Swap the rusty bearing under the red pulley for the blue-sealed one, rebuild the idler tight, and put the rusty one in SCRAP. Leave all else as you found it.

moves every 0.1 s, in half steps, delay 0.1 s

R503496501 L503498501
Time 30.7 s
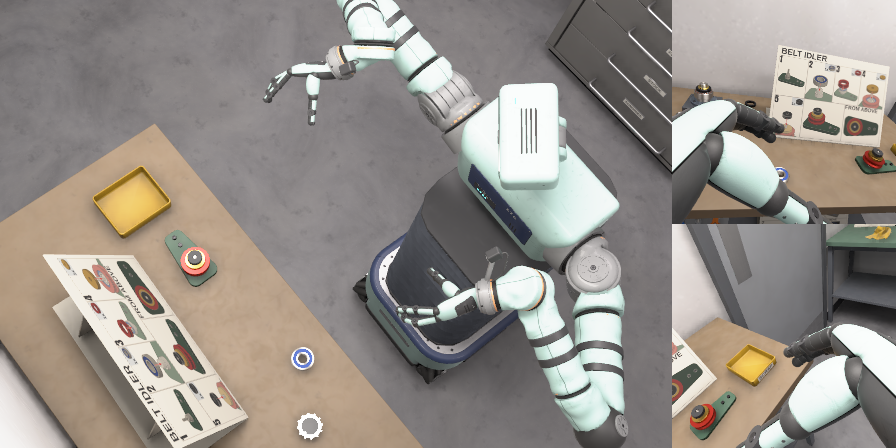C567 R521849447467562429417517553081t513490603i518589604m503590605e555860528 L582864364433554550560501580081t513510603i518411604m503411605e665866304

R504492502 L503492501
R505482502e503486501 L505482502e511478503
R506470503499500503500e507470505 L506472503498500501500e520462507
R507460505e512454509 L506460503e522454511
R507454505e515442510 L506452503e522450511
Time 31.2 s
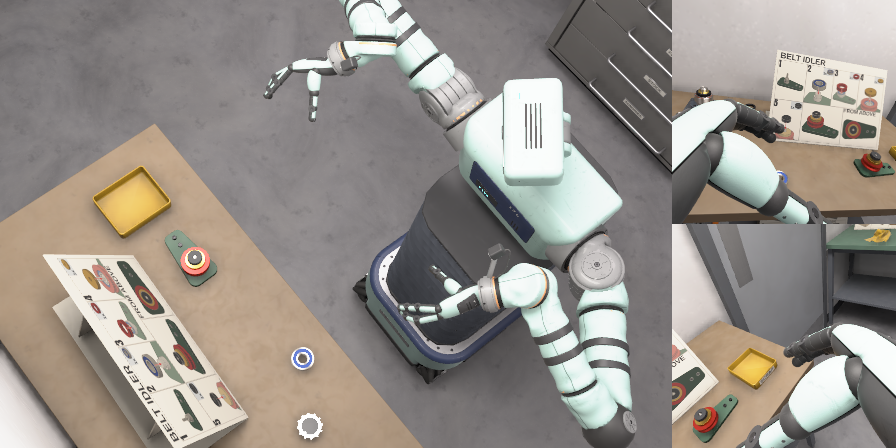C567 R521843448466561428417516553081t513490603i518589604m503590605e557854529 L582858364432555550560502580081t513510603i518411604m503411605e668858305

R505448502e517436509 L505448502e520448511
R502440499e516432505 L502442499e516444512
R502452499e515442506 L501452497e513454511
R502460499e514448508 L502460499e512462509
R503458501e516446507 L503458501501500502500e511462507
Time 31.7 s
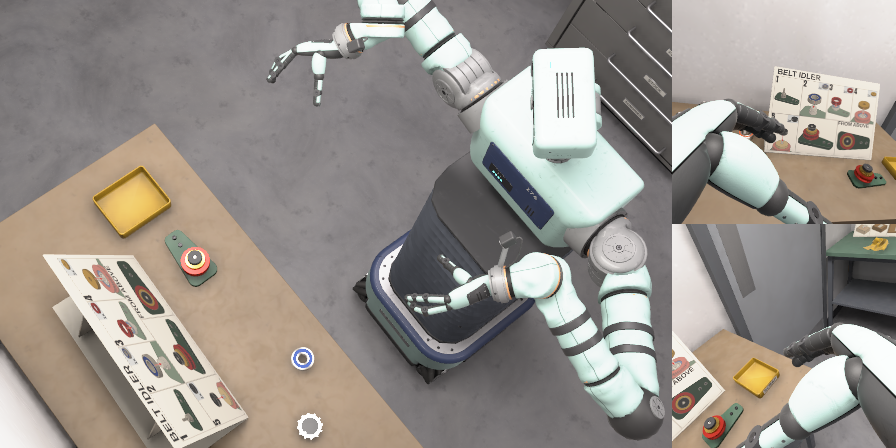C567 R522831448466561429417516553081t513490603i518589604m503590605e560840530 L583845364433555550560502580081t513510603i518411604m503411605e672846308

R504460502e516448507 L503460501e509464508
R503462501e513450506 L503462501e507466508
R502458499e513448506 L502460499e507462508
R503460501e513448506 L502462499e507464508
R503458501e515444506 L503458501e507460508
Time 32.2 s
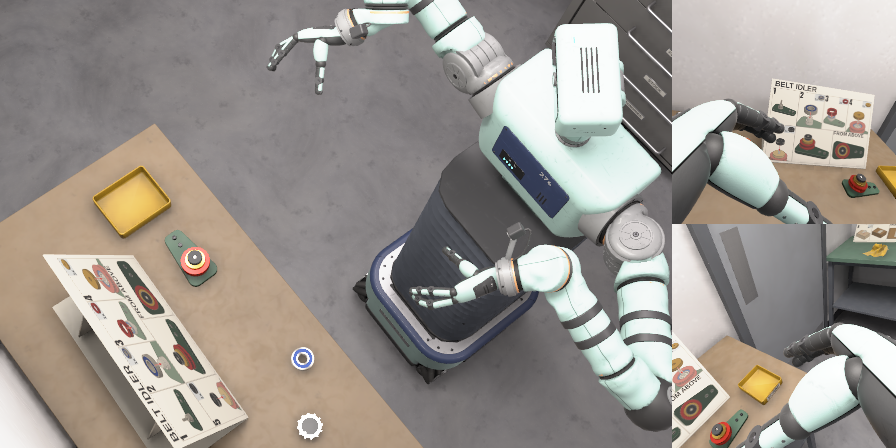C567 R521820448466561429417516553081t513490603i518589604m503590605e564825532 L582835364432554550560502580081t513510603i518411604m503411605e675835310

R502460499e515444506 L503460501e507460508
R503462501e515446506 L502462499e506464506
R503458501e515444506 L502460499e506462506
R500456500e515440503 L502458499e504460507
R502456499e515440503 L502458499e504460507
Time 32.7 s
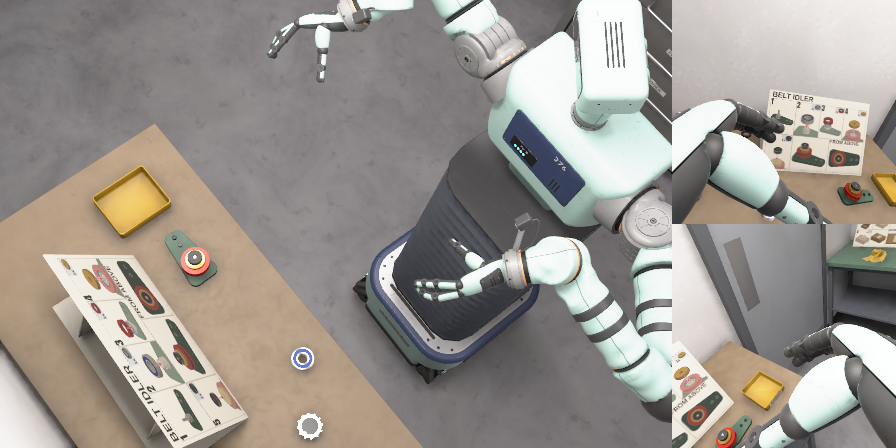C567 R521809448466561428417516553081t513490603i518589604m503590605e568810534 L582824364432554550560502580081t513510603i518411604m503411605e677824312

R502458499e515440503 L502458499e503460505
R502464499e515442503 L502464499e503464505
R503472501e514448504 L502472499502500499500e502470503
R501482502501500497500e508464502 L502482499e501482502
Re504482500
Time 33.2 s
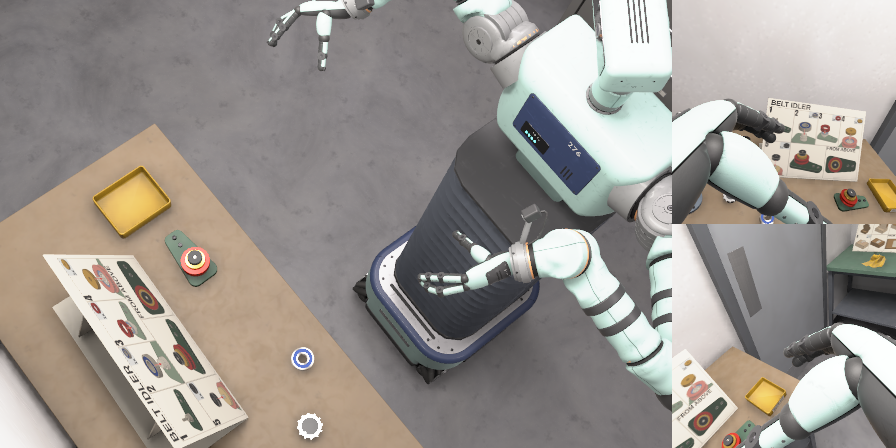C567 R521800448466561428417516553081t513490603i518589604m503590605e572794535 L582815364432554550560501580081t513510603i518411604m503411605e679814314

R502498499500500500500
hold
hold
hold
hold
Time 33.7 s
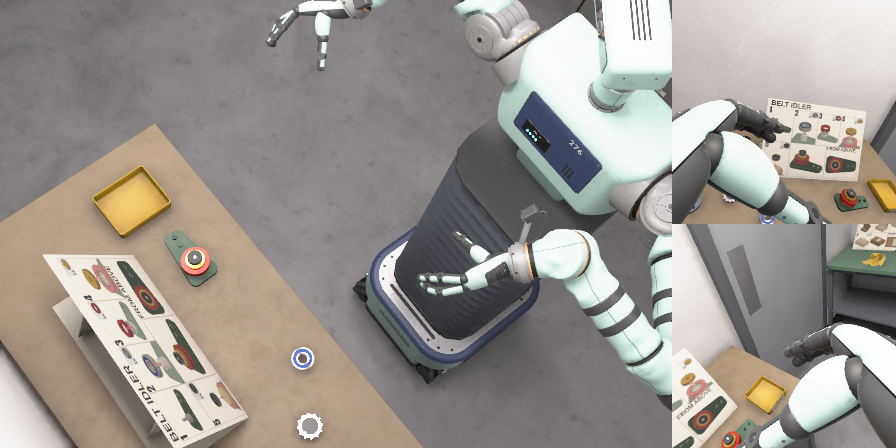C567 R520800447467562429417517553081t513490603i518589604m503590605e573792535 L582815364433554550560501580081t513510603i518411604m503411605e679813314

L503496501 B504496501
B511488501
B518481502
L484500504499500498500 B524475503
L484500504 B530468504
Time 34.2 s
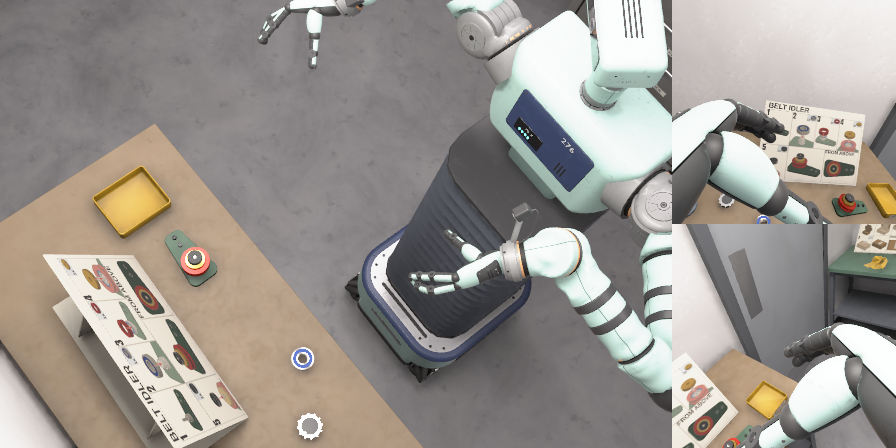C567 R514799448467561429417516553081t513490603i518589604m503590605e566791535 L576814364432554550560502580081t513510603i518411604m503411605e673813315

B536462505
B540459506
B542456506
B544453506
B546452506
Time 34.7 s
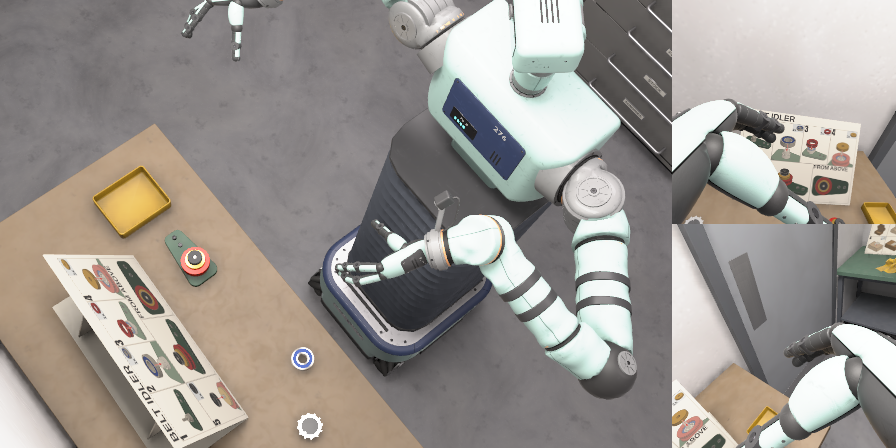C567 R478800449469562428416517551081t513490603i518589604m503590605e528791538 L542815367431554548558501581081t513510603i518411604m503411605e640813320

B545452506
B543454505
B541457505
B538461505
B533466505
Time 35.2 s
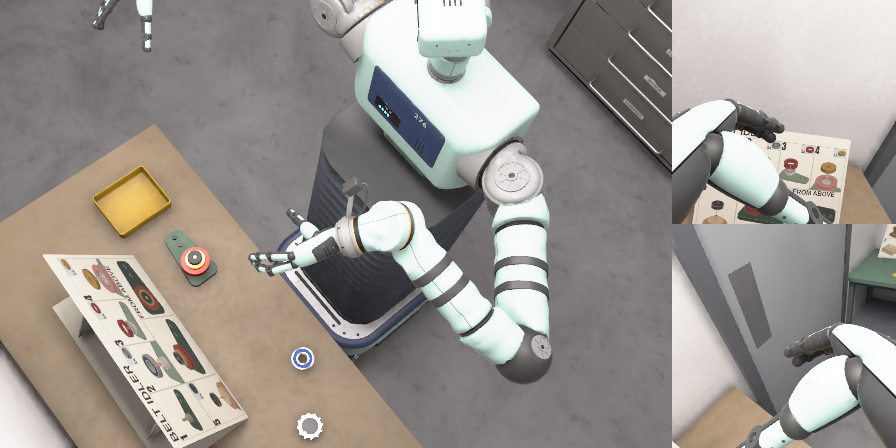C567 R443801451470562427415517549081t513490603i518589604m503590605e492792540 L508815371430555547556501583081t513510603i518411604m503411605e609813325

B527471504
B521478503
B514485502
B507492501
hold
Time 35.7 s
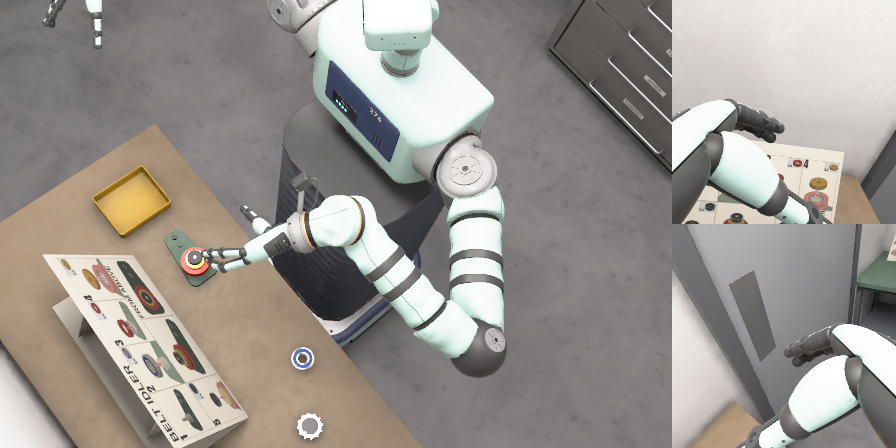C567 R428801451471562427414517548081t513490603i518589604m503590605e476791541 L494815371430555546555501583081t513510603i518411604m503411605e596813327

hold
hold
hold
R494500501
hold
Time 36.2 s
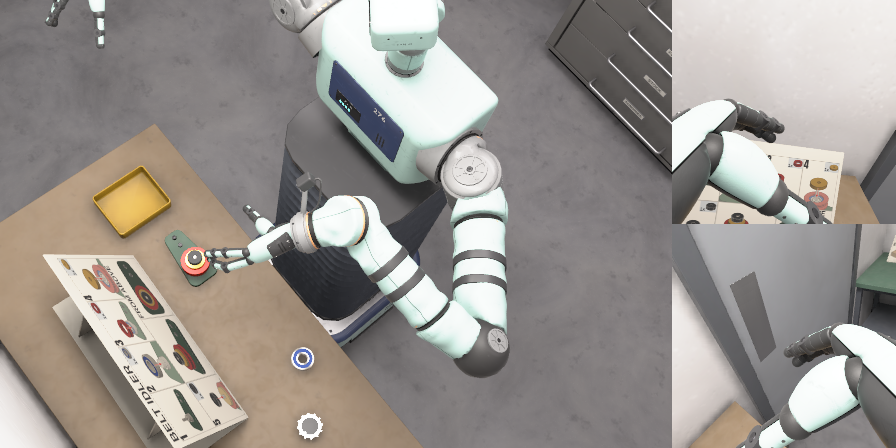C567 R430800451471562427414517548081t513490603i518589604m503590605e476792541 L496815371430554546555501583081t513510603i518411604m503411605e595813327

hold
hold
hold
L504500500
L500512496501500502500
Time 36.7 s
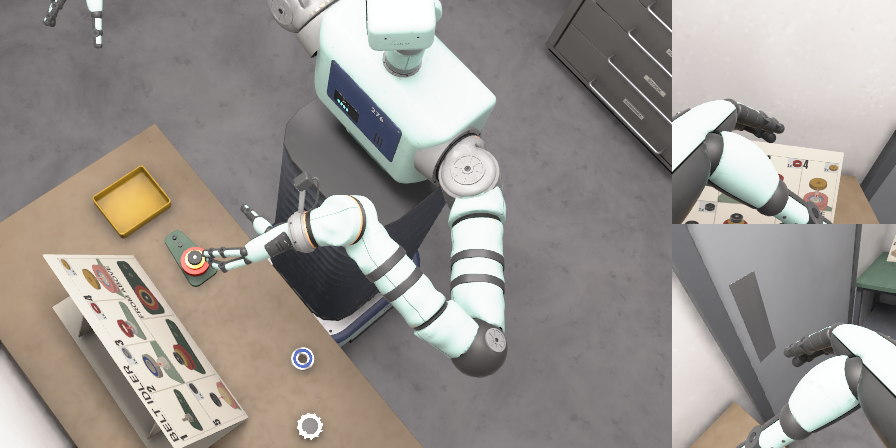C567 R429800451471562427414517548081t513490603i518589604m503590605e476791541 L495815371430554546555501583081t513510603i518411604m503411605e595813327

L497528490502498503500
L493554483503496505500t500494501i500504501m500502500
L492578474507494508500t500498501i500502501
L497588467508490509500t500491502i500506502m500505500
L503590464507484508500t500501500i500501500m500502500
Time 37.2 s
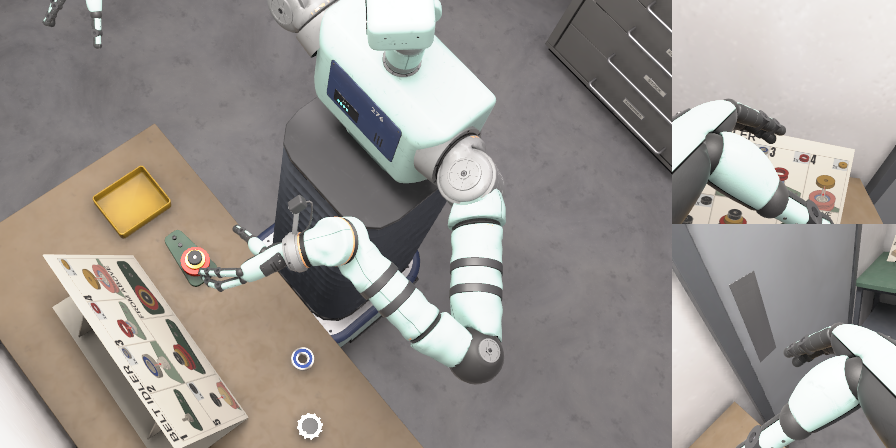C567 R429800451471562427414517548081t513490603i518589604m503590605e476791541 L493832365425548545551501586081t513506604i518414605m503413605e598829326

L512590464507480508500t500501500
L520590463507478508500t500502500m500501500e535602521
L529588463506476506500i500498499e541622536
L536584461504474502500t500498500m500502500e546626552
L543580462503472501500t500496501e548620565
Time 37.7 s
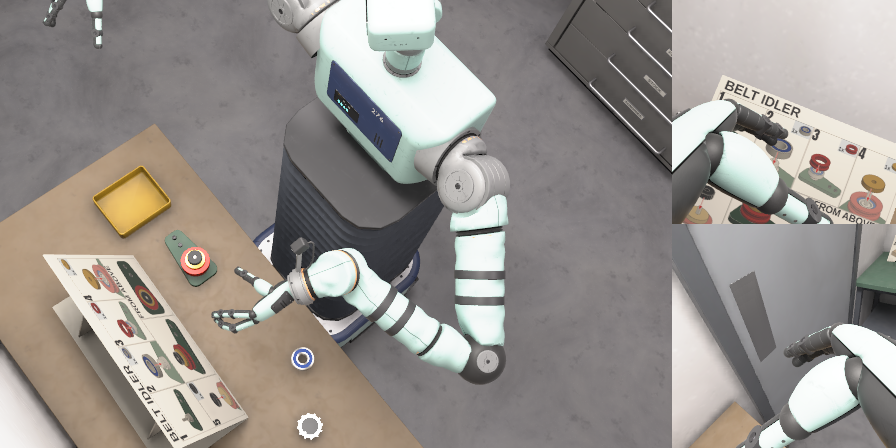C567 R429800451471562427414517548081t513490603i518589604m503590605e476792541 L497855355415542532535498594077t513506605i518418606m503415605e606851331

L548578463502472499500t500487502i500503500m500504500e551612577
L556576466502472495500t500499500i500498499m500501500e550598584
L560572468501470493500t500494501i500499500m500503500e552572576
L564570471499470494500t500505498i500492498m500501500e551560577
L568566473498472492500t500503499i500496498e552544572
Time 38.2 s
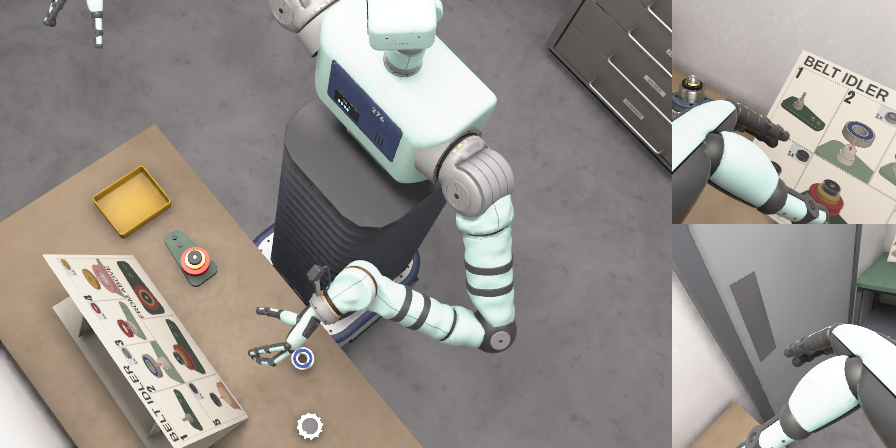C567 R429800451471562427414517548081t513490603i518589604m503590605e476791541 L512876344411545510509496599067t513499606i517421607m503418605e621877351

L572564477499472489500e552528563
L574560481498474488500i500500499e546528573
L573556484498474488500i500498499e544524574
L571550487498476488500t500499500i500497498m500501500
L552536491499482489500t500498500i500494498
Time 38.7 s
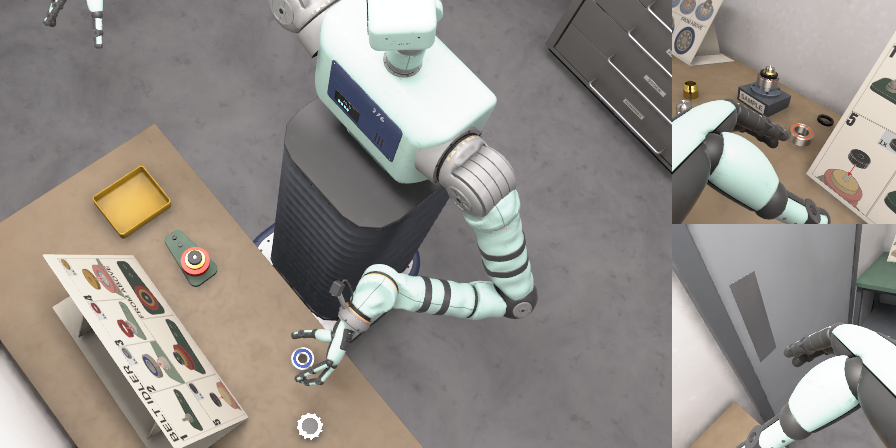C567 R429800451471562427414517548081t513490603i518589604m503590605e476791541 L534896337418555486482499598070t513502605i517421607m503419605e638886373

L534522495499488494500t500485501i500502500m500505500
L516510496498494497500t500501500i501497498m500501500
L503502498t500503499i501497498m500499500
Lt500507499i501494498
Li500495498
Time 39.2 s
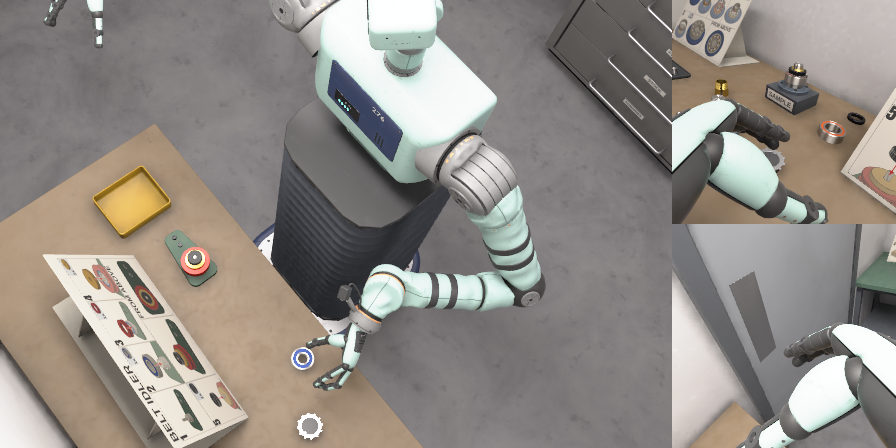C567 R429800451471562427414517548081t513490603i518589604m503590605e476791541 L539899336420557481477500597066t513500605i518422607m504420605e641886376

Li500496498
Li500496498
L503496501t500489501i500499500m500504500
L503494501t500501500i500494498m500501500
Lt500502500i500496498m500499500
Li500497498m500498500
Li500498499
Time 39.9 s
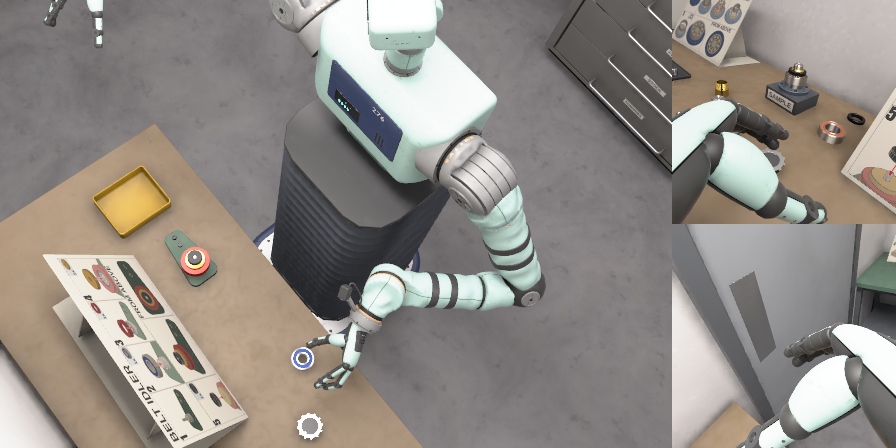C567 R429800451471562427414517548081t513490603i518589604m503590605e476791541 L539899337420557481477500597067t513500605i517419607m504421605e641886376

hold
R502498499499500498500 Li500497498
R502504496494498494500 Lt500496501i500495499m500502500
R505512488486496487500 Lt501483501i500503501m500506500
R508520477476494477500 Lt501470499i500513502m500510500
R511528466465492467500 Lt502468496i500518502m500511500
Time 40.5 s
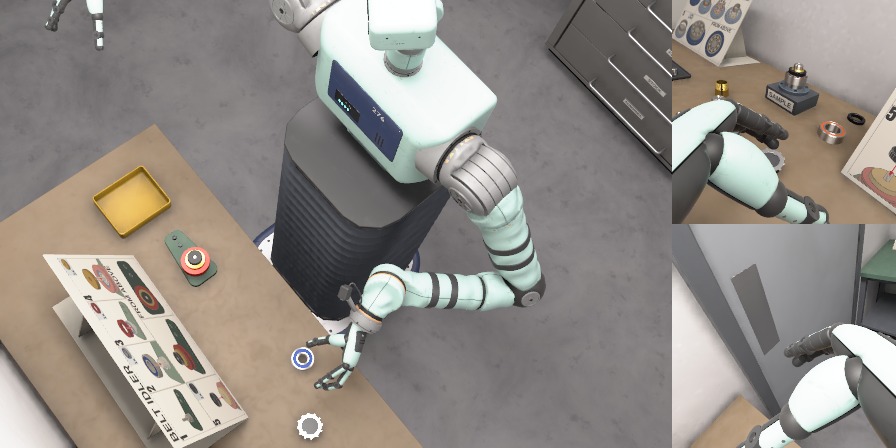C567 R430802448477557421415527545081t513490603i518589604m503590605e475794541 L539899336420557481477500597059t513493606i517421607m504423605e641886376

R518532455455490457500 Lt500514499i500495498m500495500
R527530446442490443500e474552503 Li500489497m500491500
R532522438432492428500e468566500 Lt499527500i500487497
R534510430424494414500e467568494 Li500492497
R533498428418498399500e464576486 Li501495498
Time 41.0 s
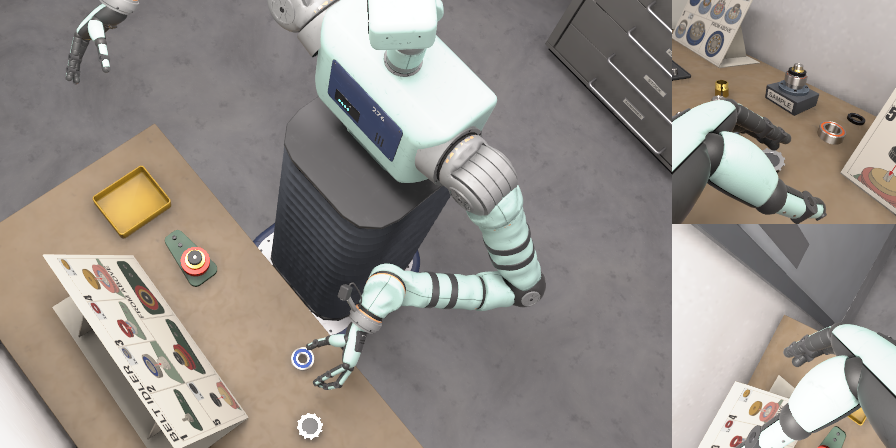C567 R437809433503513401444582509081t513490603i518589604m503590605e468807541 L539899337420557481477500597065t513500605i517424608m503420605e641886376

R527486430415500383500e464580481 Li501495498
R512480436416502368500e464582470 Li501496498e501500502
R492482440421506356500e465580462 Li500496498
R474500441428508345500e465584451 Li500496498
R461528439437508336500 Li500496498
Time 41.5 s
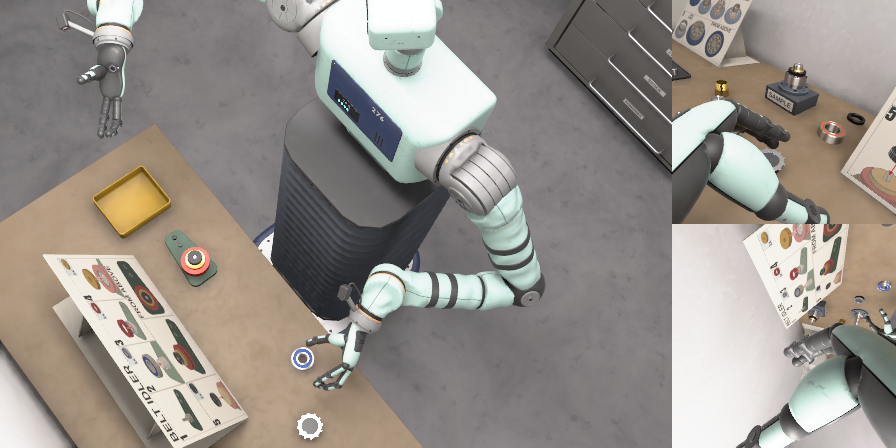C567 R439804417474451417540573444081t513490603i518589604m503590605e460824535 L539899337420557481477500597068t513502605i518422607m503420605e641886377

R458564434449510333500 Li500496498
R470600427464512334500 Li500496498
R495634422477516338500 Li500496498
R527658422493518350500e487550416 Li500496498
R561670429507520363500e490534414 Li500497498
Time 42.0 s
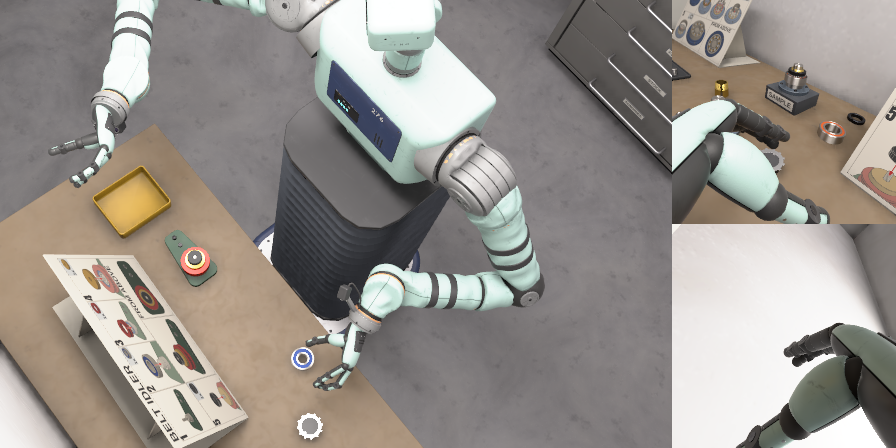C567 R427828399422514439547448428081t513490603i518589604m503590605e453845515 L538899336420557481477500597069t513502605i517422607m503420605e640887376

R588668444521524378500e495528413 Li500497498
R607658462531524397500e498524416 Li500497498
R615638481538522417500e501516421 Li500496498
R614614498540518433500e503510429 Li501496498
R603592511539516451500e506506437 Li501496498
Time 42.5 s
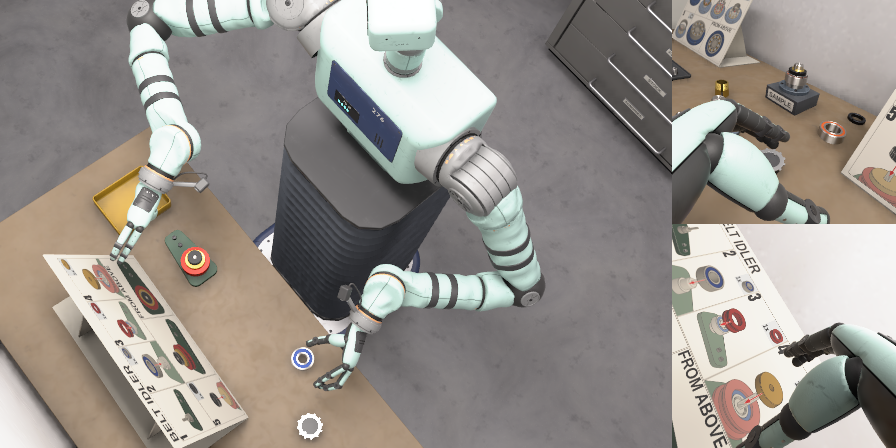C567 R453876386470589465466456417081t513490603i518589604m503590605e452853492 L539899336420557481477500597069t513502605i517422607m503420605e641886377

R589572519538514465500e506504446 Li501496498
R572552521533510477500e507502455 Li500497498
R552534519523506484500e506500467 Li500497498
R533520514516504491500 Li500497498
R517506509509502495500 Li500496498
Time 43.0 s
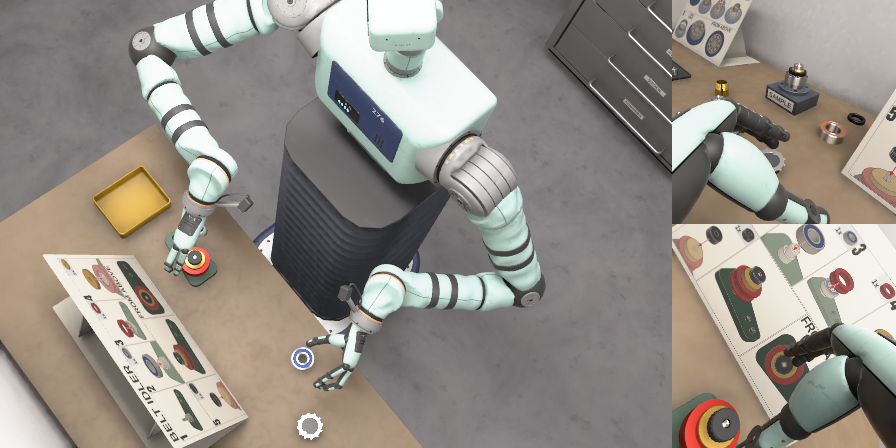C567 R476896391498600496447496415081t513490603i518589604m503590605e454855479 L539899336420557481477500597069t513502605i518422607m503420605e641886377

Li500496498
Li500496498
Li500496498
Li500496498
Li500497498
Li500497498
R500496504 Li500497498
Li500496498
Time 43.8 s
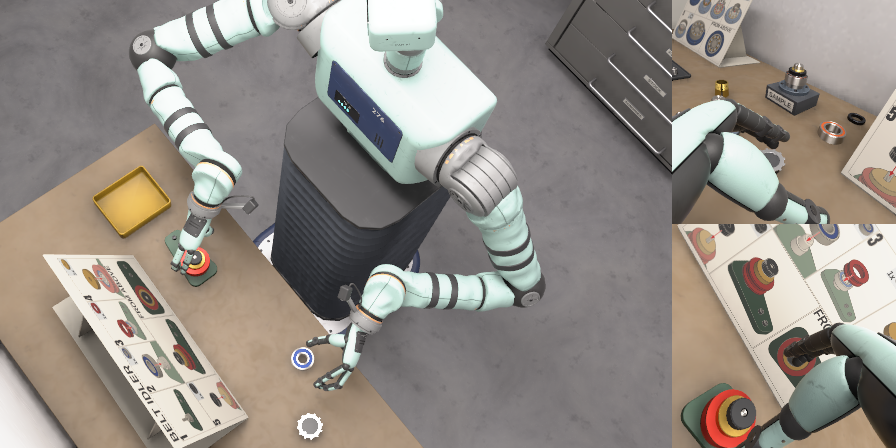C567 R478897392500600500447500415081t513490603i518589604m503590605e454855478 L539899336420557481477500597068t513502605i517422607m503420605e641886377

R501496502 Li501496498
Li501496498
Li501496498
Rt500502501i500498501m500498500 Li500496498
R501502502500506500500t500507502i500496501m500497500 Li500497498
R500508504500514500500t500501500i500499500m500498500 Li500497498
R498512505500520500500t500505501i500497501m500499500 Li500497498
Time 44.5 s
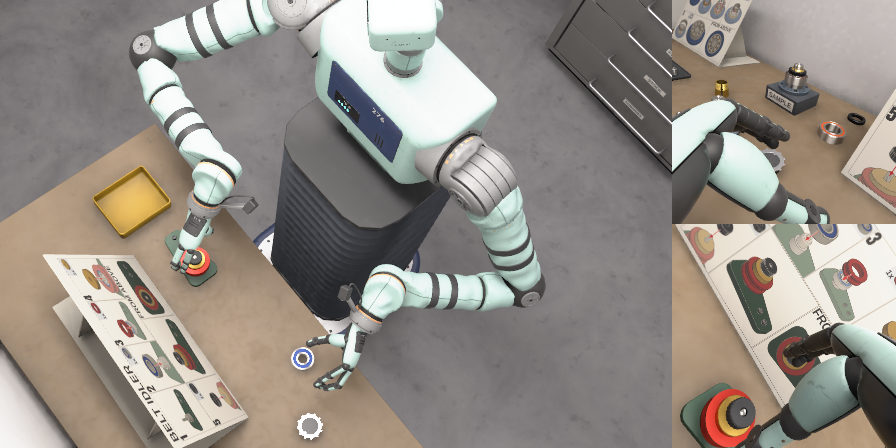C567 R478898392500600500444500417081t513493604i518586605m503588605e455856477 L539899336420557481477500597069t513502605i518422607m503420605e641886377

R498514504501522502500t500516502i500491502m500495500 Li500496498
R499514503499522503500t500504500i500495500 Li500496498
R500512504498524501500t500502499m500495500 Li500496498
R500514504500524500500t500497499i500500499m500495500 Li500496498
R498514504500522500500t500505500i500497500 Li500497498
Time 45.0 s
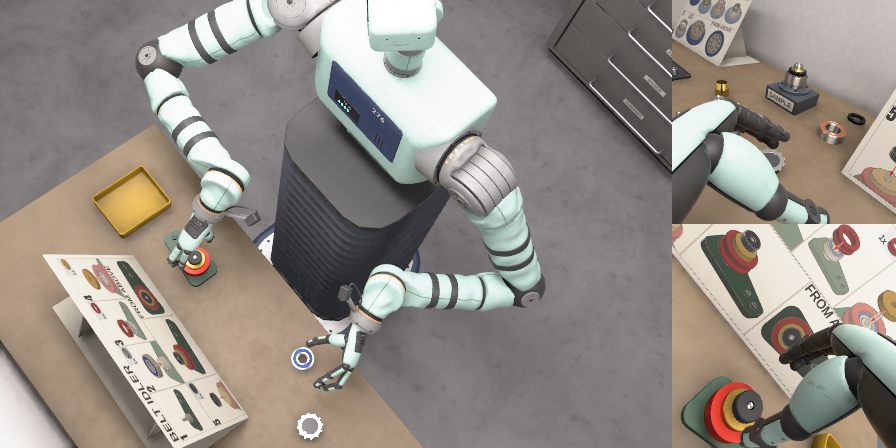C567 R477902393500600500427500432069t513500605i518581605m503582605e458861474 L539899336420557481477500597069t513502605i517422607m503420605e641886377

R499514503500522500500t501524499i500484501m500491500 Li500497498
R500514504500522500500t500504500i500496500m500496500 Li500497498
R500512504500522500500t500500499i500498499m500495500 Li501496498
R499512503501522502500t500505499i500497499m500495500 Li501496498
R501514502499520503500t501517497i500489499m500492499 Li501496498
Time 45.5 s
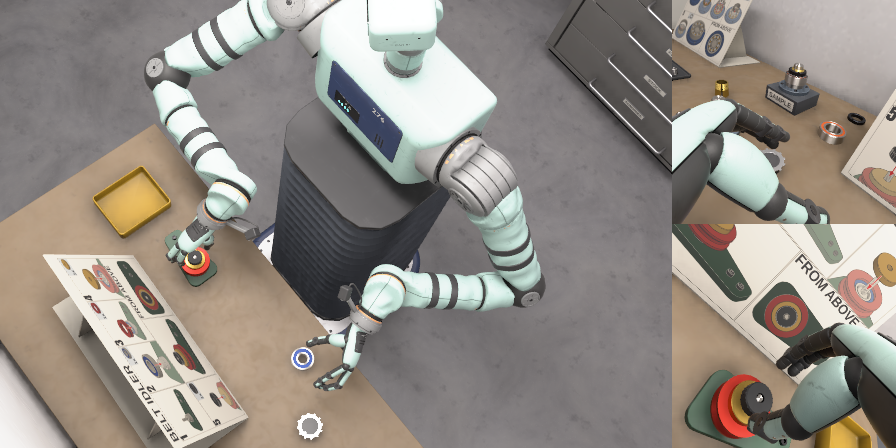C567 R477906393500600500415500447052t513509605i518573606m504575605e461865472 L539899336420557481477500597068t513502605i517422607m503420605e641886377

R499514503498520501500t500502500i500497500m500497500e512510489 Li500496498
R499514503500520500500t499497500i500499500m500499500 Li500496498
R501514502500518500500t499497501i500498500m500498500 Li500496498
R502512503500518500500t500507500i500491500m500492500 Li500497498
R501508502500516500500t500510500i500488500m500488500 Li500497498
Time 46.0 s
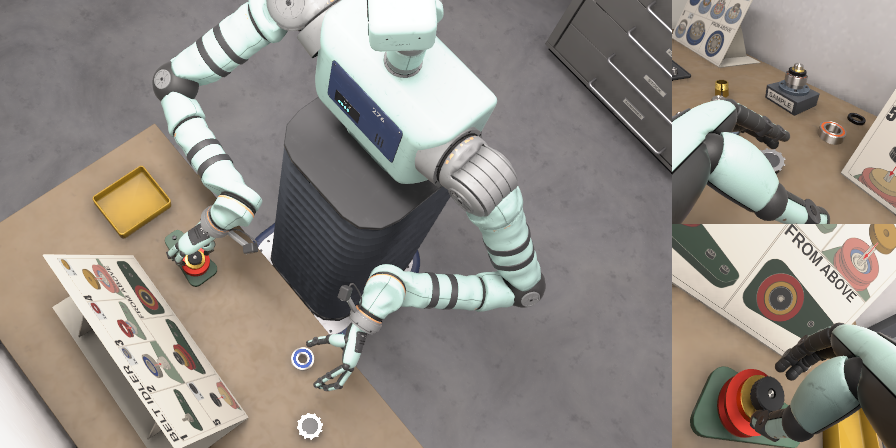C567 R477911393500600500407500464041t513514604i518567605m504570605e465869469 L539899336420557481477500597069t513502605i518422607m503420605e641886377

R501504502500510500500t500504500i500490500m500488500 Li500497498
Rt500498500i500495500m500495500 Li500496498
R502500503500494500500i500501500m500495500 Li500496498
R502500503500484500500t501515496i499489497m500497499 Li500496498
R501498502500450500500t503533487i499477491m500490496 Li500496498
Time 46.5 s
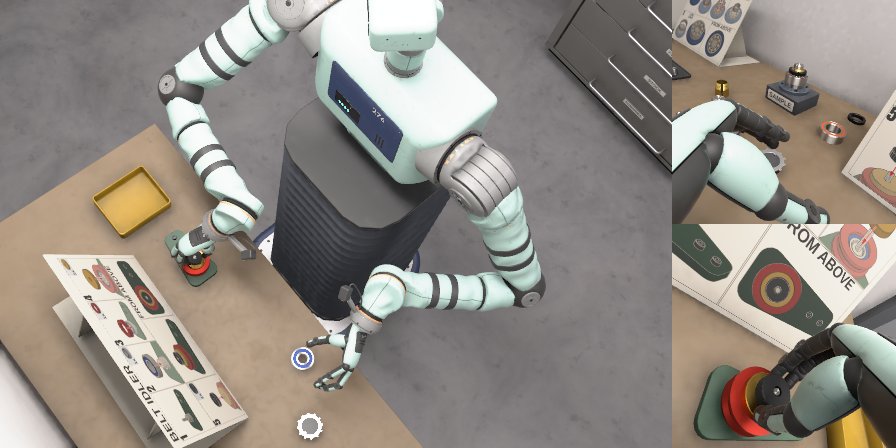C567 R477913393500600501405500469026t513519604i518559606m504557605e466870468 L539899336420557481477500597069t513502605i517422607m503420605e641886377

R501498502500414500500t506544475i499467484m500485493e443442549 Li500497498
R501496502499396498500 Li500497498
R499496503499392498500t507543475m501485493 Li501497498
R499496503499392498500t507540478i499470485m502486494 Li501496498
R502498503501394497500t506536481i499472488m502488495e464422518 Li501496498
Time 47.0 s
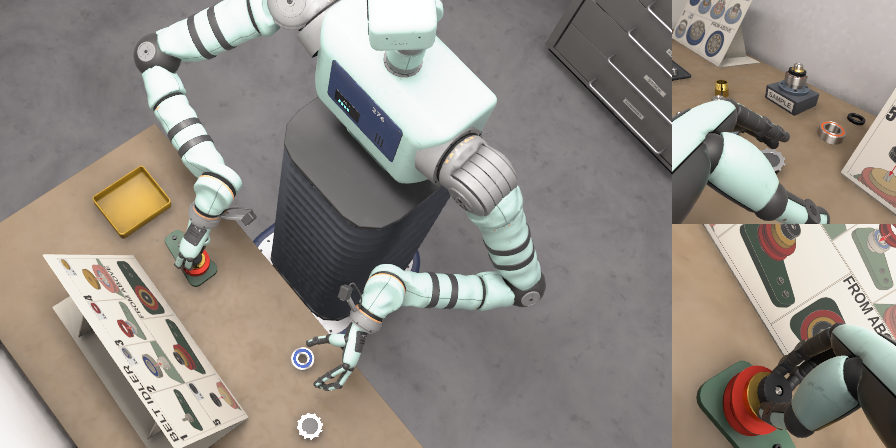C567 R477913393499600501452500412020t511523604i517557605m502555604e455857479 L539899336420557481477500597068t513502605i517422607m503420605e641886377

R502498503501404497500t506532485i499476490m501490496 Li500496498
R502496503499416498500t506527490i499479493m500491497e482420473 Li500496498
R501496502499422498500t506524492i498482494m500492498 Li500496498
R498498501500426500500t506521493i498483495m500493498e501482474 Li500497498
R498498501500426500500t504519494i497485495 Li500497498
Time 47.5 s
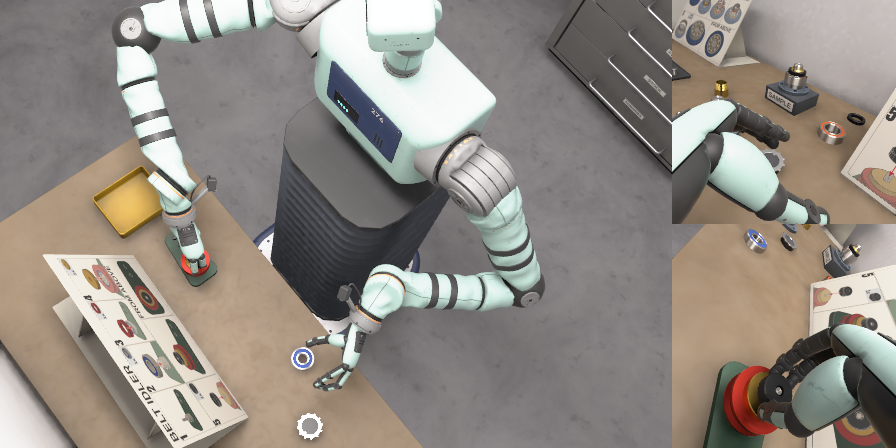C567 R477913393499600501544501410021t513522604i519556605m503555605e449837476 L539899336420557481477500597069t513502605i518422607m503420605e641886377

R501498502502418499500t502516495i498487496m501496499 Li500497498
R501498502502406499500t501517495i498486496 Li500496498
R501498502499396498500t501520493i499484494m501495498 Li500496498
R501496502500394500500t501521493i499483494m501494498 Li500496498
R503496501501394502500t501522493i499482494 Li500496498
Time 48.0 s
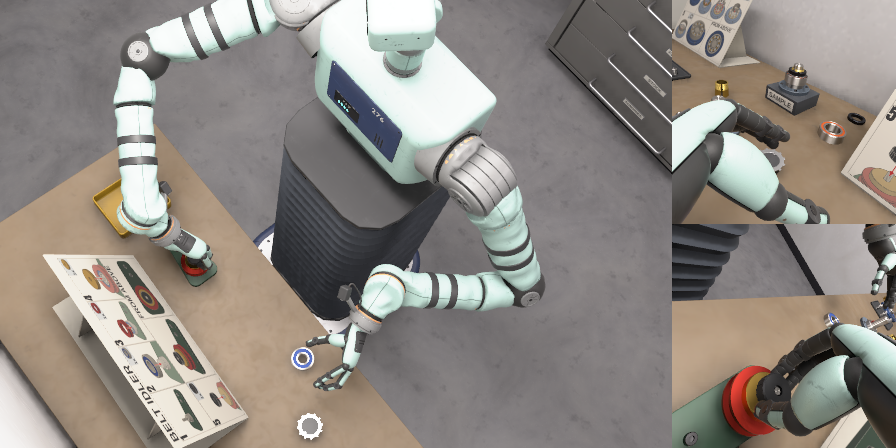C567 R476913393500600500597500477021t514522604i518557605m503555605e455846462 L539899336420557481477500597069t513502605i517422607m503420605e641886377

R503498501501392502500t501525490i499480493m501493497e551494404 Li500496498
R501496502501392502500t501526490 Li501497498
R501496502501394502500i499481493 Li501497498
R501496502502394503500t501525491 Li500497498
R502496503502392503500 Li500496498
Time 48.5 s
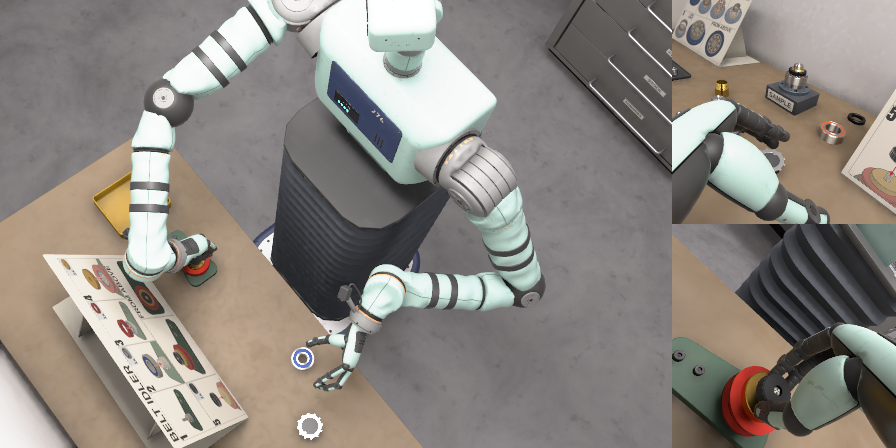C567 R477913393501600499577500563021t514522604i519556605m503555605e466845444 L539899336420557481477500597069t513502605i518422607m503420605e641886377

R502496503499392503500t501524491i498482494m501494498 Li500496498
R501496502499392503500 Li500496498
R501496502501392502500e506500494 Li500496498
R501496502501394502500 Li500497498
R501496502499394503500t500523492i499483494e483506519 Li500497498
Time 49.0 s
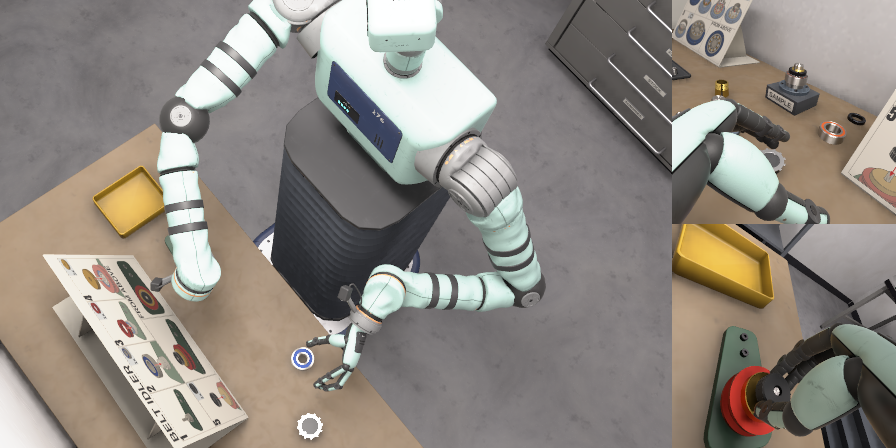C567 R477913393501600500485500599021t514522604i518557606m504555605e472845437 L539899336420557481477500597069t513502605i517422607m503420605e641886377

R502498503498392501500 Li500497498
R502496503498410501500t500521493 Li501496498
R501496502499454503500m500494498 Li501496498
R501496502499486503500 Li501496498
R501496502t499520493i498485495m500495498 Li500496498
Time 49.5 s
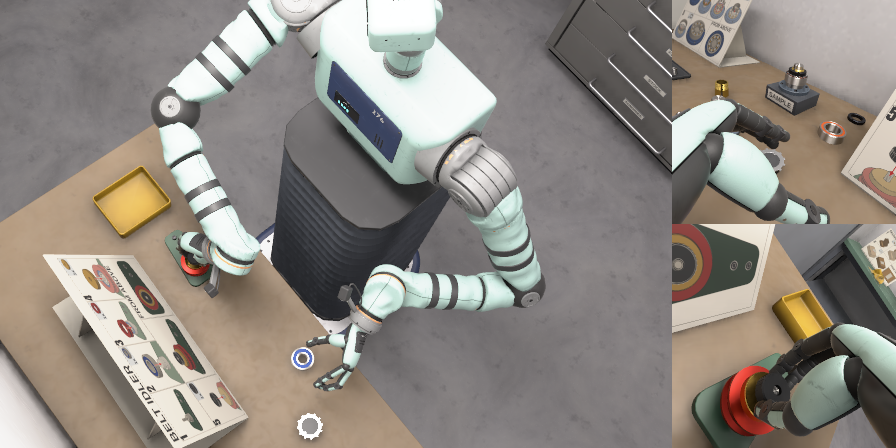C567 R477912393500600501417499556021t514522604i519557605m503555605e468850444 L539899336420557481477500597069t513502605i518422607m503420605e641886377

Rt499516495i498487496m501496498 Li500496498
R501496502500504500500t499510498i498492498m501498499 Li500496498
R501496502500510500500t500502500i500498500m500499500 Li500497498
R502496503497530499500t501499500i501500500m499500500 Li500497498
R502498503497566499500t501499500i501501500m500501500 Li500497498
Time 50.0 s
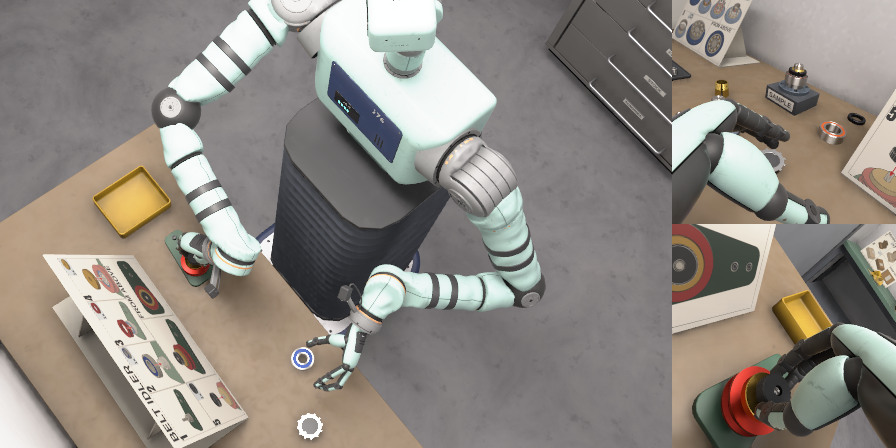C567 R477912393499600501419499558023t513521604i519558606m503556605e468849444 L539899336420557481477500597069t513502605i518422607m503420605e641886377

R501498502500594500500t501498500i500501500m500502500 Li500496498
R500496500500604500500t501498500i500502500m500503500 Li500496498
R498496501500606500500t501494500i499506500m500506500 Li500496498
R498496504500606500500t499496500i498506499 Li500496498
R500496504500606500500i498504499 Li500497498
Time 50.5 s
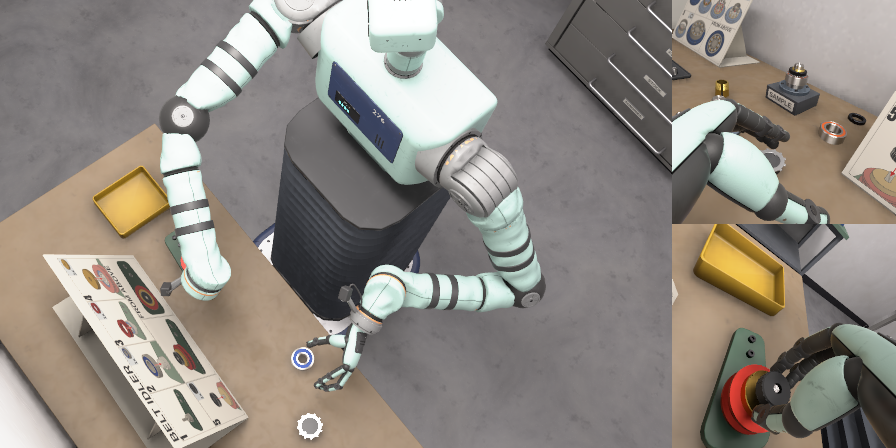C567 R477913393499600500501500600032t514516605i519562606m503561605e473842436 L539899336420557481477500597069t513502605i517422607m503420605e641887377

R500496504497606499500i499500500 Li501497498
R500498504497604499500i500499500e465514540 Li501497498
R500498504499604498500 Li500496498
R498498505499606498500 Li500496498
R498498504498606501500 Li500496498
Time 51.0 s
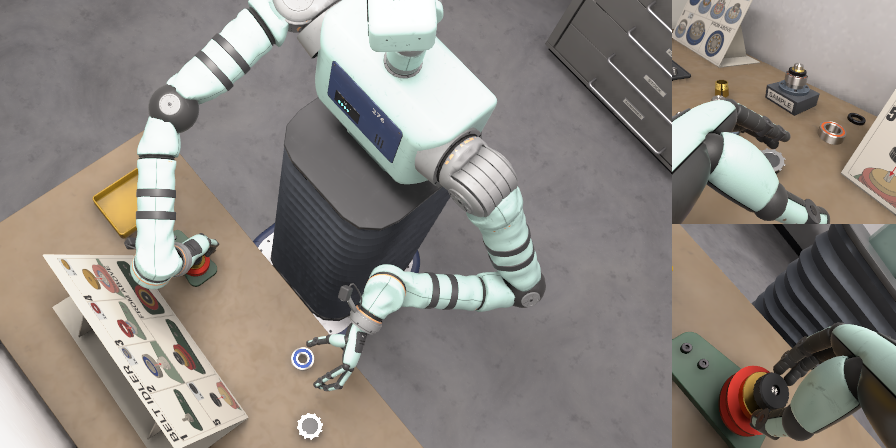C567 R477912393499600500580500559036t513515604i518564605m503563605e466844444 L539899336420557481477500597068t513502605i518422607m503420605e641886377

R499498503498604501500 Li500496498
R500498504497604499500 Li500496498
R500496504497606499500e460494592 Li500497498
R500496504497606499500 Li500497498
R500498504496600500500 Li500497498
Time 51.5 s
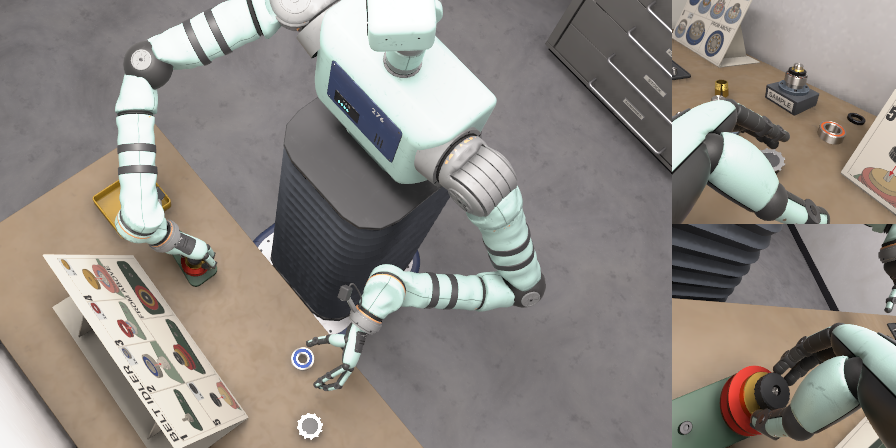C567 R477912393499600502592502462036t513515604i518564605m503563605e453844467 L539899336420557481477500597069t513502605i517422607m503420605e641886377

R500498504497586502500e480456537 Li501496498
R503496505498576501500 Li501496498
R507496505497572499500e495496524 Li501496498
R508496502497574499500e506560543 Li500496498
R503498501497582499500 Li500496498
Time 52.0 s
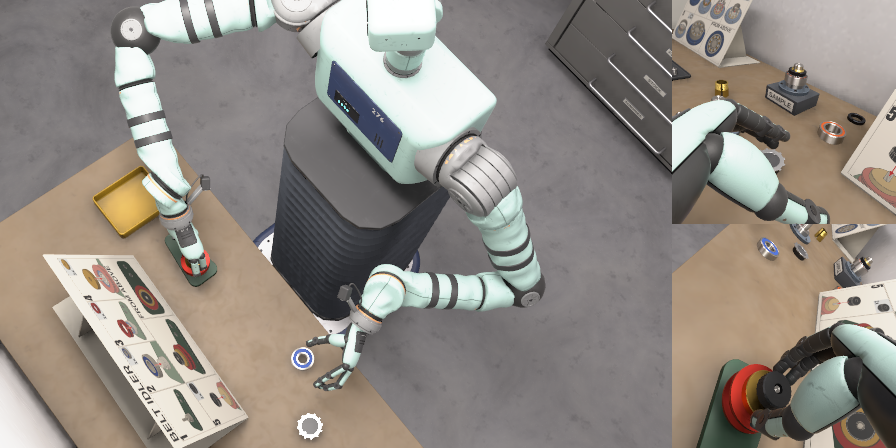C567 R477913393499600501534502406036t513515604i518564605m503563605e448837477 L539899336420557481477500597069t513502605i518422607m503420605e641886377

R499498503498592501500 Li500497498
R501496502499602503500 Li500497498
R500496500498606504500 Li500497498
R500496500499608503500t500502500i500498500m500498500 Li500496498
R501496502499608503500t500505500i500495500m500495500 Li500496498
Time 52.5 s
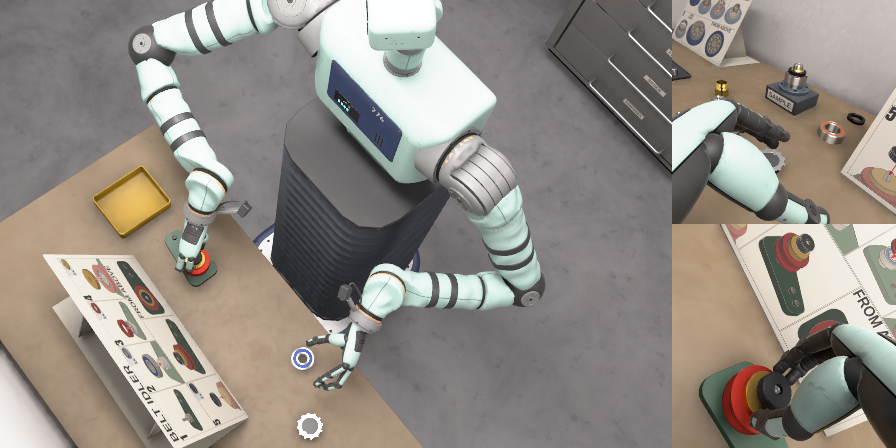C567 R477913393501600500438501421036t513515604i518564605m503563605e457861476 L539899336420557481477500597068t513502605i517422607m503420605e641886377

R503498501500604504500e563566437 Li500496498
R503498501502562503500t500505500i500495500m500495500 Li500496498
R502496503502510503500t500502500i500498500m500499500 Li500497498
R500498504501458502500t501516496i499490497m500495498 Li500497498
R500498504503416501500t502527490i499483494m501491496 Li501497498
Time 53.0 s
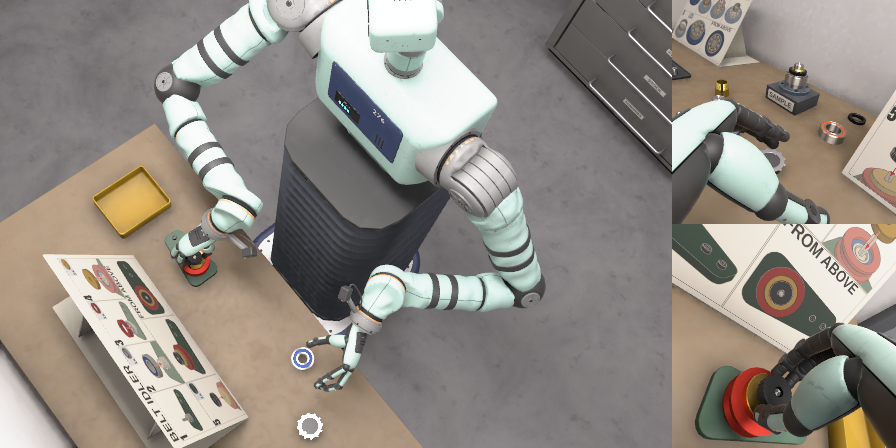C567 R477912393500600500408500462026t513520605i518558605m503558605e463867470 L539899336420557481477500597069t513502605i517422607m503420605e641887376

R498496505500396500500t502529489i499481494e445434557 Li501496498
R500496504500392500500m501491498 Li500496498
R499496503500392500500t502525491 Li500496498
R499498503501392497500t502522492i499485495m500492498 Li500496498
R499498503501402497500t501517495i500488497m500495498 Li500496498
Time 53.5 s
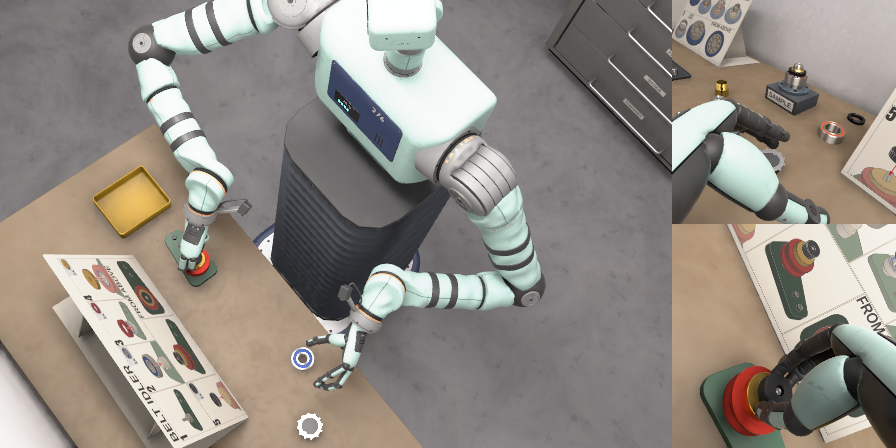C567 R477913393499600501470500405022t513522604i518557605m504557605e453853481 L539899336420557481477500597069t513502605i517422607m503420605e641886377

R502496503499414498500t501512497i500492498m500497499e481416474 Li500496498
R501496502499422498500t500508498i500494498m500498499 Li500497498
R498498501500426500500t500505499i500496499m500498500 Li500497498
R498496501500428500500t500504499i500497499m500499500 Li501497498
R500496500502424499500t499506499i499494499m500498500 Li501496498
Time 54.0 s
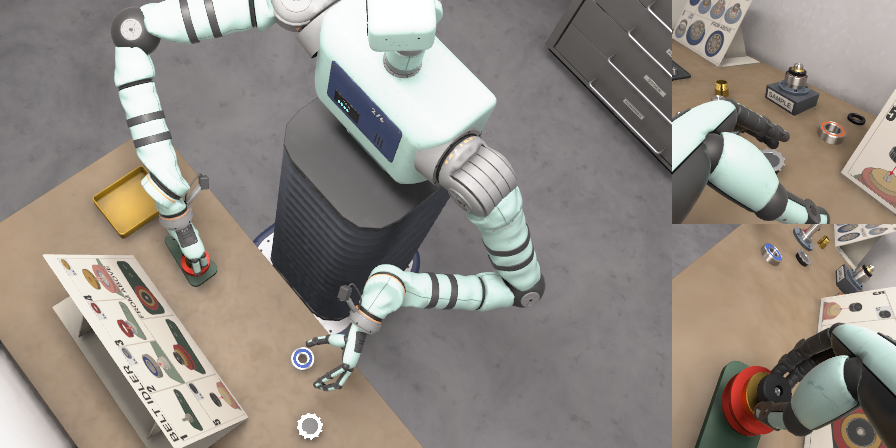C567 R477913393499600500550501413023t514521604i518558605m503557605e449836476 L539899336420557481477500597069t513502605i517422607m503420605e641886377

R500498500501410497500t499511497i499492498m500497499 Li500496498
R501498502501398497500t499514496i499490497m500496498e527528434 Li500496498
R503496501502392499500 Li500496498
R503496501500392500500t500514496i500488497m501495498 Li500497498
R503496501500392500500t500516496i500487497m501494499 Li500497498
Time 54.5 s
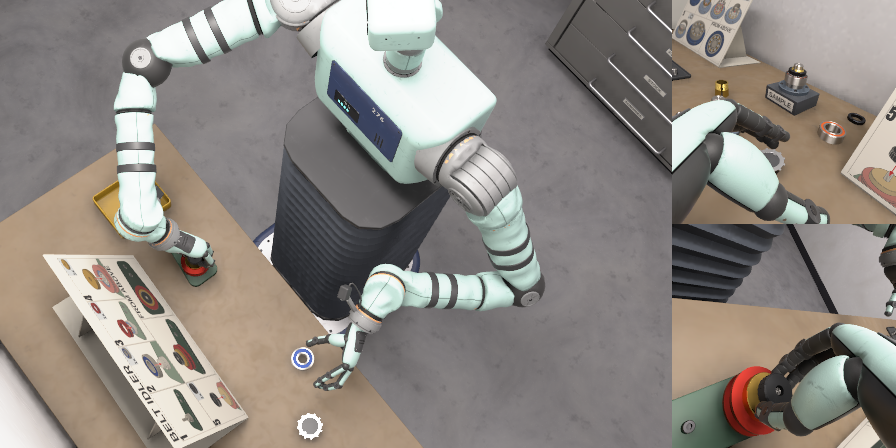C567 R476912393499600500599501483023t513522604i517558605m503557605e455844462 L539899336420557481477500597069t513502605i517422607m503420605e641887377

R503496501500392500500t500518494i500486496m501493498 Li500497498
R503496501501392502500e558492416 Li500496498
R503496501501392502500t500516495i499489497m500495498 Li500496498
R504496502503392501500t500513497i499491498m500496499 Li501496498
R504496502501392502500t500512497i499492498 Li501496498
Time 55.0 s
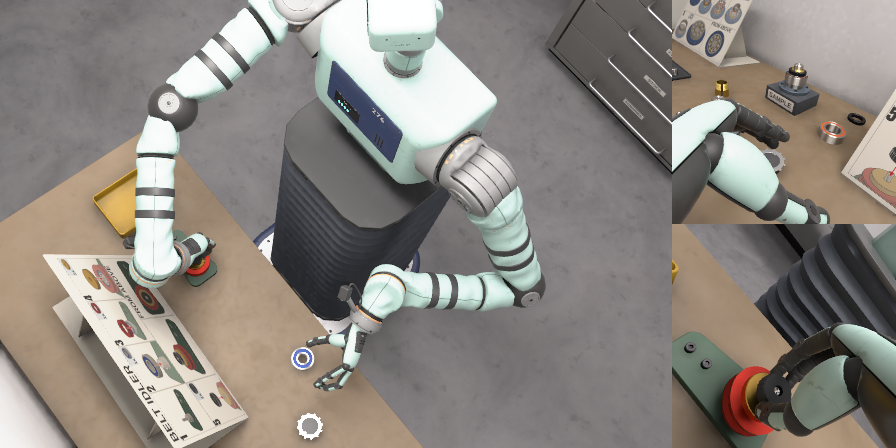C567 R476912393500600499566501576022t513522604i519557605m504556605e468844441 L539899336420557481477500597069t513502605i517422607m503420605e641886377

R504496502500392500500t500511497i499493498m500497499 Li501496498
R502496503500392500500t499509498i499494499m500497499 Li500497498
R502496503501392502500t499507498i500495499m500498499 Li500497498
R504496502501392502500t499507499e487510517 Li500497498
R502498503500394500500e478508526 Li500496498
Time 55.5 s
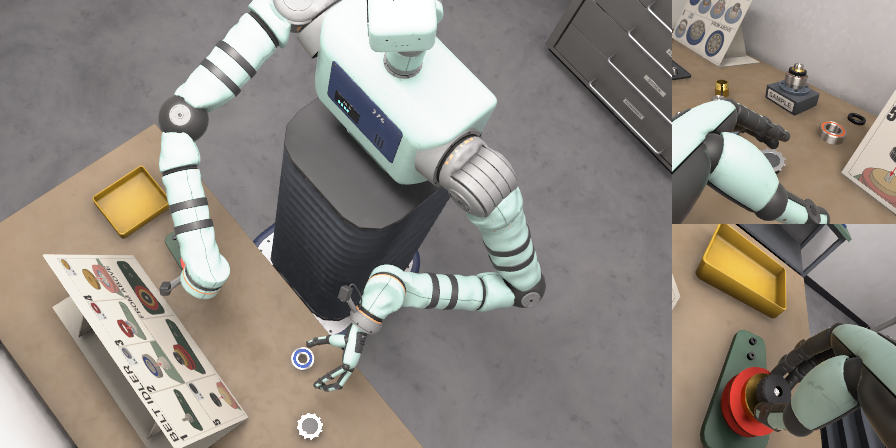C567 R476912393500600500469500595023t513521604i518557605m503556605e472845438 L539899336420557481477500597069t513502605i518422607m503420605e641886377

R502496503502404499500 Li500496498
R502496503500442500500t499508498 Li500496498
Ri499494499 Li500496498
Rt498507498i499495499 Li500496498
Li500497498
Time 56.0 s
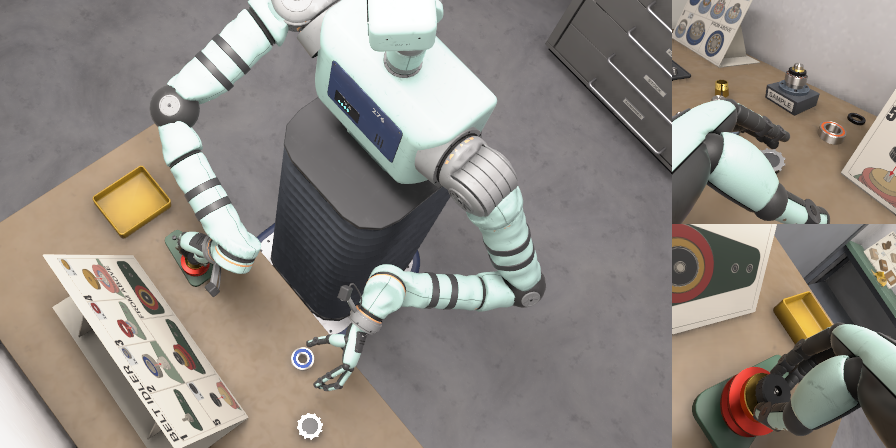C567 R477912393500600500417500556024t513521605i518557605m503556605e467848444 L539899336420557481477500597069t513502605i517422607m503420605e641886377

R502496503500502500500t499505499i500496499m500499500 Li500497498
R502496503500508500500t500501500i500499500 Li500497498
R502498503500522500500t500499500i500501500m500501500 Li500496498
R502498503500558500500t500499500i500501500m500501500 Li501496498
R501496502500592500500t500498500i500502500m500502500 Li501496498
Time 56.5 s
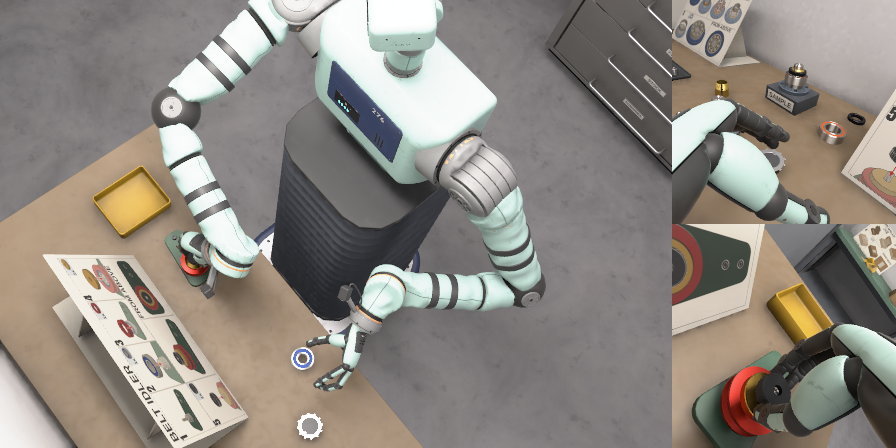C567 R477912393500600500426500568026t513519605i518559606m503557605e468847443 L539899336420557481477500597069t513502605i517422607m503420605e641886377

R500496500500604500500t501498500i500503500m500503500 Li501496498
R498496501500606500500t500495500i500505500m500505500 Li500496498
R499496503500606500500t500496500m500505500 Li500497498
R500496504497604499500i500502500 Li500497498
R500496504497604499500 Li500497498
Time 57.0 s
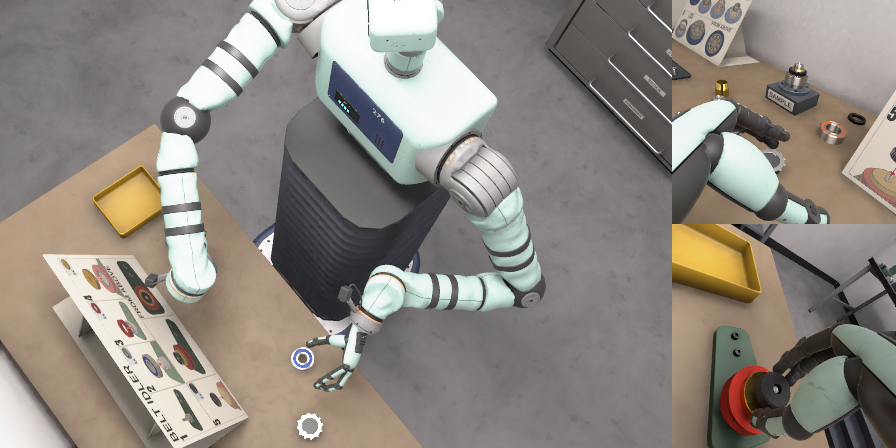C567 R477912393499600500519500598035t513515605i518564606m503563605e473842435 L539899336420557481477500597069t513502605i518422607m503420605e641886377

R500498504499604498500e468518537 Li500496498
R499498503499604498500 Li500496498
R498498504499606498500 Li500496498
R498496505498604501500 Li500496498
R500498504498604501500 Li500497498
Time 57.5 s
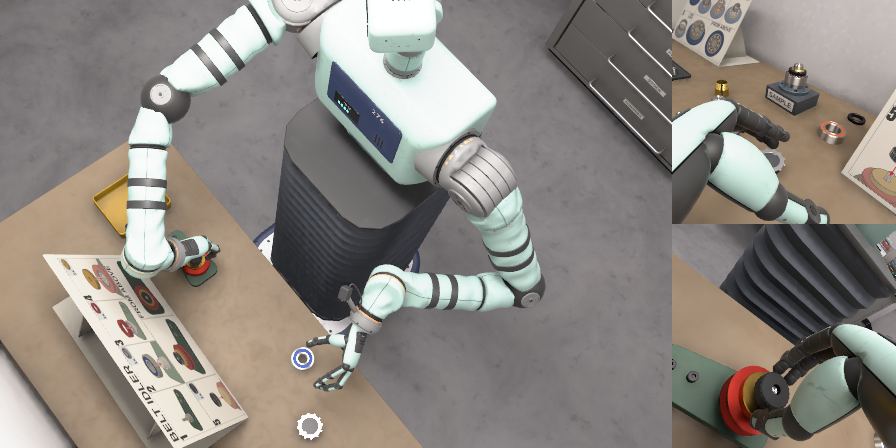C567 R477912393499600501594501535036t513515605i518564606m503564605e463844447 L539899336420557481477500597069t513502605i517422607m503420605e641887377

R500498504497606499500e453498591 Li500497498
R500498504497606499500 Li500497498
R500498504497604499500 Li501496498
R500496504496602500500e472468564 Li501496498
R502496503496588500500 Li501496498
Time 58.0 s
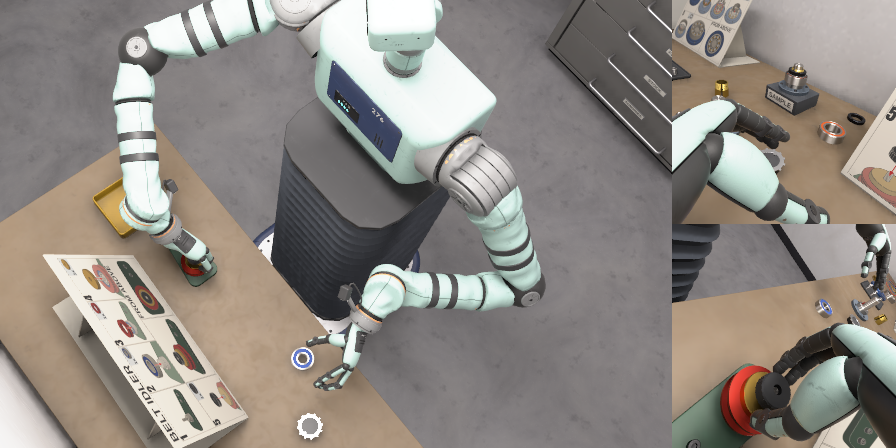C567 R476912393499600502572502431037t513515605i518564606m503564605e450840473 L539899336420557481477500597069t513502605i518422607m503420605e641886377

R502496503496572500500 Li500496498
R505496504498566501500e493470511 Li500496498
R509496504499570498500e500534532 Li500496498
R506498503499576498500e508576542 Li500497498
R499496503498584501500 Li500497498
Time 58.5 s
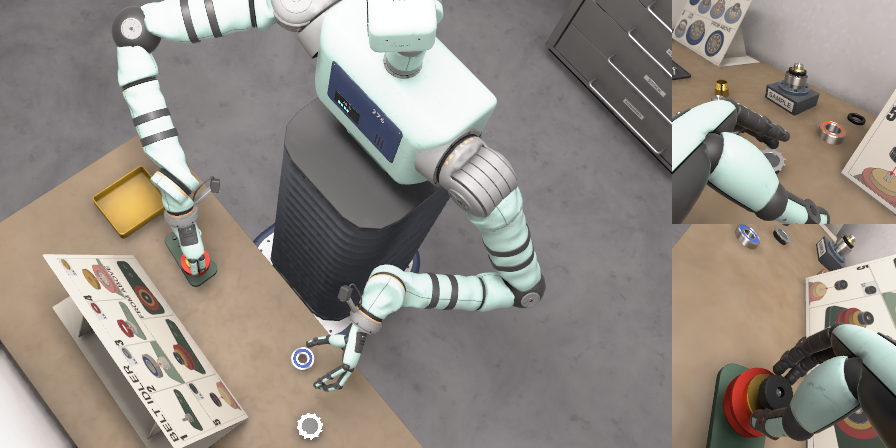C567 R477913393500600502518501402037t513515605i518564606m503564605e448837478 L539899336420557481477500597069t513502605i518422607m503420605e641887377

R498496501499596503500 Li500497498
R500496500498604504500 Li500496498
R502496499498608504500 Li500496498
R503496501499608503500t500505500i500494500m500496500 Li500496498
R503498501501606502500t500506500m500495500e556562436 Li500496498
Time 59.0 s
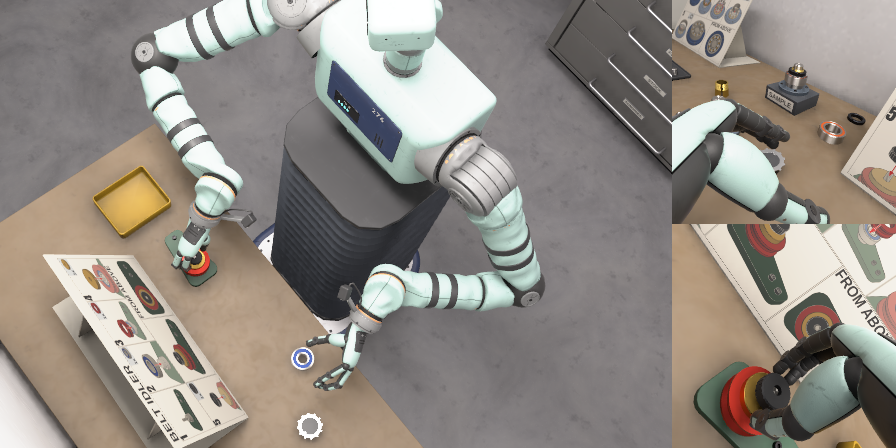C567 R477912393501600500423501436035t513515605i518563606m503563605e458861474 L539899336420557481477500597069t513502605i517422607m503420605e641887376

R501498502502586503500i500494500m500495500 Li500497498
R502496503502538503500i499497499m500499500 Li500497498
R502498503501484502500t501515496i499490497m500496498 Li501497498
R500498504501434502500t502523492i499484494m500493497 Li501496498
R500498504501404502500t501518494i500487496m500495498e448442555 Li501496498
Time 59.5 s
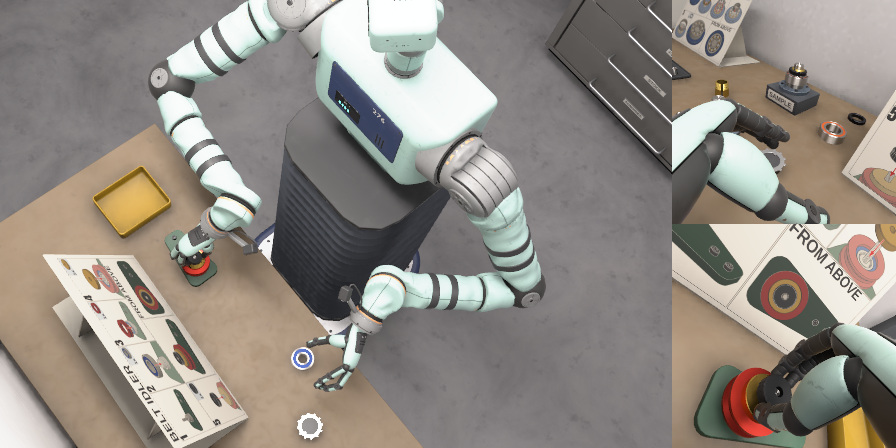C567 R477912393500600500410500456023t514522604i517557605m503558604e463866468 L539899336420557481477500597068t513502605i517422607m503420605e641886377

R498496505500394500500t500519494i500486496m501495499 Li500496498
R498496505502392499500t500521493i499485495 Li500496498
R500498504502390499500t500523492i499484495m501494498 Li500496498
R499498503501396497500t501522493 Li500497498
R499496503499412498500t501519494i499486496m500495498e478416482 Li500497498
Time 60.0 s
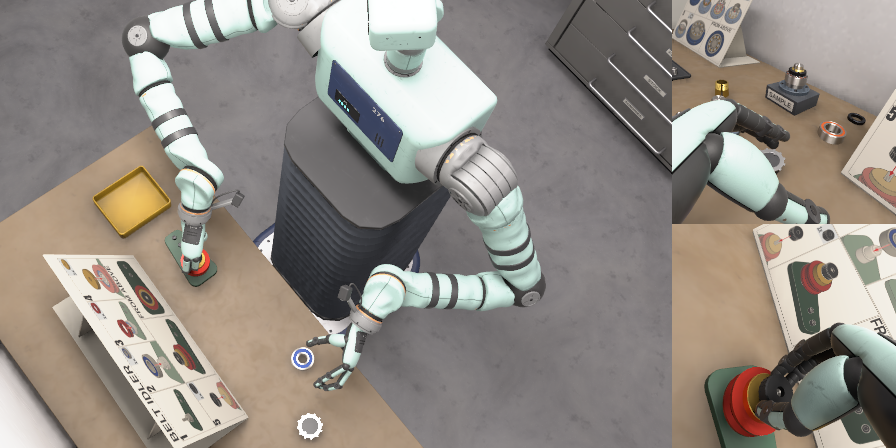C567 R477912393499600501490501401021t513523604i518556605m504557604e451849481 L539899336420557481477500597069t513502605i518422607m503420605e641886377

R499496503499424498500t501516495i499488497m500496499 Li500497498
R497496502502428499500t501513496i499491497m500497499e496446465 Li500496498
R496496500500430500500t500510498i500492498m500498500e505512488 Li500496498
R498496501499428498500t499508498i500492498 Li500496498
R498496501501418497500t497509498m500499500 Li500496498
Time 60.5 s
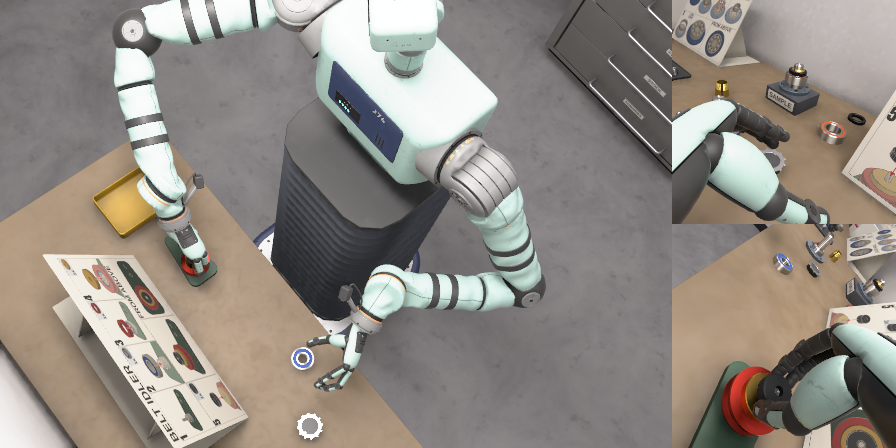C567 R477912393499600501558501418023t515522604i518557605m504557605e449836476 L539899336420557481477500597069t513502605i517422607m503420605e641886377

R500498500501404497500t498508498 Li500496498
R502496499499396498500m500498499 Li501497498
R502496499500394500500t499509498i499491498m500497499 Li501497498
R502496499500392500500t499511497i499490497 Li500497498
R503496501502392499500t499512497 Li500496498
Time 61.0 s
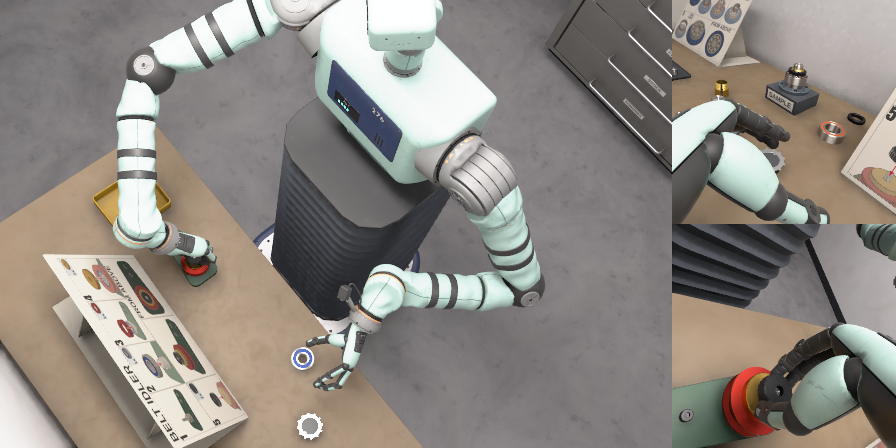C567 R476912393499600500600501498023t514522604i518557605m503558605e455845462 L539899336420557481477500597069t513502605i518422607m503420605e641886377

R504496500502392499500m500497499e555492411 Li500496498
R504496500500390500500t499513496i500490497 Li500496498
R504496500500390500500m500497499 Li500496498
R504496500500392500500t499514496 Li500497498
R505496502501392502500i499489497e531492469 Li500497498
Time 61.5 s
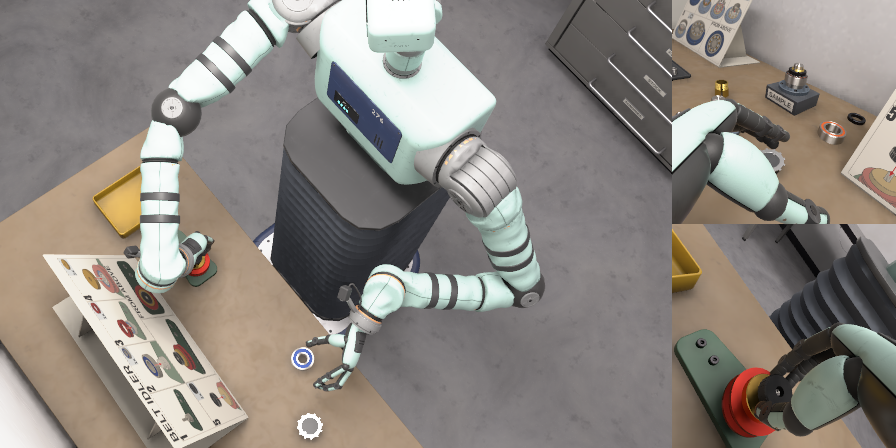C567 R476912393500600500544500590022t514522604i518556605m503557604e471845439 L539899336420557481477500597069t513502605i517422607m503420605e641887377

R505496502501392502500t499515496m500496499 Li500497498
R505496502502392499500 Li501496498
R505496504502392499500 Li501496498
R505496504500392500500e482512522 Li501496498
R505496504502392499500t499514496i500490497m501497499 Li500496498
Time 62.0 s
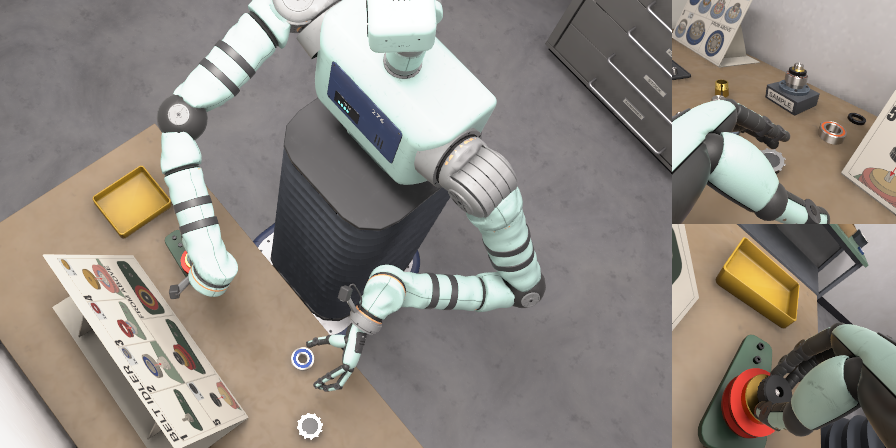C567 R476912393499600499446500584022t513522604i518556605m503557605e470846440 L539899336420557481477500597069t513502605i518422607m503420605e641886377

R505496504502412499500t499513496i500491497m501498499 Li500496498
R503496505502456499500t499512497i499491498 Li500496498
Rt499511497i499492498 Li500497498
R502496503500496500500t499513496 Li500497498
Ri499491497 Li500497498
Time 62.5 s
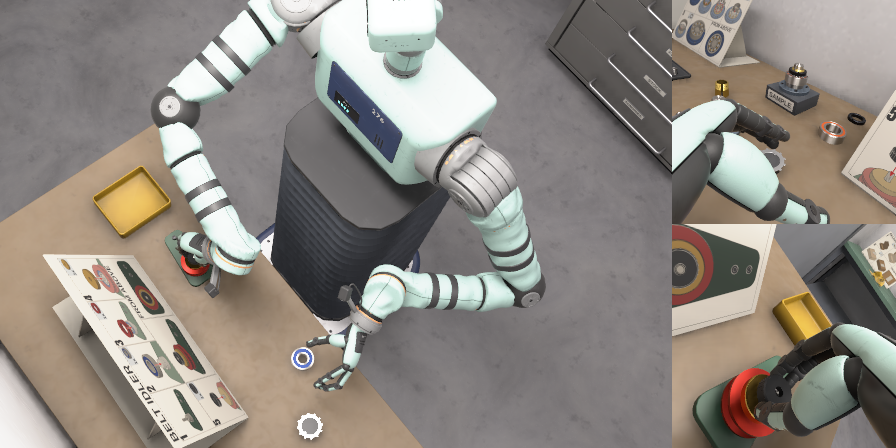C567 R476912393499600500418499557023t513521604i518556605m504557604e468849444 L539899336420557481477500597069t513502605i518422607m503420605e641886377

R503496505 Li500496498
R503496505502504499500t499507499i500495499m500498500 Li500496498
R503496505502510499500t500501500i500499500m500499500 Li500496498
R503496505499532498500t500499500i500501500m500501500 Li500496498
R503498505499570498500t500499500i500502500m500502500 Li500497498
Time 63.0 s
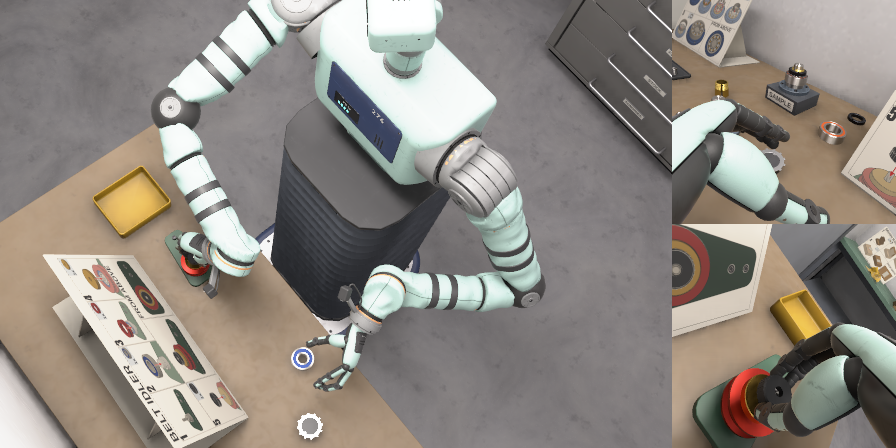C567 R476912393499600500421499562024t513521604i518557605m504558605e468849444 L539899336420557481477500597069t513502605i517422607m503420605e641886377

R502498503500598500500t500498500i500502500m500503500 Li501497498
R501496502500606500500t500498500i500502500m500503500 Li501497498
R500494500499606498500t500496500i500503500m500503500 Li500496498
R499496503499606498500 Li500496498
R500496504500604500500t500498500m500501500 Li500496498
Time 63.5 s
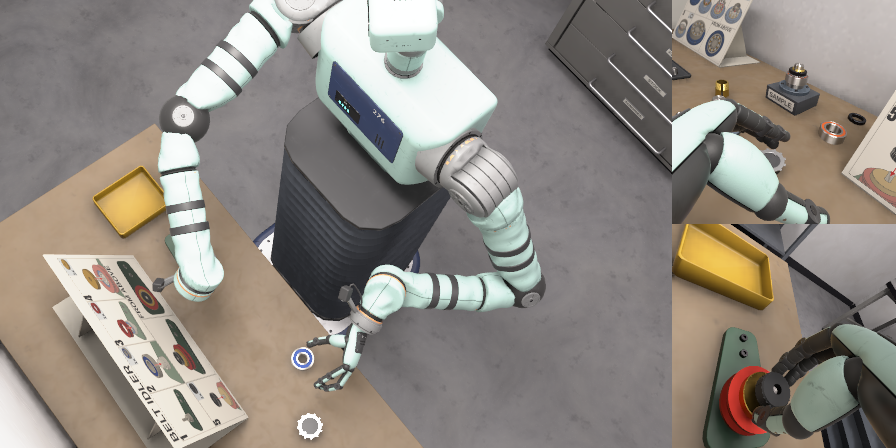C567 R477912393499600500515500599033t513516604i518561605m504562605e472842436 L539899336420557481477500597069t513502605i517422607m503420605e641886377

R500496504500604500500t500499500i500502500 Li500496498
R499498503497606499500m500501500e465516543 Li500496498
R499498503497604499500 Li500497498
R498498505499604498500 Li500497498
R500498504499606498500 Li500497498
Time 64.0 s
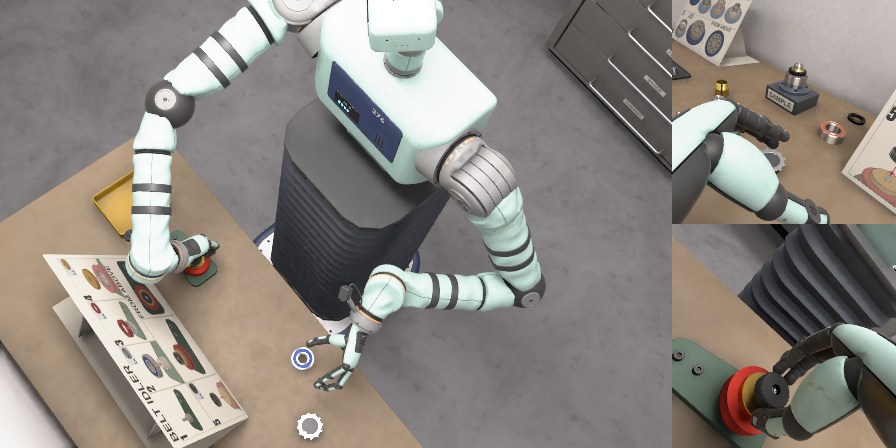C567 R477912393499600501587501549035t513516604i518563605m504563605e465844444 L539899336420557481477500597069t513502605i517422607m503420605e641886377

R500498504497606499500 Li501496498
R500496504497606499500e454498593 Li501496498
R500496504497604499500 Li501496498
R500498504496604500500 Li500496498
R502498503497598502500e474466560 Li500497498
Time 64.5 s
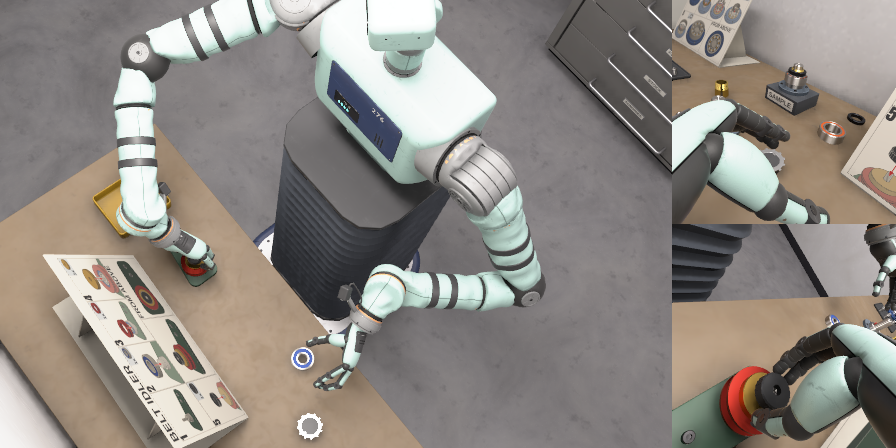C567 R476912393499600501581502441035t513516604i518563605m504563605e451843472 L539899336420557481477500597069t513502605i518422607m503420605e641886377

R502496503497586499500 Li500497498
R504496502497576499500 Li500497498
R507498505497572499500e496504525 Li500496498
R507498505499576498500e506564543 Li500496498
R501496502498582501500e514580533 Li500496498
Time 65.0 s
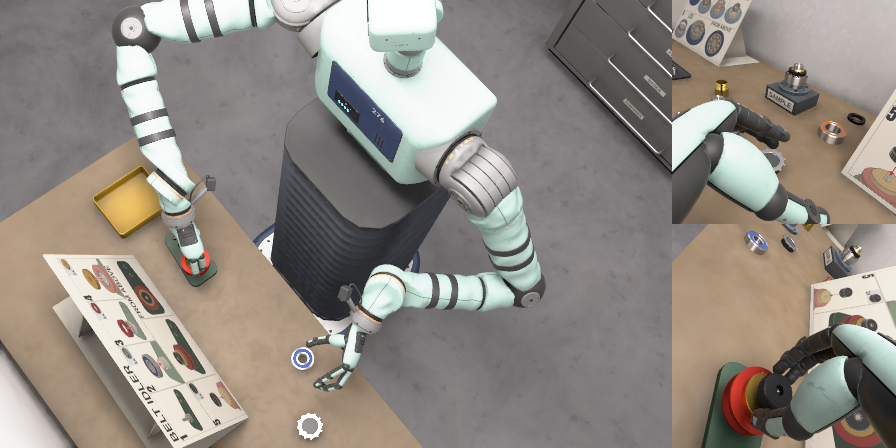C567 R477912393500600502517502401035t513516604i518563605m504563605e449841480 L539899336420557481477500597069t513502605i517422607m503420605e641886377

R498496501498592504500 Li500496498
R500496500498602501500 Li500496498
R502496499498608501500 Li500496498
R503496501499608503500t500502500i499497500m500498500 Li500497498
R503496501500608504500t500505500i499495500m500496500e552564438 Li501497498
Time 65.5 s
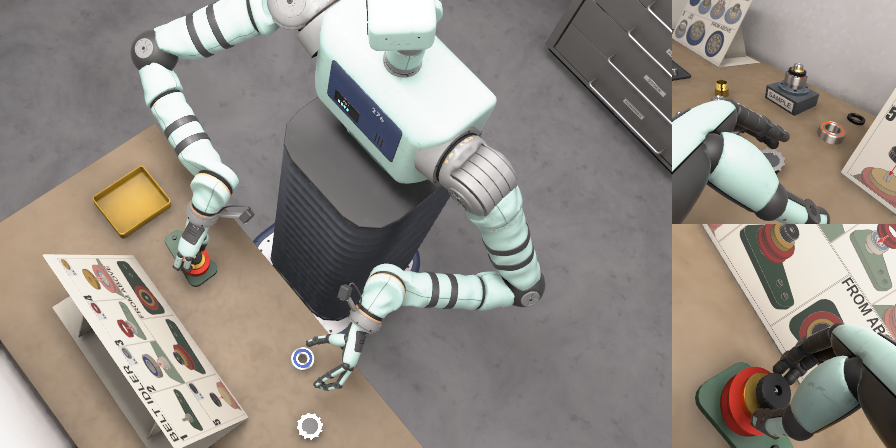C567 R477912393502600500429501430035t513516604i518563605m504563605e457861476 L539899336420557481477500597069t513502605i517422607m503420605e641887377

R501498502502600503500i500495500 Li501497498
R502498503502558503500t500504500i500496500m500496500 Li500496498
R504498502502504503500m499500500 Li500496498
R502498503501452502500t502519494i499487496m500495498 Li500496498
R500498504501414502500t504534485i499477491m500490496e448446550 Li500496498
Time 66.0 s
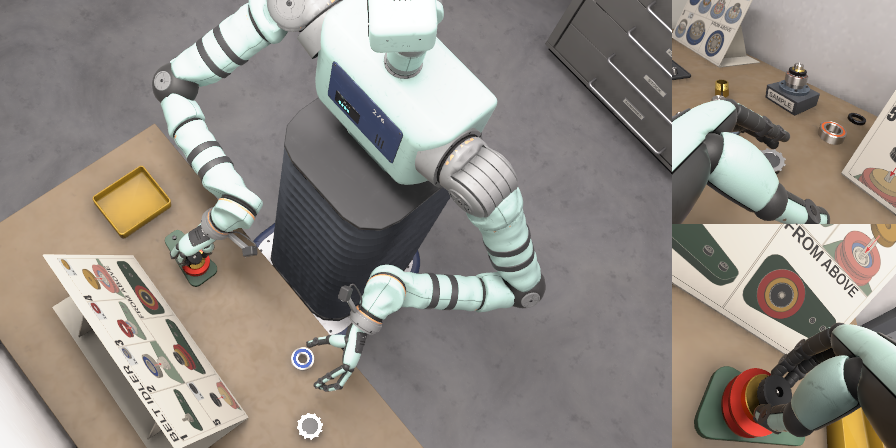C567 R477912393500600500411500454024t513521604i518557605m503559605e462866470 L539899336420557481477500597069t513502605i517422607m503420605e641887377

R498496505500396500500t504536483i499475490m500488496 Li500497498
R498496505502392499500t502533485i500477491 Li500497498
R498496504502392499500t500529487i500479492m501491497 Li500497498
R499496503501392497500t499524491i499482494m501493498e468424520 Li501496498
R499496503499404498500t499518494i496489496m501495499 Li501496498
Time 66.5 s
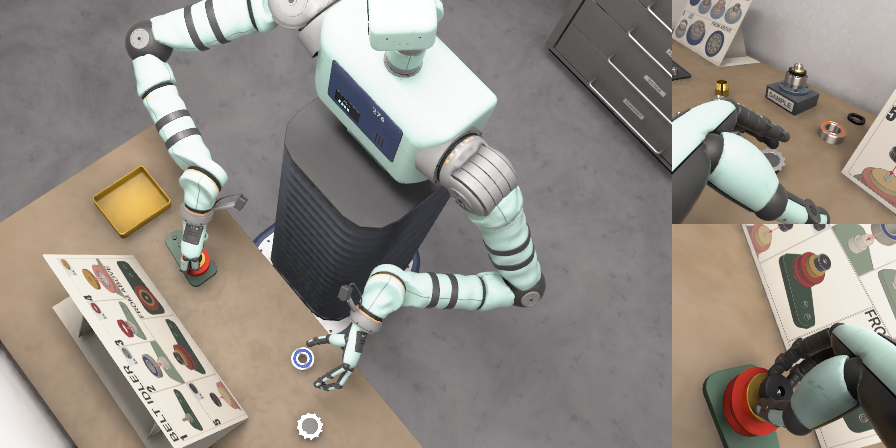C567 R477912393499600502482501402020t514524604i520555605m503557604e452852481 L539899336420557481477500597068t513502605i517422607m503420605e641886377

R499496503499416498500t499512497i498492498m500497500e482418476 Li500496498
R497496502499424498500t498508498i499494499m500498500 Li500496498
R495496498500426500500t499505499i500496499m501498500 Li500496498
R495496498500424500500t498503499i500496499m501499500 Li500497498
R497496499499418498500t496502499i500497499 Li500497498
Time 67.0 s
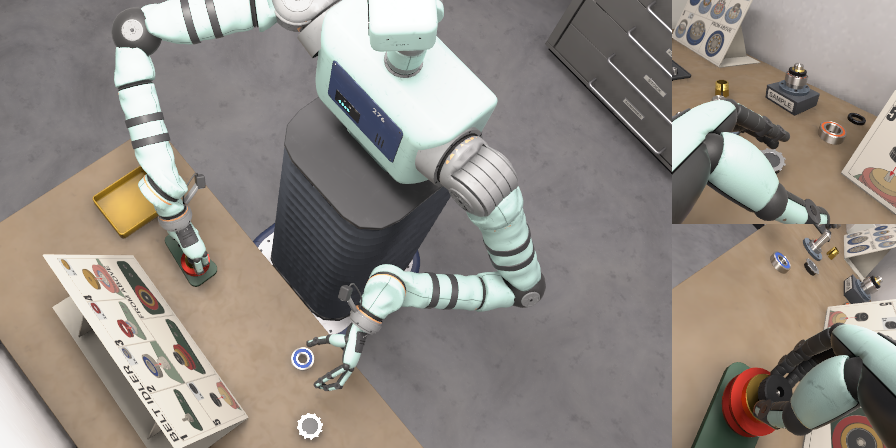C567 R477912393499600501562501422023t515522604i518557605m504558605e449838475 L539899336420557481477500597069t513502605i517422607m503420605e641887377

R500496500501406497500t496504499 Li500497498
R500496500501396497500t496508498i499494499m500498499 Li500496498
R501496497499392498500t498514496i499490497m500496498 Li500496498
R503496498500392500500t499517495i499487496m500494498 Li501496498
R503496498500392500500t499516495 Li501496498
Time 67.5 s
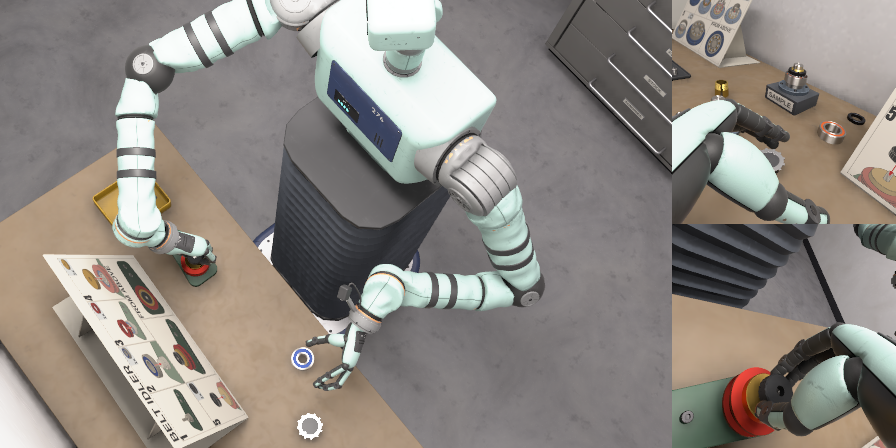C567 R476912394500600500600500507022t513523604i518557605m504558605e457845457 L538899336420557481477500597069t513502605i517422607m503420605e640887377

R503496498500392500500t499517495e554492409 Li501496498
R503494498501392502500 Li500497498
R506494499501392502500m500494498 Li500497498
R506496499500392500500 Li500497498
R507496501502392499500t499515496i499490498m500495499 Li500496498
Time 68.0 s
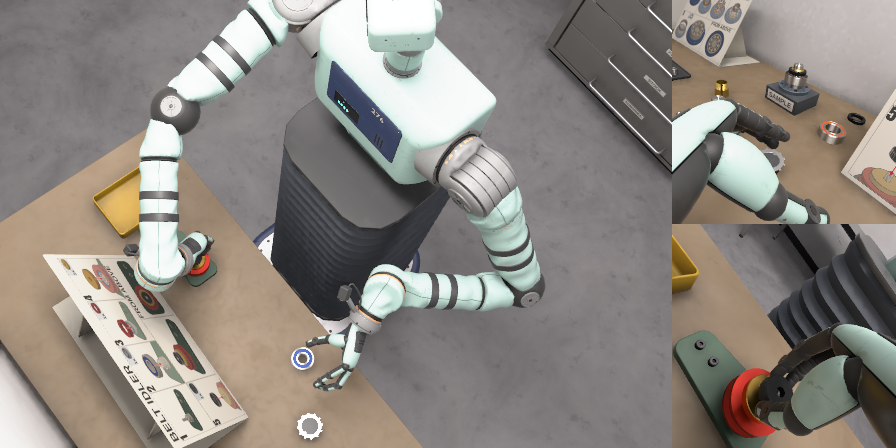C567 R476912393500600499546501589022t514523604i518556605m503557605e470844439 L539899336420557481477500597068t513502605i518422607m503420605e641886377

R505494502501392502500t498514496 Li500496498
R505496502500392500500t498513497i500491498m501496499 Li500496498
R506496503502392499500t497510498i500493498m501497499e494500506 Li500496498
R506496503502392499500t497507498i500495498m500498499 Li500496498
R505496504500392500500t497505498i499497499m500499499 Li500497498
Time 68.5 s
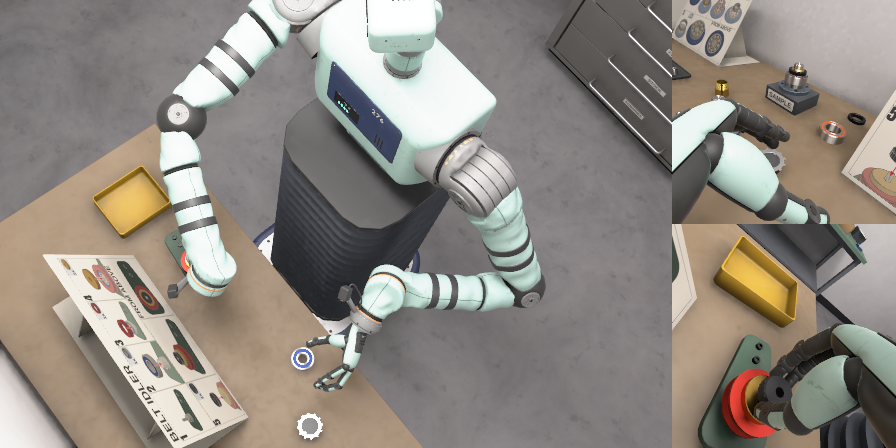C567 R476912393499600500456500590023t513521605i518556605m504557605e471845438 L539899336420557481477500597069t513502605i517422607m503420605e641886377

R505496504500408500500t497504499i499498500e480528537 Li500497498
R505496504500452500500t497506499i499497500 Li500497498
R505496504502486499500t498510497i500493498m500497499 Li500496498
Rt498514496i500490497m500496499 Li501496498
Rt498512497i500492498 Li501496498
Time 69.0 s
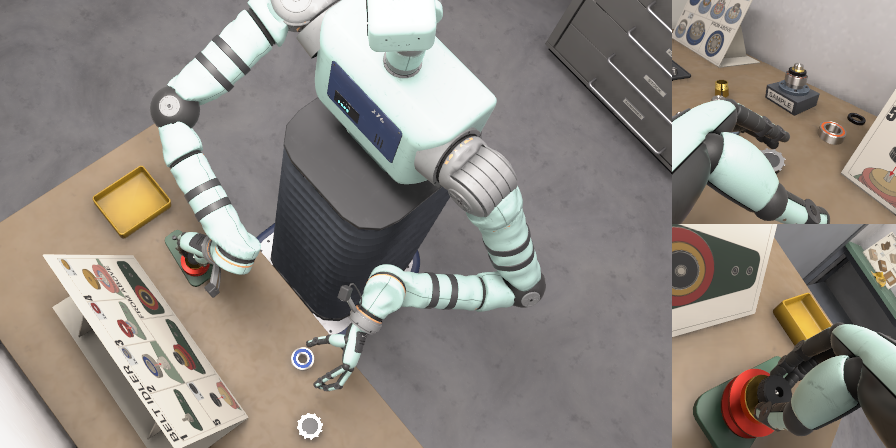C567 R476912393499600500417500556023t513522604i518556605m504558605e468849444 L539899336420557481477500597069t513502605i517422607m503420605e641886377

R503496505500502500500t499507499i499495499m500498500 Li501496498
R503496505500508500500t500501500i499499500m500499500 Li500497498
R503496505500528500500t500499500i500501500m500501500 Li500497498
R503498505499566498500t500498500i500502500m500502500 Li500497498
R503498505499596498500t500498500i500502500m500503500 Li500496498
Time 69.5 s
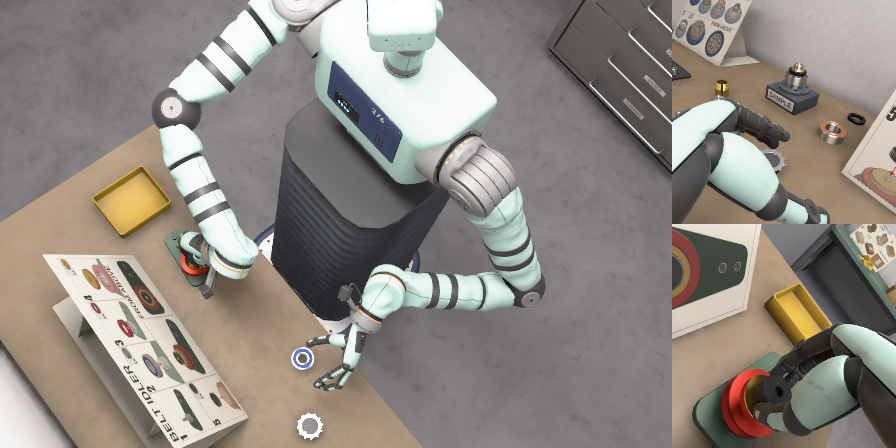C567 R476912393499600500429499570025t513520605i518558606m504559605e468847443 L539899336420557481477500597068t513502605i518422607m503420605e641886377

R502496503501606497500t500498500i500503500m500503500 Li500496498
R501494502499606498500t500495500i500506500m500504500 Li500496498
R499496503500604500500i500505500 Li500496498
R499496503500604500500t500497500i499503500 Li500496498
R499496503499606498500 Li500496498
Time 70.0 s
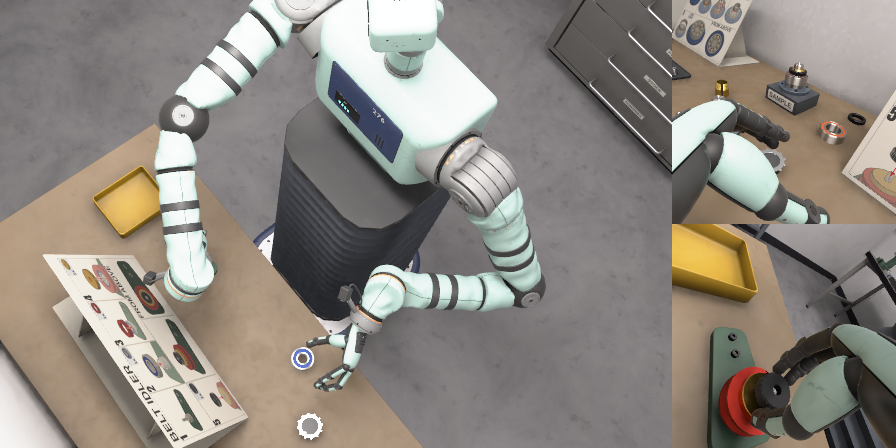C567 R477912393499600500532500595036t513515605i518564606m504563605e472842437 L539899336420557481477500597069t513502605i517422607m503420605e641886377

R500498504499606498500e465518540 Li500497498
R500498504499604498500 Li500497498
R500498504497604499500 Li501497498
R500496504497604499500 Li501496498
R500496504497606499500 Li501496498
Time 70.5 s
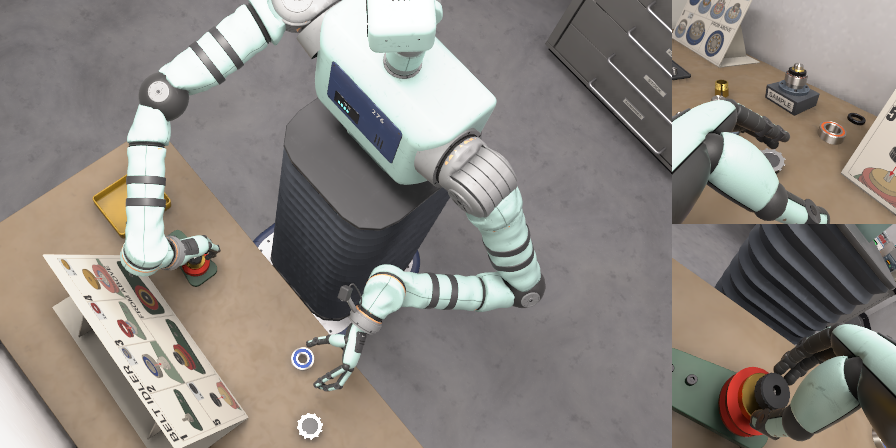C567 R477912393499600501595501532037t513515605i517564606m504564605e462844448 L539899336420557481477500597069t513502605i517422607m503420605e641887377

R500498504497606499500 Li500496498
R499498503497604499500e463490585 Li500496498
R499496503497604499500 Li500497498
R502498503497600499500 Li500497498
R502498503497588499500 Li500497498
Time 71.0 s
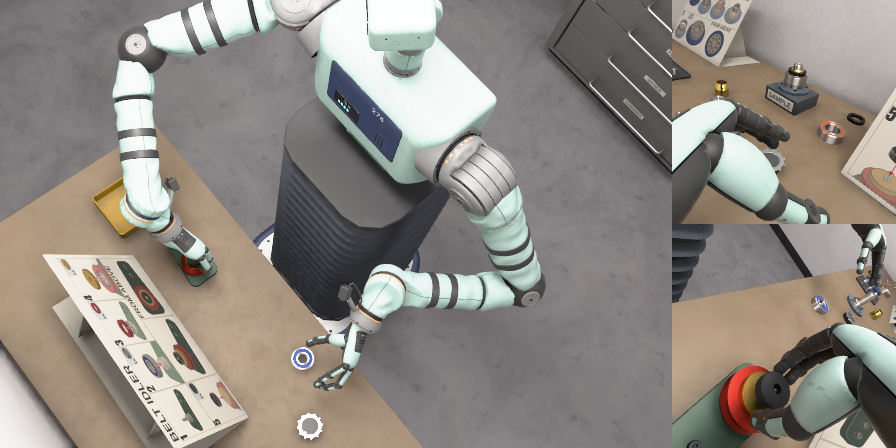C567 R476912393499600502570502429037t513515605i517564606m504564605e450840474 L539899336420557481477500597069t513502605i518422607m503420605e641886377

R504496502497576502500 Li500496498
R507496505498572501500e494492522 Li500496498
R509496504499576498500e505556541 Li500496498
R504496502497582499500e514580536 Li500496498
R498496501497592502500 Li500496498
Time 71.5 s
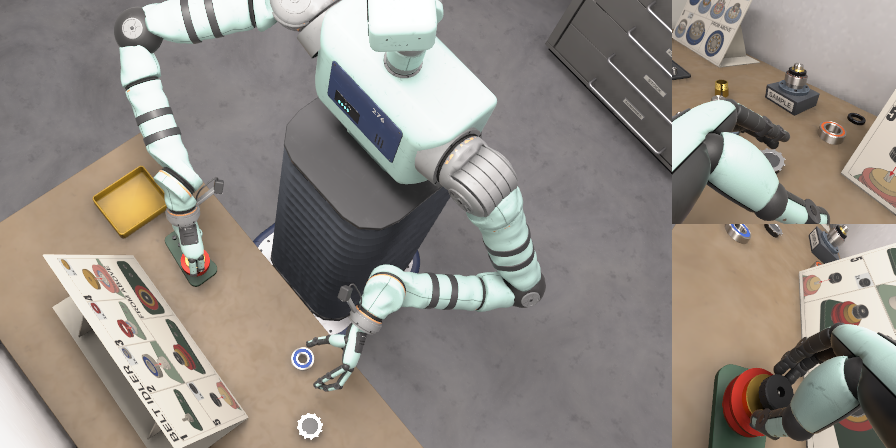C567 R477912393500600501503501400037t513515605i517564606m504564605e450844481 L539899336420557481477500597069t513502605i517422607m503420605e641886377

R498498501498602501500 Li500497498
R500496500499606503500 Li500497498
R502496499499608503500t500503500i500497500m500498500 Li501497498
R503496501499608503500t500506500i500493500m500495500e551564439 Li501496498
R504498502502602503500 Li501496498
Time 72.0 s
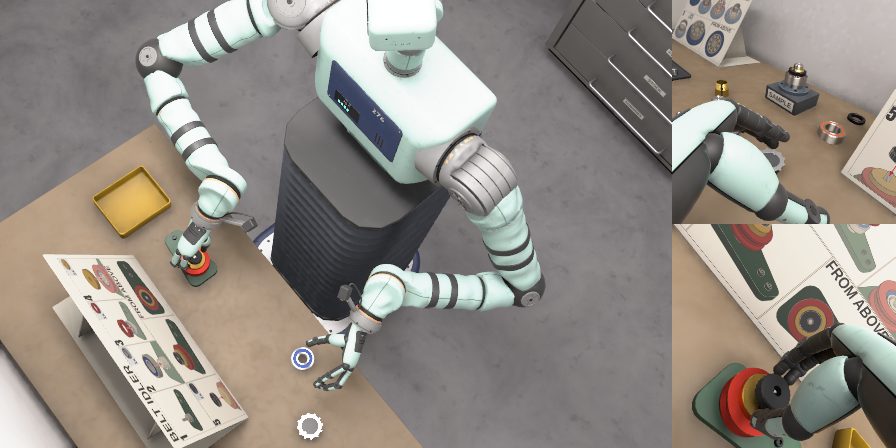C567 R476912393502600499417501444032t513517605i517562606m504562605e460863473 L539899336420557481477500597068t513502605i518422607m503420605e641887377

R504498502502562503500t500505500m500495500 Li500496498
R504498502502510503500t500508498i500493498m500498499 Li500496498
R500498504501458502500t502522493i500484495m500494498 Li500496498
R500498504501416502500t503530487i499478491m500491496e449448547 Li500497498
R500496504501398502500t503527490i499480493 Li500497498
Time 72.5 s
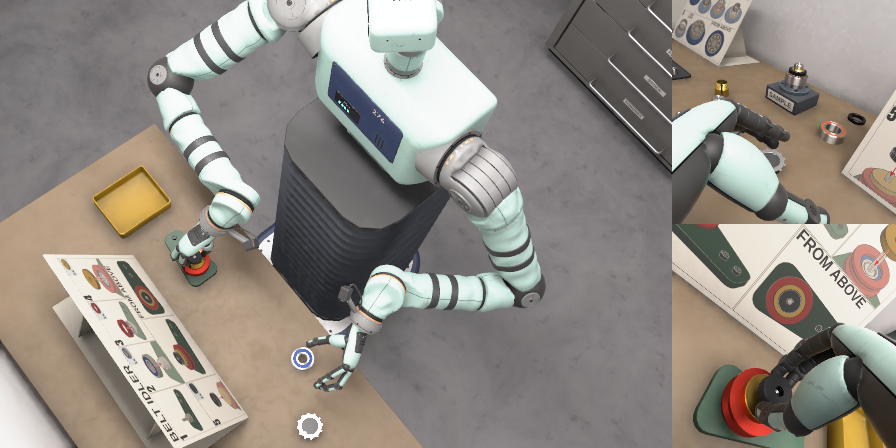C567 R477912393499600500420500440022t513523604i518557605m503557604e459862473 L539899336420557481477500597069t513502605i518422607m503420605e641887377

R498496504502392499500t502525491 Li500497498
R499496503501392497500t501522492i500483494m501493498 Li500496498
R500496504501392497500t500519494i500485496m501495499e467424523 Li500496498
R500496504499402498500t500514496i500489497m501497500 Li500496498
R501496502499416498500t500510498i499491498m501498500e483418478 Li500496498
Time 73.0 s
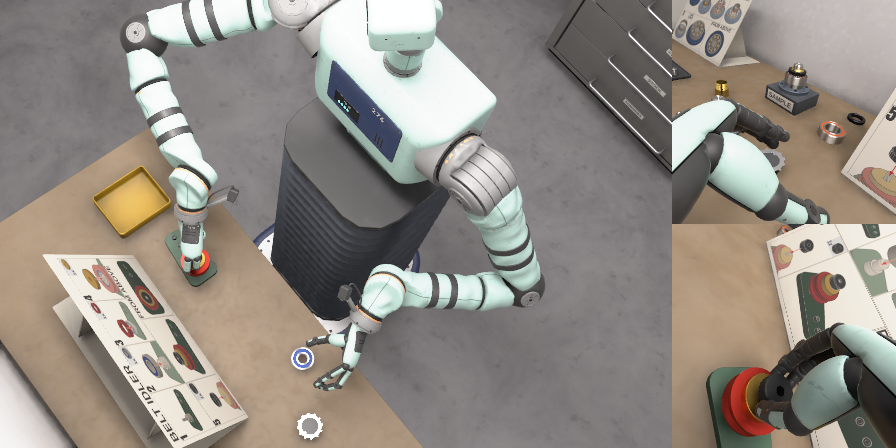C567 R477912393499600501508501400022t513523604i518557605m503558605e449844481 L539899336420557481477500597069t513502605i517422607m503420605e641887376

R498496501500422500500t500506499i499493499 Li500497498
R496496500500424500500t500505499i499495499m500499500e503494480 Li501497498
R498496501500424500500t500503499i500495499 Li501497498
R501498502501416497500t497502499i500496499m500501500 Li500496498
R500498500501404497500 Li500496498
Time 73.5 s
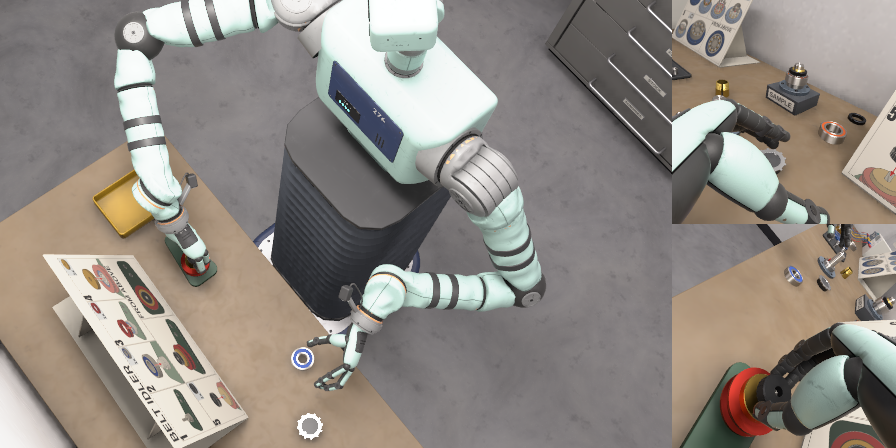C567 R477912393499600501574501433024t514521604i518558606m503558605e450842474 L539899336420557481477500597068t513502605i518422607m503420605e641886377

R500496500501396497500t498505499i499495499m501499500 Li500496498
R503496501500392500500t499510498i499491498m500496499 Li500496498
R503496501500392500500t500516496i499487496m500494498 Li500496498
R503496501502392499500t500517495i499486496m500494498 Li500496498
R503494501501392502500i499487496 Li500497498
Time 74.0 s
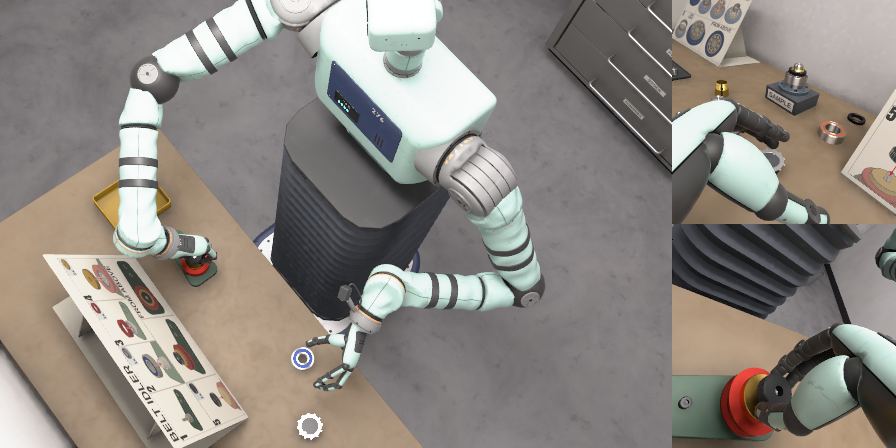C567 R476912393500600500596500527022t513522604i518557605m503557605e460846453 L539899336420557481477500597069t513502605i517422607m503420605e641887377

R503494501501392502500t500514496i499489497m501496499 Li501497498
R503494501501392502500t500512497i500490498e552488434 Li501497498
R503494501500392500500t500511497i500491498 Li500496498
R503494501500392500500t499510498i500491498m500497499 Li500496498
R504494502501392502500t499508498i499493498e516492479 Li500496498
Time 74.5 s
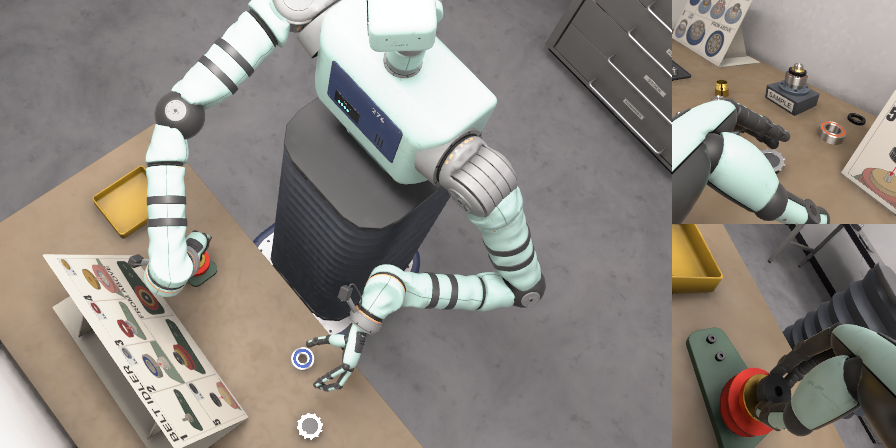C567 R476911393500600499536501593023t513522604i518557606m504557605e470844439 L539899336420557481477500597069t513502605i518422607m503420605e641886377

R504494502501390502500t499506499i499494498m500498499 Li500496498
R504494502501392502500t499505499i499495499 Li500497498
R504494502500392500500t499504499m500499500e484504516 Li500497498
R502494503502392499500t499506499 Li500497498
R502496503503410501500 Li500496498
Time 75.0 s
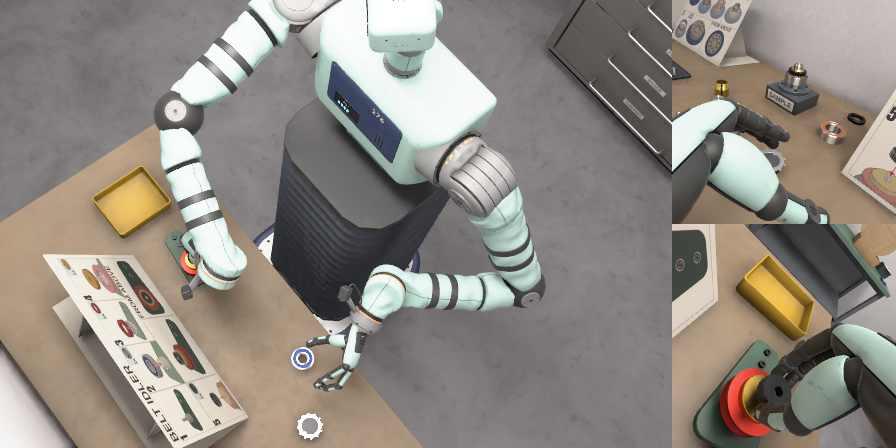C567 R476911393500600500439500579024t513521604i518557606m504558605e470844439 L539899336420557481477500597068t513502605i517422607m503420605e641886377

R504496502500452500500m500498499e489514520 Li501496498
R502498503500486500500t499505499 Li501496498
R501498502t499504499i500496499m500499499 Li501496498
Rt499503499 Li500496498
R502494503 Li500497498
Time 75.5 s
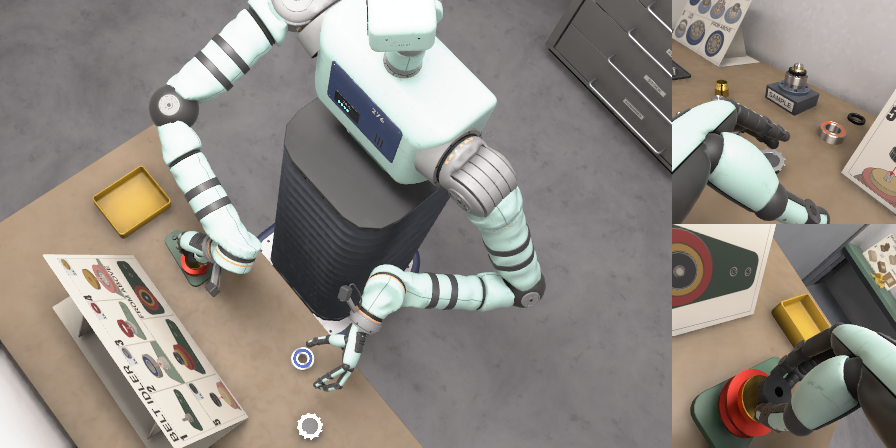C567 R477911393499600500417499556024t512521605i518557606m503558605e467847444 L539899336420557481477500597069t513502605i518422607m503420605e641886377

R502488503t500505499i500495499 Li500497498
R502482503t500508499i500494499m500498500 Li500497498
R502482503t501510498i499492498m500497499 Li500496498
R499484503500516500500i499493498 Li500496498
R499490503500560500500t501507498i499494498 Li500496498
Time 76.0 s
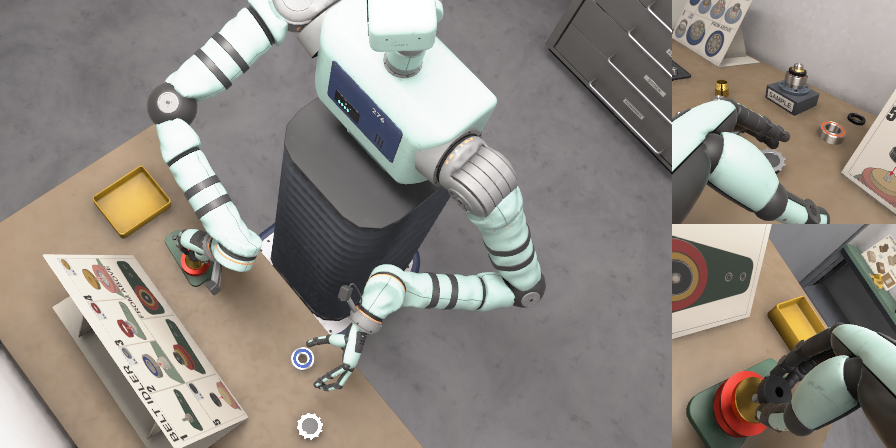C567 R477908393499600500420499560023t512521604i518557606m503558605e467843443 L539899336420557481477500597069t513502605i517422607m503420605e641886377

R501494502499594498500t501506499i500495499m501498500 Li500496498
R500494500499606498500 Li500496498
R499492503500608500500t501509498i500494499 Li500497498
R500494504500606500500t501510498i499493498m500497499 Li500497498
R500494504500606500500t501508498i499494498m500498499 Li500497498
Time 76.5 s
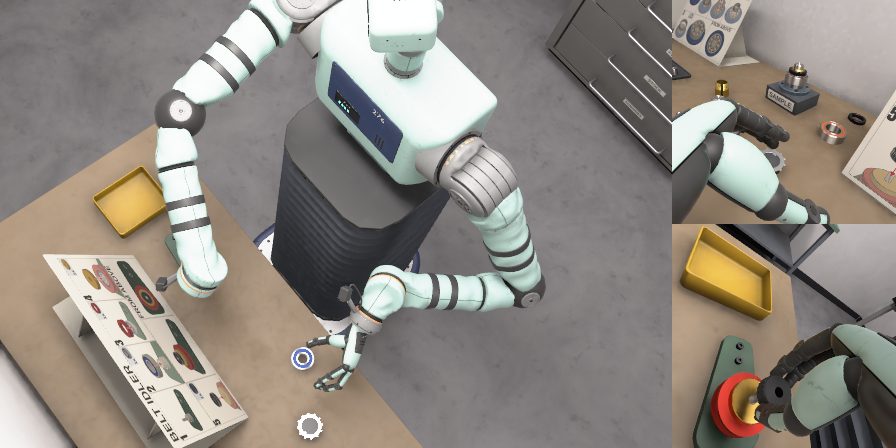C567 R477907393500600500496500600024t513521604i518557606m504558605e471837436 L539899336420557481477500597069t513502605i517422607m503420605e641886377

R499494503498606501500t501506499i499496499 Li501496498
R499496503497606499500i500496499e466526542 Li501496498
R500496504499606498500t501508499i500495499 Li501496498
R498496505499606498500t501509498 Li500496498
R498496505497606499500 Li500497498
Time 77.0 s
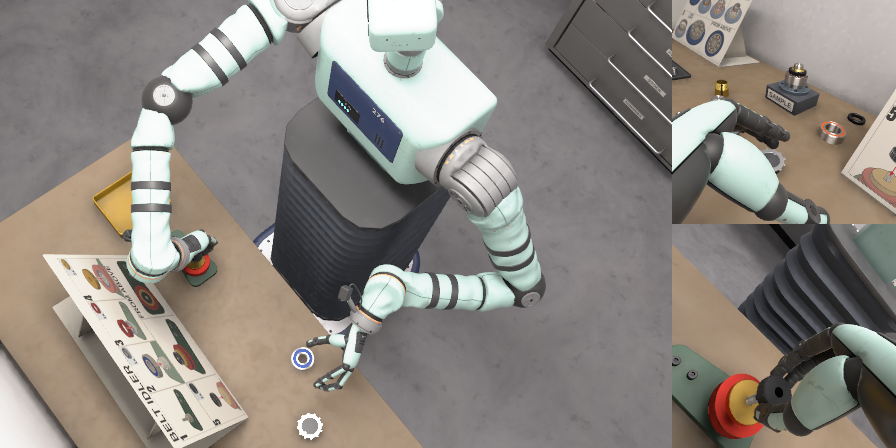C567 R477906393499600501584500554024t513521605i518557606m504557605e464839444 L539899336420557481477500597069t513502605i518422607m503420605e641886377

R500496504497608499500t501507499 Li500497498
R500496504499608498500 Li500497498
R500496504497606499500t500506499 Li500496498
R500496504498606501500t500506499i499495499 Li500496498
R500496504498600501500t500505499i500496499m500499500 Li500496498
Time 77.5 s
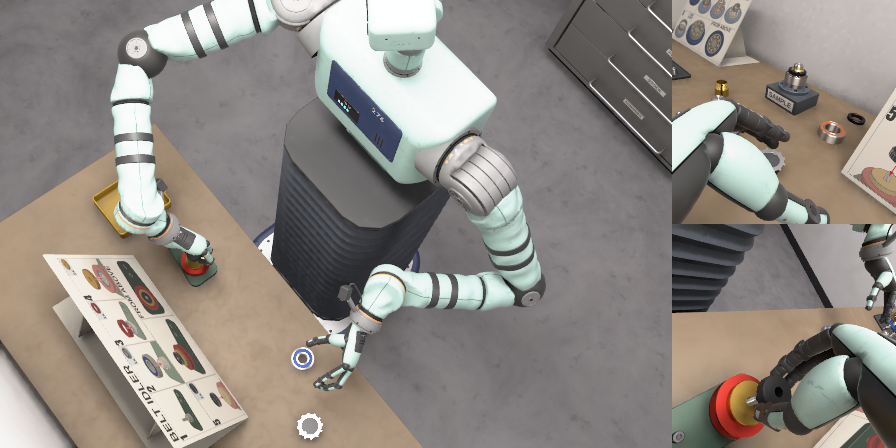C567 R476906393499600502584502446024t513521605i518557606m504558605e450838471 L539899336420557481477500597069t513502605i517422607m503420605e641886377

R502496503496586500500t500504499i500497499e482452538 Li500496498
R504494502496576500500t500503499 Li500496498
R505496504498570501500e494466510 Li500496498
R506496503499570498500t501506499i499496500e499530526 Li500497498
R505496502497572499500t501510498i499494499m500497499e503566533 Li501497498
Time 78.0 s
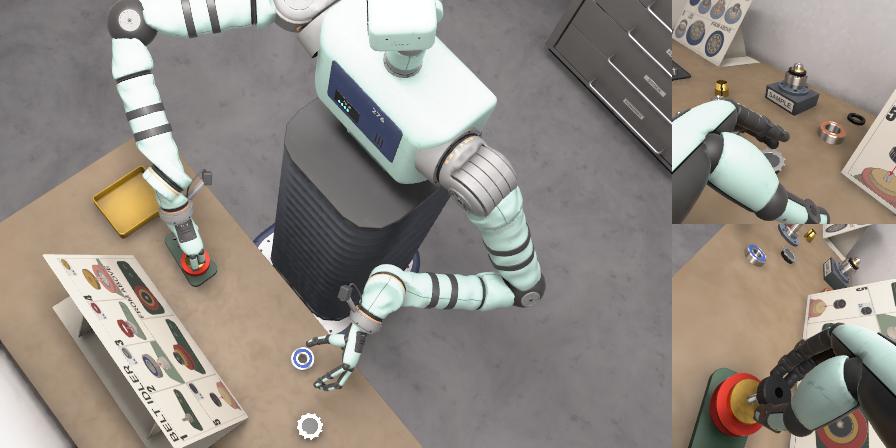C567 R477906393500600502530502405025t513520605i518557605m504558605e448829476 L539899336420557481477500597069t513502605i517422607m503420605e641886377

R499494503498580501500t501515497i499491498m500496499 Li501497498
R499494503499596503500t501512497i500492498 Li501496498
R500494500498606504500t501508498i500493498m500498499 L494498506498502497500i500495498
R502494499498608504500t500506498i500495498 L484498516495506491500i500495498e482506489
R503494501499608503500t500505499i500496499m500499499 L472500527489510485500t500499500i500496498m500501500e470510487
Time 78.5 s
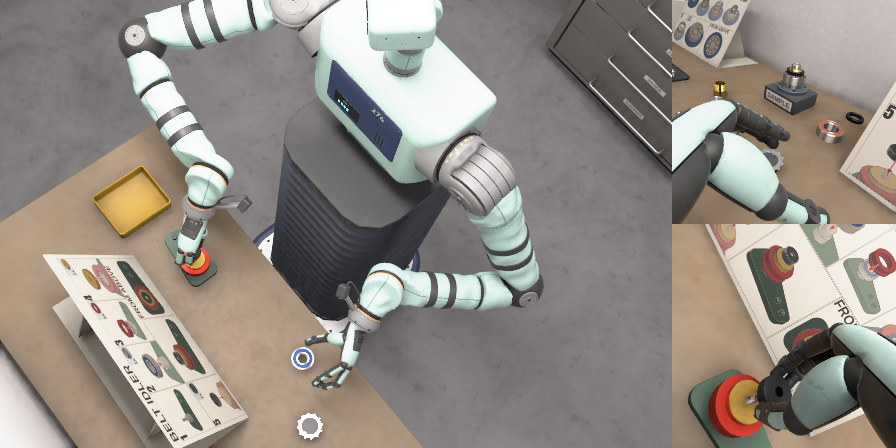C567 R477905393501600500445501416023t513521604i518556606m503557605e450845477 L537899337421559481478502598069t513502605i518421607m503420605e640887376

R503496501501608502500t500505499m500499500 L459500537485514478500i500496498e455516486
R499488503500588504500t501508499i500495499m500498500 L451500544485518474500t500498500i500496498
R496474509497546506500t501513497i499491498m500496499 L449500547485522474500t500499500i500494498
R487472521490518506500t501514497 L448500550485522474500t500488501i500499500m500504500
R472484536481516506500t501511497 L448500550487522473500t500499500i500494498m500502500e438512484
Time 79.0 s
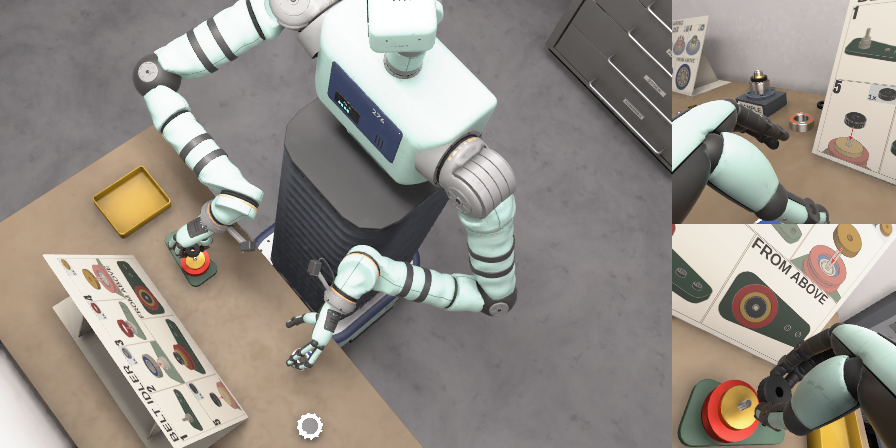C567 R476902394499600497403498474023t513521604i518557606m503558605e457852463 L525900348433572484496518598067t513500605i517420607m504420605e627891373

R462496547473520509500t501506499i500495499m500498500e488520564 L448500550487524473500i500500499
R460504548470520508500t500504499i500496499e498544577 L449500547488526475500t500500499m500501500
R459506546470520508500e507554586 L449500545491526475500t500486500i500504501m500505500
R461508545469520506500e514552586 L449502545492526474500t500501500i500495498m500501500
R461508545469520506500t500504499i500497499m501499499e520544588 L449500545492526474500t500503500i500499498
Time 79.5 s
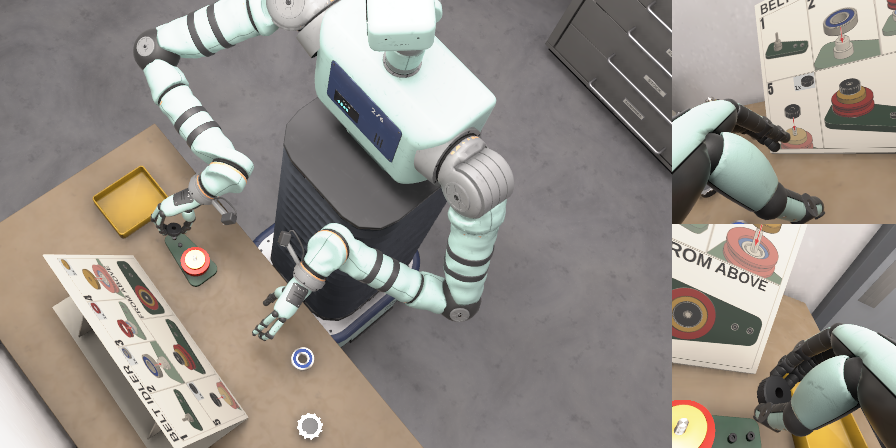C567 R465902405490595471401488495024t513520605i518556606m503557606e456860481 L511902361450586488524528593054t513491605i517424608m504425605e610894370

R459510546468518504500e523538586 L450500546493526476500i500501498
R460508548467518503500e525530585 L450500546493528476500i500496498m499500500
R460508548467518503500t501508498i499496499m500498499e527526581 L449502545496528477500t500501500i500499499m500501500
R461508545467518503500t501512497i499493498m500497499e533520578 L449502545496528477500t500499500i500502500
R460510543466518501500t502517496i499489498m500495499e535518574 L451502544496528477500i500504500
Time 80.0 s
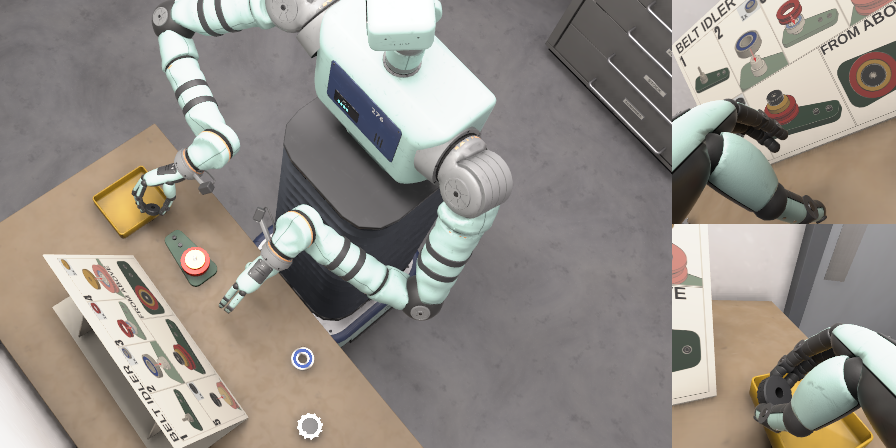C567 R453904417480582446402487516024t513521604i518556605m504557605e462869505 L497904374469595492553524581062t513497605i517421606m503425605e591893370

R460508543465516499500t502518495i500488497m500494498e538514571 L452500545499530478500i500504500m500501500
R461508545465514499500e541514569 L450502546502530478500t500499500i501500500
R465508540467514498500t501513497i500490497m500495499e540512558 L449500545502530478500t500487499i500507500m500505499
R471506535473512497500t500510498i499493498m500497499e536512544 L451500544503530477500t500499500i500502500m500502500
R481504523481508499500t500506499i499495499m500498500e530512529 L455500539505526481500t500491500i500507500m500504500
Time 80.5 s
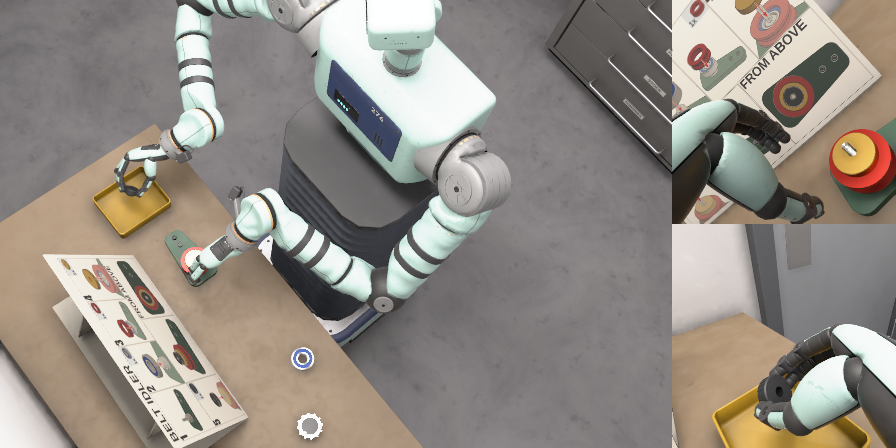C567 R442907428473562426406498533022t514522604i518556606m503557605e472873524 L483905387490599497578510562051t513491605i518427606m503428605e572888371

R493500508t500504499i499497499e516508512 L465500531504522486500t500505500i500499500m500499501
Rt500505499e504502502 L477500520502514492500m500499500
Rt500504499i500497499m500499499 L492498507502506496500
hold
R503496501t500504499 Lt500501500
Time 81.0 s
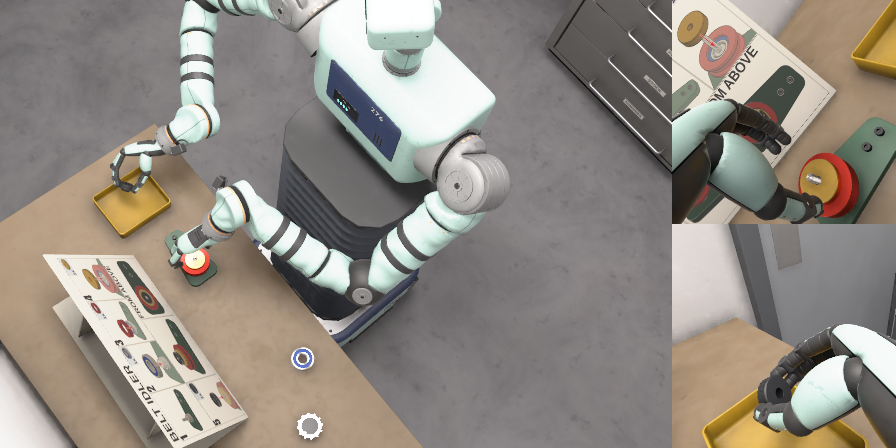C567 R439907430471557423406500535024t513520604i518556606m503558605e476874528 L476906393500600500587499550054t513494605i518428606m503427605e561882373

Rt500506499 L503496501
Rt501509498i500495499m500497499
Rt501511498i500494499
R503496498
hold
Rt501508498
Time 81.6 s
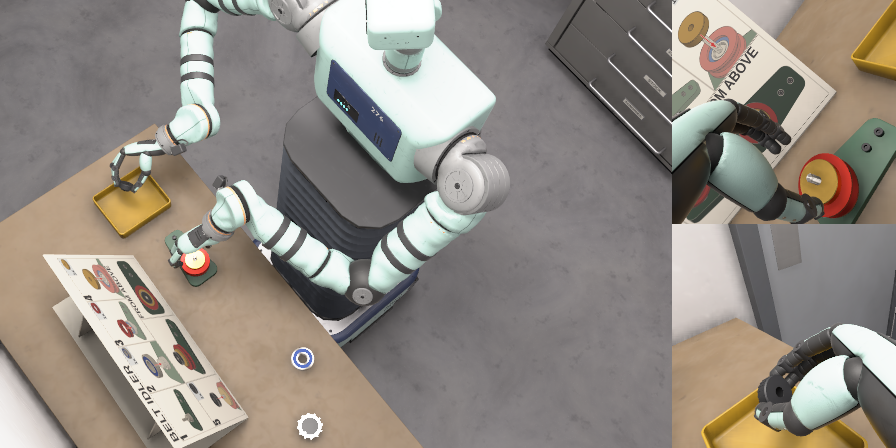C567 R439907430471557423406500535023t513521604i518556606m503558605e476874528 L476906393500600500586500550054t513494605i518427606m503427605e561882373

Rt500506499i499495499m501498500
Rt500504499i499496499
L503498501t500499500m500501500
Rt500504499i500497499 L504508500t500497500
Rt500504499m500499499 L504522500498500501500t500499500
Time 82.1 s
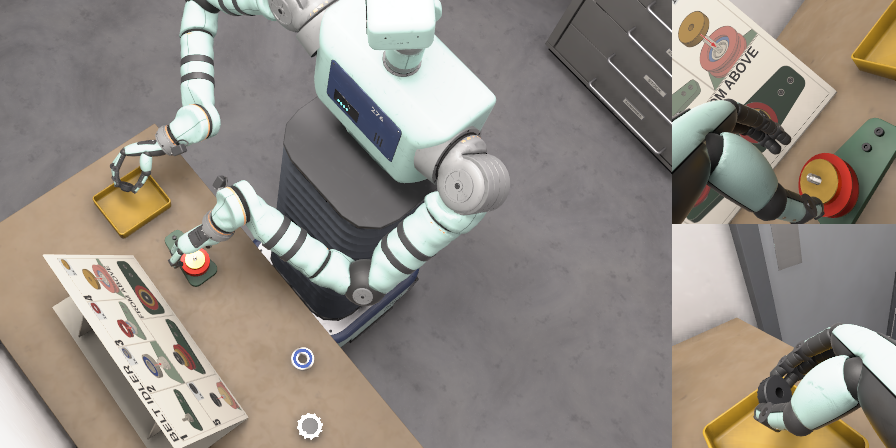C567 R440907430471557423406500535024t513520605i518556606m504558605e476874528 L476906393500600500586500550054t513494605i518427606m503427605e561883373

L504530500t500498500m500501500
Rt501506499i500497499 L504532500t500494500i500503500m500502500
Rt501509499i499495499m500497500 L503530501t500496500m500504500
Rt501512497i499493498m500496499 L503522501t500496500i500508500m500505500
Rt501512497i499492498 L504510500t500496500i500505500m500505500
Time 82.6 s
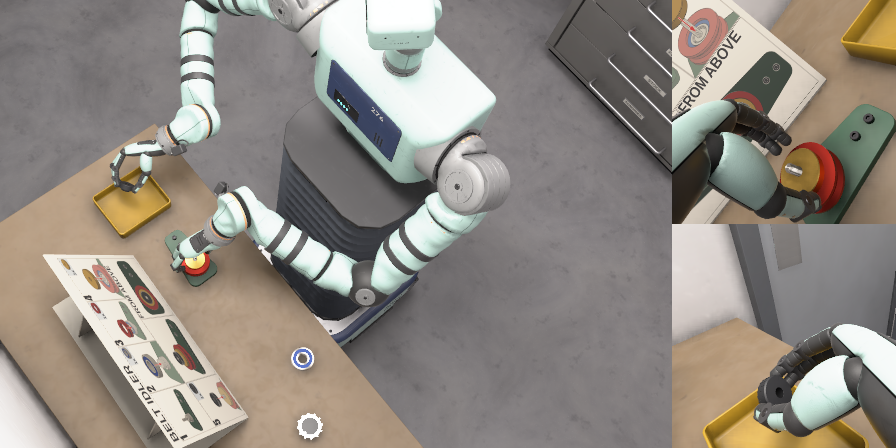C567 R440907430471557423406500535024t513521604i518556605m504558605e476874528 L476914393500600499586500550047t513489605i518429606m503430605e563884373

Rt501509498i500493499m500497499 L503502498i500504500m500505500
Rt501507498i500494499 Lt500501500i500501500m500505500
Rt500506499i500495499 Lt500500499m500500501
Rt500505499i500496499m500498500 Lt500496499i500504499m500499500
Rt500505499 Lt500493499i500505499m500500499
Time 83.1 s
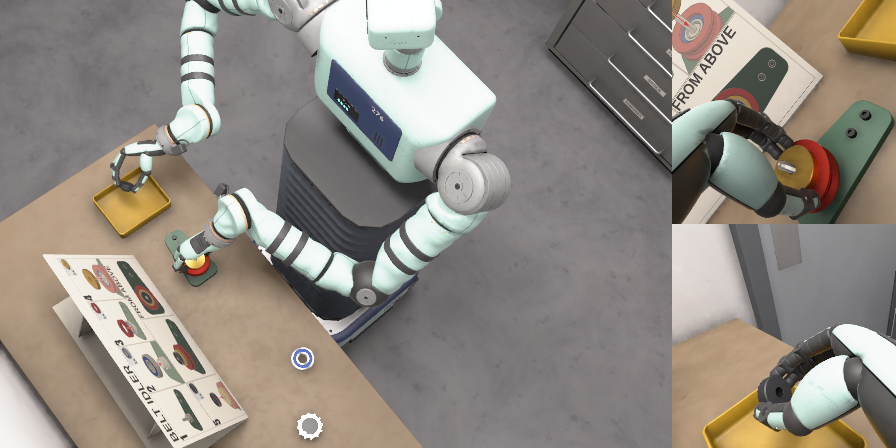C567 R440907430471557423406500535023t513521604i518556606m504557605e476874527 L476916393499600499586501550042t513489604i518433606m503435605e564884373

hold
Rt500505499i499497499 Lt500493500i500504500m500501500
Rt500504499m500499499 L502498499t500492499i500505499
Rt500503499i500498499 L502490499t501491499m500501500
Rt500504499 L502480499t501490499i500506499
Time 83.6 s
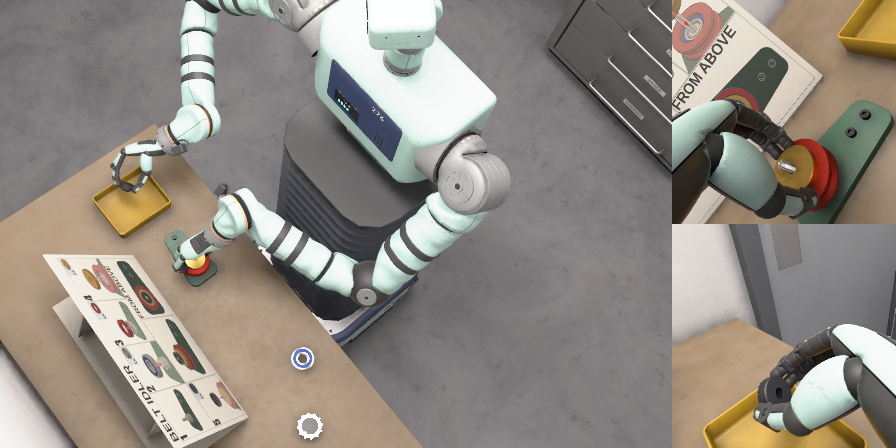C567 R440907430471557423406500535024t513520604i517556606m504558605e476874527 L477915393500600500586500550039t513487604i518436605m504435605e564884373

Rt500507499i500496499m500498499 L502462499i500506500m500503500
Rt500511498i500493499m500497499 L505448497t500493499
Rt501515497i499490498m500495499 L515456471500494500500t500492499e503492480
Ri499491498 L527472441500488500500e516484452
Rt501511497i499493498m500496499 L535490423500486500500t500490499i499507499e531490450
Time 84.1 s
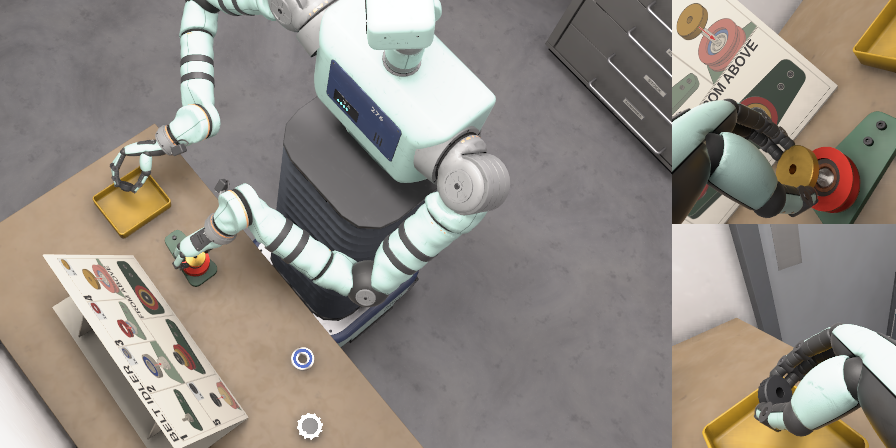C567 R439907430471557423406500535023t513521604i518556606m504558605e476874528 L478907391500600500585500552037t513486604i518437606m503436605e563883372

Rt501508498i500494498m500497499 L535508420500484500500m500503499e541506470
R504498500t500506499i500496499m500498499 L527538443500486500500t501488498i499509498m500504499
Rt500505499i500497499 L515560471500490500500
Rt500505499 L506564490
Rt500505499 L503558498498496501500
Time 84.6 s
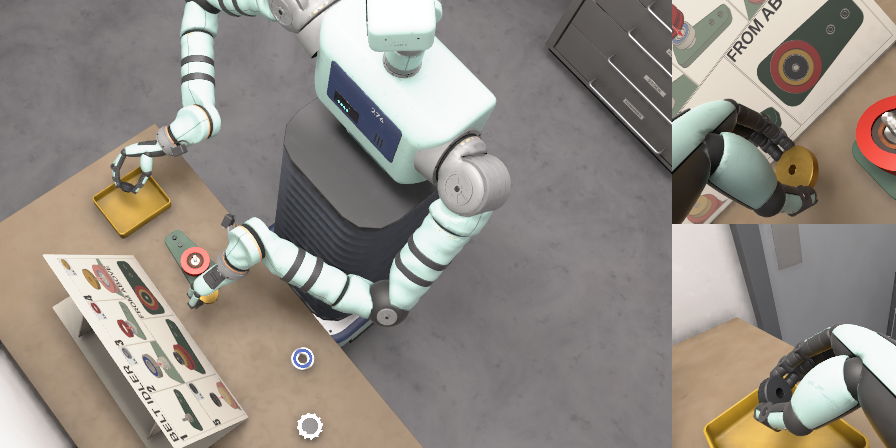C567 R440907429471557424406499535023t513521605i518556606m503557605e476874528 L484914374500600500578500562036t512485604i518437605m503436605e573884364

L503542501
L503522501500500500500
L503508498
hold
hold
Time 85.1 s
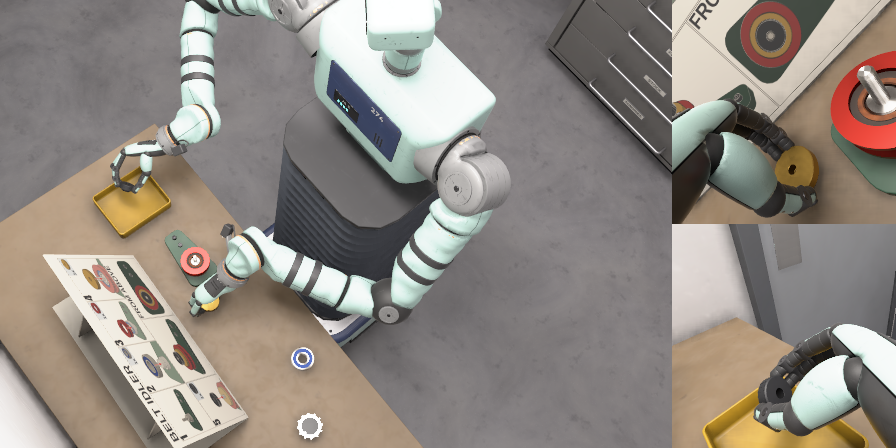C567 R440907430471557423406500535024t513521605i518556605m503557605e476874528 L485925374500600500577500563036t513485604i518437605m503437605e574885365

L503498501
Lt500491499i500507499m500503500
L503498501500498500500t500496500i500503500m500501500
Lt500501500i500499500m500499500
L503498501500498500500t500501500i500499500m500499500
L503496501t500502500i500498500m500498500
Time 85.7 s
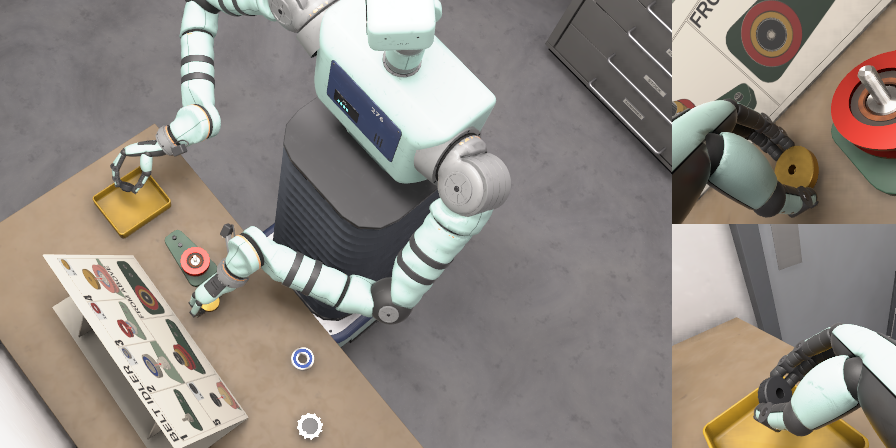C567 R440907430471557423406500535024t513521605i518556605m503557605e476874528 L485924374500600500577500564038t512487605i518436605m503436605e574886365

L502484499501500502500t500502500i500498500m500498500
L502468499502498503500t500505500i500495500m500495500e501494493
L504446500503496505500t500510500i500490500m500490500e499494494
L504430502505496509500t500501500i500498500m500498500e498498497
L503438510511492515500t500504500i500496500m500496500
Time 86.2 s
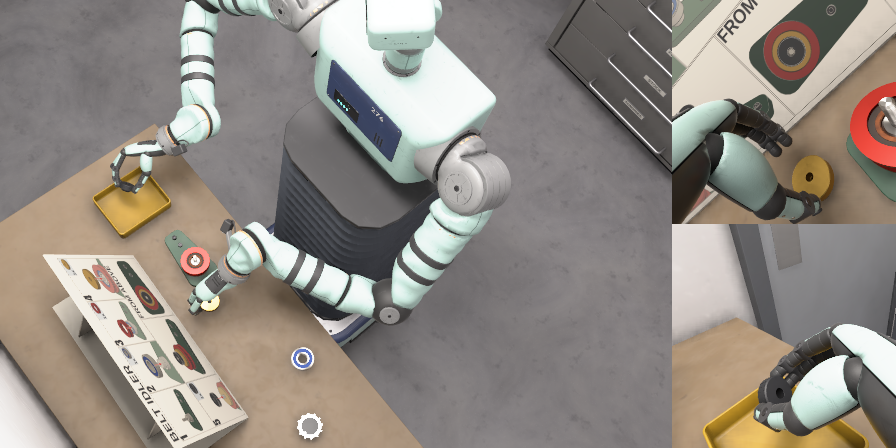C567 R440907430471557423406500535024t513521605i518556605m503557605e476874528 L485914374496600502575502566054t512494605i518428606m503428605e574885365

L503458521514488520500i500498500m500497500
L503478530517486522500t500507500i500493500m500493500
L503490533520486523500t500502500i500498500m500498500
L503498533521486525500t500506500i500494500m500495500
L503502533521486525500t500503500i500497500
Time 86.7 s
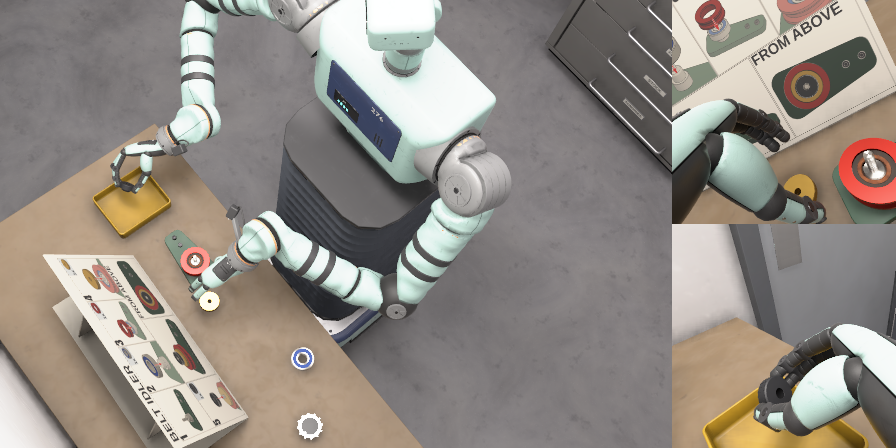C567 R440907430471557423406500535024t513521605i518556605m503557605e476874528 L484908381476596516566504575061t512497605i518424606m503424605e577889369

L501504530520486523500t500505500i500495500m500495500e526516517
L500508528522486522500e524514514
L497512520521488520500
L496514514516492516500
L499508507510496510500
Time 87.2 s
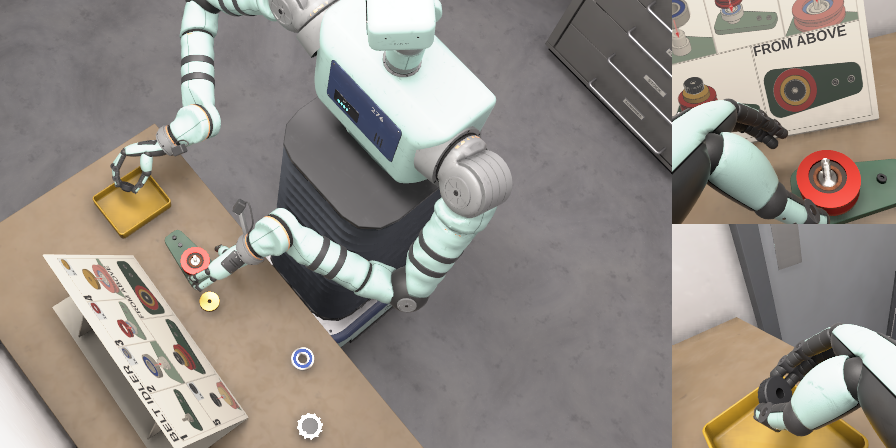C567 R440907430471557423406500535024t513521605i518556605m503557605e476874528 L482910389455584529556501583071t512503605i518419606m503419605e584894374

hold
hold
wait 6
Lt501502500i499498500m500511498
Lt501505499i497495499m501530488
Lt501507499i496494499m502541469
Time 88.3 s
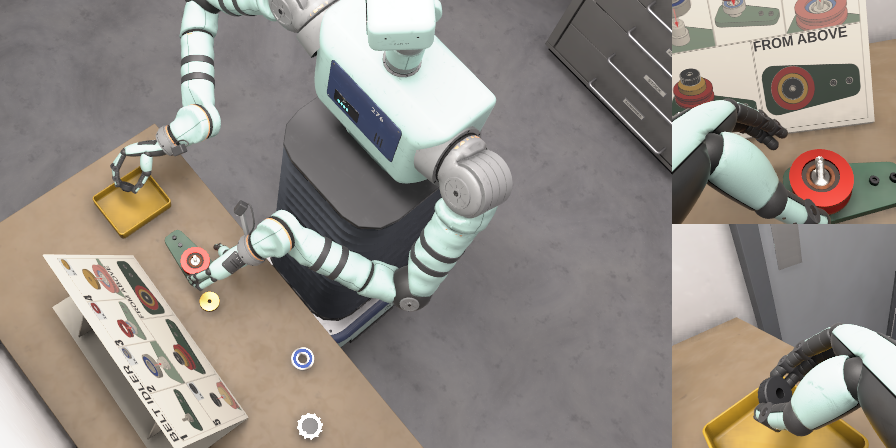C567 R440907430471557423406500535024t513521605i518556605m503557605e476874528 L482911389452582531555500584070t513504605i517417606m503425604e586894375

Li496495498m502532463
Lt500504499
hold
Lm500502494
Lm500501496
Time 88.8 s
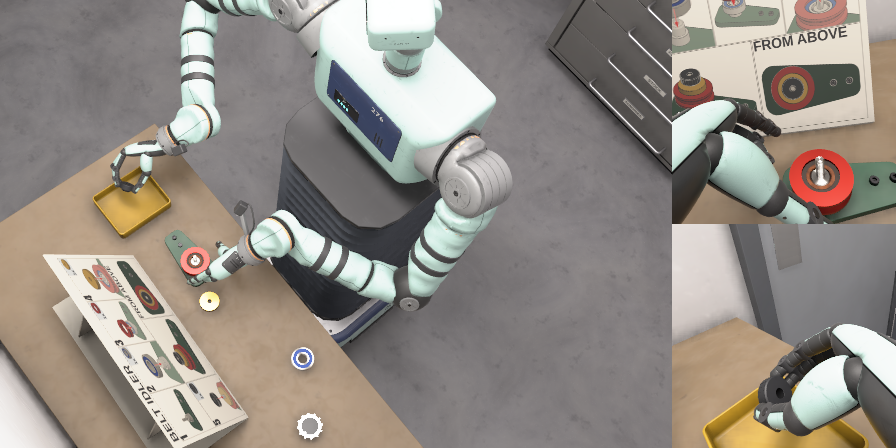C567 R440907430471557423406500535024t513521605i518556605m503557605e476874528 L482911389452582531555500584061t513510603i513412604m505463566e586894375

Lm500500497
hold
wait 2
L498508504t500495501i500507502
L491518508
L485524511t500495501
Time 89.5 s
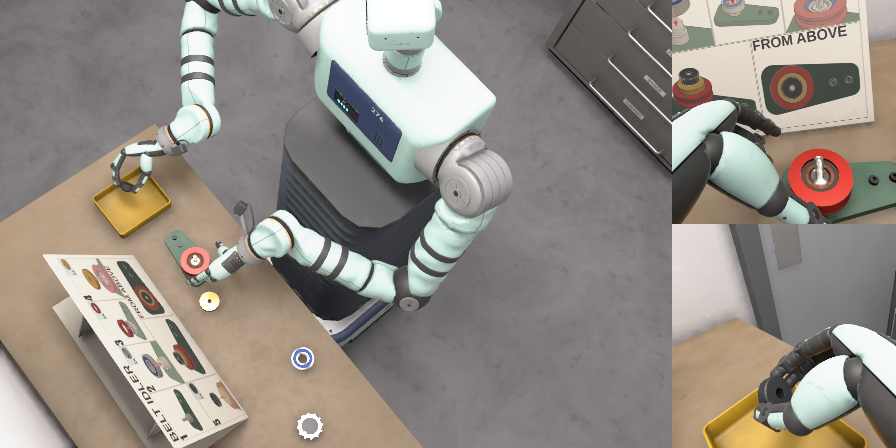C567 R440907430471557423406500535024t513521605i518556605m503557605e476874528 L481913390452582531555500584057t513508604i513414604m505463562e585894375

L484526512t500496501i500504501
L487522510t500490502i500510501m500500499
L492516507t500495500i500505500m500501500
Lt500491499i500508499m500500501
L503500501t500493499i500507499m500500501
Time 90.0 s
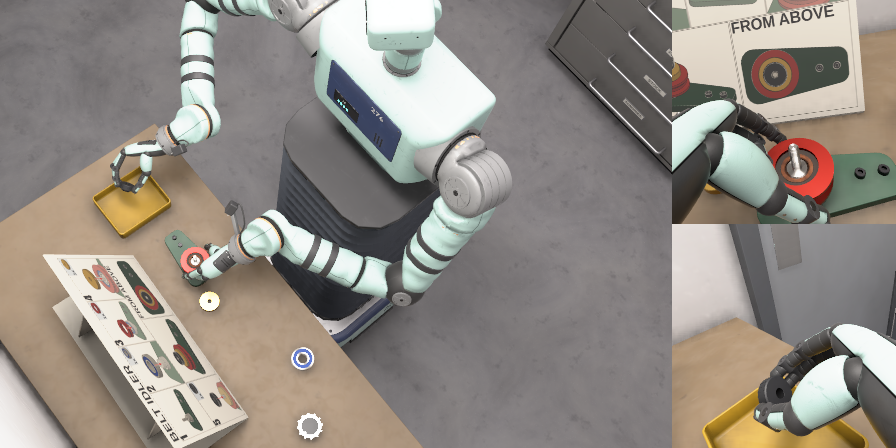C567 R440907430471557423406500535024t513521605i518556605m503557605e476874528 L477919392452582531555500584043t513500606i513425606m505463562e582895377

Lt500492500i500503500
Lt500498500i500504500
Lt500490500i501512500m500500498
Lt500483499i501521498m500500497
Lt500480499i501522498
Lt500479498i501522497m500500497
Lt501478498m500500497
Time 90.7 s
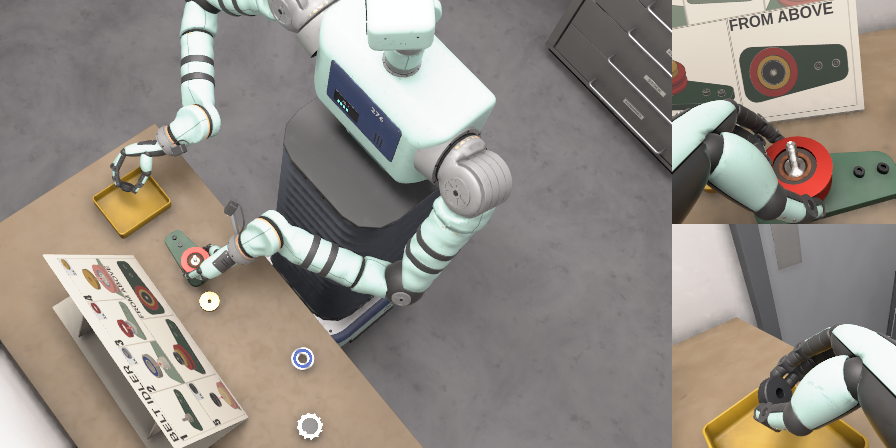C567 R440907430471557423406500535024t513521605i518556605m503557605e476874528 L477920393452582531555500584036t513495605i513429605m505463559e582895377

hold
L503496501m500500497
L503486501
L503474501e495496496
L504460500m500500498e492494493
L505450497500498500500e489490485
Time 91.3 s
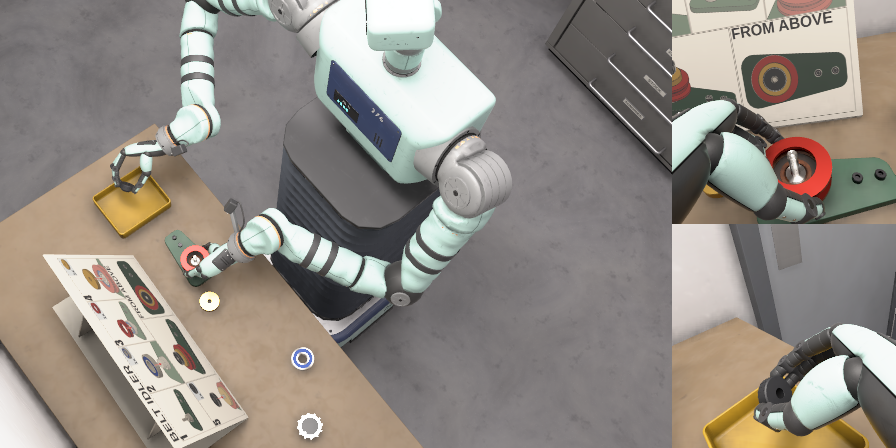C567 R440907430471557423406500535024t513521605i518556605m503557605e476874528 L477916393452582531555500584036t513495605i512429605m505463556e582894377

R503496501 L514446485500496500500e494488473
L527450471500494500500m500499498
L545472449499488498500
L558492432499484498500
L563500425500482500500
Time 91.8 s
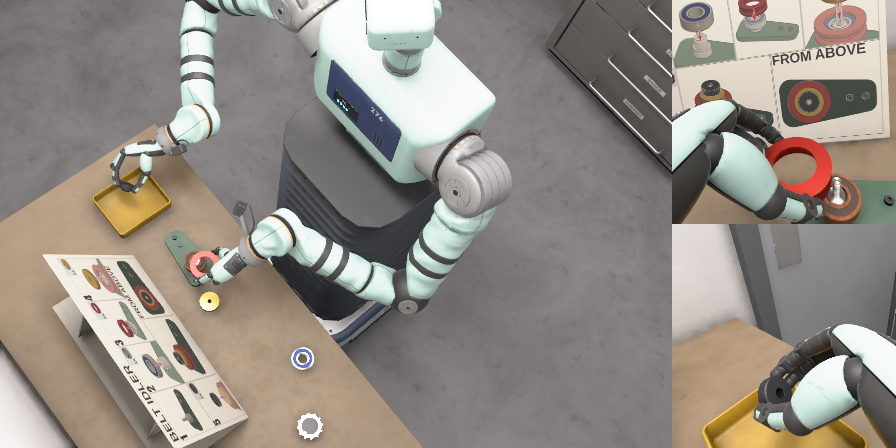C567 R440907430471557423406500535024t513521605i518556605m503557605e476874528 L484906384450582527548500588037t513495605i512429605m505462553e585893373

L565504424500482500500
L565506424498482501500
L559512430498482501500e562494483
L541538451500484500500e548496491
L525562475500488500500e532502507
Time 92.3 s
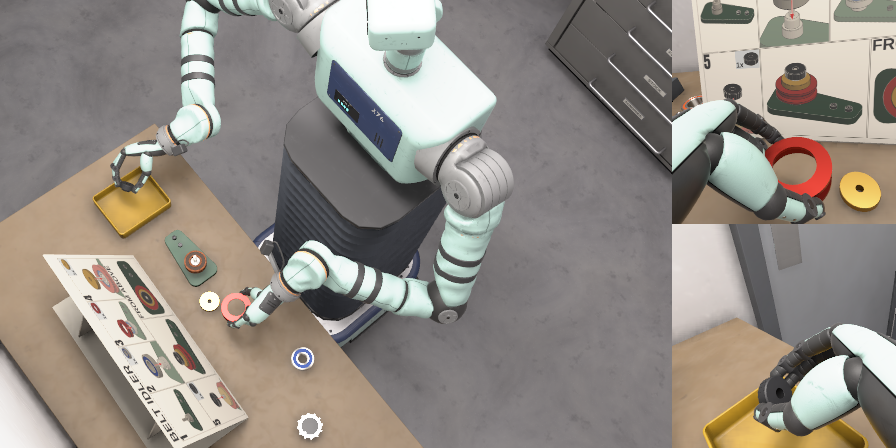C567 R440907430471557423406499535024t513521605i518556605m503557605e476874528 L501909364446582519533500594037t513495605i512429605m505462553e603893369

L511566491500490500500e518506515
L504556500500492500500e506506515
L503538501t500479498
L503522501
L503508501
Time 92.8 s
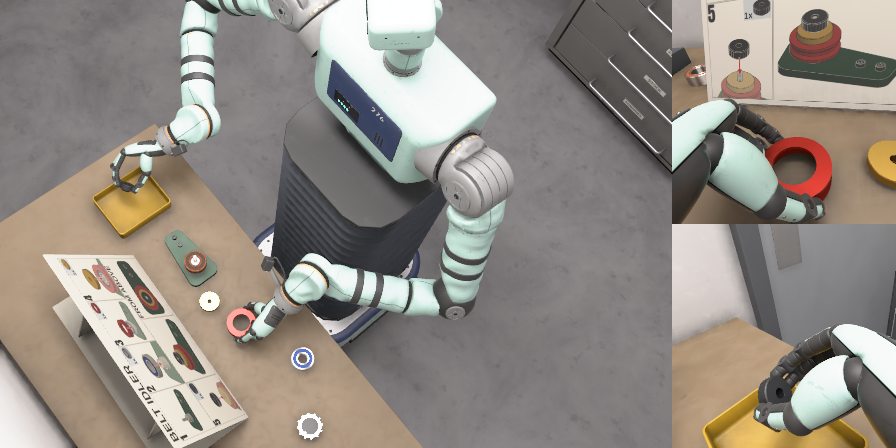C567 R440907430471557423406500535024t513521605i518556605m503557605e476874528 L502925361445582515527500596037t513495605i512429605m505462553e607894371

L503500501
hold
hold
L503498501500498500500t500489500i501511500
Lt500501500i500501500
L503496501500498500500i500499500
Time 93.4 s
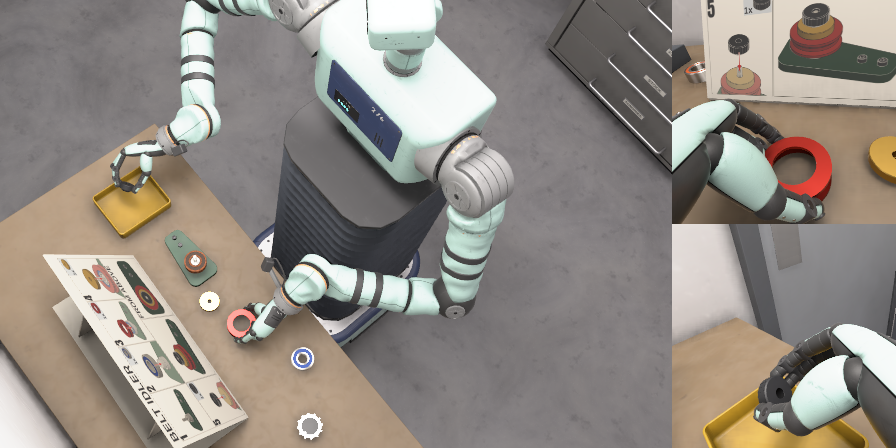C567 R440907430471557423406500535024t513521605i518556605m503557605e476874528 L503925361445582515526500597037t513495605i513428606m505462553e607895372

Lt500502500i500499500
Lt500501500i500498500
L502494499t500502500i500498500
L504480500501500502500t500507500i500492500m500501503
L509462500501502502500m500500505
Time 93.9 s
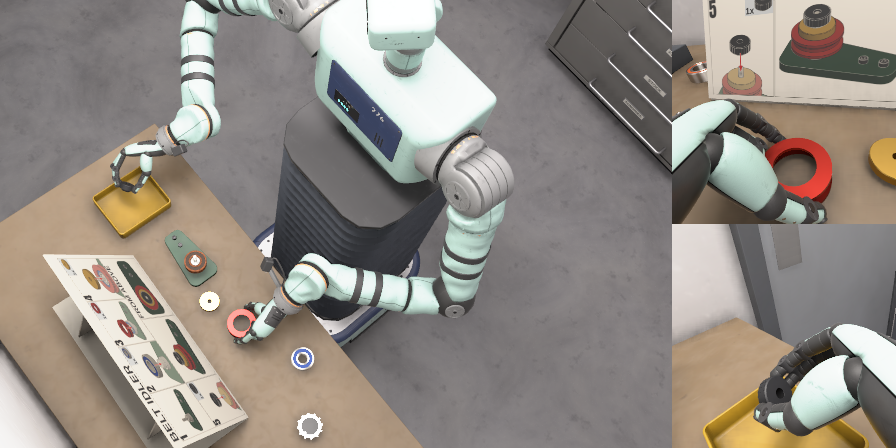C567 R440907430471557423406500535024t513521605i518556605m503557605e476874528 L503923361444582515525500597044t512500605i512424606m505463553e607895372

L515440498502504503500t500504500m500500505e510492485
L513426502503504505500t500498500i500500499m500500507e506492483
L490440531505508509500t500495501i500505501m500501505e489500497
L463464560505514513500t500499500i500501500
L449484577505516518500i500501500
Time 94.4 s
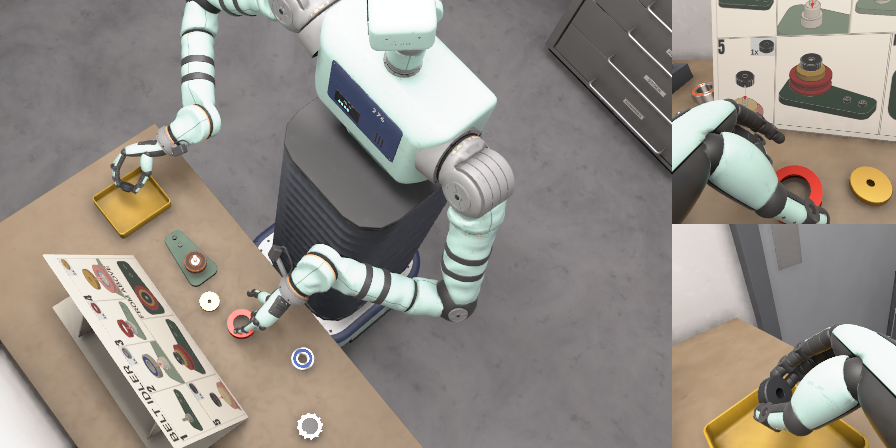C567 R440907429471557424406499535024t513521605i518556605m503557605e476874528 L502909366441578520531498595046t513501605i512421606m505463561e608894370

L443496583506516519500t500496500i500505500e463510521
L442504581506516519500t500500499i500500499e463506516
L446514572506516519500t500497500i500502500e468504516
L463520548506514515500i500499500
L482524524504508511500t500493501i500509501m500500499
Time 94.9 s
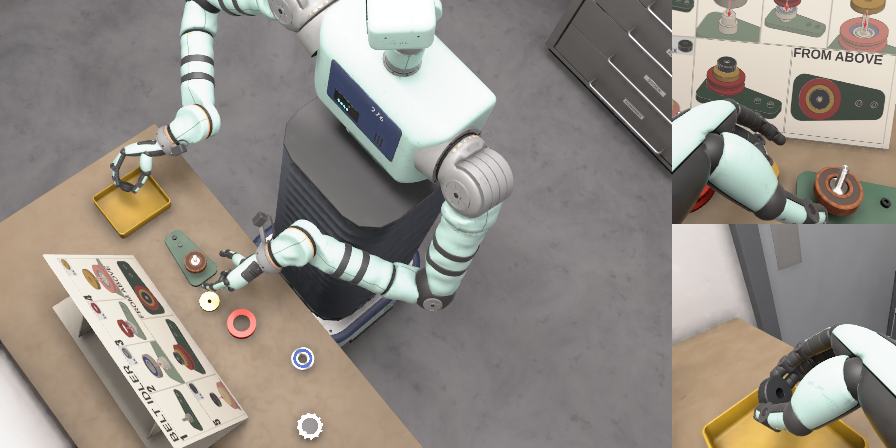C567 R440907430471557423406500535024t513521605i518556605m503557605e476874528 L486911387433566534545500589043t513499605i512423605m505464562e598896376

L495516507t500500499i500501500m500500501
L501504502501502502500t500498500i500503500m500500501
Lt500491500i501509500m500500498
Lt500501500i500497500m500499500
hold
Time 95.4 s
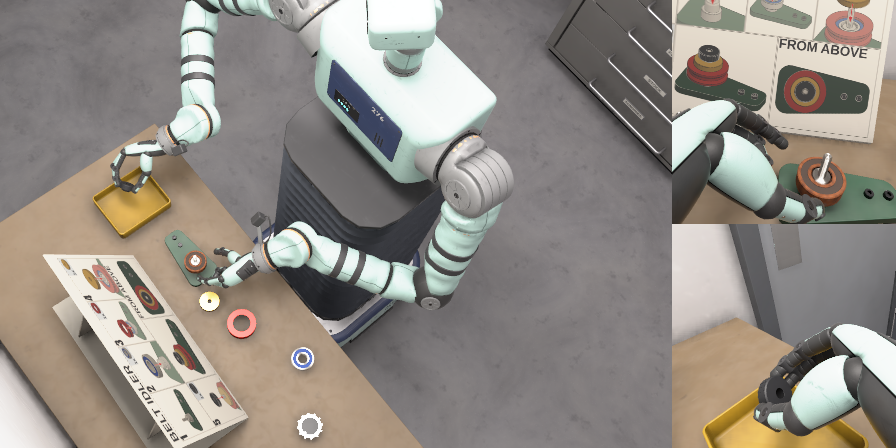C567 R440907430471557424406500535024t513521605i518556605m503557605e476874528 L484914389432563536547500588033t513493605i513431606m505464561e597897376

L493504504t500505499m500500501
L484512509
L480516514
L478518515501500502500t500497500i500500499
L483516510t500494500i500506499
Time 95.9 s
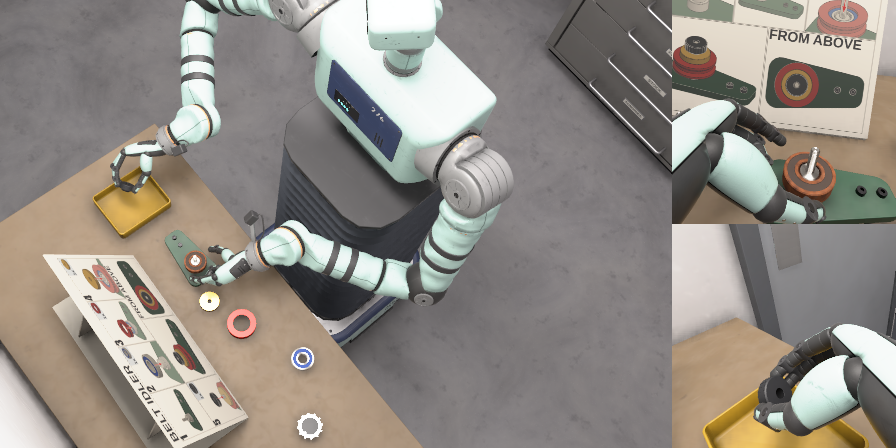C567 R440907430471557424406500535024t513521605i518556605m503557605e476874527 L479918392431563537547500588040t513496604i512424606m505463562e593897379

L489510509i500510500
L496504505t500495500i500506500
Lt500496500i500506500
Li501500500
Lt500496500
Li500504500
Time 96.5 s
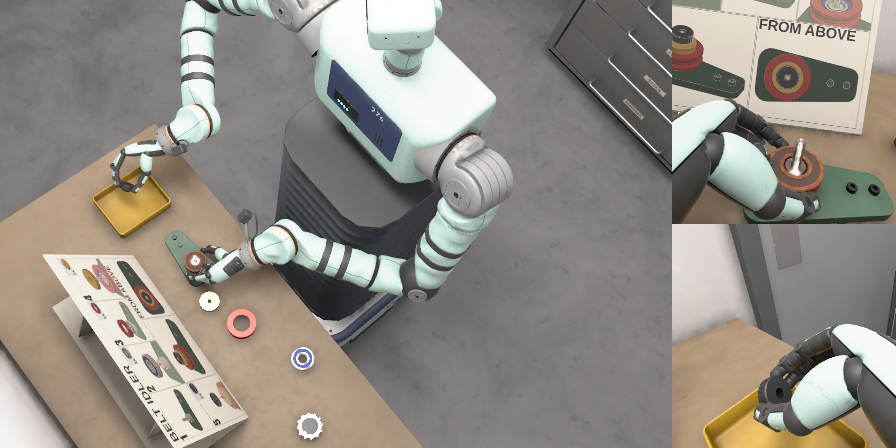C567 R440907430471557423406500535024t513521605i518556605m503557605e476874528 L478920393431563537547500588030t512490604i513432605m505463562e591897381

Lt501490499i501513498m500500498
Lt501482497i501520496m500500497
Lt502480497i502521496
L503494501t502479496i502521496m500500497
L503486501e497498490
L503476501m500500497
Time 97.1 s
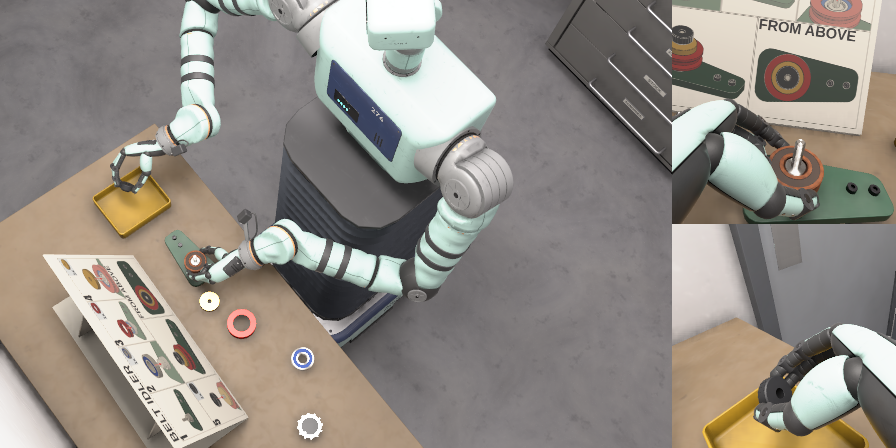C567 R440907430471557423406500535024t513521605i518556605m503557605e476874528 L477919393431563537547500588027t513488604i513434605m505463558e591897380

L503460501
L506448499t501481497i502520496m500500497
L519446494t501482497i502519496
L538450486500496500500t501483497i502518497m500500498e525500491
L562472476500492500500t501485498i502516498m500499498e552502491
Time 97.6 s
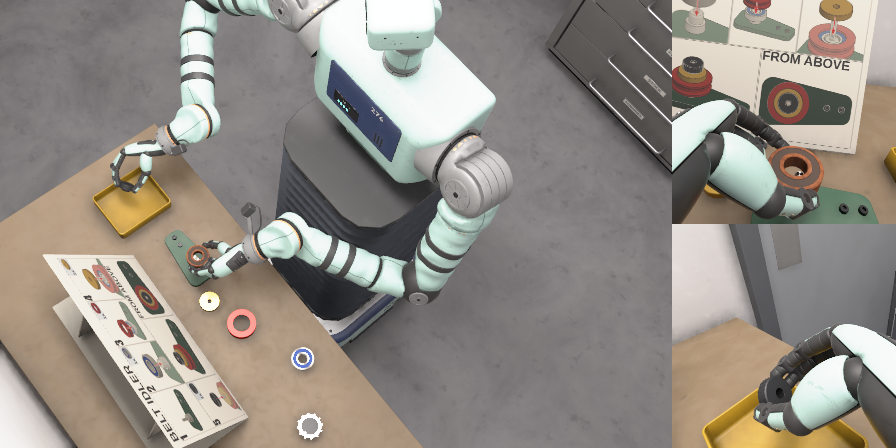C567 R440907430471557423406500535024t513521605i518556605m503557605e476874528 L482907391431563536546500589027t512488604i512434605m505463554e593897378

L584496471500492500500t501486498i502514498e579502494
L594506467500492500500t501487498e592498496
L588516469500490500500t501488498i501513498e590494500
L561542477500492500500i501512498e567494505
L533564488500494500500t501487498i501513498e542498513
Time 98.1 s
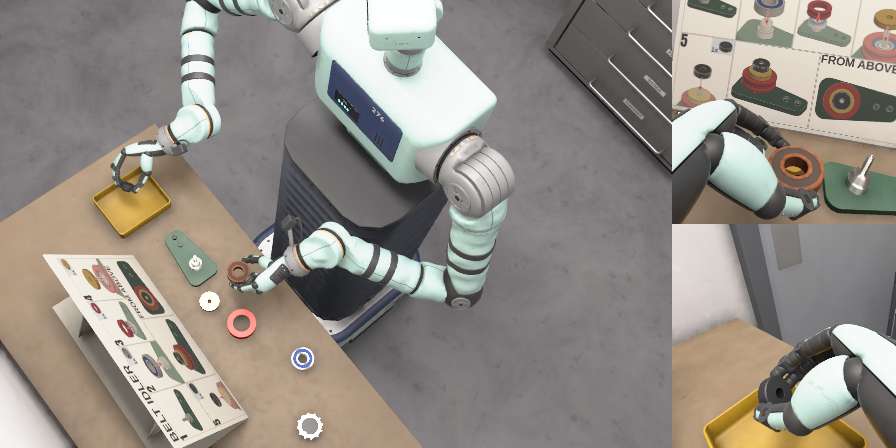C567 R440907430471557423406499535024t513521605i518556605m503557605e476874528 L502909383429563531539500592028t512489604i513434605m505462553e612897377

L514566497500494500500t501485498i501515497e522502518
L504558500t502483498i502517497
L503540501t502482497
L503522501
L503508501t501483497
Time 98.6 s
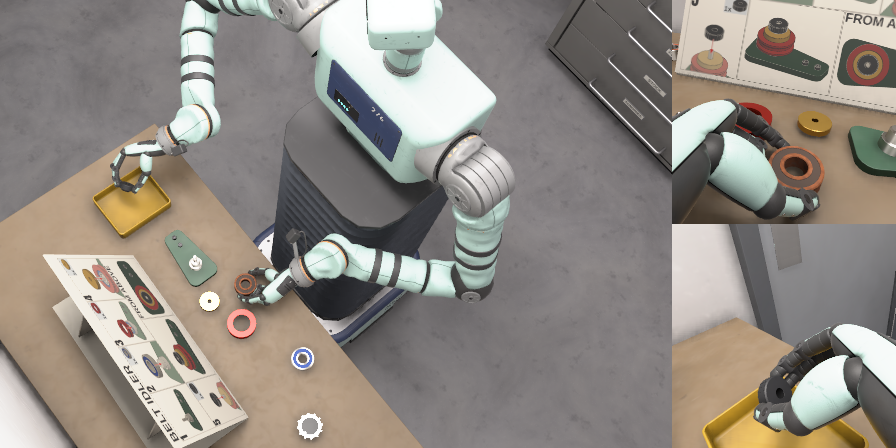C567 R440907430471557423406500535024t513521605i518556605m503557605e476874528 L504925382428563529537500593028t513488604i513435605m505462553e618897381

hold
hold
L502498499500498500500t501488498i501512498
Lt500496500i500504500
Lt500501500i500499500
L502494499502500499500t500501500i500498500
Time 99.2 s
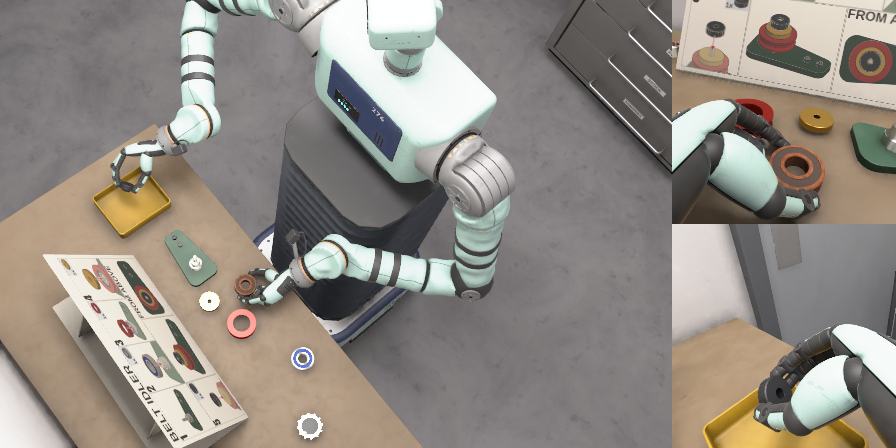C567 R440907430471557423406500535024t513521605i518556605m503557605e476874528 L504925382427563528536500593029t513489604i513434606m505462553e618897382

L508484498502498499500t500501500i500498500
L517470493500496500500t500502500i500498500
L532458484499490498500t500505500i500495500m500500501e525494500
L548452471499486498500t500507500i500493500m500501505
L561466454499482498500t500505500m500500505
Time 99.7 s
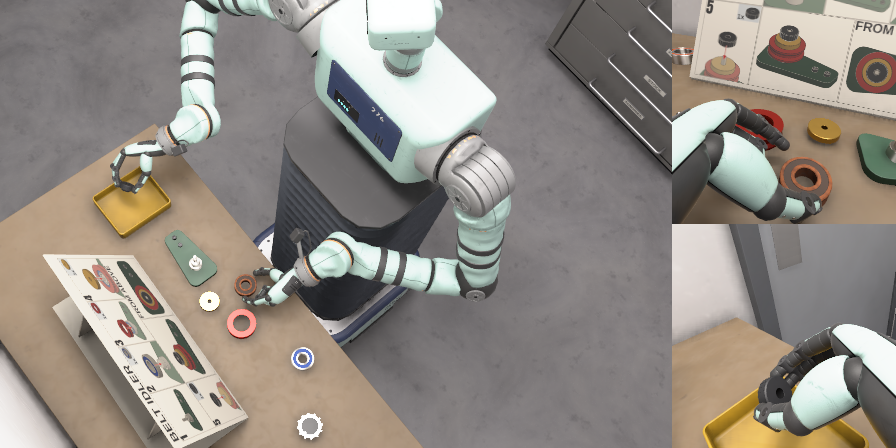C567 R440907430471557423406500535024t513521605i518556605m503557605e476874528 L509918379427564524531499595035t513493604i513429606m505462553e623896382

L571488439499480498500m500500505e558482501
L574498433499480498500m500500505e560476496
L573498431499478498500i499499500e558474501
L572498432497478499500e555472503
L572500432497478499500m500500501e553472504
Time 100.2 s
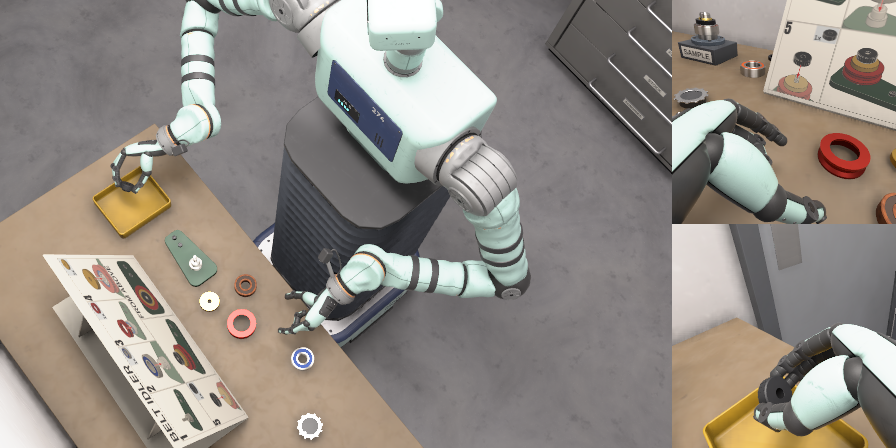C567 R440907430471557423406499535024t513521605i518556605m503557605e476874528 L526916363425565512514499599041t513497604i513425606m505463561e637891382

L570500433498478501500m500500501e547474510
L561502440499476503500e536480514
L536512459499476503500e509502525
L511518478498480501500
L500512491498488501500
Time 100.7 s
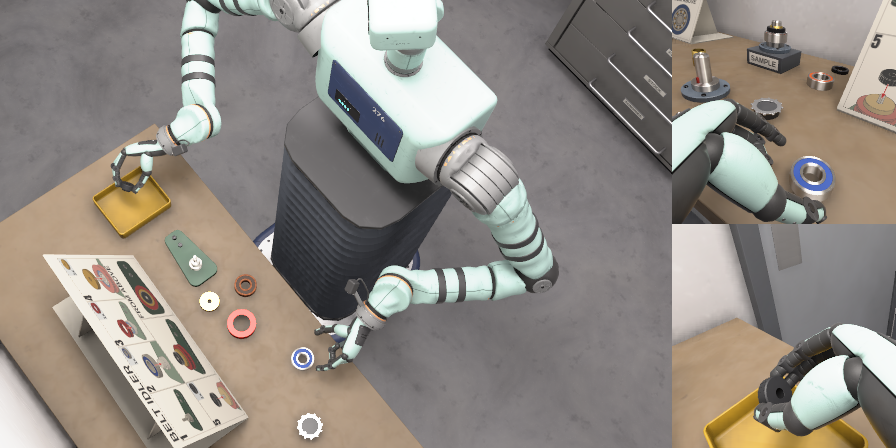C567 R440907430471557423406499535024t513521605i518556605m503557605e476874528 L543917346424564495493500600041t513497604i512424606m505463562e647885384

hold
L501498502500498500500
hold
hold
L492504498
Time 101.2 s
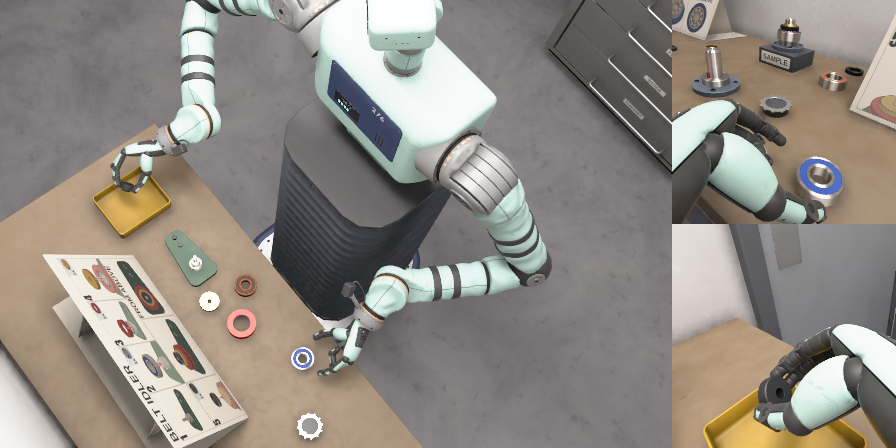C567 R440907430471557423406499535024t513521605i518556605m503557605e476874528 L542919345424564491488500599041t513497604i512424606m505463562e645888388

L480512497
L476518498
L475520496t500497500i500501500
L477516497t500492500i500507500
L486512499t500489500i500511500
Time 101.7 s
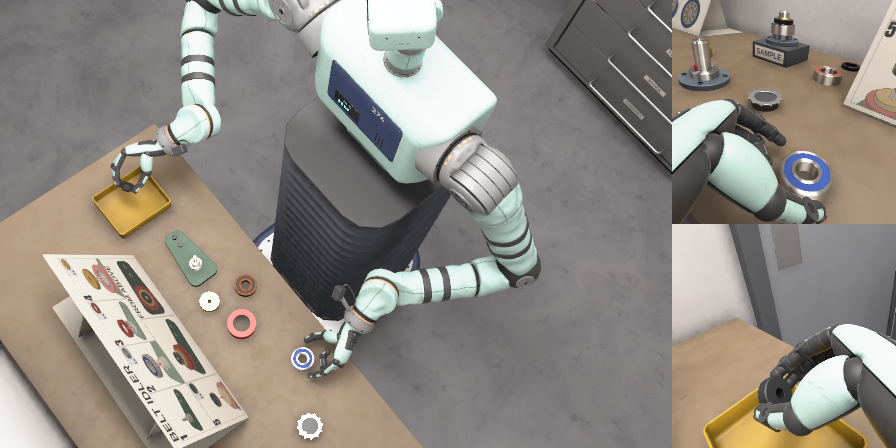C567 R440907430471557424406499535024t513521605i518556605m503557605e476874528 L537923345424564491488500599041t513497604i512424606m505463562e640891387

L493506499t500499500i501500500
Lt500492500i501506500m500500499
Lt501486498i502513498m500500497
Lt501479496i501521496
Lm500500497
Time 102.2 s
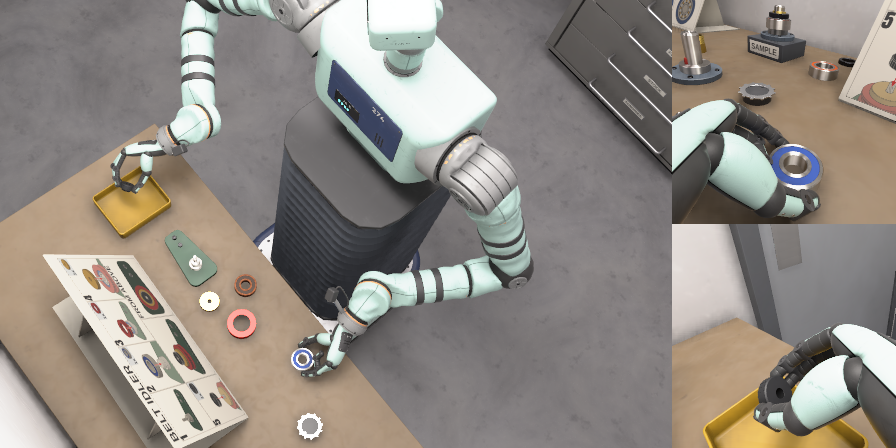C567 R440907430471557423406499535024t513521605i518556605m503557605e476874528 L535925344424564491488500599028t513488605i513432606m505463561e637892388

Lt502478496i502521496m500500497
hold
Lm500500497
L501494502t501480496i501519496
L501480502499504498500t501481496i501518496m500500498
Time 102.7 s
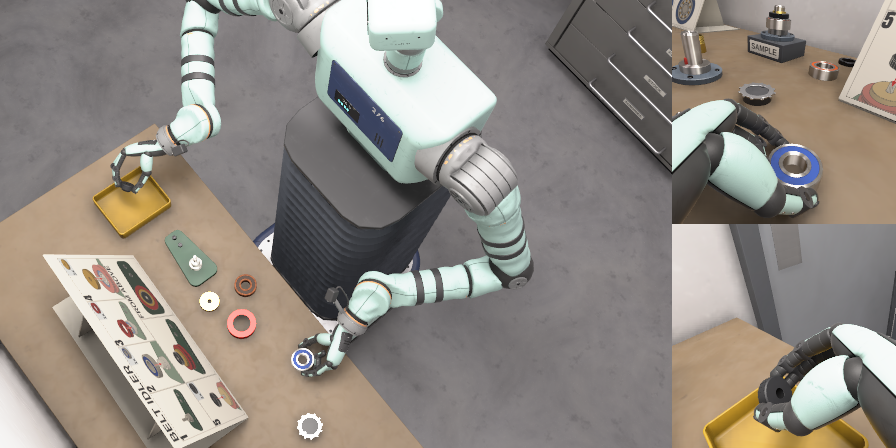C567 R440907430471557423406499535024t513521605i518556605m503557605e476874528 L535925344424564491488500599026t513487605i513433605m505463556e638892388

L502460499501506497500t501482497i501517497m500500498e510486473
L500436500501512497500t501483497m500500498e513478458
L491420505501516497500t502484497i502516498m500500498e509478451
L468430525501520497500m500499498
L443450546498524497500t501484497
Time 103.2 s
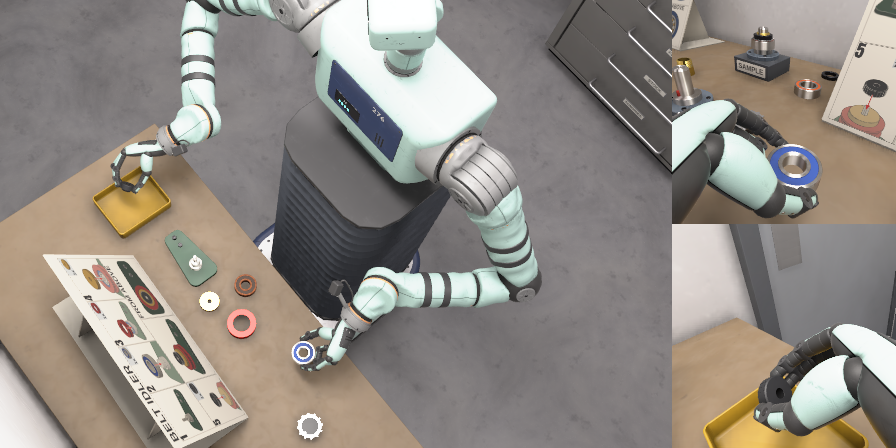C567 R440907430471557424406499535024t513521605i518556605m503557605e476874528 L533911346425566499498500600026t512487605i513433605m505463553e640888380

L428474559499524498500e441520481
L420492566502522499500t501482497i501518497e431524488
L417498568502522499500i502519496e425524497
L418498570500522500500e424520499
L419498569501522502500i502518497e424516499
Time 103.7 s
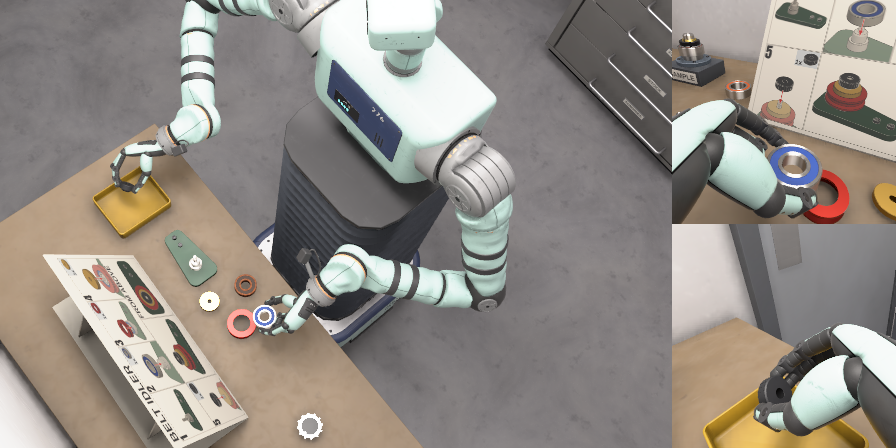C567 R440907430471557424406499535024t513521605i518556605m503557605e476874527 L509907365428568516522500598027t512487605i513433605m505462552e618895376

L419500569502522503500i501517497e424514499
L419500569502522503500e423508502
L418498567502520503500e421504503
L420498566502520503500t502483497i501516498e424498504
L427498562502520503500e430496505
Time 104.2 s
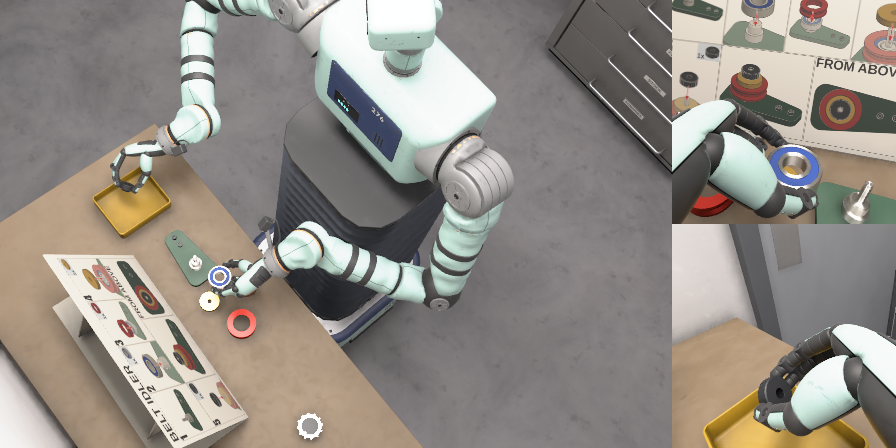C567 R440907430471558424406499535024t513521605i518556605m503557605e476874528 L488908383431566529539500592027t512487605i513433605m505462552e601897376

L446498547502514503500t502484497i502515498e446494503
L467498530502510503500
L486496515i502515498
hold
Lt502483497i501517497
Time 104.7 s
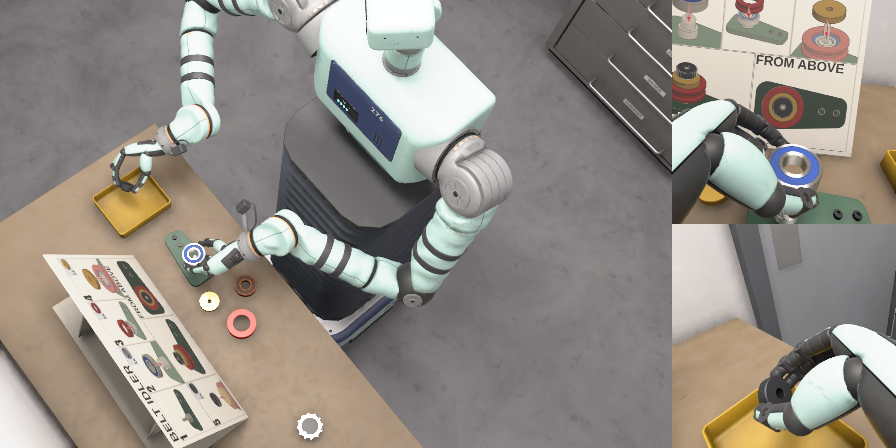C567 R440907430471557423406500535024t513521605i518556605m503557605e476874528 L477908393433564537548500588027t512487605i513433606m505462552e588896377

hold
L503500501
L503514501
L503526501
L503532501
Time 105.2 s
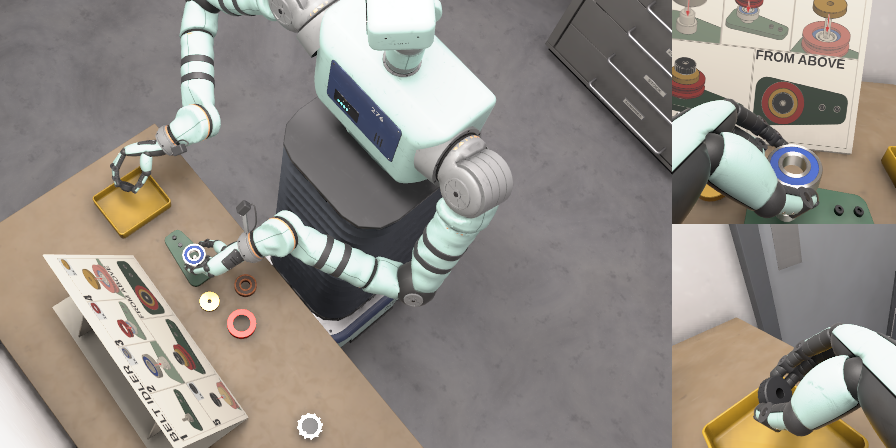C567 R440907430471557423406500535024t513521605i518556605m503557605e476874528 L477910393433564537548500588027t513487605i512433605m505462552e589896378

L504532500
L504526500t501484497i502516497
L504518500
L503516501e500498496
L503516501
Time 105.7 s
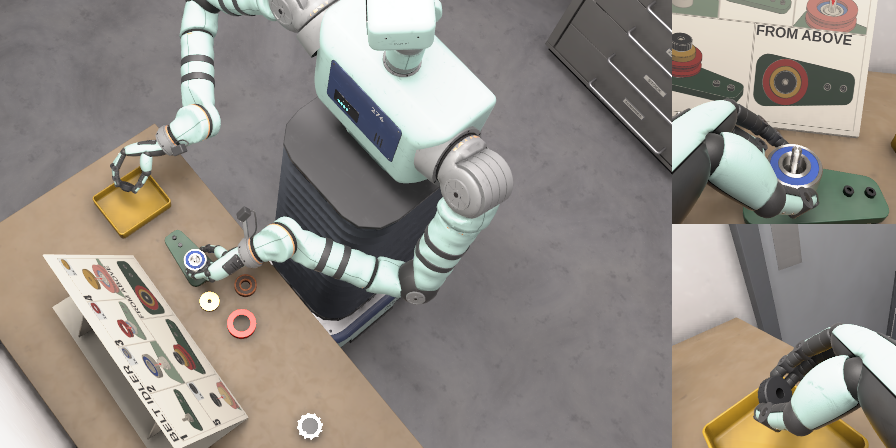C567 R440907430471557423406500535024t513521605i518556605m503557605e476874528 L478918393433564537548500588027t513487605i513433605m505462552e590897379

Lt501482497i502518497
L502500499i502519496
Lt501481496
hold
Lt501485497i501514498
Lt500495500i500505500
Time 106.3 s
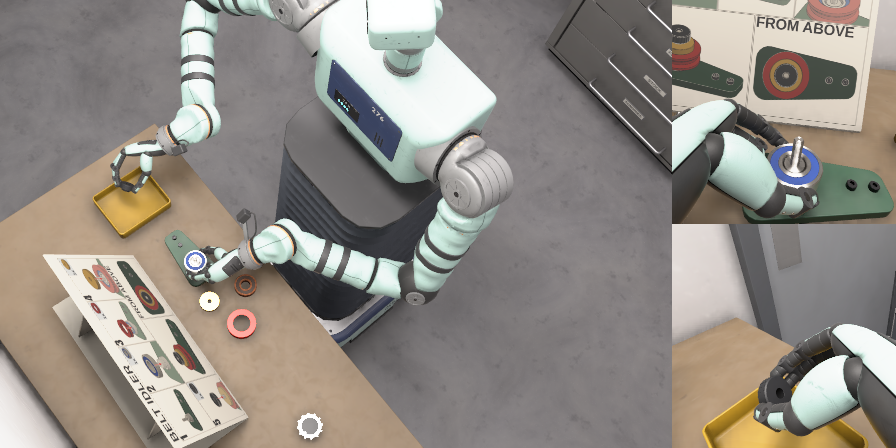C567 R440907430471557423406500535024t513521605i518556605m503557605e476874528 L477920393433564537548500588027t513487604i513433605m505462552e590896378

L503498501502498499500t500501500i500499500
Lt500501500i500499500
L503496501t500502500i500498500
L506484499t500502500i500498500
L512468493499498498500t500503500i500497500
L524450486498496497500t500508500i500493500m500501504
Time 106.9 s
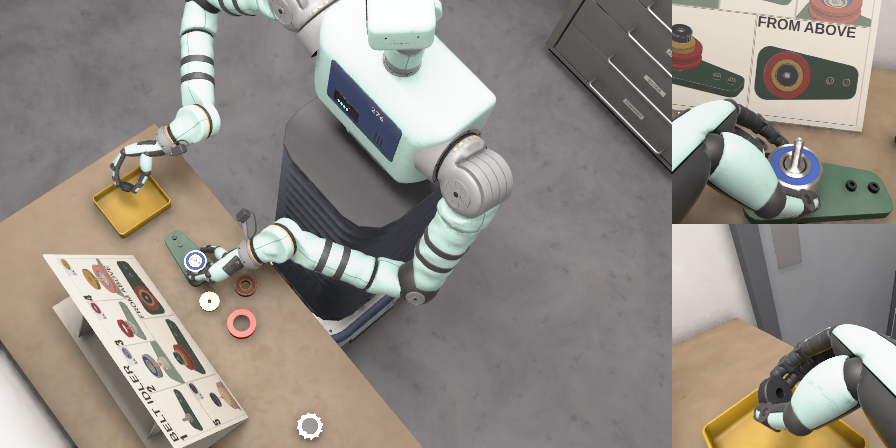C567 R440907430471557423406500535024t513521605i518556605m503557605e476874528 L478919393433564537547499588031t513490605i513430605m505462552e590897379

L536440475497496495500t500503500i500498500m500502506
L549456456497494490500t500507500i500495500m500501507e528496477
L562480439496490489500t500503500i500498500m500500505e542494472
L566492430495488487500t500506500i500495500m500500504e551492473
L567494428493490488500t500503500i500498500e551488473
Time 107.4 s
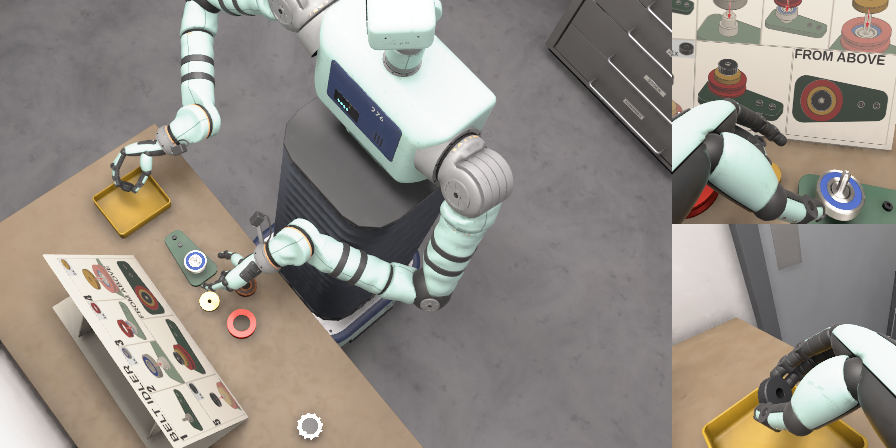C567 R440907430471557423406500535024t513521605i518556605m503557605e476874528 L489909383436570531542498591041t513497605i513424605m505464559e598896375

L570496428493490488500t500504500i500496500m500500502e554486474
L566500430493488488500t500503500e552486478
L555516439493486488500t500503500i500497500e540490486
L541532451493486488500
L519534473495490491500
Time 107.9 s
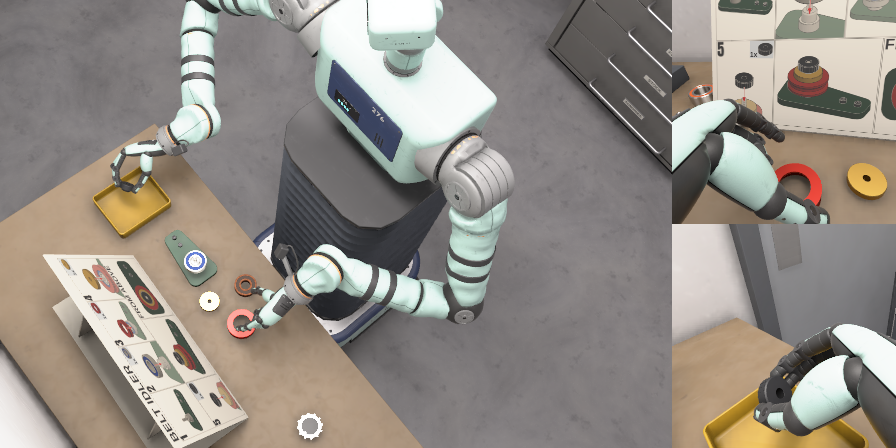C567 R440907430471557423406499535024t513521605i518556605m503557605e476874528 L506910363442579520531499595049t513502605i513419605m505464562e612893368

L503528494497494495500
L498514501
L501502502
L503498501
hold
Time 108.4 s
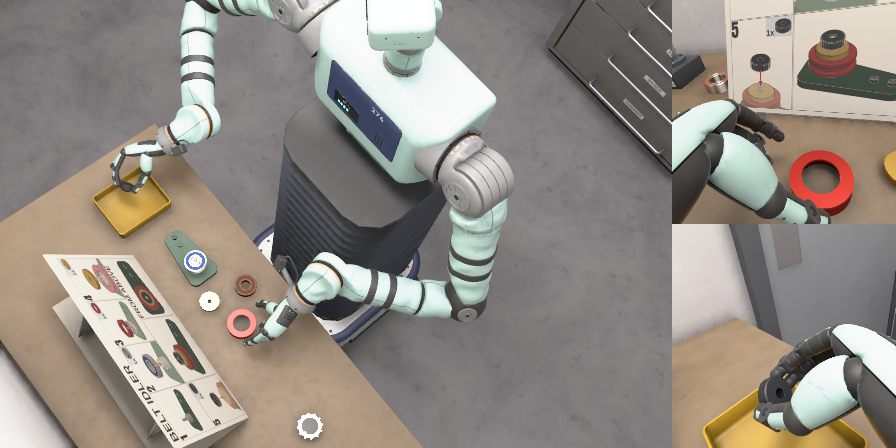C567 R440907430471557423406500535024t513521605i518556605m503557605e476874528 L508917360444582515526500596050t513503605i513418605m505463562e613893370

L501498502
L495506503
L488516507
L483522507
L482526508t500498500i500503500
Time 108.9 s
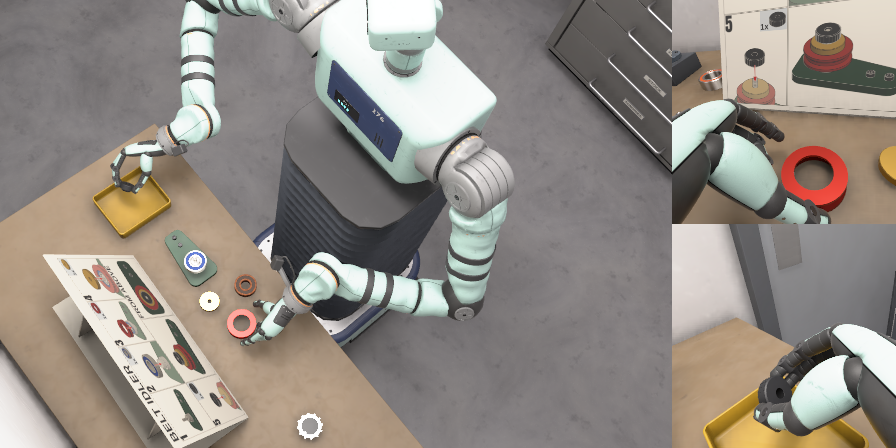C567 R440907430471557424406499535024t513521605i518556605m503557605e476874528 L506920361445582515526500596050t513503605i513418605m505463562e611894371

L485522506t500492500i500508500e483500498
L490514503t500489500i500512500
L497506502t500490500
Lt500497500i500505500
Lt500498500i500504500
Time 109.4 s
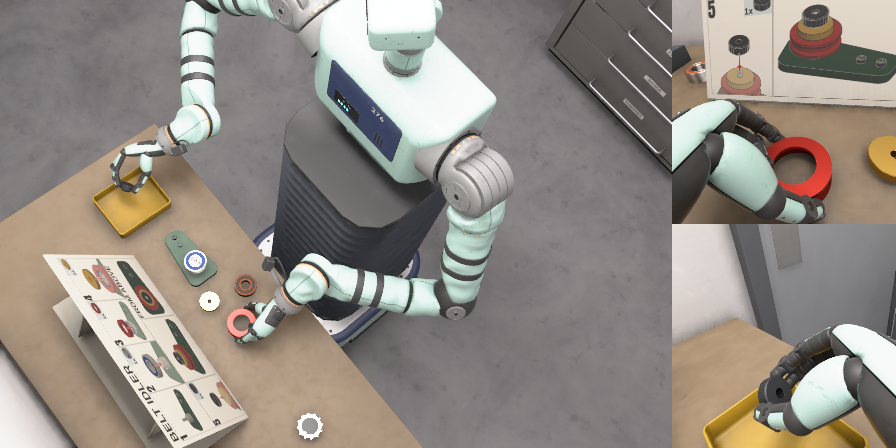C567 R440907430471557423406499535024t513521605i518556605m503557605e476874528 L503925362444582515526500596038t513495605i513427605m505463562e608894371

L503498501501500497500t500490500i500512500m500500498
Lt501481499i502520498m500500497
L501498502500500500500t501479499i502520498
Lt501478498i502521497m500500497
Lm500500497
Li501521497
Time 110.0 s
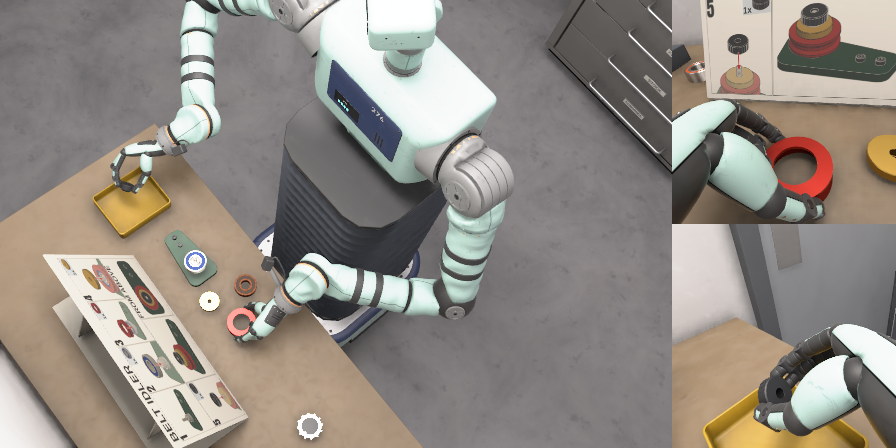C567 R440907430471557423406499535024t513521605i518556605m503557605e476874528 L503925362445582515526500596036t513494605i514429606m505463558e607895371

L502498499m500500497
L502494499
L502484499500502500500
L503470501m500500498
L503446501500504500500
L499430503500508500500e490492483
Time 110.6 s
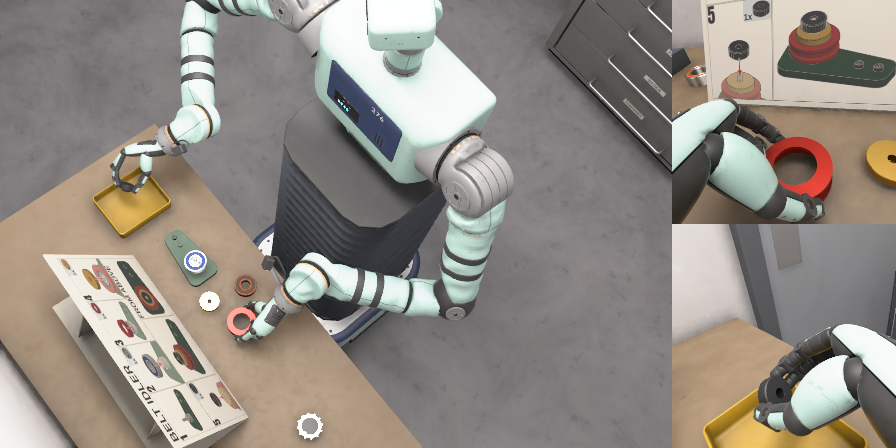C567 R440907430471557423406500535024t513521605i518556605m503557605e476874528 L503922362445582516527500596036t513494605i513429605m505463555e607894371

L485428518498512501500m500499499e475492484
L471440535500514500500e458498494
L457464554500516500500e446502506
L446488567500516500500e440504516
L442496572500516500500e439502518
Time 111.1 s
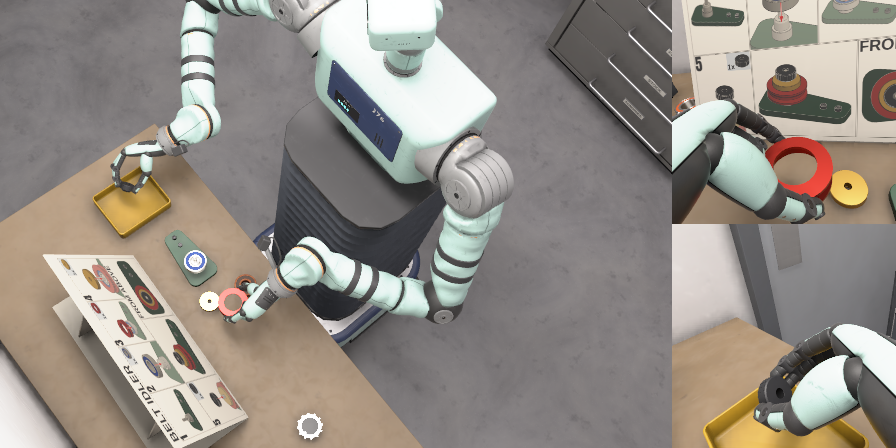C567 R440907429471558424406499535024t513521605i518556605m503557605e476874528 L495907371448583522540500592036t513494605i513429605m505462553e595894370

L442498572500516500500e439498518
L444500568501516502500e444496518
L450500563501516502500e448494513
L465500547501512502500e460488498
L480498530501508502500e472484484
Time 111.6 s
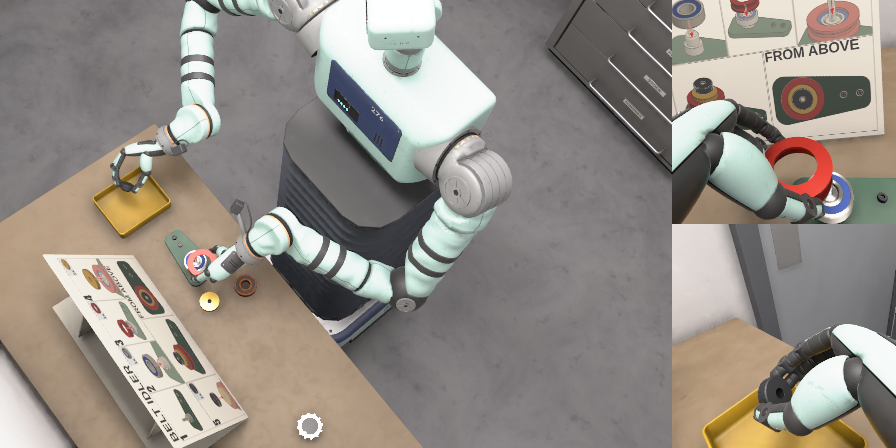C567 R440907430471557423406500535024t513521605i518556605m503557605e476874528 L479907390452583530553500585036t513494605i513429605m505462553e580892374

L493496511e485488486
L501496502e496496493
hold
hold
L502512499
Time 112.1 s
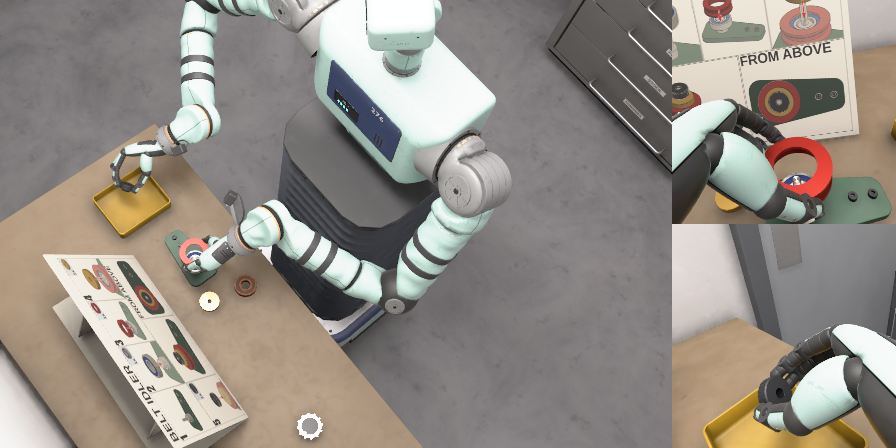C567 R440907430471557423406500535024t513521605i518556605m503557605e476874528 L477907393452582531555500584036t513494605i513429605m505462553e578891372

L501528497
L503532498
L503530498
L502524499
L502518499
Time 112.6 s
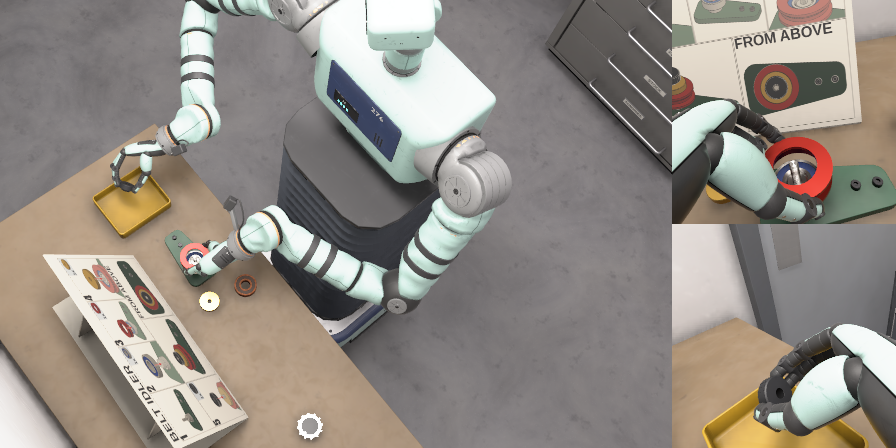C567 R440907430471557423406500535024t513521605i518556605m503557605e476874528 L477915393452582531555500584036t513494605i513429605m505462553e580892372

L504516500
L504516500
Le500496496
L503500501
hold
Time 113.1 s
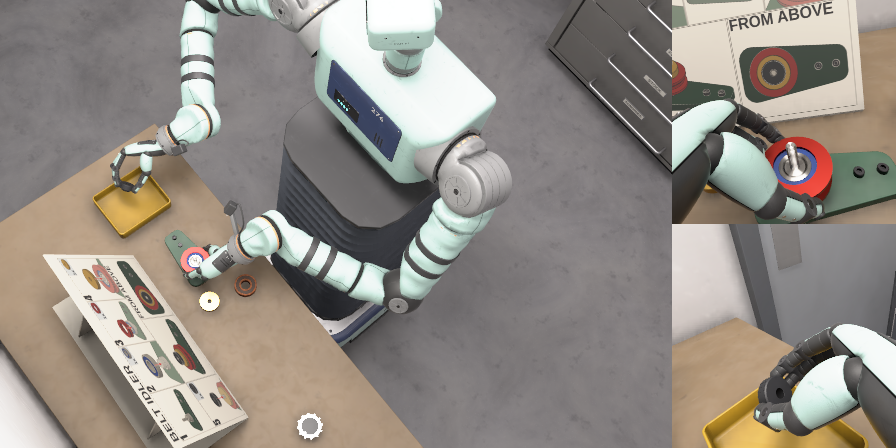C567 R440907430471557423406500535024t513521605i518556605m503557605e476874528 L477919393452582531555500584036t513494605i513429605m505462553e581891372

hold
Lt501484499i501516499
L502498499502498499500t500495500i500505500
Lt500501500i500499500
Lt500501500i500499500
L503496501t500501500i500498500
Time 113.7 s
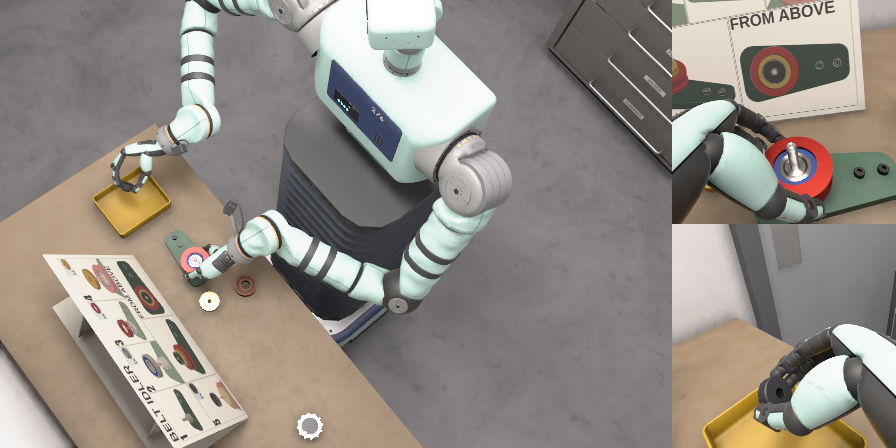C567 R440907430471557423406500535024t513521605i518556605m503557605e476874528 L477919392452582531554499584039t513496605i513427605m505462553e581892372

L503494501t500502500i500498500
L505482497t500506500i500493500m500500501
L512466493501498502500t500504500i500496500m500501503
L524450482500494504500t500503500i500495500m500500505
L534444467501490506500t500498500i500501500m500501508e529502486
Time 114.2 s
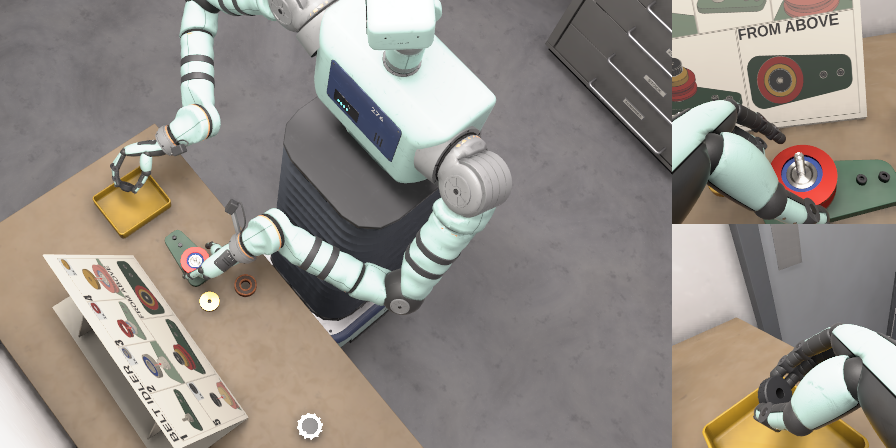C567 R440907430471557423406500535024t513521605i518556605m503557605e476874528 L479914391451582531553499585047t513501605i513422606m505463555e581892372

L541464454503488510500i500503500e541500479
L543488446504488511500t500492501i500510501m500500502e553502477
L543496441504488511500t500497500i500503500m500500502e557500479
L541502442503486510500t500498500i500503500m500500501e557498484
L534522451506486510500t500500499
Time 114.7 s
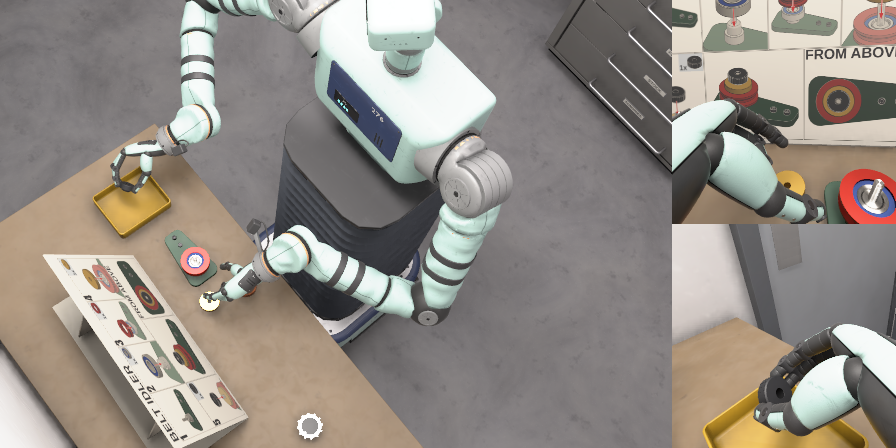C567 R440907430471557423406499535024t513521605i518556605m503557605e476874528 L490909375440575527542500591039t513496605i513427606m505464562e597892366

L523542464506488510500t500499499
L510542481502492508500t500498500
L500534496500494504500t500497500i500503500
L499518503t500490500i500511499m500500498
L501504502t500498500i500501500m500499500
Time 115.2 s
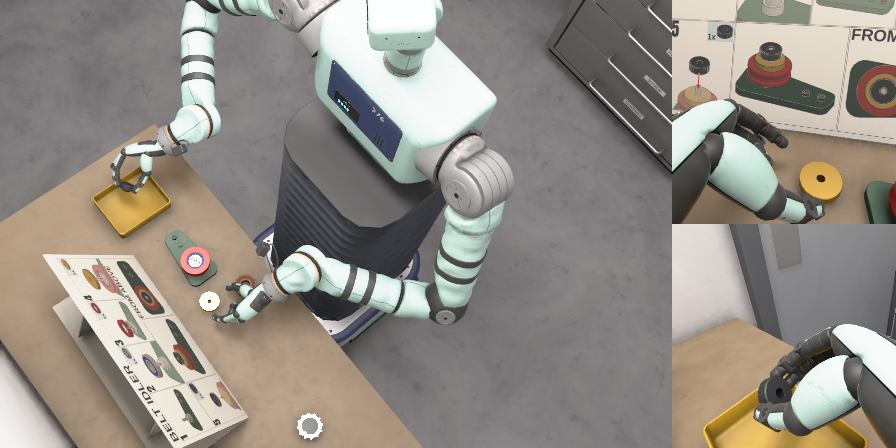C567 R440907430471557424406500535024t513521605i518556605m503557605e476874528 L492918371434571525535500594033t513493605i513431606m505464562e603893369

Lt500501500i500497500m500500501
L503496501m500500501
Lt500503500
hold
L497502502
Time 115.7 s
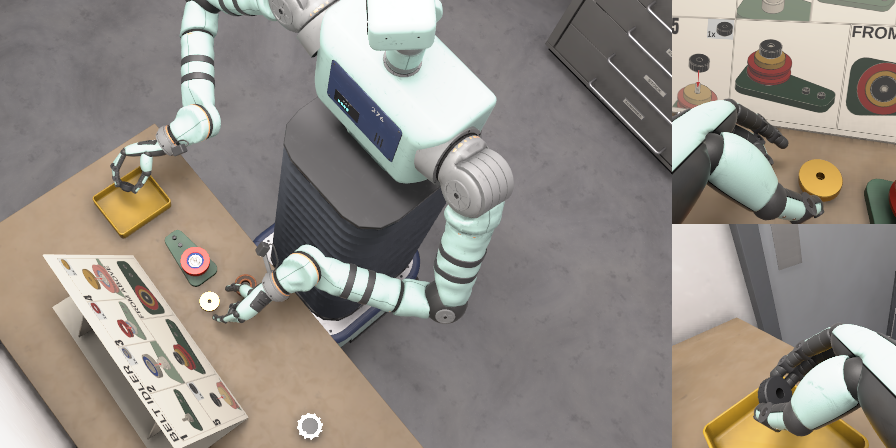C567 R440907430471557423406499535024t513521605i518556605m503557605e476874528 L492918371434571525535500594035t513494605i513428606m505463562e603893369

L489510504
L483516507e482500501
L480520509
L480520509t500495500i500504500
L483516507t500490500i500510500
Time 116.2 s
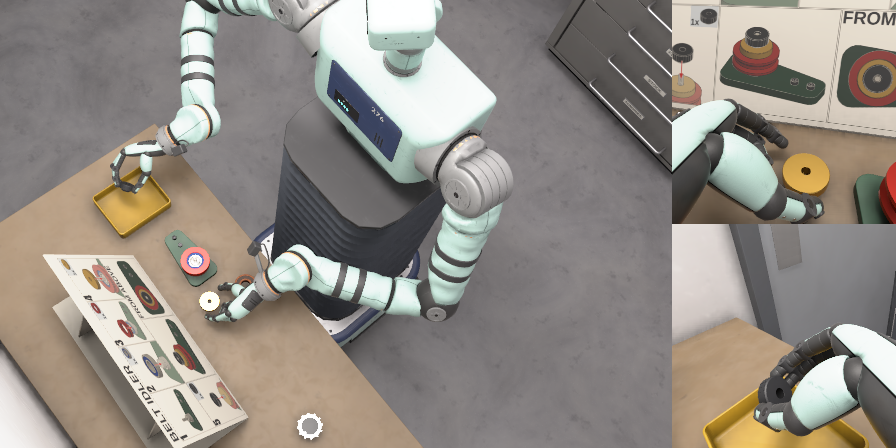C567 R440907430471558424406500535024t513521605i518556605m503557605e476874528 L488923372434571525535500594035t513494605i513428606m505463562e599894370

L491508505t500497500i500502500
L499502503i500500499
Lt500502500i500503500
Lt500498499i500506499
Lt500492499i500510499m500500498
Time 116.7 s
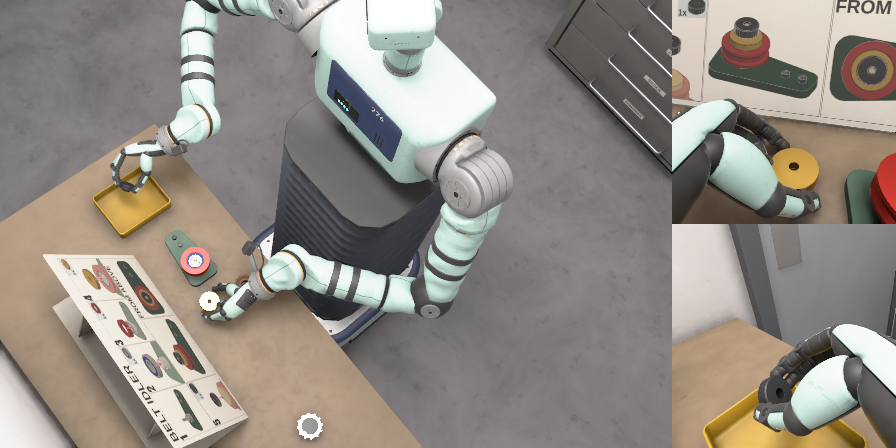C567 R440907430471557423406500535024t513521605i518556605m503557605e476874528 L486925373434571525535500594027t513489605i513435605m505463562e596894371

Lt500496500i500499500m499500500
Lt500497500i500503500m499500500
Lt501493499i501507499m500500499
Lt500490499i501513498m501500497
L502490499i501512498
L502474499501502502500t500489499i501512498m500500497
L503454501m500500497
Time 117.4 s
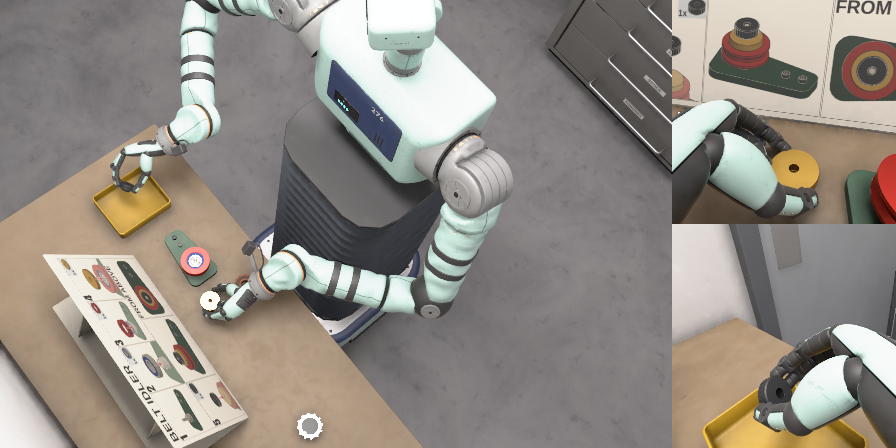C567 R440907430471557423406500535024t513521605i518556605m503557605e476874528 L486925373434571524535500594024t512487604i513438605m505463559e596894371

L503432501500504500500t502488498e495490482
L496426514500508500500m500500497e483490482
L485436538500510500500e469494494
L474456560500514500500
L467482576500516500500m500500498
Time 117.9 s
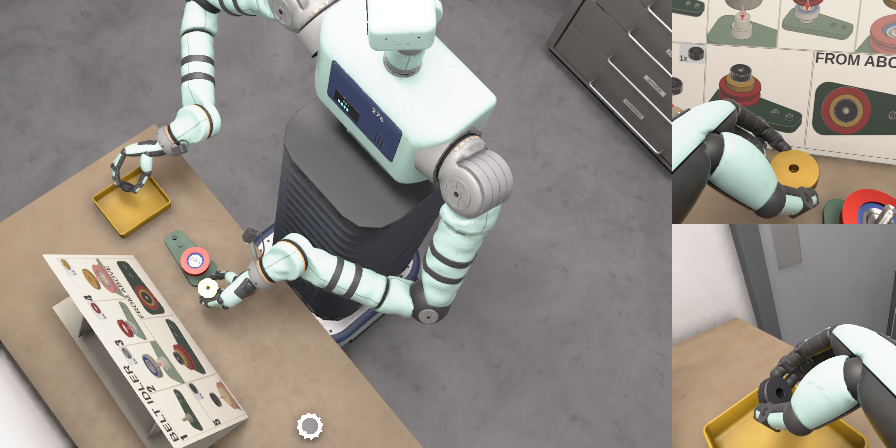C567 R440907430471557424406499535024t513521605i518556605m503557605e476874528 L484909377435571528540500592024t513487604i513438605m505463555e593893368

L471498571500514500500
L482498549501510502500
L491498526501506502500e487498501
L500498509t500489499m500499499
hold
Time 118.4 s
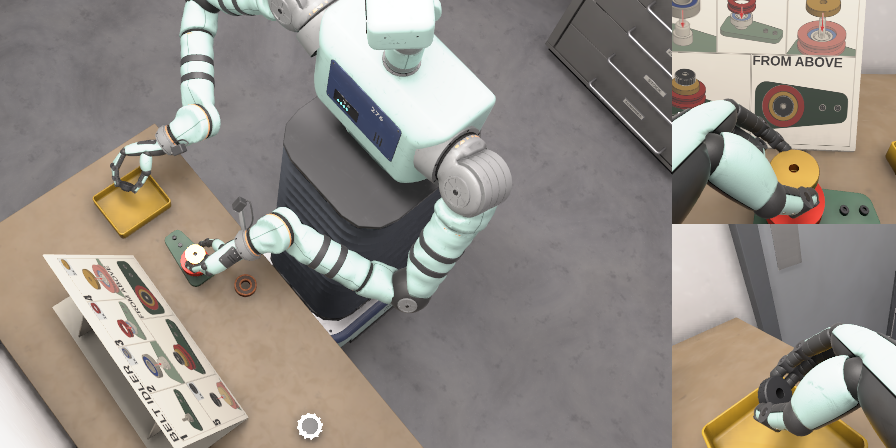C567 R440907430471557423406500535024t513521605i518556605m503557605e476874528 L477907393438570535550500587024t513487604i513438605m505463554e585893373

hold
hold
L500504500
L499510498
L499512498
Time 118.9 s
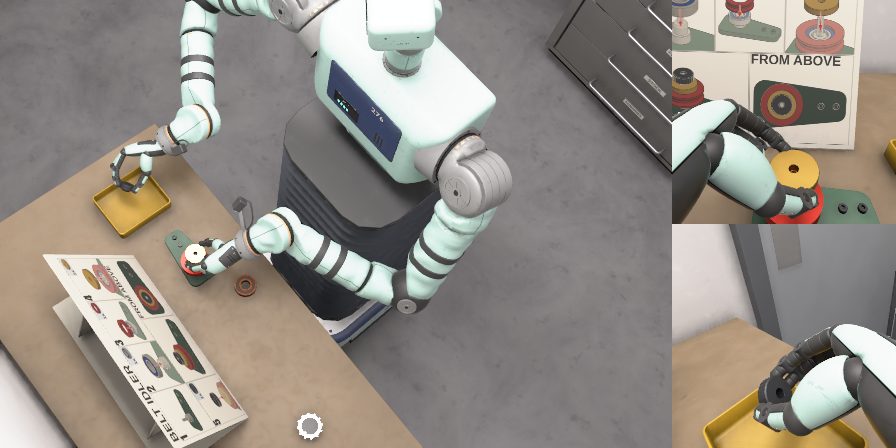C567 R440907430471557423406500535024t513521605i518556605m503557605e476874528 L477909393439570536550500587025t512487605i513438605m505462553e585893373

L502512499
L504516500
L503518501
L503518501
L503516501t502488498
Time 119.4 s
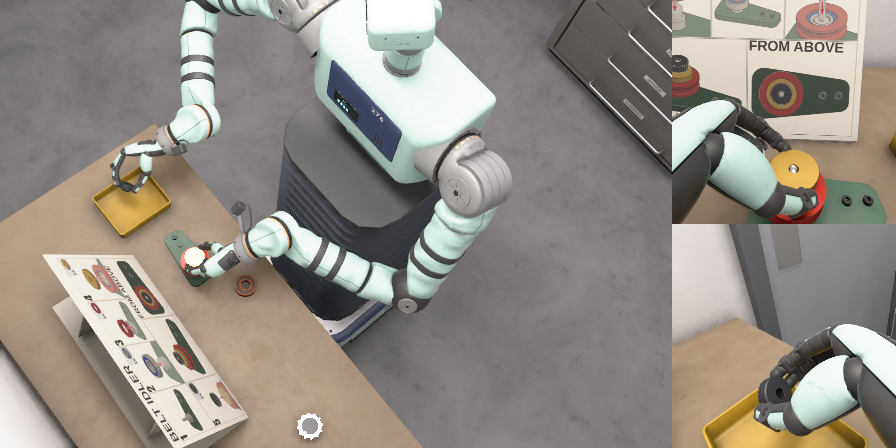C567 R440907430471557423406500535024t513521605i518556605m503557605e476874528 L477914393439570536550500587025t512487605i513438605m505462553e586894374

hold
hold
hold
L503498501t500494499i500506499
L503498501502498499500t499500500i500501500
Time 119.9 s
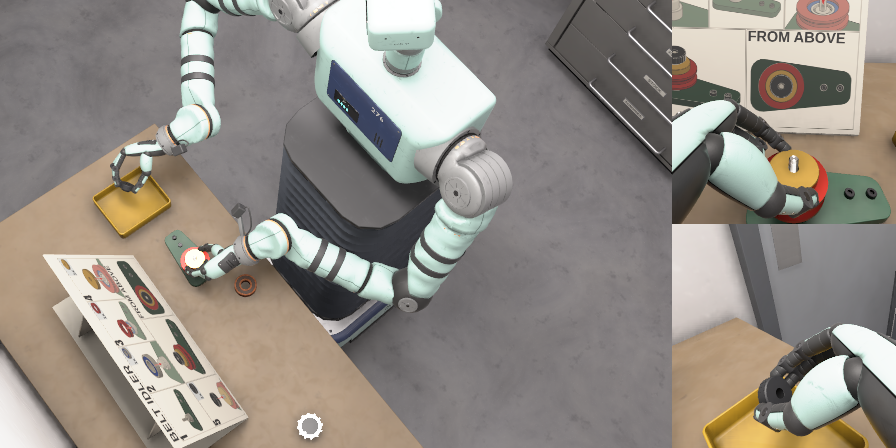C567 R440907430471557423406500535024t513521605i518556605m503557605e476874528 L477916393439570536550500587024t513487604i513438605m505462553e586894374

Lt500501500i500499500
R505496497 L503494498t500502500i500498500
R514494488510496501500e507514489 L509482495t500502500i500498500e503496489
R524492477520492503500e514528476 L517468490t500503500i500497500e508494486
R536490466527490503500e519540461 L534454479500496500500t500506500i500492500m500501504e523498487
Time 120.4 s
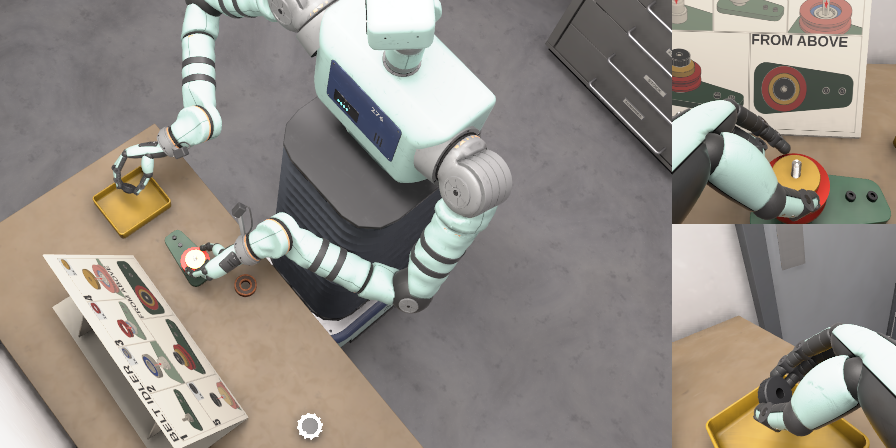C567 R441907428472561426406497533024t513521605i518556605m503557605e477876526 L478913392439571536549499587028t512489604i513435605m505462553e586894373

R544488459531486503500e522546449 L549446465500490500500t500501500i500497500m500500505e535502489
R546488456533484502500 L564460450498482501500t500504500i500494500m500500506e551506496
R544486457533484502500 L576480436496474500500t500502500i500497500m500500505e565508505
R544488457533484502500 L580488430497470502500t500503500i500496500m500500504e571508508
R543490455533482502500 L578492431498468504500m500501503e572504510
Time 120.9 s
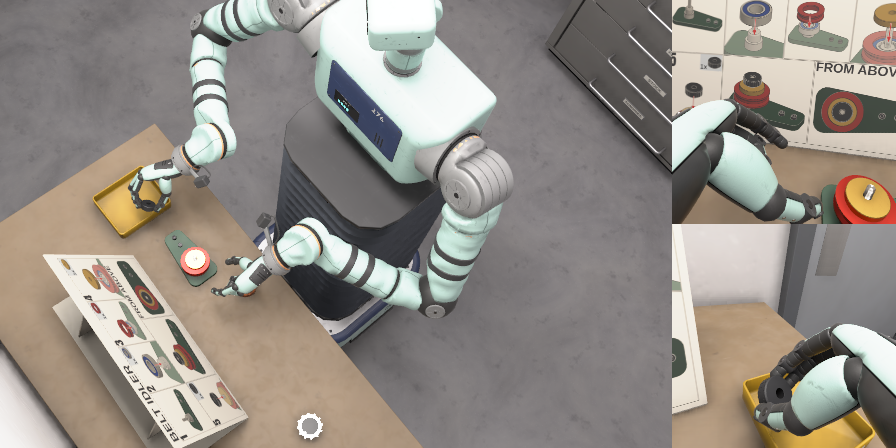C567 R453905417480581445402487517024t513521605i518556605m503557605e480885512 L494904378434571524535500594036t512494604i513428605m505463560e598895372

R543488455534482499500 L580492430498468504500e570500511
R543488457533482497500 L580492430498468505500t500501500i500499500e570496511
R543490457532480496500 L580494430499470507500m500500501e570494511
R543490457532480496500 L580492430499470507500t500501500i500499500e569490512
R543488455531480494500 L580492430499470510500e567484513
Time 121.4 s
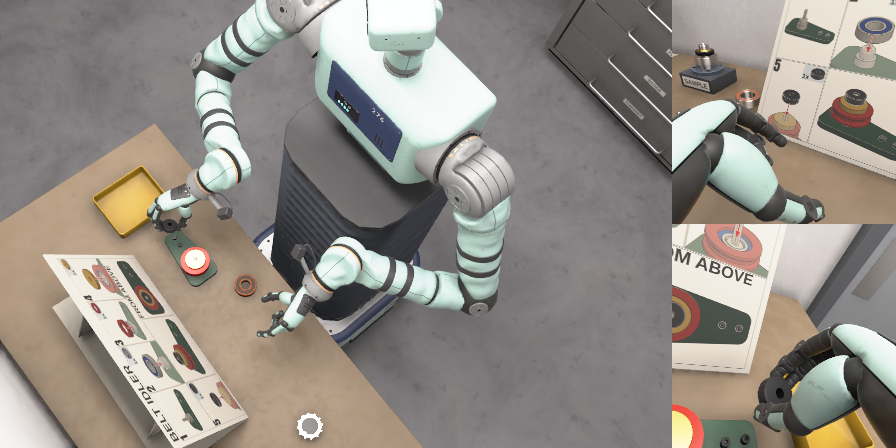C567 R465904405489595471401487495024t513521605i518556605m503557605e482889492 L515902358426567504507502600039t512496604i513426605m505464562e619894374

R542490456530480492500 L578492431500470512500t500501500i500499500e565482514
R543494457530480492500 L577492433500470512500e562480516
R540500461527480491500 L571492439500472512500e555480515
R528512473518486495500 L554494453499480510500
R514524488508486498500t499506499 L534496471499488507500
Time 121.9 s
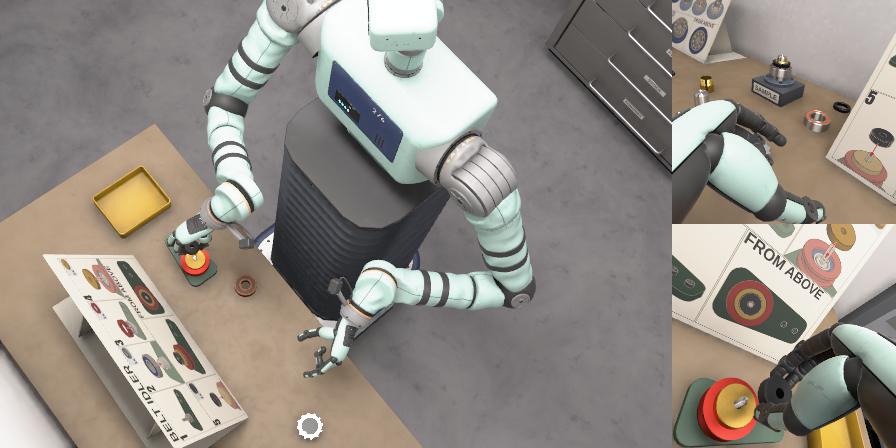C567 R477905393499600498404499473024t513521605i518556605m503557605e489889469 L536900338421558484480500598040t512497604i513425605m505464562e638888377

R503516498503452498500t499507499 L516496488499492503500
R499504503501412497500t500508498i500496499 L504496500
R498498505499394498500t500507498
R498496505499392498500
R500494504499390498500
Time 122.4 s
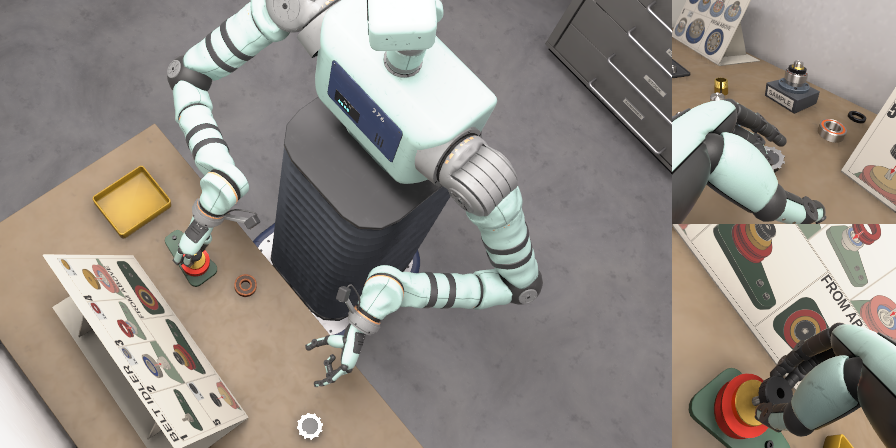C567 R477908393499600501441500419023t512521604i518556605m503558605e471879480 L538900336420558481477500597040t512497604i513425605m505464562e640888378

R502494503498390497500t501510498i499494499m501496499
R501494502498392497500t502514497i499491498m501495499
R498494501498392497500t502515497
R498494501498392497500t501513497e482464471
R498494501498392497500t501510497i500493498m500497499
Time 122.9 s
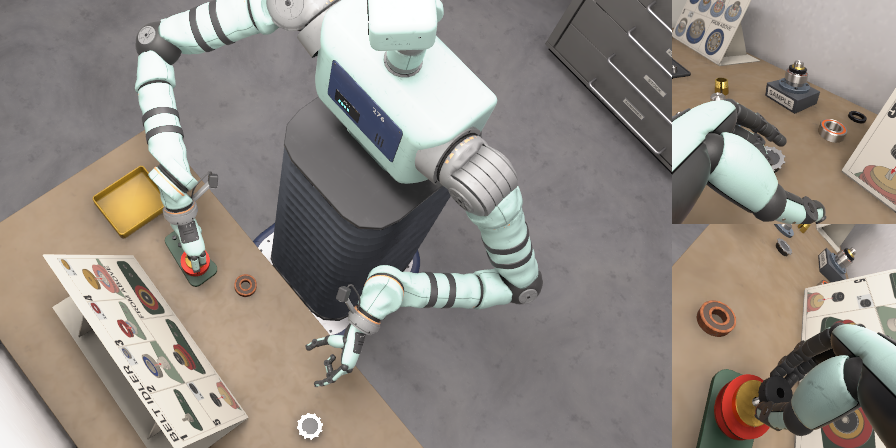C567 R477908393499600501540501408022t513522604i517556606m504558605e456861486 L538900336420558481476500597040t512497604i513425605m505464562e640888378

R500494500499392498500t500507498i500495499
R502494499499392498500t500506499i500496499m500498499
R503496501499392498500t500505499i500497499
R503496501500392500500t500504499
R503496501501392502500
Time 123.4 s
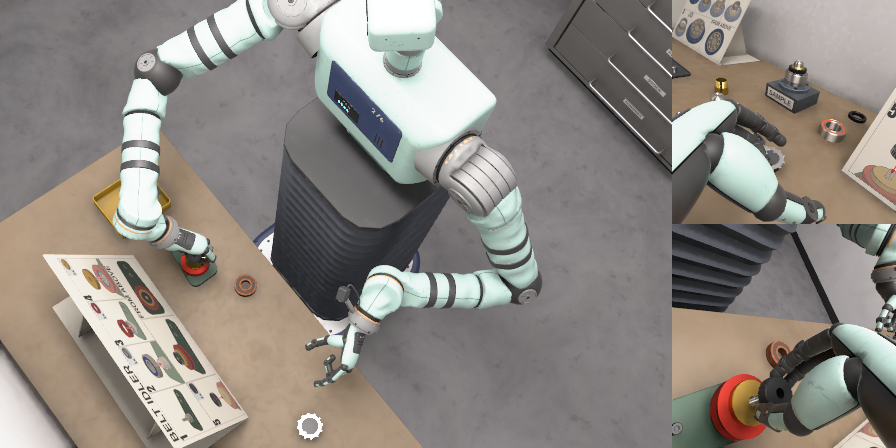C567 R477907393500600499600500498024t513521604i518556605m504558605e459855462 L538900336421558481476500597040t512497604i513425605m505464562e640888378

R501494502501392502500t501506499
R502496503501392502500t501510498i499495499m500497499
R502496503501390502500t502514497i499492498m500496499
R501496502499390503500m500495499
R501496502499392503500t501512497e528472456
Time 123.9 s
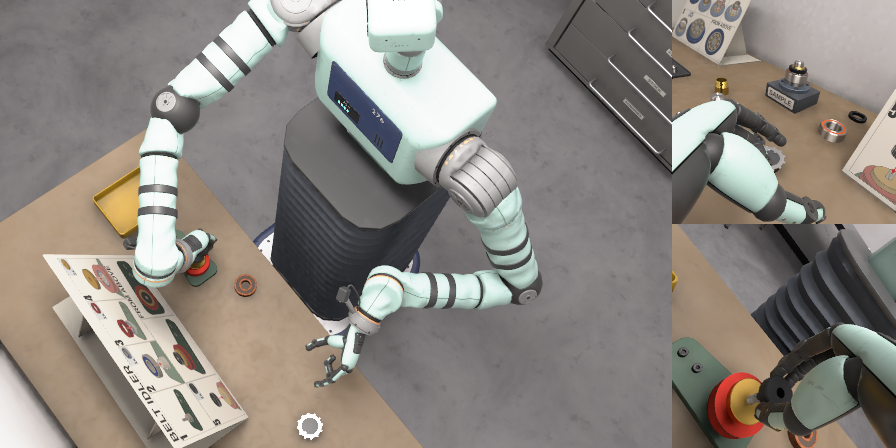C567 R477907393501600499561500580022t513522604i518556605m504558605e468849445 L538900336421558481476500597040t512497604i513425605m505464562e640888379

R501496502499392503500t501510498i500493499m500496499e514458467
R499496503499392503500t500508498i500494499m500497499e503462480
R500498504501392502500t500506499i500496499m500498499e496476493
R500496504501394502500t500505499e488488507
R499496503501394502500t500504499i500497499 L499496503
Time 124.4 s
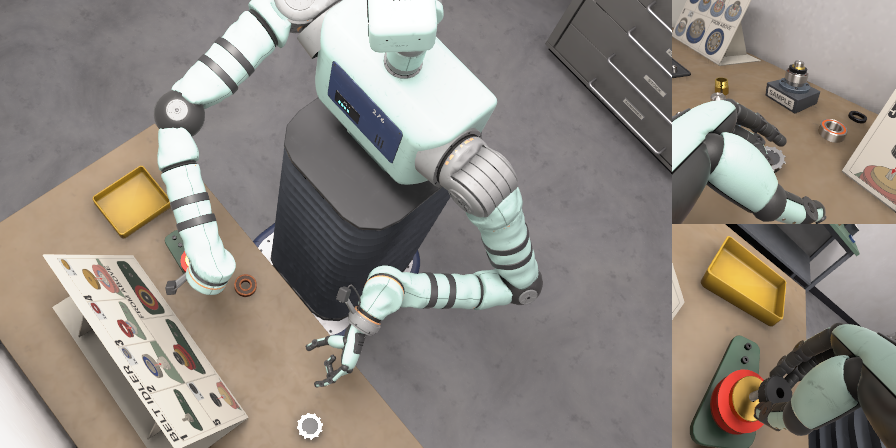C567 R477907393500600499461501592023t513521605i518556606m503558605e470841438 L538900336420557481476500597040t512497604i513425605m505464562e640888378

R500498504500400500500t500503499i500498499m500499499
R500498504500440500500m500499500
R499498503498482501500t500505499i499497500
Rt500509498i499495499m500497499
Rt501512497i499492498m500495498
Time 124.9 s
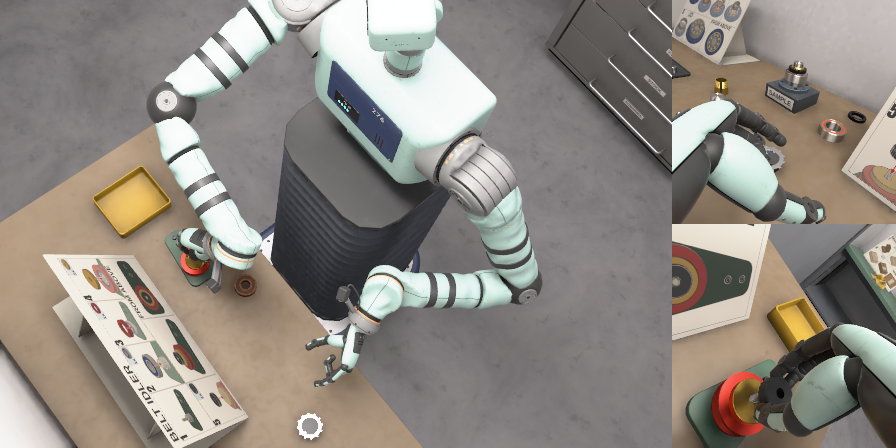C567 R477907393500600499417500555024t513521604i518556606m503558605e466846444 L538900336420557481476500597040t512497604i513425605m505464562e640888378

Rt501511498i500493498m500496499
Rt500509498
R500498504i500495499 L498496505
R499498507t500507498i500496499m501497499
Rt500506499i500497499m501498499 L498496505
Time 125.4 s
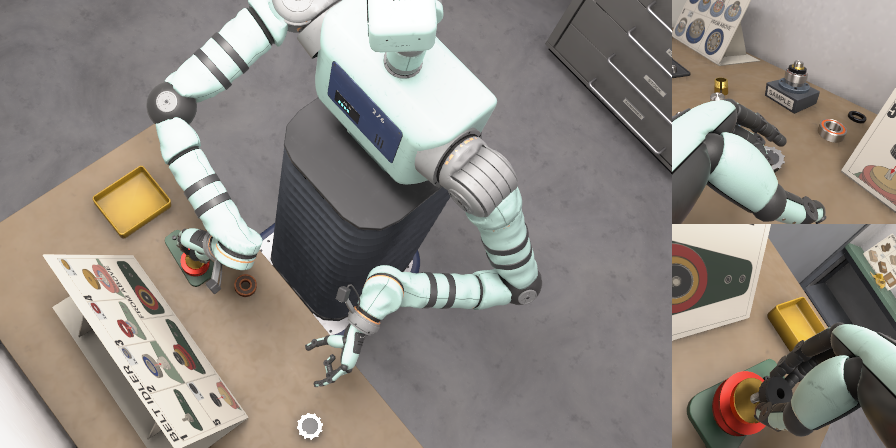C567 R477907393500600499417500556023t513521604i518556606m503557605e466846445 L538900336420557481476500597040t512497604i513425605m505464562e639888379

Rt500505499
hold
Rt500507498i499496499
R500500500502500499500t501509498i499495499m500497499
R496506498t501510498
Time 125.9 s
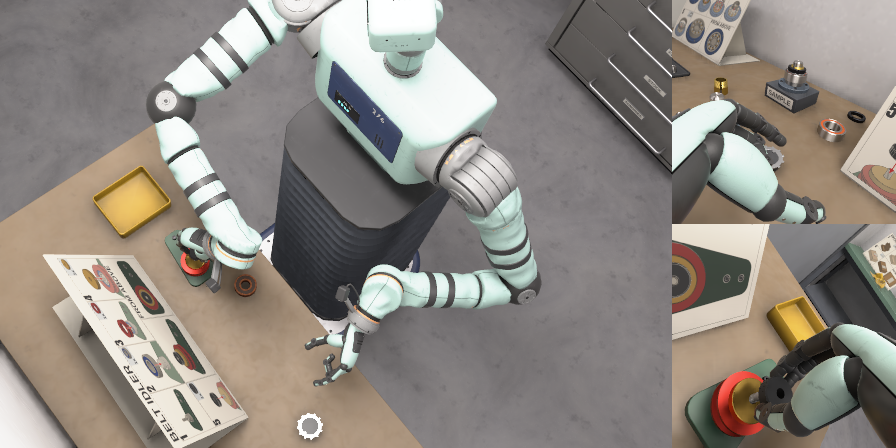C567 R477908393500600500417500556023t513521604i518556605m504558605e466846444 L538900336420557481476500597040t512497604i513425605m505464562e639888379

R494510497t501511498i500493499m500496499
R497510499
R501510502t501510498
R499510503t500507498i499495498m500497499
R499506503t500506499i499496499m500498500
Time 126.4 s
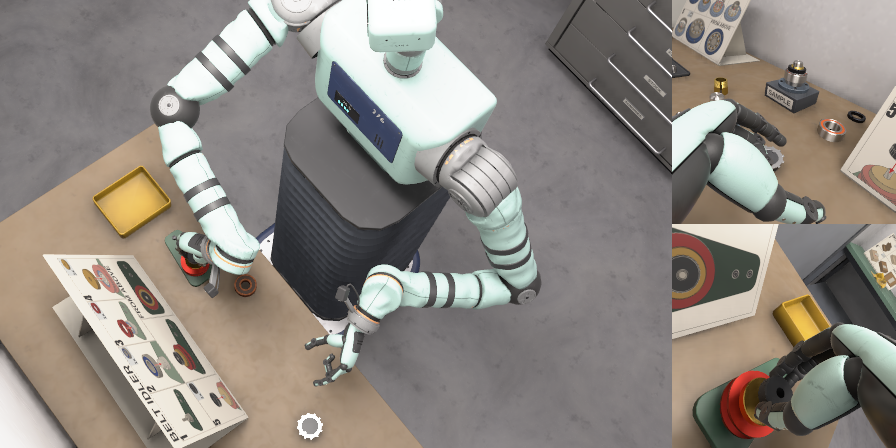C567 R476911392500600500417500556023t513521604i518556606m504558605e468850445 L538900336420557481476500597040t512497604i513425605m505464562e639888379

Rt500504499i499497499
R501498502
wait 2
R502498503500516500500m500498499
R503498505500530500500t501505499
R506498506500536500500
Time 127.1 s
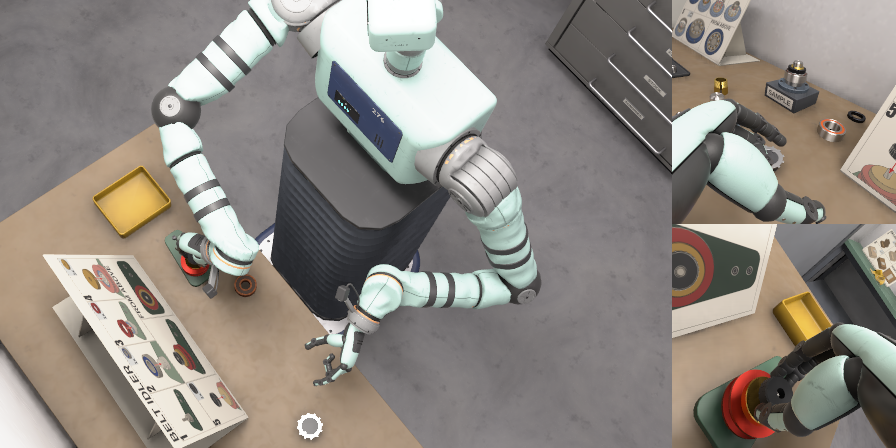C567 R476912393500600500420500560024t513521604i517556606m504558605e468849444 L538900336420558481476500597040t512497604i513425605m505464562e639888379

R506498506500542500500t501506499i500496499m500497499
R504498507500564500500t500509498i500493498m500496499
R503498505500588500500t499511498i500492498
R505498504500600500500t499512497i499492498m500496499
R505498504500604500500i499492498
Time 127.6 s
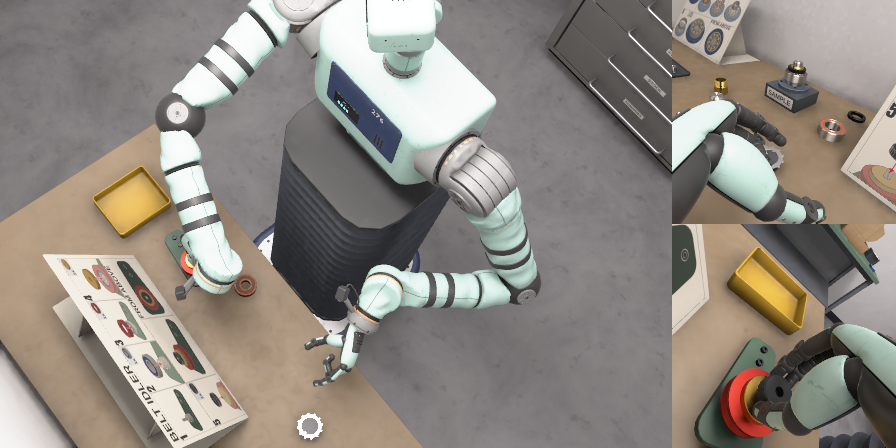C567 R476912393500600500463499593023t515521604i518556605m504557605e471843438 L538900336421558481476500597040t512497604i513425605m505464562e639888379

R504498502500602500500t498511497
R504498502499602498500t498510498i500493499m500497499
R504498502499602498500t498508498i500494499
R504498502500604500500t497508498e466518545
R503498501500604500500t497507499i499496499m500498500
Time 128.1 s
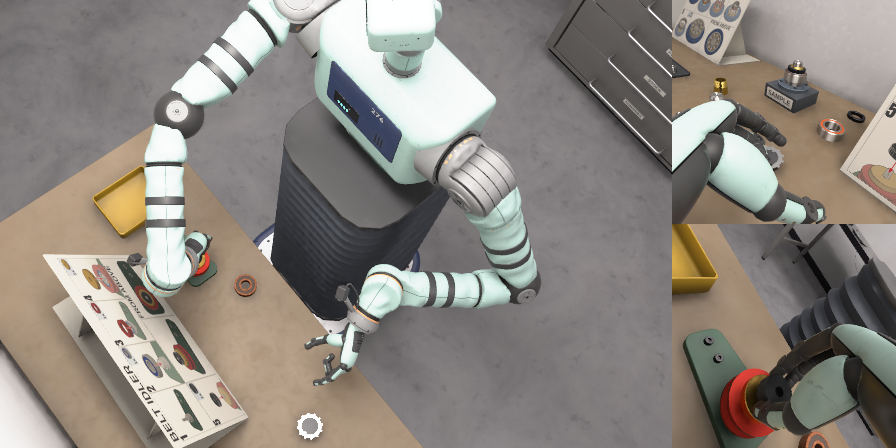C567 R476912393500600501557499582023t515521604i518556606m504557605e470842439 L538900337420558481476500597040t512497604i513425605m505464562e639888379

R503498501497602499500t497505499i499497499m500499500
R503498501498600501500t498504499 L503498501
R502498499500602500500i499498499
R502498499499602498500t499504500e458496584
R500498500497600499500t499504499
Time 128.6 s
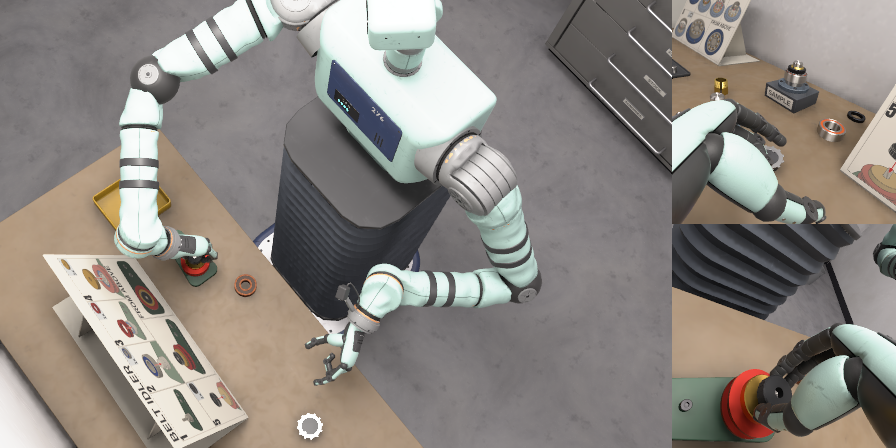C567 R477912394499600501599501486024t513520605i518556605m504557605e454845464 L538900337420557481477500597040t512497604i513425605m505464562e640888379

R498498501498602501500t500509498i500495499m500498499
R498500501498600501500
R498500501497588499500m500497499
R498498501497576499500t500510498i499493499m500496499
R501498502500572500500t500511498e494486515
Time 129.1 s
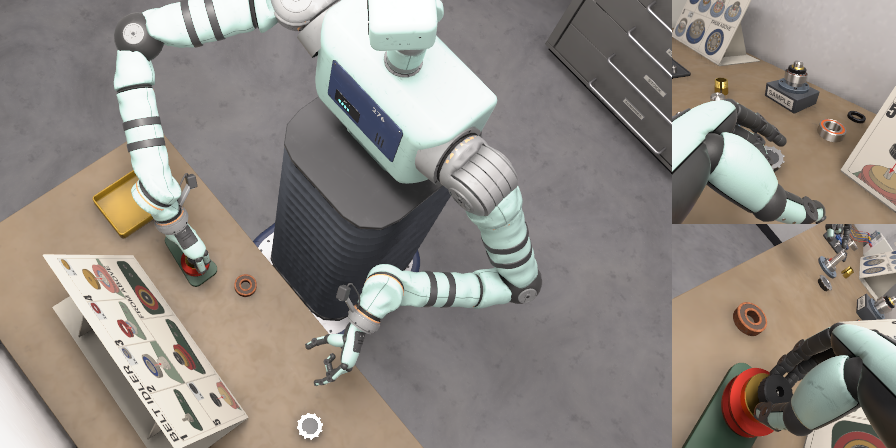C567 R477912393500600501550501413023t513521604i518557605m504558605e448835476 L538900337420557481476500597040t512497604i513425605m505464562e639888379

R504500502500578500500i499492498e506558535
R501500502500590500500t500508498i499494498m500497499
R497498502499598503500t502506498i500497499
R497498502499602503500t502505499m500498499
R498498501499604503500t501504499m500497499
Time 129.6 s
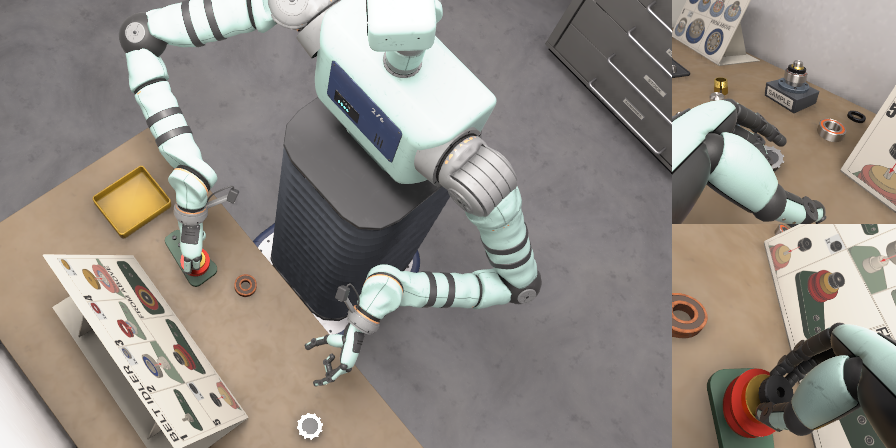C567 R477912393501600501479502402023t512522604i518557606m504558605e451849481 L538900336421558481476500597040t512497604i513425605m505464562e639888379

R499498503500604504500t500507499i499493499m500496499
R499498503502604503500t500510498i499492498m500495499
R499498503502598503500t500511498
R500498504502562503500t500509498i499494498m500497499
Rt500507498i499496499
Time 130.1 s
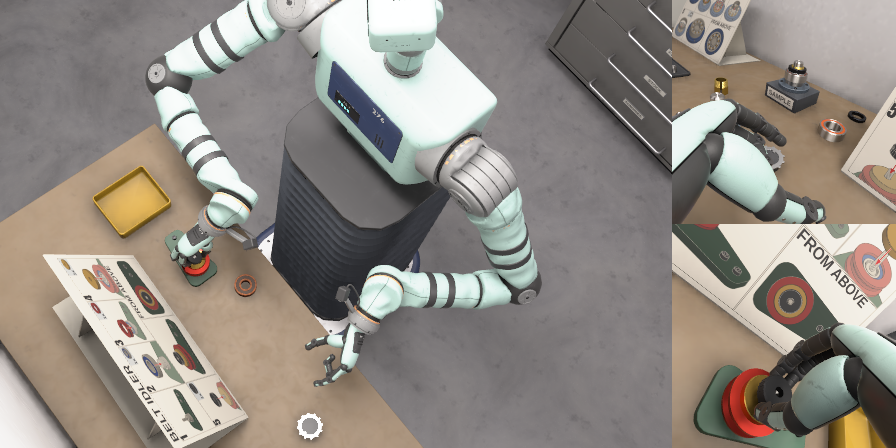C567 R477912393501600499405501468023t513521605i518556606m503557605e465868467 L538900336420558481476500597040t512497604i513425605m505464562e639888379

Rt500505499m500498499
Rt500504499i499497499
Rt500503499m500499499
R500498504503494501500t500501500i500499500m500499500
R500496504503482501500t499500500i501500500m500501500
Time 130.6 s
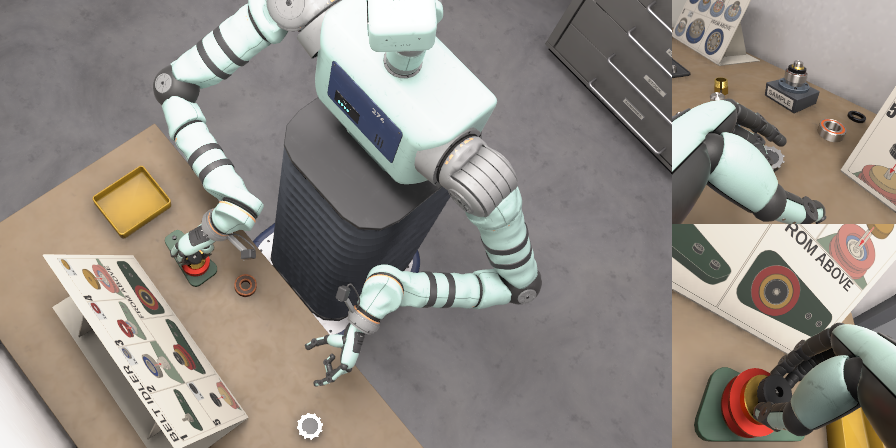C567 R477912393500600500404500472024t514521604i518557605m503558605e465868467 L538900336420558481476500597040t512497604i513425605m505464562e640888379

R501496506502448499500t500499500i500501500e464466530
R500498504500412500500t499498500i500502500m500502500
R500498504500396500500t500497500i500502500m500503500
R500496504501392497500t500495500i500506500m500505500e455434555
R499498503501390497500t500496500
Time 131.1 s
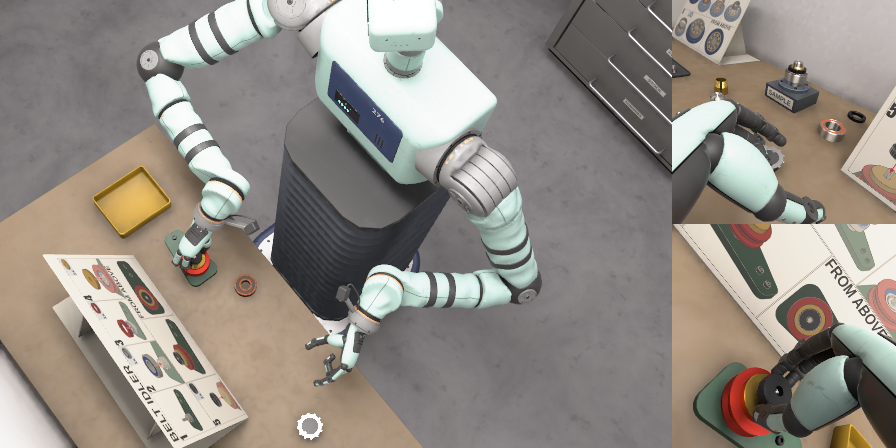C567 R477912393500600501444501417030t513518605i518560606m503561605e454855479 L538900337420557481477500597040t512497604i513425605m505464562e639888379

R501498502499392498500i500503500
R501496502499404498500t499499500e475422496
R501494502500416496500
R496496500501422497500
R495494498500424500500e504502482
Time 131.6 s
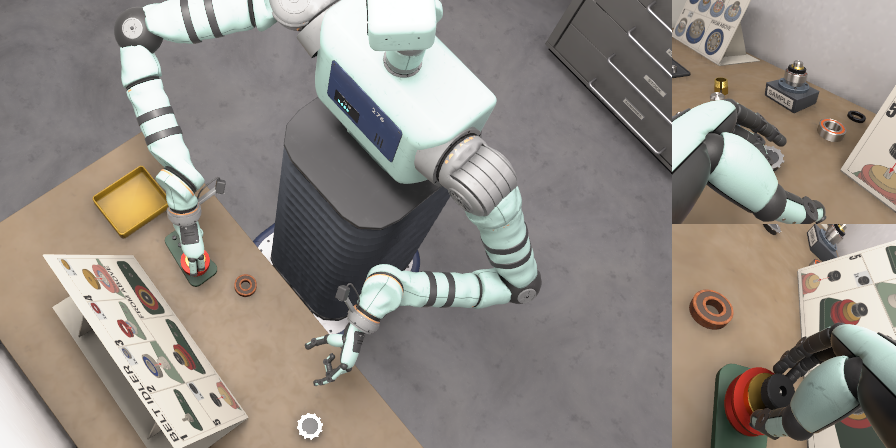C567 R477912394500600502532502405037t513515605i518564606m503564605e448836477 L538900336421558481476500597040t512497604i513425605m505464562e639888379

R499494498499420498500
R501496502498412497500
R503496501499402498500
R503498501501394497500
R503498501502394499500
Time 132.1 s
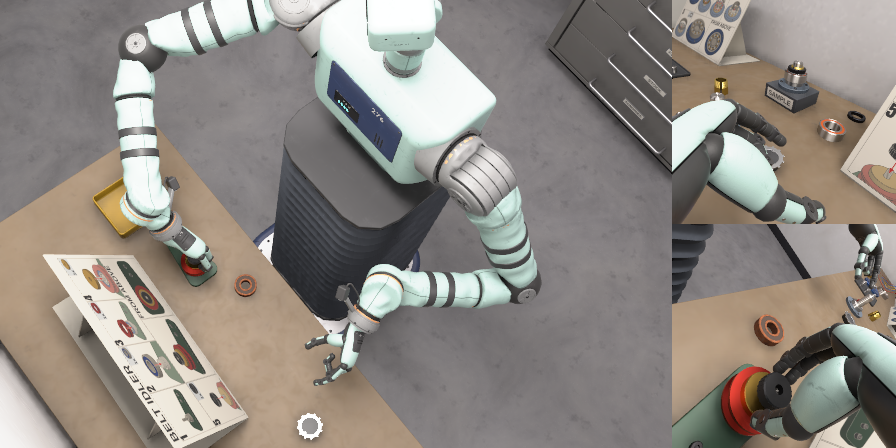C567 R476912393499600500588500452037t513515605i518564606m503564605e452845470 L538900337421558481476500597040t512497604i513425605m505464562e639888379

R503496501501394502500
R503496501501392502500
R503498501501392502500e557488410
R501498502501394502500
R499496503502394503500
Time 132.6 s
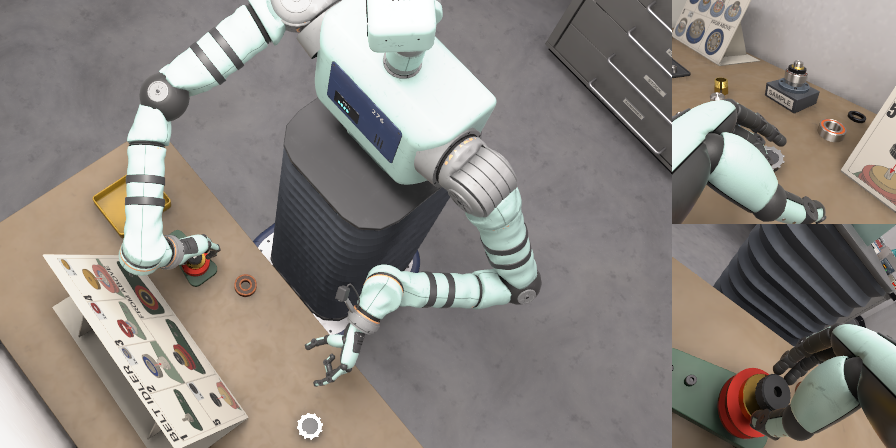C567 R477912393502600499586499551037t513515605i518564606m503564605e464846447 L538900336421558481476500597040t512497604i513425605m505464562e639888379

R499496503500394504500
R498496501499392503500e526490469
R499498503499392503500
R499496503500394504500
R499496503499394503500
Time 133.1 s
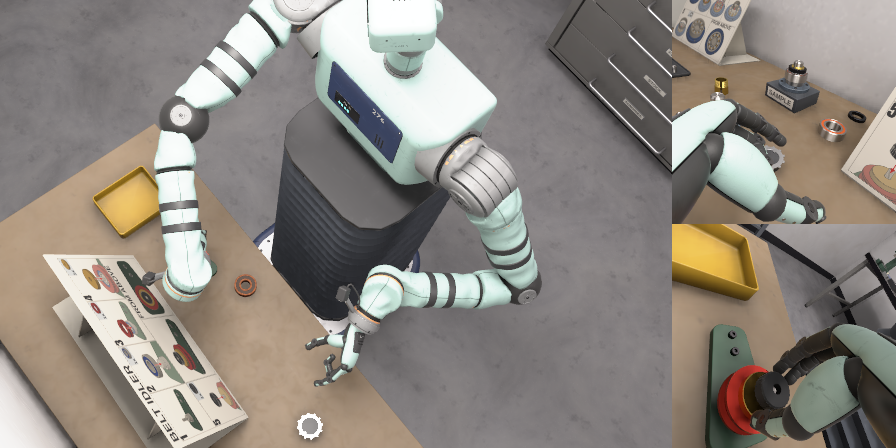C567 R477912393502600500501500600037t513515605i518564606m503564605e472844437 L538900336420558481476500597040t512497604i513425605m505464562e640888379

R499496503499394503500t500506500i500493500m500495500e483504519
R499498503500394500500
R499498503500424500500m500495500e482518529
R501498502498476501500t500504499i499495499m500499500
R501498502500530500500t501515496i499488497m500496499
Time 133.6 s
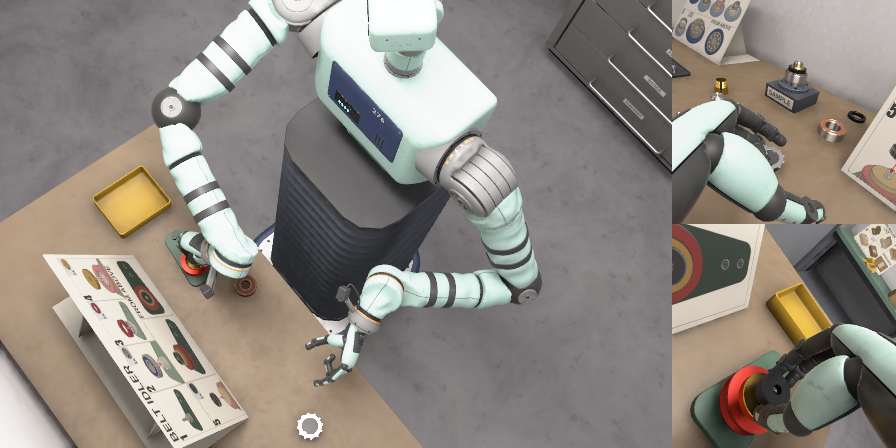C567 R477912393500600500419500559027t513520605i518559606m503559605e468848443 L538900337420557481476500597040t512497604i513425605m505464562e640888379

R501498502500574500500t502526491i499482494m500493497
R501498502501598502500t503527490i499481493m500492497
R501496502501606502500i499481493m500493498
R500496504500608500500t504522493i499483495m501495499
R500496504498606501500t504518495i499485496e502504499
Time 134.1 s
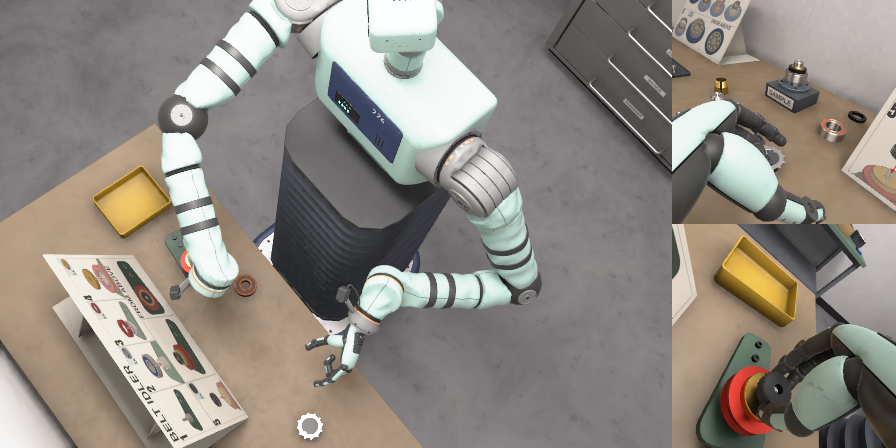C567 R477912393500600501485499599021t511523604i518557606m503556604e473841436 L538900336420558481476500597040t512497604i513425605m505464562e639888379

R500496504498604501500t504514496i500488496m500498499
R500496504499604498500t503510498i500490498m500499500
R500498504500606500500t502508498i500493498m500501500e466516542
R500498504500606500500t502506499i499494499
R500496504500604500500t502505499i499495499m500501500
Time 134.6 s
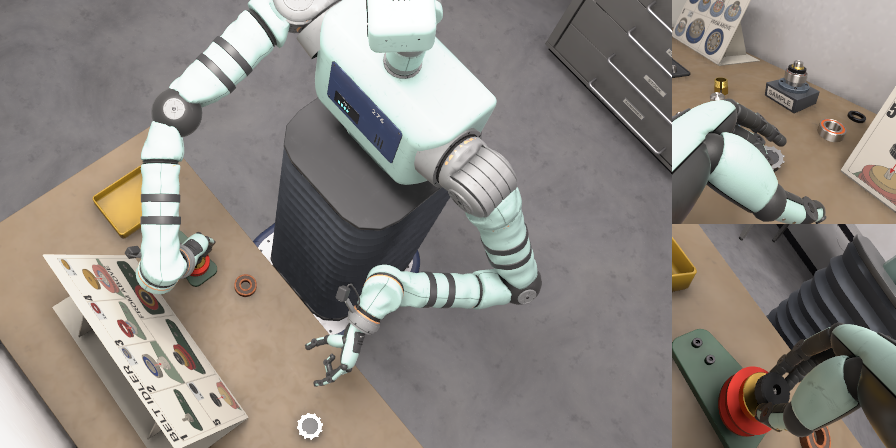C567 R477912393499600501577500564023t512521604i519557606m504557605e465844445 L538900336420558481476500597040t512497604i513425605m505464562e640888379

R500498504498604501500t502504499i499496499
R500498504497606499500i499497499
R500496504497606499500t502505499i499496499
R500498504498606501500t502510498i500494498m500499500
R500498504498606501500t503515497i500490497m500497499
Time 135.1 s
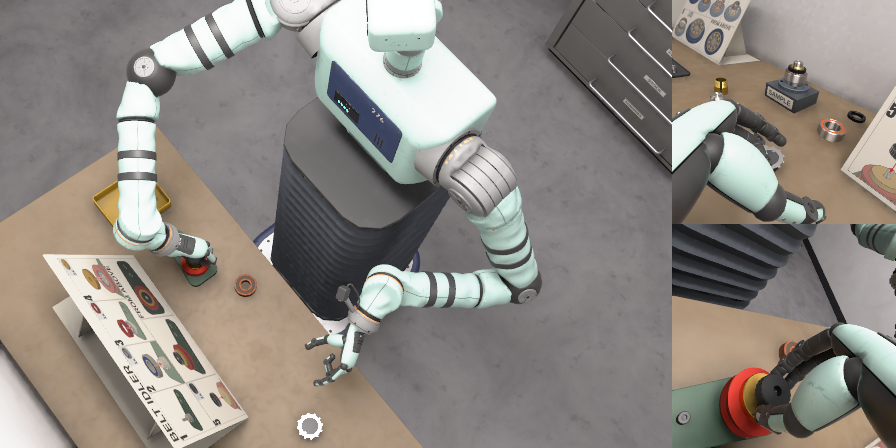C567 R477912393500600502597501477025t512520604i518557606m503557605e455846464 L538900336420557481477500597040t512497604i513425605m505464562e640888379

R500498504498598501500t503519495i499487496m500496499
R502498503497586502500t504517495
R502498503497580502500t503514496i499488497
R506498503497578499500t503512497i500489497m500498499e499516531
R506498503497580499500t502511498i500490498e512574541
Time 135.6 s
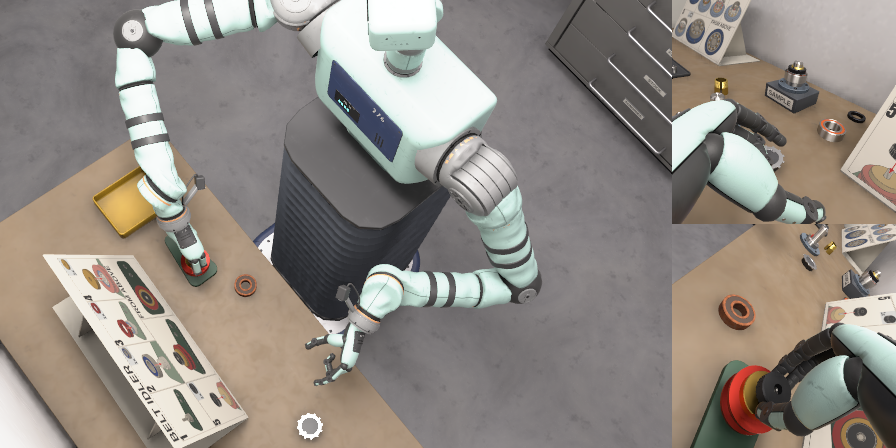C567 R476912393500600502541502409022t513522604i517557605m503556605e449838477 L538900337420557481476500597040t512497604i513425605m505464562e640888379

R504498502499586503500t503510498i500491498m500499500
R504496502499596503500t504509498i499492498
R504496502498604504500t504508498i499492498
R503496501498608505500t504506499i499493499
R503496501500608504500t503505499m500499499
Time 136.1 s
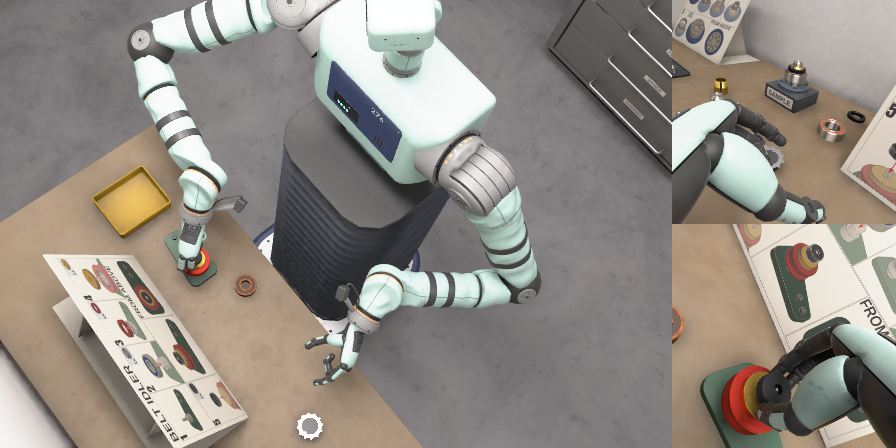C567 R477912393502600501456502410023t512522604i518558606m503557605e454857481 L538900337421558481476500597040t512497604i513425605m505464562e639888379

R503496501500606504500i500493498
R503496501500588504500t501504499i500494498
R503496501500546504500m500501500
R503496501t502507499i499493499m500500501
Rt503512498i499490498m500498500
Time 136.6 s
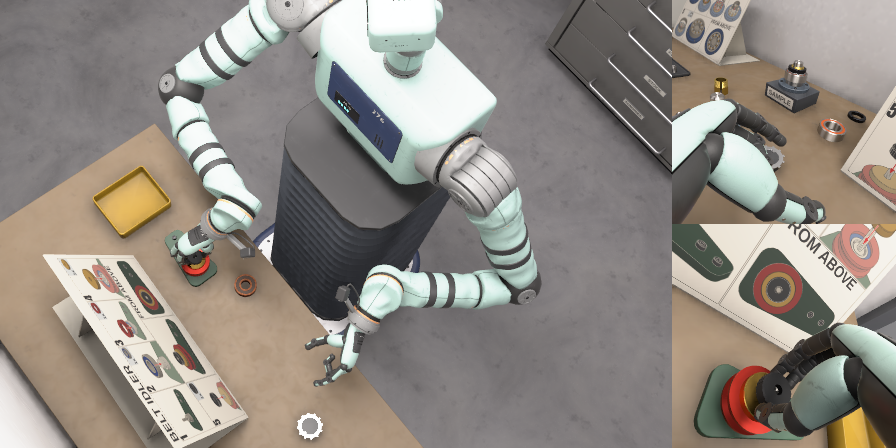C567 R477912393502600500404502472024t512521604i518558605m503557604e468872468 L538900336420558481476500597040t512497604i513425605m505464562e639888379

Rt504518495i499486496m501495499
R501496502501496502500t502511498i500491498m500497499
R501496502501490502500t500501500i500499500m500501500
R501496502500470500500t500498500i500501500m500502500
R501498502499434498500t500498500i500502500m500503500
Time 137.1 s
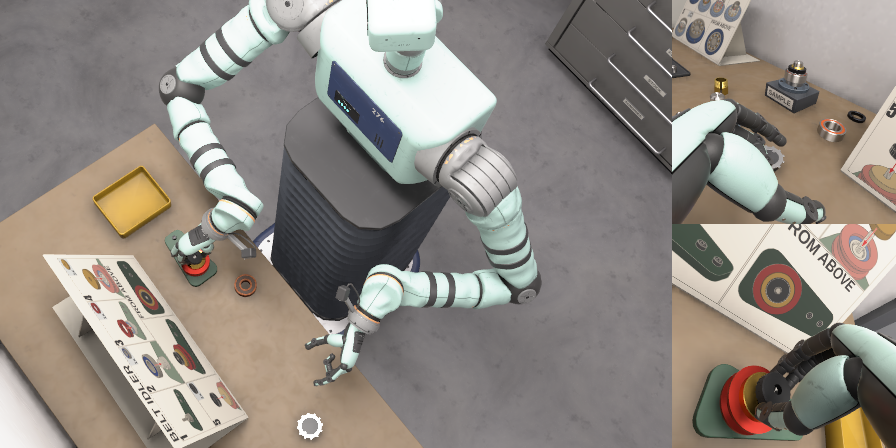C567 R477912393500600501406500466024t513521605i518559606m503557605e466870470 L538900336420558481476500597040t512497604i513425605m505464562e639888379

R501498502499406498500t500497500i500502500m500503500e441438554
R501496502499394498500t500497500i500502500m500503500
R499496503499392498500t500496500i500505499m500504500
R500496504499392498500i500504499e462428535
R502496503498394497500i500502499
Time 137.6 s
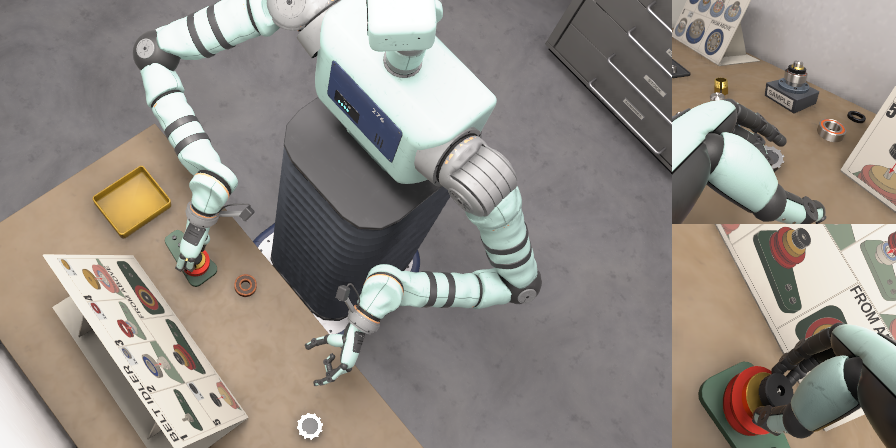C567 R477912393500600502460501408031t513518605i518562606m503561605e454857481 L538900337420557481476500597040t512497604i513425605m505464562e639888379

R501496502498404497500
R498496501499414498500t500499500
R495494498499416498500
R496494498501416497500
R500494500501410497500
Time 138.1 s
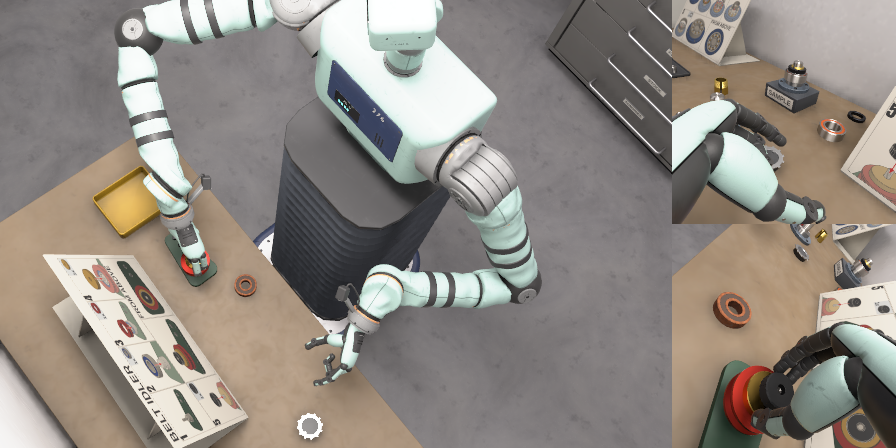C567 R476912393499600501555502416036t513515605i518564605m503563605e450841476 L538900336420558481476500597040t512497604i513425605m505464562e640888379

R504496502500402496500
R504496502498396497500
R503496501499394498500
R503496498502392499500
R504498500501392502500
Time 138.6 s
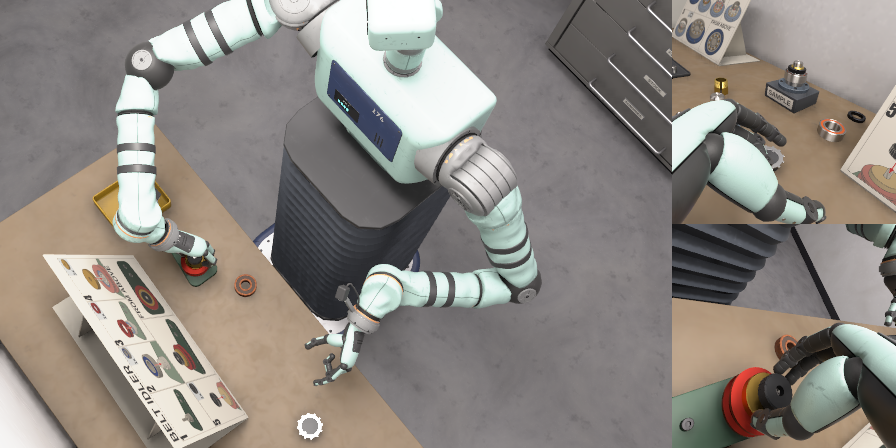C567 R476912393501600500600499497036t513515605i518564605m503563605e458847457 L538900337421558481476500597040t512497604i513425605m505464562e639888379

R503498501501394502500
R501496502501394502500
R500496504501392502500e549486436
R500496504500392504500
R499496503500394504500
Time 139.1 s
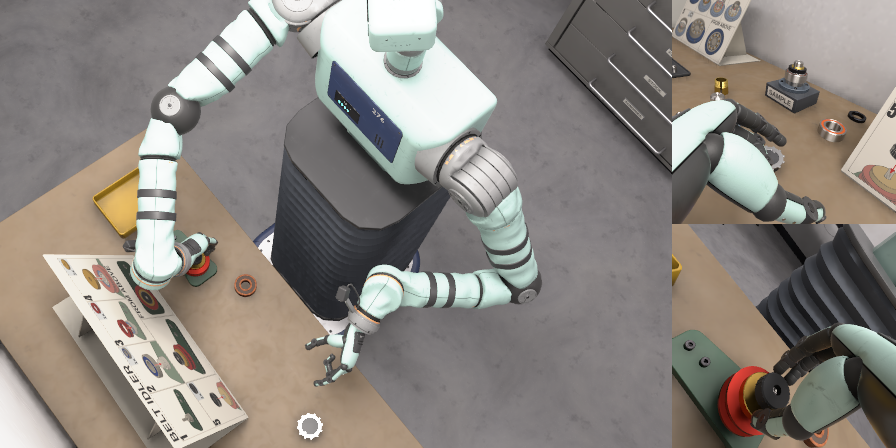C567 R477912393501600500554499584036t513515605i518564605m503563605e471845439 L538900336421558481476500597040t512497604i513425605m505464562e640888379

R499496503501392502500
R499498503501392502500
R501498502499394503500e494498506
R501498502499394503500t500505500i500496500m500496500e483492514
R500498504500394500500
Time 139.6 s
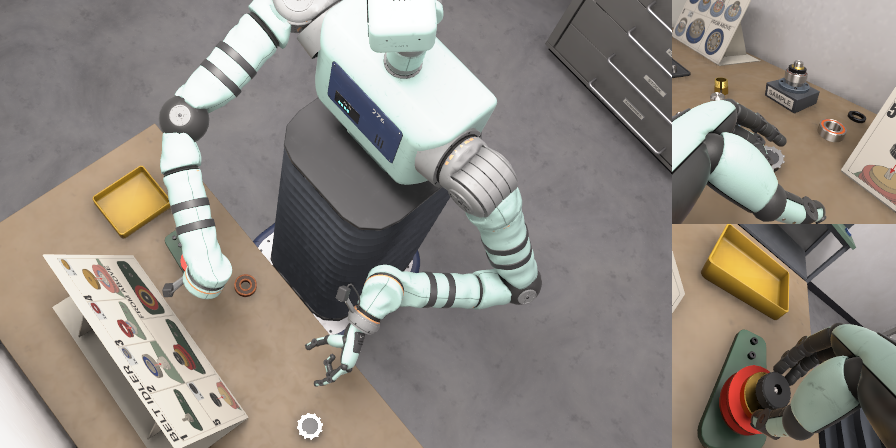C567 R477912393501600500465500594036t513515605i518564605m503563605e472845438 L538900336420557481476500597040t512497604i513425605m505464562e640888379

R500496504500414500500t500505500i500496500m500496500
R499496503500464500500t500504500i500496500m500496500
R501498502500518500500t501509498i499495499
R501498502500566500500t503527490i499484495m501492497
R501498502501596502500t505539480i499475490m501488495
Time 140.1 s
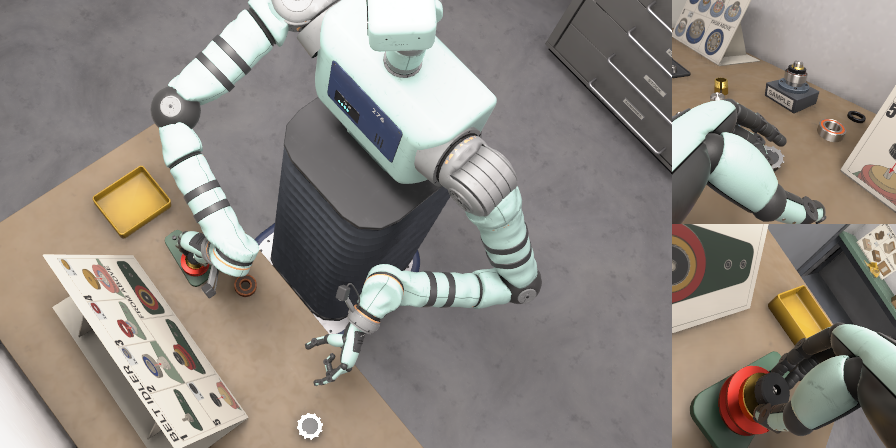C567 R477912393500600501423500564025t513520605i518559605m503558605e468847443 L538900337420557481476500597040t512497604i513425605m505464562e639888379

R499498503501606502500t505535483i499478491m500491496
R498496504498608501500t505531487i498479493m500491497
R498496504498608501500t507526490i497482495m500492498
R500496504500608500500t506521493i499486496m500495499
R500496504500608500500t506515495i500490497m500497499
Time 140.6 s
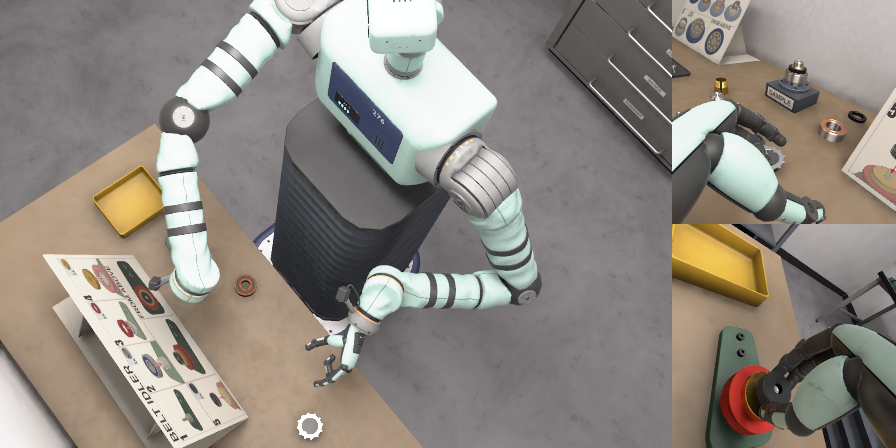C567 R477912393500600500511500599021t510523604i518558605m503556604e473842436 L538900336420558481476500597040t512497604i513425605m505464562e639888379

R500498504500608500500t505511497i499493498m500499499e468518541
R501498506500608500500t504508498i499495499e457530561
R501498506500608500500t503506499i499496499m500501500
R500498504499608498500i500497500
R500496504497608499500t503509498i500496499
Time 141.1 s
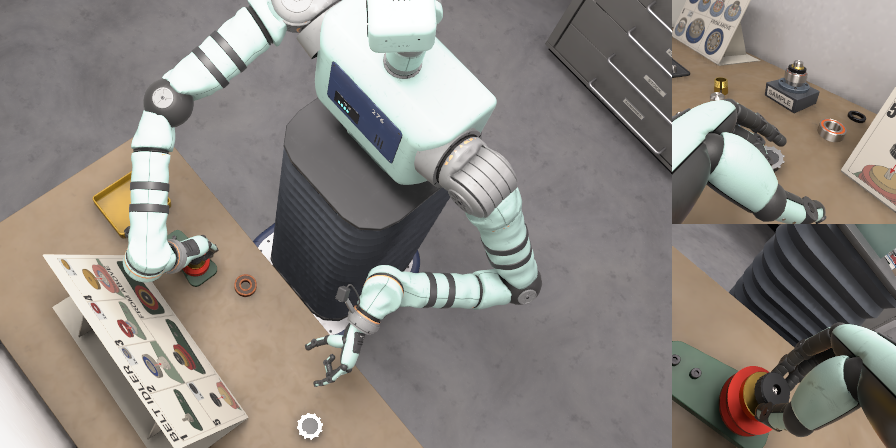C567 R477912393499600501591500542023t512521604i517558605m503556604e463846448 L538900336420558481477500597040t512497604i513425605m505464562e640888379

R500496504498608501500t503513497i500493499m500498500
R500498504499606498500t503515497i500492498
R500498504499606498500t504515496i499491498m500497499e468486582
R502498503498604501500t504513497i499492498
R502498503498594501500t504510497i499493498m500498499
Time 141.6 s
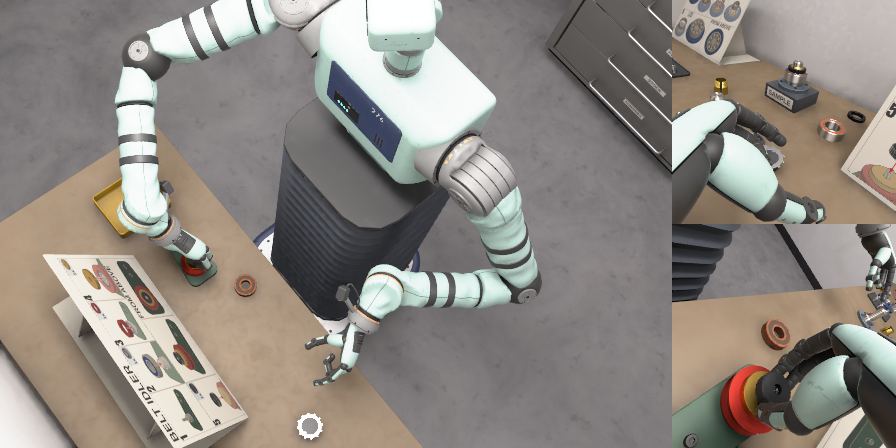C567 R476912393499600502583502444022t512522604i518558605m503556605e452846472 L538900337420558481477500597040t512497604i513425605m505464562e640888379

R503498505497586499500t503508498i500495499m501499500
R507498505499584498500e497514531
R506498503499586498500t502509498i500492498e514574540
R504498502497592499500t504512497i500491498m500497499
R504498502497600502500
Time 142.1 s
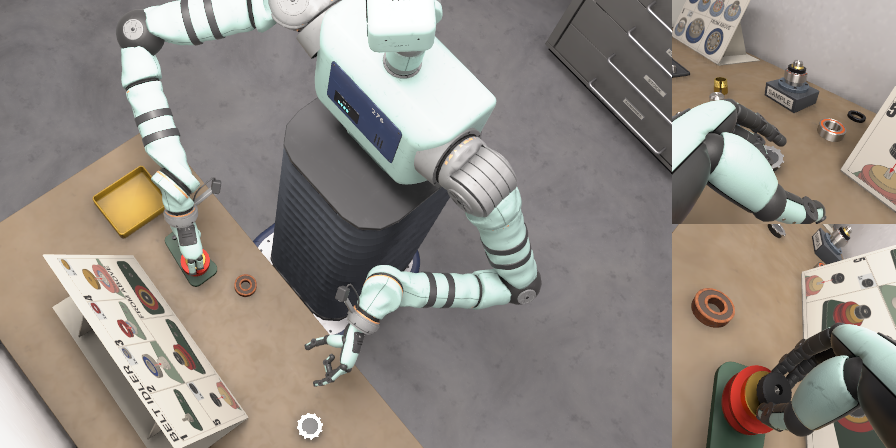C567 R476912393501600502504502400023t512522604i518558605m504557605e451851483 L538900336421558481477500597040t512497604i513425605m505464562e640888379

R505498502499606503500
R504498500499608503500
R503498498499608503500
R502496499499608503500t504510498
R502496499499590503500
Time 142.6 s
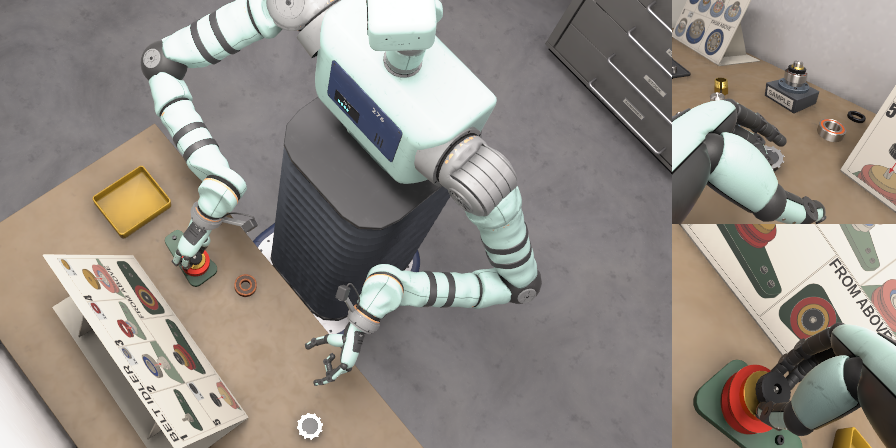C567 R477912393502600501417502444022t512522604i518558605m503556605e464870472 L538900337420558481476500597040t512497604i513425605m505464562e639888379

R502496499500548504500
R503496501t503510498i499494499m500499500
Rt504509498i499495499
Rt504508499
R503498501500498500500t502505499i500497499m500499500
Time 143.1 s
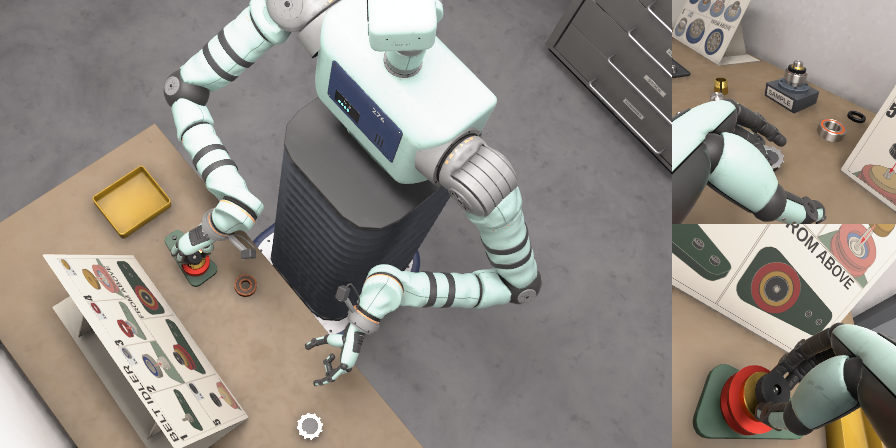C567 R477912393500600501404500472023t513522604i518558605m503556605e470874469 L538900337420558481476500597040t512497604i513425605m505464562e639888379

R502498499500490500500t500501500i500499500m500499500
R500496500500470500500t500499500i501500500m500501500
R501496502500434500500t500498500i500501500m500502500
R501498502499406498500t500498500i500502500m500503500e435434555
R501498502499394498500t500497500i500503500m500503500
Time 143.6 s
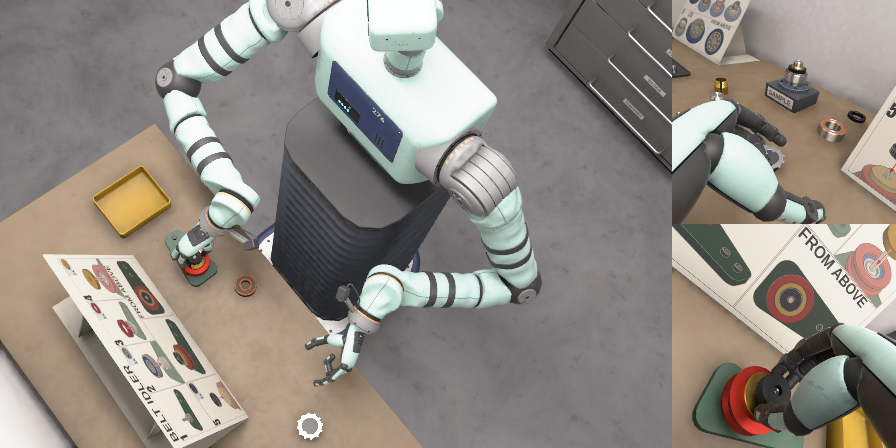C567 R477912393500600501415500447026t513520605i518560606m503558605e464869473 L538900336420557481476500597040t512497604i513425605m505464562e639888379

R500496504499392498500t500494500i500504500m500504500
R500496504500392496500t500495500m500504500
R501496502500396496500t500497500
R500494500498404497500e473420488
R498494501498412497500
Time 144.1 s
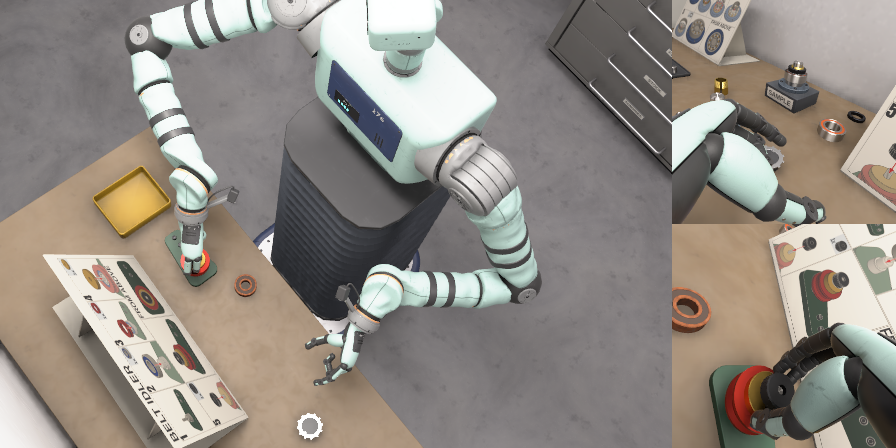C567 R477913394499600502509502400036t513514605i518564606m503563605e450846481 L538900337421558481476500597040t512497604i513425605m505464562e639888379

R496494500499416498500t500501500
R497494499499414498500
R501496502501408497500
R504496502501400497500
R504496500501394497500
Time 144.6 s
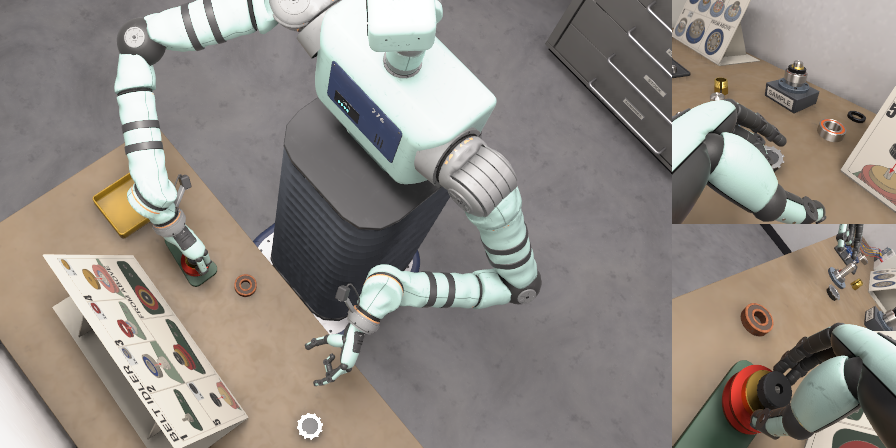C567 R476913393499600501575502434036t513515605i518564606m503563605e451844474 L538900336420558481476500597040t512497604i513425605m505464562e639888379

R503496498501392497500
R503496501501394497500
R503496501500394500500
R503496501501392502500
R502496503501392502500
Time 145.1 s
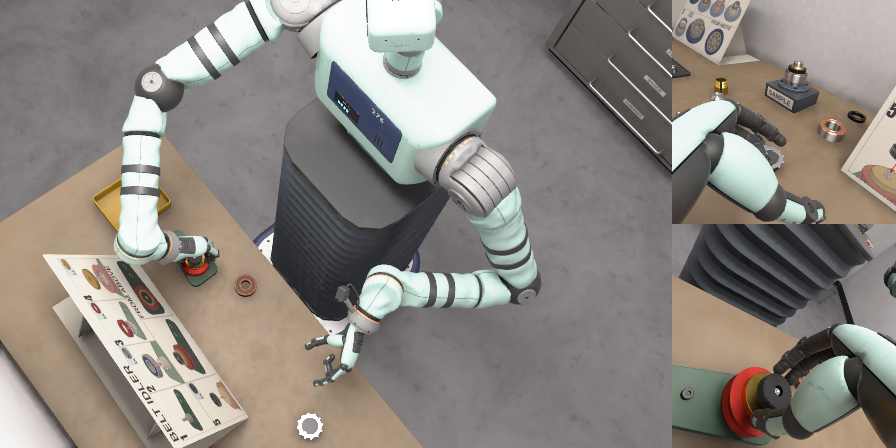C567 R477912393501600500592499539036t513515605i518564606m503563605e464847448 L538900336421558481476500597040t512497604i513425605m505464562e639888379

R502496503501392502500e551488436
R501496502501392502500
R499496503501394502500
R502498503499394503500
R501498502499392503500e501496497
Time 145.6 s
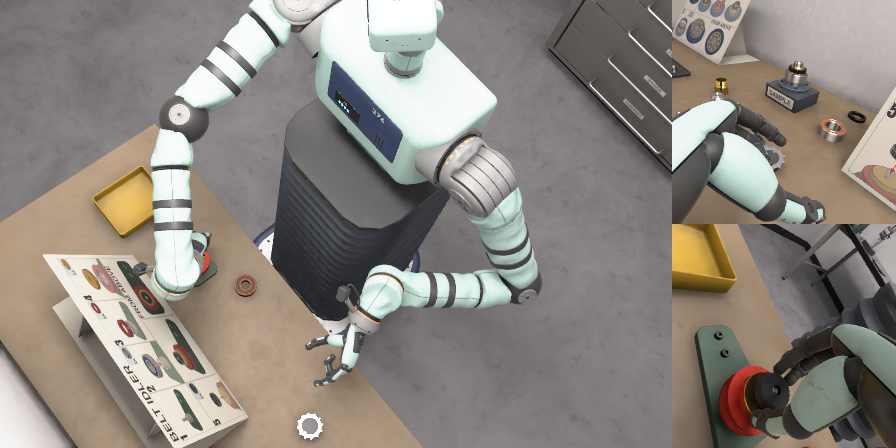C567 R477912393501600500524499597036t513515605i518564606m503563605e472846438 L538900336420557481476500597040t512497604i513425605m505464562e640888379

R499498503501392502500e491494505
R500498504500394500500t500506500i500494500m500495500e482500517
R502496503500396500500
R501496502500420500500i500494500m500495500
R499498503500470500500t500504499i500497499m500499500
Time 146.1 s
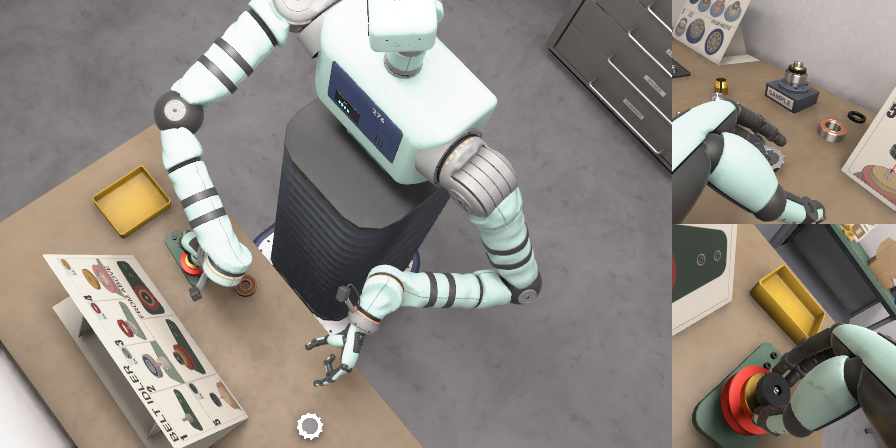C567 R477912393500600501429500570028t513519605i518560606m503560605e469847442 L538900336420557481476500597040t512497604i513425605m505464562e640888379

R501498502500522500500t501513496i500491497m501497498
R501498502500570500500t502521493i499487496m501495498
R501498502500598500500t502523492i499486496m500494498
R501496502501606502500t504528489i499482494m500493498
R500496504500606500500i499481494
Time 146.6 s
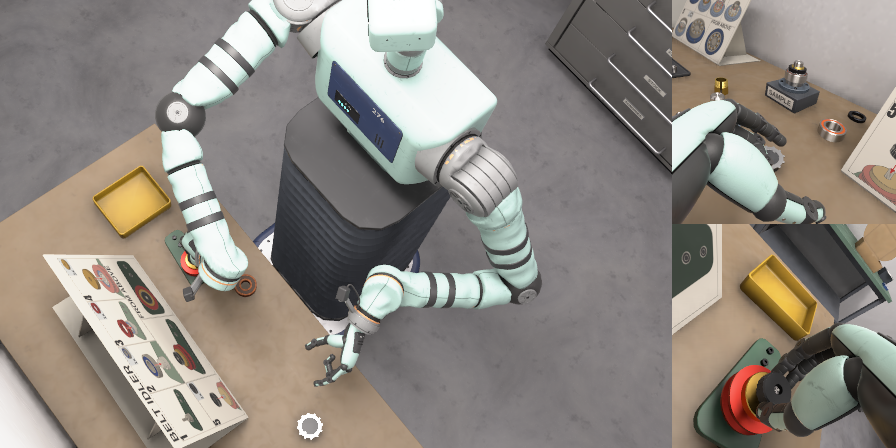C567 R477913393500600501454500589022t512523604i518558605m504557604e471844438 L538900336420558481476500597040t512497604i513425605m505464562e639888379

R500496504498606501500i499480494m501492498
R501496506500606500500t503524491i498483495m500494498
R501496506500604500500t503519494i498486496m500495499
R502498503500604500500t502515496i498490497m500498499e467518539
R502498503498606501500t502511498i499493499m501499500
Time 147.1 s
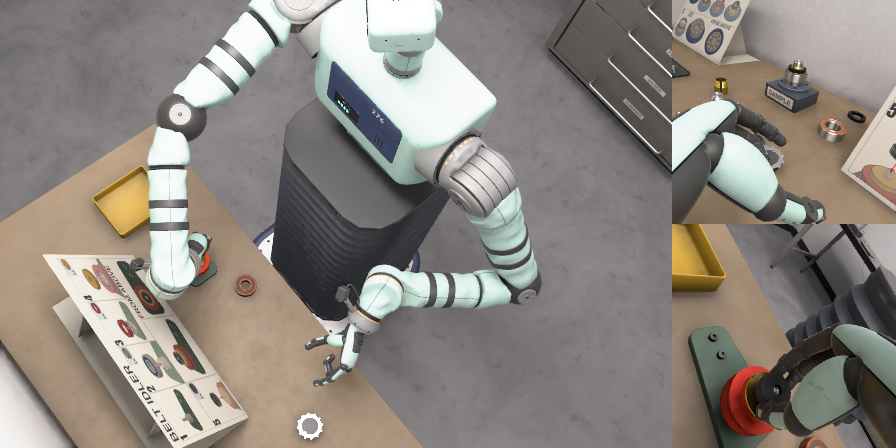C567 R477912393500600501552499585022t512522604i518557605m503556604e471842438 L538900336420558481476500597040t512497604i513425605m505464562e640888379

R500498504498606501500t501508498i499494499m501500500
R500498504499606498500t501506498i500496499m500501500
R502498503499604498500t502505499i500497499m500501500
R502498503498604501500e455496590
R500498504498606501500t502510498i499495499m500499500
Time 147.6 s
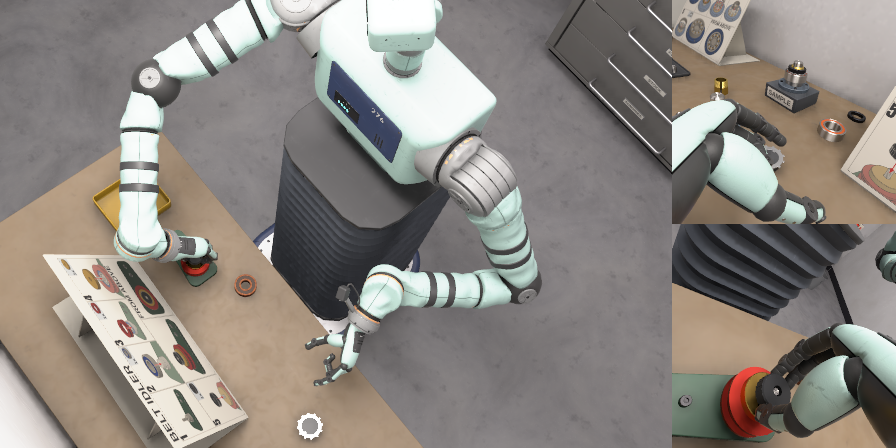C567 R477912393500600501600500500024t512520604i518558605m504557605e457845458 L538900336420558481477500597040t512497604i513425605m505464562e640888379

R500498504498606501500t503517496i499491498m500497499
R502498503498598501500t503521493i499487496m500494498e476464555
R501498502497584499500t503519494m500495498
R501498502498574501500t503518495
R505498504498570501500t503517495i499488497m500496499e494488517
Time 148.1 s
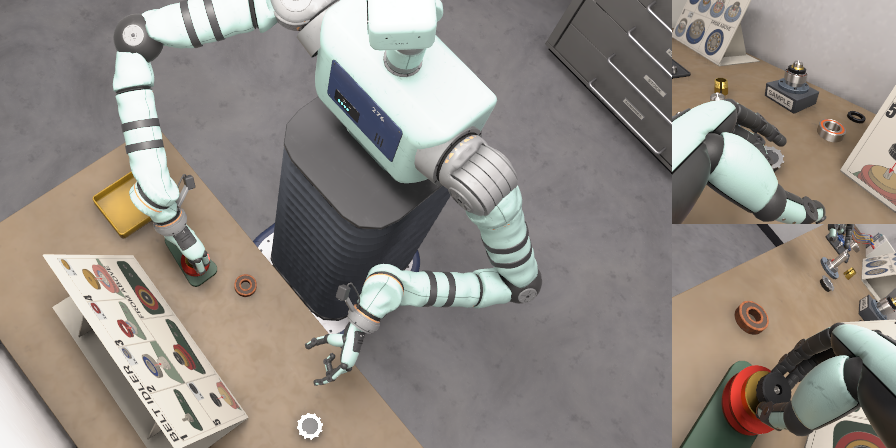C567 R476913393500600502557501418022t513522604i518558605m503556604e449837475 L538900337420557481476500597040t512497604i513425605m505464562e640888379

R506498503499572498500t502516496e502554540
R504498502500578500500t503513497i499490498
R501498502499588503500t504512497i500492498m501497499
R503498501499600503500t504510497i499492498m501498499
R503498501499606503500t502508498i499493498
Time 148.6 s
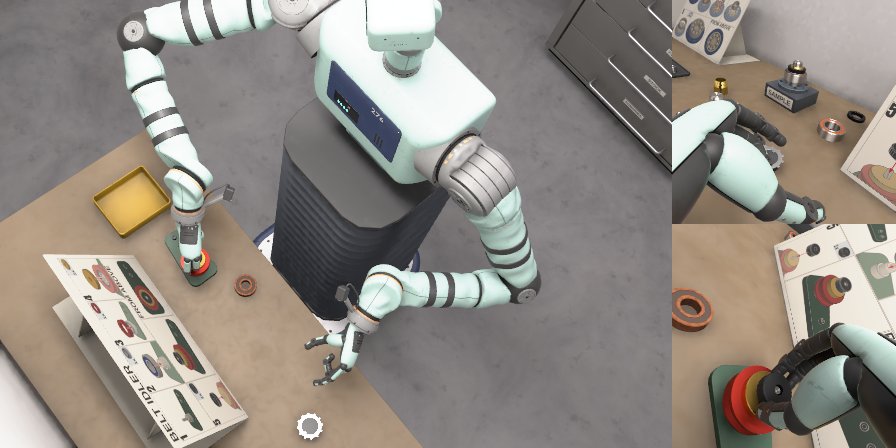C567 R477913393501600502487502401023t512522604i518558605m503557605e450847481 L538900337421558481476500597040t512497604i513425605m505464562e639888379

R503498501499606503500m500498500
R503498501499608503500t502510498i500492499m500497500
R501498502502606503500t503515496i500489497m500496499
R501496502502574503500i500490498e546540451
R503496501502530503500t503513497i499492498m500498499
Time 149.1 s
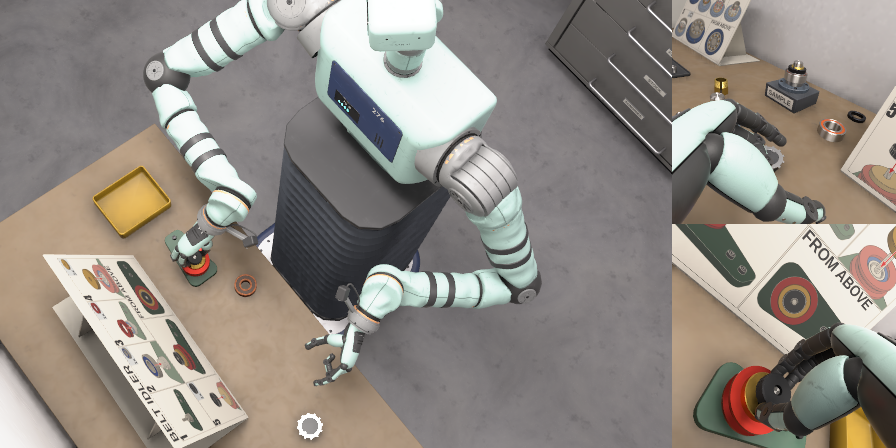C567 R477913393502600500408501460023t513521604i518558606m503556605e462865469 L538900336421558481476500597040t512497604i513425605m505464562e639888379

Rt503510498i499494498
Rt503508498
Rt502506499i499496499m500499500
R501498502500494500500t501503500i500498500
R501498502500484500500t499500500i500500501m500501500
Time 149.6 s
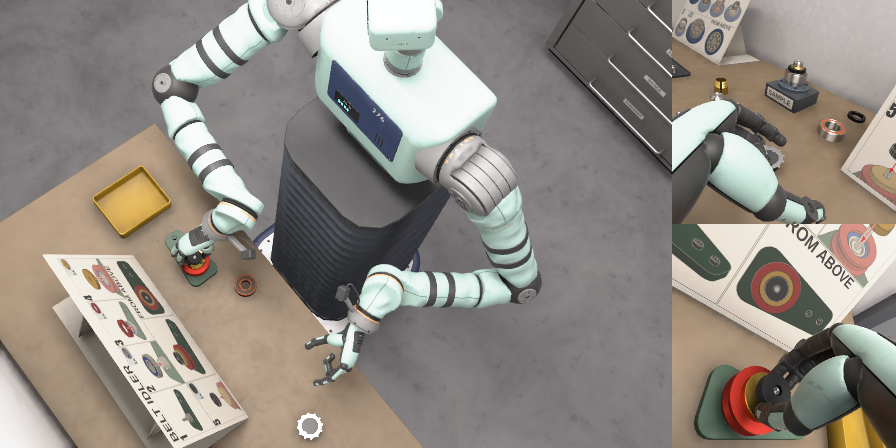C567 R477913393500600500404500472023t513521604i518558605m503557605e465867466 L538900337421558481476500597040t512497604i513425605m505464562e639888379

R502498503500456500500t500499500i500501500m500501500
R501498502500420500500t500498500i500501500m500502500
R499498503502398499500t500498500i500502500m500502500
R500496504501392497500t500496500i500504500m500504500e453434554
R500496504499392498500t500496500m500504500
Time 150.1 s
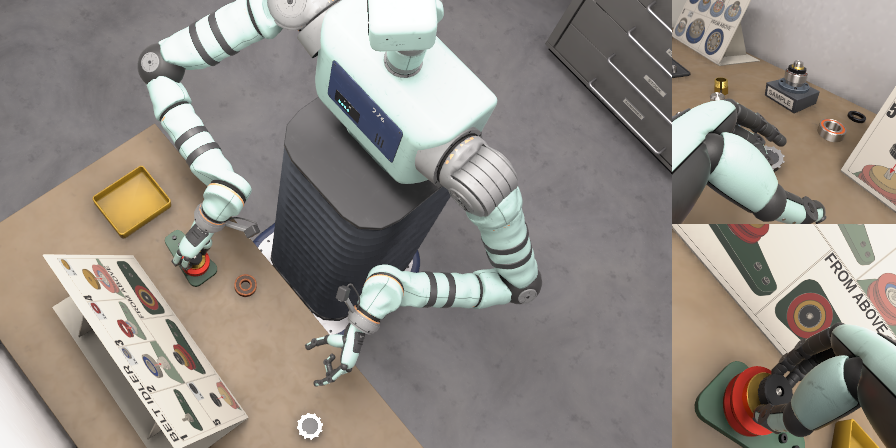C567 R477913393500600502441501419028t513519605i518561606m503559605e454855478 L538900336420557481476500597040t512497604i513425605m505464562e640888379

R500498504499392498500
R499498503500404496500
R500494500498418497500m501501500e482416473
R498496501499426498500
R496496500500430500500e500476475
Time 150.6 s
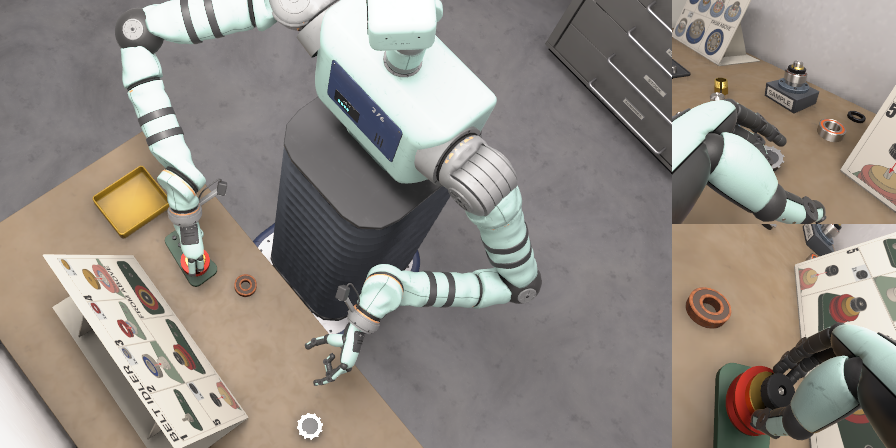C567 R477913394499600501528501404035t513515605i518563606m503563605e448835476 L538900337421558481476500597040t512497604i513425605m505464562e639888379

R497494499501428497500e508536493
R501494502501424497500
R503496501499412498500
R503498501499400498500
R503498501501394497500
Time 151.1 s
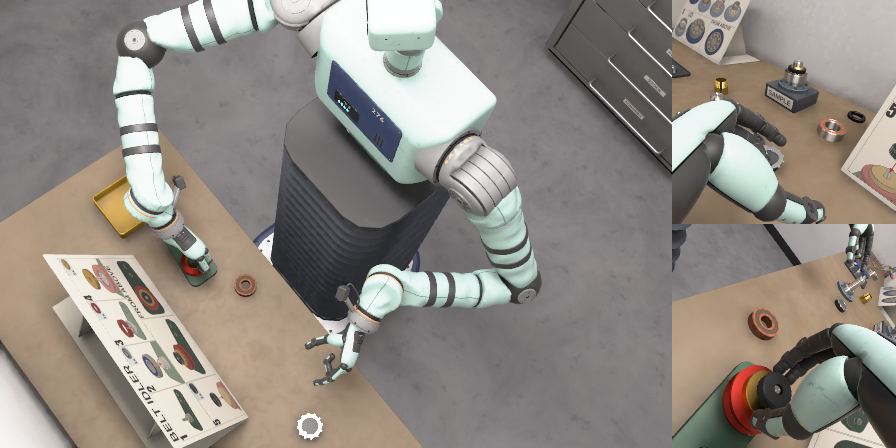C567 R476913393499600501581501442036t513515605i518564606m504563605e451843472 L538900337421558481476500597040t512497604i513425605m505464562e639888379

R503498501502392499500
R502496499501392502500
R501496502499394503500e551490407
R501496502499394503500
R501496502502394503500
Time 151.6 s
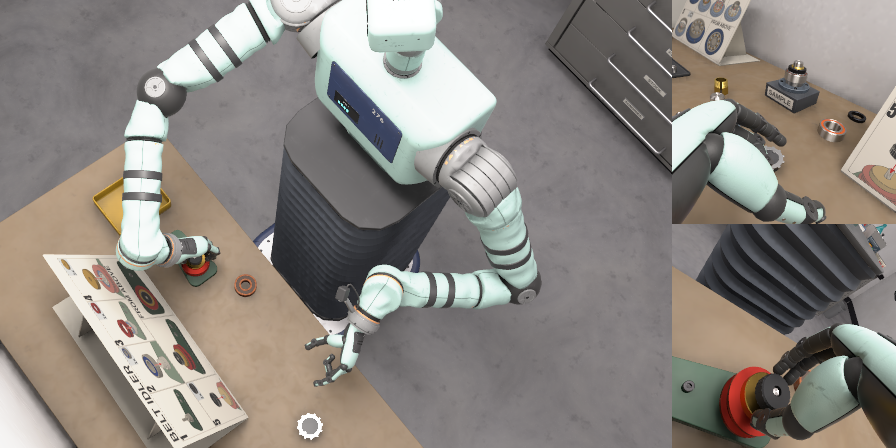C567 R477913393501600499592499540036t513515605i518564606m504563605e462846449 L538900336421558481476500597040t512497604i513425605m505464562e639888379

R499498503502392503500
R499498503500392504500
R499498503500394504500e521490477
R498496504499394503500
R499496503499392503500
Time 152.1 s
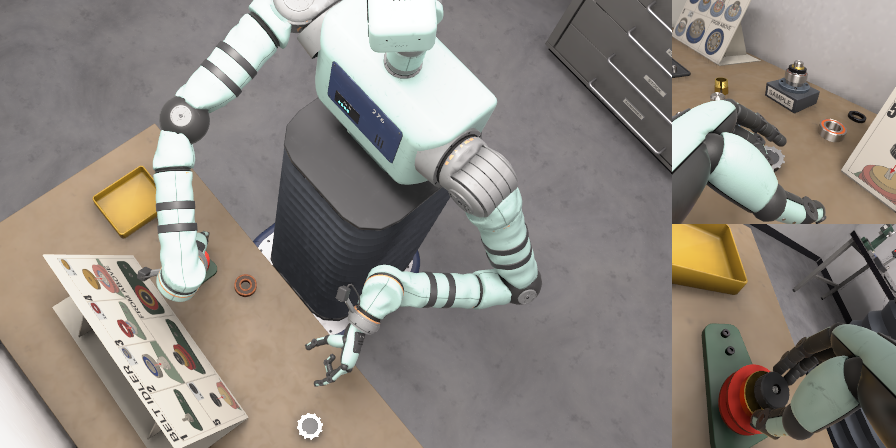C567 R477913393501600500514500599036t513515605i518564606m504563605e473845437 L538900336420558481476500597040t512497604i513425605m505464562e640888379

R499498503499394503500t500503500i500496500m500498500
R499498503498396501500t500506500i500494500m500495500e480510525
R501498502500400500500i500493500
R501496502501442502500t500505500i500494500m500495500
R500498504500498500500t500505500i500498499m500495500
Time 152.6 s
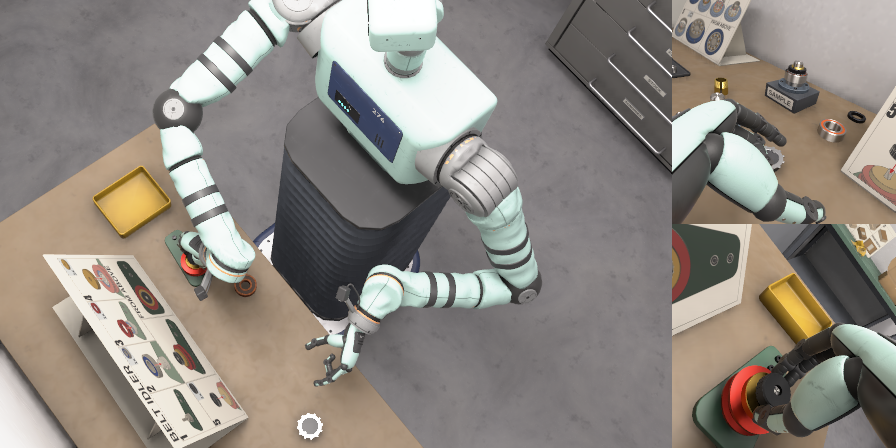C567 R477913393500600501420500560027t513520605i518559606m504559605e468848443 L538900336420557481476500597040t512497604i513425605m505464562e640888379

R499498503500548500500t500507498i500493498m500498499
R501498502500586500500t502526491i499482494m500494497
R501498502500604500500t505540480i499473489m500489495
R501496502500608500500t506541478i498471487m500487495
R502496503500606500500m500487495
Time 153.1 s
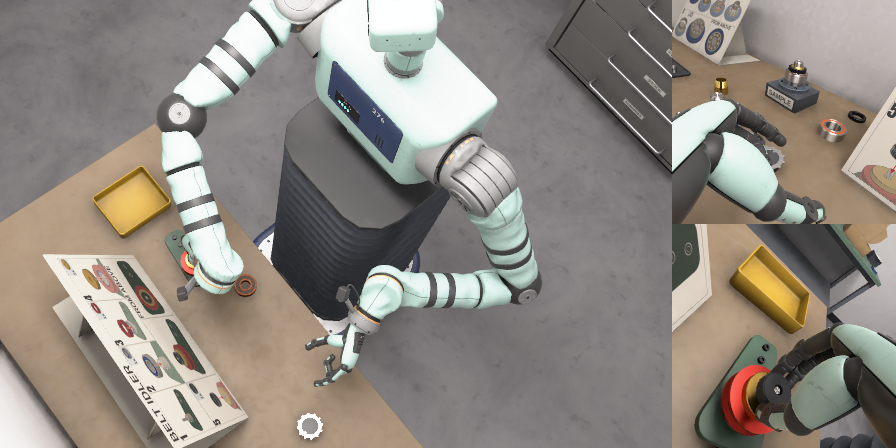C567 R477913393500600501473499596022t512522604i516557605m503557604e473842436 L538900336420558481476500597040t512497604i513425605m505464562e639888379

R503496505500606500500t505538480e499508503
R503496505501606502500t505535483i498474489m501489496
R502496503500604500500t506531486i497478491m501492497
R502496503498604501500t505526490i497482494m501494498e459516549
R502496503498606501500t504520493i499485495m501496498
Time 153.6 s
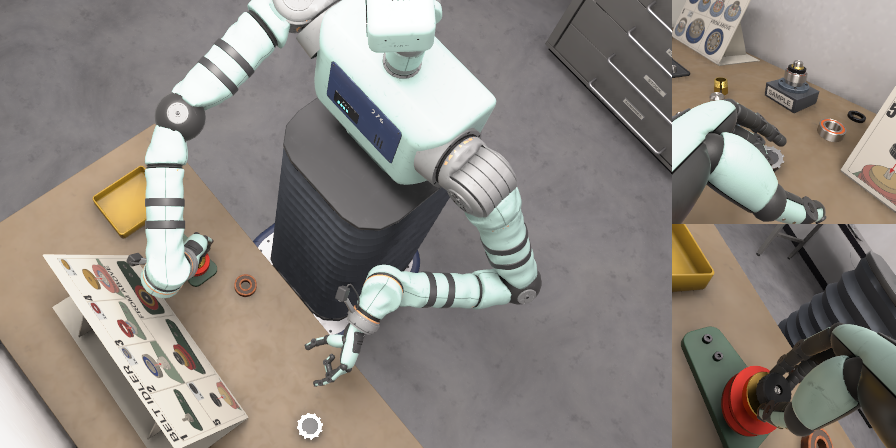C567 R477913393500600501569499573021t512522604i518556605m503555604e467845443 L538900336420558481476500597040t512497604i513425605m505464562e640888379

R502498503500604500500t503517495i499488496m501497499
R502498503500604500500t503515496i499489497m500498500
R502496503498606501500t503516496i498489497
R500496504497606499500t504522493i498486496m500496499
R500498504497604499500t504526491i499484495m501495498
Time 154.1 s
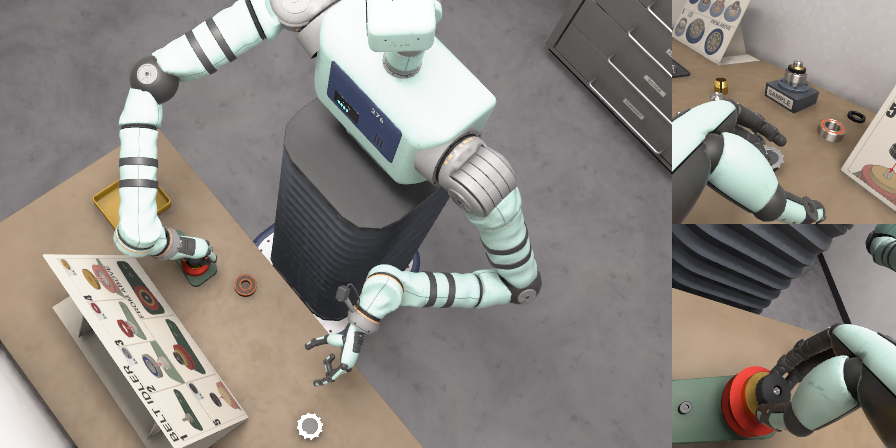C567 R477913393499600502599501489023t512521605i518556605m503556605e456847461 L538900336420557481477500597040t512497604i513425605m505464562e640888379

R502498503498604501500t504525491i499483494
R502498503499596503500
R502498503498586501500m500494498
R504498502498582501500t505525491i498482494e492488527
R506498503498582501500t505526490i498481493m500493497e508550539
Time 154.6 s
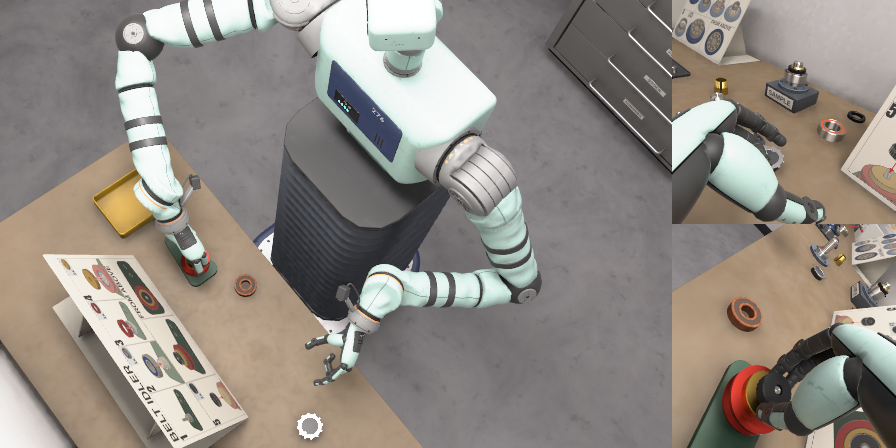C567 R477913393500600502541502409021t512522604i519557606m503556605e449841479 L538900337420557481476500597040t512497604i513425605m505464562e639888379

R504498502498586501500e521582537
R502498503499594503500t507525491i499482494m501493498
R501498502500602504500
R503498501498606505500
R503496501498608505500
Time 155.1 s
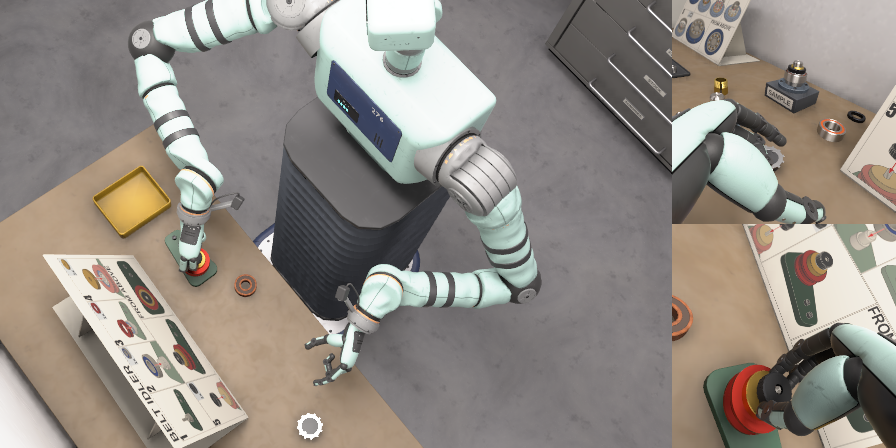C567 R477913393502600502463502407021t513523604i519557606m503556605e454857482 L538900337421558481476500597040t512497604i513425605m505464562e640888379

R503496501500608504500t505523492i497482494m500494498
R502496499502600503500
R503496501502564503500t504521493i497483495e552542457
Ri498484495m501495498
Rt505520493
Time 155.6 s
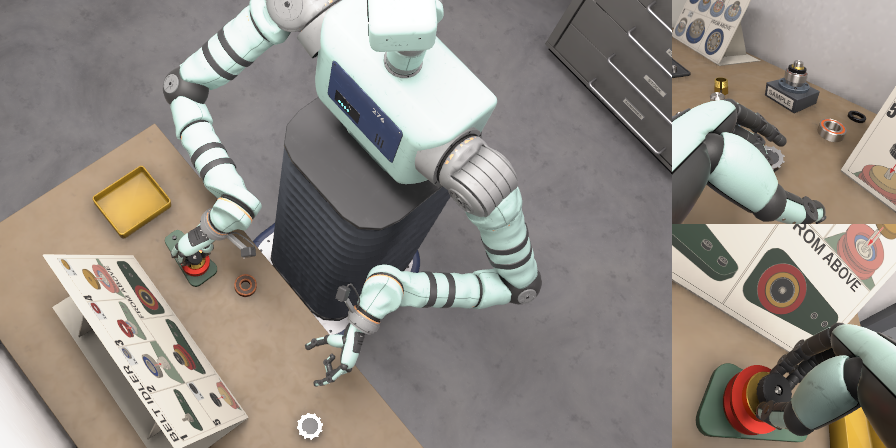C567 R477913393502600500404502471021t512523604i518557606m503556605e470875469 L538900336420558481476500597040t512497604i513425605m505464562e639888379

hold
Rt505516495i499487496m501495498
R501496502501494502500t502506499i499495499m500498500
R501496502501482502500t499500500i500501500m500501500
R499496503500448500500t500499500i500501500
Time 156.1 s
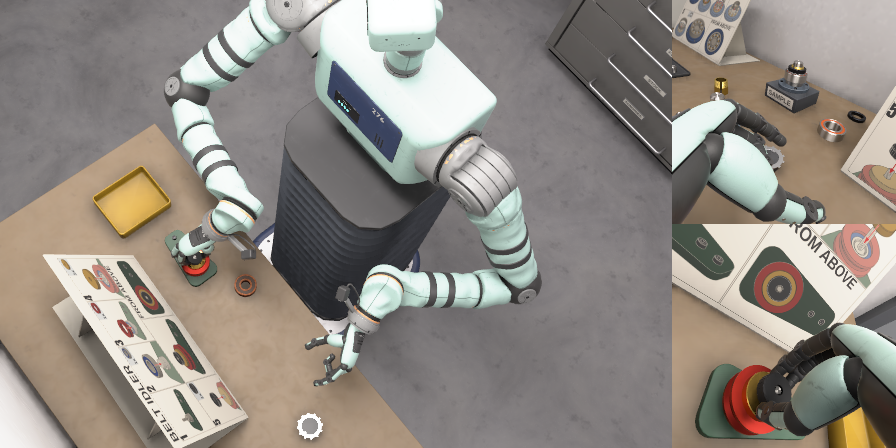C567 R477913393500600501405500470023t512522604i518558606m503557605e470874469 L538900336420558481476500597040t512497604i513425605m505464562e639888379

R501496502499414498500t500499500i500502500m500502500
R499496503499396498500t499498500i500502500m500502500
R499496503499392498500t499495500i500505500m500505500e444426552
R499496503499390498500t500494500i500505499m500507500
R499496503501392497500t501504500i500495499m500498500
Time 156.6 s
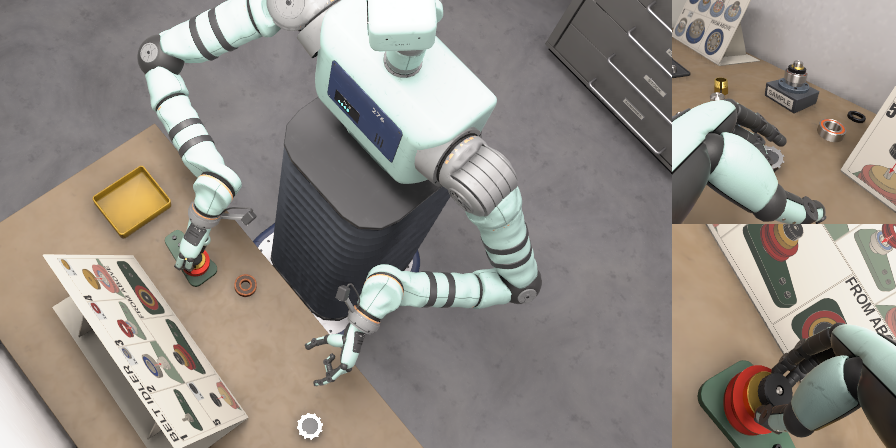C567 R477913393499600502463501407032t512518605i518563606m503561605e454856482 L538900337420557481476500597040t512497604i513425605m505464562e639888379

R501496502500400496500m500495500
R498496501498408497500i500495500m500495500e479424475
R496494500496434498500t500503499m501498499
R496494500497478499500t501517495i499490497m501494498e495474487
R501496502502520499500t502534485i499479492m501489496e500506504
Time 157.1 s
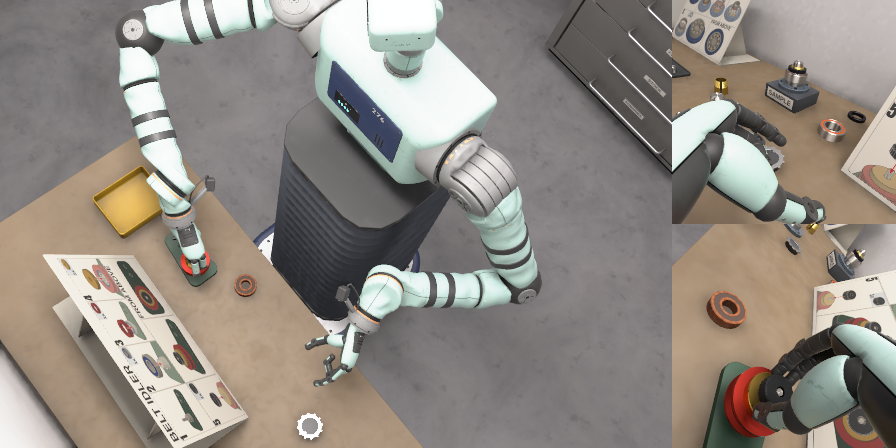C567 R477913393500600501538501407027t514520605i518559605m503561606e449841479 L538900336420558481476500597040t512497604i513425605m505464562e639888379

R504496502502558499500t505545473i499470486m500485494e510552526
R503496501500584500500t507543474
R500496500498598501500t510543474i498470486m500485494
R497496499499606503500t512542475
R497496499499610503500t512539479i498473488m501486495
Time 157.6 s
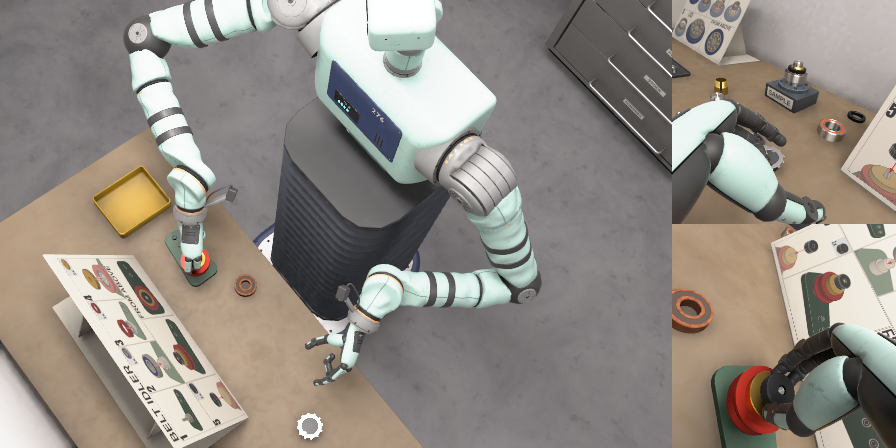C567 R477913394501600501483501402020t507525603i518557605m503558604e452853483 L538900337420558481476500597040t512497604i513425605m505464562e639888379

R496496500499610503500t514535483i497478491m501487496
R497496502499608503500t517529487i496483493m501491497
R495496503502602503500t517523492i496488496m500493498
R496496505502562503500t518518494i496492497m500494498
R495496507499522503500t516515496i496494498m500495498
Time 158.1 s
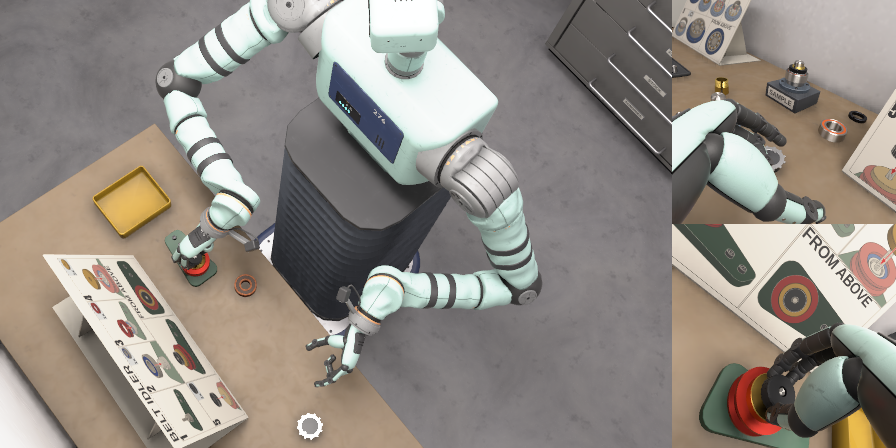C567 R477913392501600500407501463019t505525603i521554604m504559605e468873470 L538900336420558481476500597040t512497604i513425605m505464562e639888379

Rt515513497i496495498
R496496509501502502500t515515496i496493498m500493498
Rt517522492i496488496m500492497
Rt514528488i498482494m500492497
R500498500500500500500t510524491i499485495m500494498
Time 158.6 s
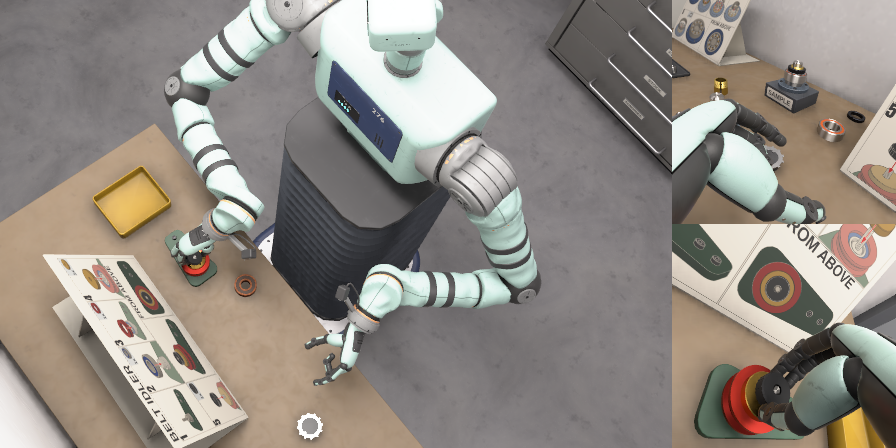C567 R477913393500600500404500472022t510523604i518557605m504557604e470875469 L538900337420558481477500597040t512497604i513425605m505464562e639888379

R500498500500494500500t503508499i500495499m500498500
R501496502500480500500t500499500i500501500m500501500
R501498502502446499500t500498500i500502500m500502500e452456529
R500498500501412497500t500498500i500502500m500503500
R499498503499396498500t500498500i500502500m500503500
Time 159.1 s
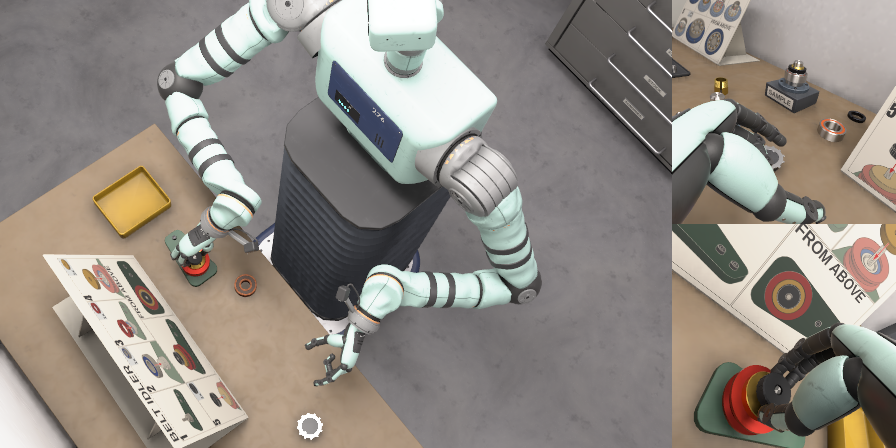C567 R477913393500600501417500444026t510521604i519559605m504559604e461866475 L538900336420557481477500597040t512497604i513425605m505464562e639888379

R500496504499392498500t500493500i500505500m500506500
R500496504501390497500t501494500i499503500m500504501
R500496504500392496500t503504500i499497500m500498501e463420516
R501496502498402497500m500493501e470414492
R498494501498412497500i500495500m500500499
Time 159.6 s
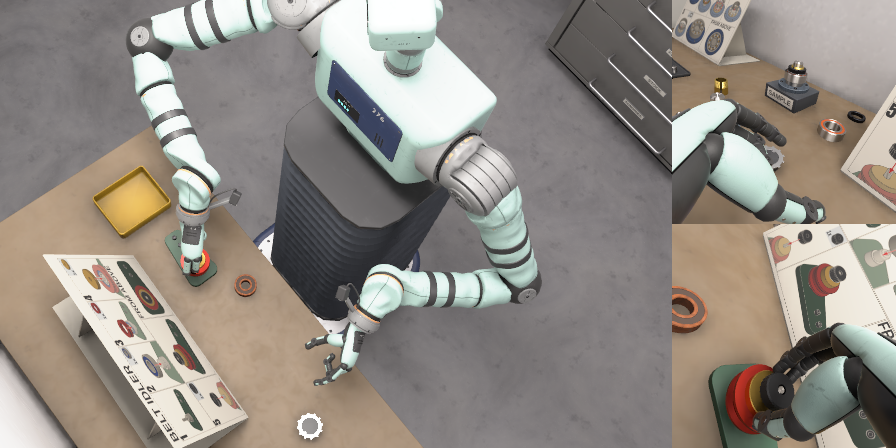C567 R477913394499600502496502400035t511515605i518562605m504564605e452851482 L538900337420558481476500597040t512497604i513425605m505464562e639888379

R498494501498438497500t500505500i500495500m500501499
R497494499499480498500t501515496i500490498m500493498e497476486
R501496502499520498500t503532486i499479492m500486496e500504504
R504498502500556500500t506545472i499470485m501481493e509550527
R503496501500578500500t506543474m501486495
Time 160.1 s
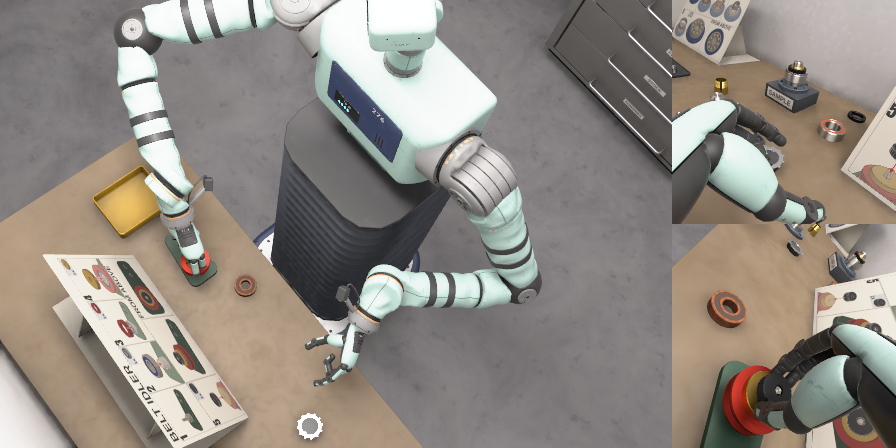C567 R477913393500600501532501405022t513523604i518558605m503557604e449841479 L538900336420557481476500597040t512497604i513425605m505464562e640888379

R500496500500594500500i499470486m501485495
R497496499499606503500t512539477i498472487
R496496500499610503500t516535482i498476490m499485494
R494496501499610503500t521529487i497483493m499488495
R496494505501610502500t524522492i496489496m499491497
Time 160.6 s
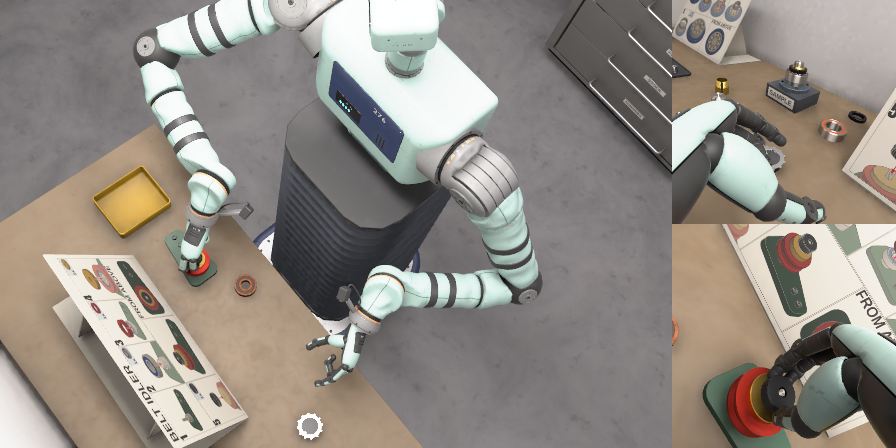C567 R477913393501600501438501422014t497528601i522552604m504558605e459864477 L538900336420557481476500597040t512497604i513425605m505464562e639888379

R497494506501604502500t517515498i496491498m500491499
R497494506502568503500t517510500i496493498m500493499
Rt514507500i497493498m500498500
R508496498501506502500t513504501i498494499
Rt512503501i499495499m500501501
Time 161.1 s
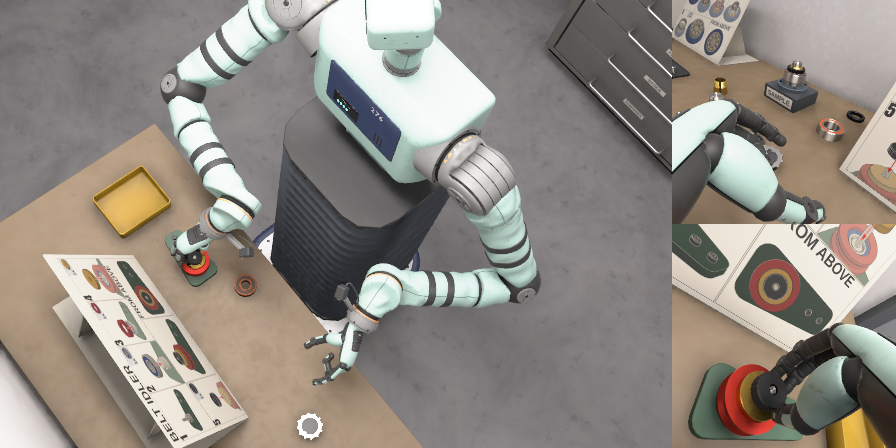C567 R476913394500600500404500472013t501528602i518555605m504552604e469873469 L538900337421558481477500597040t512497604i513425605m505464562e639888379

Rt511502501i499495499
Rt509502501i500496499
R507496496500498500500t503501500i500499499m500500499
R507498496500496500500t500501500i500501500
R506498499t500500499i500501500m500501499
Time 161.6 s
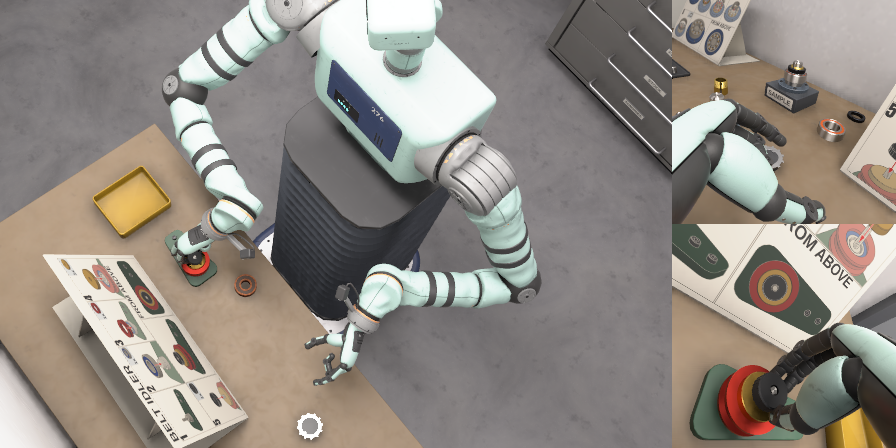C567 R476913394499600500404499472017t501526603i518557606m504554605e469874469 L538900337421558481476500597040t512497604i513425605m505464562e639888379

R504496500t501499500i500501500m500501500
R504494500t501498500i500502500m500502500
R504492500t503494501i500505500m500505500
R503482501t508487501i500510499m500512500
R503470501499500498500t511493501i500500499m500505500e493490495
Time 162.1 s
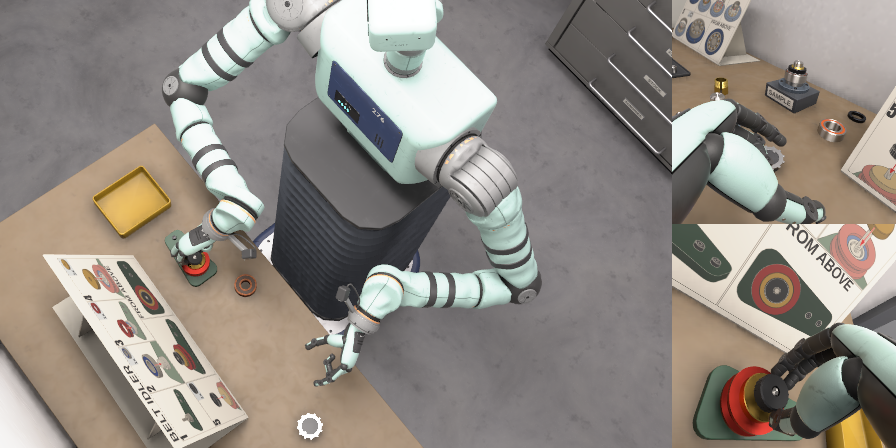C567 R477911393500600500404500471029t503520603i518563606m503560605e469873468 L538900336420558481476500597040t512497604i513425605m505464562e639888379

R508462502493498495500t508494501i499502500m500505501
R516462505483496491500t505498500i499501500m500502500
R525478507475498489500t502493500i500508500m500507500
R529498507470498487500t502498500i500501500m500501500
R529504507468496488500t501494500i500505500m500505500
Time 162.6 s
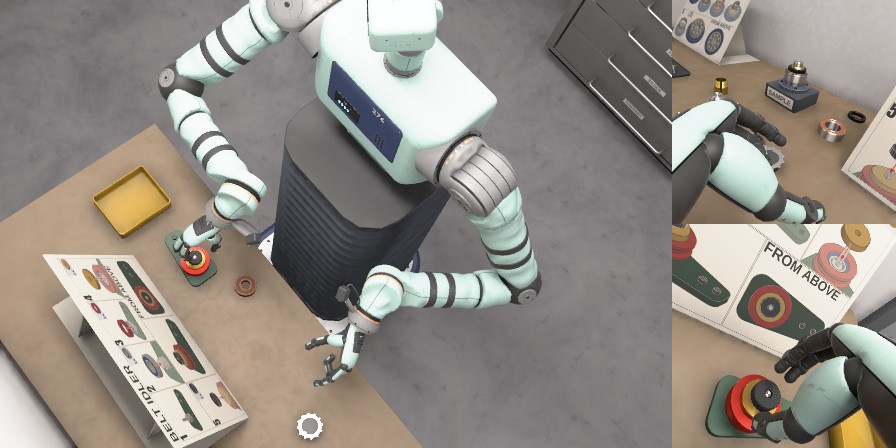C567 R481905393507599485405502469043t511512604i518568605m503568605e467873472 L538900336420557481476500597040t512497604i513425605m505464562e639888379

R529506507466496489500t501498500i500501500m500501500
R531506506465496487500t500495500i500505500m500504500
R531506506467496486500t500498500i500501500m500501500
R531506506467496486500t500496500i500504500m500504500e500506544
R531508506465496487500t500498500i500501500m500502500e502506545
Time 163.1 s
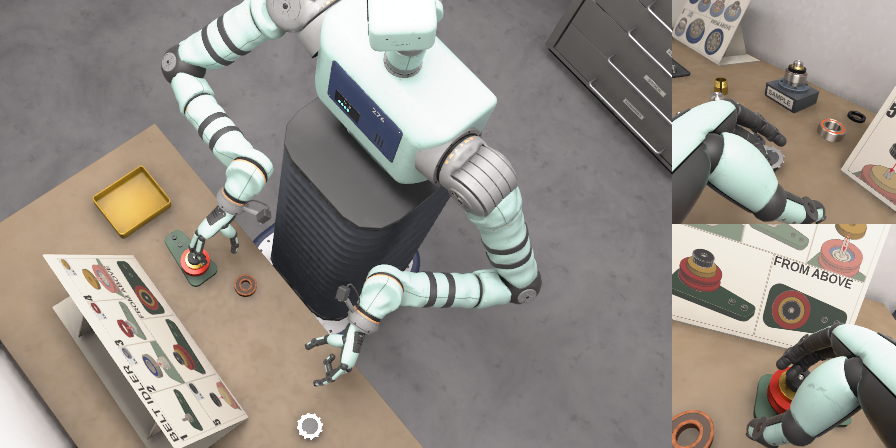C567 R490907393519588456406502465050t512508604i518571605m503571605e467876484 L538900336420558481477500597040t512497604i513425605m505464562e639888379

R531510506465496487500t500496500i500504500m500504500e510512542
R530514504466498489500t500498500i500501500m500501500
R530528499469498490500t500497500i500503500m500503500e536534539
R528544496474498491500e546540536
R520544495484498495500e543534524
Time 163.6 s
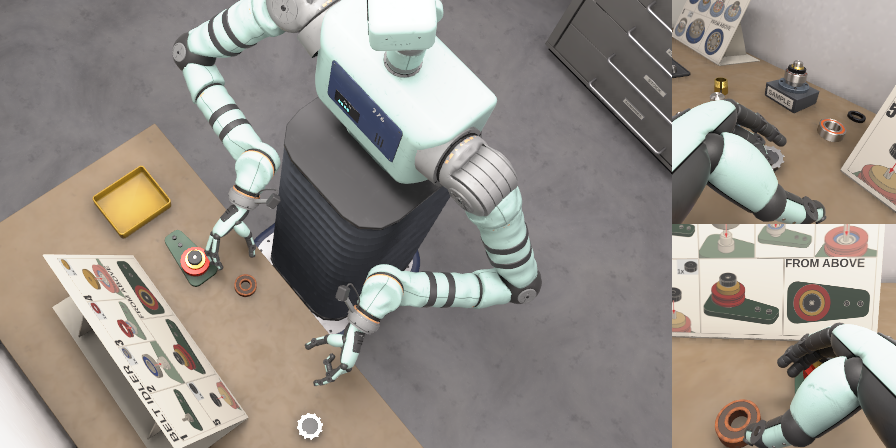C567 R498912392528568432407501462058t512504604i518574606m503575605e472882495 L538900337420558481476500597040t512497604i513425605m505464562e639888379

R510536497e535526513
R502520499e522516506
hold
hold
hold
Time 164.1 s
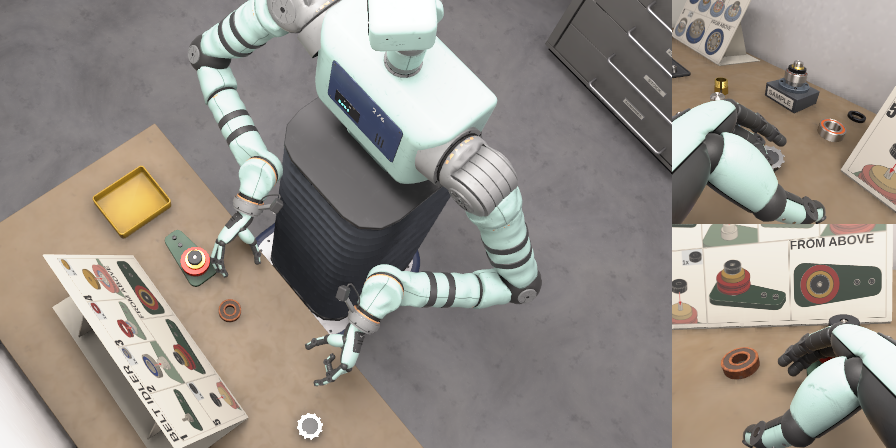C567 R500919391530564429408500462060t512503604i518575606m503576605e479887499 L538900336420557481476500597040t512497604i513425605m505464562e639888379

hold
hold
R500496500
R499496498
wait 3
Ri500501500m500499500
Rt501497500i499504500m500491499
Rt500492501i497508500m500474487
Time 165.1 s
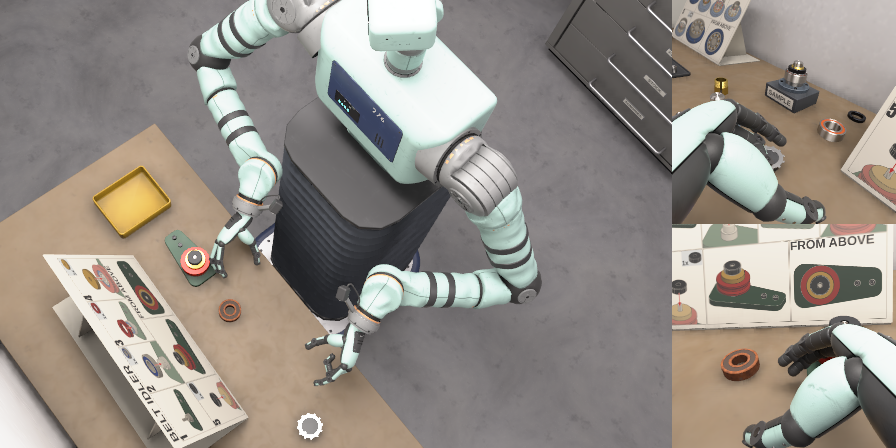C567 R500919391530564429408500462060t512503604i518577606m503574605e479887499 L538900336420557481476500597040t512497604i513425605m505464562e639888379

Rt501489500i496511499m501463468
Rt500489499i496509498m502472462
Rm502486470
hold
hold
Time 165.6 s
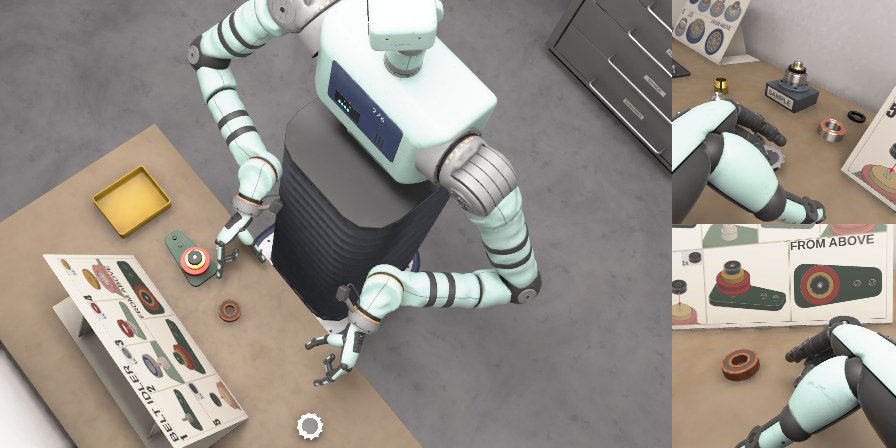C567 R500919391530564430408500462059t513490603i513586605m505537564e479887499 L538900336420558481476500597040t512497604i513425605m505464562e639888379

hold
hold
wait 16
R497490490500506500500t500509501i500495500
R491486475500512500500t500510501i500495500
R484490456498520501500t500509501i500496500
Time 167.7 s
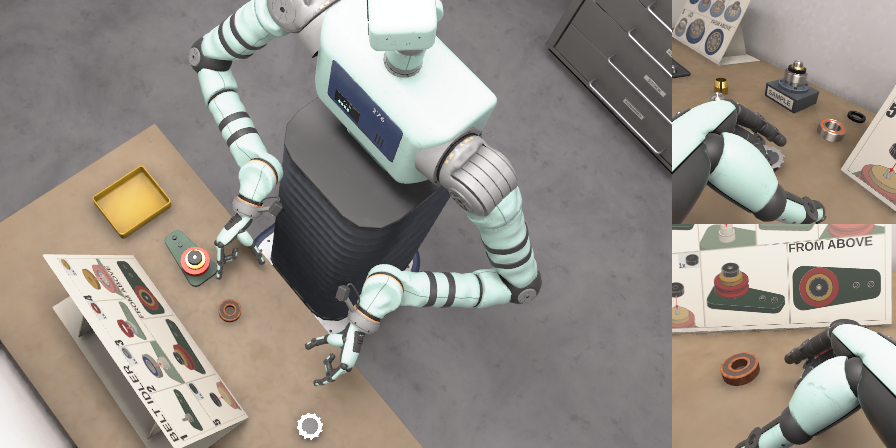C567 R499918389528564429407501464053t513493604i513582606m506536563e480888498 L538900337420558481476500597040t512497604i513425605m505464562e639888379

R479496443497528499500t500507500i500501499
R482504453497524499500i500503498
R488510470498516501500i500503498e542518472
R495506487498508501500t500507501i500501500m500500499e531514489
Rt501523499i501484501m500500498e512506498
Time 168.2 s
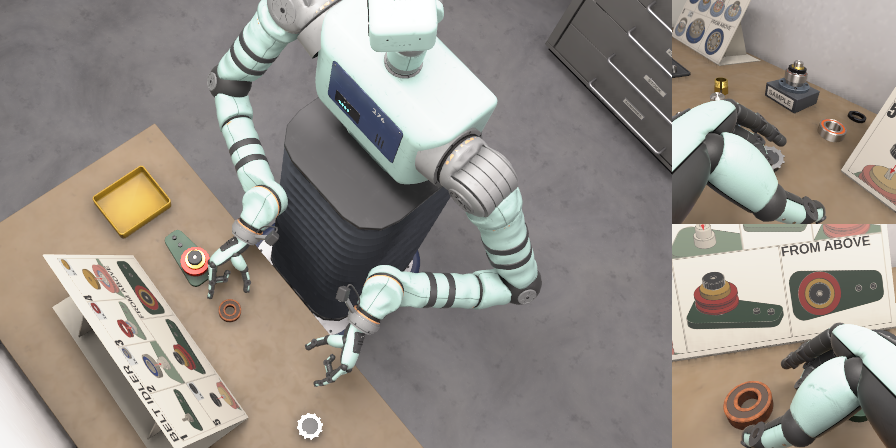C567 R494919377514563424402500482041t513503604i513577607m506536563e491894486 L538900336420557481476500597040t512497604i513425605m505464562e639888379

R500498504t500499500i500503498m499500500
R499498503t500494500
R500500500i499510498m500500501
R502506492i500501499
R503512485t500514499i500486501m500500499
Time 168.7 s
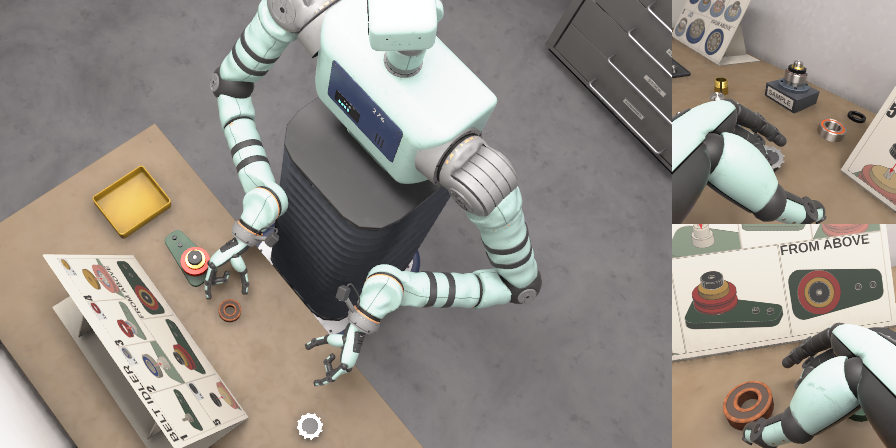C567 R494920376514563424402500482041t513503605i513578606m505536562e492894485 L538900336420558481476500597040t512497604i513425605m505464562e639888379

R504516479t500499500i500500499m500501500
R505518476t500500499i500498499
R504516479t500501500i500497499m500500501
R503510485t500503500i500491500
R503504494t500504500i500494500
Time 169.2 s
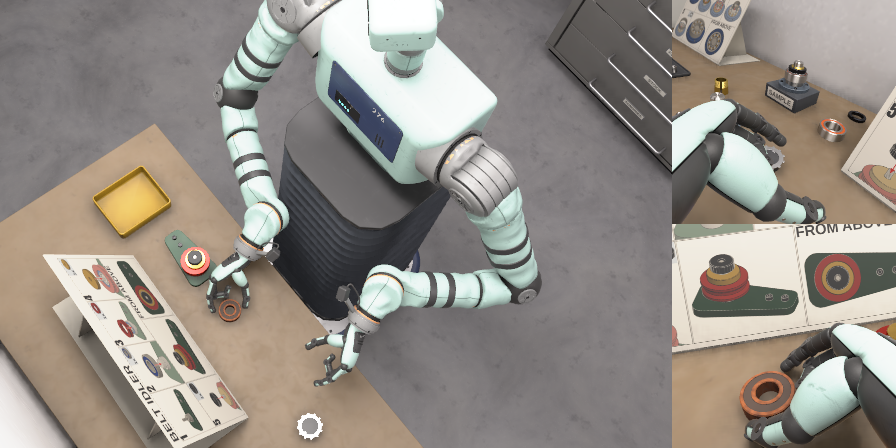C567 R495925371514563424402500482033t513508605i513571605m505537563e494895480 L538900336420558481476500597040t512497604i513425605m505464562e639888379

Rt500504500i500496500
R499498503t500501500
Rt500509499i501489499m500500498
Rt501517497i502481496m500500497
Rt501520497i502480496
Rt501522496i502478495m500500497
Rm500500497
hold
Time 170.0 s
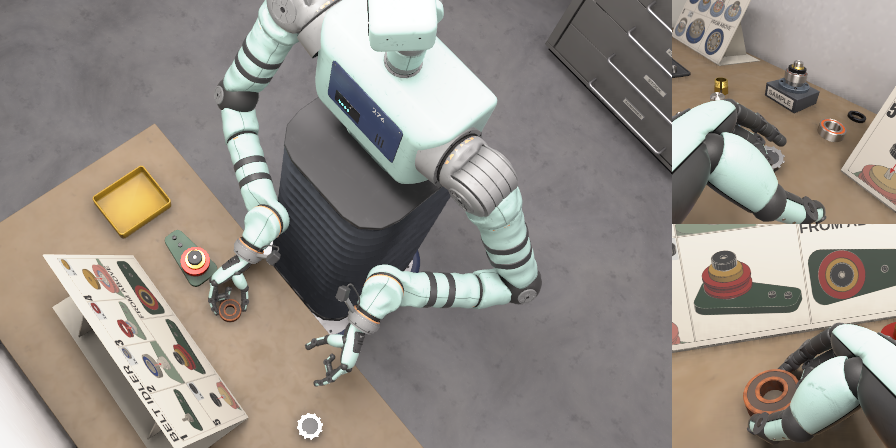C567 R495925370514563424402500482027t513511605i513565605m505537558e494895479 L538900336420557481476500597040t512497604i513425605m505464562e639888379

Rm500500497
hold
Rt501521496i502480496m500500497
R501494502
R501484502t501520496i502481496m500500498e495498498
R501472502t501519497m500501498e493496499
R499454503t502518497i501482496e495496498
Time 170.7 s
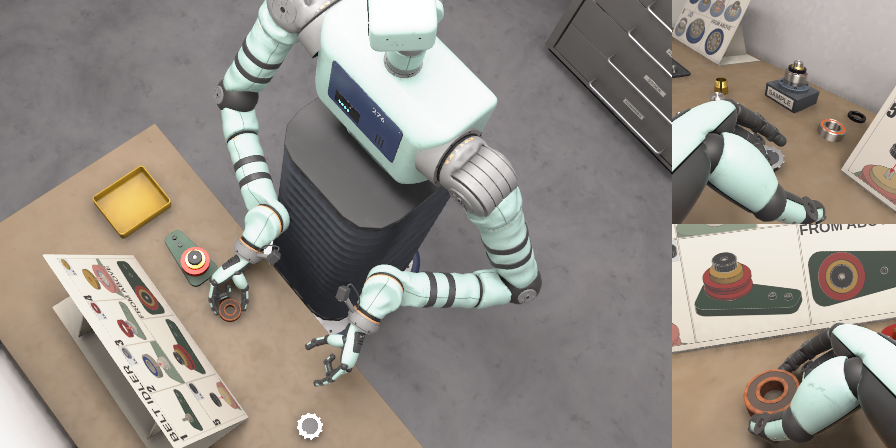C567 R495924370514563424402500483027t512512604i513565605m505537554e494894479 L538900336420558481476500597040t512497604i513425605m505464562e639888379

R499438503t502517497i501483496e495496498
R499430503t502516498i501484497e495498496
R495430507t502515498e494498497
R474446531t501515498i501485498e477494524
R447468557e461488557
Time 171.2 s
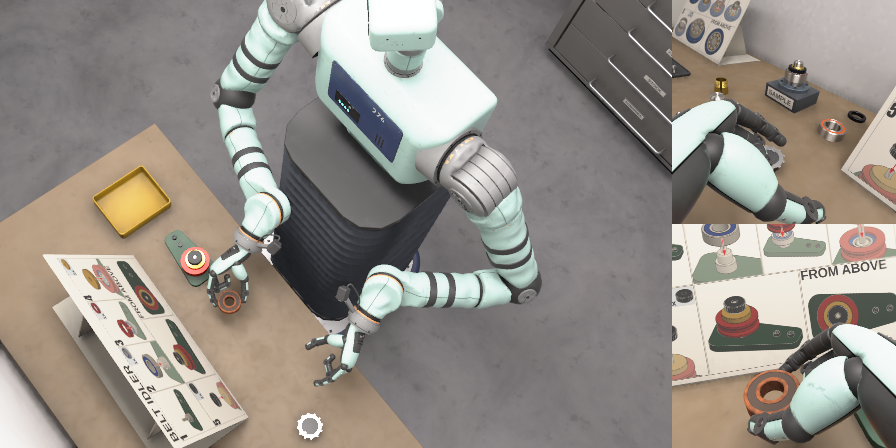C567 R494907371514563424402500482028t513511605i513565605m505538553e490893481 L538900336420557481476500597040t512497604i513425605m505464562e639888379

R430486572e451482576
R425496579498498501500e448474587
R424498580t501513499i502487498e450464590
R425500579500498500500t501511499i502489498e455456590
R427500578t501510499i502490499e458448588
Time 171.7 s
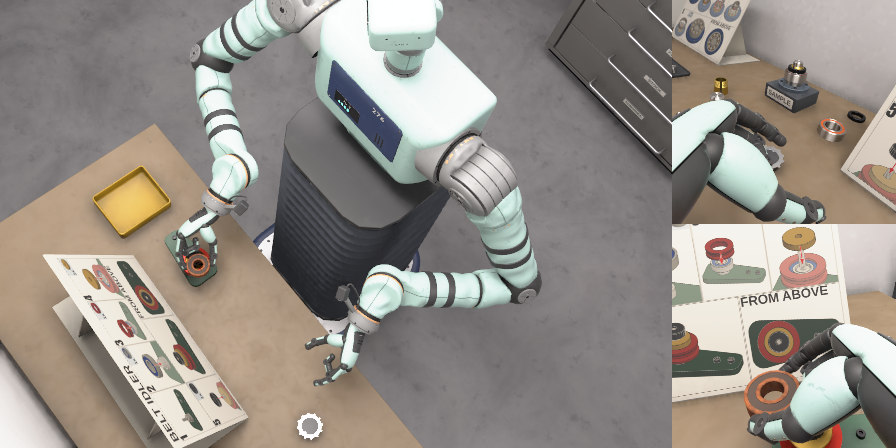C567 R476905389514563423402500482028t513511605i512565606m505538553e479887500 L538900337420557481477500597040t512497604i513425605m505464562e639888379

R425500579500498500500e463442585
R425500579t500514498i501487498e470438581
R425500579500498500500t500516498i501485497e476434576
R424498577500498500500i502484497e482432570
R428504575500498500500t502515498i502485497e490438559
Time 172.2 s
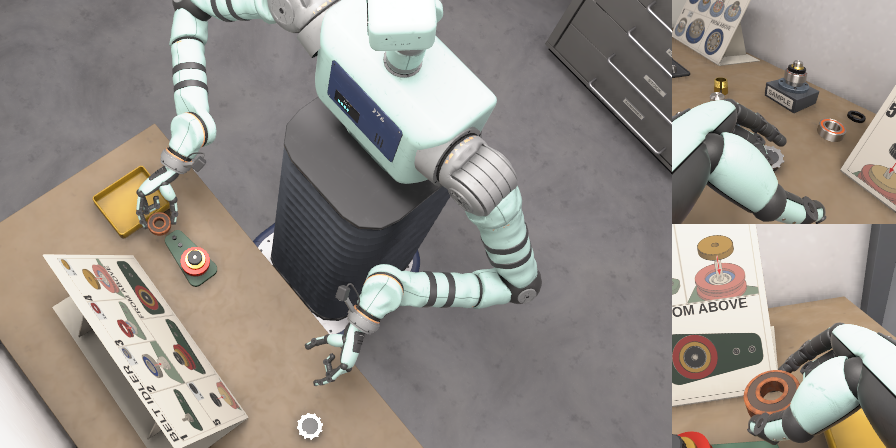C567 R455906411516563424402500479028t512511605i512565606m505538553e470871523 L538900337420557481477500597040t512497604i513425605m505464562e639888379

R444528559e504468539
R462554542500498500500
R481566523
R496566505
R502548499
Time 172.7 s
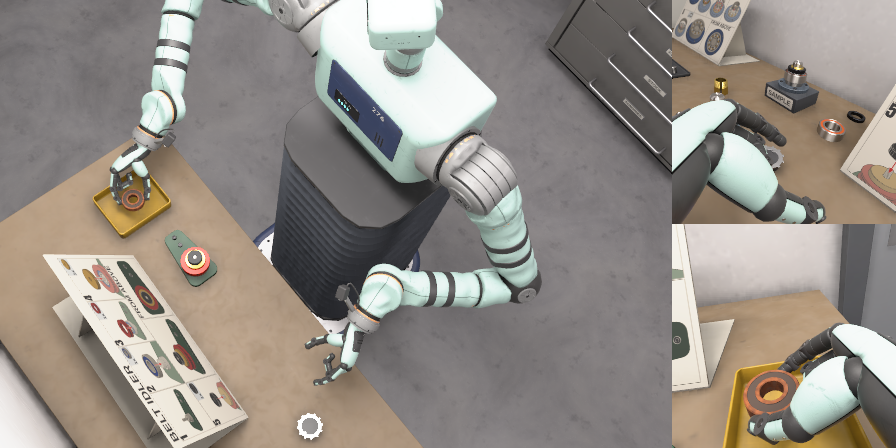C567 R442917426518563424403500477028t513511605i513565605m505538553e472865532 L538900337420558481476500597040t512497604i513425605m505464562e639888379

R503526501t501517497i501485497
R503510501
R503500501
hold
Rt501515498
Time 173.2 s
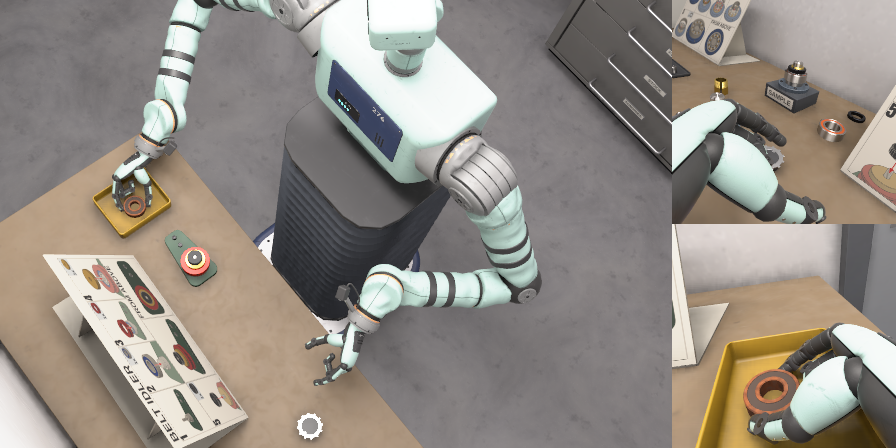C567 R442924426518563424403500477027t513511604i513565605m505538553e475871530 L538900337420557481476500597040t512497604i513425605m505464562e639888379

R500498500500498500500t501511499i501488498
Rt500504500i500496500
R500498500499498503500t500499500i500501500
Ri500502500
R502494499t499499500i500502500
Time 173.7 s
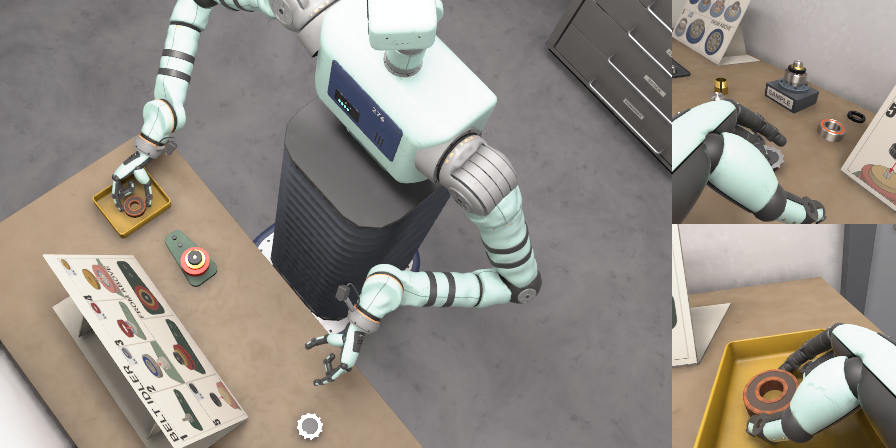C567 R442925426518563424403499476030t514510605i513567605m505538553e475871530 L538900337420558481476500597040t512497604i513425605m505464562e639888379

R502484499t499498500i500502500
R500470500t499497500i500503500
R501450502t500494500i500507500m500499504
R502432503t500498500i500503500m500500505e472450516
R499426507t500495500i500506500m500500505
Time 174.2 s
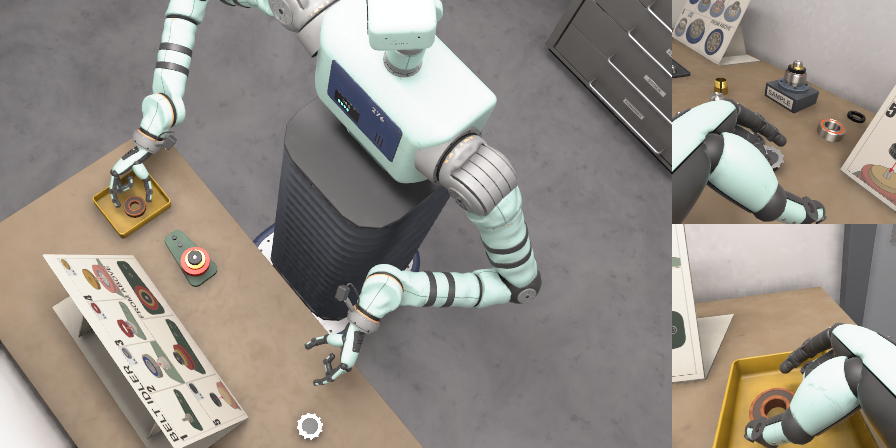C567 R442916426518563424403499476036t513506605i513572606m505537555e473867532 L538900337420558481476500597040t512497604i513425605m505464562e639888379

R499428510t500497500i500503500m500500505
R500436512t500494500i500506500m500500504
R500444512t500497500i500503500m500499504
R499454510t500496500i500504500
R499466507
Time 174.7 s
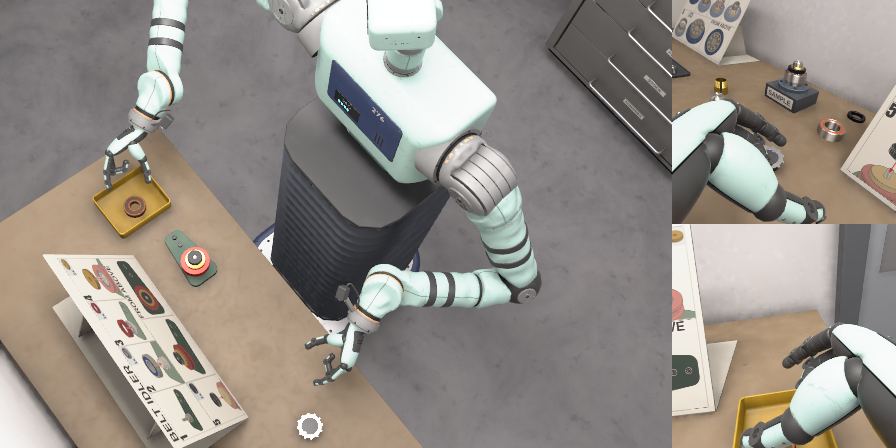C567 R441898429518563424403499476045t513500605i513579606m505536562e467851537 L538900337420557481476500597040t512497604i513425605m505464562e639888379

R500482504
R501492502
hold
hold
hold
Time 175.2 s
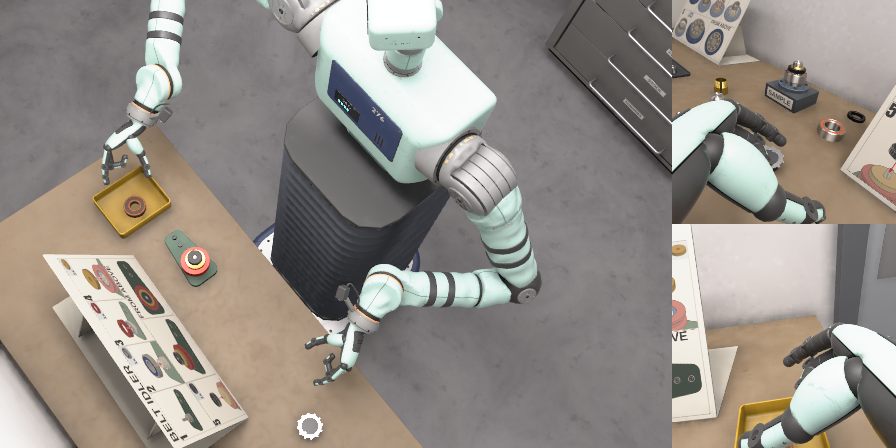C567 R441896429518563424403499476048t513498605i513580606m505536562e467849538 L538900337421558481476500597040t512497604i513425605m505464562e639888379

hold
R502498499
hold
hold
hold
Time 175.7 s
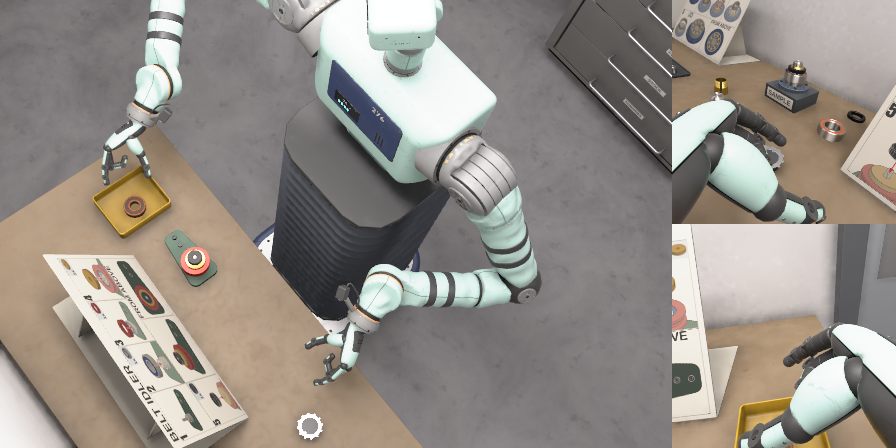C567 R441896429518563424403499476048t513498605i513580606m505536562e467849538 L538900337421558481476500597040t512497604i513425605m505464562e639888379

done
